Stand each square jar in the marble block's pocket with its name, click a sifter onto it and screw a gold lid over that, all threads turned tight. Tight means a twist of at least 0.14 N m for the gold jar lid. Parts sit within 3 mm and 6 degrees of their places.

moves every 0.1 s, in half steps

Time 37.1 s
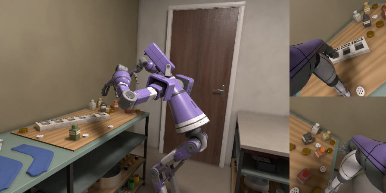C510 R472556725500600500416500555096t515488623i521606624m504606625r487607622e550536752 L439571616500600500584500445096t515512623i521394624m504394625r487393622e476563541

hold
hold
Li501500500r500511501
Li502500500m501500500r500542494
Li502500500m502500500r502563467
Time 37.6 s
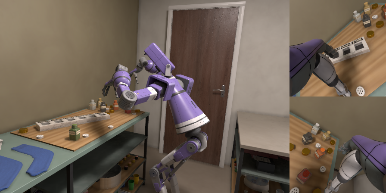C510 R472556725500600500416500555096t515488623i521606624m504606625r487607622e550536752 L439571616500600500584500445096t515512623i523395624m505394625r487425619e476563541

Lr503549448
Lr502521457
Lr501502478
Lr500500492
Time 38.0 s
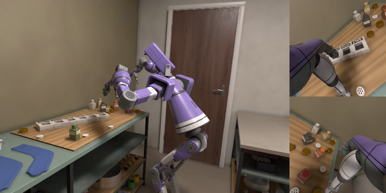C510 R472556725500600500416500555096t515488623i521606624m504606625r487607622e550536752 L439571616500600500584500445096t515512623i523394624m506394625r490460568e476563541

hold
Lr500500499
Le493516507
Le487528517
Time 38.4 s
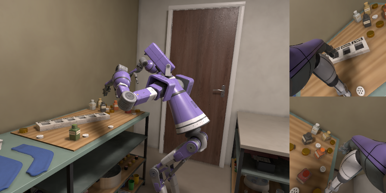C510 R472556725500600500416500555096t515488623i521606624m504606625r487607622e550536752 L439571616500600500584500445096t515512623i523394624m506394625r490460566e475564541

R503500504 L501500504t500496501i500507501m500504500e487520517
R513502516 L503500514t500491501i500512501m500509500
R526506529 L507502525500502500500t500489501i501512500m500512500e494470501
R542508547 L513508542t500494500i501505500m500510500e479488516
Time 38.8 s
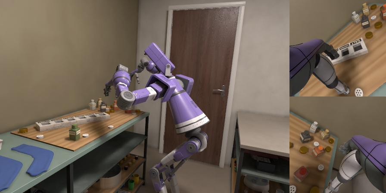C510 R476557730500600500416500555096t515488623i521606624m504606625r487607622e554538753 L440571620500600500583500445081t515502624i524408625m506405625r490460566e473563543

R553510559 L516514558500504500500t500495500i500502500m500505500
R563510571 L518520578500506500500t500490501i499506501m500504500r500500499
R568512576 L521526592500506500500t500498500i500501500m500501500e441530583
R571514580 L526528599500506500500t499500500e448510584
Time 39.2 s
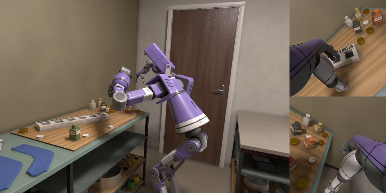C510 R489559746500600500416500555096t515488623i521606624m504606625r487607622e571542758 L444576637500600500581500442072t515496625i524410626m506409625r490460566e462568557

R573512579 L526530599500506500500t500502500e455504580
R573512581 L526530599500508500500t500501500r500500501e460506586
R573514581 L526532601500508500500e466508593
R571514580 L524532599502506500500e475504587
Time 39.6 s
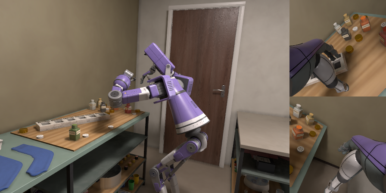C510 R506562763500600500416500554096t515488623i521606624m504606625r487607622e591547758 L450583660500600499578499437074t515498625i524409625m506409625r490460566e453569577

R571512580 L524530597502506500500e481508587
R571512578 L526530597502506500500e488516594
R568512574 L526530599500506500500e495520595
R553508561 L524530599500508502500e502516593
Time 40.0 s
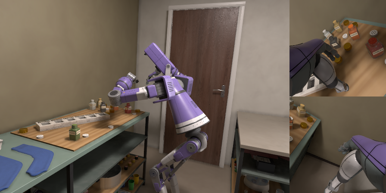C510 R520565780500600500416500555096t515488623i521606624m504606625r487607622e606549754 L455589681500600499575499434074t515498625i524409625m506409625r490460566e450572597

R535508542 L524532599502508502500e507514586
R518504519 L524530597502506500500
L524530597502506500500
R500500500 L522528591502506500500
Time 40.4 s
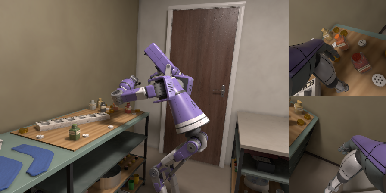C510 R524565784500600500416500555096t515488623i521606624m504606625r487607622e609550753 L461596703500600499571500430074t515498625i524409625m506409625r490460566e452574617

R498500500 L521526584502506500500
L515520564
L510514541500504500500
L504508522
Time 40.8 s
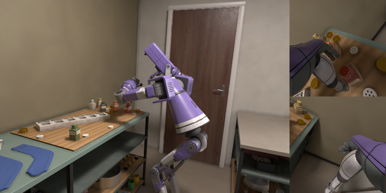C510 R524565784500600500416500555096t515488623i521606624m504606625r487607622e609550753 L464600715500600499569499428074t515498625i524409625m506409625r490460566e457576629

hold
hold
L500500498
Li500502500m501502500
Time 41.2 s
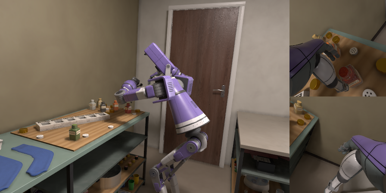C510 R524565784500600500416500555096t515488623i521606624m504606625r487607622e609550753 L464600716500600499569500427074t515498625i524409625m506409625r490460566e457576630

L500510498t500496500i500505500m501505500
L500524498i500505500m500505500
L500538500502500502500t500496500i500505500m500505500
L500546500t500496500i500505500m500505500e502520487
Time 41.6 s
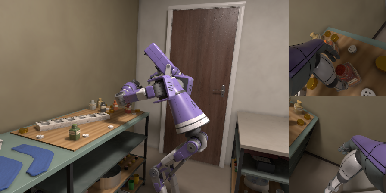C510 R524565784500600500416500555096t515488623i521606624m504606625r487607622e609550753 L464606716500600500569501427064t515494625i524415625m506415625r490460566e457579628

L500544500i500505500m500505500
L500538500t500496500i500505500m500505500
L500528500t500496500i500505500m500505500
L500520500t500496500i500505500m500505500
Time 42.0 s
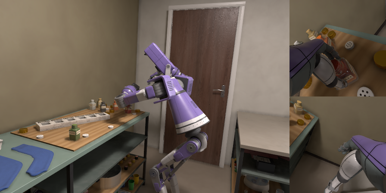C510 R524565784500600500416500555096t515488623i521606624m504606625r487607622e609550753 L464614716500600501569501427053t515489625i524421625m506421625r490460566e458583627

L500510500t500496500i500505500m500505500
Lt500496500i500501500m500505500
Li500502500m500502500
Lt501480497i499509499m500508498r500500498
Lt502466492i498516497m499514495r500500497
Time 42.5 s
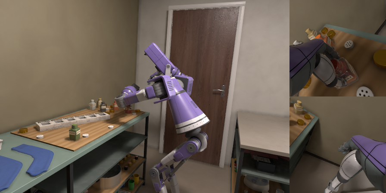C510 R524565784500600500416500555096t515488623i521606624m504606625r487607622e609550753 L464615716500600501569501427047t515486624i524424625m507424625r490460565e458583626

Lt503460488i498519495m499518493r500500497
Lr500500497
Lt504459487i498522494m500521493r500500497
Li498522495r500500497
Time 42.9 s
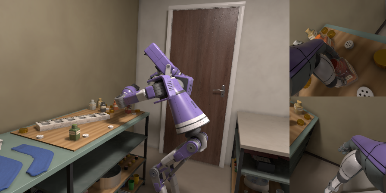C510 R524565784500600500416500555096t515488623i521606624m504606625r487607622e609550753 L464615716500600501569501428046t515485624i523425625m507425625r490460561e458583626

Lr500500497
hold
L500496500r500499497
L500490500
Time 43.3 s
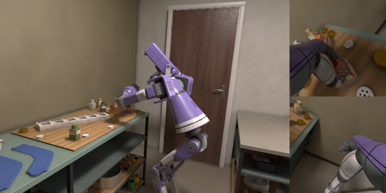C510 R524565784500600500416500555096t515488623i521606624m504606625r487607622e609550753 L464614716500600500569501427046t515485624i524425625m507425625r490459558e458583626

L500478500
L500464500r500499499
L500436500
L500410500e489450516
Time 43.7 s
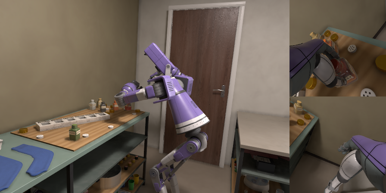C510 R524565784500600500416500555096t515488623i521606624m504606625r487607622e609550753 L464604716500600501569501427046t515485624i524425625m507425625r490458556e457580628

L502398500r500499499e490442520
L502400500e494444522
L500420500e497454517
L500446500
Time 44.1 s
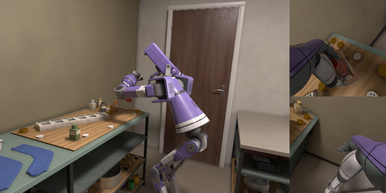C510 R524565784500600500416500555096t515488623i521606624m504606625r487607622e609550753 L464585715500600501569501427046t515485624i524425625m507425625r490457556e456568632

L500474500
L500490500
hold
hold
B501500498
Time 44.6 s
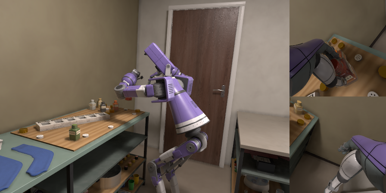C510 R524565784500600500416500555096t515488623i521606624m504606625r487607622e609550753 L464583715500600500569501427046t515485624i524425625m507425625r490457556e456566633

B504499489
B509498475
B515497460
L499500504 B520495448
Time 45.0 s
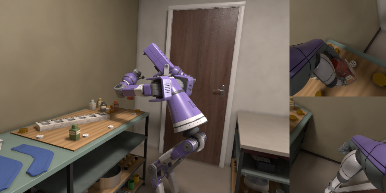C510 R534565790500600500421500562096t515488623i521606624m504606625r487607622e615550752 L469582728500600501562501422046t515485624i524425625m507425625r490457556e454566643

B524494439
B526493432
B526493430
B527493429
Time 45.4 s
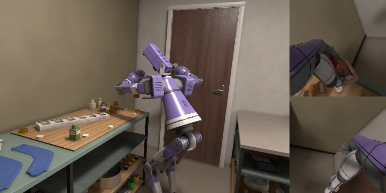C510 R561565803500600500436500577096t515488623i521606624m504606625r487607622e631550749 L483583756500600500545501410046t515485624i524425625m507425625r490457556e451566675

B526493431
B524494436
B520495446
B516496457
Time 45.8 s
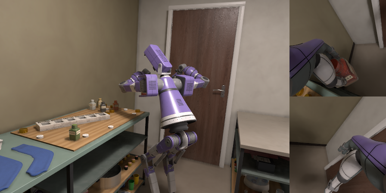C510 R586566810500600500451500587096t515488623i521606624m504606625r487607622e646550743 L501583777500600500527500404046t515485624i524425625m507425625r490457556e455566705

B511497471
B506499485
hold
hold
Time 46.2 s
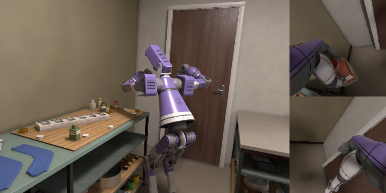C510 R591565810500600500455500589096t515488623i521606624m504606625r487607622e650550741 L505583781500600501524501403046t515485624i524425625m507425625r490457556e457566714

hold
hold
hold
hold
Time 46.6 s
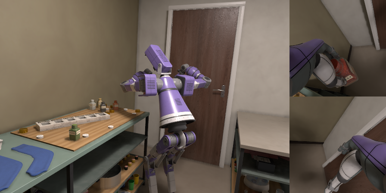C510 R591565810500600500455500589096t515488623i521606624m504606625r487607622e650550741 L505583781500600501524501403046t515485624i524425625m507425625r490457556e457566713

L498498498
L492500489500502500500
L481502475500506500500
L460504455500508500500
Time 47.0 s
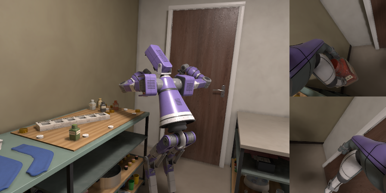C510 R591565810500600500455500589096t515488623i521606624m504606625r487607622e650550741 L502583777500600501521501402046t515485624i524425625m507425625r490457556e455567711

L445506438500512500500
L436508427498516500500
L431508420498516500500
L429508419498516500500e432510404
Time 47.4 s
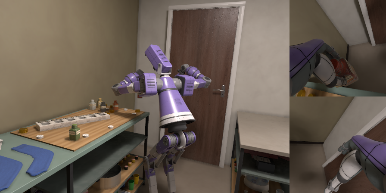C510 R591565810500600500455500589096t515488623i521606624m504606625r487607622e650550741 L488585761500600501510501400046t515485624i524425625m507425625r490457556e441572696

L429508419498516500500e436504393
L428508417498516500500
L430508418498518500500
L429510419498518498500
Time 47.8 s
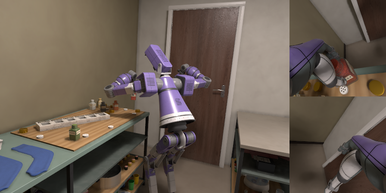C510 R591565810500600500455500589096t515488623i521606624m504606625r487607622e650549741 L473587743500600500497500400046t515485624i524425625m507425625r490457556e429572670

L429508419500516498500
L429508419500516500500
L431508420498516500500
L429510419498516500500
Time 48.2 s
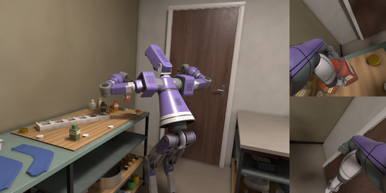C510 R591565810500600500455500589096t515488623i521606624m504606625r487607622e650549741 L457589725500600500484500401046t515485624i524425625m507425625r490457556e425565639

L429510419500514500500
L428508417500510500500t505459487m498521493e545386379
L429506419500506500500e556394401
L427506421500500500500e558416421
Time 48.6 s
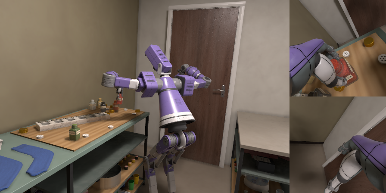C510 R591565810500600500455500589096t515488623i521606624m504606625r487607622e650550741 L442592707500600500478501403046t516485625i523425625m506425625r490457556e434542612

L424508417498496500500e556436436
L428508417498494500500e551462447
L430508418500492500500e545482452
L428508417500486500500
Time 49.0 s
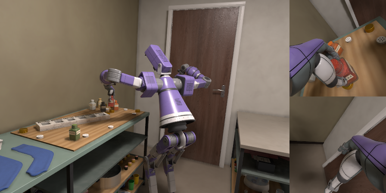C510 R591565810500600500455500589096t515488623i521606624m504606625r487607622e650550741 L426594688501600501484501401046t517485625i523425625m505425625r490457556e446533599

L431508420498482500500
L431508420498478502500t502459487i499522494m500519493
L431508420498474500500
L430508418498470500500
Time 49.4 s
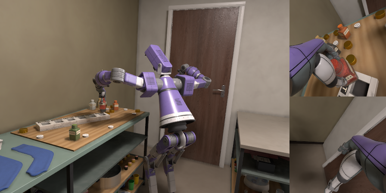C510 R591565810500600500455500589096t515488623i521606624m504606625r487607622e650550741 L410596670501600500502500400046t516486625i524425625m506425625r490457556e454531592

L431508420498470500500
L429508419500470500500
L429508419500470500500
L431508420498470502500
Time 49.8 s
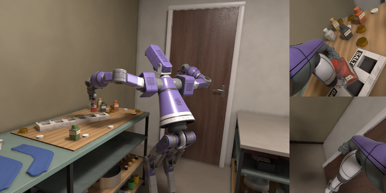C510 R591565810500600500455500589096t515488623i521606624m504606625r487607622e650550741 L395598652501600501525500403046t516486625i524425625m506425625r490457556e457533589

L429510419498468502500
L431508420498468500500
L431508420500468500500
L431508420500470500500
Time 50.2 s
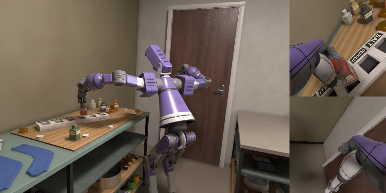C510 R591565810500600500455500589096t515488623i521606624m504606625r487607622e650550741 L379600634501600501548500412046t516486625i524425625m506425625r490457556e456535588

L431508420498470500500e478514513
L432508424498470502500e473510518
L442508434498474502500
L458504451498482500500
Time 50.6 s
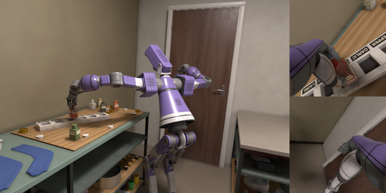C510 R591565810500600500455500589096t515488623i521606624m504606625r487607622e650550741 L366602618500600500565500424046t515486625i524425625m506425625r490457556e451539592

L473502469498488500500
L487500486
hold
hold
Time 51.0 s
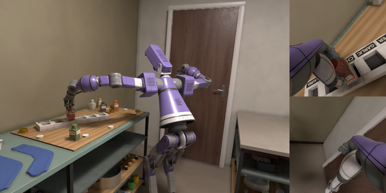C510 R591565810500600500455500589096t515488623i521606624m504606625r487607622e650550741 L363603615500600500567500426046t516486625i524425625m506425625r490457556e449540593

hold
L499498504
L498498509
L496500511
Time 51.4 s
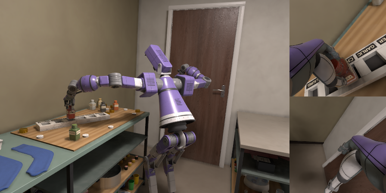C510 R591565810500600500455500589096t515488623i521606624m504606625r487607622e650550741 L363603616500600500567500426046t516486625i524425625m506425625r490457556e449540594

L496500511
L498504509502502500500
L498510509
L499520506t502459487i498521495m499520494
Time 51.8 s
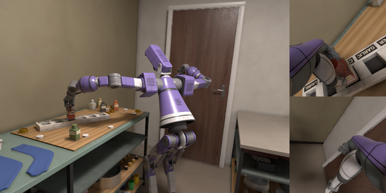C510 R591565810500600500455500589096t515488623i521606624m504606625r487607622e650550741 L362605619500600500567500425046t515486625i524425625m506425625r490457556e448541594

L500526502
L500530500
L500530500
L500524500
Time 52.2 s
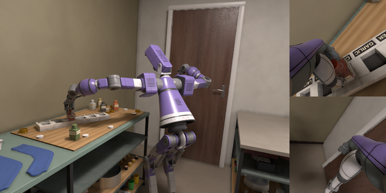C510 R591565810500600500455500589096t515488623i521606624m504606625r487607622e650550741 L362611619500600500567500425046t514485624i524425625m506425626r490457556e447544595

L500514500
L500506500
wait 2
Lt503469492i498516496m500516495
L500500500t501489499i499506499m500506499
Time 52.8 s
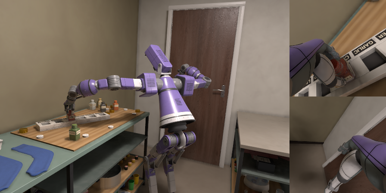C510 R591565810500600500455500589096t515488623i521606624m504606625r487607622e650550741 L362612619500600501567500425046t514486624i524425625m506425626r490457556e447545595

Lt500501500i500499500m500499500
Li500498500
Lt500501500i500498500m500498500
L500498500t500501500i500498500m500497500
L500486500t500504500i500495500m500494500r500501502
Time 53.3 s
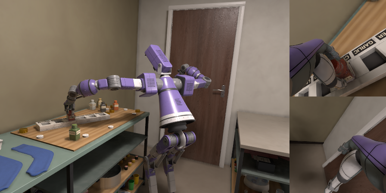C510 R591565810500600500455500589096t515488623i521606624m504606625r487607622e650550741 L362612619500600500567500425052t514489625i524423625m506422626r490457556e447545595

L500470502t501508499i500490500m500490500r500501505
L505454513t501510500i500486500m500487500r500501505
L511442526500502500500t501506500i500491500m500492500r500501506
L522450549500504500500t500502500r500501505
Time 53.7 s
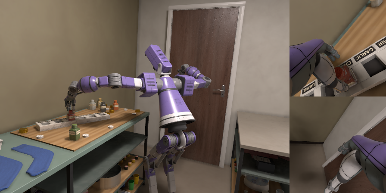C510 R591565810500600500455500589096t515488623i521606624m504606625r487607622e650550741 L363603622500600500566500425075t515499624i524409626m506409626r490459562e449540594

L530466569500506500500r500501504
L535486585500508500500
L538498596500508500500r500500501
L540502598500508500500e498470513
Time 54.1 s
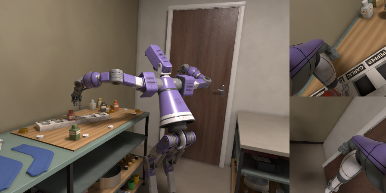C510 R591565810500600500455500589096t515488623i521606624m504606625r487607622e650550741 L371599639500600500562500422074t515498624i524409626m506409626r490460565e451533594

L542502598502508500500e493470518
L540502598502508500500
L540504598500508500500
L540504596500508500500
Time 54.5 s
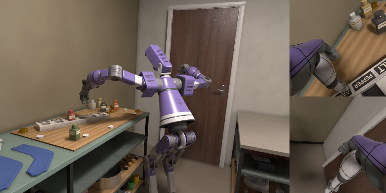C510 R591565810500600500455500589096t515488623i521606624m504606625r487607622e650550741 L379599661500600500558500418074t515498624i524409626m506409626r490460566e448527599

L542502598502508500500
L542502598502508500500
L542502600500506500500
L540502598500506500500
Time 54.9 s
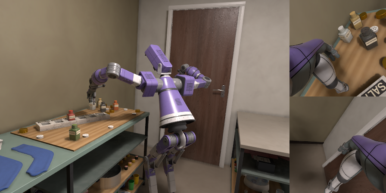C510 R591565810500600500455500589096t515488623i521606624m504606625r487607622e650550741 L388600682500600500553500415074t515498624i524409626m506409626r490460566e443524607

L541504600502508500500
L540504596502508500500e469508549
L539502594502508500500
L539500592502506500500
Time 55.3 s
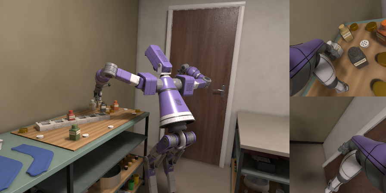C510 R591565810500600500455500589096t515488623i521606624m504606625r487607622e650550741 L397601704500600500548500412074t515498624i524409626m506409626r490460566e436526618

L535500583502506500500
L527500562
L516500538502504500500
L508498519
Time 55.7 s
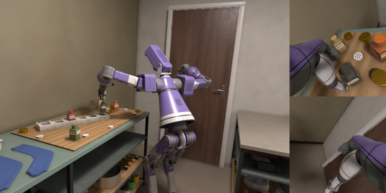C510 R591565810500600500455500589096t515488623i521606624m504606625r487607622e650550741 L403601718500600500545500411074t515498624i524409626m506409626r490460566e431530626

L501498506
hold
L500500500
L500502500t500496500i499502500m500502499
L498514498t500494500i499504500m500505499
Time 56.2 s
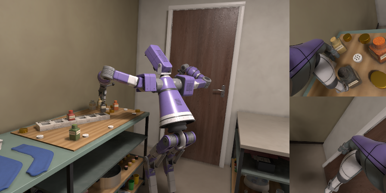C510 R591565810500600500455500589096t515488623i521606624m504606625r487607622e650550741 L403601719500600501544500410073t515497624i524409626m506409626r490460566e430531627

L496528499498498502500t500494500i500504500m500505500
L496540499t500495500i500504500m500505500
L498544498500500500500t500495500i500504500m500505500
L498544498t500495500i500505500m500505500
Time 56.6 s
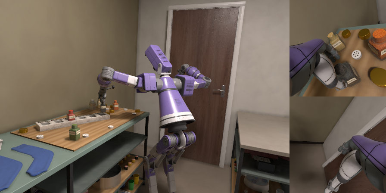C510 R591565810500600500455500589096t515488623i521606624m504606625r487607622e650550741 L403608718500600500545500411060t515490624i524415625m506416625r490460566e429533628

L500538500t500496500i500505500m500505500
L500526502t500496500i500505500m500505500
L500516500t500496500i500505500m500505500
L500508500t500501500i500505500m500505500
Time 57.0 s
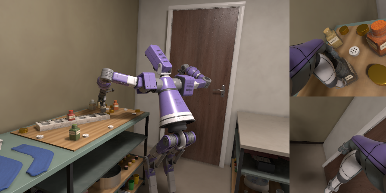C510 R591565810500600500455500589096t515488623i521606624m504606625r487607622e650550741 L402615718500600500545500411050t515486624i524421626m506422625r490460566e428536630

Li500505500m500499500
Lt500492499i500503499m500503499
Lt502475496i499508498m500509497r500500498
Lt503462490i499515497m499517495r500500497
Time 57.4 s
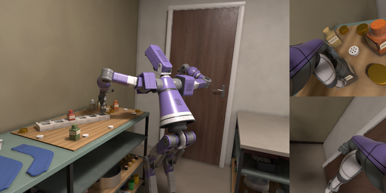C510 R591565810500600500455500589096t515488623i521606624m504606625r487607622e650550741 L403615718500600500545500411048t515486624i524423625m506423625r490460565e428536630

Lt504460488i498518496m499519494r500500497
Lt504460488i498520496m499520494r500500497
Lr500500497
Lr500500497
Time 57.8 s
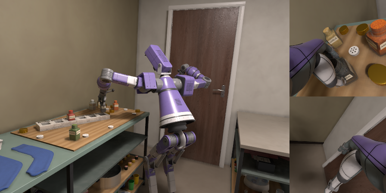C510 R591565810500600500455500589096t515488623i521606624m504606625r487607622e650550741 L403615718500600500545500411046t515484624i523423625m506423625r490459561e428536630

Lr500499497
hold
L500496500r500499498
L500490498
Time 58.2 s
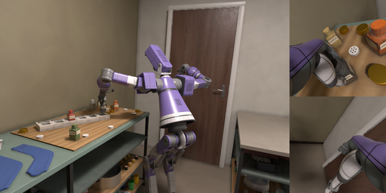C510 R591565810500600500455500589096t515488623i521606624m504606625r487607622e650550741 L403615718500600500545500411046t515484624i523423625m505424625r490458558e428536630

L498482492t503460487m500520494r500499498
L499476484500498500500e508488480
L496468462500496500500e518466470
L494460438498494500500e531442463
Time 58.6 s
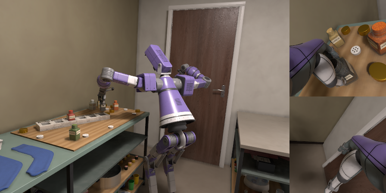C510 R591565810500600500455500589096t515488623i521606624m504606625r487607622e650550741 L402610714500600500546500411046t515484624i523423625m506424625r490457556e430532625

L491462416498490500500e546426454
L490466400500488500500e556426452
L488472392500488500500e559438447
L488480392500488500500
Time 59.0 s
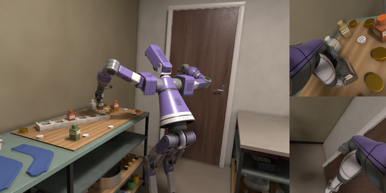C510 R591565810500600500455500589096t515488623i521606624m504606625r487607622e650550741 L400603693500600500553500415046t515484624i523423625m506423625r490457556e442517615

L487490395498488500500
L488496390498488500500
L490500392498488500500
L489502394498488498500
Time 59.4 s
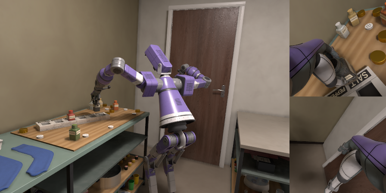C510 R591565810500600500455500589096t515488623i521606624m504606625r487607622e650550741 L398602670499600500561501421046t515484624i523423625m506423625r490457556e453515601

L490504400500490498500
L490506408500490500500
L493504434
L496502458498496500500
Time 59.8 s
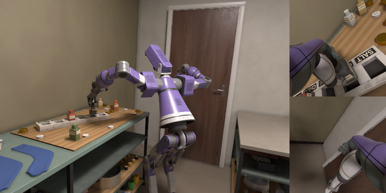C510 R591565810500600500455500589096t515488623i521606624m504606625r487607622e650550741 L396603650499600500566501425046t515484624i523423625m506423625r490457556e463521590

L496500482
L499498496
hold
hold
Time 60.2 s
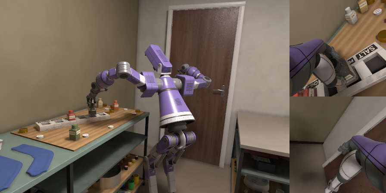C510 R591565810500600500455500589096t515488623i521606624m504606625r487607622e650550741 L396603648499600500567500425046t515484624i523423625m506423625r490457556e464522589

L502504500
L502512502500500498500
L502520502
L500524500
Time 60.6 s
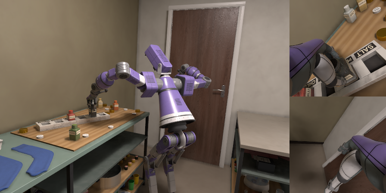C510 R591565810500600500455500589096t515488623i521606624m504606625r487607622e650550741 L396607648500600500567500425046t515484624i523423625m506423625r490457556e463522590

L498526500
L500528500
L500522500
L500514500
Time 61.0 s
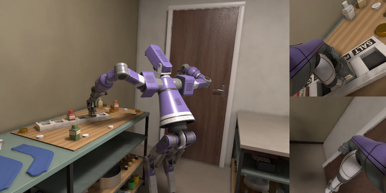C510 R591565810500600500455500589096t515488623i521606624m504606625r487607622e650550741 L396612648500600500567500425046t515484624i523423625m506423625r490457556e460524590

L500506500
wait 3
Lt501479496i499510498m500511497
L500500500t500499500i500501500m500501500
Lt500501500i500499500m500499500
Lt500501500i500498500m500498500
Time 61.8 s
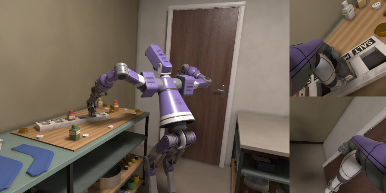C510 R591565810500600500455500589096t515488623i521606624m504606625r487607622e650550741 L396612648500600500567500425050t515487624i523422625m506422625r490457556e460524591

Lt500501500i500498500m500498500
L500498500t500502500i500497500m500498500
L500486500t500508499i500492500m500493500r500501504
L500468500t500506500i500494500r500501505
L501444504t500503500i500497500m500496500r500501505
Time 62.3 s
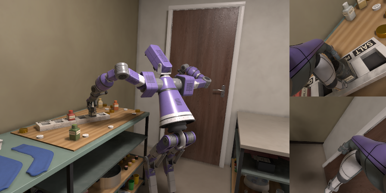C510 R591565810500600500455500589096t515488623i521606624m504606625r487607622e650550741 L396609648500600500567500425063t515493624i523415625m506415625r490458559e461523590

L502428512t500499500r500501505
L504434530r500501505
L507450554e493462528
L510474580e473452550
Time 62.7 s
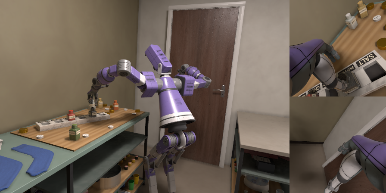C510 R591565810500600500455500589096t515488623i521606624m504606625r487607622e650550741 L397595654500600499567500426063t515492624i523415625m506415625r490460565e464517592

L514496599e457448572
L513512605
L515520607
L518524609e454458615
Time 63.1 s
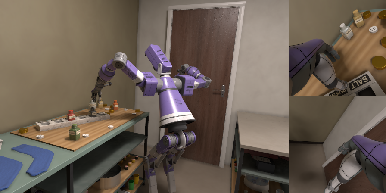C510 R591565810500600500455500589096t515488623i521606624m504606625r487607622e650550741 L400596677500600499567499426063t515492624i523415625m506415625r490460566e453505612

L517524607e450502577
L517524605502500500500e443540542
L512522602
L511520606
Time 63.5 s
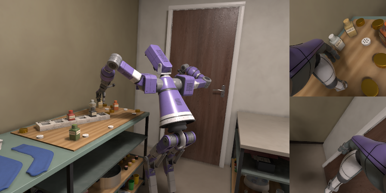C510 R591565810500600500455500589096t515488623i521606624m504606625r487607622e650550741 L403602700501600499566499425063t515492624i523415625m506415625r490460566e441510625

L513520605
L515520607e458542576
L513520604e474518595
L514526601e484510603
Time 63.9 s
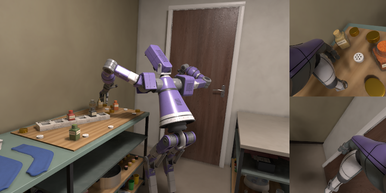C510 R591565810500600500455500589096t515488623i521606624m504606625r487607622e650550741 L406607723500600499567499426063t515492624i523415625m506415625r490460566e432519642

L515534595e492512604
L513546573502500500500
L508552547
L502546522
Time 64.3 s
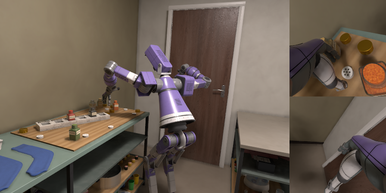C510 R591565810500600500455500589096t515488623i521606624m504606625r487607622e650550741 L408616739501600499567499426063t515492624i523415625m506415625r490460566e430523661

L501536506
L500520500
hold
hold
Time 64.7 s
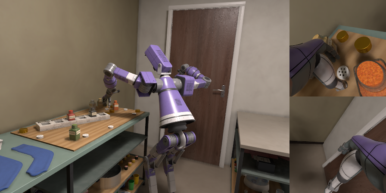C510 R591565810500600500455500589096t515488623i521606624m504606625r487607622e650550741 L408621740500600500567499426063t515492624i523415625m506415625r490460566e429527663

hold
L498508498t500494500i500505500m500505500
L497518496
L498524498t500495500i500505500m500505500
L498526500t500496500i500505500m500505500
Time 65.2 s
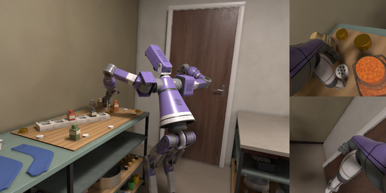C510 R591565810500600500455500589096t515488623i521606624m504606625r487607622e650550741 L408624739500600500567499426052t515487624i523419625m506419625r490460566e429529663

L500522500t500496500i500505500m500505500
L500516500502500502500t500496500i500505500m500505500
Lt500496500i500505500m500505500
Lt500497500i500505500m500505500
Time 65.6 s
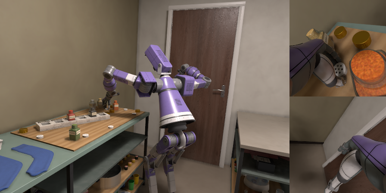C510 R591565810500600500455500589096t515488623i521606624m504606625r487607622e650550741 L408628740500600501567501426042t515483624i523426625m506426625r490460566e428532663

Lt500496500i500505500m500505500
Lt500496500i500505500m500505500
Lt500495500i500505500m500505500
Lt501500500i500505500m500505500
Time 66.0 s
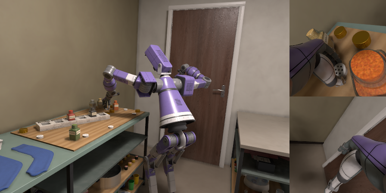C510 R591565810500600500455500589096t515488623i521606624m504606625r487607622e650550741 L408627740500600501567500426035t515482624i523432626m506432626r490460566e428532663

Lt501497500i500501500m500501500
Lt501491499i500502499m500502499r500500499
Lt501485498i500504499m500504498r500500497
L500498498
L498494498t501485497i499507498m500506498r500500497
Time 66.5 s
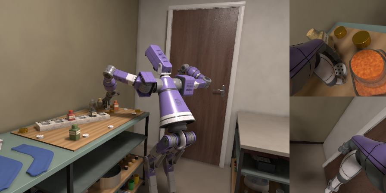C510 R591565810500600500455500589096t515488623i521606624m504606625r487607622e650550741 L408627739500600500567500426033t515480624i524432626m506432625r490460563e428531663

L496486493m500507498r500500497
L492480481500498500500i499508498
L483474458500494500500r500500497
L475468436498492500500
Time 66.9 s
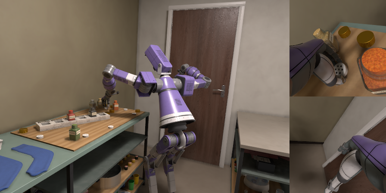C510 R591565810500600500455500589096t515488623i521606624m504606625r487607622e650550741 L406623735500600501569501427032t515480624i524432625m506433625r490459560e428529657

L467470415498490500500r500499497e501488412
L462472404500488500500e505498401
L462476402500488500500e512500398
L464478401498488500500r500499499e521490410
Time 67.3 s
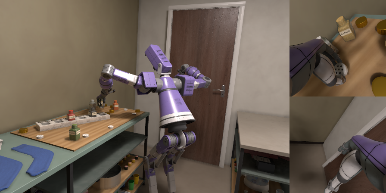C510 R591565810500600500455500589096t515488623i521606624m504606625r487607622e650550741 L398617715500600501574501433032t515480624i524433625m506433625r490459557e429529636

L464476401498488500500e530464435
L461474400498488500500
L459472398498486500500
L461474400498486500500
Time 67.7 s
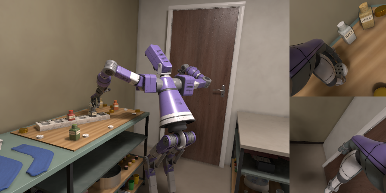C510 R591565810500600500455500589096t515488623i521606624m504606625r487607622e650550741 L391612693500600501580501440032t515480624i524433625m506433625r490458556e436519624

L461474398498488500500
L462476402500488498500
L461476400500486498500e532432547
L462478404498488500500e523436583
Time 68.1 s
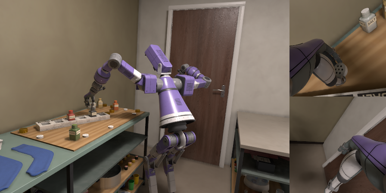C510 R591565810500600500455500589096t515488623i521606624m504606625r487607622e650550741 L383607671501600501586500448032t515480624i524433625m506433625r490458556e444506626

L460474404498488502500e514454589
L463476406498488500500e504480560
L462478402500488500500e494498532
L462482402500488500500e488510511
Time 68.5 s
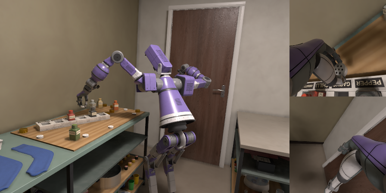C510 R591565810500600500455500589096t515488623i521606624m504606625r487607622e650550741 L374601649500600500590501456032t515480624i524433625m506433625r490458556e446500640

L461484400500488500500
L462488404500488500500
L465494407498488500500
L466500413498488500500
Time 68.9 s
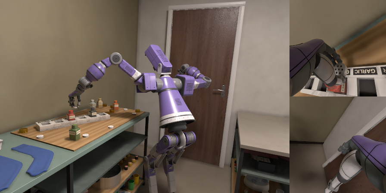C510 R591565810500600500455500589096t515488623i521606624m504606625r487607622e650550741 L366598628500600500594500465032t515480624i524433625m506433625r490458556e441505638

L475502438500492500500
L486502462500496500500
L494502483
hold
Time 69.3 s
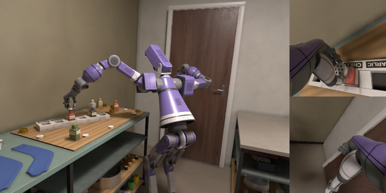C510 R591565810500600500455500589096t515488623i521606624m504606625r487607622e650550741 L362599618500600500595500468032t515480624i524433625m506433625r490458556e439509635

hold
hold
L498504500
L498510500
L500518500
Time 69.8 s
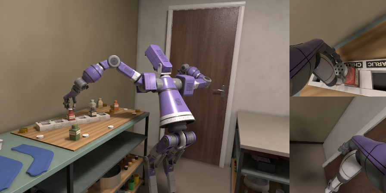C510 R591565810500600500455500589096t515488623i521606624m504606625r487607622e650550741 L362600618500600500595500468032t515480624i524433625m506433625r490458556e438510634

L500520500
L500516500
L500512500
hold
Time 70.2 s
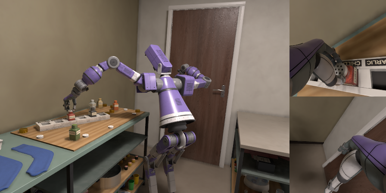C510 R591565810500600500455500589096t515488623i521606624m504606625r487607622e650550741 L362603618500600500595500468032t515480624i524433625m506433625r490458556e438512633

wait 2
Lt501489499i499506499m500505499r500499500
L500500500t500496500i500502500m500502500r500499500
Lt500501500i500499500m500499500r500501500
Li500499500r500501500
Lt500501500i500498500m500498500
L500498500t500502500i500497500m500498500
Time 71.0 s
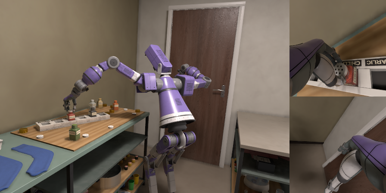C510 R591565810500600500455500589096t515488623i521606624m504606625r487607622e650550741 L362603618500600500595500468036t515482624i524431626m506431626r490458556e438512633

L500488500t500505500i500493500m500493500r500500501
L502476500t500507500i500490500m500489500r500501505
L513474495t500504500r500502506
L527482491t500501500i499496500r500502506
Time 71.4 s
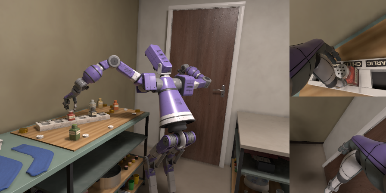C510 R591565810500600500455500589096t515488623i521606624m504606625r487607622e650550741 L363599617500600500595500468052t515488625i524421626m506421626r490459561e439509634

L536494489r500501505
L538502488t500499500r500500503
L523508491
L507514496
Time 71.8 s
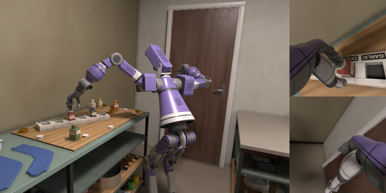C510 R591565810500600500455500589096t515488623i521606624m504606625r487607622e650550741 L370599615500600500595500468053t515487624i523420626m506419626r490460565e443505631

L500522500r500500501
L500524500
L502532500i500498500
L502540500499498496500
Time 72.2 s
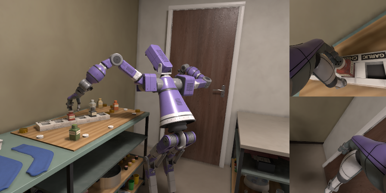C510 R592565810500600500455500589096t515488623i521606624m504606625r487607622e650550741 L370601615497600501595503468051t515487624i523422625m506421624r490460566e443506629

L502542498
L504542497i501496501
L504542497m501497502
Li501495502m501496502
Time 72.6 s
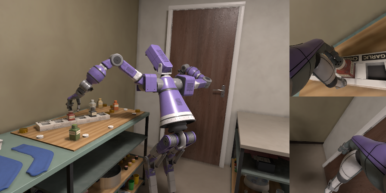C510 R592566810500600500455500589096t515488623i521606624m504606625r487607622e650550741 L370601615495600501595505469050t515487624i524422624m506422624r490460566e443506627

hold
Li500494502
L504540499t500502500i500492501m500493502
L504532499t500508500i500485500m500486502
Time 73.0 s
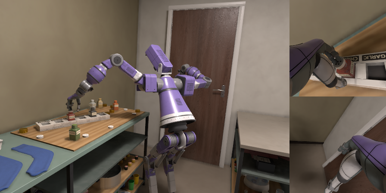C510 R592566810500600500455500589096t515488623i521606624m504606625r487607622e650550741 L370601615495600502595505469052t515487624i524421625m507420624r490460566e444506627

L504518499t500508500i500482500m499484502
L500490500i499482500m499483502e493494538
L496458503i499487499m499484501e500482549
L498434502i500503500m500497500
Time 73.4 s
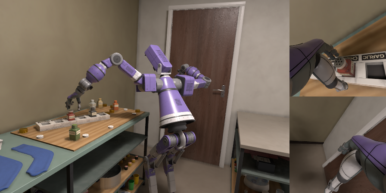C510 R591565810500600500455500589096t515488623i521606624m504606625r487607622e650550741 L370597615499600501595501469078t514495625i523402625m506403626r490460566e444504632

L502426502i500508500m500506499
L502448500i500508500m501508499
L500468498i500504500
L498484500
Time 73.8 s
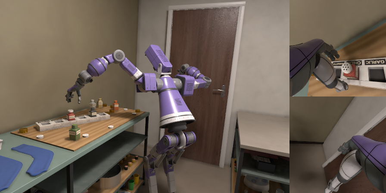C510 R591565810500600500455500589096t515488623i521606624m504606625r487607622e650550741 L370585615500600500595500469071t514495624i523410625m507410625r490460566e446499638

Lm500501500
L500500500
hold
hold
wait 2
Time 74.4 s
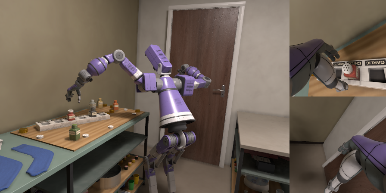C510 R591565810500600500455500589096t515488623i521606624m504606625r487607622e650550741 L370584615500600500595500469070t514495624i523411625m507410625r490460566e446499638

L500502502500502500500
L499506504502502502500
L498508509505504503500
L496512513507506505500
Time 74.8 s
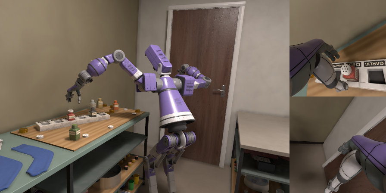C510 R591565810500600500455500589096t515488623i521606624m504606625r487607622e650550741 L370586617498600502594502467070t514495624i523411625m507410625r490460566e447499636

L495516517507506507500
L494518522510506508500e508504460
L496518529510508510500e511506451
L495518536513510512500e510512449
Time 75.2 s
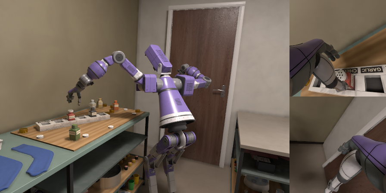C510 R591565810500600500455500589096t515488623i521606624m504606625r487607622e650550741 L369590623492599510592512462070t514495624i523411625m507410625r490460566e448501628

L491516545513512512500e508516447
L491514555515514513500e507522445
L490510563515514515500e509526443
L490504571516514517500e509532443
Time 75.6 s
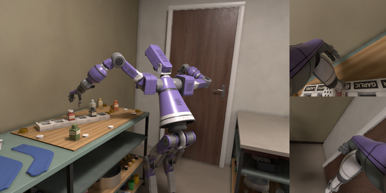C510 R591565810500600500455500589096t515488623i521606624m504606625r487607622e650550741 L366592636483596522585526455070t514495624i523411625m507410625r490460566e450505616

L491494579516514519500e507536444
L491484589518516521500e505544444
L493474595519518523500e502550449
L495464597517516523500e501554455
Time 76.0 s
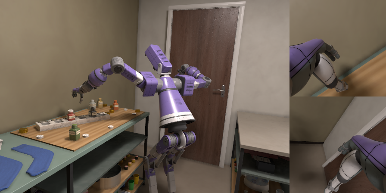C510 R591565810500600500455500589096t515488623i521606624m504606625r487607622e650550741 L363588657471588537573545449070t514495624i523411625m507410625r490460566e451514605

L500458600516514521500e498560458
L504464593513514516500e491566467
L510480592512512508500e483574477
L517504593510508498500e474578491
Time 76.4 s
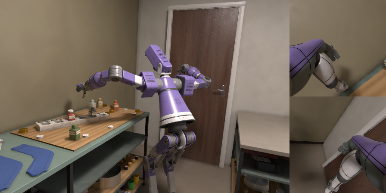C510 R591565810500600500455500589096t515488623i521606624m504606625r487607622e650550741 L365581678467581548564557448070t514495624i523411625m507410625r490460566e449529597

L526526601508508488500e463582507
L538546607500510480500e458576525
L552552614495514475500e453574540
L565552620488518472500e451564553
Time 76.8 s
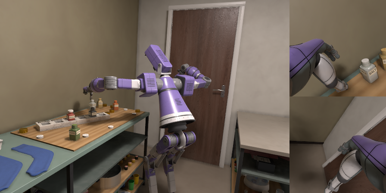C510 R591565810500600500455500589096t515488623i521606624m504606625r487607622e650550741 L375591703486586549567545441070t515495624i523411625m507410625r490460566e440546602

L575540620485520475500e454544564
L584526616482524479500e455530572
L586510605479524486500
L584494591476524493500
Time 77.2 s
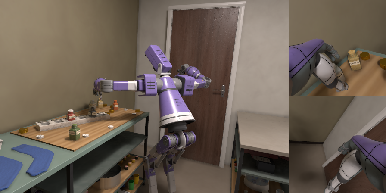C510 R591565810500600500455500589096t515488623i521606624m504606625r487607622e650550741 L394596727506593536561526425070t515495624i523411625m507410625r490460566e430554618

L578488574477524496500
L574482563478524500500
L567476550476520505500
Re500502500 L557472538477516507500e489454555
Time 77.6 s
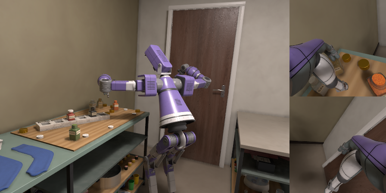C510 R591565810500600500455500589096t515488623i521606624m504606625r487607622e650550741 L410592739509598518547512412070t515495624i523411625m507410625r490460566e425555633

Re500504500 L548472527479514508500e493442546
Re500504500 L541472520480514510500e497452544
Re500506500 L533478514484512509500e497470537
Re500504500 L522480510487508509500e499478527
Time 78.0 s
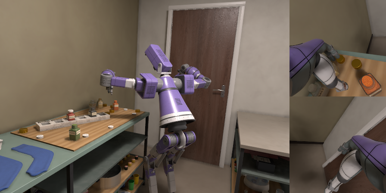C510 R591565810500600500455500589096t515488623i521606624m504606625r487607622e650551741 L417587742503600504538503408070t515495624i523411625m507410625r490460566e424546641

Re500496500 L518482507491506506500e502484522
L511490504495504503500e501490514
Re502494498 L504494501496502503500e503496505
Le500498502
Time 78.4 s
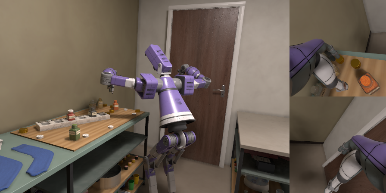C510 R591565810500600500455500589096t515488623i521606624m504606625r487607622e650550741 L419584743500600500536500407070t515495624i523411625m507410625r490460566e424543645

hold
hold
hold
L491502504500498500500t500502500i500498500m500498500
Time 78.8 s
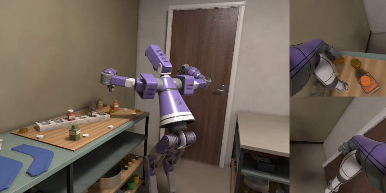C510 R591565810500600500455500589096t515488623i521606624m504606625r487607622e650550741 L419584743500600500536500407070t515495624i523411625m507410625r490460566e424543645

L477506509
L457518519500498500500
L438530529502496500500
L421542534500494500500
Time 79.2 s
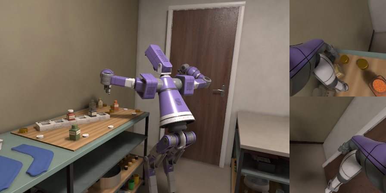C510 R591565810500600500455500589096t515488623i521606624m504606625r487607622e650550741 L408589747500600500538500408073t514497625i524409625m507409625r490460566e424544649

L414546538500494500500
L416546537500494500500
L425542533502494502500e504510552
L444530524502496502500
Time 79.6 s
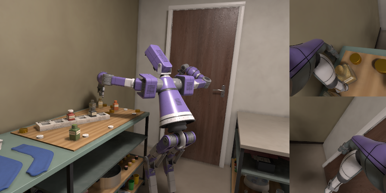C510 R591565810500600500455500589096t515488623i521606624m504606625r487607622e650550741 L391599755501600500542500409073t514497625i524409625m507409625r490460566e424546661

L462520516500496502500
L481508508
hold
L500500500
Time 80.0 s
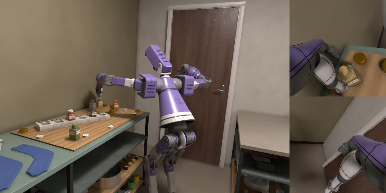C510 R591565810500600500455500589096t515488623i521606624m504606625r487607622e650550741 L387600756500600500543500410073t514497625i524409625m507409625r490460566e425547665

hold
L500502500t501498500i500503500m500503500
L500514502500502500500t501496500i500506500m500505500
L500528502t500496500m500505500
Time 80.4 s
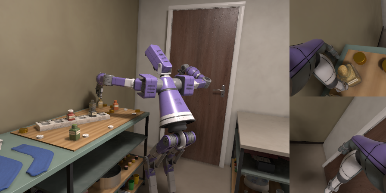C510 R591565810500600500455500589096t515488623i521606624m504606625r487607622e650550741 L387603757500600500543500410067t515494624i523413625m507412625r490460566e425548666

L499538504t500496500i500506500m500505500
L498546502500502500500t500496500i500505500m500505500
L500544502t500496500i500505500m500505500
L500538500t500496500i500505500m500505500
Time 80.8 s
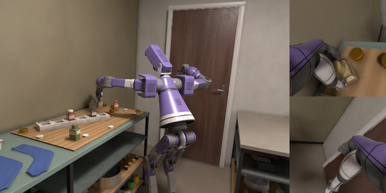C510 R591565810500600500455500589096t515488623i521606624m504606625r487607622e650550741 L387612757500600500542500409056t515490624i523420625m507418625r490460566e425552667

L500524500t500496500i500505500m500505500
L500516500t500496500i500505500m500505500
L500508500t500496500i500499500m500505500
Lt500499500i501500500m499500500
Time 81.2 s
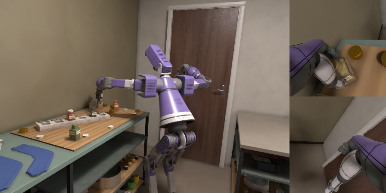C510 R591565810500600500455500589096t515488623i521606624m504606625r487607622e650550741 L387615757500600500542500409050t515487625i524422625m506423625r490460566e425554667

Lt501485498i500507499m500506498r500500498
Lt502470493i499515497m500513496r500500497
Lt503460488i498520496m500519494r500500497
Lr500500497
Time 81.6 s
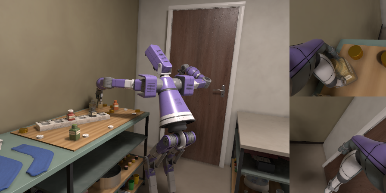C510 R591565810500600500455500589096t515488623i521606624m504606625r487607622e650550741 L387615757500600500542500409046t515484624i524424625m507423625r490460563e425554667

Lt504461488i498522495m499521494r500500497
Lr500500497
Lr500500497
hold
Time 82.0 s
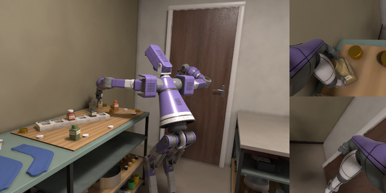C510 R591565810500600500455500589096t515488623i521606624m504606625r487607622e650550741 L387615757500600500542500409046t514485624i525424625m507424625r490460559e425554667

Lt505460487i497521495r500499497
L500496500
L500490498
L499478496r500499499
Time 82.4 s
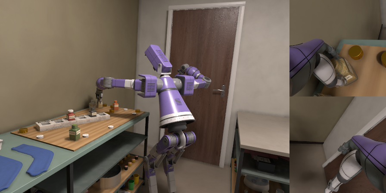C510 R591565810500600500455500589096t515488623i521606624m504606625r487607622e650550741 L387614757500600500542500409046t515485624i524424625m507424625r490459557e425554667

L501466494
L501444484500498500500e496474478
L499424474r500498499e496462468
L496412462500498500500
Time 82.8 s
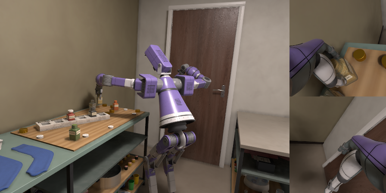C510 R591565810500600500455500589096t515488623i521606624m504606625r487607622e650550741 L387600752500600500543500410046t515485624i524424625m507424625r490457556e424548662

L497412454500496500500
L496428442500496500500
L496448427500496500500
L494470411500494500500
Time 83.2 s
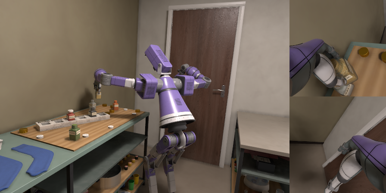C510 R591565810500600500455500589096t515488623i521606624m504606625r487607622e650550741 L386586738499600501546501411046t515485624i524424625m507424625r490456555e424545649

L492488402500494498500
L493494395500494498500
L493496395500492500500
L494498397498492500500
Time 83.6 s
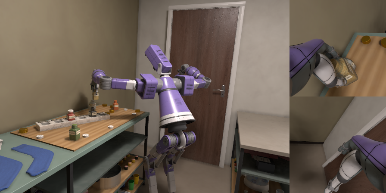C510 R591565810500600500455500589096t515488623i521606624m504606625r487607622e650550741 L385586715499600501551501414046t515485624i524424625m507424625r490456555e426549629

L493496395498494498500
L493496393500494498500
L493496395500492500500e535534432
Re502496498 L493498395500492500500e534538436
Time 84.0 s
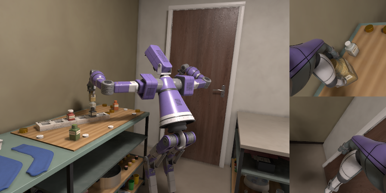C510 R591566810500600500455500589096t515488623i521606624m504606625r487607622e650551741 L383585692499600501556501417046t516485624i524424625m507424625r490456555e433556612

L494498397500494498500e538536443
L494496397498494498500
L493498395498492500500
L493498393498492500500
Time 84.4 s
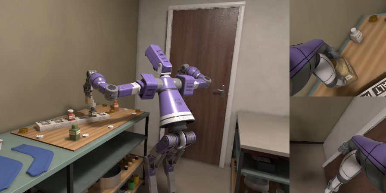C510 R591565810500600500455500589096t515488623i521606624m504606625r487607622e650549741 L382585669499600500560501420046t516485624i524424625m507424625r490456555e442563600

L493498395500494498500e538526464
L492500398500494500500e535528471
L492508400498492500500t503460487e535526473
L494526411498494500500
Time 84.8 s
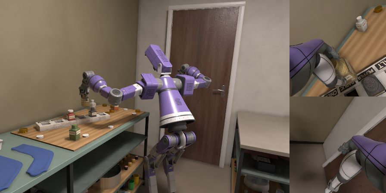C510 R591565810500600500455500589096t515488623i521606624m504606625r487607622e650549741 L380586647500600500564500423046t515485624i524424625m507424625r490456555e450569593

L494546422500494500500
L496562442500496500500
L498570458
L498556472498498498500
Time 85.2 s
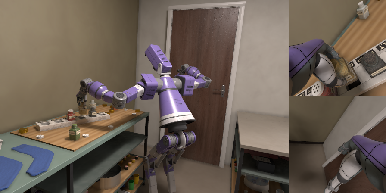C510 R591565810500600500455500589096t515488623i521606624m504606625r487607622e650549741 L380600635500600500566500425046t515485624i524424625m507424625r490456555e458574588

L499534484e512516498
L499516494500498500500
hold
L500498500
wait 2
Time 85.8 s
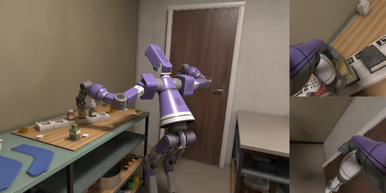C510 R591565810500600500455500589096t515488623i521606624m504606625r487607622e650550741 L379603633500600500567500426046t515485624i524424625m507424625r490456555e459576588

hold
L500504502
L498510502e503492495
L498518502e505488493
L500522500e507490493
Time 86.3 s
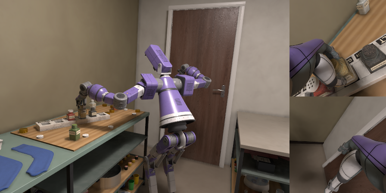C510 R591565810500600500455500589096t515488623i521606624m504606625r487607622e650550741 L379606634500600500567500426046t515485624i524424625m507424625r490456555e460574587

L500526500
L500528500
L500522500500500502500
L500514500
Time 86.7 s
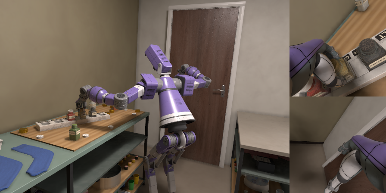C510 R591565810500600500455500589096t515488623i521606624m504606625r487607622e650550741 L379612634500600500567500425046t515485624i524424625m507424625r490456555e461575586

hold
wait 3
Lt501469492i498516497m499515495
Lt500489499i500505500m500505499
Lt500501500i500499500m500499500
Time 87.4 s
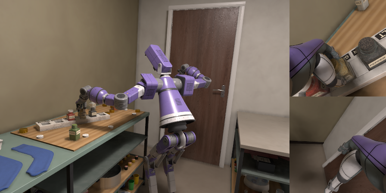C510 R591565810500600500455500589096t515488623i521606624m504606625r487607622e650550741 L379612634499600500567501425048t515485625i524423626m506423625r490456555e461575586

Lt500501500i500499500
Lt501501500i500499500m500499500
L500496500t500502500i500498500m500498500
L500482500t500506500i500495500m500495500r500501502
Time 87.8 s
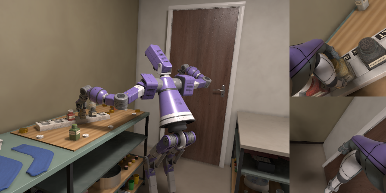C510 R591565810500600500455500589096t515488623i521606624m504606625r487607622e650550741 L379611634499600500567500426053t515488625i524421626m507420625r490456555e461575586

L500464502t500509500i500489500m500490500r500502506
L502442508t500509500i500489500m500490500r500503506e488484502
L504430520t500505500i500494500m500494500r500502506e483480506
L505446546t500501500r500501505e478482511
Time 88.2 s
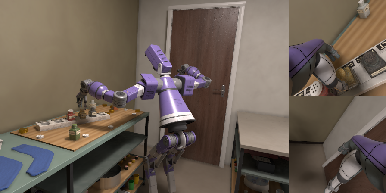C510 R591565810500600500455500589096t515488623i521606624m504606625r487607622e650550741 L380599637499600500567501426072t515497625i524410626m507410626r490460563e459571587

L509470574500498500500e473486516
L511486596r500500502e467486521
L513496605500498500500e462482526
L512500608500496500500e459480531
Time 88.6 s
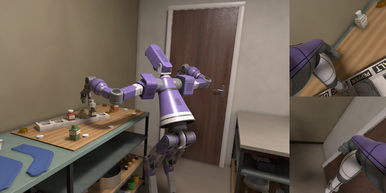C510 R591565810500600500455500589096t515488623i521606624m504606625r487607622e650550741 L382596658499600500568500427072t515497625i524410626m507410626r490460566e452568591

L512502608e455480538
L514504609502498500500
L513504607502496500500
L513504607
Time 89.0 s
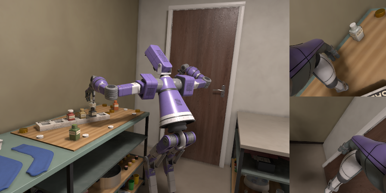C510 R591565810500600500455500589096t515488623i521606624m504606625r487607622e650550741 L385597682500600500570500428072t515497625i524410626m507410626r490460566e442562600

L512504608500498500500
L512504610500498500500
L514504609500496500500
L513504605
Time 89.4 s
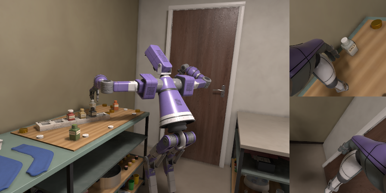C510 R591565810500600500455500589096t515488623i521606624m504606625r487607622e650550741 L387598706500600499571499430072t515497625i524410626m507410626r490460566e431555616

L513504605502498502500
L514504609502498502500e471470591
Re502496498 L512506608500496500500e479466598
L511514604500496500500e486474601
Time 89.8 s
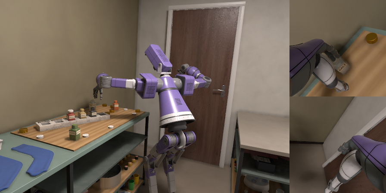C510 R591565810500600500455500589096t515488623i521606624m504606625r487607622e650549741 L390599729500600499573499432072t515497625i524410626m507410626r490460566e425548636

L513522604e491486600
L513530604502498502500e498494600
L512538600e506498603
L511544598500496500500
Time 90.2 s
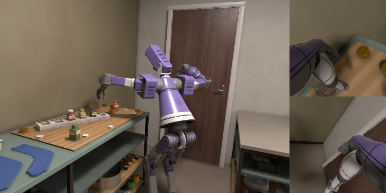C510 R591565810500600500455500589096t515488623i521606624m504606625r487607622e650550741 L393606752500600500574500433072t515497625i524410626m507410626r490460566e424546659

L511544596
L511544596
L509542586502498502500
L507534564
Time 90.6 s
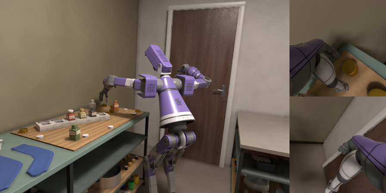C510 R591565810500600500455500589096t515488623i521606624m504606625r487607622e650550741 L395616772500600500575500434072t515497625i524410626m507410626r490460566e430551682

L504522538500498502500
L502510518
hold
hold
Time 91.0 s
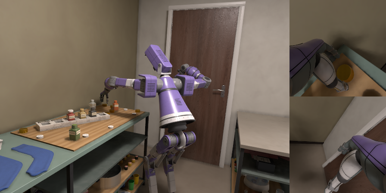C510 R591565810500600500455500589096t515488623i521606624m504606625r487607622e650550741 L395618775499600500576500435072t515497625i524410626m507410626r490460566e433554688

L498500498
Lt500498500i500502500m500503500
L498510498t500496500i500504500m500505500
L500522498m500505500
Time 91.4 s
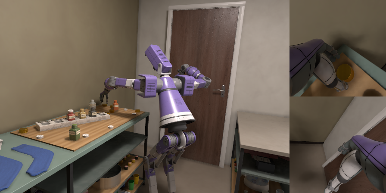C510 R591565810500600500455500589096t515488623i521606624m504606625r487607622e650550741 L395619775499600500576500435066t515494625i524413626m507414626r490460566e433554688

L500532500t500496500i500504500m500505500
L500534500t500496500i500504500m500505500
L500528500502500498500i500504500m500505500
L500520500t500496500i500504500m500505500
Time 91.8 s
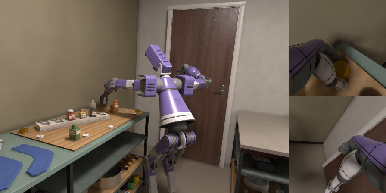C510 R591565810500600500455500589096t515488623i521606624m504606625r487607622e650550741 L395626775500600500576500435057t515490625i524417626m506420626r490460566e434558688

L500510500t500496500i500505500m500506500
Lt500496500i500505500m500506500
Lt500496500i500505500m500506500
Lt500496500i500506500m500506500
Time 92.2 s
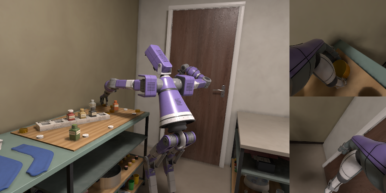C510 R591565810500600500455500589096t515488623i521606624m504606625r487607622e650550741 L395627775500600500576500435045t515486625i524424626m506427626r490460566e434559689

Lt500496500i500506500m500506500
Lt500501500i500506500m500500499
Lt500499499i500501499m500502499
Lt500491499i499503499m500505498
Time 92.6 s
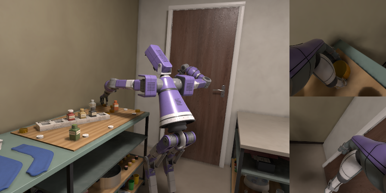C510 R591565810500600500455500589096t515488623i521606624m504606625r487607622e650550741 L395627775500600500576500435043t515487624i524428625m506429625r490460566e434559689

Lt501483498i499506499m500508498r500500497
L500496500t501478496i499509498m499510497
L500488500t501480496r500500497e500484500
L500476500t501480496i499510498m500511497r500500497e498480498
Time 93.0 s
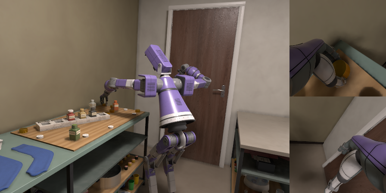C510 R591565810500600500455500589096t515488623i521606624m504606625r487607622e650550741 L395625775500600501576500435040t515484624i524428625m506430625r490460562e434557689

L500460502
L500434500r500500497
L500410500
L500400500r500499497
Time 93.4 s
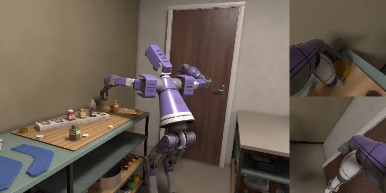C510 R591565810500600500455500589096t515488623i521606624m504606625r487607622e650550741 L395609775500600501576500435040t515484624i524428625m507430625r490460559e432551686

L500404500e501454494
L500428500
L500454500r500499499
L500478500
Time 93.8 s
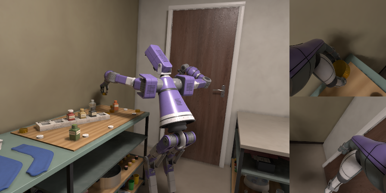C510 R591565810500600500455500589096t515488623i521606624m504606625r487607622e650550741 L395595775500600500576500435040t515484624i524428625m507430625r490458557e433544685

hold
Lt502480497i498510498r500499499
hold
hold
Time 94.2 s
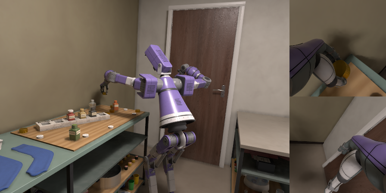C510 R591565810500600500455500589096t515488623i521606624m504606625r487607622e650550741 L395595775500600500576500435040t515484624i524428625m507430625r490457556e433543686

hold
B499502501
B495506503
B489513507
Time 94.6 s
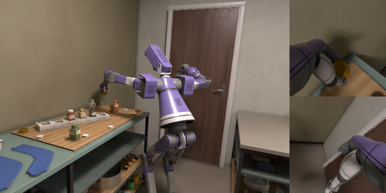C510 R590566809500600500454500589096t515488623i521606624m504606625r487607622e649550740 L394595773500600500576500435040t515484624i524428625m507430625r490457556e432543684

B484520510
B480525512
B477529514
B474532516
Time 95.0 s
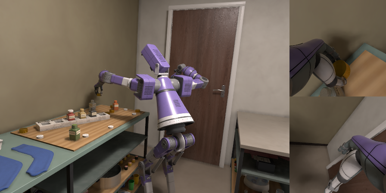C510 R577565797500600500451500587096t515488623i521606624m504606625r487607622e640550731 L383595752500600500579500438040t515484624i524428625m507430625r490457556e426543667

B473533517
B473533517
B476531515
B478528514
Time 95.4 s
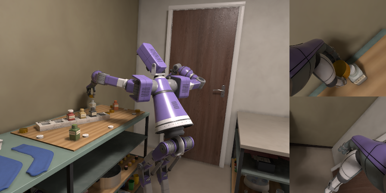C510 R563565780500600500446500584096t515488623i521606624m504606625r487607622e629550719 L371595727500600501582500442040t515484624i524428625m507430625r490457556e418543644

B481523512
B485518509
B491512506
hold
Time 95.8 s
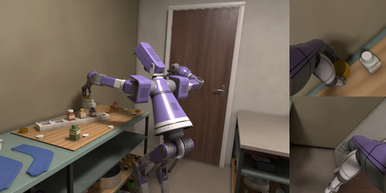C510 R556565772500600500444500583096t515488623i521606624m504606625r487607622e623550711 L365594714500600501583500444040t515484624i524428625m507430625r490457556e414543630

B498503502
B496507503
B493514506
B489521509
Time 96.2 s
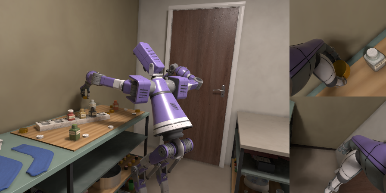C510 R552566769500600500443500582096t515488623i521606624m504606625r487607622e620550709 L362594708500600500584500446040t515484624i524428625m507430625r490457556e412543626

B486527511
B484530513
B482532514
B482533515
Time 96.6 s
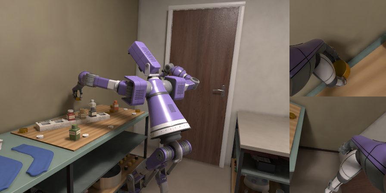C510 R539565756500600500440500580096t515488623i521606624m504606625r487607622e610550699 L351595687500600500586500449040t515484624i524428625m507430625r490457556e405543608

B482534515
B482533514
B483531513
B485528512
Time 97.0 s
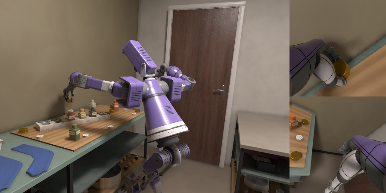C510 R525565741500600500436500577096t515488623i521606624m504606625r487607622e598550688 L341595664500600501588500453040t515484624i524428625m507430625r490457556e398543588

Lt501479496i499509498m499511496 B488523511
B491518508
B494512505
B497505502
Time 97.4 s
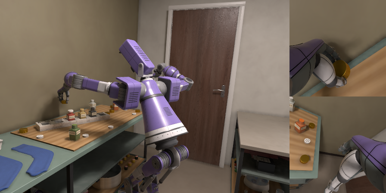C510 R518565734500600500435500576096t515488623i521606624m504606625r487607622e592550681 L336595653500600501589500455040t515484624i524428625m506430625r490457556e394543576

hold
hold
hold
hold
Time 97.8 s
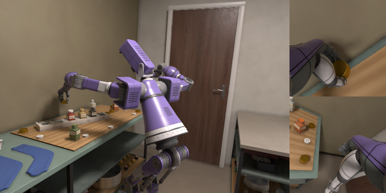C510 R519565734500600500435500576096t515488623i521606624m504606625r487607622e592550681 L336595654500600500589500455040t515484624i524428625m506430625r490457556e394543575

hold
hold
hold
L508500488500494500500
L519500474500486500500
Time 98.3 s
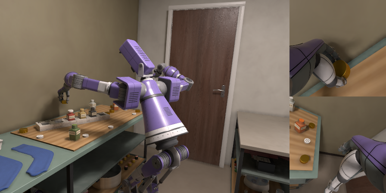C510 R519565734500600500435500576096t515488623i521606624m504606625r487607622e592550681 L337595653500600500590500456040t515484624i524428625m506430625r490457556e394543574

L532498457500476500500t500480496
L543498442500468500500
L548498433498466500500
L549498431498464498500e499486445
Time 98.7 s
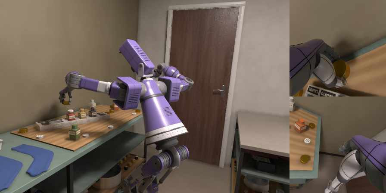C510 R519565734500600500435500576096t515488623i521606624m504606625r487607622e592550681 L345594641499600500597501476040t515484624i524429625m506430625r490457556e392541562

L551502431500462498500e501486453
L551504431500462498500
L551506431498462498500
L547508438498466498500
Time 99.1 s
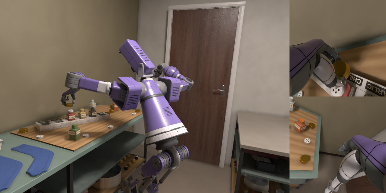C510 R519565734500600500435500576096t515488623i521606624m504606625r487607622e592550681 L357595626499600501600501505040t515484624i524429625m506430625r490457556e393539551

L535510452498472498500
L522506469498478498500
L511504485500470498500
L503502495500456498500e499488537
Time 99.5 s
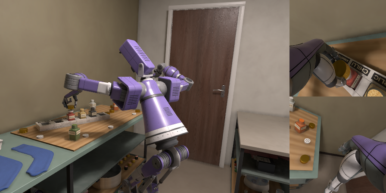C510 R519565734500600500435500576096t515488623i521606624m504606625r487607622e592550681 L362596618499600501597500526040t515484624i524429625m506430625r490457556e393540549

L500502500498430498500
L500500502498414498500
L502502502500424498500e505488566
L500500500500444500500
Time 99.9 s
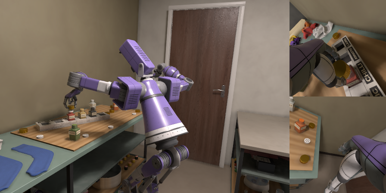C510 R518565734500600500435500576096t515488623i521606624m504606625r487607622e592550681 L362597618501600500568499573040t515484624i524429625m506430625r490457556e393538563

L500498500498470502500
hold
hold
L500498500500500500500
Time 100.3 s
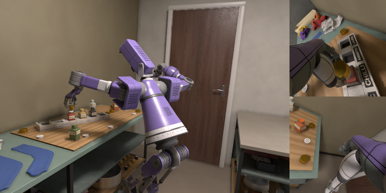C510 R519565734500600500435500576096t515488623i521606624m504606625r487607622e592550680 L362597618500600500558501581040t515484624i524429625m506430625r490457556e393538567

L500500500
L500508498
L499516494
L499524496
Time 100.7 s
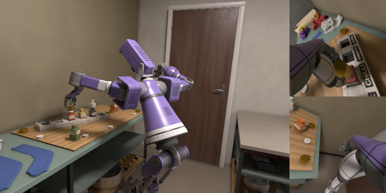C510 R519565734500600500435500576096t515488623i521606624m504606625r487607622e592550680 L362598618500600500558500582040t515484624i524429625m506430625r490457556e393539566

L500528498
L500524500e500502502
L500518500502500500500
L500508502
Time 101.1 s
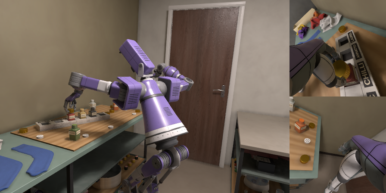C510 R519565734500600500435500576096t515488623i521606624m504606625r487607622e592550681 L362603617500600500558500582040t514484624i524429625m506430625r490457556e393540567

hold
hold
hold
L500502500500516498500
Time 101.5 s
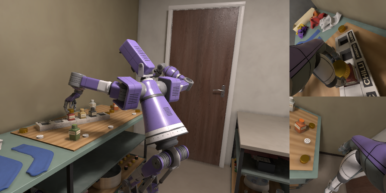C510 R519565734500600500435500576096t515488623i521606624m504606625r487607622e592550681 L362603617500600500559500581040t514484624i524428625m506430625r490457556e393540567

L500502500500536498500
L500502500500564500500
L500502500500588500500e498496429
L500502502500600500500
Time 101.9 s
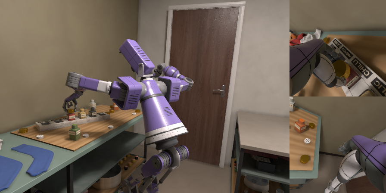C510 R519565734500600500435500576096t515488623i521606624m504606625r487607622e592550681 L362603617500600500592500540040t515484624i524428625m506430625r490457556e392539556

L500502502502602500500
L500502502502606500500e511518404
L502502502500604500500
L502502502500604500500
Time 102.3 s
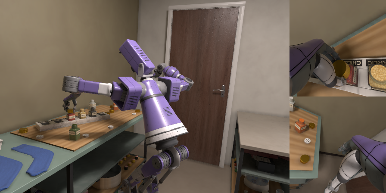C510 R519565734500600500435500576096t515488623i521606624m504606625r487607622e592550681 L362604618500600499594500465040t515484624i524428625m506430625r490457556e394543537

L502504500502602500500
L502504500502596500500
L502502500500586500500e510506478
L500502500500584498500
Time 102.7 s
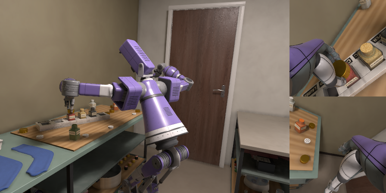C510 R519565734500600500435500576096t515488623i521606624m504606625r487607622e592550681 L362604618499600499549499413040t515484624i524428625m506430625r490457556e397547527

L500502500500580498500
L500502500502578500500
Re500498500 L502502500500584500500t502480497m500512496e487518535
L502502498500592500500
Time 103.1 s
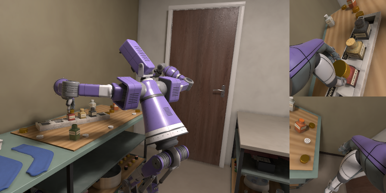C510 R519565734500600500435500576096t515488623i521606624m504606625r487607622e592550681 L362604619499600500488499401040t515484624i524428625m506430625r490457556e396549531

L502502500500600498500
L502504500500604500500
L502504500500604500500
L502502498498600500500e493500616
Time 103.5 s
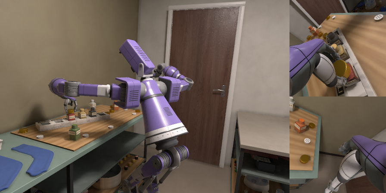C510 R519565734500600500435500576096t515488623i521606624m504606625r487607622e592550680 L363604619500600501423501436040t516484625i524428625m506430625r490457556e391551550

L502502498498588500500t500480496
L500502498498570502500
L500502498498540500500
L500502498498516500500
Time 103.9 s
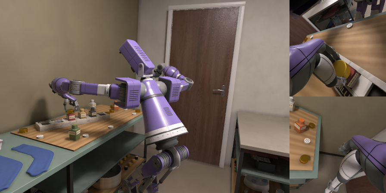C510 R519565734500600500435500576096t515488623i521606624m504606625r487607622e592550681 L363604619500600501403501474040t515484624i524429625m506430625r490457556e392552568

hold
hold
L500500498t500488498i499505499m500507497
L500498498t500498500i500501500m500501500
Lt500501500i500499500m500499500
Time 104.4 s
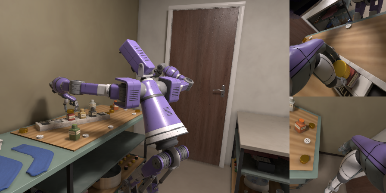C510 R519565734500600500435500576096t515488623i521606624m504606625r487607622e592550681 L363604618500600500403500475041t515485624i524428625m506430625r490457556e392552568

Lt500501500i500498500m500499500
Lt500501500i500498500m500498500
L498500500500496500500t500502500i500498500m500498500
L500500500500478500500t500506500i500492500m500489500r500501503
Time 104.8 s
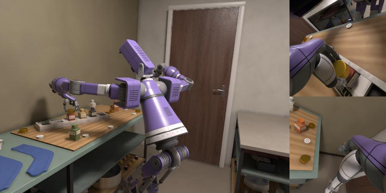C510 R519565734500600500435500576096t515488623i521606624m504606625r487607622e592550681 L363604618500600500404500472047t515488624i524425625m506426625r490457556e392552568

L500500500500454500500t500504500i500492500m500487500r500501505
L498498500500426500500t500501500m500491500r500501505e496492411
L498498500500404500500m500498500r500501505
L500500500500394500500r500501505
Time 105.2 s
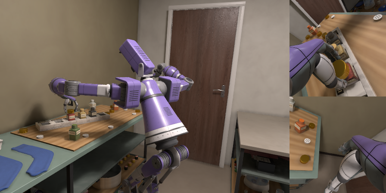C510 R519565734500600500435500576096t515488623i521606624m504606625r487607622e592549680 L363604618499600499437499423059t515490624i524418625m506416625r490459563e391550550

L500500500502394500500t500499500m500502500r500501504e517492391
L498498500502400500500
L500500500502406500500
L500500502502412500500
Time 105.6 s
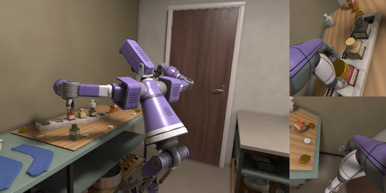C510 R519565734500600500435500576096t515488623i521606624m504606625r487607622e592550681 L362604618500600499506499400057t515490624i524418625m506417625r490460566e396549531

L500498502502414500500
L500500500500418500500
L500500500500416500500
L498500498500416500500
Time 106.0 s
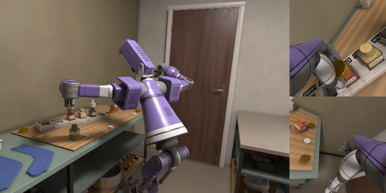C510 R519565734500600500435500576096t515488623i521606624m504606625r487607622e592550681 L363604618501600499563499423057t515490624i524418625m506417625r490460566e397549527

L496500499500408500500
L498500498500400500500
L498500500500394502500
L498500500498392500500e480482586
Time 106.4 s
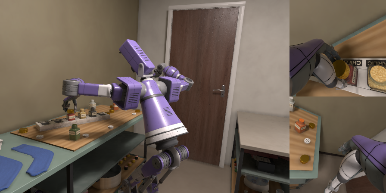C510 R519565734500600500435500576096t515488623i521606624m504606625r487607622e592550681 L362604618501600500599500486057t515490624i524418625m506417625r490460566e394548536

L500500500498392500500e485476597
L500500500498392500500
L502500498498392500500e498490600
L504502499498392498500e503490595
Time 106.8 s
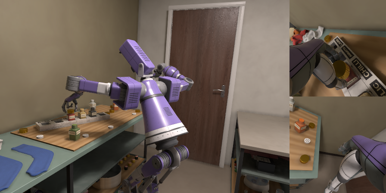C510 R519565734500600500435500576096t515488623i521606624m504606625r487607622e592550680 L362604618500600501578500562057t515490624i524418625m506417625r490460566e392544557

Re498498500 L502502500498394498500e510480592
Re498500500 L502502500498392498500e515476587
L502498502500408500500e516482570
L502498502500432500500
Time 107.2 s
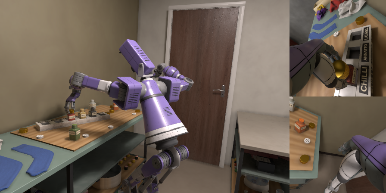C510 R519565734500600500435500576096t515488623i521606624m504606625r487607622e592550681 L363604618500600500517500599057t515490624i524418625m506417625r490460566e394540575

L500498500500458500500
L500500500500482500500
hold
hold
L500502500t500497500i500503500m501503500
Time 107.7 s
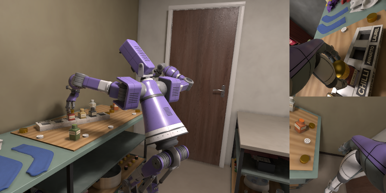C510 R519565734500600500435500576096t515488623i521606624m504606625r487607622e592550681 L363604618500600500503500600057t515490624i524418625m506417625r490460566e395542578

Lt500495500i500505500m501505500
L500502500i500505500m500505500
Lt500496500i500505500m500505500
Lt500496500i500505500m500505500
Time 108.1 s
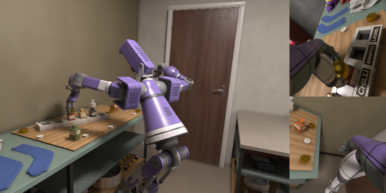C510 R519565734500600500435500576096t515488623i521606624m504606625r487607622e592550681 L363604618500600500503500600047t515485624i524423625m506423625r490460566e395542578

Lt500496500i500505500m500505500
Lt500501500i500502500m500505500
L500500500500504500500t500497500m500502500
L500502500500516500500t501489498i499505499m500504498r500500499
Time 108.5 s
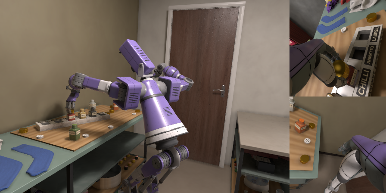C510 R519565734500600500435500576096t515488623i521606624m504606625r487607622e592550681 L363604618500600500504500600044t515485625i524426626m506427626r490460566e395542578

L500506500500534500500t501481497i499508499m500507498r500500497e497488486
L500504500500562500500t501480496i499509498m500508497
L498504498500586500500t501480496i499511498m500509497r500500497
L498504498500596500500m500510497r500500497e493480434
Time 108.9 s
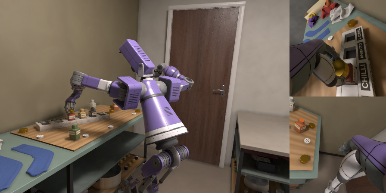C510 R519565734500600500435500576096t515488623i521606624m504606625r487607622e592549680 L363604618500600500546500589040t515482624i524427625m506427625r490460562e394539570

L498502500500596500500
L500502500500596500500r500500497
L500504500500600500500
L500504500500600500500t500481496r500499497
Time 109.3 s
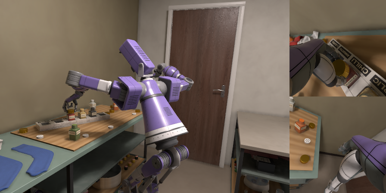C510 R519565734500600500435500576096t515488623i521606624m504606625r487607622e592550680 L362605618500600500594500534040t515482624i524427625m507427625r490459559e393537554

L500502500500598500500
L500502500502598500500
L502502500502598500500r500499499e515542413
L502502500500598500500
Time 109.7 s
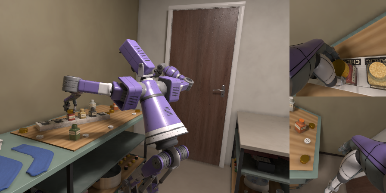C510 R519565734500600500435500576096t515488623i521606624m504606625r487607622e592550680 L363605618500600500593500462040t515482624i524427625m507427625r490458557e395544534

L500504500500598498500
L500504498502590498500
L500502498502582500500
L500502498502578500500
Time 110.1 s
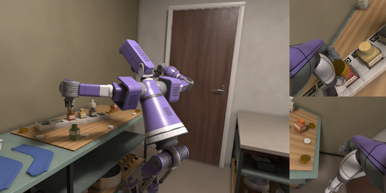C510 R519565734500600500435500576096t515488623i521606624m504606625r487607622e592550681 L363605618499600499547500412040t514482624i524427625m507427625r490458556e398548526

L500502498500576498500
L500502500500580498500
L500502500500586500500
L502502500500592500500
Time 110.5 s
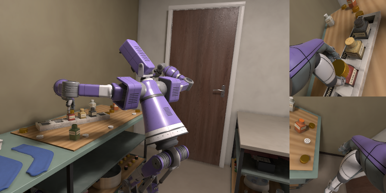C510 R519565734500600500435500576096t515488623i521606624m504606625r487607622e592550681 L363605618500600500489500401040t514482624i524427625m507427625r490458556e395549532

L502502500500596500500
L500502500500596500500
L500502500500588500500e488504594
L502502500500576500500
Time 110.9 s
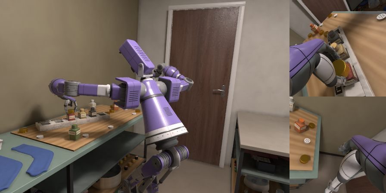C510 R519565734500600500435500576096t515488623i521606624m504606625r487607622e592550681 L363605618500600500427501431040t516482624i524427625m506427625r490458556e391551551

L502502498500566502500
L502502498498556502500
L501502496498544500500
L499502496498532500500t495481496m500508498r499499499
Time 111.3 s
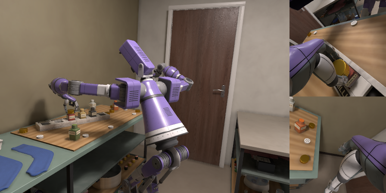C510 R519565734500600500435500576096t515488623i521606624m504606625r487607622e592550681 L363605618500600501406501467040t520482624i524427625m506428625r490458556e391552565

L500502498498518500500
L500502498498508500500t493481496i499509498
hold
hold
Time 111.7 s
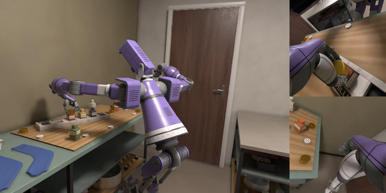C510 R519565734500600500435500576096t515488623i521606624m504606625r487607622e592550681 L363605618500600500403500474039t519482624i524428625m505428625r489457555e392552568

L500502500500508502500t492481496e500494508
L500502500500516500500e506492519
L500502500500520500500
L500502502500520500500t490481496m501510497
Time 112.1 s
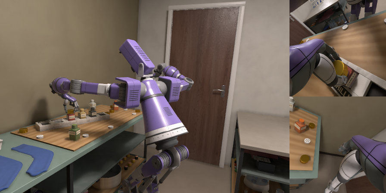C510 R519565734500600500435500576096t515488623i521606624m504606625r487607622e592550680 L363605618500600500401500483039t519482624i524429625m505427625r489457555e392551571

L500502502500512500500
hold
hold
L500500502500490500500t494491499i500504500m501505499
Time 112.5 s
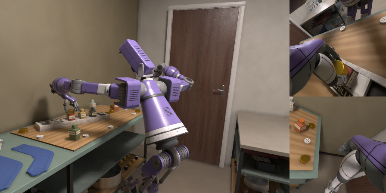C510 R519565734500600500435500576096t515488623i521606624m504606625r487607622e592550680 L363605617500600500401500487039t520482624i524429625m505427625r489457555e393551572

L499500504500480500500t501500500i500499500m500501500
L498500502500484500500t500501500m500499500
L500500502t500501500i500498500m500499500
Lt500502500i500498500m500498500
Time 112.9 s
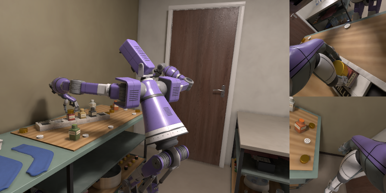C510 R519565734500600500435500576096t515488623i521606624m504606625r487607622e592550680 L363605618500600500403500476043t520484625i524427625m505425626r489457555e392551569

L500498500t500502500i500497500m500498500
L500488498t498508500i500491500m500491500r500502504
L503476493500498500500t497512500i500486500m500487500r501503506
L508468480500492500500t496511500i500486500m501487500r501502508
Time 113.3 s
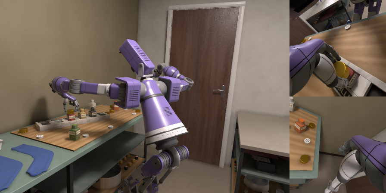C510 R519565734500600500435500576096t515488623i521606624m504606625r487607622e592550680 L363602617500600500403500476060t518491625i524417625m505416626r490459559e392550567

L515466462500484500500
L525476440500474500500r500500504
L532492426500468500500m500499499
L536500417500464498500e520504365
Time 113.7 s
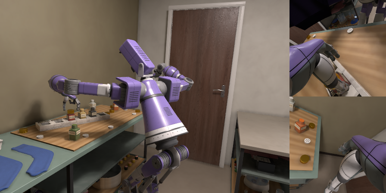C510 R519565734500600500435500576096t515488623i521606624m504606625r487607622e592550680 L368598605499600499409499459074t516498625i524409625m506409626r490460565e392548545

L538504415500462498500r500500501e533510369
L540506412500462498500e542518375
L538504415500464500500
L538504415502464500500
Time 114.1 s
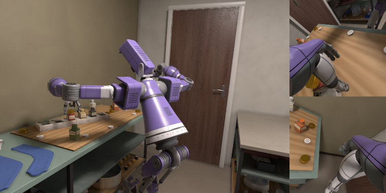C510 R519565734500600500435500576096t515488623i521606624m504606625r487607622e592550680 L377598587499600499424499435074t515498625i524409625m506409625r490460566e402552518

L538504415502462498500
L538504413500462498500
L536504415500464498500e582536422
L538506415500462498500
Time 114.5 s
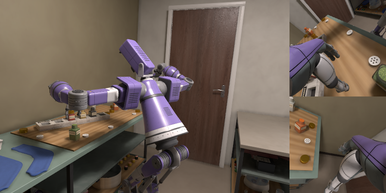C510 R519565734500600500435500576096t515488623i521606624m504606625r487607622e592550680 L385599568500600500446500416074t515498625i524409625m506409625r490460566e419558497

L536504417500464498500
L535504420498466500500
L531504429500468500500e586522460
L522502447500476498500e562518475
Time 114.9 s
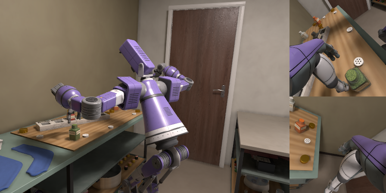C510 R519565734500600500435500576096t515488623i521606624m504606625r487607622e592550680 L393600551500600500470500405074t515498625i524409625m506409625r490460566e440564485

L514502467500486498500
L507502484
hold
hold
hold
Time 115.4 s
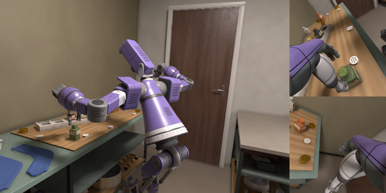C510 R519565734500600500435500576096t515488623i521606624m504606625r487607622e592550681 L395600546500600500476500403074t515498625i524409625m506409625r490460566e445565483

L498514502500498500500t500496500i500505500m500505500
L498528502
L498540502t500496500i500505500m500505500
L498546502t499496500i500505500m500505500
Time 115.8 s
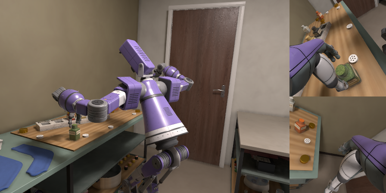C510 R519565734500600500435500576096t515488623i521606624m504606625r487607622e592550681 L395606547500600500477500403066t516494625i524414625m506413625r490460566e445566483

L500544500t499496500i500505500m500505500
L500536500t500496500i500505500m500505500e502512502
L500526500t500496500i500505500m500505500
L500516500t500496500i500505500m500505500
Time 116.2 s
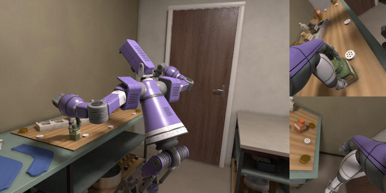C510 R519565734500600500435500576096t515488623i521606624m504606625r487607622e592550681 L395614547500600500477500403055t515490625i524420625m506420625r490460566e446567484

Lt500496500i500505500m500505500
Lt500496500i500501500m500505500
Lt500494500i499503500m500502500
Lt501478497i499510499m500508498r500500498
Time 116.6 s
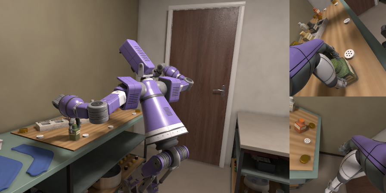C510 R519565734500600500435500576096t515488623i521606624m504606625r487607622e592550681 L395615547500600500477500403049t515487625i524423625m506424625r490460566e446567483

Lt503464491i498517496m500515495r500500497
Lt503460488i498519495m500518494r500500497
Lt504459487i498522494m500521493r500500497
Li498522495r500500497
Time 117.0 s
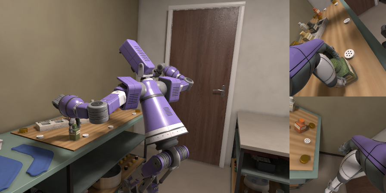C510 R519565734500600500435500576096t515488623i521606624m504606625r487607622e592550681 L395615547500600500477500403046t515485625i524424625m507424625r490460562e446567483

Lr500500497
L500500500r500500497
hold
L500496500r500499497
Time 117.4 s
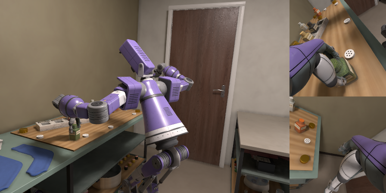C510 R519565734500600500435500576096t515488623i521606624m504606625r487607622e592550681 L395615547500600500477500403046t515484625i524424625m507424625r490459558e446567484

L498490500
L495484503500496500500
L485482509498492500500r500499499
L466476523500486500500
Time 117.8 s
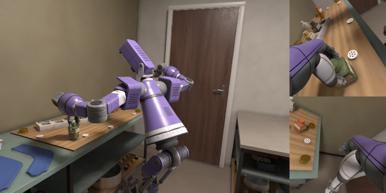C510 R519565734500600500435500576096t515488623i521606624m504606625r487607622e592550681 L392612548500600499481499402046t515485625i524424625m507424625r490458556e445567484

L448474535500478500500
L429476545500472500500e447492521
L420480551500466502500
L415482554500464502500
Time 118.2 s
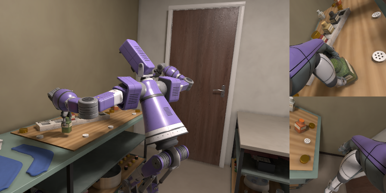C510 R518565734500600500435500576096t515488623i521606624m504606625r487607622e592550680 L376607558500600500503500400046t515485625i524424625m507424625r490458556e433564488

L417484553500464500500
L413482556500464500500
L413482556500464502500
L415484554500464502500
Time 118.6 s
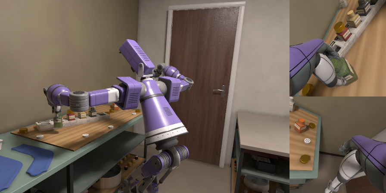C510 R518565734500600500435500576096t515488623i521606624m504606625r487607622e592550680 L357603570501600500530499405046t515485625i524424625m507424625r490458556e419558497

L417486553500464502500
L417492553500464502500
L417498553500464502500
L420502551498466502500
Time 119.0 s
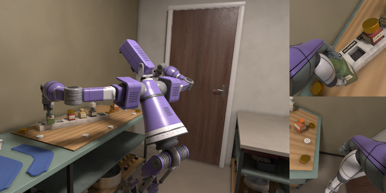C510 R519565734500600500435500576096t515488623i521606624m504606625r487607622e592550680 L339602582501600500554499416046t515485625i524424625m507424625r490458556e407554510

L427504545498470502500
L446504533500478502500
L465502519500484502500
L483500507
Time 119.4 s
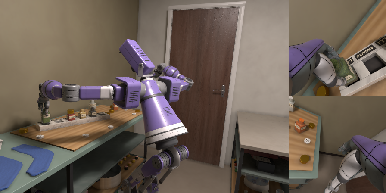C510 R518565734500600500435500576096t515488623i521606624m504606625r487607622e592550680 L329603589501600500567499425046t515485625i524424625m507424625r490458556e400552521

Le496492503
hold
hold
L502506500
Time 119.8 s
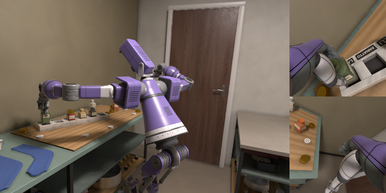C510 R519565734500600500435500576096t515488623i521606624m504606625r487607622e592549680 L328603589500600500567500425046t515485625i524424625m507424625r490458556e400551522

L502510498
L502518498
L500524500
L500530500
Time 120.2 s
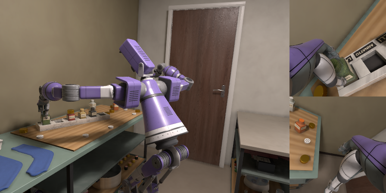C510 R519565734500600500435500576096t515488623i521606624m504606625r487607622e592549680 L329608589500600500567500425046t515485625i524424625m507424625r490458556e400552522

L500528500
L500522500
L500514500
hold
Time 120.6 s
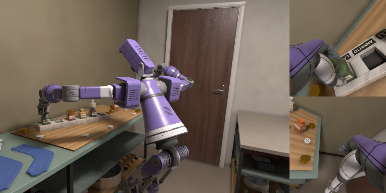C510 R519565734500600500435500576096t515488623i521606624m504606625r487607622e592549680 L328612588500600500567500425046t515485625i524424625m507424625r490458556e399553522

L502502500
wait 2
Lt502479496i499511498m499511497
Lt500499500i500500501m500501500
L500500500t500501500i500499500m500499500
Lt500501500i500498500m500498500
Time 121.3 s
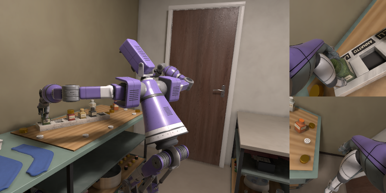C510 R519565734500600500435500576096t515488623i521606624m504606625r487607622e592549680 L329612588500600500567500425050t515487625i524422626m507422625r490458556e399553522

Lt500501500m500498500
L500498500t500502500i500498500m500498500
L500488500t500507499i500493500m500493500r500501504
L500472500t500506500i500492500m500493500r500502506
L501450496t500503500i500496500m500496500r500502506
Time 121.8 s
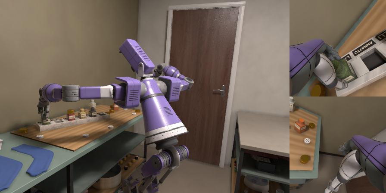C510 R519565734500600500435500576096t515488623i521606624m504606625r487607622e592549680 L329610588500600500567500425062t515493624i524416626m507416625r490459560e400553521

L504436489500498500500r500501505
L508442470500494500500t500498500r500500504
L512456449500490500500
L518482427500488500500
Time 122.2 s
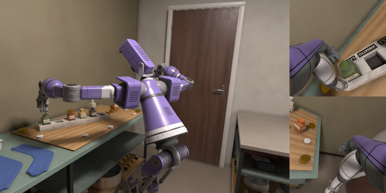C510 R519565734500600500435500576096t515488623i521606624m504606625r487607622e592549680 L330598582500600500570500428063t515492624i524415626m507415625r490460565e403552516

L522508416500486500500r500500501e543520438
Re496506503 L522532416500484500500e545528442
L519546423500486498500e545524452
L520560427500486498500e541520459
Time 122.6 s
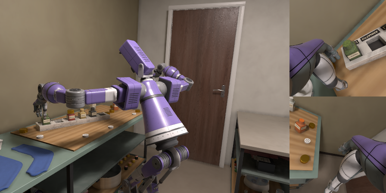C510 R519565734500600500435500576096t515488623i521606624m504606625r487607622e592550681 L335603564500600500577500436062t515492624i524415626m507415625r490460566e413557503

L519568431500488500500
L518568437500488500500
L515560444500490500500
L511544461500494500500
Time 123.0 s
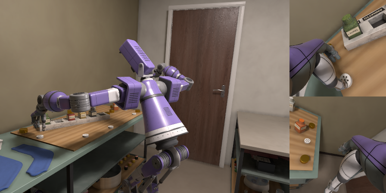C510 R519565734500600500435500576096t515488623i521606624m504606625r487607622e592549680 L339617550500600500583500444062t515492624i524415626m507415625r490460566e421559496

L505528476500496500500
L502516489
hold
L500500500
hold
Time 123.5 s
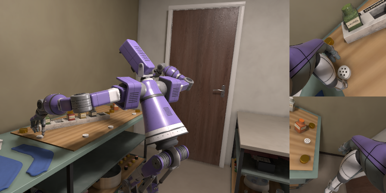C510 R519565734500600500435500576096t515488623i521606624m504606625r487607622e592549680 L340621547500600500584500445062t515492624i524415626m507415625r490460566e422560495

Lt500498500i500502500m500503500
L500508500t500495500i500504500m500505500
L500516500i500504500m500505500
L500524500t500496500i500505500m500505500
L500524500t500496500i500505500m500505500
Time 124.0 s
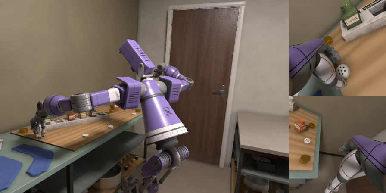C510 R519565734500600500435500576096t515488623i521606624m504606625r487607622e592549680 L340624547500600500584500445052t515487625i524420626m507421625r490460566e422559495

L500520500t500496500i500505500m500505500
L500514500t500496500i500506500m500505500
L500508500t500496500i500506500m500505500
Lt500496500i500506500m500505500
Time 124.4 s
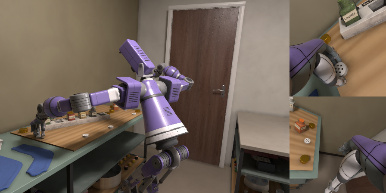C510 R519565734500600500435500576096t515488623i521606624m504606625r487607622e592549680 L340627547500600500584500445041t515483625i524427626m507427625r490460566e421559496

Lt500495500i500507500m500505500
Lt500495500i500507500m500505500
Lt500499500i500507500m500505500
L500502500500500498500t500496499i499503499m500501499
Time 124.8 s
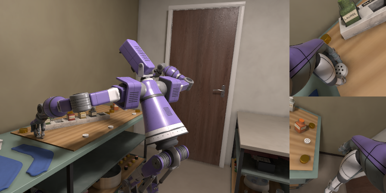C510 R519565734500600500435500576096t515488623i521606624m504606625r487607622e592549680 L340627547500600500584500445035t515482625i524432626m507432626r490460566e421559496

Lt501490498i499504498m499502498r500500498
Lt501484497i499506498m499504498r500500497
Li499507498r500500497
L500498500i499508498m500506498r500500497e502508500
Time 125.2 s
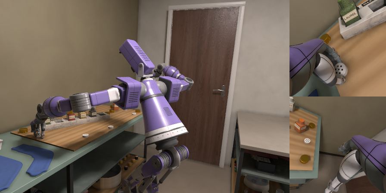C510 R519565734500600500435500576096t515488623i521606624m504606625r487607622e592549680 L340627547500600500584500445033t515480624i524432626m506432625r490460563e421559496

L500492500r500500497
L499482504r500500497
L496472511
L493456526m500505499r500499497
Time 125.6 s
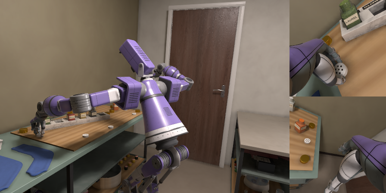C510 R519565734500600500435500576096t515488623i521606624m504606625r487607622e592549680 L340624548501600500584500445033t515480624i524432625m506432625r490460560e421560496

L490442541
L485432556
L482430565m500506498r500499498
L483430567
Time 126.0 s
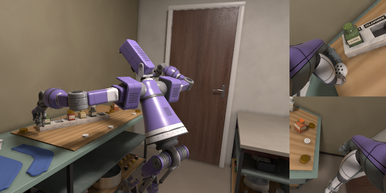C510 R519565734500600500435500576096t515488623i521606624m504606625r487607622e592549680 L337610559501600500584500445033t515480624i524432625m506432625r490459557e415557500

L483432569
L482448573
L479462578r500499500
L479484578
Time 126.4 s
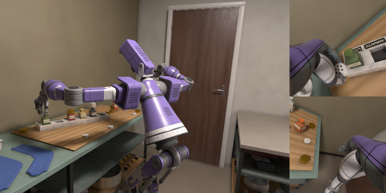C510 R519565734500600500435500576096t515488623i521606624m504606625r487607622e592549680 L332598575501600500584499445033t515480624i524432625m506432625r490458556e407553510

L480498575
L485506556
L491506535
L497504515
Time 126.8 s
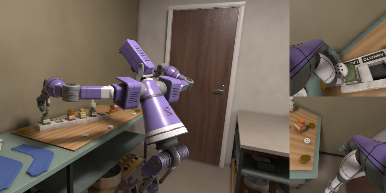C510 R519565734500600500435500576096t515488623i521606624m504606625r487607622e592549680 L329598588501600500584499445033t515480624i524432625m506432625r490457556e400552520

hold
L500500500
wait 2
L498506500
L496510501
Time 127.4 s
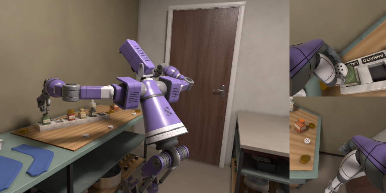C510 R519565734500600500435500576096t515488623i521606624m504606625r487607622e592549680 L329599588500600500584500445033t515480624i524432625m506432625r490457556e400552520

L496516501
L498520500500500502500
L500518500
L500512500
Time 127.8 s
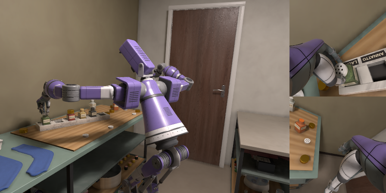C510 R519565734500600500435500576096t515488623i521606624m504606625r487607622e592549680 L328603589500600500584500445033t515480624i524432625m506432625r490457556e400552520

L500508500
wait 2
L500502498t501493499i499504499m500503499
Lt500501500i500501500m500501500
L500502500i500499500m500499500
Lt500501500i500498500m500498500
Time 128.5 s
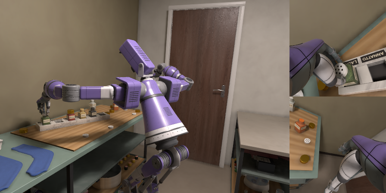C510 R519565734500600500435500576096t515488623i521606624m504606625r487607622e592549680 L328603589500600500584501445035t515482624i524432625m506432625r490457556e400552520

Lt500501500i500497500m500497500
L500498500t500502500i500497500m500497500
L500486500t500507500i500490500m500490500r500501504
L502474500t500505500r500502506
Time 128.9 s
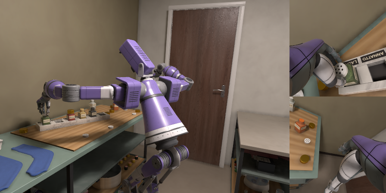C510 R519565734500600500435500576096t515488623i521606624m504606625r487607622e592549680 L328602589500600500584500445043t515485624i524426626m506426625r490457557e400552520

L511476492t500502500r500502507
L524482485r500501505
L533492479i499499500r500501504
L532502477
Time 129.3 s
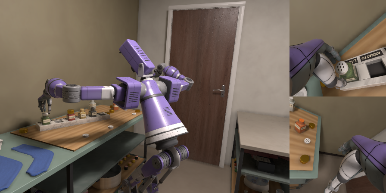C510 R519565734500600500435500576096t515488623i521606624m504606625r487607622e592549680 L333598586499600500584501445052t515487624i524420625m506420625r490460565e403552516

L522510485
L507516495
L500522500
L500526500
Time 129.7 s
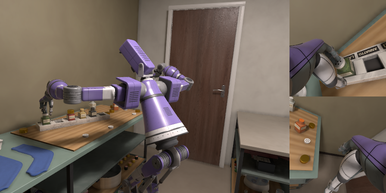C510 R519565734500600500435500576096t515488623i521606624m504606625r487607622e592549680 L335600584499600501584502445051t515487624i523421625m506421624r490460566e405553513

L502534498m500498501
L502538498
L499542496i501498501m500497502
L499544496
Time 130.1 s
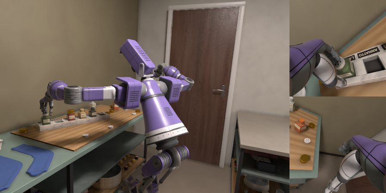C510 R519565734500600500435500576096t515488623i521606624m504606625r487607622e592549680 L335601585496600503584505445050t515487624i523422625m506422624r490460566e405553512

L501544496i501497501m501496502
Li502496501m501495503
Lm501494503
Li502495501
L501542496t500502500i501493501m500491503
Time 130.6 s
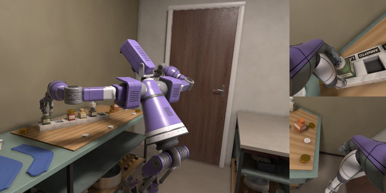C510 R519565734500600500435500576096t515488623i521606624m504606625r487607622e592549680 L335601584495600504584506445050t515487624i524422625m507422624r490460566e406554512

L501528496t500508500i501486501m500484503
L499510496t500509500i501482500m500480502
L486490493492494491500i501481500m499479502
L471472487495486493500i500491499m499481501
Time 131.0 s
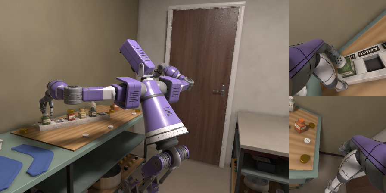C510 R519565734500600500435500576096t515488623i521606624m504606625r487607622e592549680 L335600583498600501585502447075t514495624i525404625m507406626r490460566e405553512

L455476478499476496500i499504500m500497500
L445502470500468498500i499507500m500508499
L438528468498464500500i499506500m500510499
L436546468498464500500i500503500m500507499
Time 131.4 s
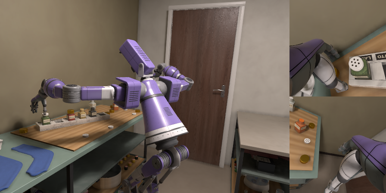C510 R519565734500600500435500576096t515488623i521606624m504606625r487607622e592549680 L323599577500600500594500467073t515496624i524409625m506407625r490460566e402553518

L434556464500462500500
L434558464500462502500
L438556466500464502500
L443554469498466502500
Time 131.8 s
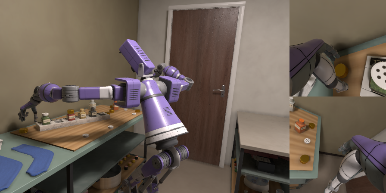C510 R519565734500600500435500576096t515488623i521606624m504606625r487607622e592549680 L309612569500600500600500494071t515496624i524410625m506410625r490460566e397555527

L457542478498476502500e480506551
L473528485500486502500e487504535
L486512493500492502500
hold
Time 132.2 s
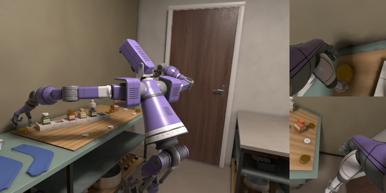C510 R519565734500600500435500576096t515488623i521606624m504606625r487607622e592549680 L303618566500600500600500507071t515496624i524410625m506410625r490460566e394556535

hold
hold
L500510500t500495500i500506500m500505500
L502522500
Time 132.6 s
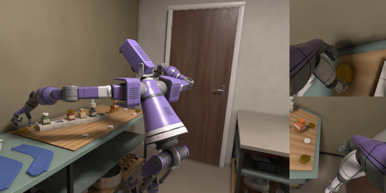C510 R519565734500600500435500576096t515488623i521606624m504606625r487607622e592549680 L303619566499600500600501508069t515495624i524412625m506411625r490460566e394557535

L502530502t500495500i500506500m500505500
L500532502t500496500i500506500m500505500
L500526500500500498500t500496500i500505500m500505500
L500520498t500496500i500505500m500505500
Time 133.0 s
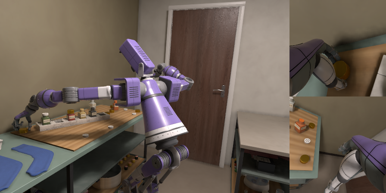C510 R519565734500600500435500576096t515488623i521606624m504606625r487607622e592549680 L303625566500600500600500508055t515489624i524420625m506418625r490460566e394559537

L500510500t500496500i500505500m500505500
Lt500496500i500505500m500505500
Lt500496500i500505500m500505500
Lt500496500i500505500m500505500
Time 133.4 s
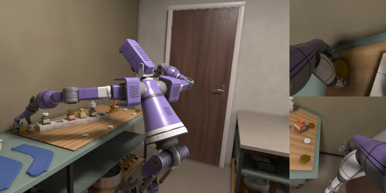C510 R519565734500600500435500576096t515488623i521606624m504606625r487607622e592549680 L303627566500600500600500508045t515485624i524426625m506425625r490460566e394559538

Lt501500500i500499500m500505500
Li500499500m500505500
Lt501495500i499503500m500501500
Lt500487498i499507499m500503499r500499498
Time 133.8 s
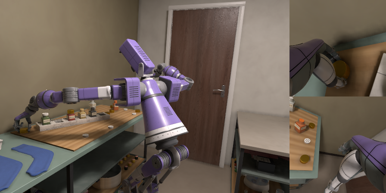C510 R519565734500600500435500576096t515488623i521606624m504606625r487607622e592549680 L303626566500600500600500508044t515486625i524426625m506428626r490460566e394559538

Lt500480496i499509498m500506497r500500497
L500496500t501480496i499510498m500508497r500500497
L500490500t501480496i499511498m500510497r500500497
L502482502500498500500t501481497r500500497
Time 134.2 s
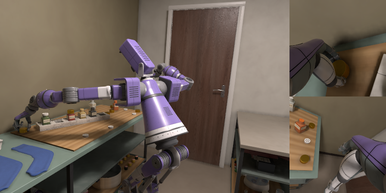C510 R519565734500600500435500576096t515488623i521606624m504606625r487607622e592549680 L303625566500600500600500508040t515482624i524427625m506428625r490460562e394559537

L505476503500494500500r500500497
L510464508500486500500r500500497
L517454513500476500500
L522448520500470500500t501480496m500509498r500499498
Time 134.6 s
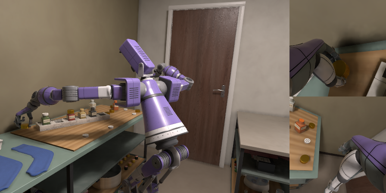C510 R519565734500600500435500576096t515488623i521606624m504606625r487607622e592549680 L305618568500600500598500518040t515483624i524428625m506428625r490460559e394556535

L525446524500466500500
L525446524500464500500
L527446523500462498500m500509497r500499499
L527448523500464498500e495476524
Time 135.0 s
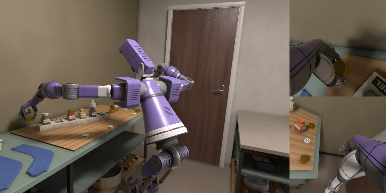C510 R519565734500600500435500576096t515488623i521606624m504606625r487607622e592549680 L311606573500600500590500544040t514483624i524428625m506428625r490458557e394552537

L527450523500464498500e494476530
L527454523500462498500r499499499e493480536
L525462524498464498500e494484540
L525478524498464498500e496488540
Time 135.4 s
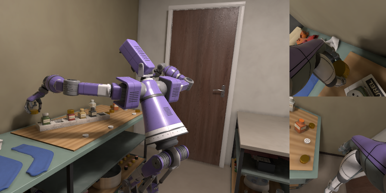C510 R519565734500600500435500576096t515488623i521606624m504606625r487607622e592549680 L316596578500600500574500567040t514483624i524428625m506428625r489457556e392548544

L527490523500464500500
L527496523500464500500
L525502522500464498500
L525506524500464498500
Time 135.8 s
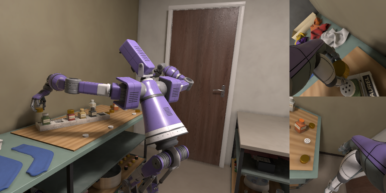C510 R519565734500600500435500576096t515488623i521606624m504606625r487607622e592549680 L322594583500600500552500585040t514483624i524428625m506428625r489457556e391547553

L525508522500464500500
L525506522500466500500
L522506518500470498500
L517506513500478498500
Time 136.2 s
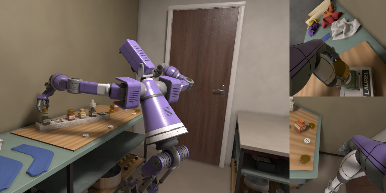C510 R519565734500600500435500576096t515488623i521606624m504606625r487607622e592549680 L328596587500600500529500596040t514483624i524428625m506428625r489457556e391548561

L510504508500488500500
L505502503500494500500
hold
L500500500
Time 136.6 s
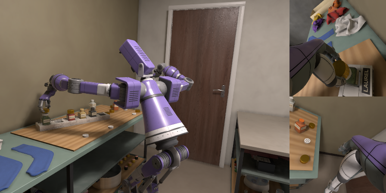C510 R519565734500600500435500576096t515488623i521606624m504606625r487607622e592549680 L329596588500600500522500597040t514483624i524428625m506428625r489457556e392549563

hold
hold
L500508498
L500516498
L500526498
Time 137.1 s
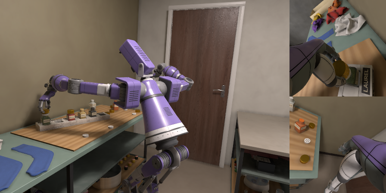C510 R519565734500600500435500576096t515488623i521606624m504606625r487607622e592549680 L329598588500600500523500597040t514483624i524428625m506428625r489457556e391549563

L498530500
L500524500498500502500
L500518500t503480496
hold
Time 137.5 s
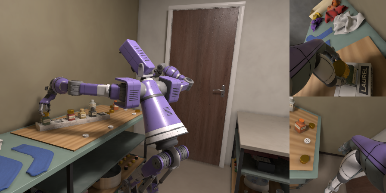C510 R519565734500600500435500576096t515488623i521606624m504606625r487607622e592549680 L329603588499600500523501597040t514483624i524428625m506428625r489457556e391552563

L500506500
hold
hold
L500506500500516498500e499490484
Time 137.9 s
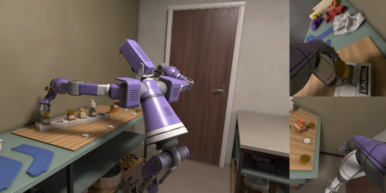C510 R519565734500600500435500576096t515488623i521606624m504606625r487607622e592549680 L329603588499600499524501597040t515483624i524428625m506428625r489457556e391552563

L500506500500536498500
L500506500500566500500
L498506500500594500500
L498506500500606500500
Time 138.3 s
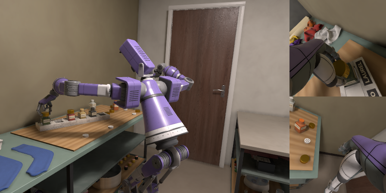C510 R519565734500600500435500576096t515488623i521606624m504606625r487607622e592549680 L329603588499600499572501569040t516483624i524428625m506428625r489457556e392550548

L500506502502606500500t500480496
L500506502502608498500
L500506502500610500500
L502506502500604500500
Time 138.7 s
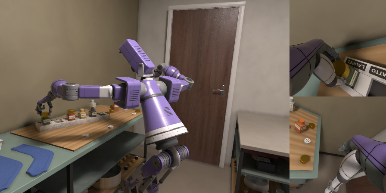C510 R519565734500600500435500576096t515488623i521606624m504606625r487607622e592549680 L329604589500600500600500497040t515483624i524427625m506428625r489457556e397552528

L502506502500604500500
L502506500500596500500
L502506500502588500500
L502506500502586500500
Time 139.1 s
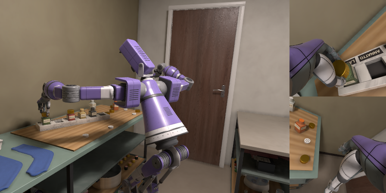C510 R519565734500600500435500576096t515488623i521606624m504606625r487607622e592549680 L329604589500600500574500433040t515483624i524427625m506428625r489457556e400553520

L502506500500582500500e488498521
L502506500500582500500
L502506500500576500500
L502506500500568500500
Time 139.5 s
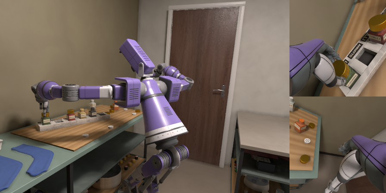C510 R519565734500600500435500576096t515488623i521606624m504606625r487607622e592549680 L329604589500600501526501403040t514483624i524427625m506428625r489457556e397553527

L502504500500546500500
hold
hold
L502502500t502483497i499510498m500508498
Lt501492499i499504499m500504499
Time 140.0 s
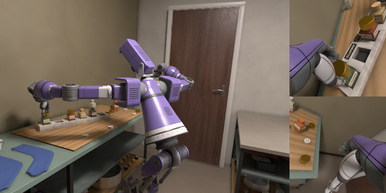C510 R519565734500600500435500576096t515488623i521606624m504606625r487607622e592549680 L329604589500600501513501401040t514483624i524427625m506428625r489457556e395554533

L500500500t500501500i500499500m500499500
hold
Lt500501500i500498500m500498500
L502502500500498500500t500502500i500498500m500498500
L500500500500480500500t500504500i500496500m500496500
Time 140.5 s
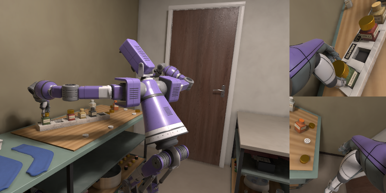C510 R519565734500600500435500576096t515488623i521606624m504606625r487607622e592549680 L329604589500600500515500401046t514486624i524424625m506424625r489457556e395554532

L500500500500456500500t500506500i500492500m500491500r500502504
L500500500500436500500t501503500i500494500m500493500r500501505
L500500500500424500500r501501505
L498498500502420500500r501501505
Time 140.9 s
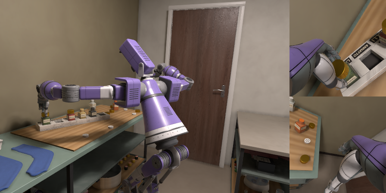C510 R519565734500600500435500576096t515488623i521606624m504606625r487607622e592549680 L329604589500600500560500420057t515489624i524418625m506417625r490459561e399553523

L498498500502418500500r500501505
L500500500500416500500r500501504
Re500502500 L500502498500412500500e493490514
L498500500500404500500
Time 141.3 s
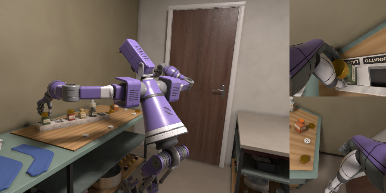C510 R519565734500600500435500576096t515488623i521606624m504606625r487607622e592549680 L329604588500600500596500473057t515489624i524418625m506417625r490460566e400552521

L498498498500398500500
L498502498500396500500e471488567
L498500498500396500500
L500498498498394500500
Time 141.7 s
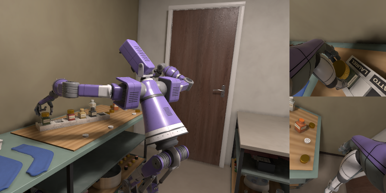C510 R519565734500600500435500576096t515488623i521606624m504606625r487607622e592550681 L328604588499600501587500549057t515489624i524418625m506417625r490460566e394550534

L502500500498394498500
L502502500500400498500
L502502500500416498500e493498595
L502502500498438498500
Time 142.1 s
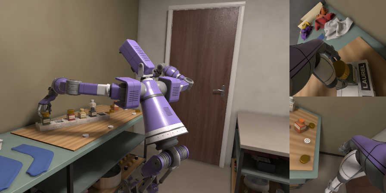C510 R518565734500600500435500576096t515488623i521606624m504606625r487607622e592550681 L329604588499600500538500593057t515489624i524418625m506417625r490460566e391550556

L502500502498466498500
hold
hold
Lt500497500i500502500m500502500
L500502500t500495500i500505500m500505500
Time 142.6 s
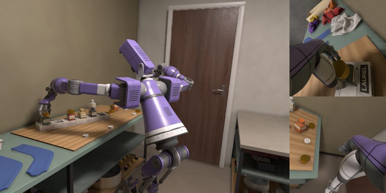C510 R519565734500600500435500576096t515488623i521606624m504606625r487607622e592550680 L329604588500600499528501596056t515489624i524418625m506417625r490460566e391550562

Lt500495500m500505500
Lt500495500i500505500m500505500
Lt500496500i500505500m500505500
Lt500501500i500505500m500505500
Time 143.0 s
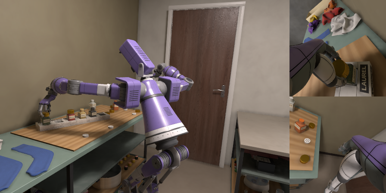C510 R519565734500600500435500576096t515488623i521606624m504606625r487607622e592550680 L329604588500600499528501596045t515484624i524425625m506424625r490460566e391550562

Li500505500m500505500
L500500498500502500500i499500500m500505500
L500502500502516500500m500505500
L500504502502534500500t500492499i499504499m500502499r500500499
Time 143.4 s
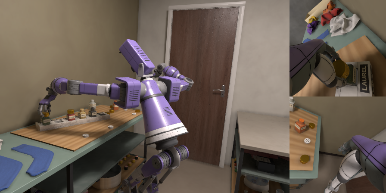C510 R519565734500600500435500576096t515488623i521606624m504606625r487607622e592550680 L329604588500600499533500594044t515486624i523426626m506429626r490460566e391550559

L498504502500564502500t501485498i500508499m500505498r500500497
L498502500500590502500t501480497i499511498m500508497
L500502500502602500500i499510498m500509497r500500497
L500502500502606498500t501481497i499511498m500510497r500500497
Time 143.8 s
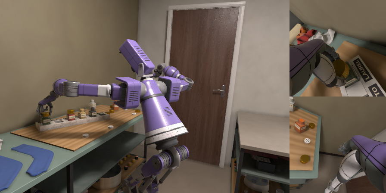C510 R519565734500600500435500576096t515488623i521606624m504606625r487607622e592550680 L329605588500600500581500558040t515483624i524428625m506429625r490460563e393551540

L500502502500604500500e525502409
L500502502500602500500r500500497
L502502502502602500500
L502502500502600500500r500499497
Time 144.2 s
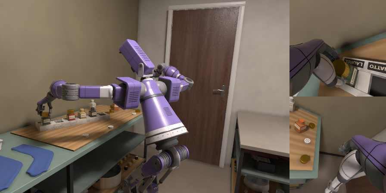C510 R519565734500600500435500576096t515488623i521606624m504606625r487607622e592550680 L329605588499600500599500483040t515483624i524428626m506429625r490460559e399552523

L502502500502592498500
L500502500500584498500
L500502500500580500500r500499499
L500502500500578498500
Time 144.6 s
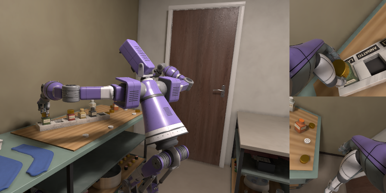C510 R519565734500600500435500576096t515488623i521606624m504606625r487607622e592550681 L329605589499600500568500426040t515483624i524428626m506429625r490459557e400553521

L500502500500578498500
L500502500502574500500r500499499e477498549
L502500500502566500500
L502500500500542500500
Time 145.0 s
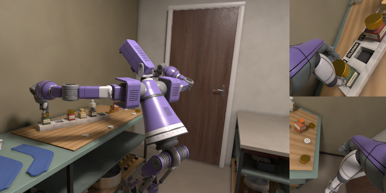C510 R519565734500600500435500576096t515488623i521606624m504606625r487607622e592550681 L329605589500600501520501402040t515483624i524428626m506429625r490457556e396553531

L500500502500518500500m500509498
L500500500t501487498i499508498m500506499
hold
Lt501488498
Lt500494499i499503499m500503499
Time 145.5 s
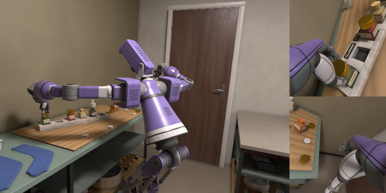C510 R519565734500600500435500576096t515488623i521606624m504606625r487607622e592550681 L329605589500600501512501401041t515484624i524428625m506429625r490457556e395553533

L500498500498500500500t500499500i500499500m500499500
Lt500501500
Lt500501500i500499500m500498500
Lt500502500i500498500m500498500
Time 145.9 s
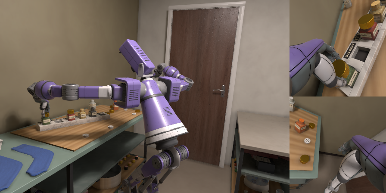C510 R519565734500600500435500576096t515488623i521606624m504606625r487607622e592550681 L329605589500600500512500401044t515486624i524426625m506427625r490457556e395553533

Lt500504500i500496500m500496500
L500500498500484500500t500506500i500491500m500490500r500502504
L500500500500462500500t500503500i500493500r500503506
L502500498500444500500m500495500r500502507
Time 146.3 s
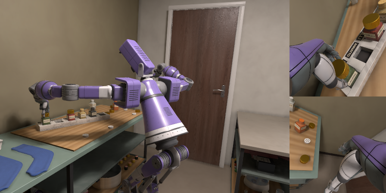C510 R518565734500600500435500576096t515488623i521606624m504606625r487607622e592550681 L329605589500600500526500403058t515490624i524418625m506418626r490459560e396553529

L502500498500428500500t500499500r500500506
L500500500500420500500
L500500502502416500500r500500502
L500500502502416500500
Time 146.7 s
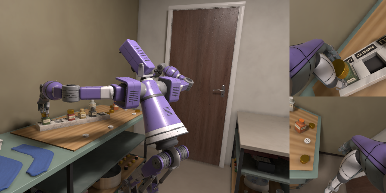C510 R519565734500600500435500576096t515488623i521606624m504606625r487607622e592550681 L329605588500600500574500433058t515490624i524417625m506417626r490460565e400553520

L498500500500412500500
L498500498500406500500e487490525
L498500498500400500500
L498500500498398500500
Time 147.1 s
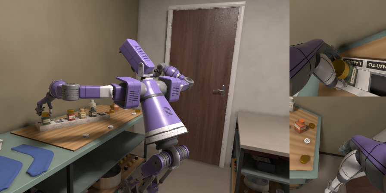C510 R519565734500600500435500576096t515488623i521606624m504606625r487607622e592549680 L329605588500600501600500497058t515490624i524417625m506417626r490460566e398551525

L500502500498398500500e471488579
L500500498498394500500
L500500498498396498500
L502502500500396498500e481496610
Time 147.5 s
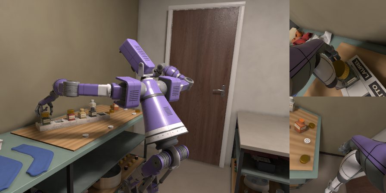C510 R519565734500600500435500576096t515488623i521606624m504606625r487607622e592549680 L329605588499600500574500567058t515490624i524417625m506417626r490460566e392550543

L502502502500408498500
L502498500498428498500
L502500500498458498500
L502502500500484500500
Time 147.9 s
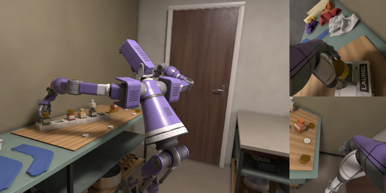C510 R519565734500600500435500576096t515488623i521606624m504606625r487607622e592550681 L329605588500600500530500595058t515490624i524417625m506417626r490460566e391550561

L502500500500496500500
hold
Lt500499500i499501500m500501500
L500498500t500495500i499505500m500505500
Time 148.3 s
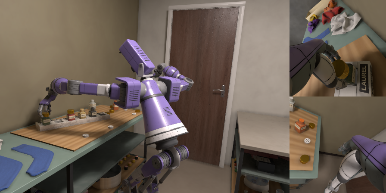C510 R519565734500600500435500576096t515488623i521606624m504606625r487607622e592550681 L329605588500600500528500596057t515489624i524418625m506417626r490460566e391551561

L500496500i500505500m500505500
L500496500t500495500i500505500m500505500
Lt500496500i500505500m500505500
Lt500496500i500505500m500505500
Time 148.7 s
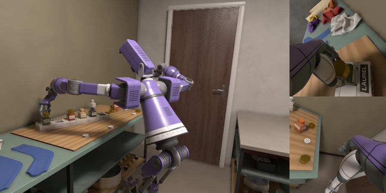C510 R519565734500600500435500576096t515488623i521606624m504606625r487607622e592550681 L329604588500600500528500596045t515484624i524425625m506424626r490460566e391550561

Lt500501500i500505500m500506500
Li500501500m500506500
Lt500495499i500502499m500502499
L500502500500510500500t501486498i500505499m500503498r500500498
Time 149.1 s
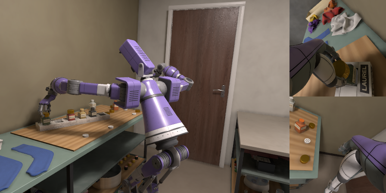C510 R519565734500600500435500576096t515488623i521606624m504606625r487607622e592550681 L329604588500600500529500596043t515484624i524426625m506427626r490460566e391550561

L500504502500526500500t501480496i499508498m500506497r500500497
L500504500500552500500t501480497i499509499m500508498r500500497
L498502498500584500500i499510499m500509498r500500497
L498502498500600500500r500500497e513494393
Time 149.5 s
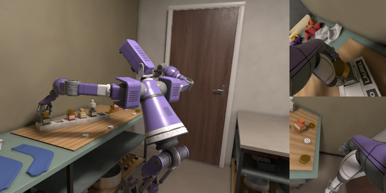C510 R519565734500600500435500576096t515488623i521606624m504606625r487607622e592550681 L329604588500600499570501571040t515482624i524427626m506427625r490460561e392550549

L500504500500608500500i499510498r500500497
L500504502500608500500t501481496r500499497
L500504502502606500500
L500504500502604498500
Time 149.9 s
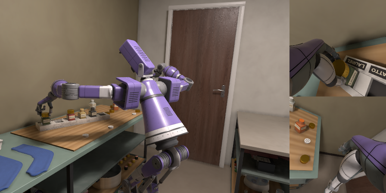C510 R519565734500600500435500576096t515488623i521606624m504606625r487607622e592550681 L329605588500600500600500499040t515482624i524427625m506427625r490459558e397551528

L500504500500602500500m500509497r500499498
L502504500500596500500
L502504500502588500500
L500504500502584500500r500499499e498498500
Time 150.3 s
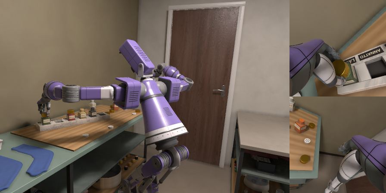C510 R519565734500600500435500576096t515488623i521606624m504606625r487607622e592550681 L329605588500600500576500435040t515482624i524426625m506427625r490458556e400553520

L500504500500580500500
L500504500500576500500
L502502500502568500500
L502502502502558500500
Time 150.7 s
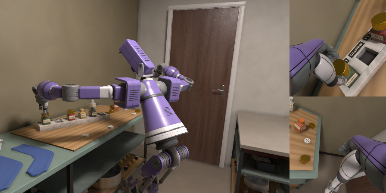C510 R518565734500600500435500576096t515488623i521606624m504606625r487607622e592550680 L329605588499600501532501405040t518481624i524426625m505427625r490457556e398553525

L502502502500544498500t497482497i499511498
L504502501500534498500
L504502501500520500500t493482497
L502502500500508500500
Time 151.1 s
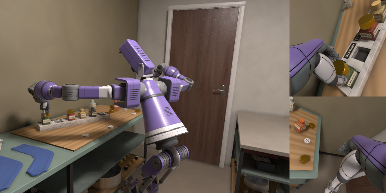C510 R519565734500600500435500576096t515488623i521606624m504606625r487607622e592550680 L329605589499600501513501401040t519482625i524427625m505427625r490457556e395554532

hold
Lt493482496
Lt493484496i499508498m501508498
L500502500500492500500t497494499i500503499m500503499e500490492
L500500500500478500500t500501500i500499500m500499500e507488476
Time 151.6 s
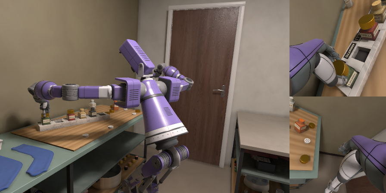C510 R519565734500600500435500576096t515488623i521606624m504606625r487607622e592550680 L329605589500600500515500401041t519482624i524427625m505427625r490457556e395553532

L500500498500482500500
L500500498500494500500t501501500i500498500m500499500
Lt501502500i500498500m500498500
Lt500504500i500495500m500496500
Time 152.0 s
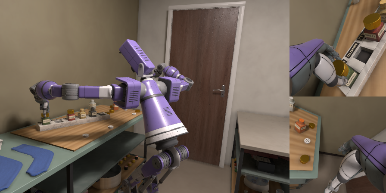C510 R519565734500600500435500576096t515488623i521606624m504606625r487607622e592550681 L329605588500600500524500403045t519484624i524424625m505424625r490457556e396552529

L500488500t498509500i499490500m500490500r500502505
L502474500t497507500m501492500r500501505
L513462495500506500500t497504500i500495500r500501505
L529456490500512500500r500501505
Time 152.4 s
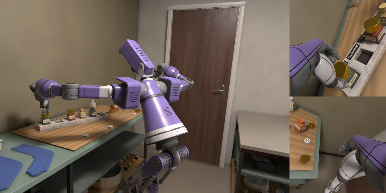C510 R519565734500600500435500576096t515488623i521606624m504606625r487607622e592550681 L330600588500600500522500402062t516492625i523415625m506415625r490459561e397551528

L549466482500522500500r500501505
L567490476500530500500
L578508472500534498500
L584520469500536498500
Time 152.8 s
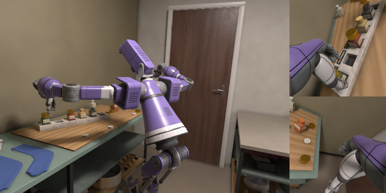C510 R519565734500600500435500576096t515488623i521606624m504606625r487607622e592550681 L344597583499600500502500400062t516492625i524415625m506415625r490460566e402552518

L585528469500538498500
L585532469500538498500
L585534469500540498500
L584534471500538500500
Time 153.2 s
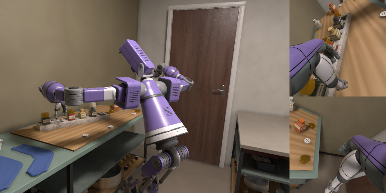C510 R519565734500600500435500576096t515488623i521606624m504606625r487607622e592550681 L362603576499600500473500404062t516492625i524415625m506415625r490460566e409554507

L584534471502538498500
L585534469500538498500
Re500498500 L584532469500536498500e531510469
L584532469500538498500e531512473
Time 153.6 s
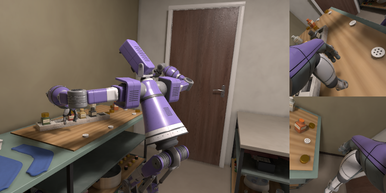C510 R519565734500600500435500576096t515488623i521606624m504606625r487607622e592550681 L381610570499600500447500415062t516492625i524415625m506415625r490460566e417556499

L582532471500538498500
L584532471500538498500
L578532472500534498500
L574530473500532500500
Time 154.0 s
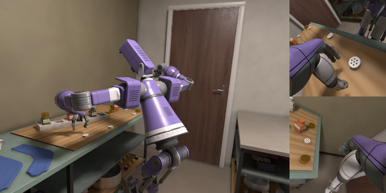C510 R519565734500600500435500576096t515488623i521606624m504606625r487607622e592549680 L399617563500600500426500433062t516492625i524415625m506415625r490460566e423557494

L555524479500524500500
L534518487500516498500
L515510495500508498500
hold
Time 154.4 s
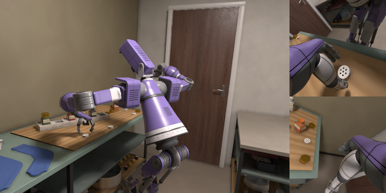C510 R519565734500600500435500576096t515488623i521606624m504606625r487607622e592549680 L408621560500600500417500444062t516492625i524415625m506415625r490460566e426556492

hold
L500508500t499499500i500502500m500502500
L498518500t499495500i500505500m500505500
L498524500m500505500e494506501
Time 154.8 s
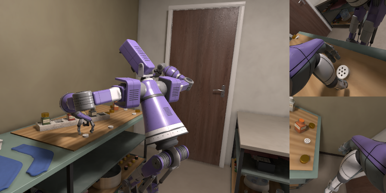C510 R519565734500600500435500576096t515488623i521606624m504606625r487607622e592549680 L408623560500600500417500444059t515491625i524417625m506417625r490460566e426556492

L498524502t500496500i500505500m500505500e495506503
L500518502t500496500i500505500m500505500
L500514500t500496500i500505500m500505500
L500508500t500496500i500505500m500505500
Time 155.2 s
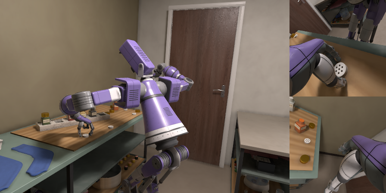C510 R519565734500600500435500576096t515488623i521606624m504606625r487607622e592550681 L408628560500600500417500444047t515485625i524423625m506424625r490460566e425557493

L500502500500498500500t500496500i500505500m500505500
Li500505500m500505500
L500502500500500500500t500495500i500506500m500505500
Lt500494500i500506500m500505500
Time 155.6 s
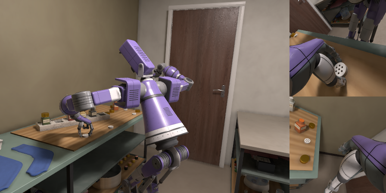C510 R519565734500600500435500576096t515488623i521606624m504606625r487607622e592550681 L408627560500600500418500443039t515483625i524429626m506430625r490460566e425557493

Lt500494500i500506500m500505500
Lt500499500i500506500m500505500
Lt500495499i499503499m500501499
Lt501489498i499504498m500503498r500500498
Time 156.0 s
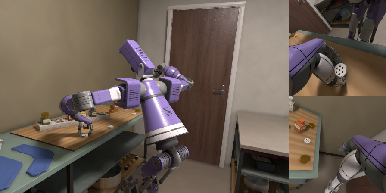C510 R519565734500600500435500576096t515488623i521606624m504606625r487607622e592550681 L408627561500600500418500443035t515482625i524433626m506433625r490460566e425557493

L498498498t501483497i499505498m500504498r500500497
L498492500m500505498r500500497
L497484507500496500500i499507498m500506498r500500497
L495476517500492500500r500500497
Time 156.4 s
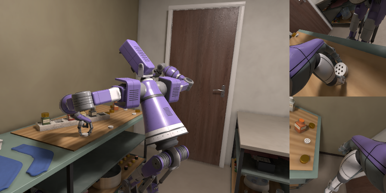C510 R519565734500600500435500576096t515488623i521606624m504606625r487607622e592550681 L407625561500600500419500442033t515480624i524432625m506433625r490459562e425557493

L487468537500484500500r500500497
L478462555500474500500r500499497
L473462569500468500500
L471462579500464500500r500499498
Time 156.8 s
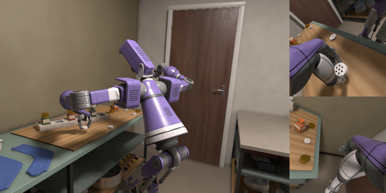C510 R519565734500600500435500576096t515488623i521606624m504606625r487607622e592550681 L402617574500600499432500427033t515480624i524432625m506433625r490458558e420556496

L469464580500464500500
L469464580502462500500t502486497r500499498
L470464582502462500500
L469464580500464500500
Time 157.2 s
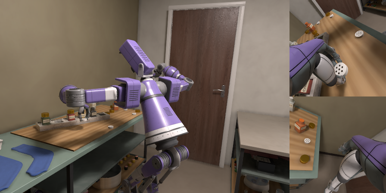C510 R519565734500600500435500576096t515488623i521606624m504606625r487607622e592550681 L395609592501600499455500410033t515480624i524432625m506433625r490457556e412555504

L467464580500462502500
L469464580502462502500
L471464577502462500500
L469464580500462500500e464484554
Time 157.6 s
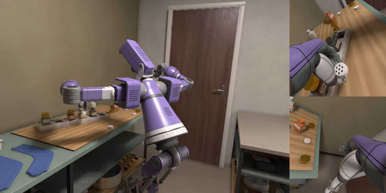C510 R519565734500600500435500576096t515488623i521606624m504606625r487607622e592550681 L389601610501600500483500401033t515480624i524432625m506433625r490457556e404554514

L468472582500462502500e465480558
L469484580500462502500e468484562
L471496577500464500500e472488563
L473502569500468500500e477488560
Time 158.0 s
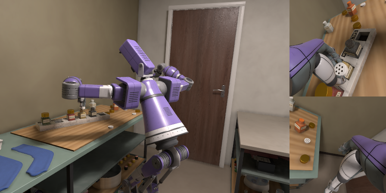C510 R519565734500600500435500576096t515488623i521606624m504606625r487607622e592550680 L382598627501600499510499401033t515480624i524432625m506433625r490457556e397550528

L480504553502474502500e485490546
L488506531500484502500
L493504516500492500500
hold
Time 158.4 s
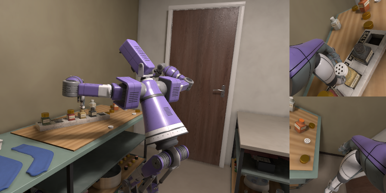C510 R519565734500600500435500576096t515488623i521606624m504606625r487607622e592549680 L379599634501600500521500402033t515480624i524432625m506433625r490457556e394549536

hold
hold
L498504498500500502500
L496510499t500486498r500499500
L498516500
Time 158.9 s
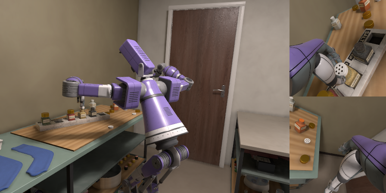C510 R519565734500600500435500576096t515488623i521606624m504606625r487607622e592549680 L379600633500600500521500402033t515480624i524432625m506433625r490457556e394549536

L500520500
L500518500
L500514500
hold
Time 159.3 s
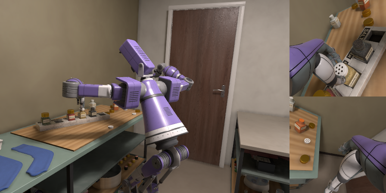C510 R519565734500600500435500576096t515488623i521606624m504606625r487607622e592549680 L379603634500600500521500402033t514480625i524432625m506433625r490456556e394550536

hold
L500502500t501489498i499505499m500505498
L500500500t500496500i500502500m500502500
Lt500501500i500499500m500499500
Lt500501500i500499500m500499500
Lt500501500i500498500m500498500
L500498500t500502500i500498500m500498500
L500488500t500505500i500494500m500493500r500501501
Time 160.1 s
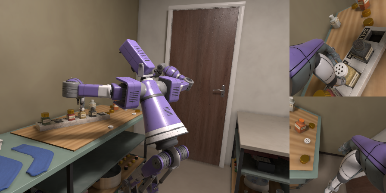C510 R519565734500600500435500576096t515488623i521606624m504606625r487607622e592549680 L379603634500600500521500402039t514483625i524429625m506430625r490457556e394550536

L502476498t501506500i500491500m500490500r500502505
L503476485t501503500i500492500m500491500r500501505
L505482473r500501505
L509492464r500501505
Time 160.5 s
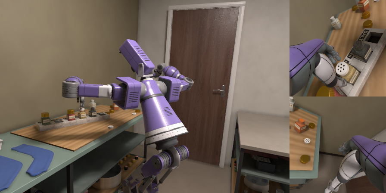C510 R519565734500600500435500576096t515488623i521606624m504606625r487607622e592549680 L380598630500600500521500402052t515487625i524420625m506420625r490459562e395549533

L509502462
L505510474r500501503
L502514491
L500520500
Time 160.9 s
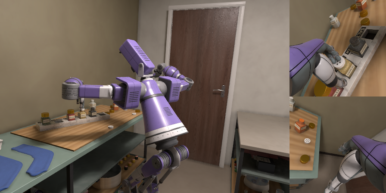C510 R519565734500600500435500576096t515488623i521606624m504606625r487607622e592549680 L381600625499600501521501402052t515487625i524421625m506420625r490460566e397551528

L500524500
L500530498
L499536496i500498501
L499538496i500497501m500498502
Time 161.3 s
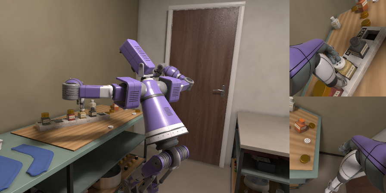C510 R519565734500600500435500576096t515488623i521606624m504606625r487607622e592549680 L381601626499600504521504402050t515487625i524422625m506422624r490460566e397551527

L499540496m500497502
Li499496501m500496502
Li500495502
Lm500495503
Li500494502m500494503
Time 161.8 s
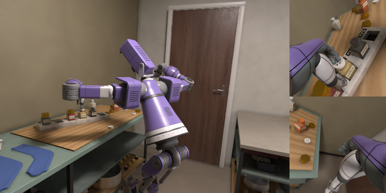C510 R519565734500600500435500576096t515488623i521606624m504606625r487607622e592549680 L381601626499600505521506402050t515487625i524422625m506422624r490460566e397552526

R499500504 L499538496t500502500i500491501m500492503
R510502508 L499528496t500508500i500484500m501485502
R523502514 L500512498t500509499i500481499m501481501
R532502518 L505494513489498498500i500480499m501481501
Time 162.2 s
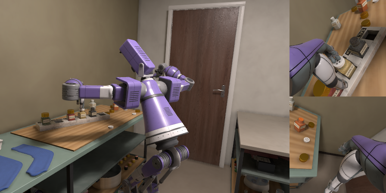C510 R522565735500600500435500576096t515488623i521606624m504606625r487607622e593550679 L381600625499600503521504402065t515493625i524411626m506417625r490460566e397551526

R534502518 L513476536492496500500t500503500i500490499m501482501e485480538
R522502510 L526470558496494499500i500504500m500495499e479476557
L537480574498492500500i500508500m499507499e482478571
L541494583498490500500i500507501m499509500e480484586
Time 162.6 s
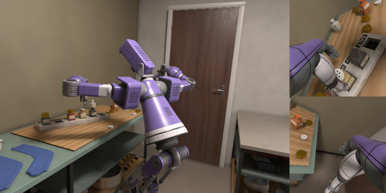C510 R527566737500600500435500576096t515488623i521606624m504606625r487607622e595550678 L386596636499600500525500403077t515497625i524407625m507403625r490460566e394547538

L543498593500488500500m500507500e486480593
L544502595500488500500
L545504593500488500500i500501500
L547510593502488500500
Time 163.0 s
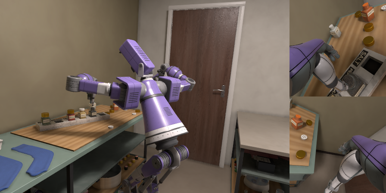C510 R527565737500600500435500576096t515488623i521606624m504606625r487607622e595550678 L396596657500600499534500406072t515497625i524410626m506410625r490460566e392544559

L544516589502490500500
L542522587500490500500e518498598
L542530587500490500500
L542532589502490502500
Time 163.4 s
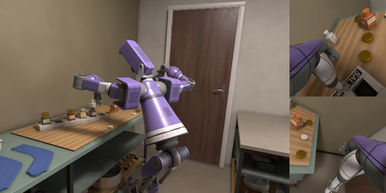C510 R527566737500600500435500576096t515488623i521606624m504606625r487607622e595551678 L405601676500600499541499409071t515497625i523410626m506410625r490460566e395545581

L542534587502488502500
L541536583500488500500
L542536585500490500500e555520589
L542536585502490502500e562520587
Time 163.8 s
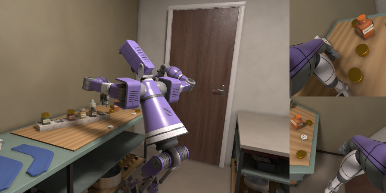C510 R526565737500600500435500576096t515488623i521606624m504606625r487607622e595550678 L414608696500600499549499413071t515497625i523410626m506410625r490460566e405549602

L540536586502490502500e570526584
L538538578500490500500e574532575
L533532571500492500500e576532564
L522522551502494502500
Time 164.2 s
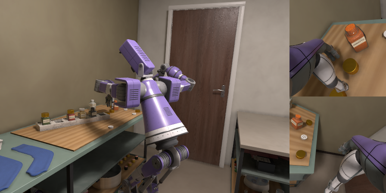C510 R527566737500600500435500576096t515488623i521606624m504606625r487607622e595550678 L423616713500600499555499416071t515497625i523410626m506410625r490460566e422556619

L514518530
L505510513
hold
hold
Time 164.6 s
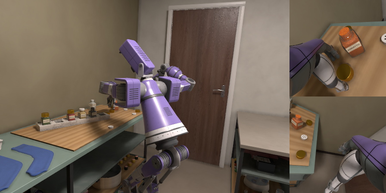C510 R526566737500600500435500576096t515488623i521606624m504606625r487607622e595550678 L425618717499600500556500417071t515497625i523410626m506410625r490460566e427558623

hold
L498510500500498500500t500496500i500504500m500505500
L496522501e504524499
L498530502i500504500m500505500e506536499
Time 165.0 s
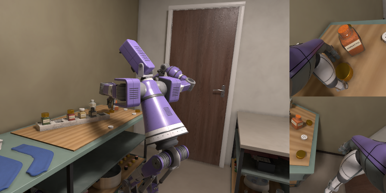C510 R527566737500600500435500576096t515488623i521606624m504606625r487607622e595550678 L424621718500600500557500418064t515493625i523414626m506414625r490460566e428560623

L498534502t500497500i500504500m500505500e508536500
L500528500t500497500i500504500m500505500e506528499
L502520500t500497500i500504500m500505500e506520501
Lt500497500i500504500m500505500
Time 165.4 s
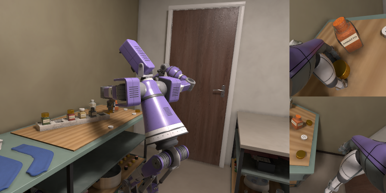C510 R527565737500600500435500576096t515488623i521606624m504606625r487607622e595550678 L424626718499600500557500418056t515490625i523419626m506420625r490460566e429567623

L500502500t500496500i500505500m500505500
Lt500496500i500505500m500505500
Lt500496500i500505500m500505500
Lt500496500i500506500m500505500
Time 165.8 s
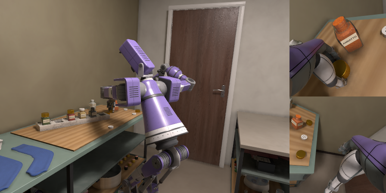C510 R527566737500600500435500576096t515488623i521606624m504606625r487607622e595550678 L424626718499600500557500418045t515486625i523425626m506427625r490460566e429567623

Lt500495500i500506500m500505500
Lt500500499i500506500m500501500
Lt501493499i500503499m500502499
Lt501485498i499505498m500505498r500500497
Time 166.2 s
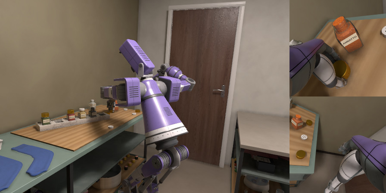C510 R527566737500600500435500576096t515488623i521606624m504606625r487607622e595550678 L424626718499600500557500418042t515485624i524428626m506429625r490460566e429567623

L500496500t502478497i499508498m500508497
L500490500t501480497r500500497
L497484495500498498500t501480496i499511498m499510497r500500497
L494478489500494498500
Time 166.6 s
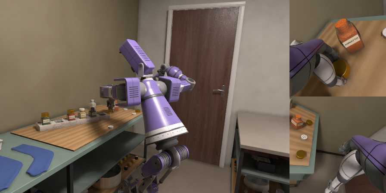C510 R527566737500600500435500576096t515488623i521606624m504606625r487607622e595550678 L424624717500600500558500418040t515483624i524428625m506429625r490460561e428566622

L487466476500486500500r500500497
L478458460500478500500
L471458447500470500500r500499497
R500500500 L465462440498464500500
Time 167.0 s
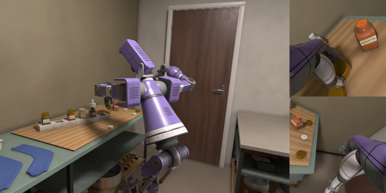C510 R527566737500600500435500576096t515488623i521606624m504606625r487607622e595550678 L419615707500600501572500431040t515483624i524428625m506429625r490459558e420561617

L465468438498464500500e461476469
L467472437498466500500r500499498e462478465
L464472434498464498500e467482468
L465472436500462498500e469484466
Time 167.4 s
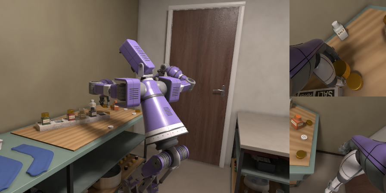C510 R527565737500600500435500576096t515488623i521606624m504606625r487607622e595550678 L411608693500600501588500453040t515483624i524428625m506429625r490458556e411557609

L465474438498464500500e473484469
L465474436498464500500e476486470
L465470436498464500500e475486466
L464474434498464498500e478488470
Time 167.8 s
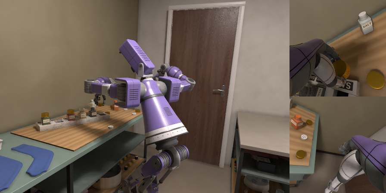C510 R527566737500600500435500576096t515488623i521606624m504606625r487607622e595550678 L404603679500600500598500478040t515483624i524428625m506429625r490458556e405554602

L465472436498464498500e480488469
L465472438498464500500e482484469
L467476437498464500500e484472471
L467478439498464500500e486458470
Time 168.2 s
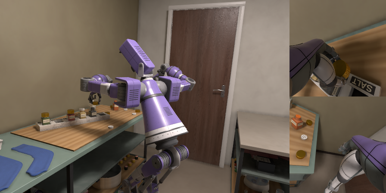C510 R527566737500600500435500576096t515488623i521606624m504606625r487607622e595550677 L396597665500600500600500506040t515483624i524428625m506429625r490458556e401550595

L465484438500464500500e485460464
L465492436500464498500e487462466
Re502498498 L467496437498464498500e491462467
L467500437498464500500e493462467
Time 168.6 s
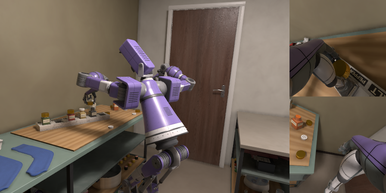C510 R527566737500600500435500576096t515488623i521606624m504606625r487607622e595550678 L389595651500600500594500533040t515483624i524428625m506429625r490458556e398541587

L465502438498464500500e494470469
L465500440500466500500e496468468
L468504441500468500500e498466470
L471504449500470500500e497480474
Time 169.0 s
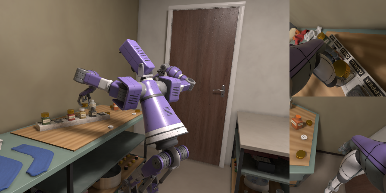C510 R527565737500600500435500576096t515488623i521606624m504606625r487607622e595550678 L381596638500600501583500556040t515483624i524428625m506429625r490458556e397534579

L478504462500478498500
L487504476498488498500
L496502489498494500500
L500500498
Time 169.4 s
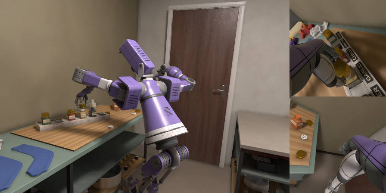C510 R527566737500600500435500576096t515488623i521606624m504606625r487607622e595550678 L379596633500600500577500563040t515483624i524428625m506429625r490458556e396534576

hold
hold
L502508498
L503516495
L504524497
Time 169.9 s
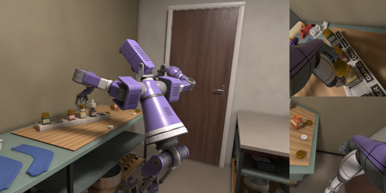C510 R527566737500600500435500576096t515488623i521606624m504606625r487607622e595550678 L379598633500600500578500563040t515483624i524428625m506429625r490458556e396534576

L500528500
L500528500
L500520500
L500510500500500502500
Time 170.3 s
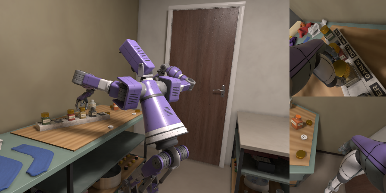C510 R526566737500600500435500576096t515488623i521606624m504606625r487607622e595550678 L379603633500600500577500563040t515483624i524428625m506429625r490458556e395537576

hold
hold
hold
L502502500500516498500
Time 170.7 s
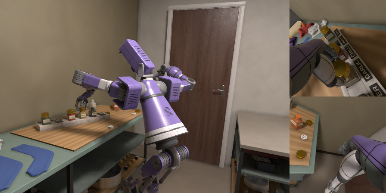C510 R527566737500600500435500576096t515488623i521606624m504606625r487607622e595550678 L379603633499600500577501563040t515483624i524428625m506429625r490458556e395537576

L502504500500536498500e495494476
L500504500500564500500
L500504502500590500500e490494429
L500504502500602500500
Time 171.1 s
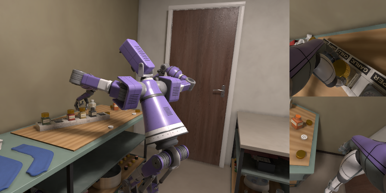C510 R527566737500600500435500576096t515488623i521606624m504606625r487607622e595550678 L379604633499600500597501524040t515483624i524427626m506429625r490458556e394536566

L500502502500604500500e493510405
L500504502500604500500
L502504502502602500500e504518407
L502504502502602498500
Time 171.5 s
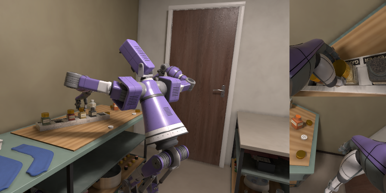C510 R527566737500600500435500576096t515488623i521606624m504606625r487607622e595550678 L379604633499600500586501449040t515483624i524427626m506429625r490458556e393538546

L504504501500598498500
L504504501500592500500
L504504499502582500500
L502504500502576500500
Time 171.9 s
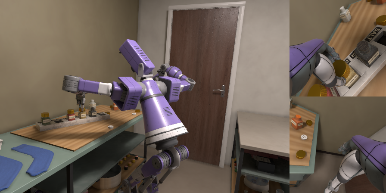C510 R527566737500600500435500576096t515488623i521606624m504606625r487607622e595550678 L379604633500600500535500406040t514483624i524427626m506429625r490458556e395542537

L502504500500576500500e495524505
Re498498500 L502502502500578500500e491536518
L502504500500582498500t501481497i498512498m501509498r500499500
L502504500500590498500
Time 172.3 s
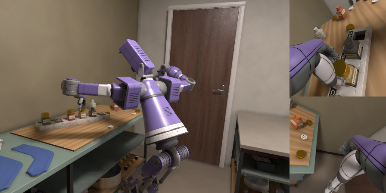C510 R527566737500600500435500576096t515488623i521606624m504606625r487607622e595550678 L379604634500600500477500403040t515483624i523427626m506429625r490458556e393548541

L502504500500598500500
L502504500500602500500
L502504500500602500500
L502504498500602500500e503506607
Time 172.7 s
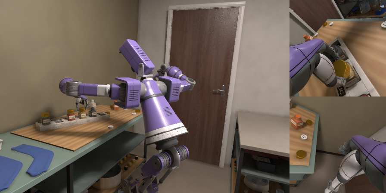C510 R527566737500600500435500576096t515488623i521606624m504606625r487607622e595550678 L380604634500600501417500444040t514483624i523428626m507429625r490457556e391552559

L504504497498594500500
L502504498498578500500e514494589
L500504498498554500500
L500502498498526500500
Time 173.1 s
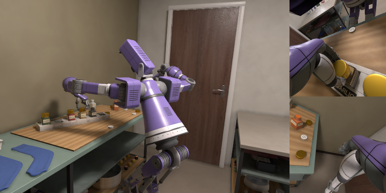C510 R527566737500600500435500576096t515488623i521606624m504606625r487607622e595550678 L380604634500600501400500498040t514484624i523428626m507429625r490457556e394551576

hold
hold
hold
L500500498500502500500t501489499i500506499m500505499
Lt500499500i500501500m500501500
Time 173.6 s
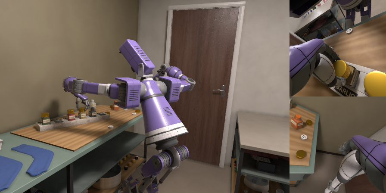C510 R527566737500600500435500576096t515488623i521606624m504606625r487607622e595550678 L380604634500600500400500501041t514484624i523428626m507429625r490457556e394551577

Lt500501500i500499500m500499500
L500500500t500501500i500498500m500498500
Lt500501500i500498500m500498500
L500500500500496500500t500502500i500497500m500497500
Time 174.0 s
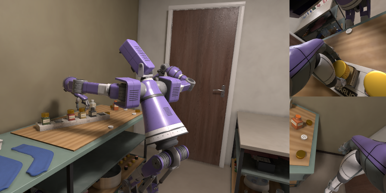C510 R527566737500600500435500576096t515488623i521606624m504606625r487607622e595550678 L380604634500600500400500501046t513486625i523426626m506427626r490457556e394551577

L500500500500478500500t501506500i500491500m500489500r500501503
L500498500500454500500t501505500r500501505
L498498500500426500500t501501500m500494500r500501505e485496425
L498500500500404500500t501499500r500501506
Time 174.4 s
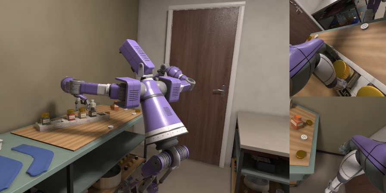C510 R527566737500600500435500576096t515488623i521606624m504606625r487607622e595550678 L380604634500600499408500460059t514491625i523417626m507417626r490458561e392551567

L498500500502396500500r500501505e493492393
L498498498502392500500r500501504
L500498498502400500500
L498498500502404500500e511486424
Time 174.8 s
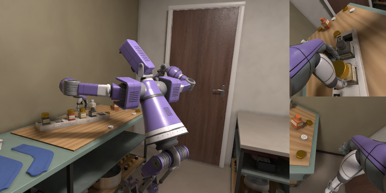C510 R527566737500600500435500576096t515488623i521606624m504606625r487607622e595550678 L379604633500600499463499407058t515490625i523417626m507417626r490460566e392549545

L498500500502408500500
L500500500502416500500
L502500500500420498500
L500500500500422498500
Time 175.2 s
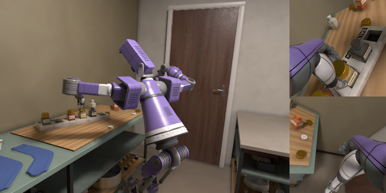C510 R527566737500600500435500576096t515488623i521606624m504606625r487607622e595550678 L380604633500600500525499403058t515490625i523417626m507417626r490460566e394546537

L500500498500420500500
L498500498500416502500
L498500500500408502500e492484542
L498500500500400500500
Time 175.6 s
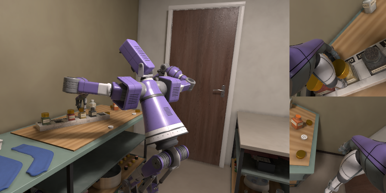C510 R527566737500600500435500576096t515488623i521606624m504606625r487607622e595550678 L379604633500600500579500439058t515490625i523417626m507417626r490460566e393544541

L498498500500394500500
L500500500500394500500e495486597
L500502498498394500500
L500500498498394500500e506494601
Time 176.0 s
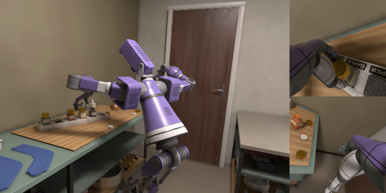C510 R527566737500600500435500576096t515488623i521606624m504606625r487607622e595550678 L379604633500600501599500515058t515490625i523417626m507417626r490460566e392542560

Re500500500 L504502499498394498500e513494595
L504504499498394498500e523476593
Re498504502 L504502499498394498500e528468588
L502492502498402500500e529472574
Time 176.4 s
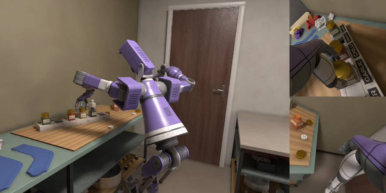C510 R527565737500600500435500576096t515488623i521606624m504606625r487607622e595550678 L380603633499600500559500581058t515490625i523417626m507417626r490460566e396538579

L502498502498420500500e521492555
L502502500500448498500
L500500500500476498500
hold
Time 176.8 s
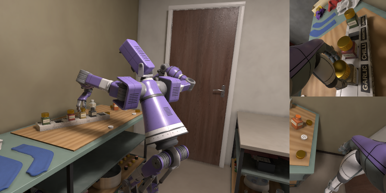C510 R527566737500600500435500576096t515488623i521606624m504606625r487607622e595550678 L380604633500600499530501596058t515490625i523417626m507417626r490460566e399537587

hold
L500500502t500499500m500502500
L498498502t500495500i501503500m500506500
hold
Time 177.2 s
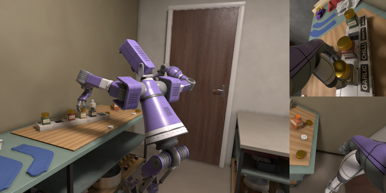C510 R527566737500600500435500576096t515488623i521606624m504606625r487607622e595550678 L380604633500600499530501595053t515487625i524418626m506421626r490460566e399538587

Lt500496500i500504500m500506500
Lt500496500i500505500m500506500
Lt500496500i500506500m500506500
Lt500501500i500506500m500506500
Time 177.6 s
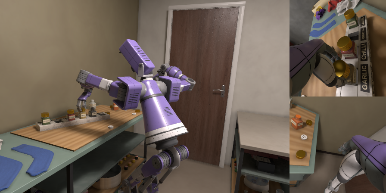C510 R527566737500600500435500576096t515488623i521606624m504606625r487607622e595550678 L380604633500600499530501595044t515484625i524425626m506426626r490460566e399538587

L500502500500502502500i500507499m500501499
L500504500502516502500t500499500i500502500m500502499
L500504502502534500500t501490499i500504499m500505498r500500499
L498504502500560500500t501484498i499508499m500509498r500500497
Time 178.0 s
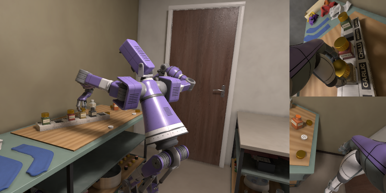C510 R527566737500600500435500576096t515488623i521606624m504606625r487607622e595550678 L379604633500600500547500588042t515484625i524426626m506428625r490460565e398537585

L498502500500584500500t501480496i499512497m499511497e489480455
L500502500500596500500r500500497
L500502502500600500500r500500497e487484433
L500502502502598500500
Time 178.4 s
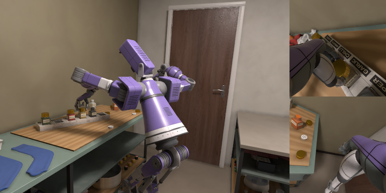C510 R527565737500600500435500576096t515488623i521606624m504606625r487607622e595550678 L379604633499600500594501534040t515483624i524427625m506429625r490460561e396533573

L500502502502596500500r500500497e484514411
L500502502500596500500
L500502502500596498500r500499497
L502502502500596498500
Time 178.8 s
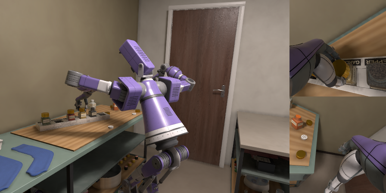C510 R527566737500600500435500576096t515488623i521606624m504606625r487607622e595550678 L379604633500600500593500462040t514483624i524427625m506429625r490459558e393537553

L502502500500596500500
L502502500502594500500r500499499
L502502500502590498500
L500502500500584498500
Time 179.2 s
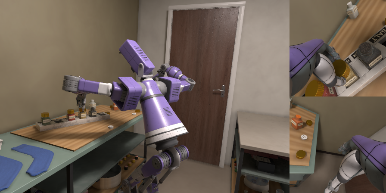C510 R527566737500600500435500576096t515488623i521606624m504606625r487607622e595550678 L380604633500600500547500412040t514483624i524427625m506429625r490458557e394542538

L500502500500578498500r499499499
L500502500500576500500
L500502498500576500500e492530512
Re500500500 L500502500500578500500e491542524
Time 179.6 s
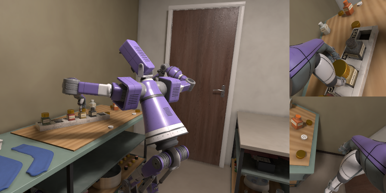C510 R527566737500600500435500576096t515488623i521606624m504606625r487607622e595550678 L379605633500600500491500400040t515483624i524428625m506429625r489457556e394546538

L500502498500586500500
L502502498500592500500
L502502500500598500500
L500502500500598500500
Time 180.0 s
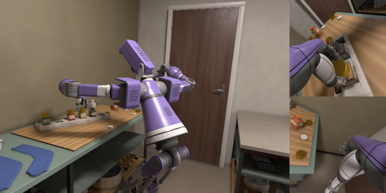C510 R527566737500600500435500576096t515488623i521606624m504606625r487607622e595550678 L380605633501600500428500430040t515483624i524428625m506429625r489457556e391552551

L500502500500592500500
L502502500500580500500
L502502498498570502500e509494576
L502502498498558502500t497481496m501507498
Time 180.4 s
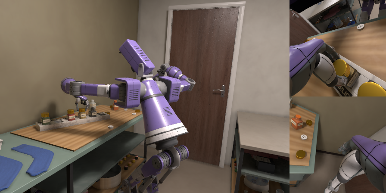C510 R527566737500600500435500576096t515488623i521606624m504606625r487607622e595550678 L380605634500600500402500480040t519484624i524428625m505431625r489457556e392553569

L500502498498544500500
L500502498498534500500t494481496
L500500498500522500500e507492517
Lt491481496
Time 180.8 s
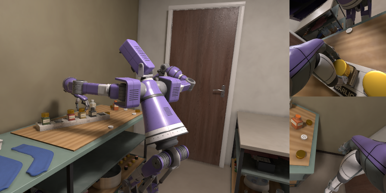C510 R527566737500600500435500576096t515488623i521606624m504606625r487607622e595550678 L380605633501600500400501500040t520483624i524428625m505430625r489457556e394552577

hold
hold
L500500498498490500500t493488498i499507499m501505498
L500498498498478500500t498497500i500502500m500501500
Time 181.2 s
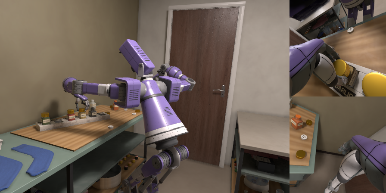C510 R527566737500600500435500576096t515488623i521606624m504606625r487607622e595550678 L380605633500600499400500494040t518484624i524428625m506429625r489457556e393552576

L500498498500484500500t501501500i500499500m500499500
Lt502501500i500499500m500499500
Lt502502500i500498500m500499500
L500496500t501502500i500497500m500498500
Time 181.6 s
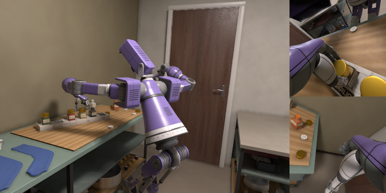C510 R527566737500600500435500576096t515488623i521606624m504606625r487607622e595550678 L380605633501600499401500489045t520486625i524425625m505427626r489457556e393552574

L500482500t499506500i500493500m500491500r500501502
L500468500t497510500i500488500m501483499r501502506
L500462500t497509500i500488500m501485499r501503507
L500462500t497504500m501492500r500502506
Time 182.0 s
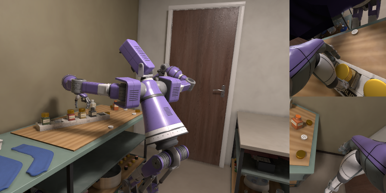C510 R527566737500600500435500576096t515488623i521606624m504606625r487607622e595550678 L380598633500600499401500489069t517496625i524412626m506411625r490460562e393550574

L500476500i499497500m500499500r500500504
Lr500500503
L500500500t499500500
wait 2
B501497500
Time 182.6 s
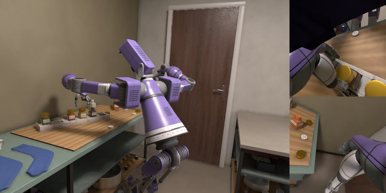C510 R527566737500600500435500576096t515488623i521606624m504606625r487607622e595550678 L380596633500600499401500489070t515496625i523411626m506411625r490460566e393549574

B503493500
B506488500
B509483500
B511479500
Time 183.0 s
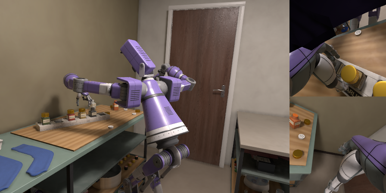C510 R529565742500600500435500576096t515488623i521606624m504606625r487607622e597550683 L382596638501600500401500489070t515496625i523411626m506411625r490460566e395549579

B512475500
B513472500
B515469500
B517466501
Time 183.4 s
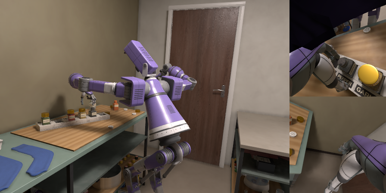C510 R534565754500600500435500576096t515488623i521606624m504606625r487607622e603550695 L387596650500600500401500489070t515496625i523411626m506411625r490460566e401549591

B517465501
B517464500
B518463500
B517464500
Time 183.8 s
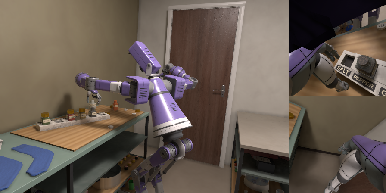C510 R541566771500600500435500576096t515488623i521606624m504606625r487607622e610550711 L394596666500600499401500489070t515496625i523411626m506411625r490460566e408549607

B517465500
B516467500
B515469500
B514472500
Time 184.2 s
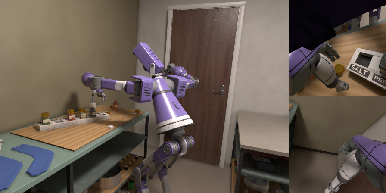C510 R547566786500600500435500576096t515488623i521606624m504606625r487607622e616550726 L401596682500600499401500489070t515496625i523411626m506411625r490460566e414549622

B513475501
B510478501
B508482500
B506487500
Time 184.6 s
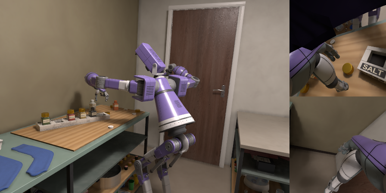C510 R552566796500600500435500576096t515488623i521606624m504606625r487607622e620550737 L405596692500600499401500489070t515496625i523411626m506411625r490460566e419549632

B504493500
hold
hold
hold
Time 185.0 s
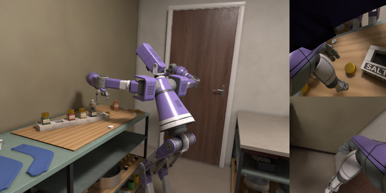C510 R552566798500600500435500576096t515488623i521606624m504606625r487607622e621550739 L406596693500600499401500489070t515496625i523411626m506411625r490460566e419549634

hold
L500500502
hold
hold
hold
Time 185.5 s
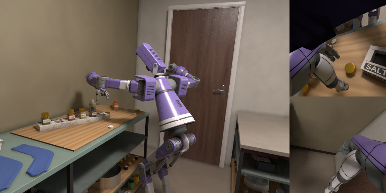C510 R552566798500600500435500576096t515488623i521606624m504606625r487607622e621550738 L406596693500600499401500489070t515496625i523411626m506411625r490460566e419549634

L507500507500496500500t500496500i500504500m500504500
L516500517500490500500i500502500m500503500
L531504531500482500500t500499500
L544510546500474502500t500498500i500501500m500501500
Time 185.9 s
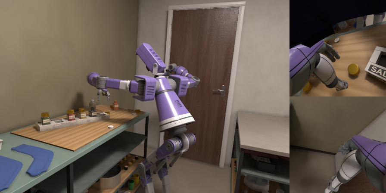C510 R552566798500600500435500576096t515488623i521606624m504606625r487607622e621550738 L409596697500600499402500482065t515493625i523413626m506413625r490460566e419549634

L554518556500468502500t500491500i500505500m500505500r500499498
L562522563502464500500t500499500i500501500m500501500r500499500e498504502
L564524567502462500500t500492500i500504500m500504500r500500499e501502504
L564524567502462500500t500504500i500499500m500498500r500501501e502500510
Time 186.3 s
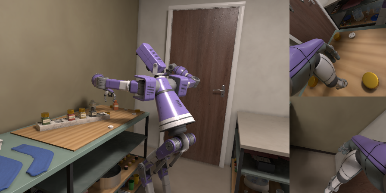C510 R552566798500600500435500576096t515488623i521606624m504606625r487607622e621550738 L422601711499600499410499457057t515488625i523416626m506416625r490459565e419550634

L564524567502462500500
L562524567502462500500r500500501
L565526569502462500500
L564528567500464500500e511496535
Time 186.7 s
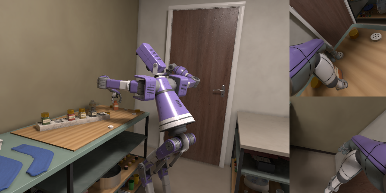C510 R552566798500600500435500576096t515488623i521606624m504606625r487607622e621550738 L436606725500600500426499433062t515492625i523415626m506415625r490460566e420551639

L562536565500464500500e514492540
L562542565502464500500e517494545
L557548562502466500500
L552550555502468500500
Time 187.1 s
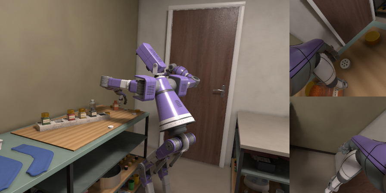C510 R552566798500600500435500576096t515488623i521606624m504606625r487607622e621550738 L449615739500600499446500416062t515492625i523415626m506415625r490460566e424550649

L537540540502478502500
L523526524500486502500
L511514512
hold
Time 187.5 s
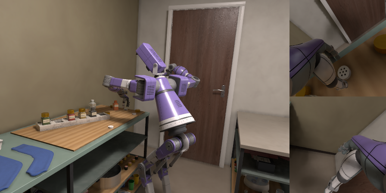C510 R552566798500600500435500576096t515488623i521606624m504606625r487607622e621550738 L455621745500600499457499410062t515492625i523415626m506415625r490460566e428550656

hold
hold
L500508500t500495500i500504500m500505500
L498518500
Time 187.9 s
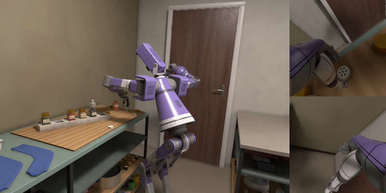C510 R552566798500600500435500576096t515488623i521606624m504606625r487607622e621550738 L455622745500600499457499410057t515489625i523417626m506417625r490460566e428551656

L498524498502500500500i500504500m500505500
L500524498t500496500i500505500m500505500
L500522500i500505500m500505500
L500514500t500496500i500505500m500505500e504500507
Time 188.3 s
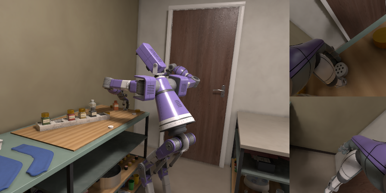C510 R552566798500600500435500576096t515488623i521606624m504606625r487607622e621550738 L455627745500600500457500410047t515485625i523423626m506424625r490460566e428554656

L500506500t500496500i500505500m500505500e503494504
Lt499496500i500506500m500505500e500500502
Lt500495500i500506500m500505500
Lt500495500i500506500m500505500
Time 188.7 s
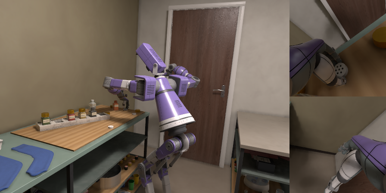C510 R552566798500600500435500576096t515488623i521606624m504606625r487607622e621550738 L455627745500600500457500410038t515482625i523430626m506430625r490460566e428553657

Lt500494499i500506499m500505500
Lt500498499i500501499m500505500
Lt500497500i500502500m501500500
Lt500492499i500504499m500501499r500500499
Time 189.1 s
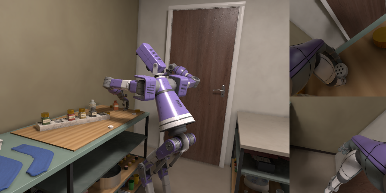C510 R552566798500600500435500576096t515488623i521606624m504606625r487607622e621550738 L455627745500600500457500410036t515483625i524432626m506432625r490460566e428553657

Lt500486498i499506499m500503498r500500497
L500498500t501484497i499507498m500506498
L500492500r500500497
L497480496500498500500i499508498r500500497
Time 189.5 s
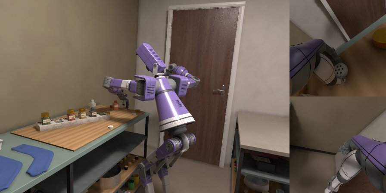C510 R552566798500600500435500576096t515488623i521606624m504606625r487607622e621550738 L455626745500600500457500410033t515480624i524433625m507432625r490460562e428553656

L492468489500496500500
L482450473500492500500r500500497
L475434456500490500500
Re500500502 L466428442500486500500r500499497e478442431
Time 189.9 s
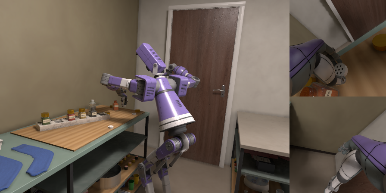C510 R552566798500600500435500576096t515488623i521606624m504606625r487607622e621550738 L450614738500600501463500407033t515480624i524433625m507432625r490460559e424546649

L460432433500482500500e480442422
L454446426500480498500e482456412
L449464420498478498500t502486497r500499499e483476407
L446476413498476500500e486490401
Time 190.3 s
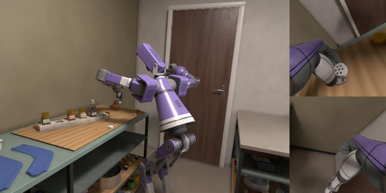C510 R552565798500600500435500576096t515488623i521606624m504606625r487607622e621550739 L440604721500600501478501402033t515480624i524433625m507432625r490458557e420536630

L443486408500474500500e493494393
L445494407500476498500t502486498m499506498r500499499e498510396
L445492411498476500500e501530396
L443492408498474500500e510536396
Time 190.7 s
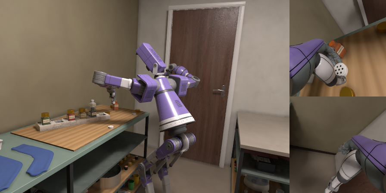C510 R552566798500600500435500576096t515488623i521606624m504606625r487607622e621550738 L428602701500600501498501400033t516481624i524433625m506433625r490457556e420538606

L443494408498476500500e518534396
L443488409498476500500e524538405
L443490408498474500500
L440492406498474500500
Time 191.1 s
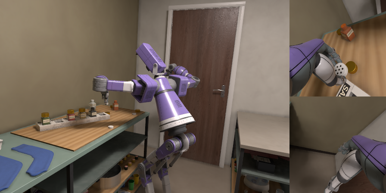C510 R552566798500600500435500576096t515488623i521606624m504606625r487607622e621550738 L415600680500600501517501401033t516481625i524433625m506433625r490457556e425547584

L441492408500476500500
L445494409500476500500
L443494408498476500500
L446496413498476500500
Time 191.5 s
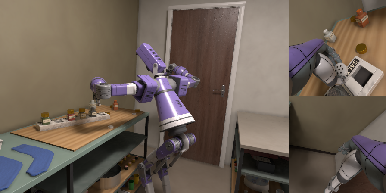C510 R552566798500600500435500576096t515488623i521606624m504606625r487607622e621550738 L403598660500600501535501406033t516481625i524433625m506433625r490457556e435555568

L452500422498478500500e537532462
L464502444498484500500
L477504466500490500500
L488504482
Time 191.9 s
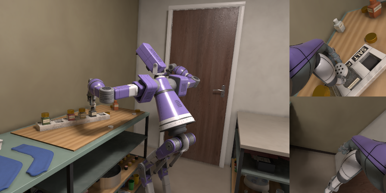C510 R552566798500600500435500576096t515488623i521606624m504606625r487607622e621550738 L396599648500600501545501411033t516481625i524433625m506433625r490457556e441560562

hold
hold
hold
L501504504
L499510504498500500500
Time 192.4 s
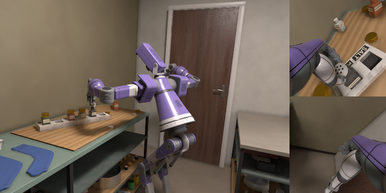C510 R552566798500600500435500576096t515488623i521606624m504606625r487607622e621550738 L396599649500600500545501411033t516481625i524433625m506433625r490457556e441560562

L499516504
L500518502
L500516500
L500512500
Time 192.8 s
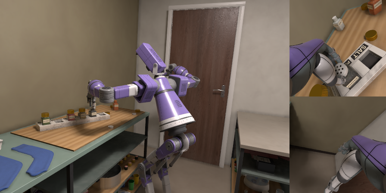C510 R552566798500600500435500576096t515488623i521606624m504606625r487607622e621550738 L396603649499600500545500411033t516481625i524433625m506433625r490457556e441560562

L500506500
L500504500500500498500
hold
Lt500485497
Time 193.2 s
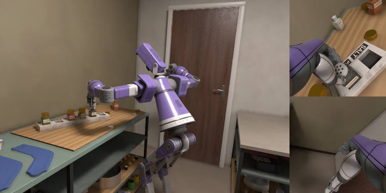C510 R552566798500600500435500576096t515488623i521606624m504606625r487607622e621550738 L396603649500600500545500411033t516481625i524433625m506433625r490457556e441560562

Lt500489498i499506499m500504499
L500502500t500496500i500502500m500501500
L500500500t501501500i500499500m500499500
Lt501501500i500499500m500499500
Lt501502500i500498500m500498500
L500500500t500502500i500498500m500497500
L500498500t500505500i500493500m500493500r500501502
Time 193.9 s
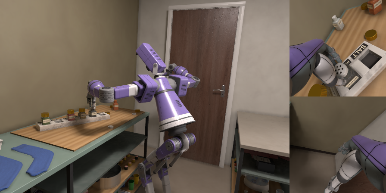C510 R552566798500600500435500576096t515488623i521606624m504606625r487607622e621550738 L396603649500600499545499411040t516484625i524430626m506430625r490457556e441560562

L500488500t500506500i500490500m500490500r500501505
L502476498t500502500r500501505
L506476489r500501506
L513484475t499499500i500498500r500501505
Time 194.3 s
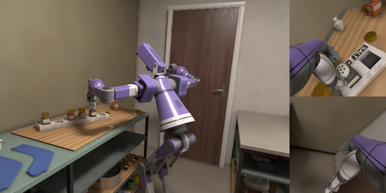C510 R552566798500600500435500576096t515488623i521606624m504606625r487607622e621550738 L397599647500600499545499411052t516487625i524420626m506420625r490459563e441560561

L518492466m501499500r500501504
L519500463
L512510477
L505516493
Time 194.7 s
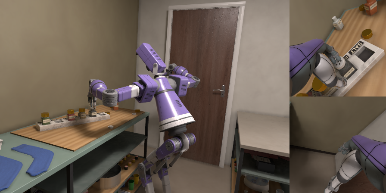C510 R552566798500600500435500576096t515488623i521606624m504606625r487607622e621550738 L400599641500600500545500411053t515487625i524420626m507420625r490460566e447563557

L500518500
L500522500
L500530498
L500534498
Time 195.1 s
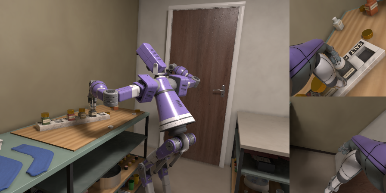C510 R553566798500600500435500576096t515488623i521606624m504606625r487607622e621550738 L400600642498600502545503411051t515487625i524422625m507422624r490460566e448564556

L499536496m500498502
L499538496i500497501m500496502
Li500496501
Li500495501m500495502
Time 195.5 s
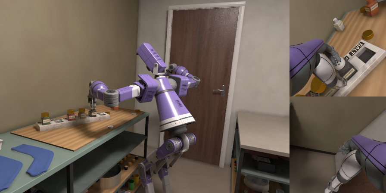C510 R553566798500600500435500576096t515488623i521606624m504606625r487607622e621550738 L400601642498600504545505411050t515487625i524422624m506422624r490460566e449564556

Lm500494503
Li500494502
L499534496t500502500i500491502m500491503
L499522496t500508500i500484501m500483503
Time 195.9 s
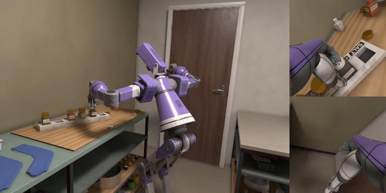C510 R553566798500600500435500576096t515488623i521606624m504606625r487607622e621550738 L400600642498600504545504411053t515488625i523421625m506421625r490460566e449564556

L498506498t500510500i500479500m500478502
L495482513491496496500i500479499m500478501
L490460533493494497500i500493499m500480500
L485460558496488499500i500505500m500500499
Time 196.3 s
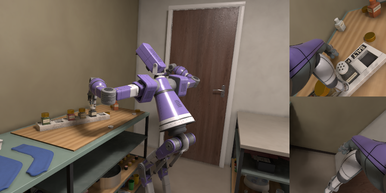C510 R552566798500600500435500576096t515488623i521606624m504606625r487607622e621550738 L398595646500600500548500412083t515497625i523401625m506397626r490460566e445561559

L477474580498484498500i500508500m500509499
L473490597500480500500m500510499
L472500604500478500500
L472502604500480500500m500502500
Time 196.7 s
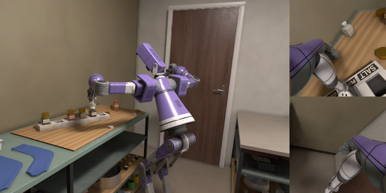C510 R552566798500600500435500576096t515488623i521606624m504606625r487607622e621550738 L392593667501600499561499420075t515498625i523408625m506408625r490460566e431551574

L470504606500480502500
L470504606502478502500e459462602
L470506606502478502500
L470504602500478502500
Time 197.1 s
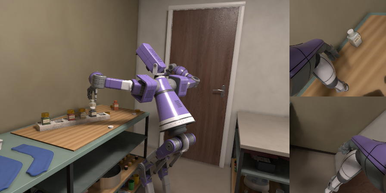C510 R552566798500600500435500576096t515488623i521606624m504606625r487607622e621550739 L386594690501600499572499431074t515498625i523408625m506408625r490460566e421543597

L472506604500478502500
L470506606500478502500
L470506606500478500500e503488624
L468508606502478500500e512494630
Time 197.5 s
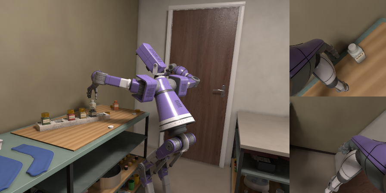C510 R552566798500600500435500576096t515488623i521606624m504606625r487607622e621550739 L380595713501600499583498444074t515498625i523408625m506408625r490460566e419541623

L468506604502478502500
L472514593500480502500
L477518576500484502500
L484520550500490502500
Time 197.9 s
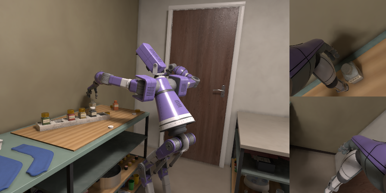C510 R552566798500600500435500576096t515488623i521606624m504606625r487607622e621550738 L374598732502600499590498456074t515498625i523408625m506408625r490460566e425544650

L491518524500494502500
L495510507
hold
L498500498
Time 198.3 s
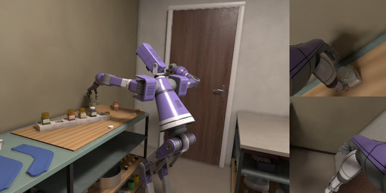C510 R552566798500600500435500576096t515488623i521606624m504606625r487607622e621550738 L374600734501600499590499457074t515498625i523408625m506408625r490460566e427546655

hold
hold
hold
L500514500t500497500i500506500m500505500
L500528498500500502500
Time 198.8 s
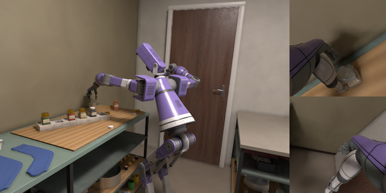C510 R552566798500600500435500576096t515488623i521606624m504606625r487607622e621550738 L374602734501600499590499457070t515496625i523412625m506411625r490460566e427547655

L498540498t500497500i500506500m500505500
L500546498t500497500i500506500m500505500
L500544500t500497500i500506500m500505500
L500538500t500497500i500505500m500505500
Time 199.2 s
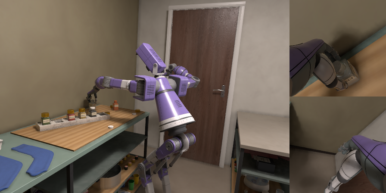C510 R552566798500600500435500576096t515488623i521606624m504606625r487607622e621550738 L373612734500600499590500457060t515493625i523419625m506417625r490460566e427552655

L500526502t500496500i500505500m500505500e503506504
L500518500i500505500m500505500e502502502
Lt500496500i500505500m500505500
L500502500t500496500i500499500m500505500
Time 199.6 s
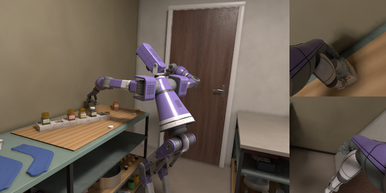C510 R552566798500600500435500576096t515488623i521606624m504606625r487607622e621550739 L373615734500600500590500457050t515489625i523424625m506423625r490460566e427553656

L500502500500500500500t500496500m500505500
L500500500t501494500i500503500m500503500
Lt501478496i499512498m500509497r500500498
Lt503464491i499519496m500516494r500500497
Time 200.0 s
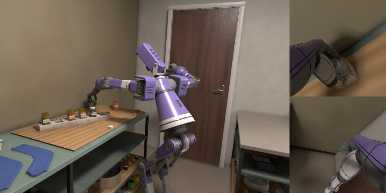C510 R552566798500600500435500576096t515488623i521606624m504606625r487607622e621550739 L373615734500600500590500457047t515487624i523425625m506425625r490460565e427553656

Lt503460488i498519495m500518493r500500497
Lt503459488i498521495m499521493r500500497
L500500500r500500497
Lr500500497
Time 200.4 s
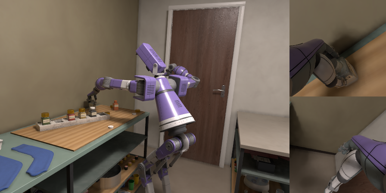C510 R552566798500600500435500576096t515488623i521606624m504606625r487607622e621550739 L373615734500600500590500457046t515486625i523425625m506425625r490460561e427553656

Lr500499497
L500496500
L502490500r500499498
L503484495
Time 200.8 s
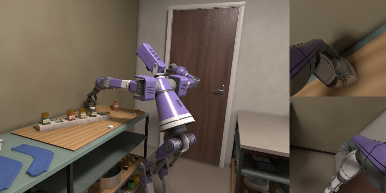C510 R552566798500600500435500576096t515488623i521606624m504606625r487607622e621550739 L373614734500600500590500457046t515486625i523425625m506425625r490458558e427553655

L509480484500502500500r500499498
L519474463500506500500
L529470443500510500500
L541474422500514500500e467462395
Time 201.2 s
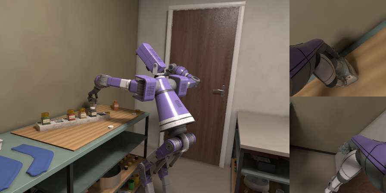C510 R552566798500600500435500576096t515488623i521606624m504606625r487607622e621550739 L378609725499600500588501452046t515486625i523425625m506425625r490458556e422547644

L549478411500514500500
L552480406500514498500
L552480406500516498500
L551480408500516498500e500496388
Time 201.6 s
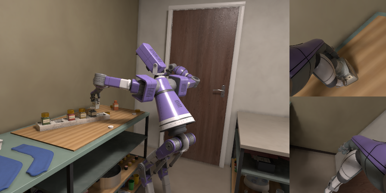C510 R552566798500600500435500576096t515488623i521606624m504606625r487607622e621550738 L390605704499600500582501443046t515486625i523425625m506425625r490458556e418543618

L551480408500516498500e508496390
L551484408500516498500e515506393
L550490406498516498500e521520394
L551496408498514498500e529526398
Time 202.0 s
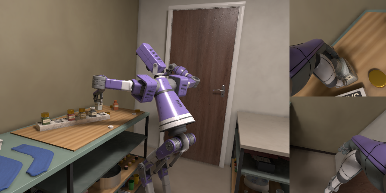C510 R552566798500600500435500576096t515488623i521606624m504606625r487607622e621550739 L401602684499600501575501434046t515486625i523425625m506425625r490458556e421545594

L551502408500514498500e541530398
L546504413500514500500
L541504422498514500500
L531502443498510498500
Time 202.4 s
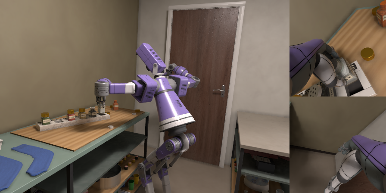C510 R552566798500600500435500576096t515488623i521606624m504606625r487607622e621550738 L411603666499600501568501426046t515486625i523426625m506425625r490458556e431553574

L521502463500506498500
L509500484
L503500495
hold
hold
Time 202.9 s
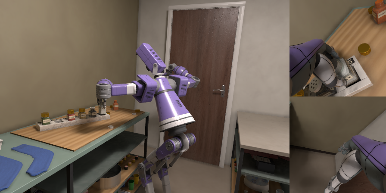C510 R552566798500600500435500576096t515488623i521606624m504606625r487607622e621550739 L413603663500600501567501425046t515486625i523426625m506425625r490458556e434555569

L496504501498500500500
L496512503
L498520502
L498526500500502498500
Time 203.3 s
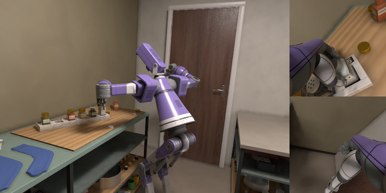C510 R552566798500600500435500576096t515488623i521606624m504606625r487607622e621550738 L412607663500600500566500425046t515486625i523426625m506425625r490458556e434555569

L500528500
L500528500
L500522500
L500514500
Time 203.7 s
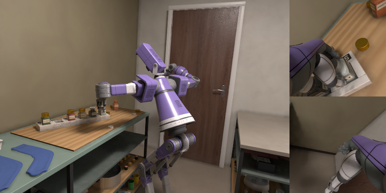C510 R552566798500600500435500576096t515488623i521606624m504606625r487607622e621550739 L412612664500600500566500425046t515486625i523425625m506425625r490458556e434555570

L500506500
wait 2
Lt500478496i499511498m500511497
Lt500501500i500501500m500501500
Li500499500m500499500
Lt500501500i500498500m500499500
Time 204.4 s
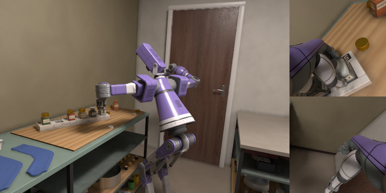C510 R552566798500600500435500576096t515488623i521606624m504606625r487607622e621550739 L412612664500600500566500425050t515489625i523424625m506424625r490458556e433555570

Lt500501500i500498500m500498500
L500498500t500502500i500497500m500497500
L500486500t500506499i500492500m500492500r500501504
L500470502t500509499i500487500m500488500r500501505
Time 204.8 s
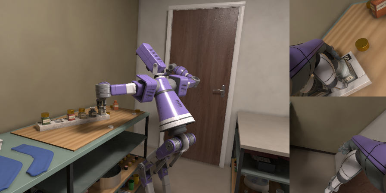C510 R552566798500600500435500576096t515488623i521606624m504606625r487607622e621550738 L412610664500600500566500425060t515493624i523417625m506418625r490458558e434555570

L504452507500498500500t500506500i500491500r500501505
L510444518r500501505
L520454541500496500500r500501505
L533476561498492500500t500499500
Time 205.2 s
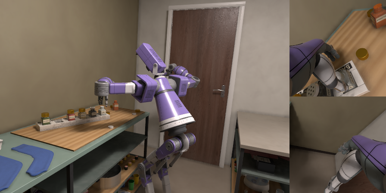C510 R552566798500600500435500576096t515488623i521606624m504606625r487607622e621550739 L415600670500600500568500427072t515497624i523411625m506410625r490460565e430552574

L544498575498490500500e453458591
L553514583500488500500e455456611
L558520586500488500500e462458624
L562520583500490500500
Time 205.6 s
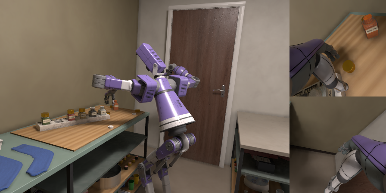C510 R552566798500600500435500576096t515488623i521606624m504606625r487607622e621550739 L427603688500600499574499433071t515496624i523411625m506410625r490460566e421543597

L566518583502488500500
L569520578502488500500
L572522575500488500500e507492637
L576522572500490500500e518494631
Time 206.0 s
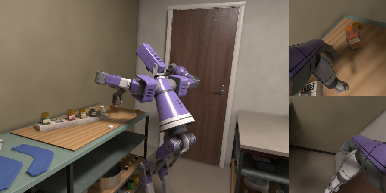C510 R552565798500600500435500576096t515488623i521606624m504606625r487607622e621550739 L442607705500600499580499440071t515496624i523411625m506410625r490460566e419540626

L579522570502490500500e527506625
L582522565502488500500e536512619
L586520560500488500500e550514618
L587522556500488500500e557518609
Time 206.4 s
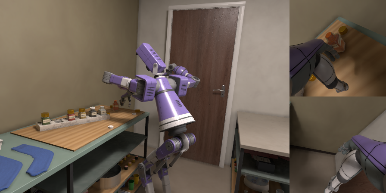C510 R552566798500600500435500576096t515488623i521606624m504606625r487607622e621550738 L460612719500600499585499447071t515496624i523411625m506410625r490460566e427542653

L590522553500490500500e561520598
L589520547500490500500e564522587
L584516544502490500500e566524576
L579518537500492500500e564524565
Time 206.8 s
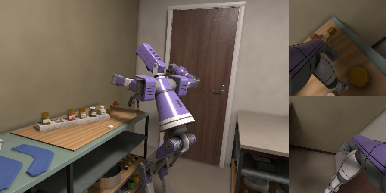C510 R552566798500600500435500576096t515488623i521606624m504606625r487607622e621550738 L480617730500600499589499454071t515496624i523411625m506410625r490460566e441547674

L558512525500494500500e550514545
L536506515
L516504507500498500500
hold
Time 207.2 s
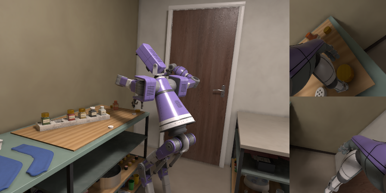C510 R552566798500600500435500576096t515488623i521606624m504606625r487607622e621550739 L487618733500600499590500456071t515496624i523411625m506410625r490460566e449550681

L500500500
hold
L500502500t500497500i500503500m501503500
L500510500502500500500t500495500i500505500m501505500
L500520498t500495500i500505500m500505500
L502528498t500495500i500505500m500505500
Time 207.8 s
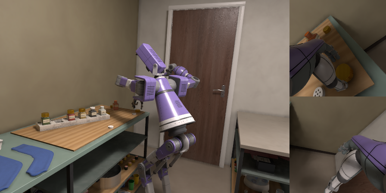C510 R552566798500600500435500576096t515488623i521606624m504606625r487607622e621550739 L487620732500600500590500456062t515492624i523415625m507415625r490460566e449551681

L502532500t500495500i500505500m500505500
L500528500t500495500i500505500m500505500
L500518500t500496500i500505500m500505500
L500508500t500496500i500505500m500505500
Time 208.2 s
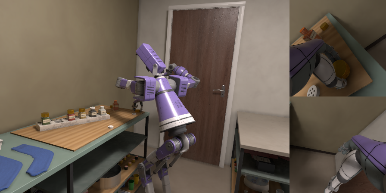C510 R552566798500600500435500576096t515488623i521606624m504606625r487607622e621550739 L487626732500600500590500456051t515487624i523421625m506421625r490460566e450555681

Lt500496500i500505500m500505500
Lt500496500i500505500m500505500
Lt500496500i500502500m500505500
Lt500501500i500499500m500506500
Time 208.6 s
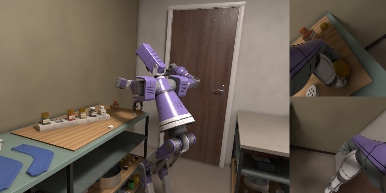C510 R552566798500600500435500576096t515488623i521606624m504606625r487607622e621550739 L487626732500600500590500456043t515484624i523426626m506426626r490460566e450555681

Lt501496499i500502499m500502499
Lt501487498i500506499m500504498r500500498
Lt501480496i499509498m500507497r500500497
Lt501480497i499509499r500500497
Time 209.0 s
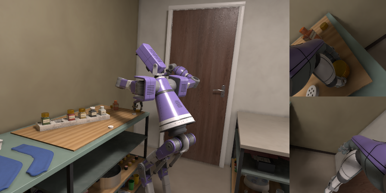C510 R552566798500600500435500576096t515488623i521606624m504606625r487607622e621550739 L487626732500600500590500456041t515483624i524426625m506427625r490460564e450555681

L500496500i499510499m499509498r500500497
L498490498r500500497
L495484495502498500500i499511498m500510497r500500497
L487480488502494500500r500499497e490482492
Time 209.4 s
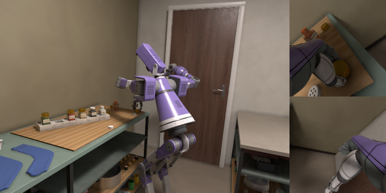C510 R552566798500600500435500576096t515488623i521606624m504606625r487607622e621550739 L486624732500600501590500457040t515482624i524427626m506427625r490460560e449554681

L470472473500488500500
L453466458498482500500t501481496i499510498m500509497r500499498
L440468445498476500500
L430468435500470500500r500499498e446470446
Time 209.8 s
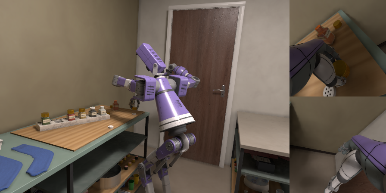C510 R552566798500600500435500576096t515488623i521606624m504606625r487607622e621550739 L477618723500600500595500469040t515483624i524427626m506428625r490458557e441550674

L427468433500470500500e452450442
L425468431498470500500e455446440
L425470431498470500500e460446433
L425468431498470500500e463452428
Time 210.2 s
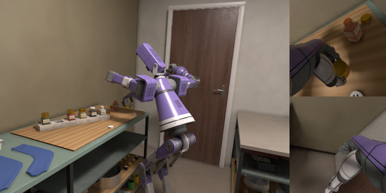C510 R552566798500600500435500576096t515488623i521606624m504606625r487607622e621550739 L460611708500600501600500492040t515483624i524427626m507428625r490458556e432539660

L427468433498470500500e465470426
L425468431500470500500e465482417
L427470433500470500500e471484416
L427470433498470500500e481468416
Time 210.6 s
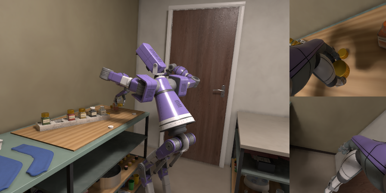C510 R552566798500600500435500576096t515488623i521606624m504606625r487607622e621550738 L444604693500600501599499514040t515483624i524427626m507428625r490458556e424533642

L425470431498470500500e487470413
L425470431498470500500e486488409
L427474433498470500500e489502413
L425478431498470500500e493508414
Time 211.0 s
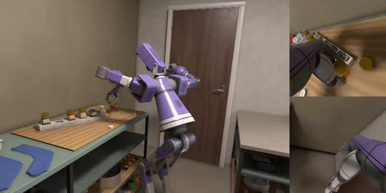C510 R552566798500600500435500576096t515488623i521606624m504606625r487607622e621550738 L428597678501600501593499537040t515483624i524427626m507428625r490458556e421530621

L425484431498470502500
L423492432500470502500
L423500430500468500500
L423502430498468502500
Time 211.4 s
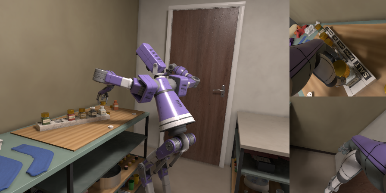C510 R552566798500600500435500576096t515488623i521606624m504606625r487607622e621550738 L411595662501600501582499557040t515483624i524427626m507428625r490458556e421535604

L427502433498472502500
L437504441500476500500
L452504457500480500500
L470504473498488502500
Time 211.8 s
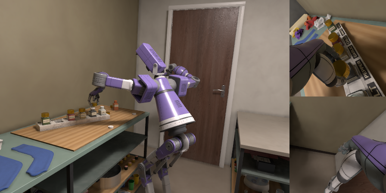C510 R552566798500600500435500576096t515488623i521606624m504606625r487607622e621550738 L398596650501600501570499572040t515483624i524427626m507428625r490458556e422540593

L485502489498494502500
hold
hold
L504508501
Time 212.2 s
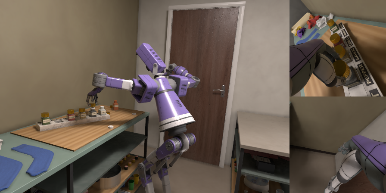C510 R552566798500600500435500576096t515488623i521606624m504606625r487607622e621550739 L396596648500600500568500574040t515483624i524427626m507428625r490458556e422541593

L504516499
L502524500
L500530500
L500526500e499500504
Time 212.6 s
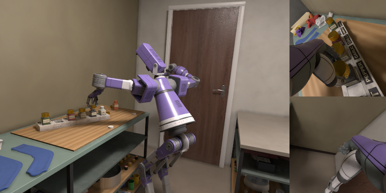C510 R552566798500600500435500576096t515488623i521606624m504606625r487607622e621550739 L396601648500600500568500574040t515483624i524427625m507428625r490458556e422542593

L500518500
hold
L502506500
hold
hold
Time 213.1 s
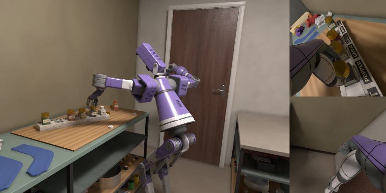C510 R552566798500600500435500576096t515488623i521606624m504606625r487607622e621550738 L396603648499600500568500574040t515482624i524427625m507428625r490458556e422542593

L502504500498516500500
L502504502498536500500
L502506500500564498500
L502506500502588498500
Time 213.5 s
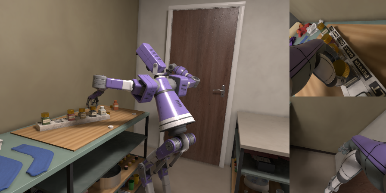C510 R552566798500600500435500576096t515488623i521606624m504606625r487607622e621550738 L396603648499600500585501553040t515482624i524426625m506427625r490458556e424545587

L502506500502600500500i498511498m500509498r500499500
L502506502500604500500
L502506502500602500500
L502506502500604500500
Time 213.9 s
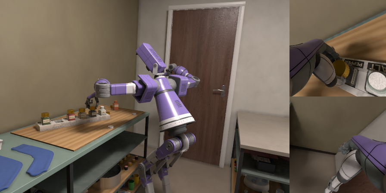C510 R552566798500600500435500576096t515488623i521606624m504606625r487607622e621550738 L396603648500600500598500481040t515482624i524426625m506427625r490457556e435556569

L504506499500604500500
L504506499500602500500
L504504499500598500500
L502504500502596498500
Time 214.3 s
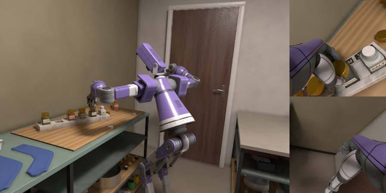C510 R552566798500600500435500576096t515488623i521606624m504606625r487607622e621550738 L396603649499600500558500419040t514482624i524426625m506427625r490457556e442560561

L502506500502596498500
L502506500500596500500
L504506499500600500500
L504504499500600498500t503482497
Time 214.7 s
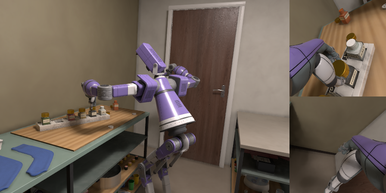C510 R552566798500600500435500576096t515488623i521606624m504606625r487607622e621550738 L396604649500600500490500400040t514482624i524427625m506427625r490457556e436556567

L504504499500602498500
L502506500500602500500
L502506500500604500500
L502506500498606500500e458474596
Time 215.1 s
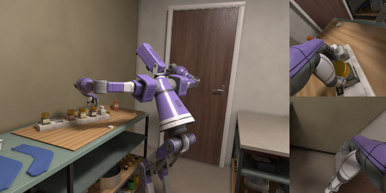C510 R552566798500600500435500576096t515488623i521606624m504606625r487607622e621550738 L397604648500600501424500435040t515483624i523427625m506428625r490457556e425550583

L502506500498602500500
L502504500498602498500e477482586
L502504500500588498500
L502504498500570500500e491488547
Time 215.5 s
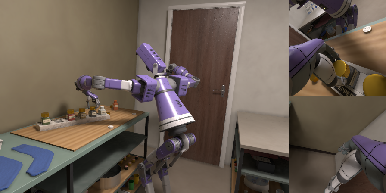C510 R552566798500600500435500576096t515488623i521606624m504606625r487607622e621550738 L397604649500600500400500501040t516483624i523428625m506428625r490457556e420546600

L502504498498546500500
L502504500498520500500m500506498
hold
hold
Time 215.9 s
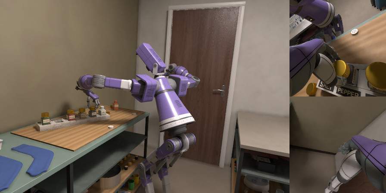C510 R552566798500600500435500576096t515488623i521606624m504606625r487607622e621550738 L397604648500600500402500522040t516483624i523428625m506428625r490457556e419545603

L502502498t500487498i499507499m500504499
L502498498t500497500i500502500m500501500
Lt500501500i500499500m500499500
Lt500501500i500499500m500499500
Lt500501500i500498500m500498500
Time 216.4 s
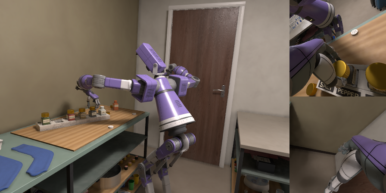C510 R552566798500600500435500576096t515488623i521606624m504606625r487607622e621550738 L397604648500600499402500522045t516486624i524426626m506427625r490457556e419545603

L500500500500496498500t500502500i500497500m500497500
L500500502500478498500t500506500i500492500m500491500r500501502
L500500502500454500500t500506500r500502506
L500500498500426500500t500503500i500495500r500503507e512506449
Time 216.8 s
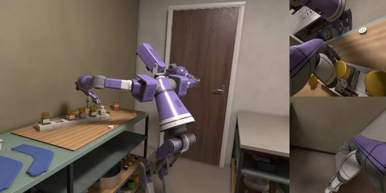C510 R552566798500600500435500576096t515488623i521606624m504606625r487607622e621550738 L397604648500600499400500497058t515491625i524419626m506418626r490459560e420546601

L500500498500404500500t500499500m500498500r500502506
L498500500500396500500r500501504
L498500500502392500500
L500498500502392502500
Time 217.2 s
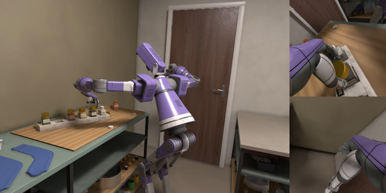C510 R552566798500600500435500576096t515488623i521606624m504606625r487607622e621549738 L397604648501600499432500427058t515490625i524418626m506417625r490460565e425549583

L500498500500394500500r500500501
L500500500500392500500e557540419
L498500500502392502500
L498498500502400502500e547534450
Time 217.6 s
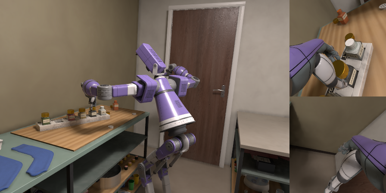C510 R552566798500600500435500576096t515488623i521606624m504606625r487607622e621550739 L396604648500600500506500400058t515490625i524418626m506417625r490460566e437557566

L500498500502406500500
L500500502502406500500
L500500500500404500500e511506492
L500500498500406500500
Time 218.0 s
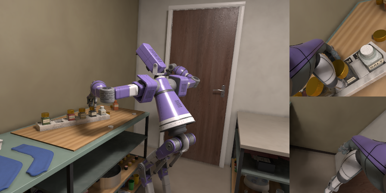C510 R552565798500600500435500576096t515488623i521606624m504606625r487607622e621550739 L397603648500600500569500428058t515490625i524417626m506417625r490460566e442560561

L498500500500400500500
L498502500500396500500
L498498500500392500500
L498500498500390500500
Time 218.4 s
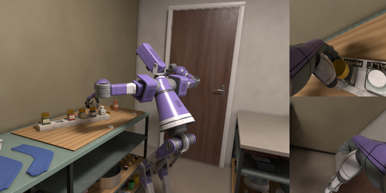C510 R552566798500600500435500576096t515488623i521606624m504606625r487607622e621550738 L397603648500600501600500498058t515490625i524418626m506417625r490460566e434555569

L500502498498392500500e440460596
L500500500498402498500
Re502500500 L500500500498420498500e464468577
L502500500498446498500
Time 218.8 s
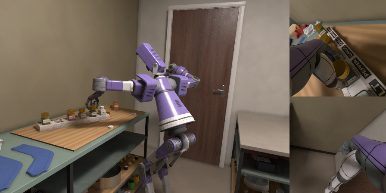C510 R552566798500600500435500576096t515488623i521606624m504606625r487607622e621549738 L396604648499600501580500559058t515490625i524417626m506417625r490460566e424547587

L500498498498474500500
hold
hold
hold
L498502502500500498500t500496500i500504500m500505500
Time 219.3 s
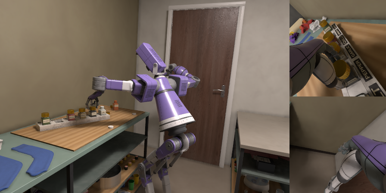C510 R552566798500600500435500576096t515488623i521606624m504606625r487607622e621550738 L396603648499600500576501565058t515490625i524418626m506417625r490460566e423546590

L498504502t500495500
Li500505500m500505500
Lt499496500i500505500m500505500
Lt499496500i500506500m500505500
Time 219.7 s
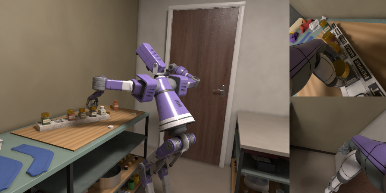C510 R552566798500600500435500576096t515488623i521606624m504606625r487607622e621550738 L396604648500600500576500565047t515485625i524423626m506424626r490460566e422546590

Lt500496500i500506500m500505500
Lt500499500i500502500m500501500
L500500500500502500500t501492499i500504499m500504499r500500499
L500504500500516500500t501485497i499507498m500507497r500500497
L500506500500534500500t501481496i499510498m500509497
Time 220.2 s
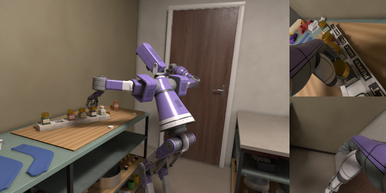C510 R552566798500600500435500576096t515488623i521606624m504606625r487607622e621550738 L396604648500600500579500561041t515483624i524426625m506427625r490460565e423547589

L500504500500562498500r500500497
L498504502500586498500t501481496i499511498m500510498r500500497
L500504502500596500500r500500497
L500504500500600502500r500500497
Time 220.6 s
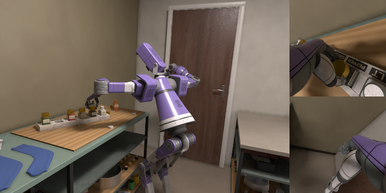C510 R552566798500600500435500576096t515488623i521606624m504606625r487607622e621550738 L396604648500600499600500508041t515482624i524426625m506427625r490460561e430552575

L500504500500600500500e558540425
L502504502500602500500r500499497
L502504502502598500500
L502504500502594500500e527516474
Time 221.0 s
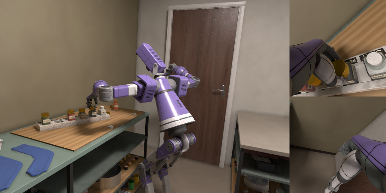C510 R552566798500600500435500576096t515488623i521606624m504606625r487607622e621550739 L396604649500600499578500438040t515482624i524426625m506427625r490459557e440558562

L502504500502594500500r500499499
L502504500502594498500
L502504500500596498500
L502504500500600500500r500498499
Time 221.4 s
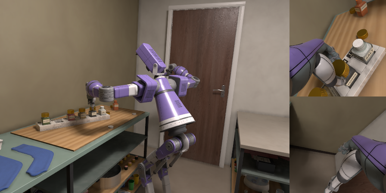C510 R552566798500600500435500576096t515488623i521606624m504606625r487607622e621550739 L396605649499600500519500402040t515482624i524426625m506427625r490458556e439558563

L502504500500600500500
L502504500500598498500
L502504500500600498500e448466574
L502504500500600498500
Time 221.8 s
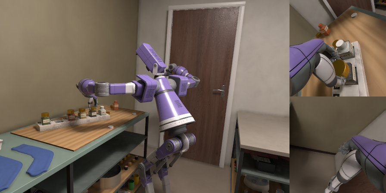C510 R552566798500600500435500576096t515488623i521606624m504606625r487607622e621550738 L396605649499600500448500415040t515482624i524426625m506427625r490456555e430552575

Re502500500 L502504500500602500500e455466589
L502504500498600500500
L502502498498592500500
L502502498498580498500
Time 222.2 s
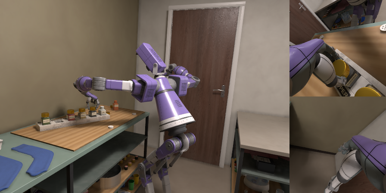C510 R552566798500600500435500576096t515488623i521606624m504606625r487607622e621550738 L397605649500600501404500471040t517483624i524427625m506428625r490456555e421547593

L500502498498568500500e487488556
L500504498498556500500
L500502498498544500500
L500502498500532500500t495480496m500506498
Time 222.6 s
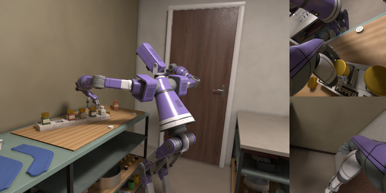C510 R552566798500600500435500576096t515488623i521606624m504606625r487607622e621550738 L397605649500600501401500513040t520483624i524427625m506429625r490456555e419545602

L500502498500520500500
Lt491481496
hold
hold
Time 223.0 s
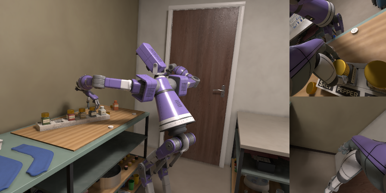C510 R552566798500600500435500576096t515488623i521606624m504606625r487607622e621550738 L396605648500600501402500521040t520482624i523427625m505428625r490456555e419545603

L500500498500490500500t494489498i500506499m501505498
L500500498500478500500t499498500i500501500m500501500
L502500500500484500500t501501500i500499500m500499500
Lt502501500i500498500m500499500
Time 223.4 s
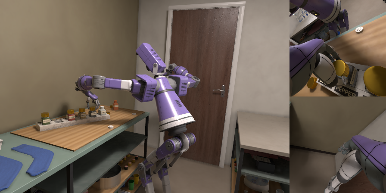C510 R552566798500600500435500576096t515488623i521606624m504606625r487607622e621550738 L397605648500600501401500510043t519485624i524426625m505427625r490456555e419546601

L500500500t502501500i500498500m500498500
L500498500t501502500i500497500m500498500
L500482500t499507500i500492500m500491500r500501503
L505464503500498500500t497508500i500491500m501489500r500501505e502482500
L522456516500494498500t496505500i500493500r500501505
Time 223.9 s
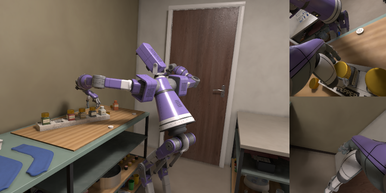C510 R552566798500600500435500576096t515488623i521606624m504606625r487607622e621550738 L397601648500600501400500510058t519491624i524418625m505418625r490457558e420544601

L541458531500490498500t496501500r500501505
L564472544500484500500r500501505
L580490555500480500500r500502504
L588502562500480498500e502496498
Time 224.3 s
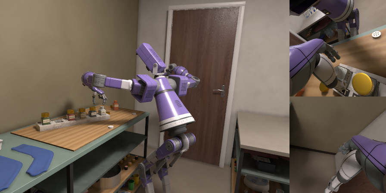C510 R552566798500600500435500576096t515488623i521606624m504606625r487607622e621550739 L410595658500600500400500499062t515492624i524415625m506415625r490459565e420542598

L588506564500478498500r500501501e501490504
L588510562500478500500r500500501e500492508
L590514561502478500500e498496511
L588524560502478498500e496500519
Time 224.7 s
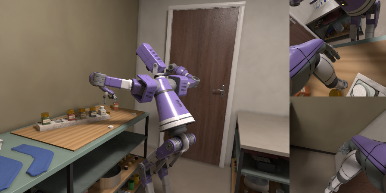C510 R552566798500600500435500576096t515488623i521606624m504606625r487607622e621550739 L429597671499600500402499483062t515492624i524415625m506415625r490460566e420541601

L583532559502480498500e494500532
L583540559502480498500e494502540
L586542560502478500500e495498544
L586542560502478500500e495500556
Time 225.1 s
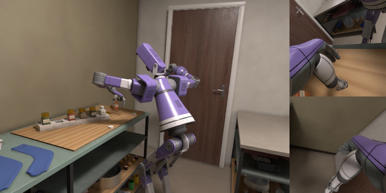C510 R552566798500600500435500576096t515488623i521606624m504606625r487607622e621550739 L448605684500600500405500467062t515492624i524415625m506415625r490460566e419540609

L583542559502480500500e496500562
L581544559502480500500e500498569
L583544559502480500500e506492580
L583542557502480500500e514488589
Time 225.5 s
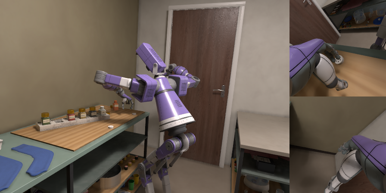C510 R552566798500600500435500576096t515488623i521606624m504606625r487607622e621550738 L466614697500600500412500453062t515492624i524415625m506415625r490460566e419539625

L576538554502482500500e521484592
L557532542502486500500e519488572
L536522527502492500500e516490550
L516514511502496500500
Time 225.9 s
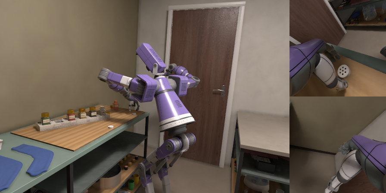C510 R552566798500600500435500576096t515488623i521606624m504606625r487607622e621550739 L479621706500600500417500444062t515492624i524415625m506415625r490460566e423536641

L505504505502498500500
hold
hold
L498510500t500497500i500503500m500503500
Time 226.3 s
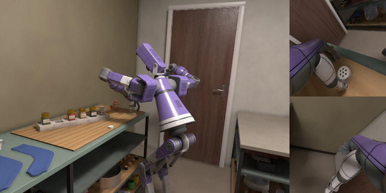C510 R552566798500600500435500576096t515488623i521606624m504606625r487607622e621550739 L479621707500600500417500444062t515492624i524415625m506415625r490460566e423535642

L496520503t500495500i500505500m500505500
L498526502t500495500i500505500m500505500
L498526500t500495500i500505500m500505500
L500520500t500496500i500505500m500505500
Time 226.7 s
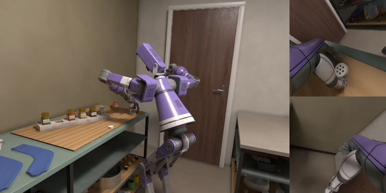C510 R552566798500600500435500576096t515488623i521606624m504606625r487607622e621550739 L479627707500600500417500444050t516486624i524421625m506421625r490460566e423539643

L500514500t500496500i500505500m500505500
L500508500t499496500i500505500m500505500
Lt499496500i500505500m500505500
Li500505500m500505500
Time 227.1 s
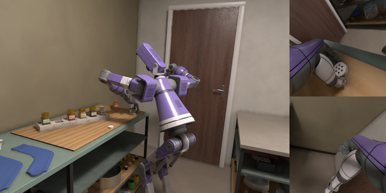C510 R552566798500600500435500576096t515488623i521606624m504606625r487607622e621550739 L479628707500600500417500444041t515484625i524428626m506428625r490460566e423539644

Lt500495500i500505500m500505500
Li500506500m501505500
Lt500494500i500506500m501505500
Lt499493500i500506500m500505500
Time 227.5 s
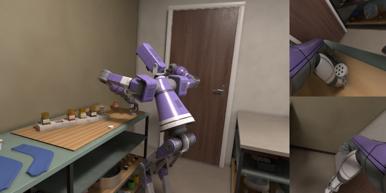C510 R552566798500600500435500576096t515488623i521606624m504606625r487607622e621550739 L479627707500600500417500444035t516483625i524433626m507433626r490460566e423539644

Lt500496499i499502499m500501499
Lt500491498i499504498m500503498r500500499
L498500500t501486497i499506498m500505498r500500497
L498494500t501484497
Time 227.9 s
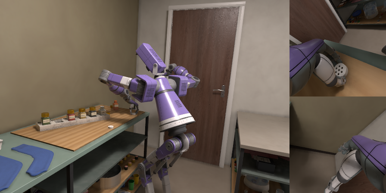C510 R552566798500600500435500576096t515488623i521606624m504606625r487607622e621550739 L479627707500600500417500444033t515482624i524434625m507434625r490460564e423540644

L495484497500496500500t501485498i499506499m499506498r500500497
L486476491500492500500t501486498i499507498r500500497e489496467
L467468478500484500500i499508498r500500497e481504438
L450466465500474498500r500500497e478506413
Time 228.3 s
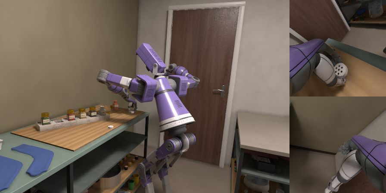C510 R552566798500600500435500576096t515488623i521606624m504606625r487607622e621550739 L474622704500600500423500436032t515481624i524433625m506434625r490460560e421539636

L436462458500468500500e481512394
L429464453500464500500r500499497e487516384
L427468451498464500500e499508392
Re500502500 L427468453498464500500e505514395
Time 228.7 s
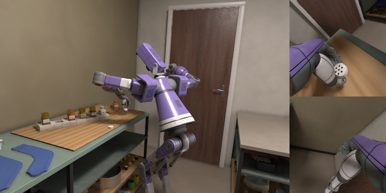C510 R552566798500600500435500576096t515488623i521606624m504606625r487607622e621550738 L458614693500600500443500418032t515481624i524433625m506434625r490459557e419541612

L429468453498464500500r500499499
L427464453500462500500
L427468451500462500500
L427466453500464500500r499499499
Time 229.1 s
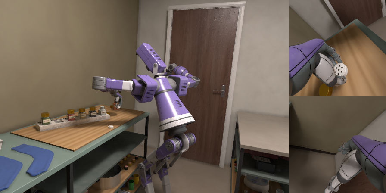C510 R552566798500600500435500576096t515488623i521606624m504606625r487607622e621550738 L442606683500600501469501405032t515481624i524433625m506434625r490458556e423546590

L427466453498464500500
L427468453498464500500
L427470453498464500500
L427476453498464500500
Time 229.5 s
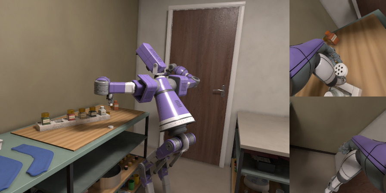C510 R552566798500600500435500576096t515488623i521606624m504606625r487607622e621550738 L426599672501600500497500400032t515481624i524433625m506434625r489457556e430551576

L430486455500464502500
L436496458500466502500
L453502469498476500500
L470504482498486500500
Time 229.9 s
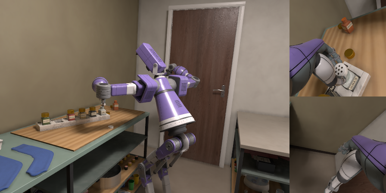C510 R552566798500600500435500576096t515488623i521606624m504606625r487607622e621550738 L414599664500600500518500402032t515481624i524433625m506434625r489457556e435555568

L484504491500492500500
hold
hold
hold
L503504504
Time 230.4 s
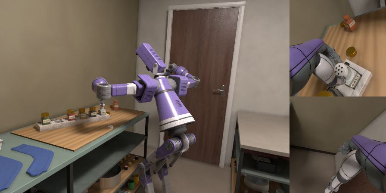C510 R552566798500600500435500576096t515488623i521606624m504606625r487607622e621550739 L413599663500600500520500402032t515481624i524433625m506434625r489457556e435556568

L501510506498500502500
L501514504
L500518500
L500516500
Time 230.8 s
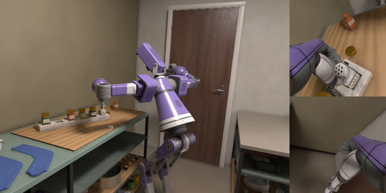C510 R552566798500600500435500576096t515488623i521606624m504606625r487607622e621550739 L413602664499600500520500402032t515481624i524434625m506434625r489457556e435555568

L500512500
hold
hold
Lt500488498i499506499m500505499
L500500500t500495499i499502499m500502499
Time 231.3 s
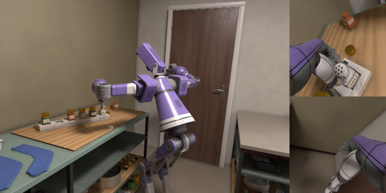C510 R552566798500600500435500576096t515488623i521606624m504606625r487607622e621550739 L413603664499600500520500402032t515481624i524434625m506434625r489457556e435555568

Lt500501500i500499500m500499500
Li500499500m500499500
Lt500501500i500498500m500498500
L500498500t500502500i500498500m500498500
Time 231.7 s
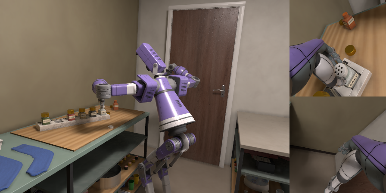C510 R552566798500600500435500576096t515488623i521606624m504606625r487607622e621550739 L413603664499600500520500402037t515484624i524432625m506432625r489457556e435555568

L500486500t500504500i500495500m500495500
L500476498t500507500i500488500m500489500r500502505
L504476487t500504500i500490500m500490500r501503506
L505482473t501500500r501502507
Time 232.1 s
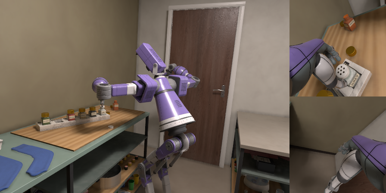C510 R552566798500600500435500576096t515488623i521606624m504606625r487607622e621550739 L413599662499600500520500402053t515489624i524421625m506421625r490460561e436556567

L507492462t500498500r500501505
L509502462m500499500r500500504e529528472
L505510476e517518484
L502514491e507506495
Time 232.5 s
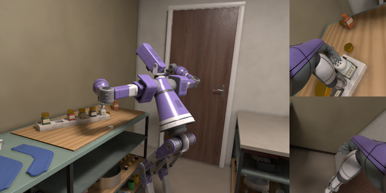C510 R552566798500600500435500576096t515488623i521606624m504606625r487607622e621550739 L414599656499600500520500402052t515487624i524420625m506420625r490460566e441560562

L500518498e502502500
L500522500
L500528498i500499500m501499501
L500532498m501498501
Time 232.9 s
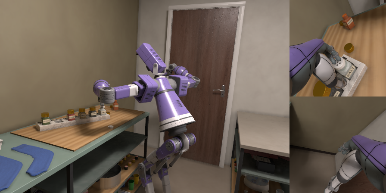C510 R553566798500600500435500576096t515488623i521606624m504606625r487607622e621550739 L414600656498600503520503402051t515487624i524422624m506422624r490460566e442561561

L499534496i500497501
L499536496m501496502
hold
L499534496489500496500i499495502m501495503
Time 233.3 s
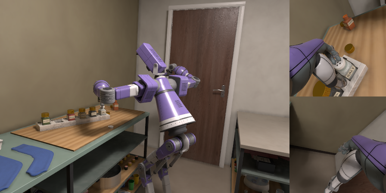C510 R553566798500600500435500576096t515488623i521606624m504606625r487607622e621550739 L414601656498600505520505402050t515487624i524422624m506422624r490460566e442561561

L496502501500500500500t500499500
Lm501495503
hold
Li500502500m500499500
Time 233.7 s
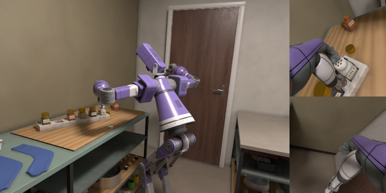C510 R552566798500600500435500576096t515488623i521606624m504606625r487607622e621550739 L414600657497600506520506402053t515487624i523418626m507419626r490460566e443561560

L500506500496500499500i501503499
L499500504493500497500t500506500i501496499m500492500
L500490508489498494500t500510500i500490499m500487500
L502482520489490494500i500491500m500486500
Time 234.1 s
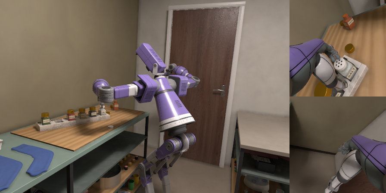C510 R552566798500600500435500576096t515488623i521606624m504606625r487607622e621550739 L414599658500600500522500403068t515493624i524412625m507409626r490460566e440559562

L503478536493482497500i500496500m500496499
L506482550496476499500m500502499
L508490562498470500500
L508504568500466500500m500502500
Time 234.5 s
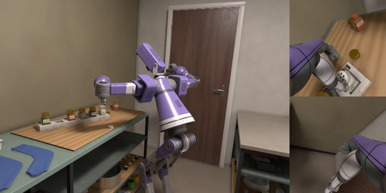C510 R552566798500600500435500576096t515488623i521606624m504606625r487607622e621550739 L415596669501600498541498409072t515496624i524410625m507409625r490460566e432553571

L508514568500464500500
L508532568500464500500
L508556568502466500500e464474583
L507572564502468500500
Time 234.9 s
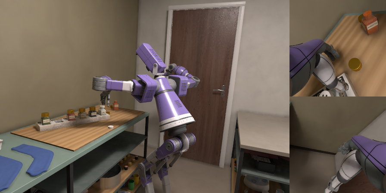C510 R552566798500600500435500576096t515488623i521606624m504606625r487607622e621550739 L417605684502600498563497422072t515496624i524410625m507410625r490460566e423547588

L506576560500468502500
L506568550500474502500
L505548534502482500500
L504528518502490500500
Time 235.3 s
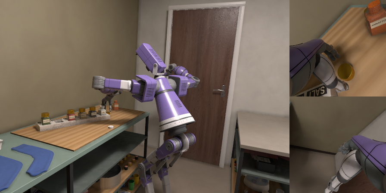C510 R552566798500600500435500576096t515488623i521606624m504606625r487607622e621550739 L418618694502600499575498434072t515496624i524410625m507410625r490460566e418547606

hold
hold
hold
hold
L500510500t500497500i500503500m500503500
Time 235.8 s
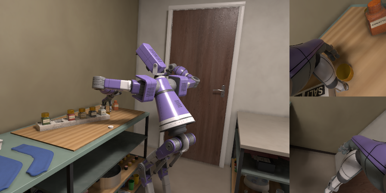C510 R552566798500600500435500576096t515488623i521606624m504606625r487607622e621550739 L418619694502600499576498435072t515496624i524410625m507410625r490460566e418548607

L500522500t500495500i500506500m500505500
L498528500500500502500t500495500m500505500
L498530500t500495500i500506500m500505500
L500526500t500495500i500505500m500505500
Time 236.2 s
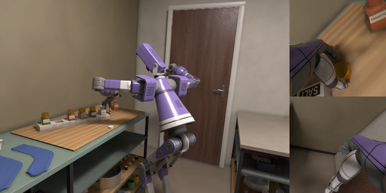C510 R552566798500600500435500576096t515488623i521606624m504606625r487607622e621550739 L418624694501600499576499435060t515491624i524416625m507416625r490460566e418551608

L500516500502500502500t500496500i500505500m500505500
L500508500t500496500i500505500m500505500
Lt500496500i500505500m500505500
Lt500496500i500505500m500505500
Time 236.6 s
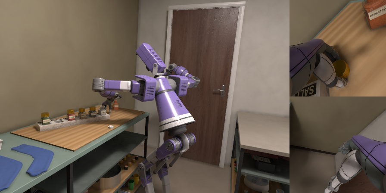C510 R552566798500600500435500576096t515488623i521606624m504606625r487607622e621550739 L418627694500600500576500435049t515486624i524423625m507422625r490460566e418552609

Lt500496500i500505500m500505500
Lt500496500i500505500m500505500
Lt500501500i500499500m500505500
Lt500499500i500501500m499500500
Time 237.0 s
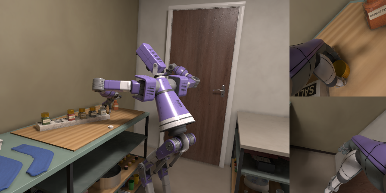C510 R552566798500600500435500576096t515488623i521606624m504606625r487607622e621550739 L418627694500600500576500435043t515485625i524426626m507427625r490460566e418552609

Lt500491499i499504499m500502499r500500499
Lt501483497i499508498m500505498r500500497
L500496500t501480496i499510498m500508497
L500490498m500508498r500500497e500486502
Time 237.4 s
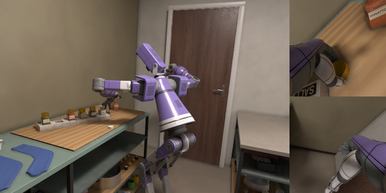C510 R552566798500600500435500576096t515488623i521606624m504606625r487607622e621550739 L418626694500600500576500435041t515482624i524427625m506427625r490460563e418552609

Re500498500 L499478496500496500500t501481497i499511499m500509498r500500497e501484496
R500500500 L500464492500492500500
L496444480500484500500i498511498r500500497
L496430468498474500500
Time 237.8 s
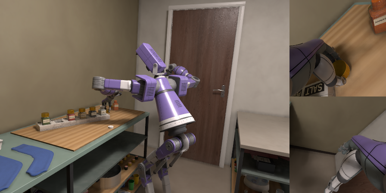C510 R552566798500600500435500576096t515488623i521606624m504606625r487607622e621550739 L417618692500600500580500440040t515483624i524427626m506428625r490460560e418548606

L494424460500468500500t502481496r500499497
L494430458500466500500e507476476
L491436457498462500500e506474480
L491440455498462500500i499510498r500499499e507480482
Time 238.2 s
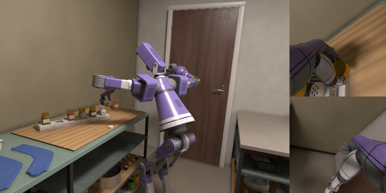C510 R552566798500600500435500576096t515488623i521606624m504606625r487607622e621550738 L416602683500600500593500463040t515483624i524427626m506428625r490459557e420543600

L493452455498462498500e506484480
L491462455500462500500
L491484455500462500500
L491498457498462500500
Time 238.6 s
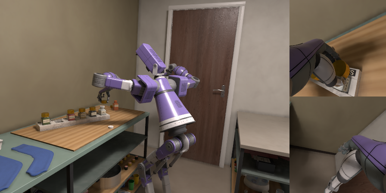C510 R552566798500600500435500576096t515488623i521606624m504606625r487607622e621551739 L414595672500600501600500491040t515483624i524427626m506428625r490458556e421541596

L492506459498464500500
L494508460498466500500
L496508468500474498500
L496506480500484500500
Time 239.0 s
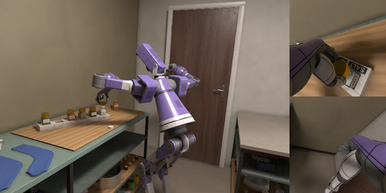C510 R552566798500600500435500576096t515488623i521606624m504606625r487607622e621551739 L413596664500600500599500515040t515483624i524427626m506428625r490458556e422543594

L498504492
L500502498498498500500
hold
hold
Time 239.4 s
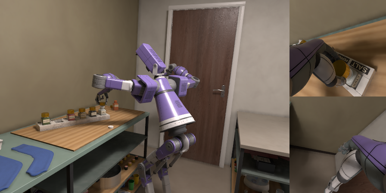C510 R552566798500600500435500576096t515488623i521606624m504606625r487607622e621551739 L413597663500600500598500518040t515483624i524427626m506428625r490458556e422543594

L500508500
L500516500
L500524498
L500528500
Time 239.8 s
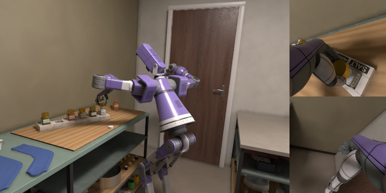C510 R552566798500600500435500576096t515488623i521606624m504606625r487607622e621551739 L413600663500600499598500518040t515483624i524427626m506428625r490458556e421544594

L500524500
L500518500
L500510500502500500500
hold
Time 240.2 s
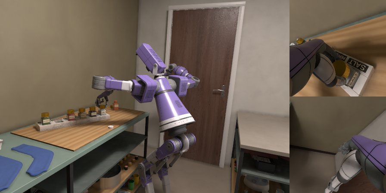C510 R552566798500600500435500576096t515488623i521606624m504606625r487607622e621551739 L413603663500600500598500518040t515483624i524427626m506428625r490458556e421546594

hold
L500504500500516500500e505496487
L500504500498536500500
L500506500500566498500
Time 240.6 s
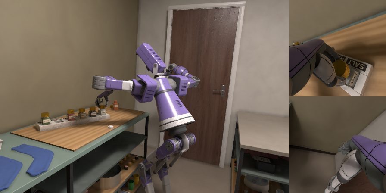C510 R552566798500600500435500576096t515488623i521606624m504606625r487607622e621550739 L412603663500600500600500506040t515483624i524427626m506428625r490458556e422545591

L502506500500592498500
L502506500500606500500
L502506500500610500500
L502506500500602500500
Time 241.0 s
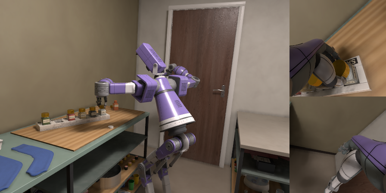C510 R552566798500600500435500576096t515488623i521606624m504606625r487607622e621550738 L413604663500600499577499437040t516482624i524427626m506428625r490458556e432554572

L502506500502598500500
L502506498502594498500
L502504498500592498500
L502506498500592500500
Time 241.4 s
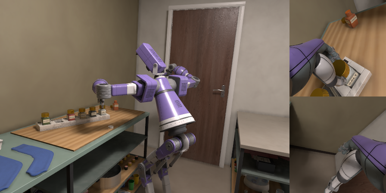C510 R552566798500600500435500576096t515488623i521606624m504606625r487607622e621550738 L413604663500600499518499402040t516482624i524427626m506428625r490458556e435555568

L502506500500596500500
L502506498500598498500
Re500502500 L502506498500602498500t500481497r500499499e458472566
L502506498500606500500
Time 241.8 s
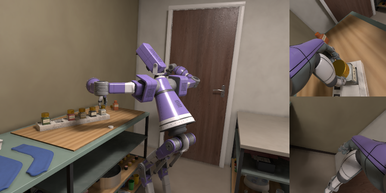C510 R552566798500600500435500576096t515488623i521606624m504606625r487607622e621550739 L413604663500600500447500415040t515482624i524427626m506428625r490458556e428551578

L502506498498608500500
L502506498498608500500
L500506498498610500500e471478600
L500506498498608498500
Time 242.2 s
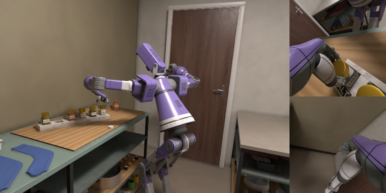C510 R552566798500600500435500576096t515488623i521606624m504606625r487607622e621550739 L413604663499600501402499480040t514482624i524427626m506427625r490457555e420546597

L499506496498610500500
L499506496500604500500e492490571
L500506498498584500500
L500504498498562500500
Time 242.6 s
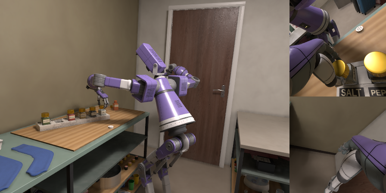C510 R552566798500600500435500576096t515488623i521606624m504606625r487607622e621550739 L413604663500600501414499551040t514483624i524427625m506428625r490457555e418544612

L500504498498534500500
Lt503481496
L500504498500504500500
hold
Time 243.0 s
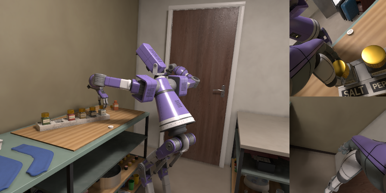C510 R552566798500600500435500576096t515488623i521606624m504606625r487607622e621550739 L413604663499600500423499564040t514483624i524427625m506428625r490457555e418543614

hold
L500502498t502486498i499507499m500506499
L500500498t500496500i500502500m500502500
Lt500501500i500499500m500499500
Lt500501500i500499500m500499500
Lt500501500i500498500m500498500
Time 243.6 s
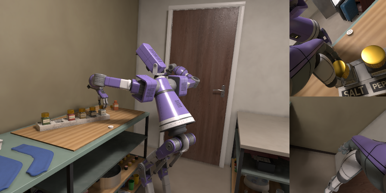C510 R552566798500600500435500576096t515488623i521606624m504606625r487607622e621550739 L413604663500600500423499564044t514485624i524426626m506426625r490457555e418543614

L500500500500496500500t500502500i500497500m500497500
L500500500500478500500t501505500i500492500m500492500r500501502
L500500500500456500500t501506500i500492500m500492500r500501505e501498484
L500500500500430500500t501502500r500501505
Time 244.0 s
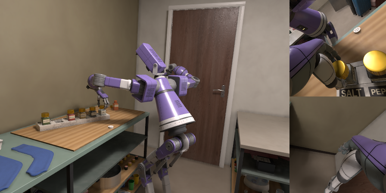C510 R552566798500600500435500576096t515488623i521606624m504606625r487607622e621550739 L413604663499600500410499544057t515490625i524418626m506418625r490458559e418543612

L500500502500408500500r500501505
L500500500500400498500r500501505e511510431
L498498500502400500500r500501505
L498498500502398500500r500501503
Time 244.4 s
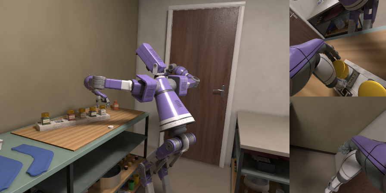C510 R552566798500600500435500576096t515488623i521606624m504606625r487607622e621550739 L413604663499600499405499470058t515489624i524417626m506417625r490459565e420546598

L500500500502400500500
L500500500500398500500
L500500500500398500500
L500498500502400500500
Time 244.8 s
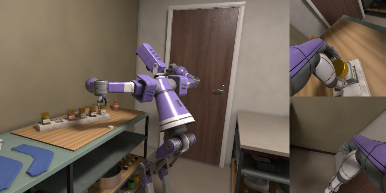C510 R552566798500600500435500576096t515488623i521606624m504606625r487607622e621550739 L413604663500600499452499412058t515489624i524417626m506417625r490460566e427551579

L500498500502398500500
L500500500500402500500
L500500500500408500500
L500500500500406500500e518512480
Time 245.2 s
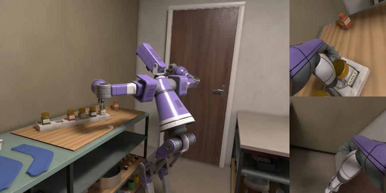C510 R552566798500600500435500576096t515488623i521606624m504606625r487607622e621550739 L413604663500600499523499403058t515489624i524417626m506417625r490460566e435555568

L498500500500406500500
L498500500500406500500
L498500500500404500500
L498500500500400500500e457472560
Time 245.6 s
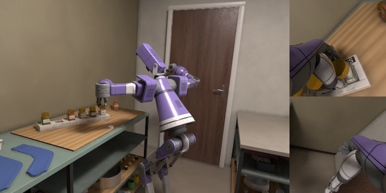C510 R552566798500600500435500576096t515488623i521606624m504606625r487607622e621551739 L413604663501600499582499442058t515489624i524417626m506417625r490460566e433554571

Re504494497 L498500500500398502500e451460581
L498500500500398502500
L498500500498396500500e455458609
L500502500498410498500
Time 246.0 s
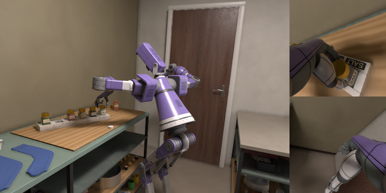C510 R552566798500600500435500576096t515488623i521606624m504606625r487607622e621550738 L413604663500600501599500514058t515489624i524417626m506417625r490460566e423546590

L500500498498430500500
L500500498498456500500
L500500500498482500500
L500500500498496498500
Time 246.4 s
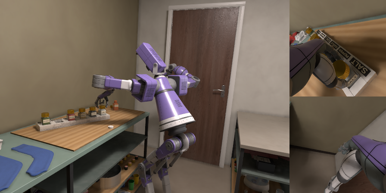C510 R552566798500600500435500576096t515488623i521606624m504606625r487607622e621550738 L413604663500600501592500540058t515489624i524417626m506417625r490460566e420544600

hold
L500500500
Lt500495500i500505500m500505500
L500502500
Lt500495500i500505500m500505500
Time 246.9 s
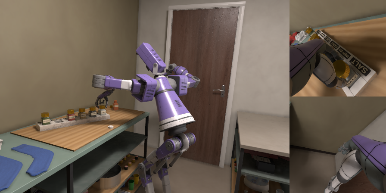C510 R552566798500600500435500576096t515488623i521606624m504606625r487607622e621550738 L413604663500600500592500540050t515486625i524421626m506421625r490460566e420544601

L500502500t500496500i500505500m500505500
Lt500501500i500506500m500505500
Li500506500m500505500
Li500506500m500505500
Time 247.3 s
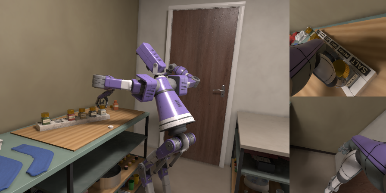C510 R552566798500600500435500576096t515488623i521606624m504606625r487607622e621550738 L413604663500600500592500540044t515486625i524426626m506426625r490460566e420544601

Lt500499500i499502500m500501500
L500502500500508500500t500491499i499504499m500503499r500500499
L502504502500522500500t501483498i499507498m500505498r500500497e505498483
L500504502500548500500t501480496i499510497m500508497
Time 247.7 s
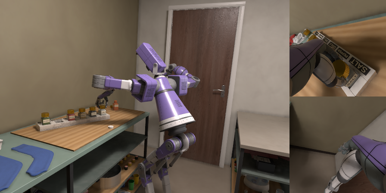C510 R552566798500600500435500576096t515488623i521606624m504606625r487607622e621550739 L413605663500600500594500533041t515484624i524428626m506428625r490460565e420544599

L500504500500580500500t501482497i499511498r500500497
L500504500500596500500r500500497
L502502500502602500500
L502502500502604500500r500500497
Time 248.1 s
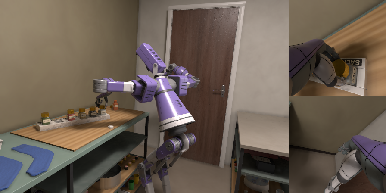C510 R552566798500600500435500576096t515488623i521606624m504606625r487607622e621550739 L412605663501600500594499467040t515483624i524428626m506428625r490460561e427551579

L502504500500602500500
L502504500500598500500r500499497
L502504500502594500500
L502504498502592500500
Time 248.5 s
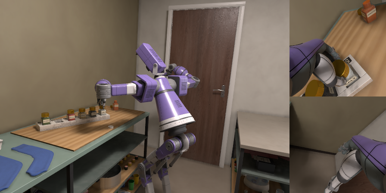C510 R552566798500600500435500576096t515488623i521606624m504606625r487607622e621550739 L413605663500600499547499412040t515483624i524428626m506428625r490459557e435556568

L502504498500588500500r500499499
L500504500500590498500
L500504500500594498500
L500504498500602498500r500499499e462478555
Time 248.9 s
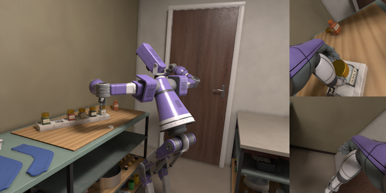C510 R552566798500600500435500576096t515488623i521606624m504606625r487607622e621550739 L413605664500600500481499402040t515483624i524428626m506428625r490458557e432554572

Re502496498 L500504498500606500500e457468570
L500504498500606500500
L500502498500604500500
Re500502500 L502504498498606498500e466476595
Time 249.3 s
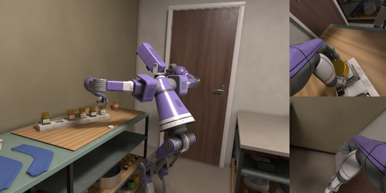C510 R552566798500600500435500576096t515488623i521606624m504606625r487607622e621550738 L413605663499600501417500444040t515483624i524428626m506428625r490457556e423548588

L502504498498606500500
L500502498498602500500
L500502498498594500500e487488578
L500504498498582500500
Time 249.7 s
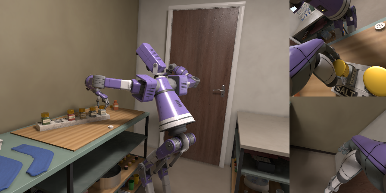C510 R552566798500600500435500576096t515488623i521606624m504606625r487607622e621550739 L413605663500600501401500517040t517484624i524428626m506429625r490457556e419545606

L498502498498568500500t498482496m500507498
L498502498498558500500
L498502498498544500500t496483496e499494527
L500502498500534500500t493483497i499511497
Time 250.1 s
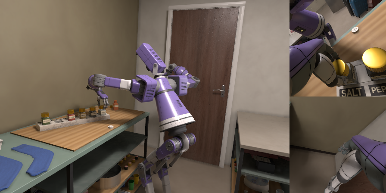C510 R552566798500600500435500576096t515488623i521606624m504606625r487607622e621551739 L413605663500600500417500556040t520483624i524428626m505428625r490457556e418544613

L500502500500522500500
Lt492484497m501508498
hold
Lt490483497
Lt492486497i499508498m501507498
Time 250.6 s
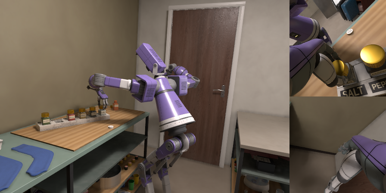C510 R552566798500600500435500576096t515488623i521606624m504606625r487607622e621550739 L413605663500600500422500563040t520483624i524429625m505428625r490457556e418543614

L500500502500492500500t496494499i500503499m500503499
L500500502500478500500t500501500i500499500m500499500
L500498502500482500500i500499500
L500498502500492500500t501502500i500499500m500499500
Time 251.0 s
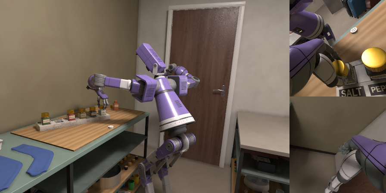C510 R552566798500600500435500576096t515488623i521606624m504606625r487607622e621551739 L413605663500600500416500554043t520484624i524427625m505426625r490457556e418544613

Lt500502500i500498500m500498500
Lt500504500i500495500m500495500
L500490500t498509500i499487500m500489500r500502505
L501478504t497513500i499483500m501485500r500501505
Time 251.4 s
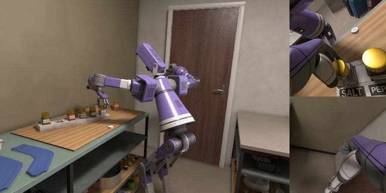C510 R552566798500600500435500576096t515488623i521606624m504606625r487607622e621551739 L413604663500600500416500554054t520489624i524420625m505420625r490458557e418544613

L504468518500494500500t496509500i500488500r500501506
L509464533500486500500t497504500i500495500r500501505
L513472556500476500500r500501505
L517488576500468500500e503486555
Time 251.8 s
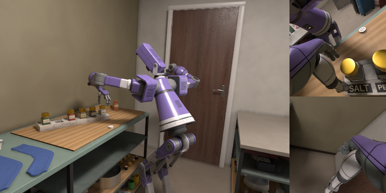C510 R552566798500600500435500576096t515488623i521606624m504606625r487607622e621550739 L415597670500600500410499544075t516498624i524408625m506409625r490460564e418542618

L519500584498466498500
L520502590500464500500
L522506591500462500500
L522504591502462500500
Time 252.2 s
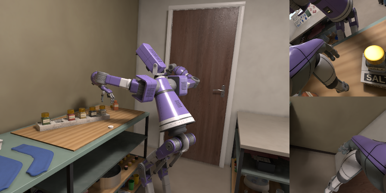C510 R552566798500600500435500576096t515488623i521606624m504606625r487607622e621551739 L419598690500600499402500519075t516498624i524408625m506409625r490460566e419541631

L522506589502462500500e513500553
L520506590502462500500
L520504590500464502500
L520506590500464502500
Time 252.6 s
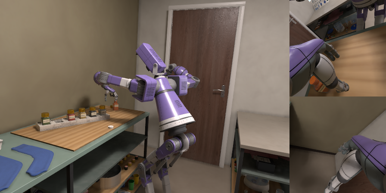C510 R552566798500600500435500576096t515488623i521606624m504606625r487607622e621550739 L424599710500600499400500490074t516498624i524408625m506409625r490460566e423542644

L520506590502462500500
L520506590502462500500
L521504585502466502500
L520504578500468502500e523522542
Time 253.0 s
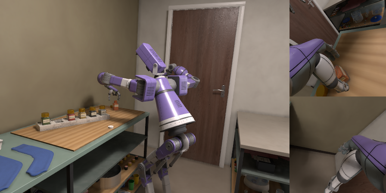C510 R552566798500600500435500576096t515488623i521606624m504606625r487607622e621550739 L428600729500600499407500463074t516498624i524408625m506409625r490460566e428545656

L514504560500474500500
L507504537502484500500
L502500520502492502500
L499500506
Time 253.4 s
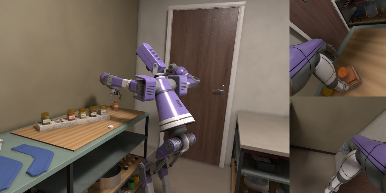C510 R552566798500600500435500576096t515488623i521606624m504606625r487607622e621550739 L431600739500600499413500451074t516498624i524408625m506409625r490460566e431548661

L500500500
hold
Lt499497500i500501500m500502500
L500510500500502500500t499494500i500505500m500505500
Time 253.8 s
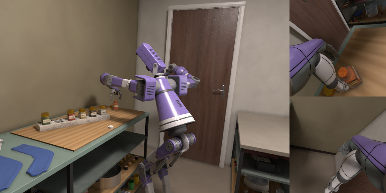C510 R552566798500600500435500576096t515488623i521606624m504606625r487607622e621550739 L431600739500600500413500451074t515497624i524408625m506409625r490460566e431548661

L498526502500504500500m500505500
L498538502t500495500i500505500m500505500
L500546502500502500500t500495500i500505500m500505500
L500544500t500495500i500505500m500505500
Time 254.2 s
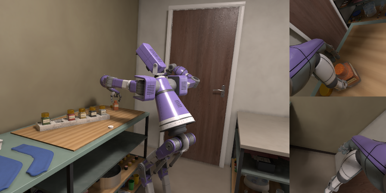C510 R552566798500600500435500576096t515488623i521606624m504606625r487607622e621550739 L431608739500600500412500453060t515491624i523415625m506416625r490460566e432552663

L500540500t500495500i500505500m500505500
L498530500t500496500i500505500m500505500
L500520500t500496500i500505500m500505500
Lt500496500i500505500m501500500
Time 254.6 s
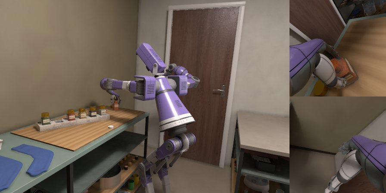C510 R552566798500600500435500576096t515488623i521606624m504606625r487607622e621550739 L430614739500600500412500453050t515486624i524421626m506421625r490460566e432556664

Li500502500m500502500
Lt502480497i499508499m500509498r500500498
Lt503466491i499516497m499516495r500500497
L500502500t504461488i498519496m499519494r500500497
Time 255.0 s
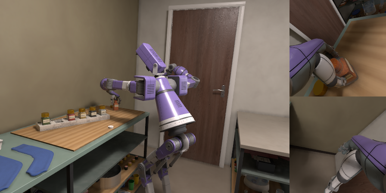C510 R552566798500600500435500576096t515488623i521606624m504606625r487607622e621550739 L430615739500600500412500453047t515484624i524422625m506422625r490459564e432556663

Lt504460487i498521495m499521493r500500497
Lr500500497
Lt503461487m500521494r500500497
Lr500500497
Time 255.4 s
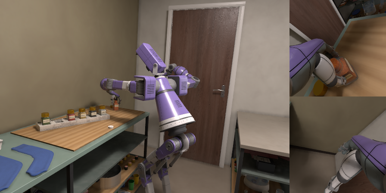C510 R552566798500600500435500576096t515488623i521606624m504606625r487607622e621550739 L431615739500600500412500453046t515483624i523422625m506423625r490459560e432556663

hold
Lr500499497
L498498500
L498492500
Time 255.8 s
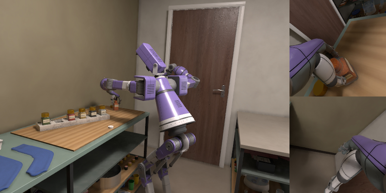C510 R552566798500600500435500576096t515488623i521606624m504606625r487607622e621550739 L430615739500600500412500453046t515483624i523422625m507422625r490459557e432556663

L497484495500498500500r500499499
L493476485500494500500e483476475
L476468464502486500500e465468446
L462458442502478500500e452466416
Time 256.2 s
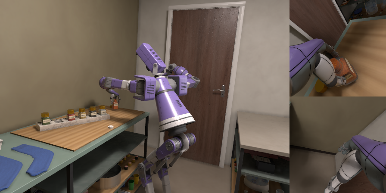C510 R552566798500600500435500576096t515488623i521606624m504606625r487607622e621550739 L428610735500600500414500448046t515483624i523422625m507423625r490458556e428552657

L452458424500472500500e452464395
L449462417500470498500e461470396
L445462411500466498500e468474392
L446462413500466500500e478478390
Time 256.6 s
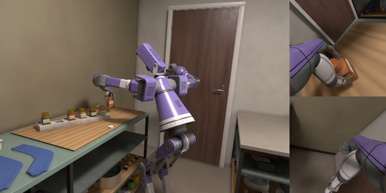C510 R552566798500600500435500576096t515488623i521606624m504606625r487607622e621550739 L417602718500600500429500430046t515483624i523422625m507423625r490458556e419545634

L443464411500466500500e488482398
L443464411500466498500e496486401
L446462413500468498500e502488410
L446464413498468500500e509494411
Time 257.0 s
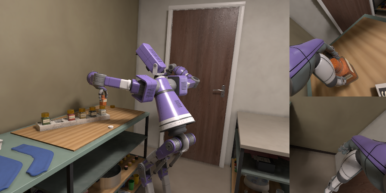C510 R552566798500600500435500576096t515488623i521606624m504606625r487607622e621551739 L405594698500600501449501414046t515483624i523422625m507423625r490458556e418542611

L446464413498468500500e512496418
L446466413500466500500e515498423
L446466415500466500500
L444462413498468500500
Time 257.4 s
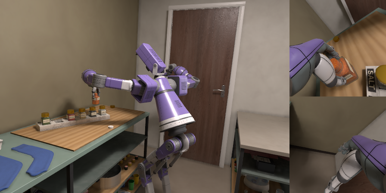C510 R552566798500600500435500576096t515488623i521606624m504606625r487607622e621551739 L393587679500600501473501404046t515483624i523423625m507423625r490458556e422542594

L444464415498468500500
L444470413500466500500
L443480411500466500500
L443488409498466500500
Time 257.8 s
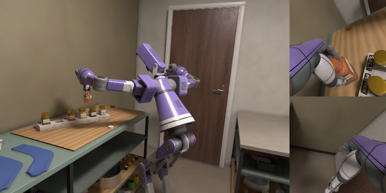C510 R552566798500600500435500576096t515488623i521606624m504606625r487607622e621551739 L380581659500600501498501400046t515483624i523423625m507423625r490458556e426546582

L443494411498466500500
L443500409500466500500
L443502409500466500500
L443504409498464500500
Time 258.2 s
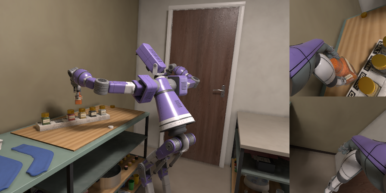C510 R552566798500600500435500576096t515488623i521606624m504606625r487607622e621551739 L368580639500600501525501403046t515483624i523423625m507423625r490458556e430550575

L443502411498464500500
L441504408500464500500
L443504409500466500500
L443506411498466500500
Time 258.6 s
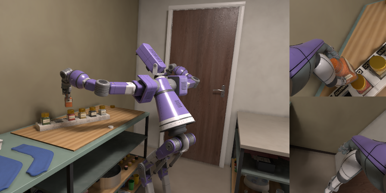C510 R552566798500600500435500576096t515488623i521606624m504606625r487607622e621551739 L355581619501600501550500413046t515483624i523423625m507423625r490458556e431551573

L452522424498470502500
L462544442498478502500
L473568458498484500500
L484584479500490500500
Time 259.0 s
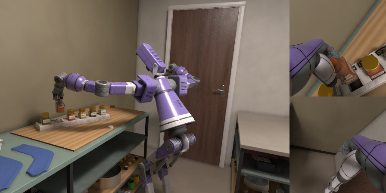C510 R552566798500600500435500576096t515488623i521606624m504606625r487607622e621551739 L347591605501600500564500424046t515483624i523423625m507423625r490458556e431552573

L492574489
L496550493500498502500
L500524498
L500506500
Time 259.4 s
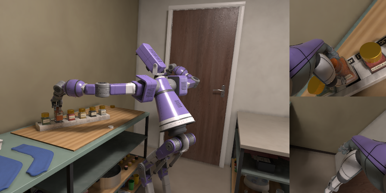C510 R552566798500600500435500576096t515488623i521606624m504606625r487607622e621551739 L345603603500600500567500425046t515483624i523423625m507423625r490458556e432554572

hold
hold
L500504500
L500510500
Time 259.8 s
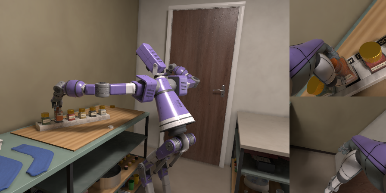C510 R552566798500600500435500576096t515488623i521606624m504606625r487607622e621551739 L345604603500600500566500425046t515483624i523423625m507423625r490458556e432554572

L500520500
L500524500498500500500
L502526500
L500528502
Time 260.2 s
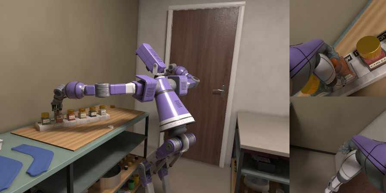C510 R552566798500600500435500576096t515488623i521606624m504606625r487607622e621551739 L345610603500600499566500425046t515483624i523423625m507423625r490458556e432554572

L500522500
L500514500
L500506500
hold
hold
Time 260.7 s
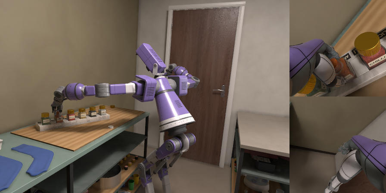C510 R552566798500600500435500576096t515488623i521606624m504606625r487607622e621551739 L345612603500600499566500425046t515483624i523423625m507423625r490458556e431555573

Lt503469492i499515498m499516496r500499500
L500500498t501489499i500505500m499506499r500499500
Lt500501500i500499500m500499500r500501500
Lt500501500i500499500r500501500
Lt500501500i500498500m500498500
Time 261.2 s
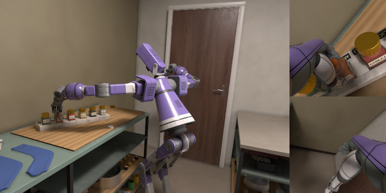C510 R552566798500600500435500576096t515488623i521606624m504606625r487607622e621551739 L345612603500600499566500425050t515486625i524421626m507421625r490458556e431555573

L500498500t500501500i500498500m500498500
L500488500t500506500i500495500m500495500r500500502
L502472500t500508500i500492500m500492500r500501505
L506450501500502500500t500505500i500495500m500495500r500502506
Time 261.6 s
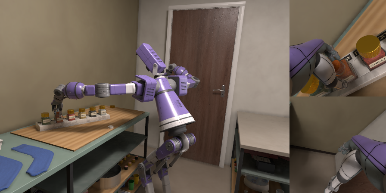C510 R552566798500600500435500576096t515488623i521606624m504606625r487607622e621551739 L346608603500600499566500425063t515492625i524414626m507414626r490459559e432555572

L515434501500504500500i500499500m500499500r500502506
L535438501500512500500t500499500r500501505
L558454503500518498500
Re500498500 L580472504500526498500e543524452
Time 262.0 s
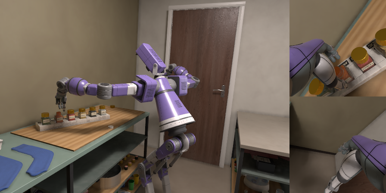C510 R552566798500600500435500576096t515488623i521606624m504606625r487607622e621551739 L355596604500600499558499419063t515492625i524414626m507414626r490460565e436555566

L596488503500530500500e549536449
L601500504502532500500r500500501
L603508506502534498500
L601518506500534498500
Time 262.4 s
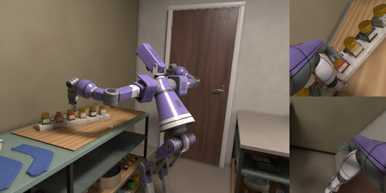C510 R552566798500600500435500576096t515488623i521606624m504606625r487607622e621551739 L377596605499600499537500407063t515492625i524414626m507414626r490460566e449562555

L601526504500532498500
L599532505502530498500
L597538505502532498500e556528474
L597542505500532498500e555530479
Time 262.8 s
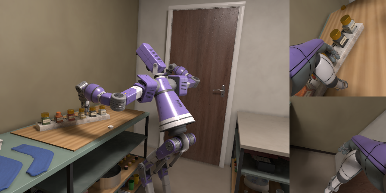C510 R552566798500600500435500576096t515488623i521606624m504606625r487607622e621550739 L398603606499600499515499401063t515492625i524414626m507414626r490460566e461568549

L599542507500532498500e557526480
L599540505501532496500e556520483
L597540505502530498500e558516484
L597542505502530498500e560516486
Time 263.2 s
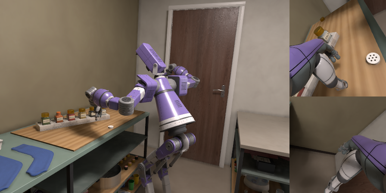C510 R552566798500600500435500576096t515488623i521606624m504606625r487607622e621550739 L420612607499600499492499400063t515492625i524414626m507414626r490460566e474573545

L595538505500530498500e555518491
L589536505500528498500
L578534505500526498500
L556526503502518498500e531488492
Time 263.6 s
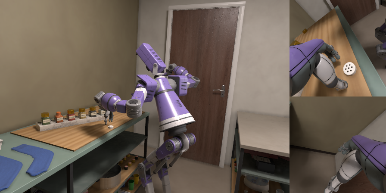C510 R552566798500600500435500576096t515488623i521606624m504606625r487607622e621550739 L438619608499600499472499404063t515492625i524414626m507414626r490460566e486575543

L533518502502510498500e516474491
L514508499
L504502499500502500500
hold
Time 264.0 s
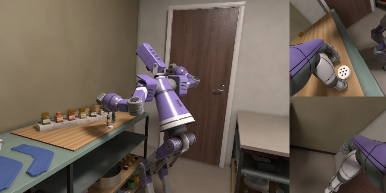C510 R552566798500600500435500576096t515488623i521606624m504606625r487607622e621550739 L441621608499600500469500405063t515492625i524414626m507414626r490460566e488572542

hold
L498508502t500496500i500504500m500505500
L498518502e492490500
L498524500t500496500i500504500m500505500e489480498
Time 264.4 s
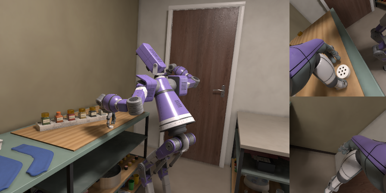C510 R552566798500600500435500576096t515488623i521606624m504606625r487607622e621550739 L441624608500600500469500405056t515489625i524418626m507419626r490460566e488571542

L500526500t500496500i500505500m500505500e491480498
L500520500500500500500t500496500i500505500m500506500e492488500
L500516500t500496500i500505500m500506500e492488500
L498508500t500496500i500506500m500506500
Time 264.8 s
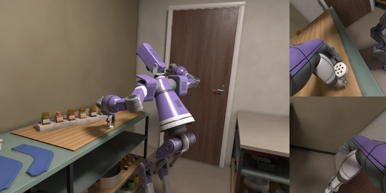C510 R552566798500600500435500576096t515488623i521606624m504606625r487607622e621550739 L441627608500600500469500405045t515485625i524423626m507426625r490460566e486568541

Lt500496500i500506500m500505500
Lt500495500i500506500m500506500
L500504498t500495500i500507500m500506500
Lt500495500i499507500m500506500
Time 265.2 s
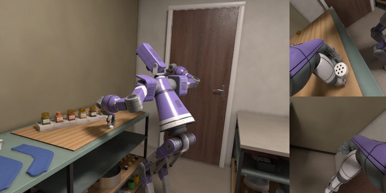C510 R552566798500600500435500576096t515488623i521606624m504606625r487607622e621550739 L441627608500600500469500405037t515481625i524428626m507432626r490460566e486567541

Lt500499499i499508499m500500499
Li500508499m500500499
Lt500495499i500503499m500503499
Lt500489499i499505499m500506499r500499498
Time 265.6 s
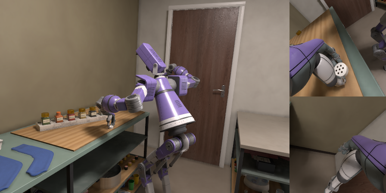C510 R552566798500600500435500576096t515488623i521606624m504606625r487607622e621550739 L441627608500600500469500405034t515481624i524431626m507433625r490460566e486567541

L500500498t501485498i499507498m499507498r500500497
L498494498t501484497i499508498m499507497r500500497
L493484497500498500500t501485497r500500497
L484476499500492500500m500507498r500500497
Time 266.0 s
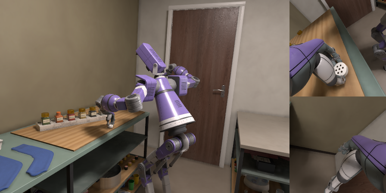C510 R552566798500600500435500576096t515488623i521606624m504606625r487607622e621550739 L439625608500600500470500405032t515480624i524432625m506433625r490460562e486567541

L461468498500484500500r500500497
L436460499500476500500
L418458496500468500500r500499497e461498508
L407460496500464500500e457496509
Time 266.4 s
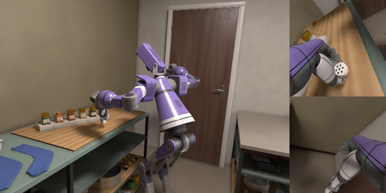C510 R552566798500600500435500576096t515488623i521606624m504606625r487607622e621550739 L424617607500600500490500400032t515480624i524432625m506433625r490459558e480565542

L407462496500464500500e453494511
L407460496500462500500r500499498e455488511
L407460496500462500500e454488513
L407460496498464502500e452488516
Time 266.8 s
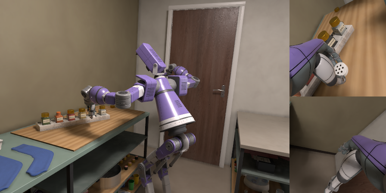C510 R552566798500600500435500576096t515488623i521606624m504606625r487607622e621550739 L404608606501600500518500402032t515480624i524432625m506433625r490458556e469563544

L405460497498464502500r500499499
L405460497500462502500
L405462497500462502500
L405464495498462500500
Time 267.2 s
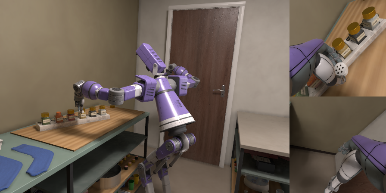C510 R552566798500600500435500576096t515488623i521606624m504606625r487607622e621551739 L383599605501600500545500411032t515480624i524432625m506433625r490457555e458559549

L405472495498462500500
L405484495500462502500
L403494495500462502500
L407506496498464502500
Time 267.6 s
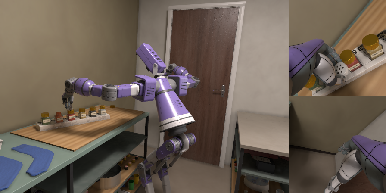C510 R552566798500600500435500576096t515488623i521606624m504606625r487607622e621551739 L362596604501600501569500427032t515480624i524432625m506433625r490457555e446555557

L409512496498464502500
L420514496498468500500
L442512495498476500500
L463510497498484502500
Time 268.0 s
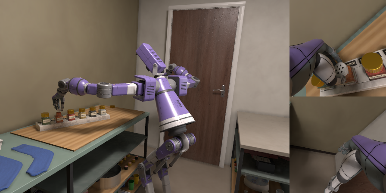C510 R552566798500600500435500576096t515488623i521606624m504606625r487607622e621551739 L347598604501600501582500443032t515480624i524432625m506433625r490457555e436554566

L483506497
hold
hold
L500502500
hold
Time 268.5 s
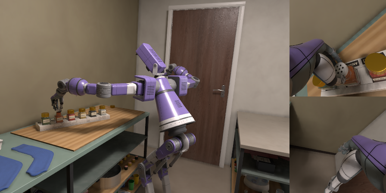C510 R552566798500600500435500576096t515488623i521606624m504606625r487607622e621551739 L345599604500600500583500445032t515480624i524432625m506433625r490457555e435554568

L498506498
L495510497
L498516498
L500518500
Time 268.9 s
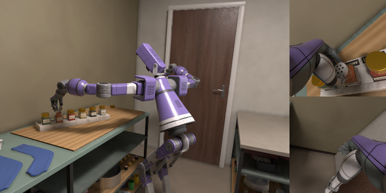C510 R552566798500600500435500576096t515488623i521606624m504606625r487607622e621551739 L345601603500600500583500445032t515480624i524432625m506433625r490457555e435554568

L500516500498500500500
L500514500
hold
hold
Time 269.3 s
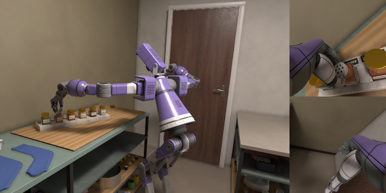C510 R552566798500600500435500576096t515488623i521606624m504606625r487607622e621551739 L345603603500600499583500445034t515481625i524431626m506433626r490457555e435554568

Lt501489498i499506499m500506498
L500502500t500496500i500502500m500502500
Lt500501500i500499500m500499500
Lt500501500i500499500m500499500
Lt500501500i500498500m500498500
L500498500t500502500i500497500m500497500
L500486500t500505500i500493500m500493500r500501502
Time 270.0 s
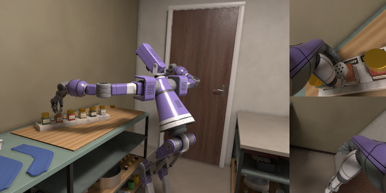C510 R552566798500600500435500576096t515488623i521606624m504606625r487607622e621551739 L345603603500600499583499445039t515483625i524428626m506430625r490457556e435554568

L502476498t500507500i500491500m500489500r500501505
L513476491t500504500r500502507
L524482485t500501500i499496500r500502506
L533492479r500501505
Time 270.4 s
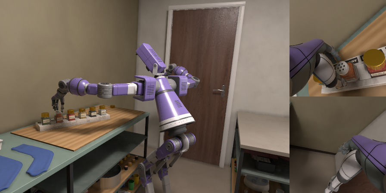C510 R552566798500600500435500576096t515488623i521606624m504606625r487607622e621551739 L348598601500600499583500445053t515488625i524420626m506420626r490460563e437554565

Re500498500 L533502481e531510469
L522510487r500500502
L507514496
L500520498
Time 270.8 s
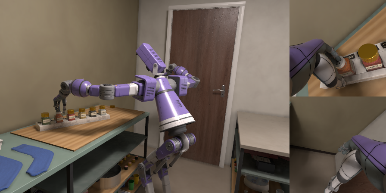C510 R552566798500600500435500576096t515488623i521606624m504606625r487607622e621550739 L352600599499600500583500445052t515487625i523420625m506421625r490460566e441555561

L500526500
L500534498
L500540498497500496500m501498501
L501542496
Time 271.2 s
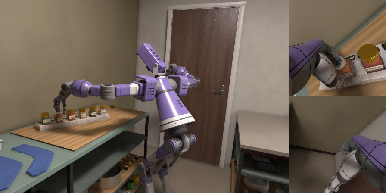C510 R553566798500600500435500576096t515488623i521606624m504606625r487607622e621550739 L352601599496600502584505445050t515487625i523422625m506422624r490460566e442555560

L501544496i501496501m501496502
L501544496m501496502
Lm501495502
Li501495502
Lm501494503
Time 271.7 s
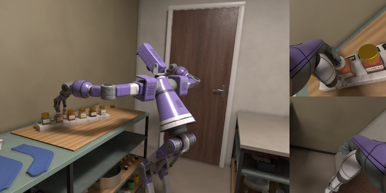C510 R553566798500600500435500576096t515488623i521606624m504606625r487607622e621550739 L352601599495600503584506445050t515487625i524422625m506422624r490460566e443555560

L501542496t500502500i501491501m501491503
L502530498t500507500i501484500m501484502
L502516500t500509500i500481500m500480502
L503494516i500481500m500480502
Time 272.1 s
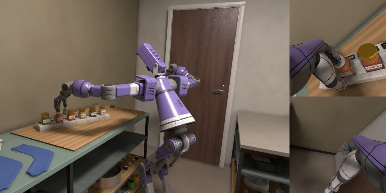C510 R553566798500600500435500576096t515488623i521606624m504606625r487607622e621550739 L353601599497600502584504445064t515493625i524412626m506416625r490460566e443555560

L509476535495502493500i500487499m500482501
L520470559497504495500i500503500m500495500
L534476579498504498500i500509500m500507499
L539488592500504498500m500510499
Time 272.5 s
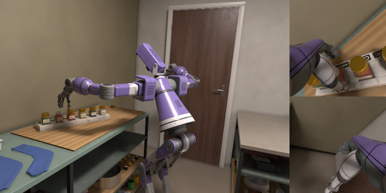C510 R552566798500600500435500576096t515488623i521606624m504606625r487607622e621550739 L357596611499600499582500443077t515497625i524406625m506403626r490460566e441554561

L538496596500504498500i500504500
L538500598500504500500m500503500
L540500598500506500500
L540500596
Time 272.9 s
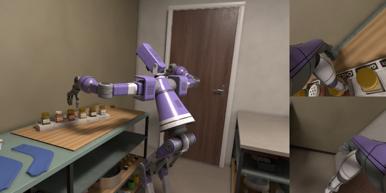C510 R552566798500600500435500576096t515488623i521606624m504606625r487607622e621550739 L366595632500600499581500441072t515497625i524410625m506410625r490460566e437553565

L541502600502504500500
L540502598502506500500
L540502598500506500500
L540506598500504500500
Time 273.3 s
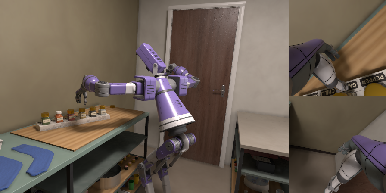C510 R552566798500600500435500576096t515488623i521606624m504606625r487607622e621550739 L374595654500600499578500438072t515497625i524410625m506410625r490460566e431553574

Re498500500 L540512598500504500500e466492556
L540516598500504500500
L540516596502504500500
L542524598502506498500
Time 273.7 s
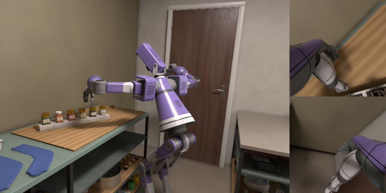C510 R552566798500600500435500576096t515488623i521606624m504606625r487607622e621550739 L383599676500600499577500436072t515497625i524410625m506410625r490460566e423552587

L537520594500506500500
L537520594
L539522594500504500500e482500585
L540522598e487498588
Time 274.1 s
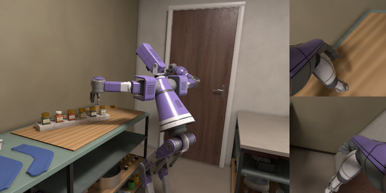C510 R552566798500600500435500576096t515488623i521606624m504606625r487607622e621550739 L392603697500600499574499433072t515497625i524410625m506410625r490460566e418552605

L538518596502504502500e493502587
L540522596502506500500
L539522594500506500500
L540520596500504500500
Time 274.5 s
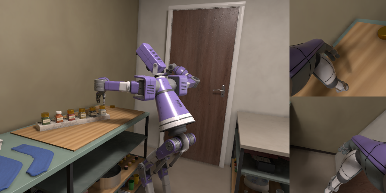C510 R552566798500600500435500576096t515488623i521606624m504606625r487607622e621550739 L400608718500600499572499430072t515497625i524410625m506410625r490460566e418554626

L539520594500504502500
L540520596502504502500e524508591
L540522596502504500500e531506594
L540522598500504500500
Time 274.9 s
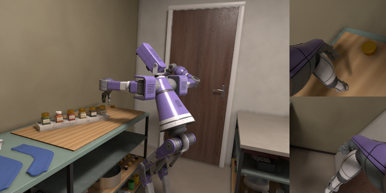C510 R552566798500600500435500576096t515488623i521606624m504606625r487607622e621550739 L409612740500600499570499428072t515497625i524410625m506410625r490460566e423556647

L537520594500504500500
L534518587502504502500
L532520577502504502500
L524516556
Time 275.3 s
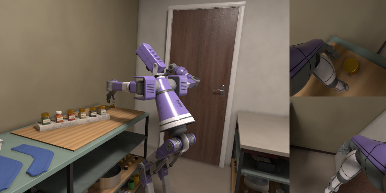C510 R552566798500600500435500576096t515488623i521606624m504606625r487607622e621551739 L417617759500600499567499426072t515497625i524410625m506410625r490460566e434560666

L513510532
L505506513
L501502504500502500500
hold
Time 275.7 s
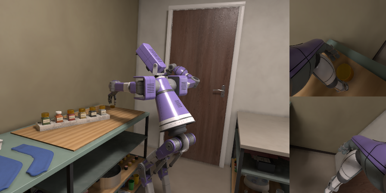C510 R552566798500600500435500576096t515488623i521606624m504606625r487607622e621551739 L419618764500600499567500426072t515497625i524410625m506410625r490460566e438561670

hold
L498510500t500498500i500503500m500503500
L498520500t500496500i500506500m500505500
L500528500m500505500
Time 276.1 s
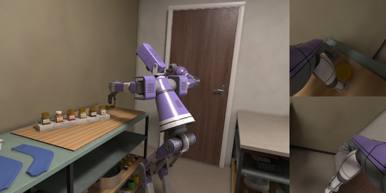C510 R552566798500600500435500576096t515488623i521606624m504606625r487607622e621551739 L419620764500600499567499425067t515495625i524413625m506413625r490460566e439563670

L500532500502500502500t500496500i500505500m500505500e502510502
L500528500t500496500i500505500m500505500
L500518500t500496500i500505500m500505500
L500510500t500496500i500505500m500505500
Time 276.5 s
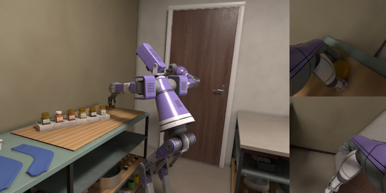C510 R552566798500600500435500576096t515488623i521606624m504606625r487607622e621550739 L418626764499600500567501425056t515490625i524420625m506419625r490460566e439565671

Lt500496500i500505500m500505500
Lt500496500i500505500m500505500
Lt500496500i500505500m500505500
Lt500496500i500505500m500505500
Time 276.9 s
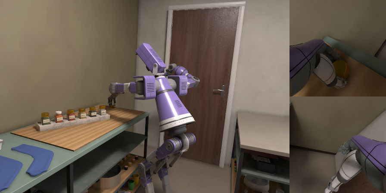C510 R552566798500600500435500576096t515488623i521606624m504606625r487607622e621550739 L418626764499600500567501425045t515486625i524426625m506425625r490460566e439565671

Lt500495500i500502500m500505500
Lt501500500i500499500m500505500
Lt501496499i499502499m500501499
Lt501489498i499506499m500504498r500500498
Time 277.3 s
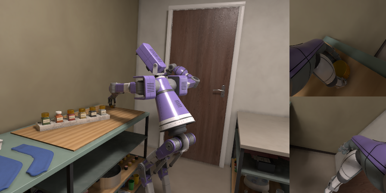C510 R552566798500600500435500576096t515488623i521606624m504606625r487607622e621550739 L419626764499600500567501425043t515486625i524427625m506429626r490460566e439565671

L500496500t501481497i499509499m500507498r500500497
L500488500t501480497i499510499m500509498r500500497
L500476500i499511498m500510497r500500497
L500462500r500500497
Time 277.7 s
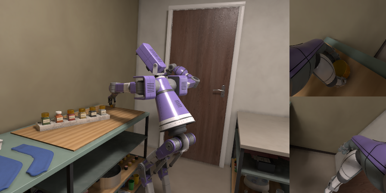C510 R552566798500600500435500576096t515488623i521606624m504606625r487607622e621550739 L419624764499600500567501425040t515483624i524428626m507429625r490460562e439564670

L500434500r500500497
L500410500t501480496r500499497
L500398500e494444499
L500404500m499509497r500499498
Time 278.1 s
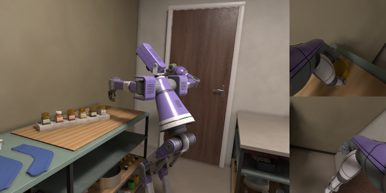C510 R552566798500600500435500576096t515488623i521606624m504606625r487607622e621550739 L419606764499600501567501425040t515484624i524428626m507429625r490459558e437555669

L500424500
L500450500r500499498
L500476502
hold
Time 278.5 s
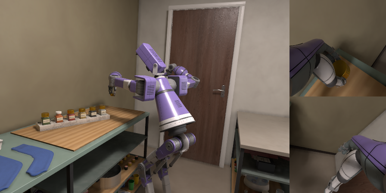C510 R552566798500600500435500576096t515488623i521606624m504606625r487607622e621550739 L418594764499600500567501425040t515484624i524428626m506429625r490458556e437549669

L500500500
hold
hold
B499502499
B497505498
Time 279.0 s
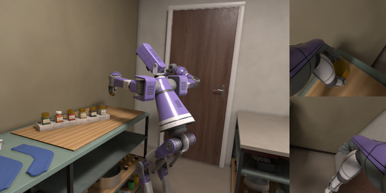C510 R552566798500600500435500576096t515488623i521606624m504606625r487607622e621551738 L419594764499600500566501425040t515484624i524428626m506429625r490458556e437549669

B494508497
B492512496
B490516495
B488519493
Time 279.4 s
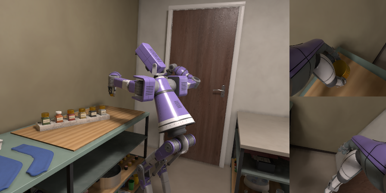C510 R553566791500600500436500577096t515488623i521606624m504606625r487607622e620551732 L418594759499600500565501424040t515484624i524428626m506429625r490458556e436549665

B486521492
B484524491
B483527490
B482529489
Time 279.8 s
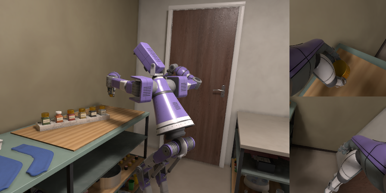C510 R554566778500600500438500578096t515488623i521606624m504606625r487607622e619551718 L418594750499600500563501423040t515484624i524428626m506429625r490458556e433549656

B480531488
Lt500480496r500499500 B479534488
B478535487
B477536486
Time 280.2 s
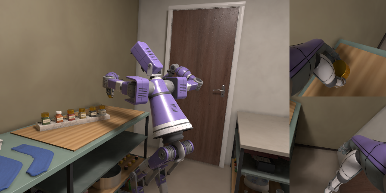C510 R554566760500600500441500581096t515488623i521606624m504606625r487607622e617550698 L418594738499600500560501420040t514483624i524428626m506429625r490457556e429549644

B476537486
B475538486
B476538486
B476538486
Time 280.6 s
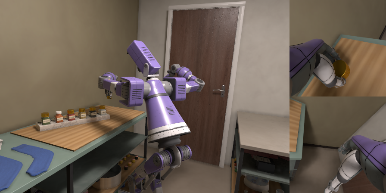C510 R553566740500600500445500583096t515488623i521606624m504606625r487607622e614550676 L416594724499600500557501418040t513483624i524428626m506429625r490457556e424549629

B476539486
B476538486
B476537486
B477536487
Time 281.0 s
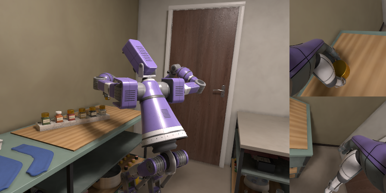C510 R552566721500600500448500586096t515488623i521606624m504606625r487607622e610551654 L415594710499600500553501415040t513483624i524428626m506429625r490457556e418549616

B478535487
Lt503480496 B479533488
B480530489
B482528489
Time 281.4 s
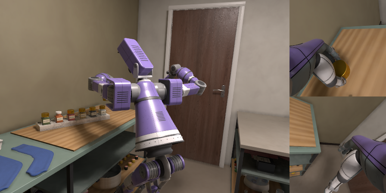C510 R550566704500600500452500587096t515488623i521606624m504606625r487607622e606551635 L412594699499600501550501413040t514483624i524428626m506429625r490457556e412549604

B484526490
B485524491
B487520493
B489517494
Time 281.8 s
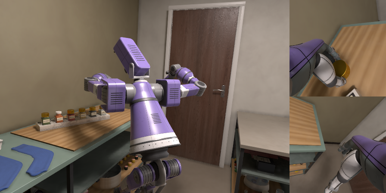C510 R548566693500600500454500589096t515488623i521606624m504606625r487607622e602550621 L410594691500600501548501412040t515483624i524428626m506429625r490457556e407549596

B491514495
B493510496
B496507497
B498504499
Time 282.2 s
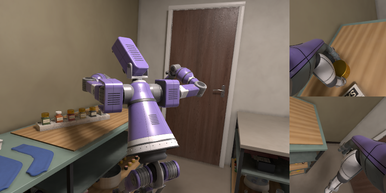C510 R548566688500600500455500589096t515488623i521606624m504606625r487607622e600550615 L410594688499600501547501412040t515483624i524428626m506429625r490457556e405549592

hold
hold
hold
hold
hold
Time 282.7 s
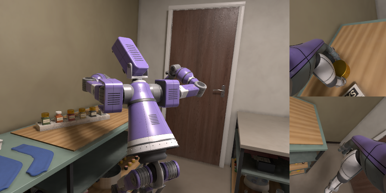C510 R548566688500600500455500589096t515488623i521606624m504606625r487607622e600551615 L410594688499600500547501412040t515483624i524428626m506429625r490457556e405549591

L492500489500496500500
L483500477500490500500
L467498460500480500500t501480496i499511497
L458498443500472498500
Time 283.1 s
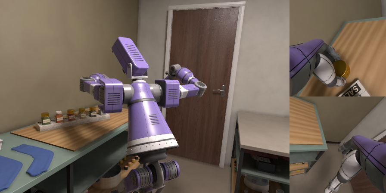C510 R548566688500600500455500589096t515488623i521606624m504606625r487607622e600551615 L406594683499600501554501416040t514484624i524428625m506429625r490457556e400549588

L450498433500468498500
L445498429498466500500e454488452
L444498426498464500500
L444498424498464498500
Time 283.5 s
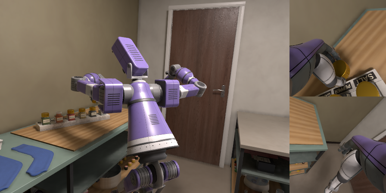C510 R548566688500600500455500589096t515488623i521606624m504606625r487607622e600550614 L394594667500600501574501432040t514484624i524428625m506429625r490457556e389547577

L442498424498464498500
L445498428498464500500
L445500428498466500500e470496451
L444500426498464500500e471496449
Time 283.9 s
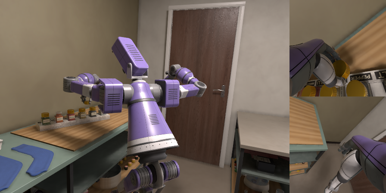C510 R548566688500600500455500589096t515488623i521606624m504606625r487607622e600550614 L382594651500600500589500454040t514484624i524428625m506429625r490457556e382547566

L444500424500464500500e474498450
L444500426500464500500e476500450
Re500500500 L445502428498466498500e480500453
L444502426498464498500e483500455
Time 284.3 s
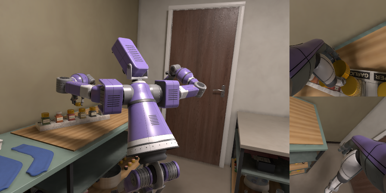C510 R548566688500600500455500589096t515488623i521606624m504606625r487607622e600551615 L370594633500600500598500481040t514484624i524428625m506429625r490457556e376547554

L445502428498464500500
L445508428498466500500
L444504426500464500500
L444504426500464500500
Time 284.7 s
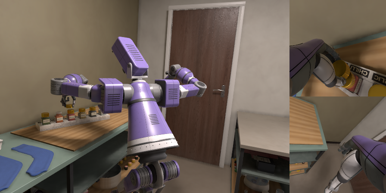C510 R548566688500600500455500589096t515488623i521606624m504606625r487607622e600550614 L357595617500600501600500508040t514484624i524428625m506429625r490457556e373548544

L447506429498466500500
L453508438498470500500
L467508456498478500500e496498470
L480504471500484500500
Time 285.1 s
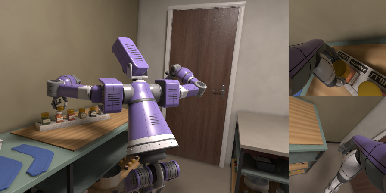C510 R548566688500600500455500589096t515488623i521606624m504606625r487607622e600551614 L348596604500600500596500529040t514484624i524428625m506429625r490457556e372549536

L491502487500476500500
L497500496498462500500
L500502502498442500500e509488553
L500502502500426500500e515470562
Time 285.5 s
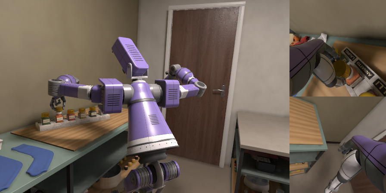C510 R548566688500600500455500589096t515488623i521606624m504606625r487607622e600551615 L346597602500600500583500556040t514484624i524428625m506429625r490457556e372548541

Re502494498 L500498502500418500500e520464567
Re502500498 L500498500498420500500e523470565
L500500500498434500500e523478553
L500498502500454500500e518482537
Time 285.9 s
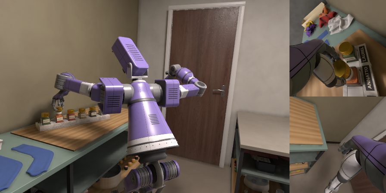C510 R548566688500600500455500589096t515488623i521606624m504606625r487607622e600550614 L346596602500600500539500592040t514484624i524428625m506429625r490457556e377542555

L500500500500476500500
hold
hold
hold
L498508502
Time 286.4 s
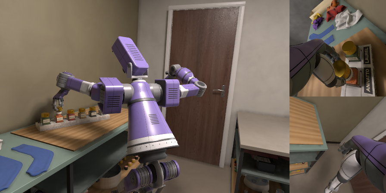C510 R548566688500600500455500589096t515488623i521606624m504606625r487607622e600550614 L346596602500600500529500596040t514484624i524428625m506429625r490457556e378541557

L496516503t503480497i498511498m500509498e503500505
L496526503500500502500e503500505
L498528502e502504508
L500524500e501504504
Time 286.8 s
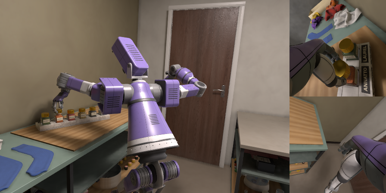C510 R548566688500600500455500589096t515488623i521606624m504606625r487607622e600551615 L346601603499600500529500596040t515484625i523428625m506429626r490457556e379541558

L500518500
hold
hold
hold
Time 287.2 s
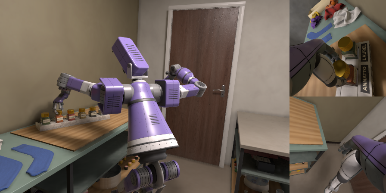C510 R548566688500600500455500589096t515488623i521606624m504606625r487607622e600550615 L346603603499600500529500596040t515484625i523428625m506429625r490457556e379542559

L500504500500516500500
L500504500500536500500
L500506500502566500500t500480496
L498506502500592500500
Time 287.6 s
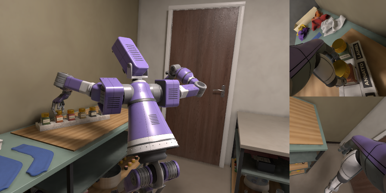C510 R548566688500600500455500589096t515488623i521606624m504606625r487607622e600550615 L346603603499600501562500579040t515484625i523428625m506429625r490457556e377540553

L498504502500606500500e480486418
L500506502500608498500
L500506502500612498500e481518396
L502504502502608498500
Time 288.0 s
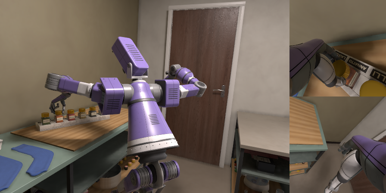C510 R548566688500600500455500589096t515488623i521606624m504606625r487607622e600550614 L345604603500600500600500510040t514483624i523428625m506429626r490457556e372540534

L502506502502608500500
L503506504500608500500
L504504501500604500500
L504506501502600498500
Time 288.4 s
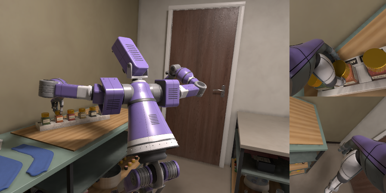C510 R548566688500600500455500589096t515488623i521606624m504606625r487607622e600550614 L345604604500600500577500437040t513483624i523428625m506429626r490457556e372547514

L504506501500592498500
L504506499500586500500
L504506499500582500500
L504506497500580498500
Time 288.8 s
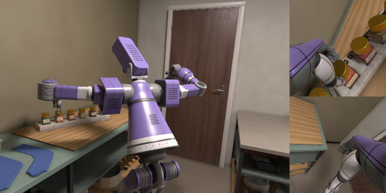C510 R548566688500600500455500589096t515488623i521606624m504606625r487607622e600550614 L346604604500600500525500403040t513483624i523428625m506429626r490457556e373549509

L502506498500582498500t504481497m500510497
L502506500500586500500
L504504499500592500500
L504506499500602500500
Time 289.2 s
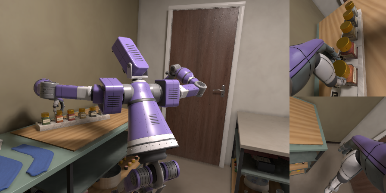C510 R548566688500600500455500589096t515488623i521606624m504606625r487607622e600550614 L346604604500600500459500409040t515484625i523428625m506429625r490457556e372550518

L504506499500606500500
L504506499498600498500
L502506498498582498500
L502504498500560500500t501480496m500508497
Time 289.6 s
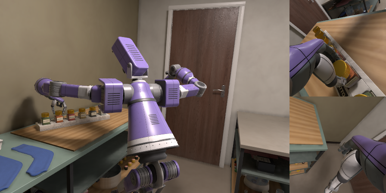C510 R548566689500600500455500589096t515488623i521606624m504606625r487607622e600550614 L346604604500600500411501454040t515484625i523428625m506430625r490457556e373551542

L504504497500530500500
L502504498
hold
L500504498498500500500
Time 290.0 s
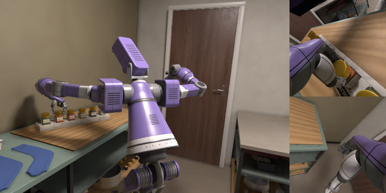C510 R548566688500600500455500589096t515488623i521606624m504606625r487607622e600550614 L347604604500600500408500461040t514484624i523428625m506430625r490457556e374552547

Lt500488499i500506499m500505499
L500502498t500498500i500501500m500501500
L500500498t500501500i500499500m500499500
Lt501501500i500498500m500498500
Lt501501500i500498500m500498500
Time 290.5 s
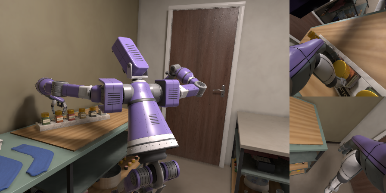C510 R548566688500600500455500589096t515488623i521606624m504606625r487607622e600550614 L347604604500600500408500461044t514486625i524427626m506428625r490457556e374552547

Lt500502500i500498500m500498500
L500500500500492500500t500506500i500492500m500491500r500501503
L500500500500472500500i500492500m500491500r500501505
L500500500500448500500t501502500r500501505e485490425
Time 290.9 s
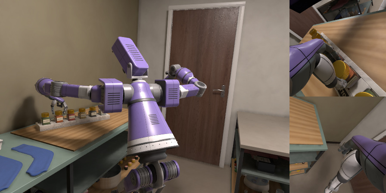C510 R548566689500600500455500589096t515488623i521606624m504606625r487607622e600550614 L347604604500600499412500452057t514491625i524420626m506420625r490458559e373552543

L498500500500422500500t501498500r500501505
L498498500500406500500r500501505
L498498500502398500500r500501504
L500498500502400500500r500501502
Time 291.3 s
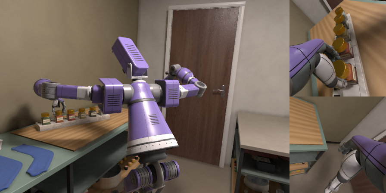C510 R548566688500600500455500589096t515488623i521606624m504606625r487607622e600551615 L346604604500600498460499408057t515489625i524418626m506417625r490459565e371551521

L500498500502408500500e508496429
L500500500502416500500
L500500502502420500500
L500500500502418500500
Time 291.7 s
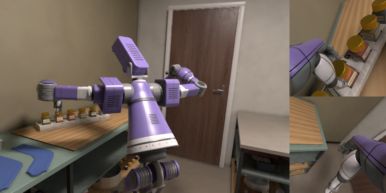C510 R548566688500600500455500589096t515488623i521606624m504606625r487607622e600550614 L346604604501600499525499403057t515489625i524418626m506417625r490460566e373550510

L498500500500416500500
L498500500500412500500
Re500502500 L498500500500406500500e493484536
L498500498500402500500
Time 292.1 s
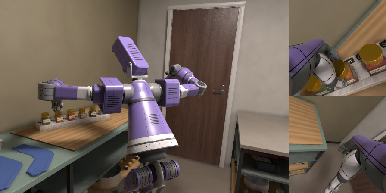C510 R548566688500600500455500589096t515488623i521606624m504606625r487607622e600550614 L346604604501600500579499438057t515489625i524418626m506417625r490460566e372549513

L498498498500398500500
L500502498498398500500e497480588
L500502500498398500500
L500500498498396500500e508482598
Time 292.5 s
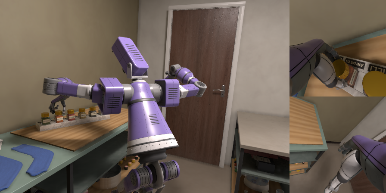C510 R548566688500600500455500589096t515488623i521606624m504606625r487607622e600551615 L346604603500600502599500511057t515489625i524418626m506417625r490460566e371545530

L500500498498398498500
L500498500498396498500
L504502499498398498500e520504590
L504502499498400498500e525496583
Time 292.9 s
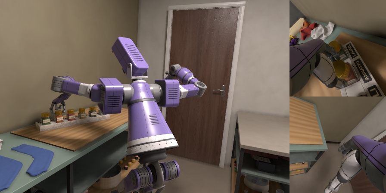C510 R548566688500600500455500589096t515488623i521606624m504606625r487607622e600551615 L346604603500600501564499577057t515489625i524418626m506417625r490460566e375545549

L504500499498402500500e530492578
L502498500498424500500
L500500500500446500500
L500502500500474500500
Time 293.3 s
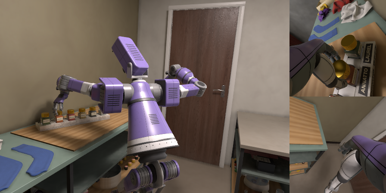C510 R548566689500600500455500589096t515488623i521606624m504606625r487607622e600550614 L346604603500600500510500600057t515489625i524418626m506417625r490460566e380545562

L500500500500492500500
hold
hold
L498500500t500497500i500503500m500504500
L498498500t500495500i500505500m500505500
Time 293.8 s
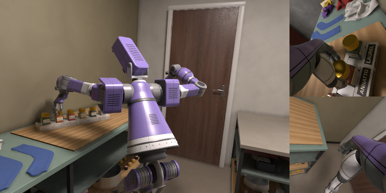C510 R548566688500600500455500589096t515488623i521606624m504606625r487607622e600550614 L346604603500600500506500600056t515489625i524418626m506418625r490460566e380546563

Li500505500m500505500
Lt500496500i500505500m500505500
Lt500501500i500505500m500505500
Lt500501500i500506500m500505500
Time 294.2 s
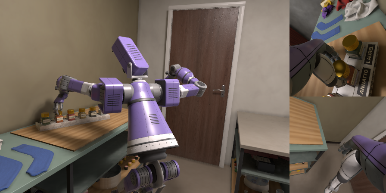C510 R548566688500600500455500589096t515488623i521606624m504606625r487607622e600550614 L346604603500600500506500600045t515485625i524425626m506425625r490460566e380546563

Li500505500m500505500
L500500500500502500500i500500499m500505500
L500502502500516500500t500498500i500502500m500501500
L498504502500534500500t500490499i500505499m500503499r500500499
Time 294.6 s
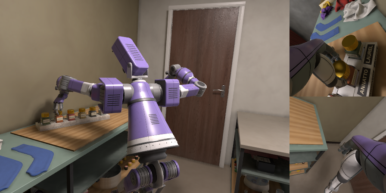C510 R548566688500600500455500589096t515488623i521606624m504606625r487607622e600550614 L346604603500600500511500599044t515486625i524427625m506429626r490460566e380545562

Re500502500 L498504500500562500500t501483497i499509498m500506497r500500497e484480460
L498504500500590500500t501480497i499511498m500509497
L500502500500602500500t501482497r500500497
L500502500500604500500r500500497e478486421
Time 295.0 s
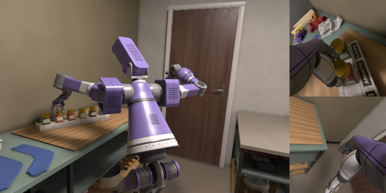C510 R548566688500600500455500589096t515488623i521606624m504606625r487607622e600550614 L346604603500600500565500576040t515484624i524428625m506429625r490460563e375542550

L500502502500604500500
L500502502502604500500r500500497e484502409
L500502502502602500500
L502502502500602500500r500499497
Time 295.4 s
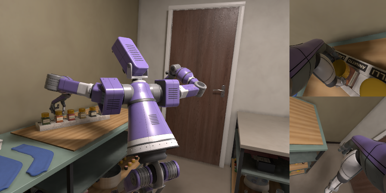C510 R548566688500600500455500589096t515488623i521606624m504606625r487607622e600551615 L345604603500600501600500507040t515484624i524428626m506429625r490460559e372542530

L502502502500604498500
L502502502500602498500
L502502500502600500500t502483497r500499499
L502502500502594500500
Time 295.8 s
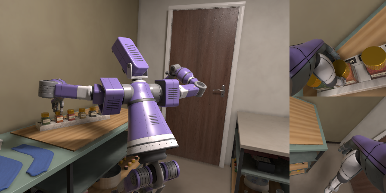C510 R548566688500600500455500589096t515488623i521606624m504606625r487607622e600551615 L346604604500600500575501434040t515483624i524428626m506429625r490458557e373548512

L500502500500588498500
L500504500500582498500i498511497r499499499
L500504498500580498500
L500502498500580500500
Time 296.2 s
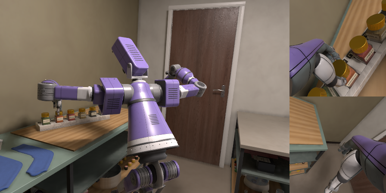C510 R548566688500600500455500589096t515488623i521606624m504606625r487607622e600551615 L346605604501600500522500402040t515484624i524428625m506429625r489457556e373550509

L500502500500580500500
L500502500500588500500
L502502500500598500500
L502502500500594500500
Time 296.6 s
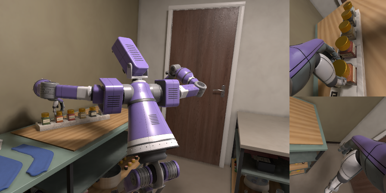C510 R548566688500600500455500589096t515488623i521606624m504606625r487607622e600551615 L346605603501600500457500410040t516484624i524428625m506429625r489457556e371550522

L502502500500584500500
L502500500500570500500
L502502498500558500500t496482497i499511498m500507498
L501502496498548502500
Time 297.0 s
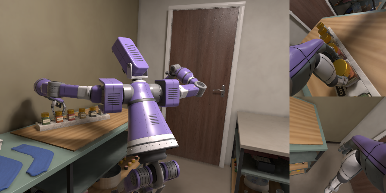C510 R548566689500600500455500589096t515488623i521606624m504606625r487607622e600551615 L346605604501600500417501445040t520484624i523428625m506430625r489457556e372552540

L502502498498536502500
L500502498498522500500t495482497m501505498
L499502496
hold
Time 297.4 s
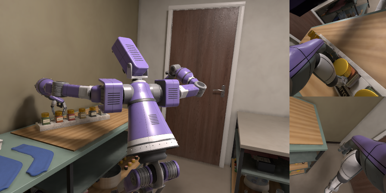C510 R548566689500600500455500589096t515488623i521606624m504606625r487607622e600551615 L346605604501600500408501460039t518483625i523427625m505432624r489457556e374552548

Lt494482497m501504499
hold
L499502496500498500500t496489498i500508499m501503499
L499500496500486500500t499497500i500502500m500501500
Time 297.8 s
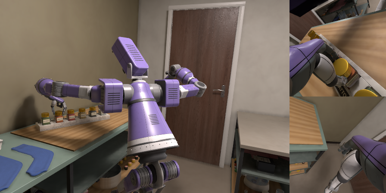C510 R548566689500600500455500589096t515488623i521606624m504606625r487607622e600551615 L346605604501600500409501459039t517483625i523427625m506432624r489457556e374552547

L499500496498478502500t501501500i500499500m500499500
L499500496500486502500t501501500i500499500m500499500
L500500498500494500500t502502500i500498500m500498500
Lt501502500i500498500m500498500
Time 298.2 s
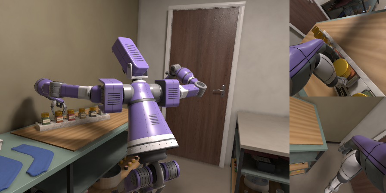C510 R548566688500600500455500589096t515488623i521606624m504606625r487607622e600551615 L346605603501600500414501450044t517486625i523425626m505429625r489457556e372552542

L500496500t500506500i500493500m500490500r500501502
L500484498t498510500i500488500m500482500r501502506
L500468498t498509500i500488500m501482500r501502508
L505454497500494500500t498505499m501491500
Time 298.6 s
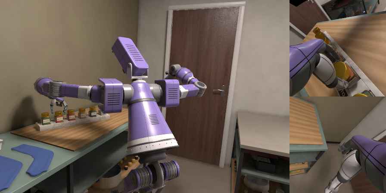C510 R548566688500600500455500589096t515488623i521606624m504606625r487607622e600551615 L346601603501600500414500450067t516495625i523413626m506412625r490459561e372551542

L511448496500486500500r500501504
L517452493500478500500t499500500e493476446
L524460489500472500500r500500502
L530468486500468500500
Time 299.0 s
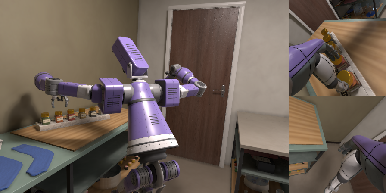C510 R548566688500600500455500589096t515488623i521606624m504606625r487607622e600550614 L350591602500600500422500437071t515496624i523411626m506410625r490460565e371546531

L530472486500466500500
L530474488502468498500
L527478491502472498500
L517486493500480500500
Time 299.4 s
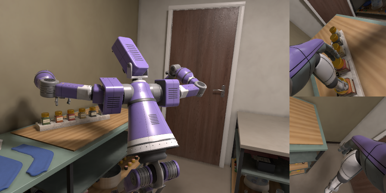C510 R548566688500600500455500589096t515488623i521606624m504606625r487607622e600550614 L356585599500600500439500420071t515496625i523411626m506410625r490460566e372547517

L509490496500488500500
hold
L500500500
hold
hold
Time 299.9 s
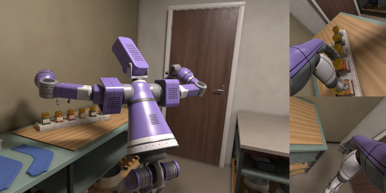C510 R548566688500600500455500589096t515488623i521606624m504606625r487607622e600550614 L358584598500600500444500417071t515496625i523411626m506410625r490460566e372547515

L496502501500494500500t500497500i500502500m500504501
L491506504500486500500t500496500i500503500m500505501
L481510508498476500500t500496500i500503500m500505500
L476514511498468500500t500501500i500499500m500500499
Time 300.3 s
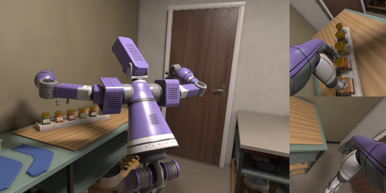C510 R548566688500600500455500589096t515488623i521606624m504606625r487607622e600550614 L355585599500600500453500412064t515493625i523413626m506415626r490460566e372547514

L474516511500464500500t500495500i500502500m500502499r500500499
L474516511500462500500t500499500i500501500m500501500r499500500
L474516511500462500500t500497500i500501500m500502500r499500500
L474518511500464502500t500490500i500505500m500505500r500500498
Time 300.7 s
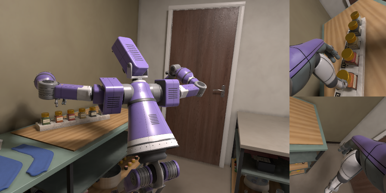C510 R548566688500600500455500589096t515488623i521606624m504606625r487607622e600550614 L350589602501600499479499402060t515490625i523414626m506416625r489460566e372548513

L477526509500468502500t500499500i501500500m500501500r501500500
L481536508500474500500t500503500i500501500m500498501
L489540504500484500500
L496538503m500498500
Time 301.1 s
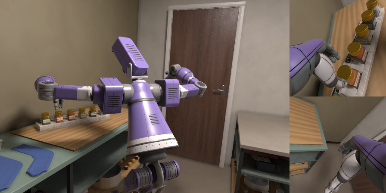C510 R548566688500600500455500589096t515488623i521606624m504606625r487607622e600550614 L346596604501600499499499400059t515490625i523416626m506416626r490460566e372550512

L500536500e499502496
L500530500e498500498
L500524500e498502498
L500520500e500502498
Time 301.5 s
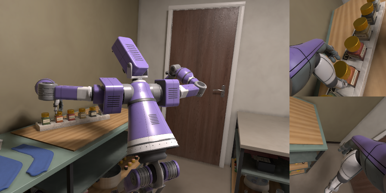C510 R548566688500600500455500589096t515488623i521606624m504606625r487607622e600551614 L345603604500600499499499400060t515490625i523416626m506415625r490460566e372550512

hold
L500502500
hold
hold
L500500502t500498500i500502500m500503500
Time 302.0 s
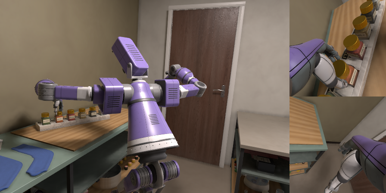C510 R548566688500600500455500589096t515488623i521606624m504606625r487607622e600550615 L345604604500600499499499400060t515490625i523416626m506416625r490460566e372550512

L500502502t500496500i500504500m500505500
Lt500496500m500505500
Lt500496500i500504500m500505500
Lt500496500i500505500m500505500
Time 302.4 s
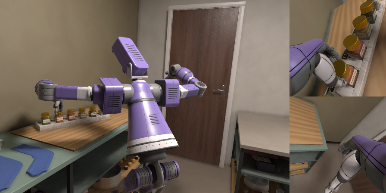C510 R548566688500600500455500589096t515488623i521606624m504606625r487607622e600550615 L346604604500600499499499400050t515486625i523421626m506422625r490460566e372550513

Lt500496500i500505500m500505500
Lt500496500i500506500m500505500
Lt500501500i500506500m500505500
Lt500499500i500501500m500501500
L500500500500502500500t500492499i500503499m500503499r500500499
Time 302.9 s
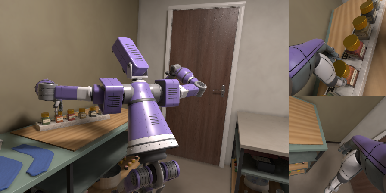C510 R548566688500600500455500589096t515488623i521606624m504606625r487607622e600550614 L346604604500600499499499400044t515485625i523427626m506427626r490460566e372550513

L500502500502514500500t501483497i500506498m500505498r500500497
L500504500502526500500t501479496i499510498m500508497
L500504500500532500500t501481496r500500497
L502502502500532500500t499481496i499511498m500509497r500500497
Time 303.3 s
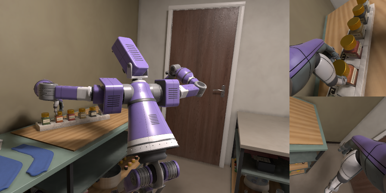C510 R548566688500600500455500589096t515488623i521606624m504606625r487607622e600550615 L345605604500600500483500401040t519482624i523426625m506428625r490460563e372551515

L502502502500522500500t497481496m500509498
Lt494481496r500500497
hold
Lt492481496m501507498r500499497
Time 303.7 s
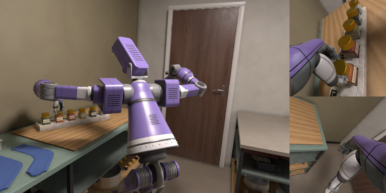C510 R548566688500600500455500589096t515488623i521606624m504606625r487607622e600550615 L345605604500600500475500403040t521482624i523427625m505429625r490460559e372551517

L502502500500500500500t493485498i500508499m501505499
L502502500500488500500t498495500i500503500m500502500r500500501
L502500500500478500500t500501500i500499500m500499500
L502500500500484500500i500498500m500499500
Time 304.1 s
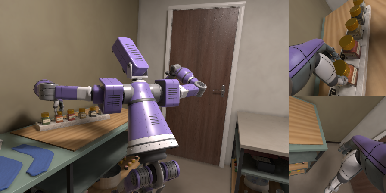C510 R548566688500600500455500589096t515488623i521606624m504606625r487607622e600550614 L345605604500600500483500401042t519484625i524426626m505428625r490459559e372551515

Lt502501500i500498500m500498500
Lt501502500i500497500m500498500
L500498502t500505500i500494500m500493500r500500501
L500484500t497507500i500492500m500490500r500501504
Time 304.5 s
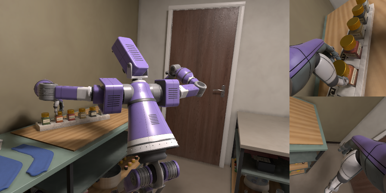C510 R548566688500600500455500589096t515488623i521606624m504606625r487607622e600550615 L346605604500600500485500401049t520487625i524422626m505424625r490459559e372551515

L500468498t496504500m501492500r500501505
L495452495500494500500t496502500r500500505
L488446490500488500500
L476456480500480500500
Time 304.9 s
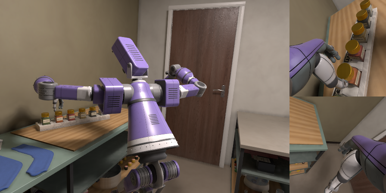C510 R548566688500600500455500589096t515488623i521606624m504606625r487607622e600550615 L344595603500600500490500401060t516491625i524416626m506416625r490460565e372549513

L467476470500470500500t499500500
L463490467500466500500
L458496466500464500500
L458498466500464500500
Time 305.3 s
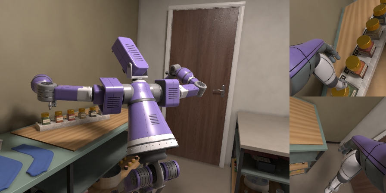C510 R548566688500600500455500589096t515488623i521606624m504606625r487607622e600550614 L336592596500600500514500401060t515491625i524416626m506416625r490460566e374550507

L460500465500464500500
L468512472500470500500
L476526480500478500500
L485534489498486500500
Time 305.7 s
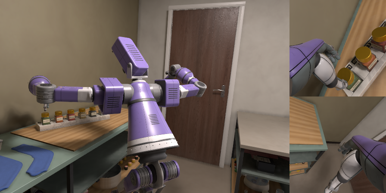C510 R548566688500600500455500589096t515488623i521606624m504606625r487607622e600550614 L329594590500600501536500407060t515491625i524416626m506416625r490460566e375551503

L495534495
L500532498
L500530498
L500526500
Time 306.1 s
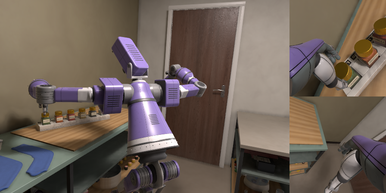C510 R548566688500600500455500589096t515488623i521606624m504606625r487607622e600550615 L328602589500600500539500408060t515491625i524416626m506416625r490460566e375552503

L500520500
hold
L500502500
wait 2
L502502500t500496500i500504500m500505500
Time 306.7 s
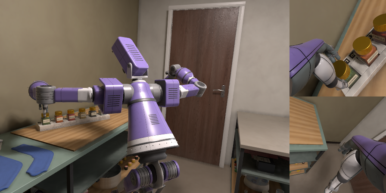C510 R548566688500600500455500589096t515488623i521606624m504606625r487607622e600550615 L328604589500600500539500408060t515491625i524416626m506416625r490460566e375553503

hold
Lt500496500i500505500m500505500
Lt500496500i500505500m500505500
Lt500496500i500505500m500505500
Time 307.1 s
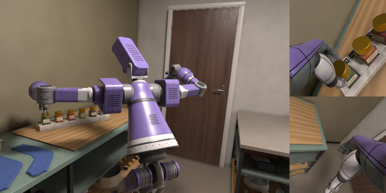C510 R548566688500600500455500589096t515488623i521606624m504606625r487607622e600550615 L329604589500600500538500408050t515487625i524422626m506422625r490460566e375553503

Lt500496500i500506500m500505500
Lt500496500i500506500m500505500
Lt500501500i500506500m500505500
Lt500494499i499503499m500503499
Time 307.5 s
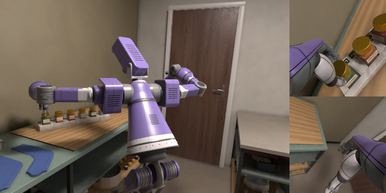C510 R548566688500600500455500589096t515488623i521606624m504606625r487607622e600550615 L329604589500600500539500408043t515485625i524427626m506427626r490460566e375553503

L500502500500502500500t500485497i499505498m500505498r500500497
L500504500500514500500t501478496i499507498m500507497
L500504500500528500500t501481496i499509498r500500497
L500504500500534500500t500481496i499511498m500509497r500500497
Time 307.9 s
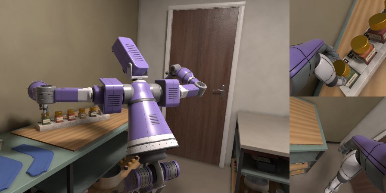C510 R548566688500600500455500589096t515488623i521606624m504606625r487607622e600550615 L329605589500600500529500404041t518483624i524427625m506428625r490460563e375553504

L502502500502532500500t498481496m500509498
L502502502502522500500t495481496r500500497
hold
Lt492481496r500499497
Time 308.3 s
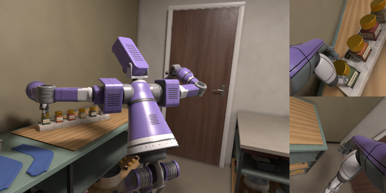C510 R548566688500600500455500589096t515488623i521606624m504606625r487607622e600550615 L329605589500600501514501401040t521483624i523427625m505429625r490460559e374553506

hold
L502502500500500500500t493486498i500508499m501506499
L502502500500488500500t498495500i500503500m500502500r500501501
L500500500500478500500t500501500i500499500m500499500
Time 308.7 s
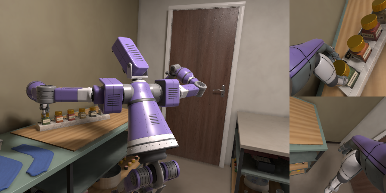C510 R548566688500600500455500589096t515488623i521606624m504606625r487607622e600550614 L329605589500600501519501402041t520484624i524427626m506428625r490459557e374553505

L500500500500484500500t501501500i500498500
Lt502501500i500498500m500499500
Lt501502500i500497500m500498500
L500498500t500505500i500494500m500493500r500500502
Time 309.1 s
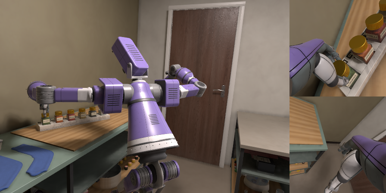C510 R548566688500600500455500589096t515488623i521606624m504606625r487607622e600550615 L329605589500600501525501403046t521486624i524424626m506426626r490460558e375553504

L500486498t497510500i500489500m500487500r500500504
L502468498t496509500i500488500m500487500r500500505
L515448493500498500500t496505500r500500505
L532436487498494500500t497502500m501496500
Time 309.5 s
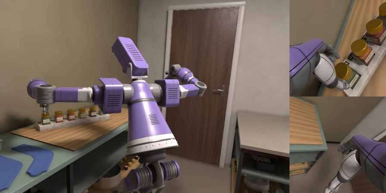C510 R548566688500600500455500589096t515488623i521606624m504606625r487607622e600550615 L330598588500600501526501403069t517495625i524411626m506412626r490460564e375552502

L554440477498488500500
L573450469500482500500r500500501
L585460465500480500500
L581468465500482498500
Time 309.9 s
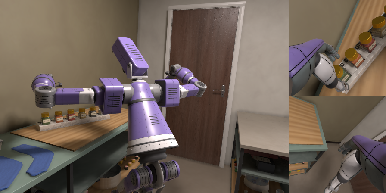C510 R548566688500600500455500589096t515488623i521606624m504606625r487607622e600550615 L345587582499600500538501407071t515496625i524411626m507410626r490460566e380554491

L562476473500486498500e520514467
L542486483500492498500e513512481
L519494494e507504493
L506498499e502502500
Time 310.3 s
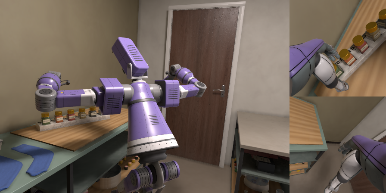C510 R548566688500600500455500589096t515488623i521606624m504606625r487607622e600551615 L354583578499600501544501410071t515496625i524411626m507410626r490460566e383556486

hold
hold
hold
hold
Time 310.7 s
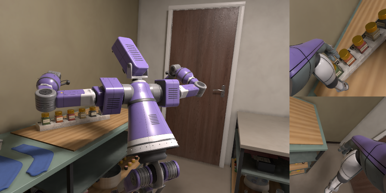C510 R548566688500600500455500589096t515488623i521606624m504606625r487607622e600551615 L354583578500600500544500410071t515496625i524411626m507410626r490460566e382556486

hold
hold
hold
hold
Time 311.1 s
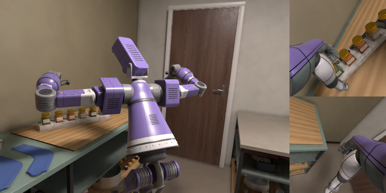C510 R548566688500600500455500589096t515488623i521606624m504606625r487607622e600551615 L354583578500600500544500410071t515496625i524411626m507410626r490460566e382556486

hold
hold
hold
hold
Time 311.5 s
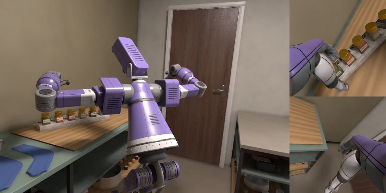C510 R548566688500600500455500589096t515488623i521606624m504606625r487607622e600551615 L354583578500600500544500410071t515496625i524411626m507410626r490460566e382556486

done
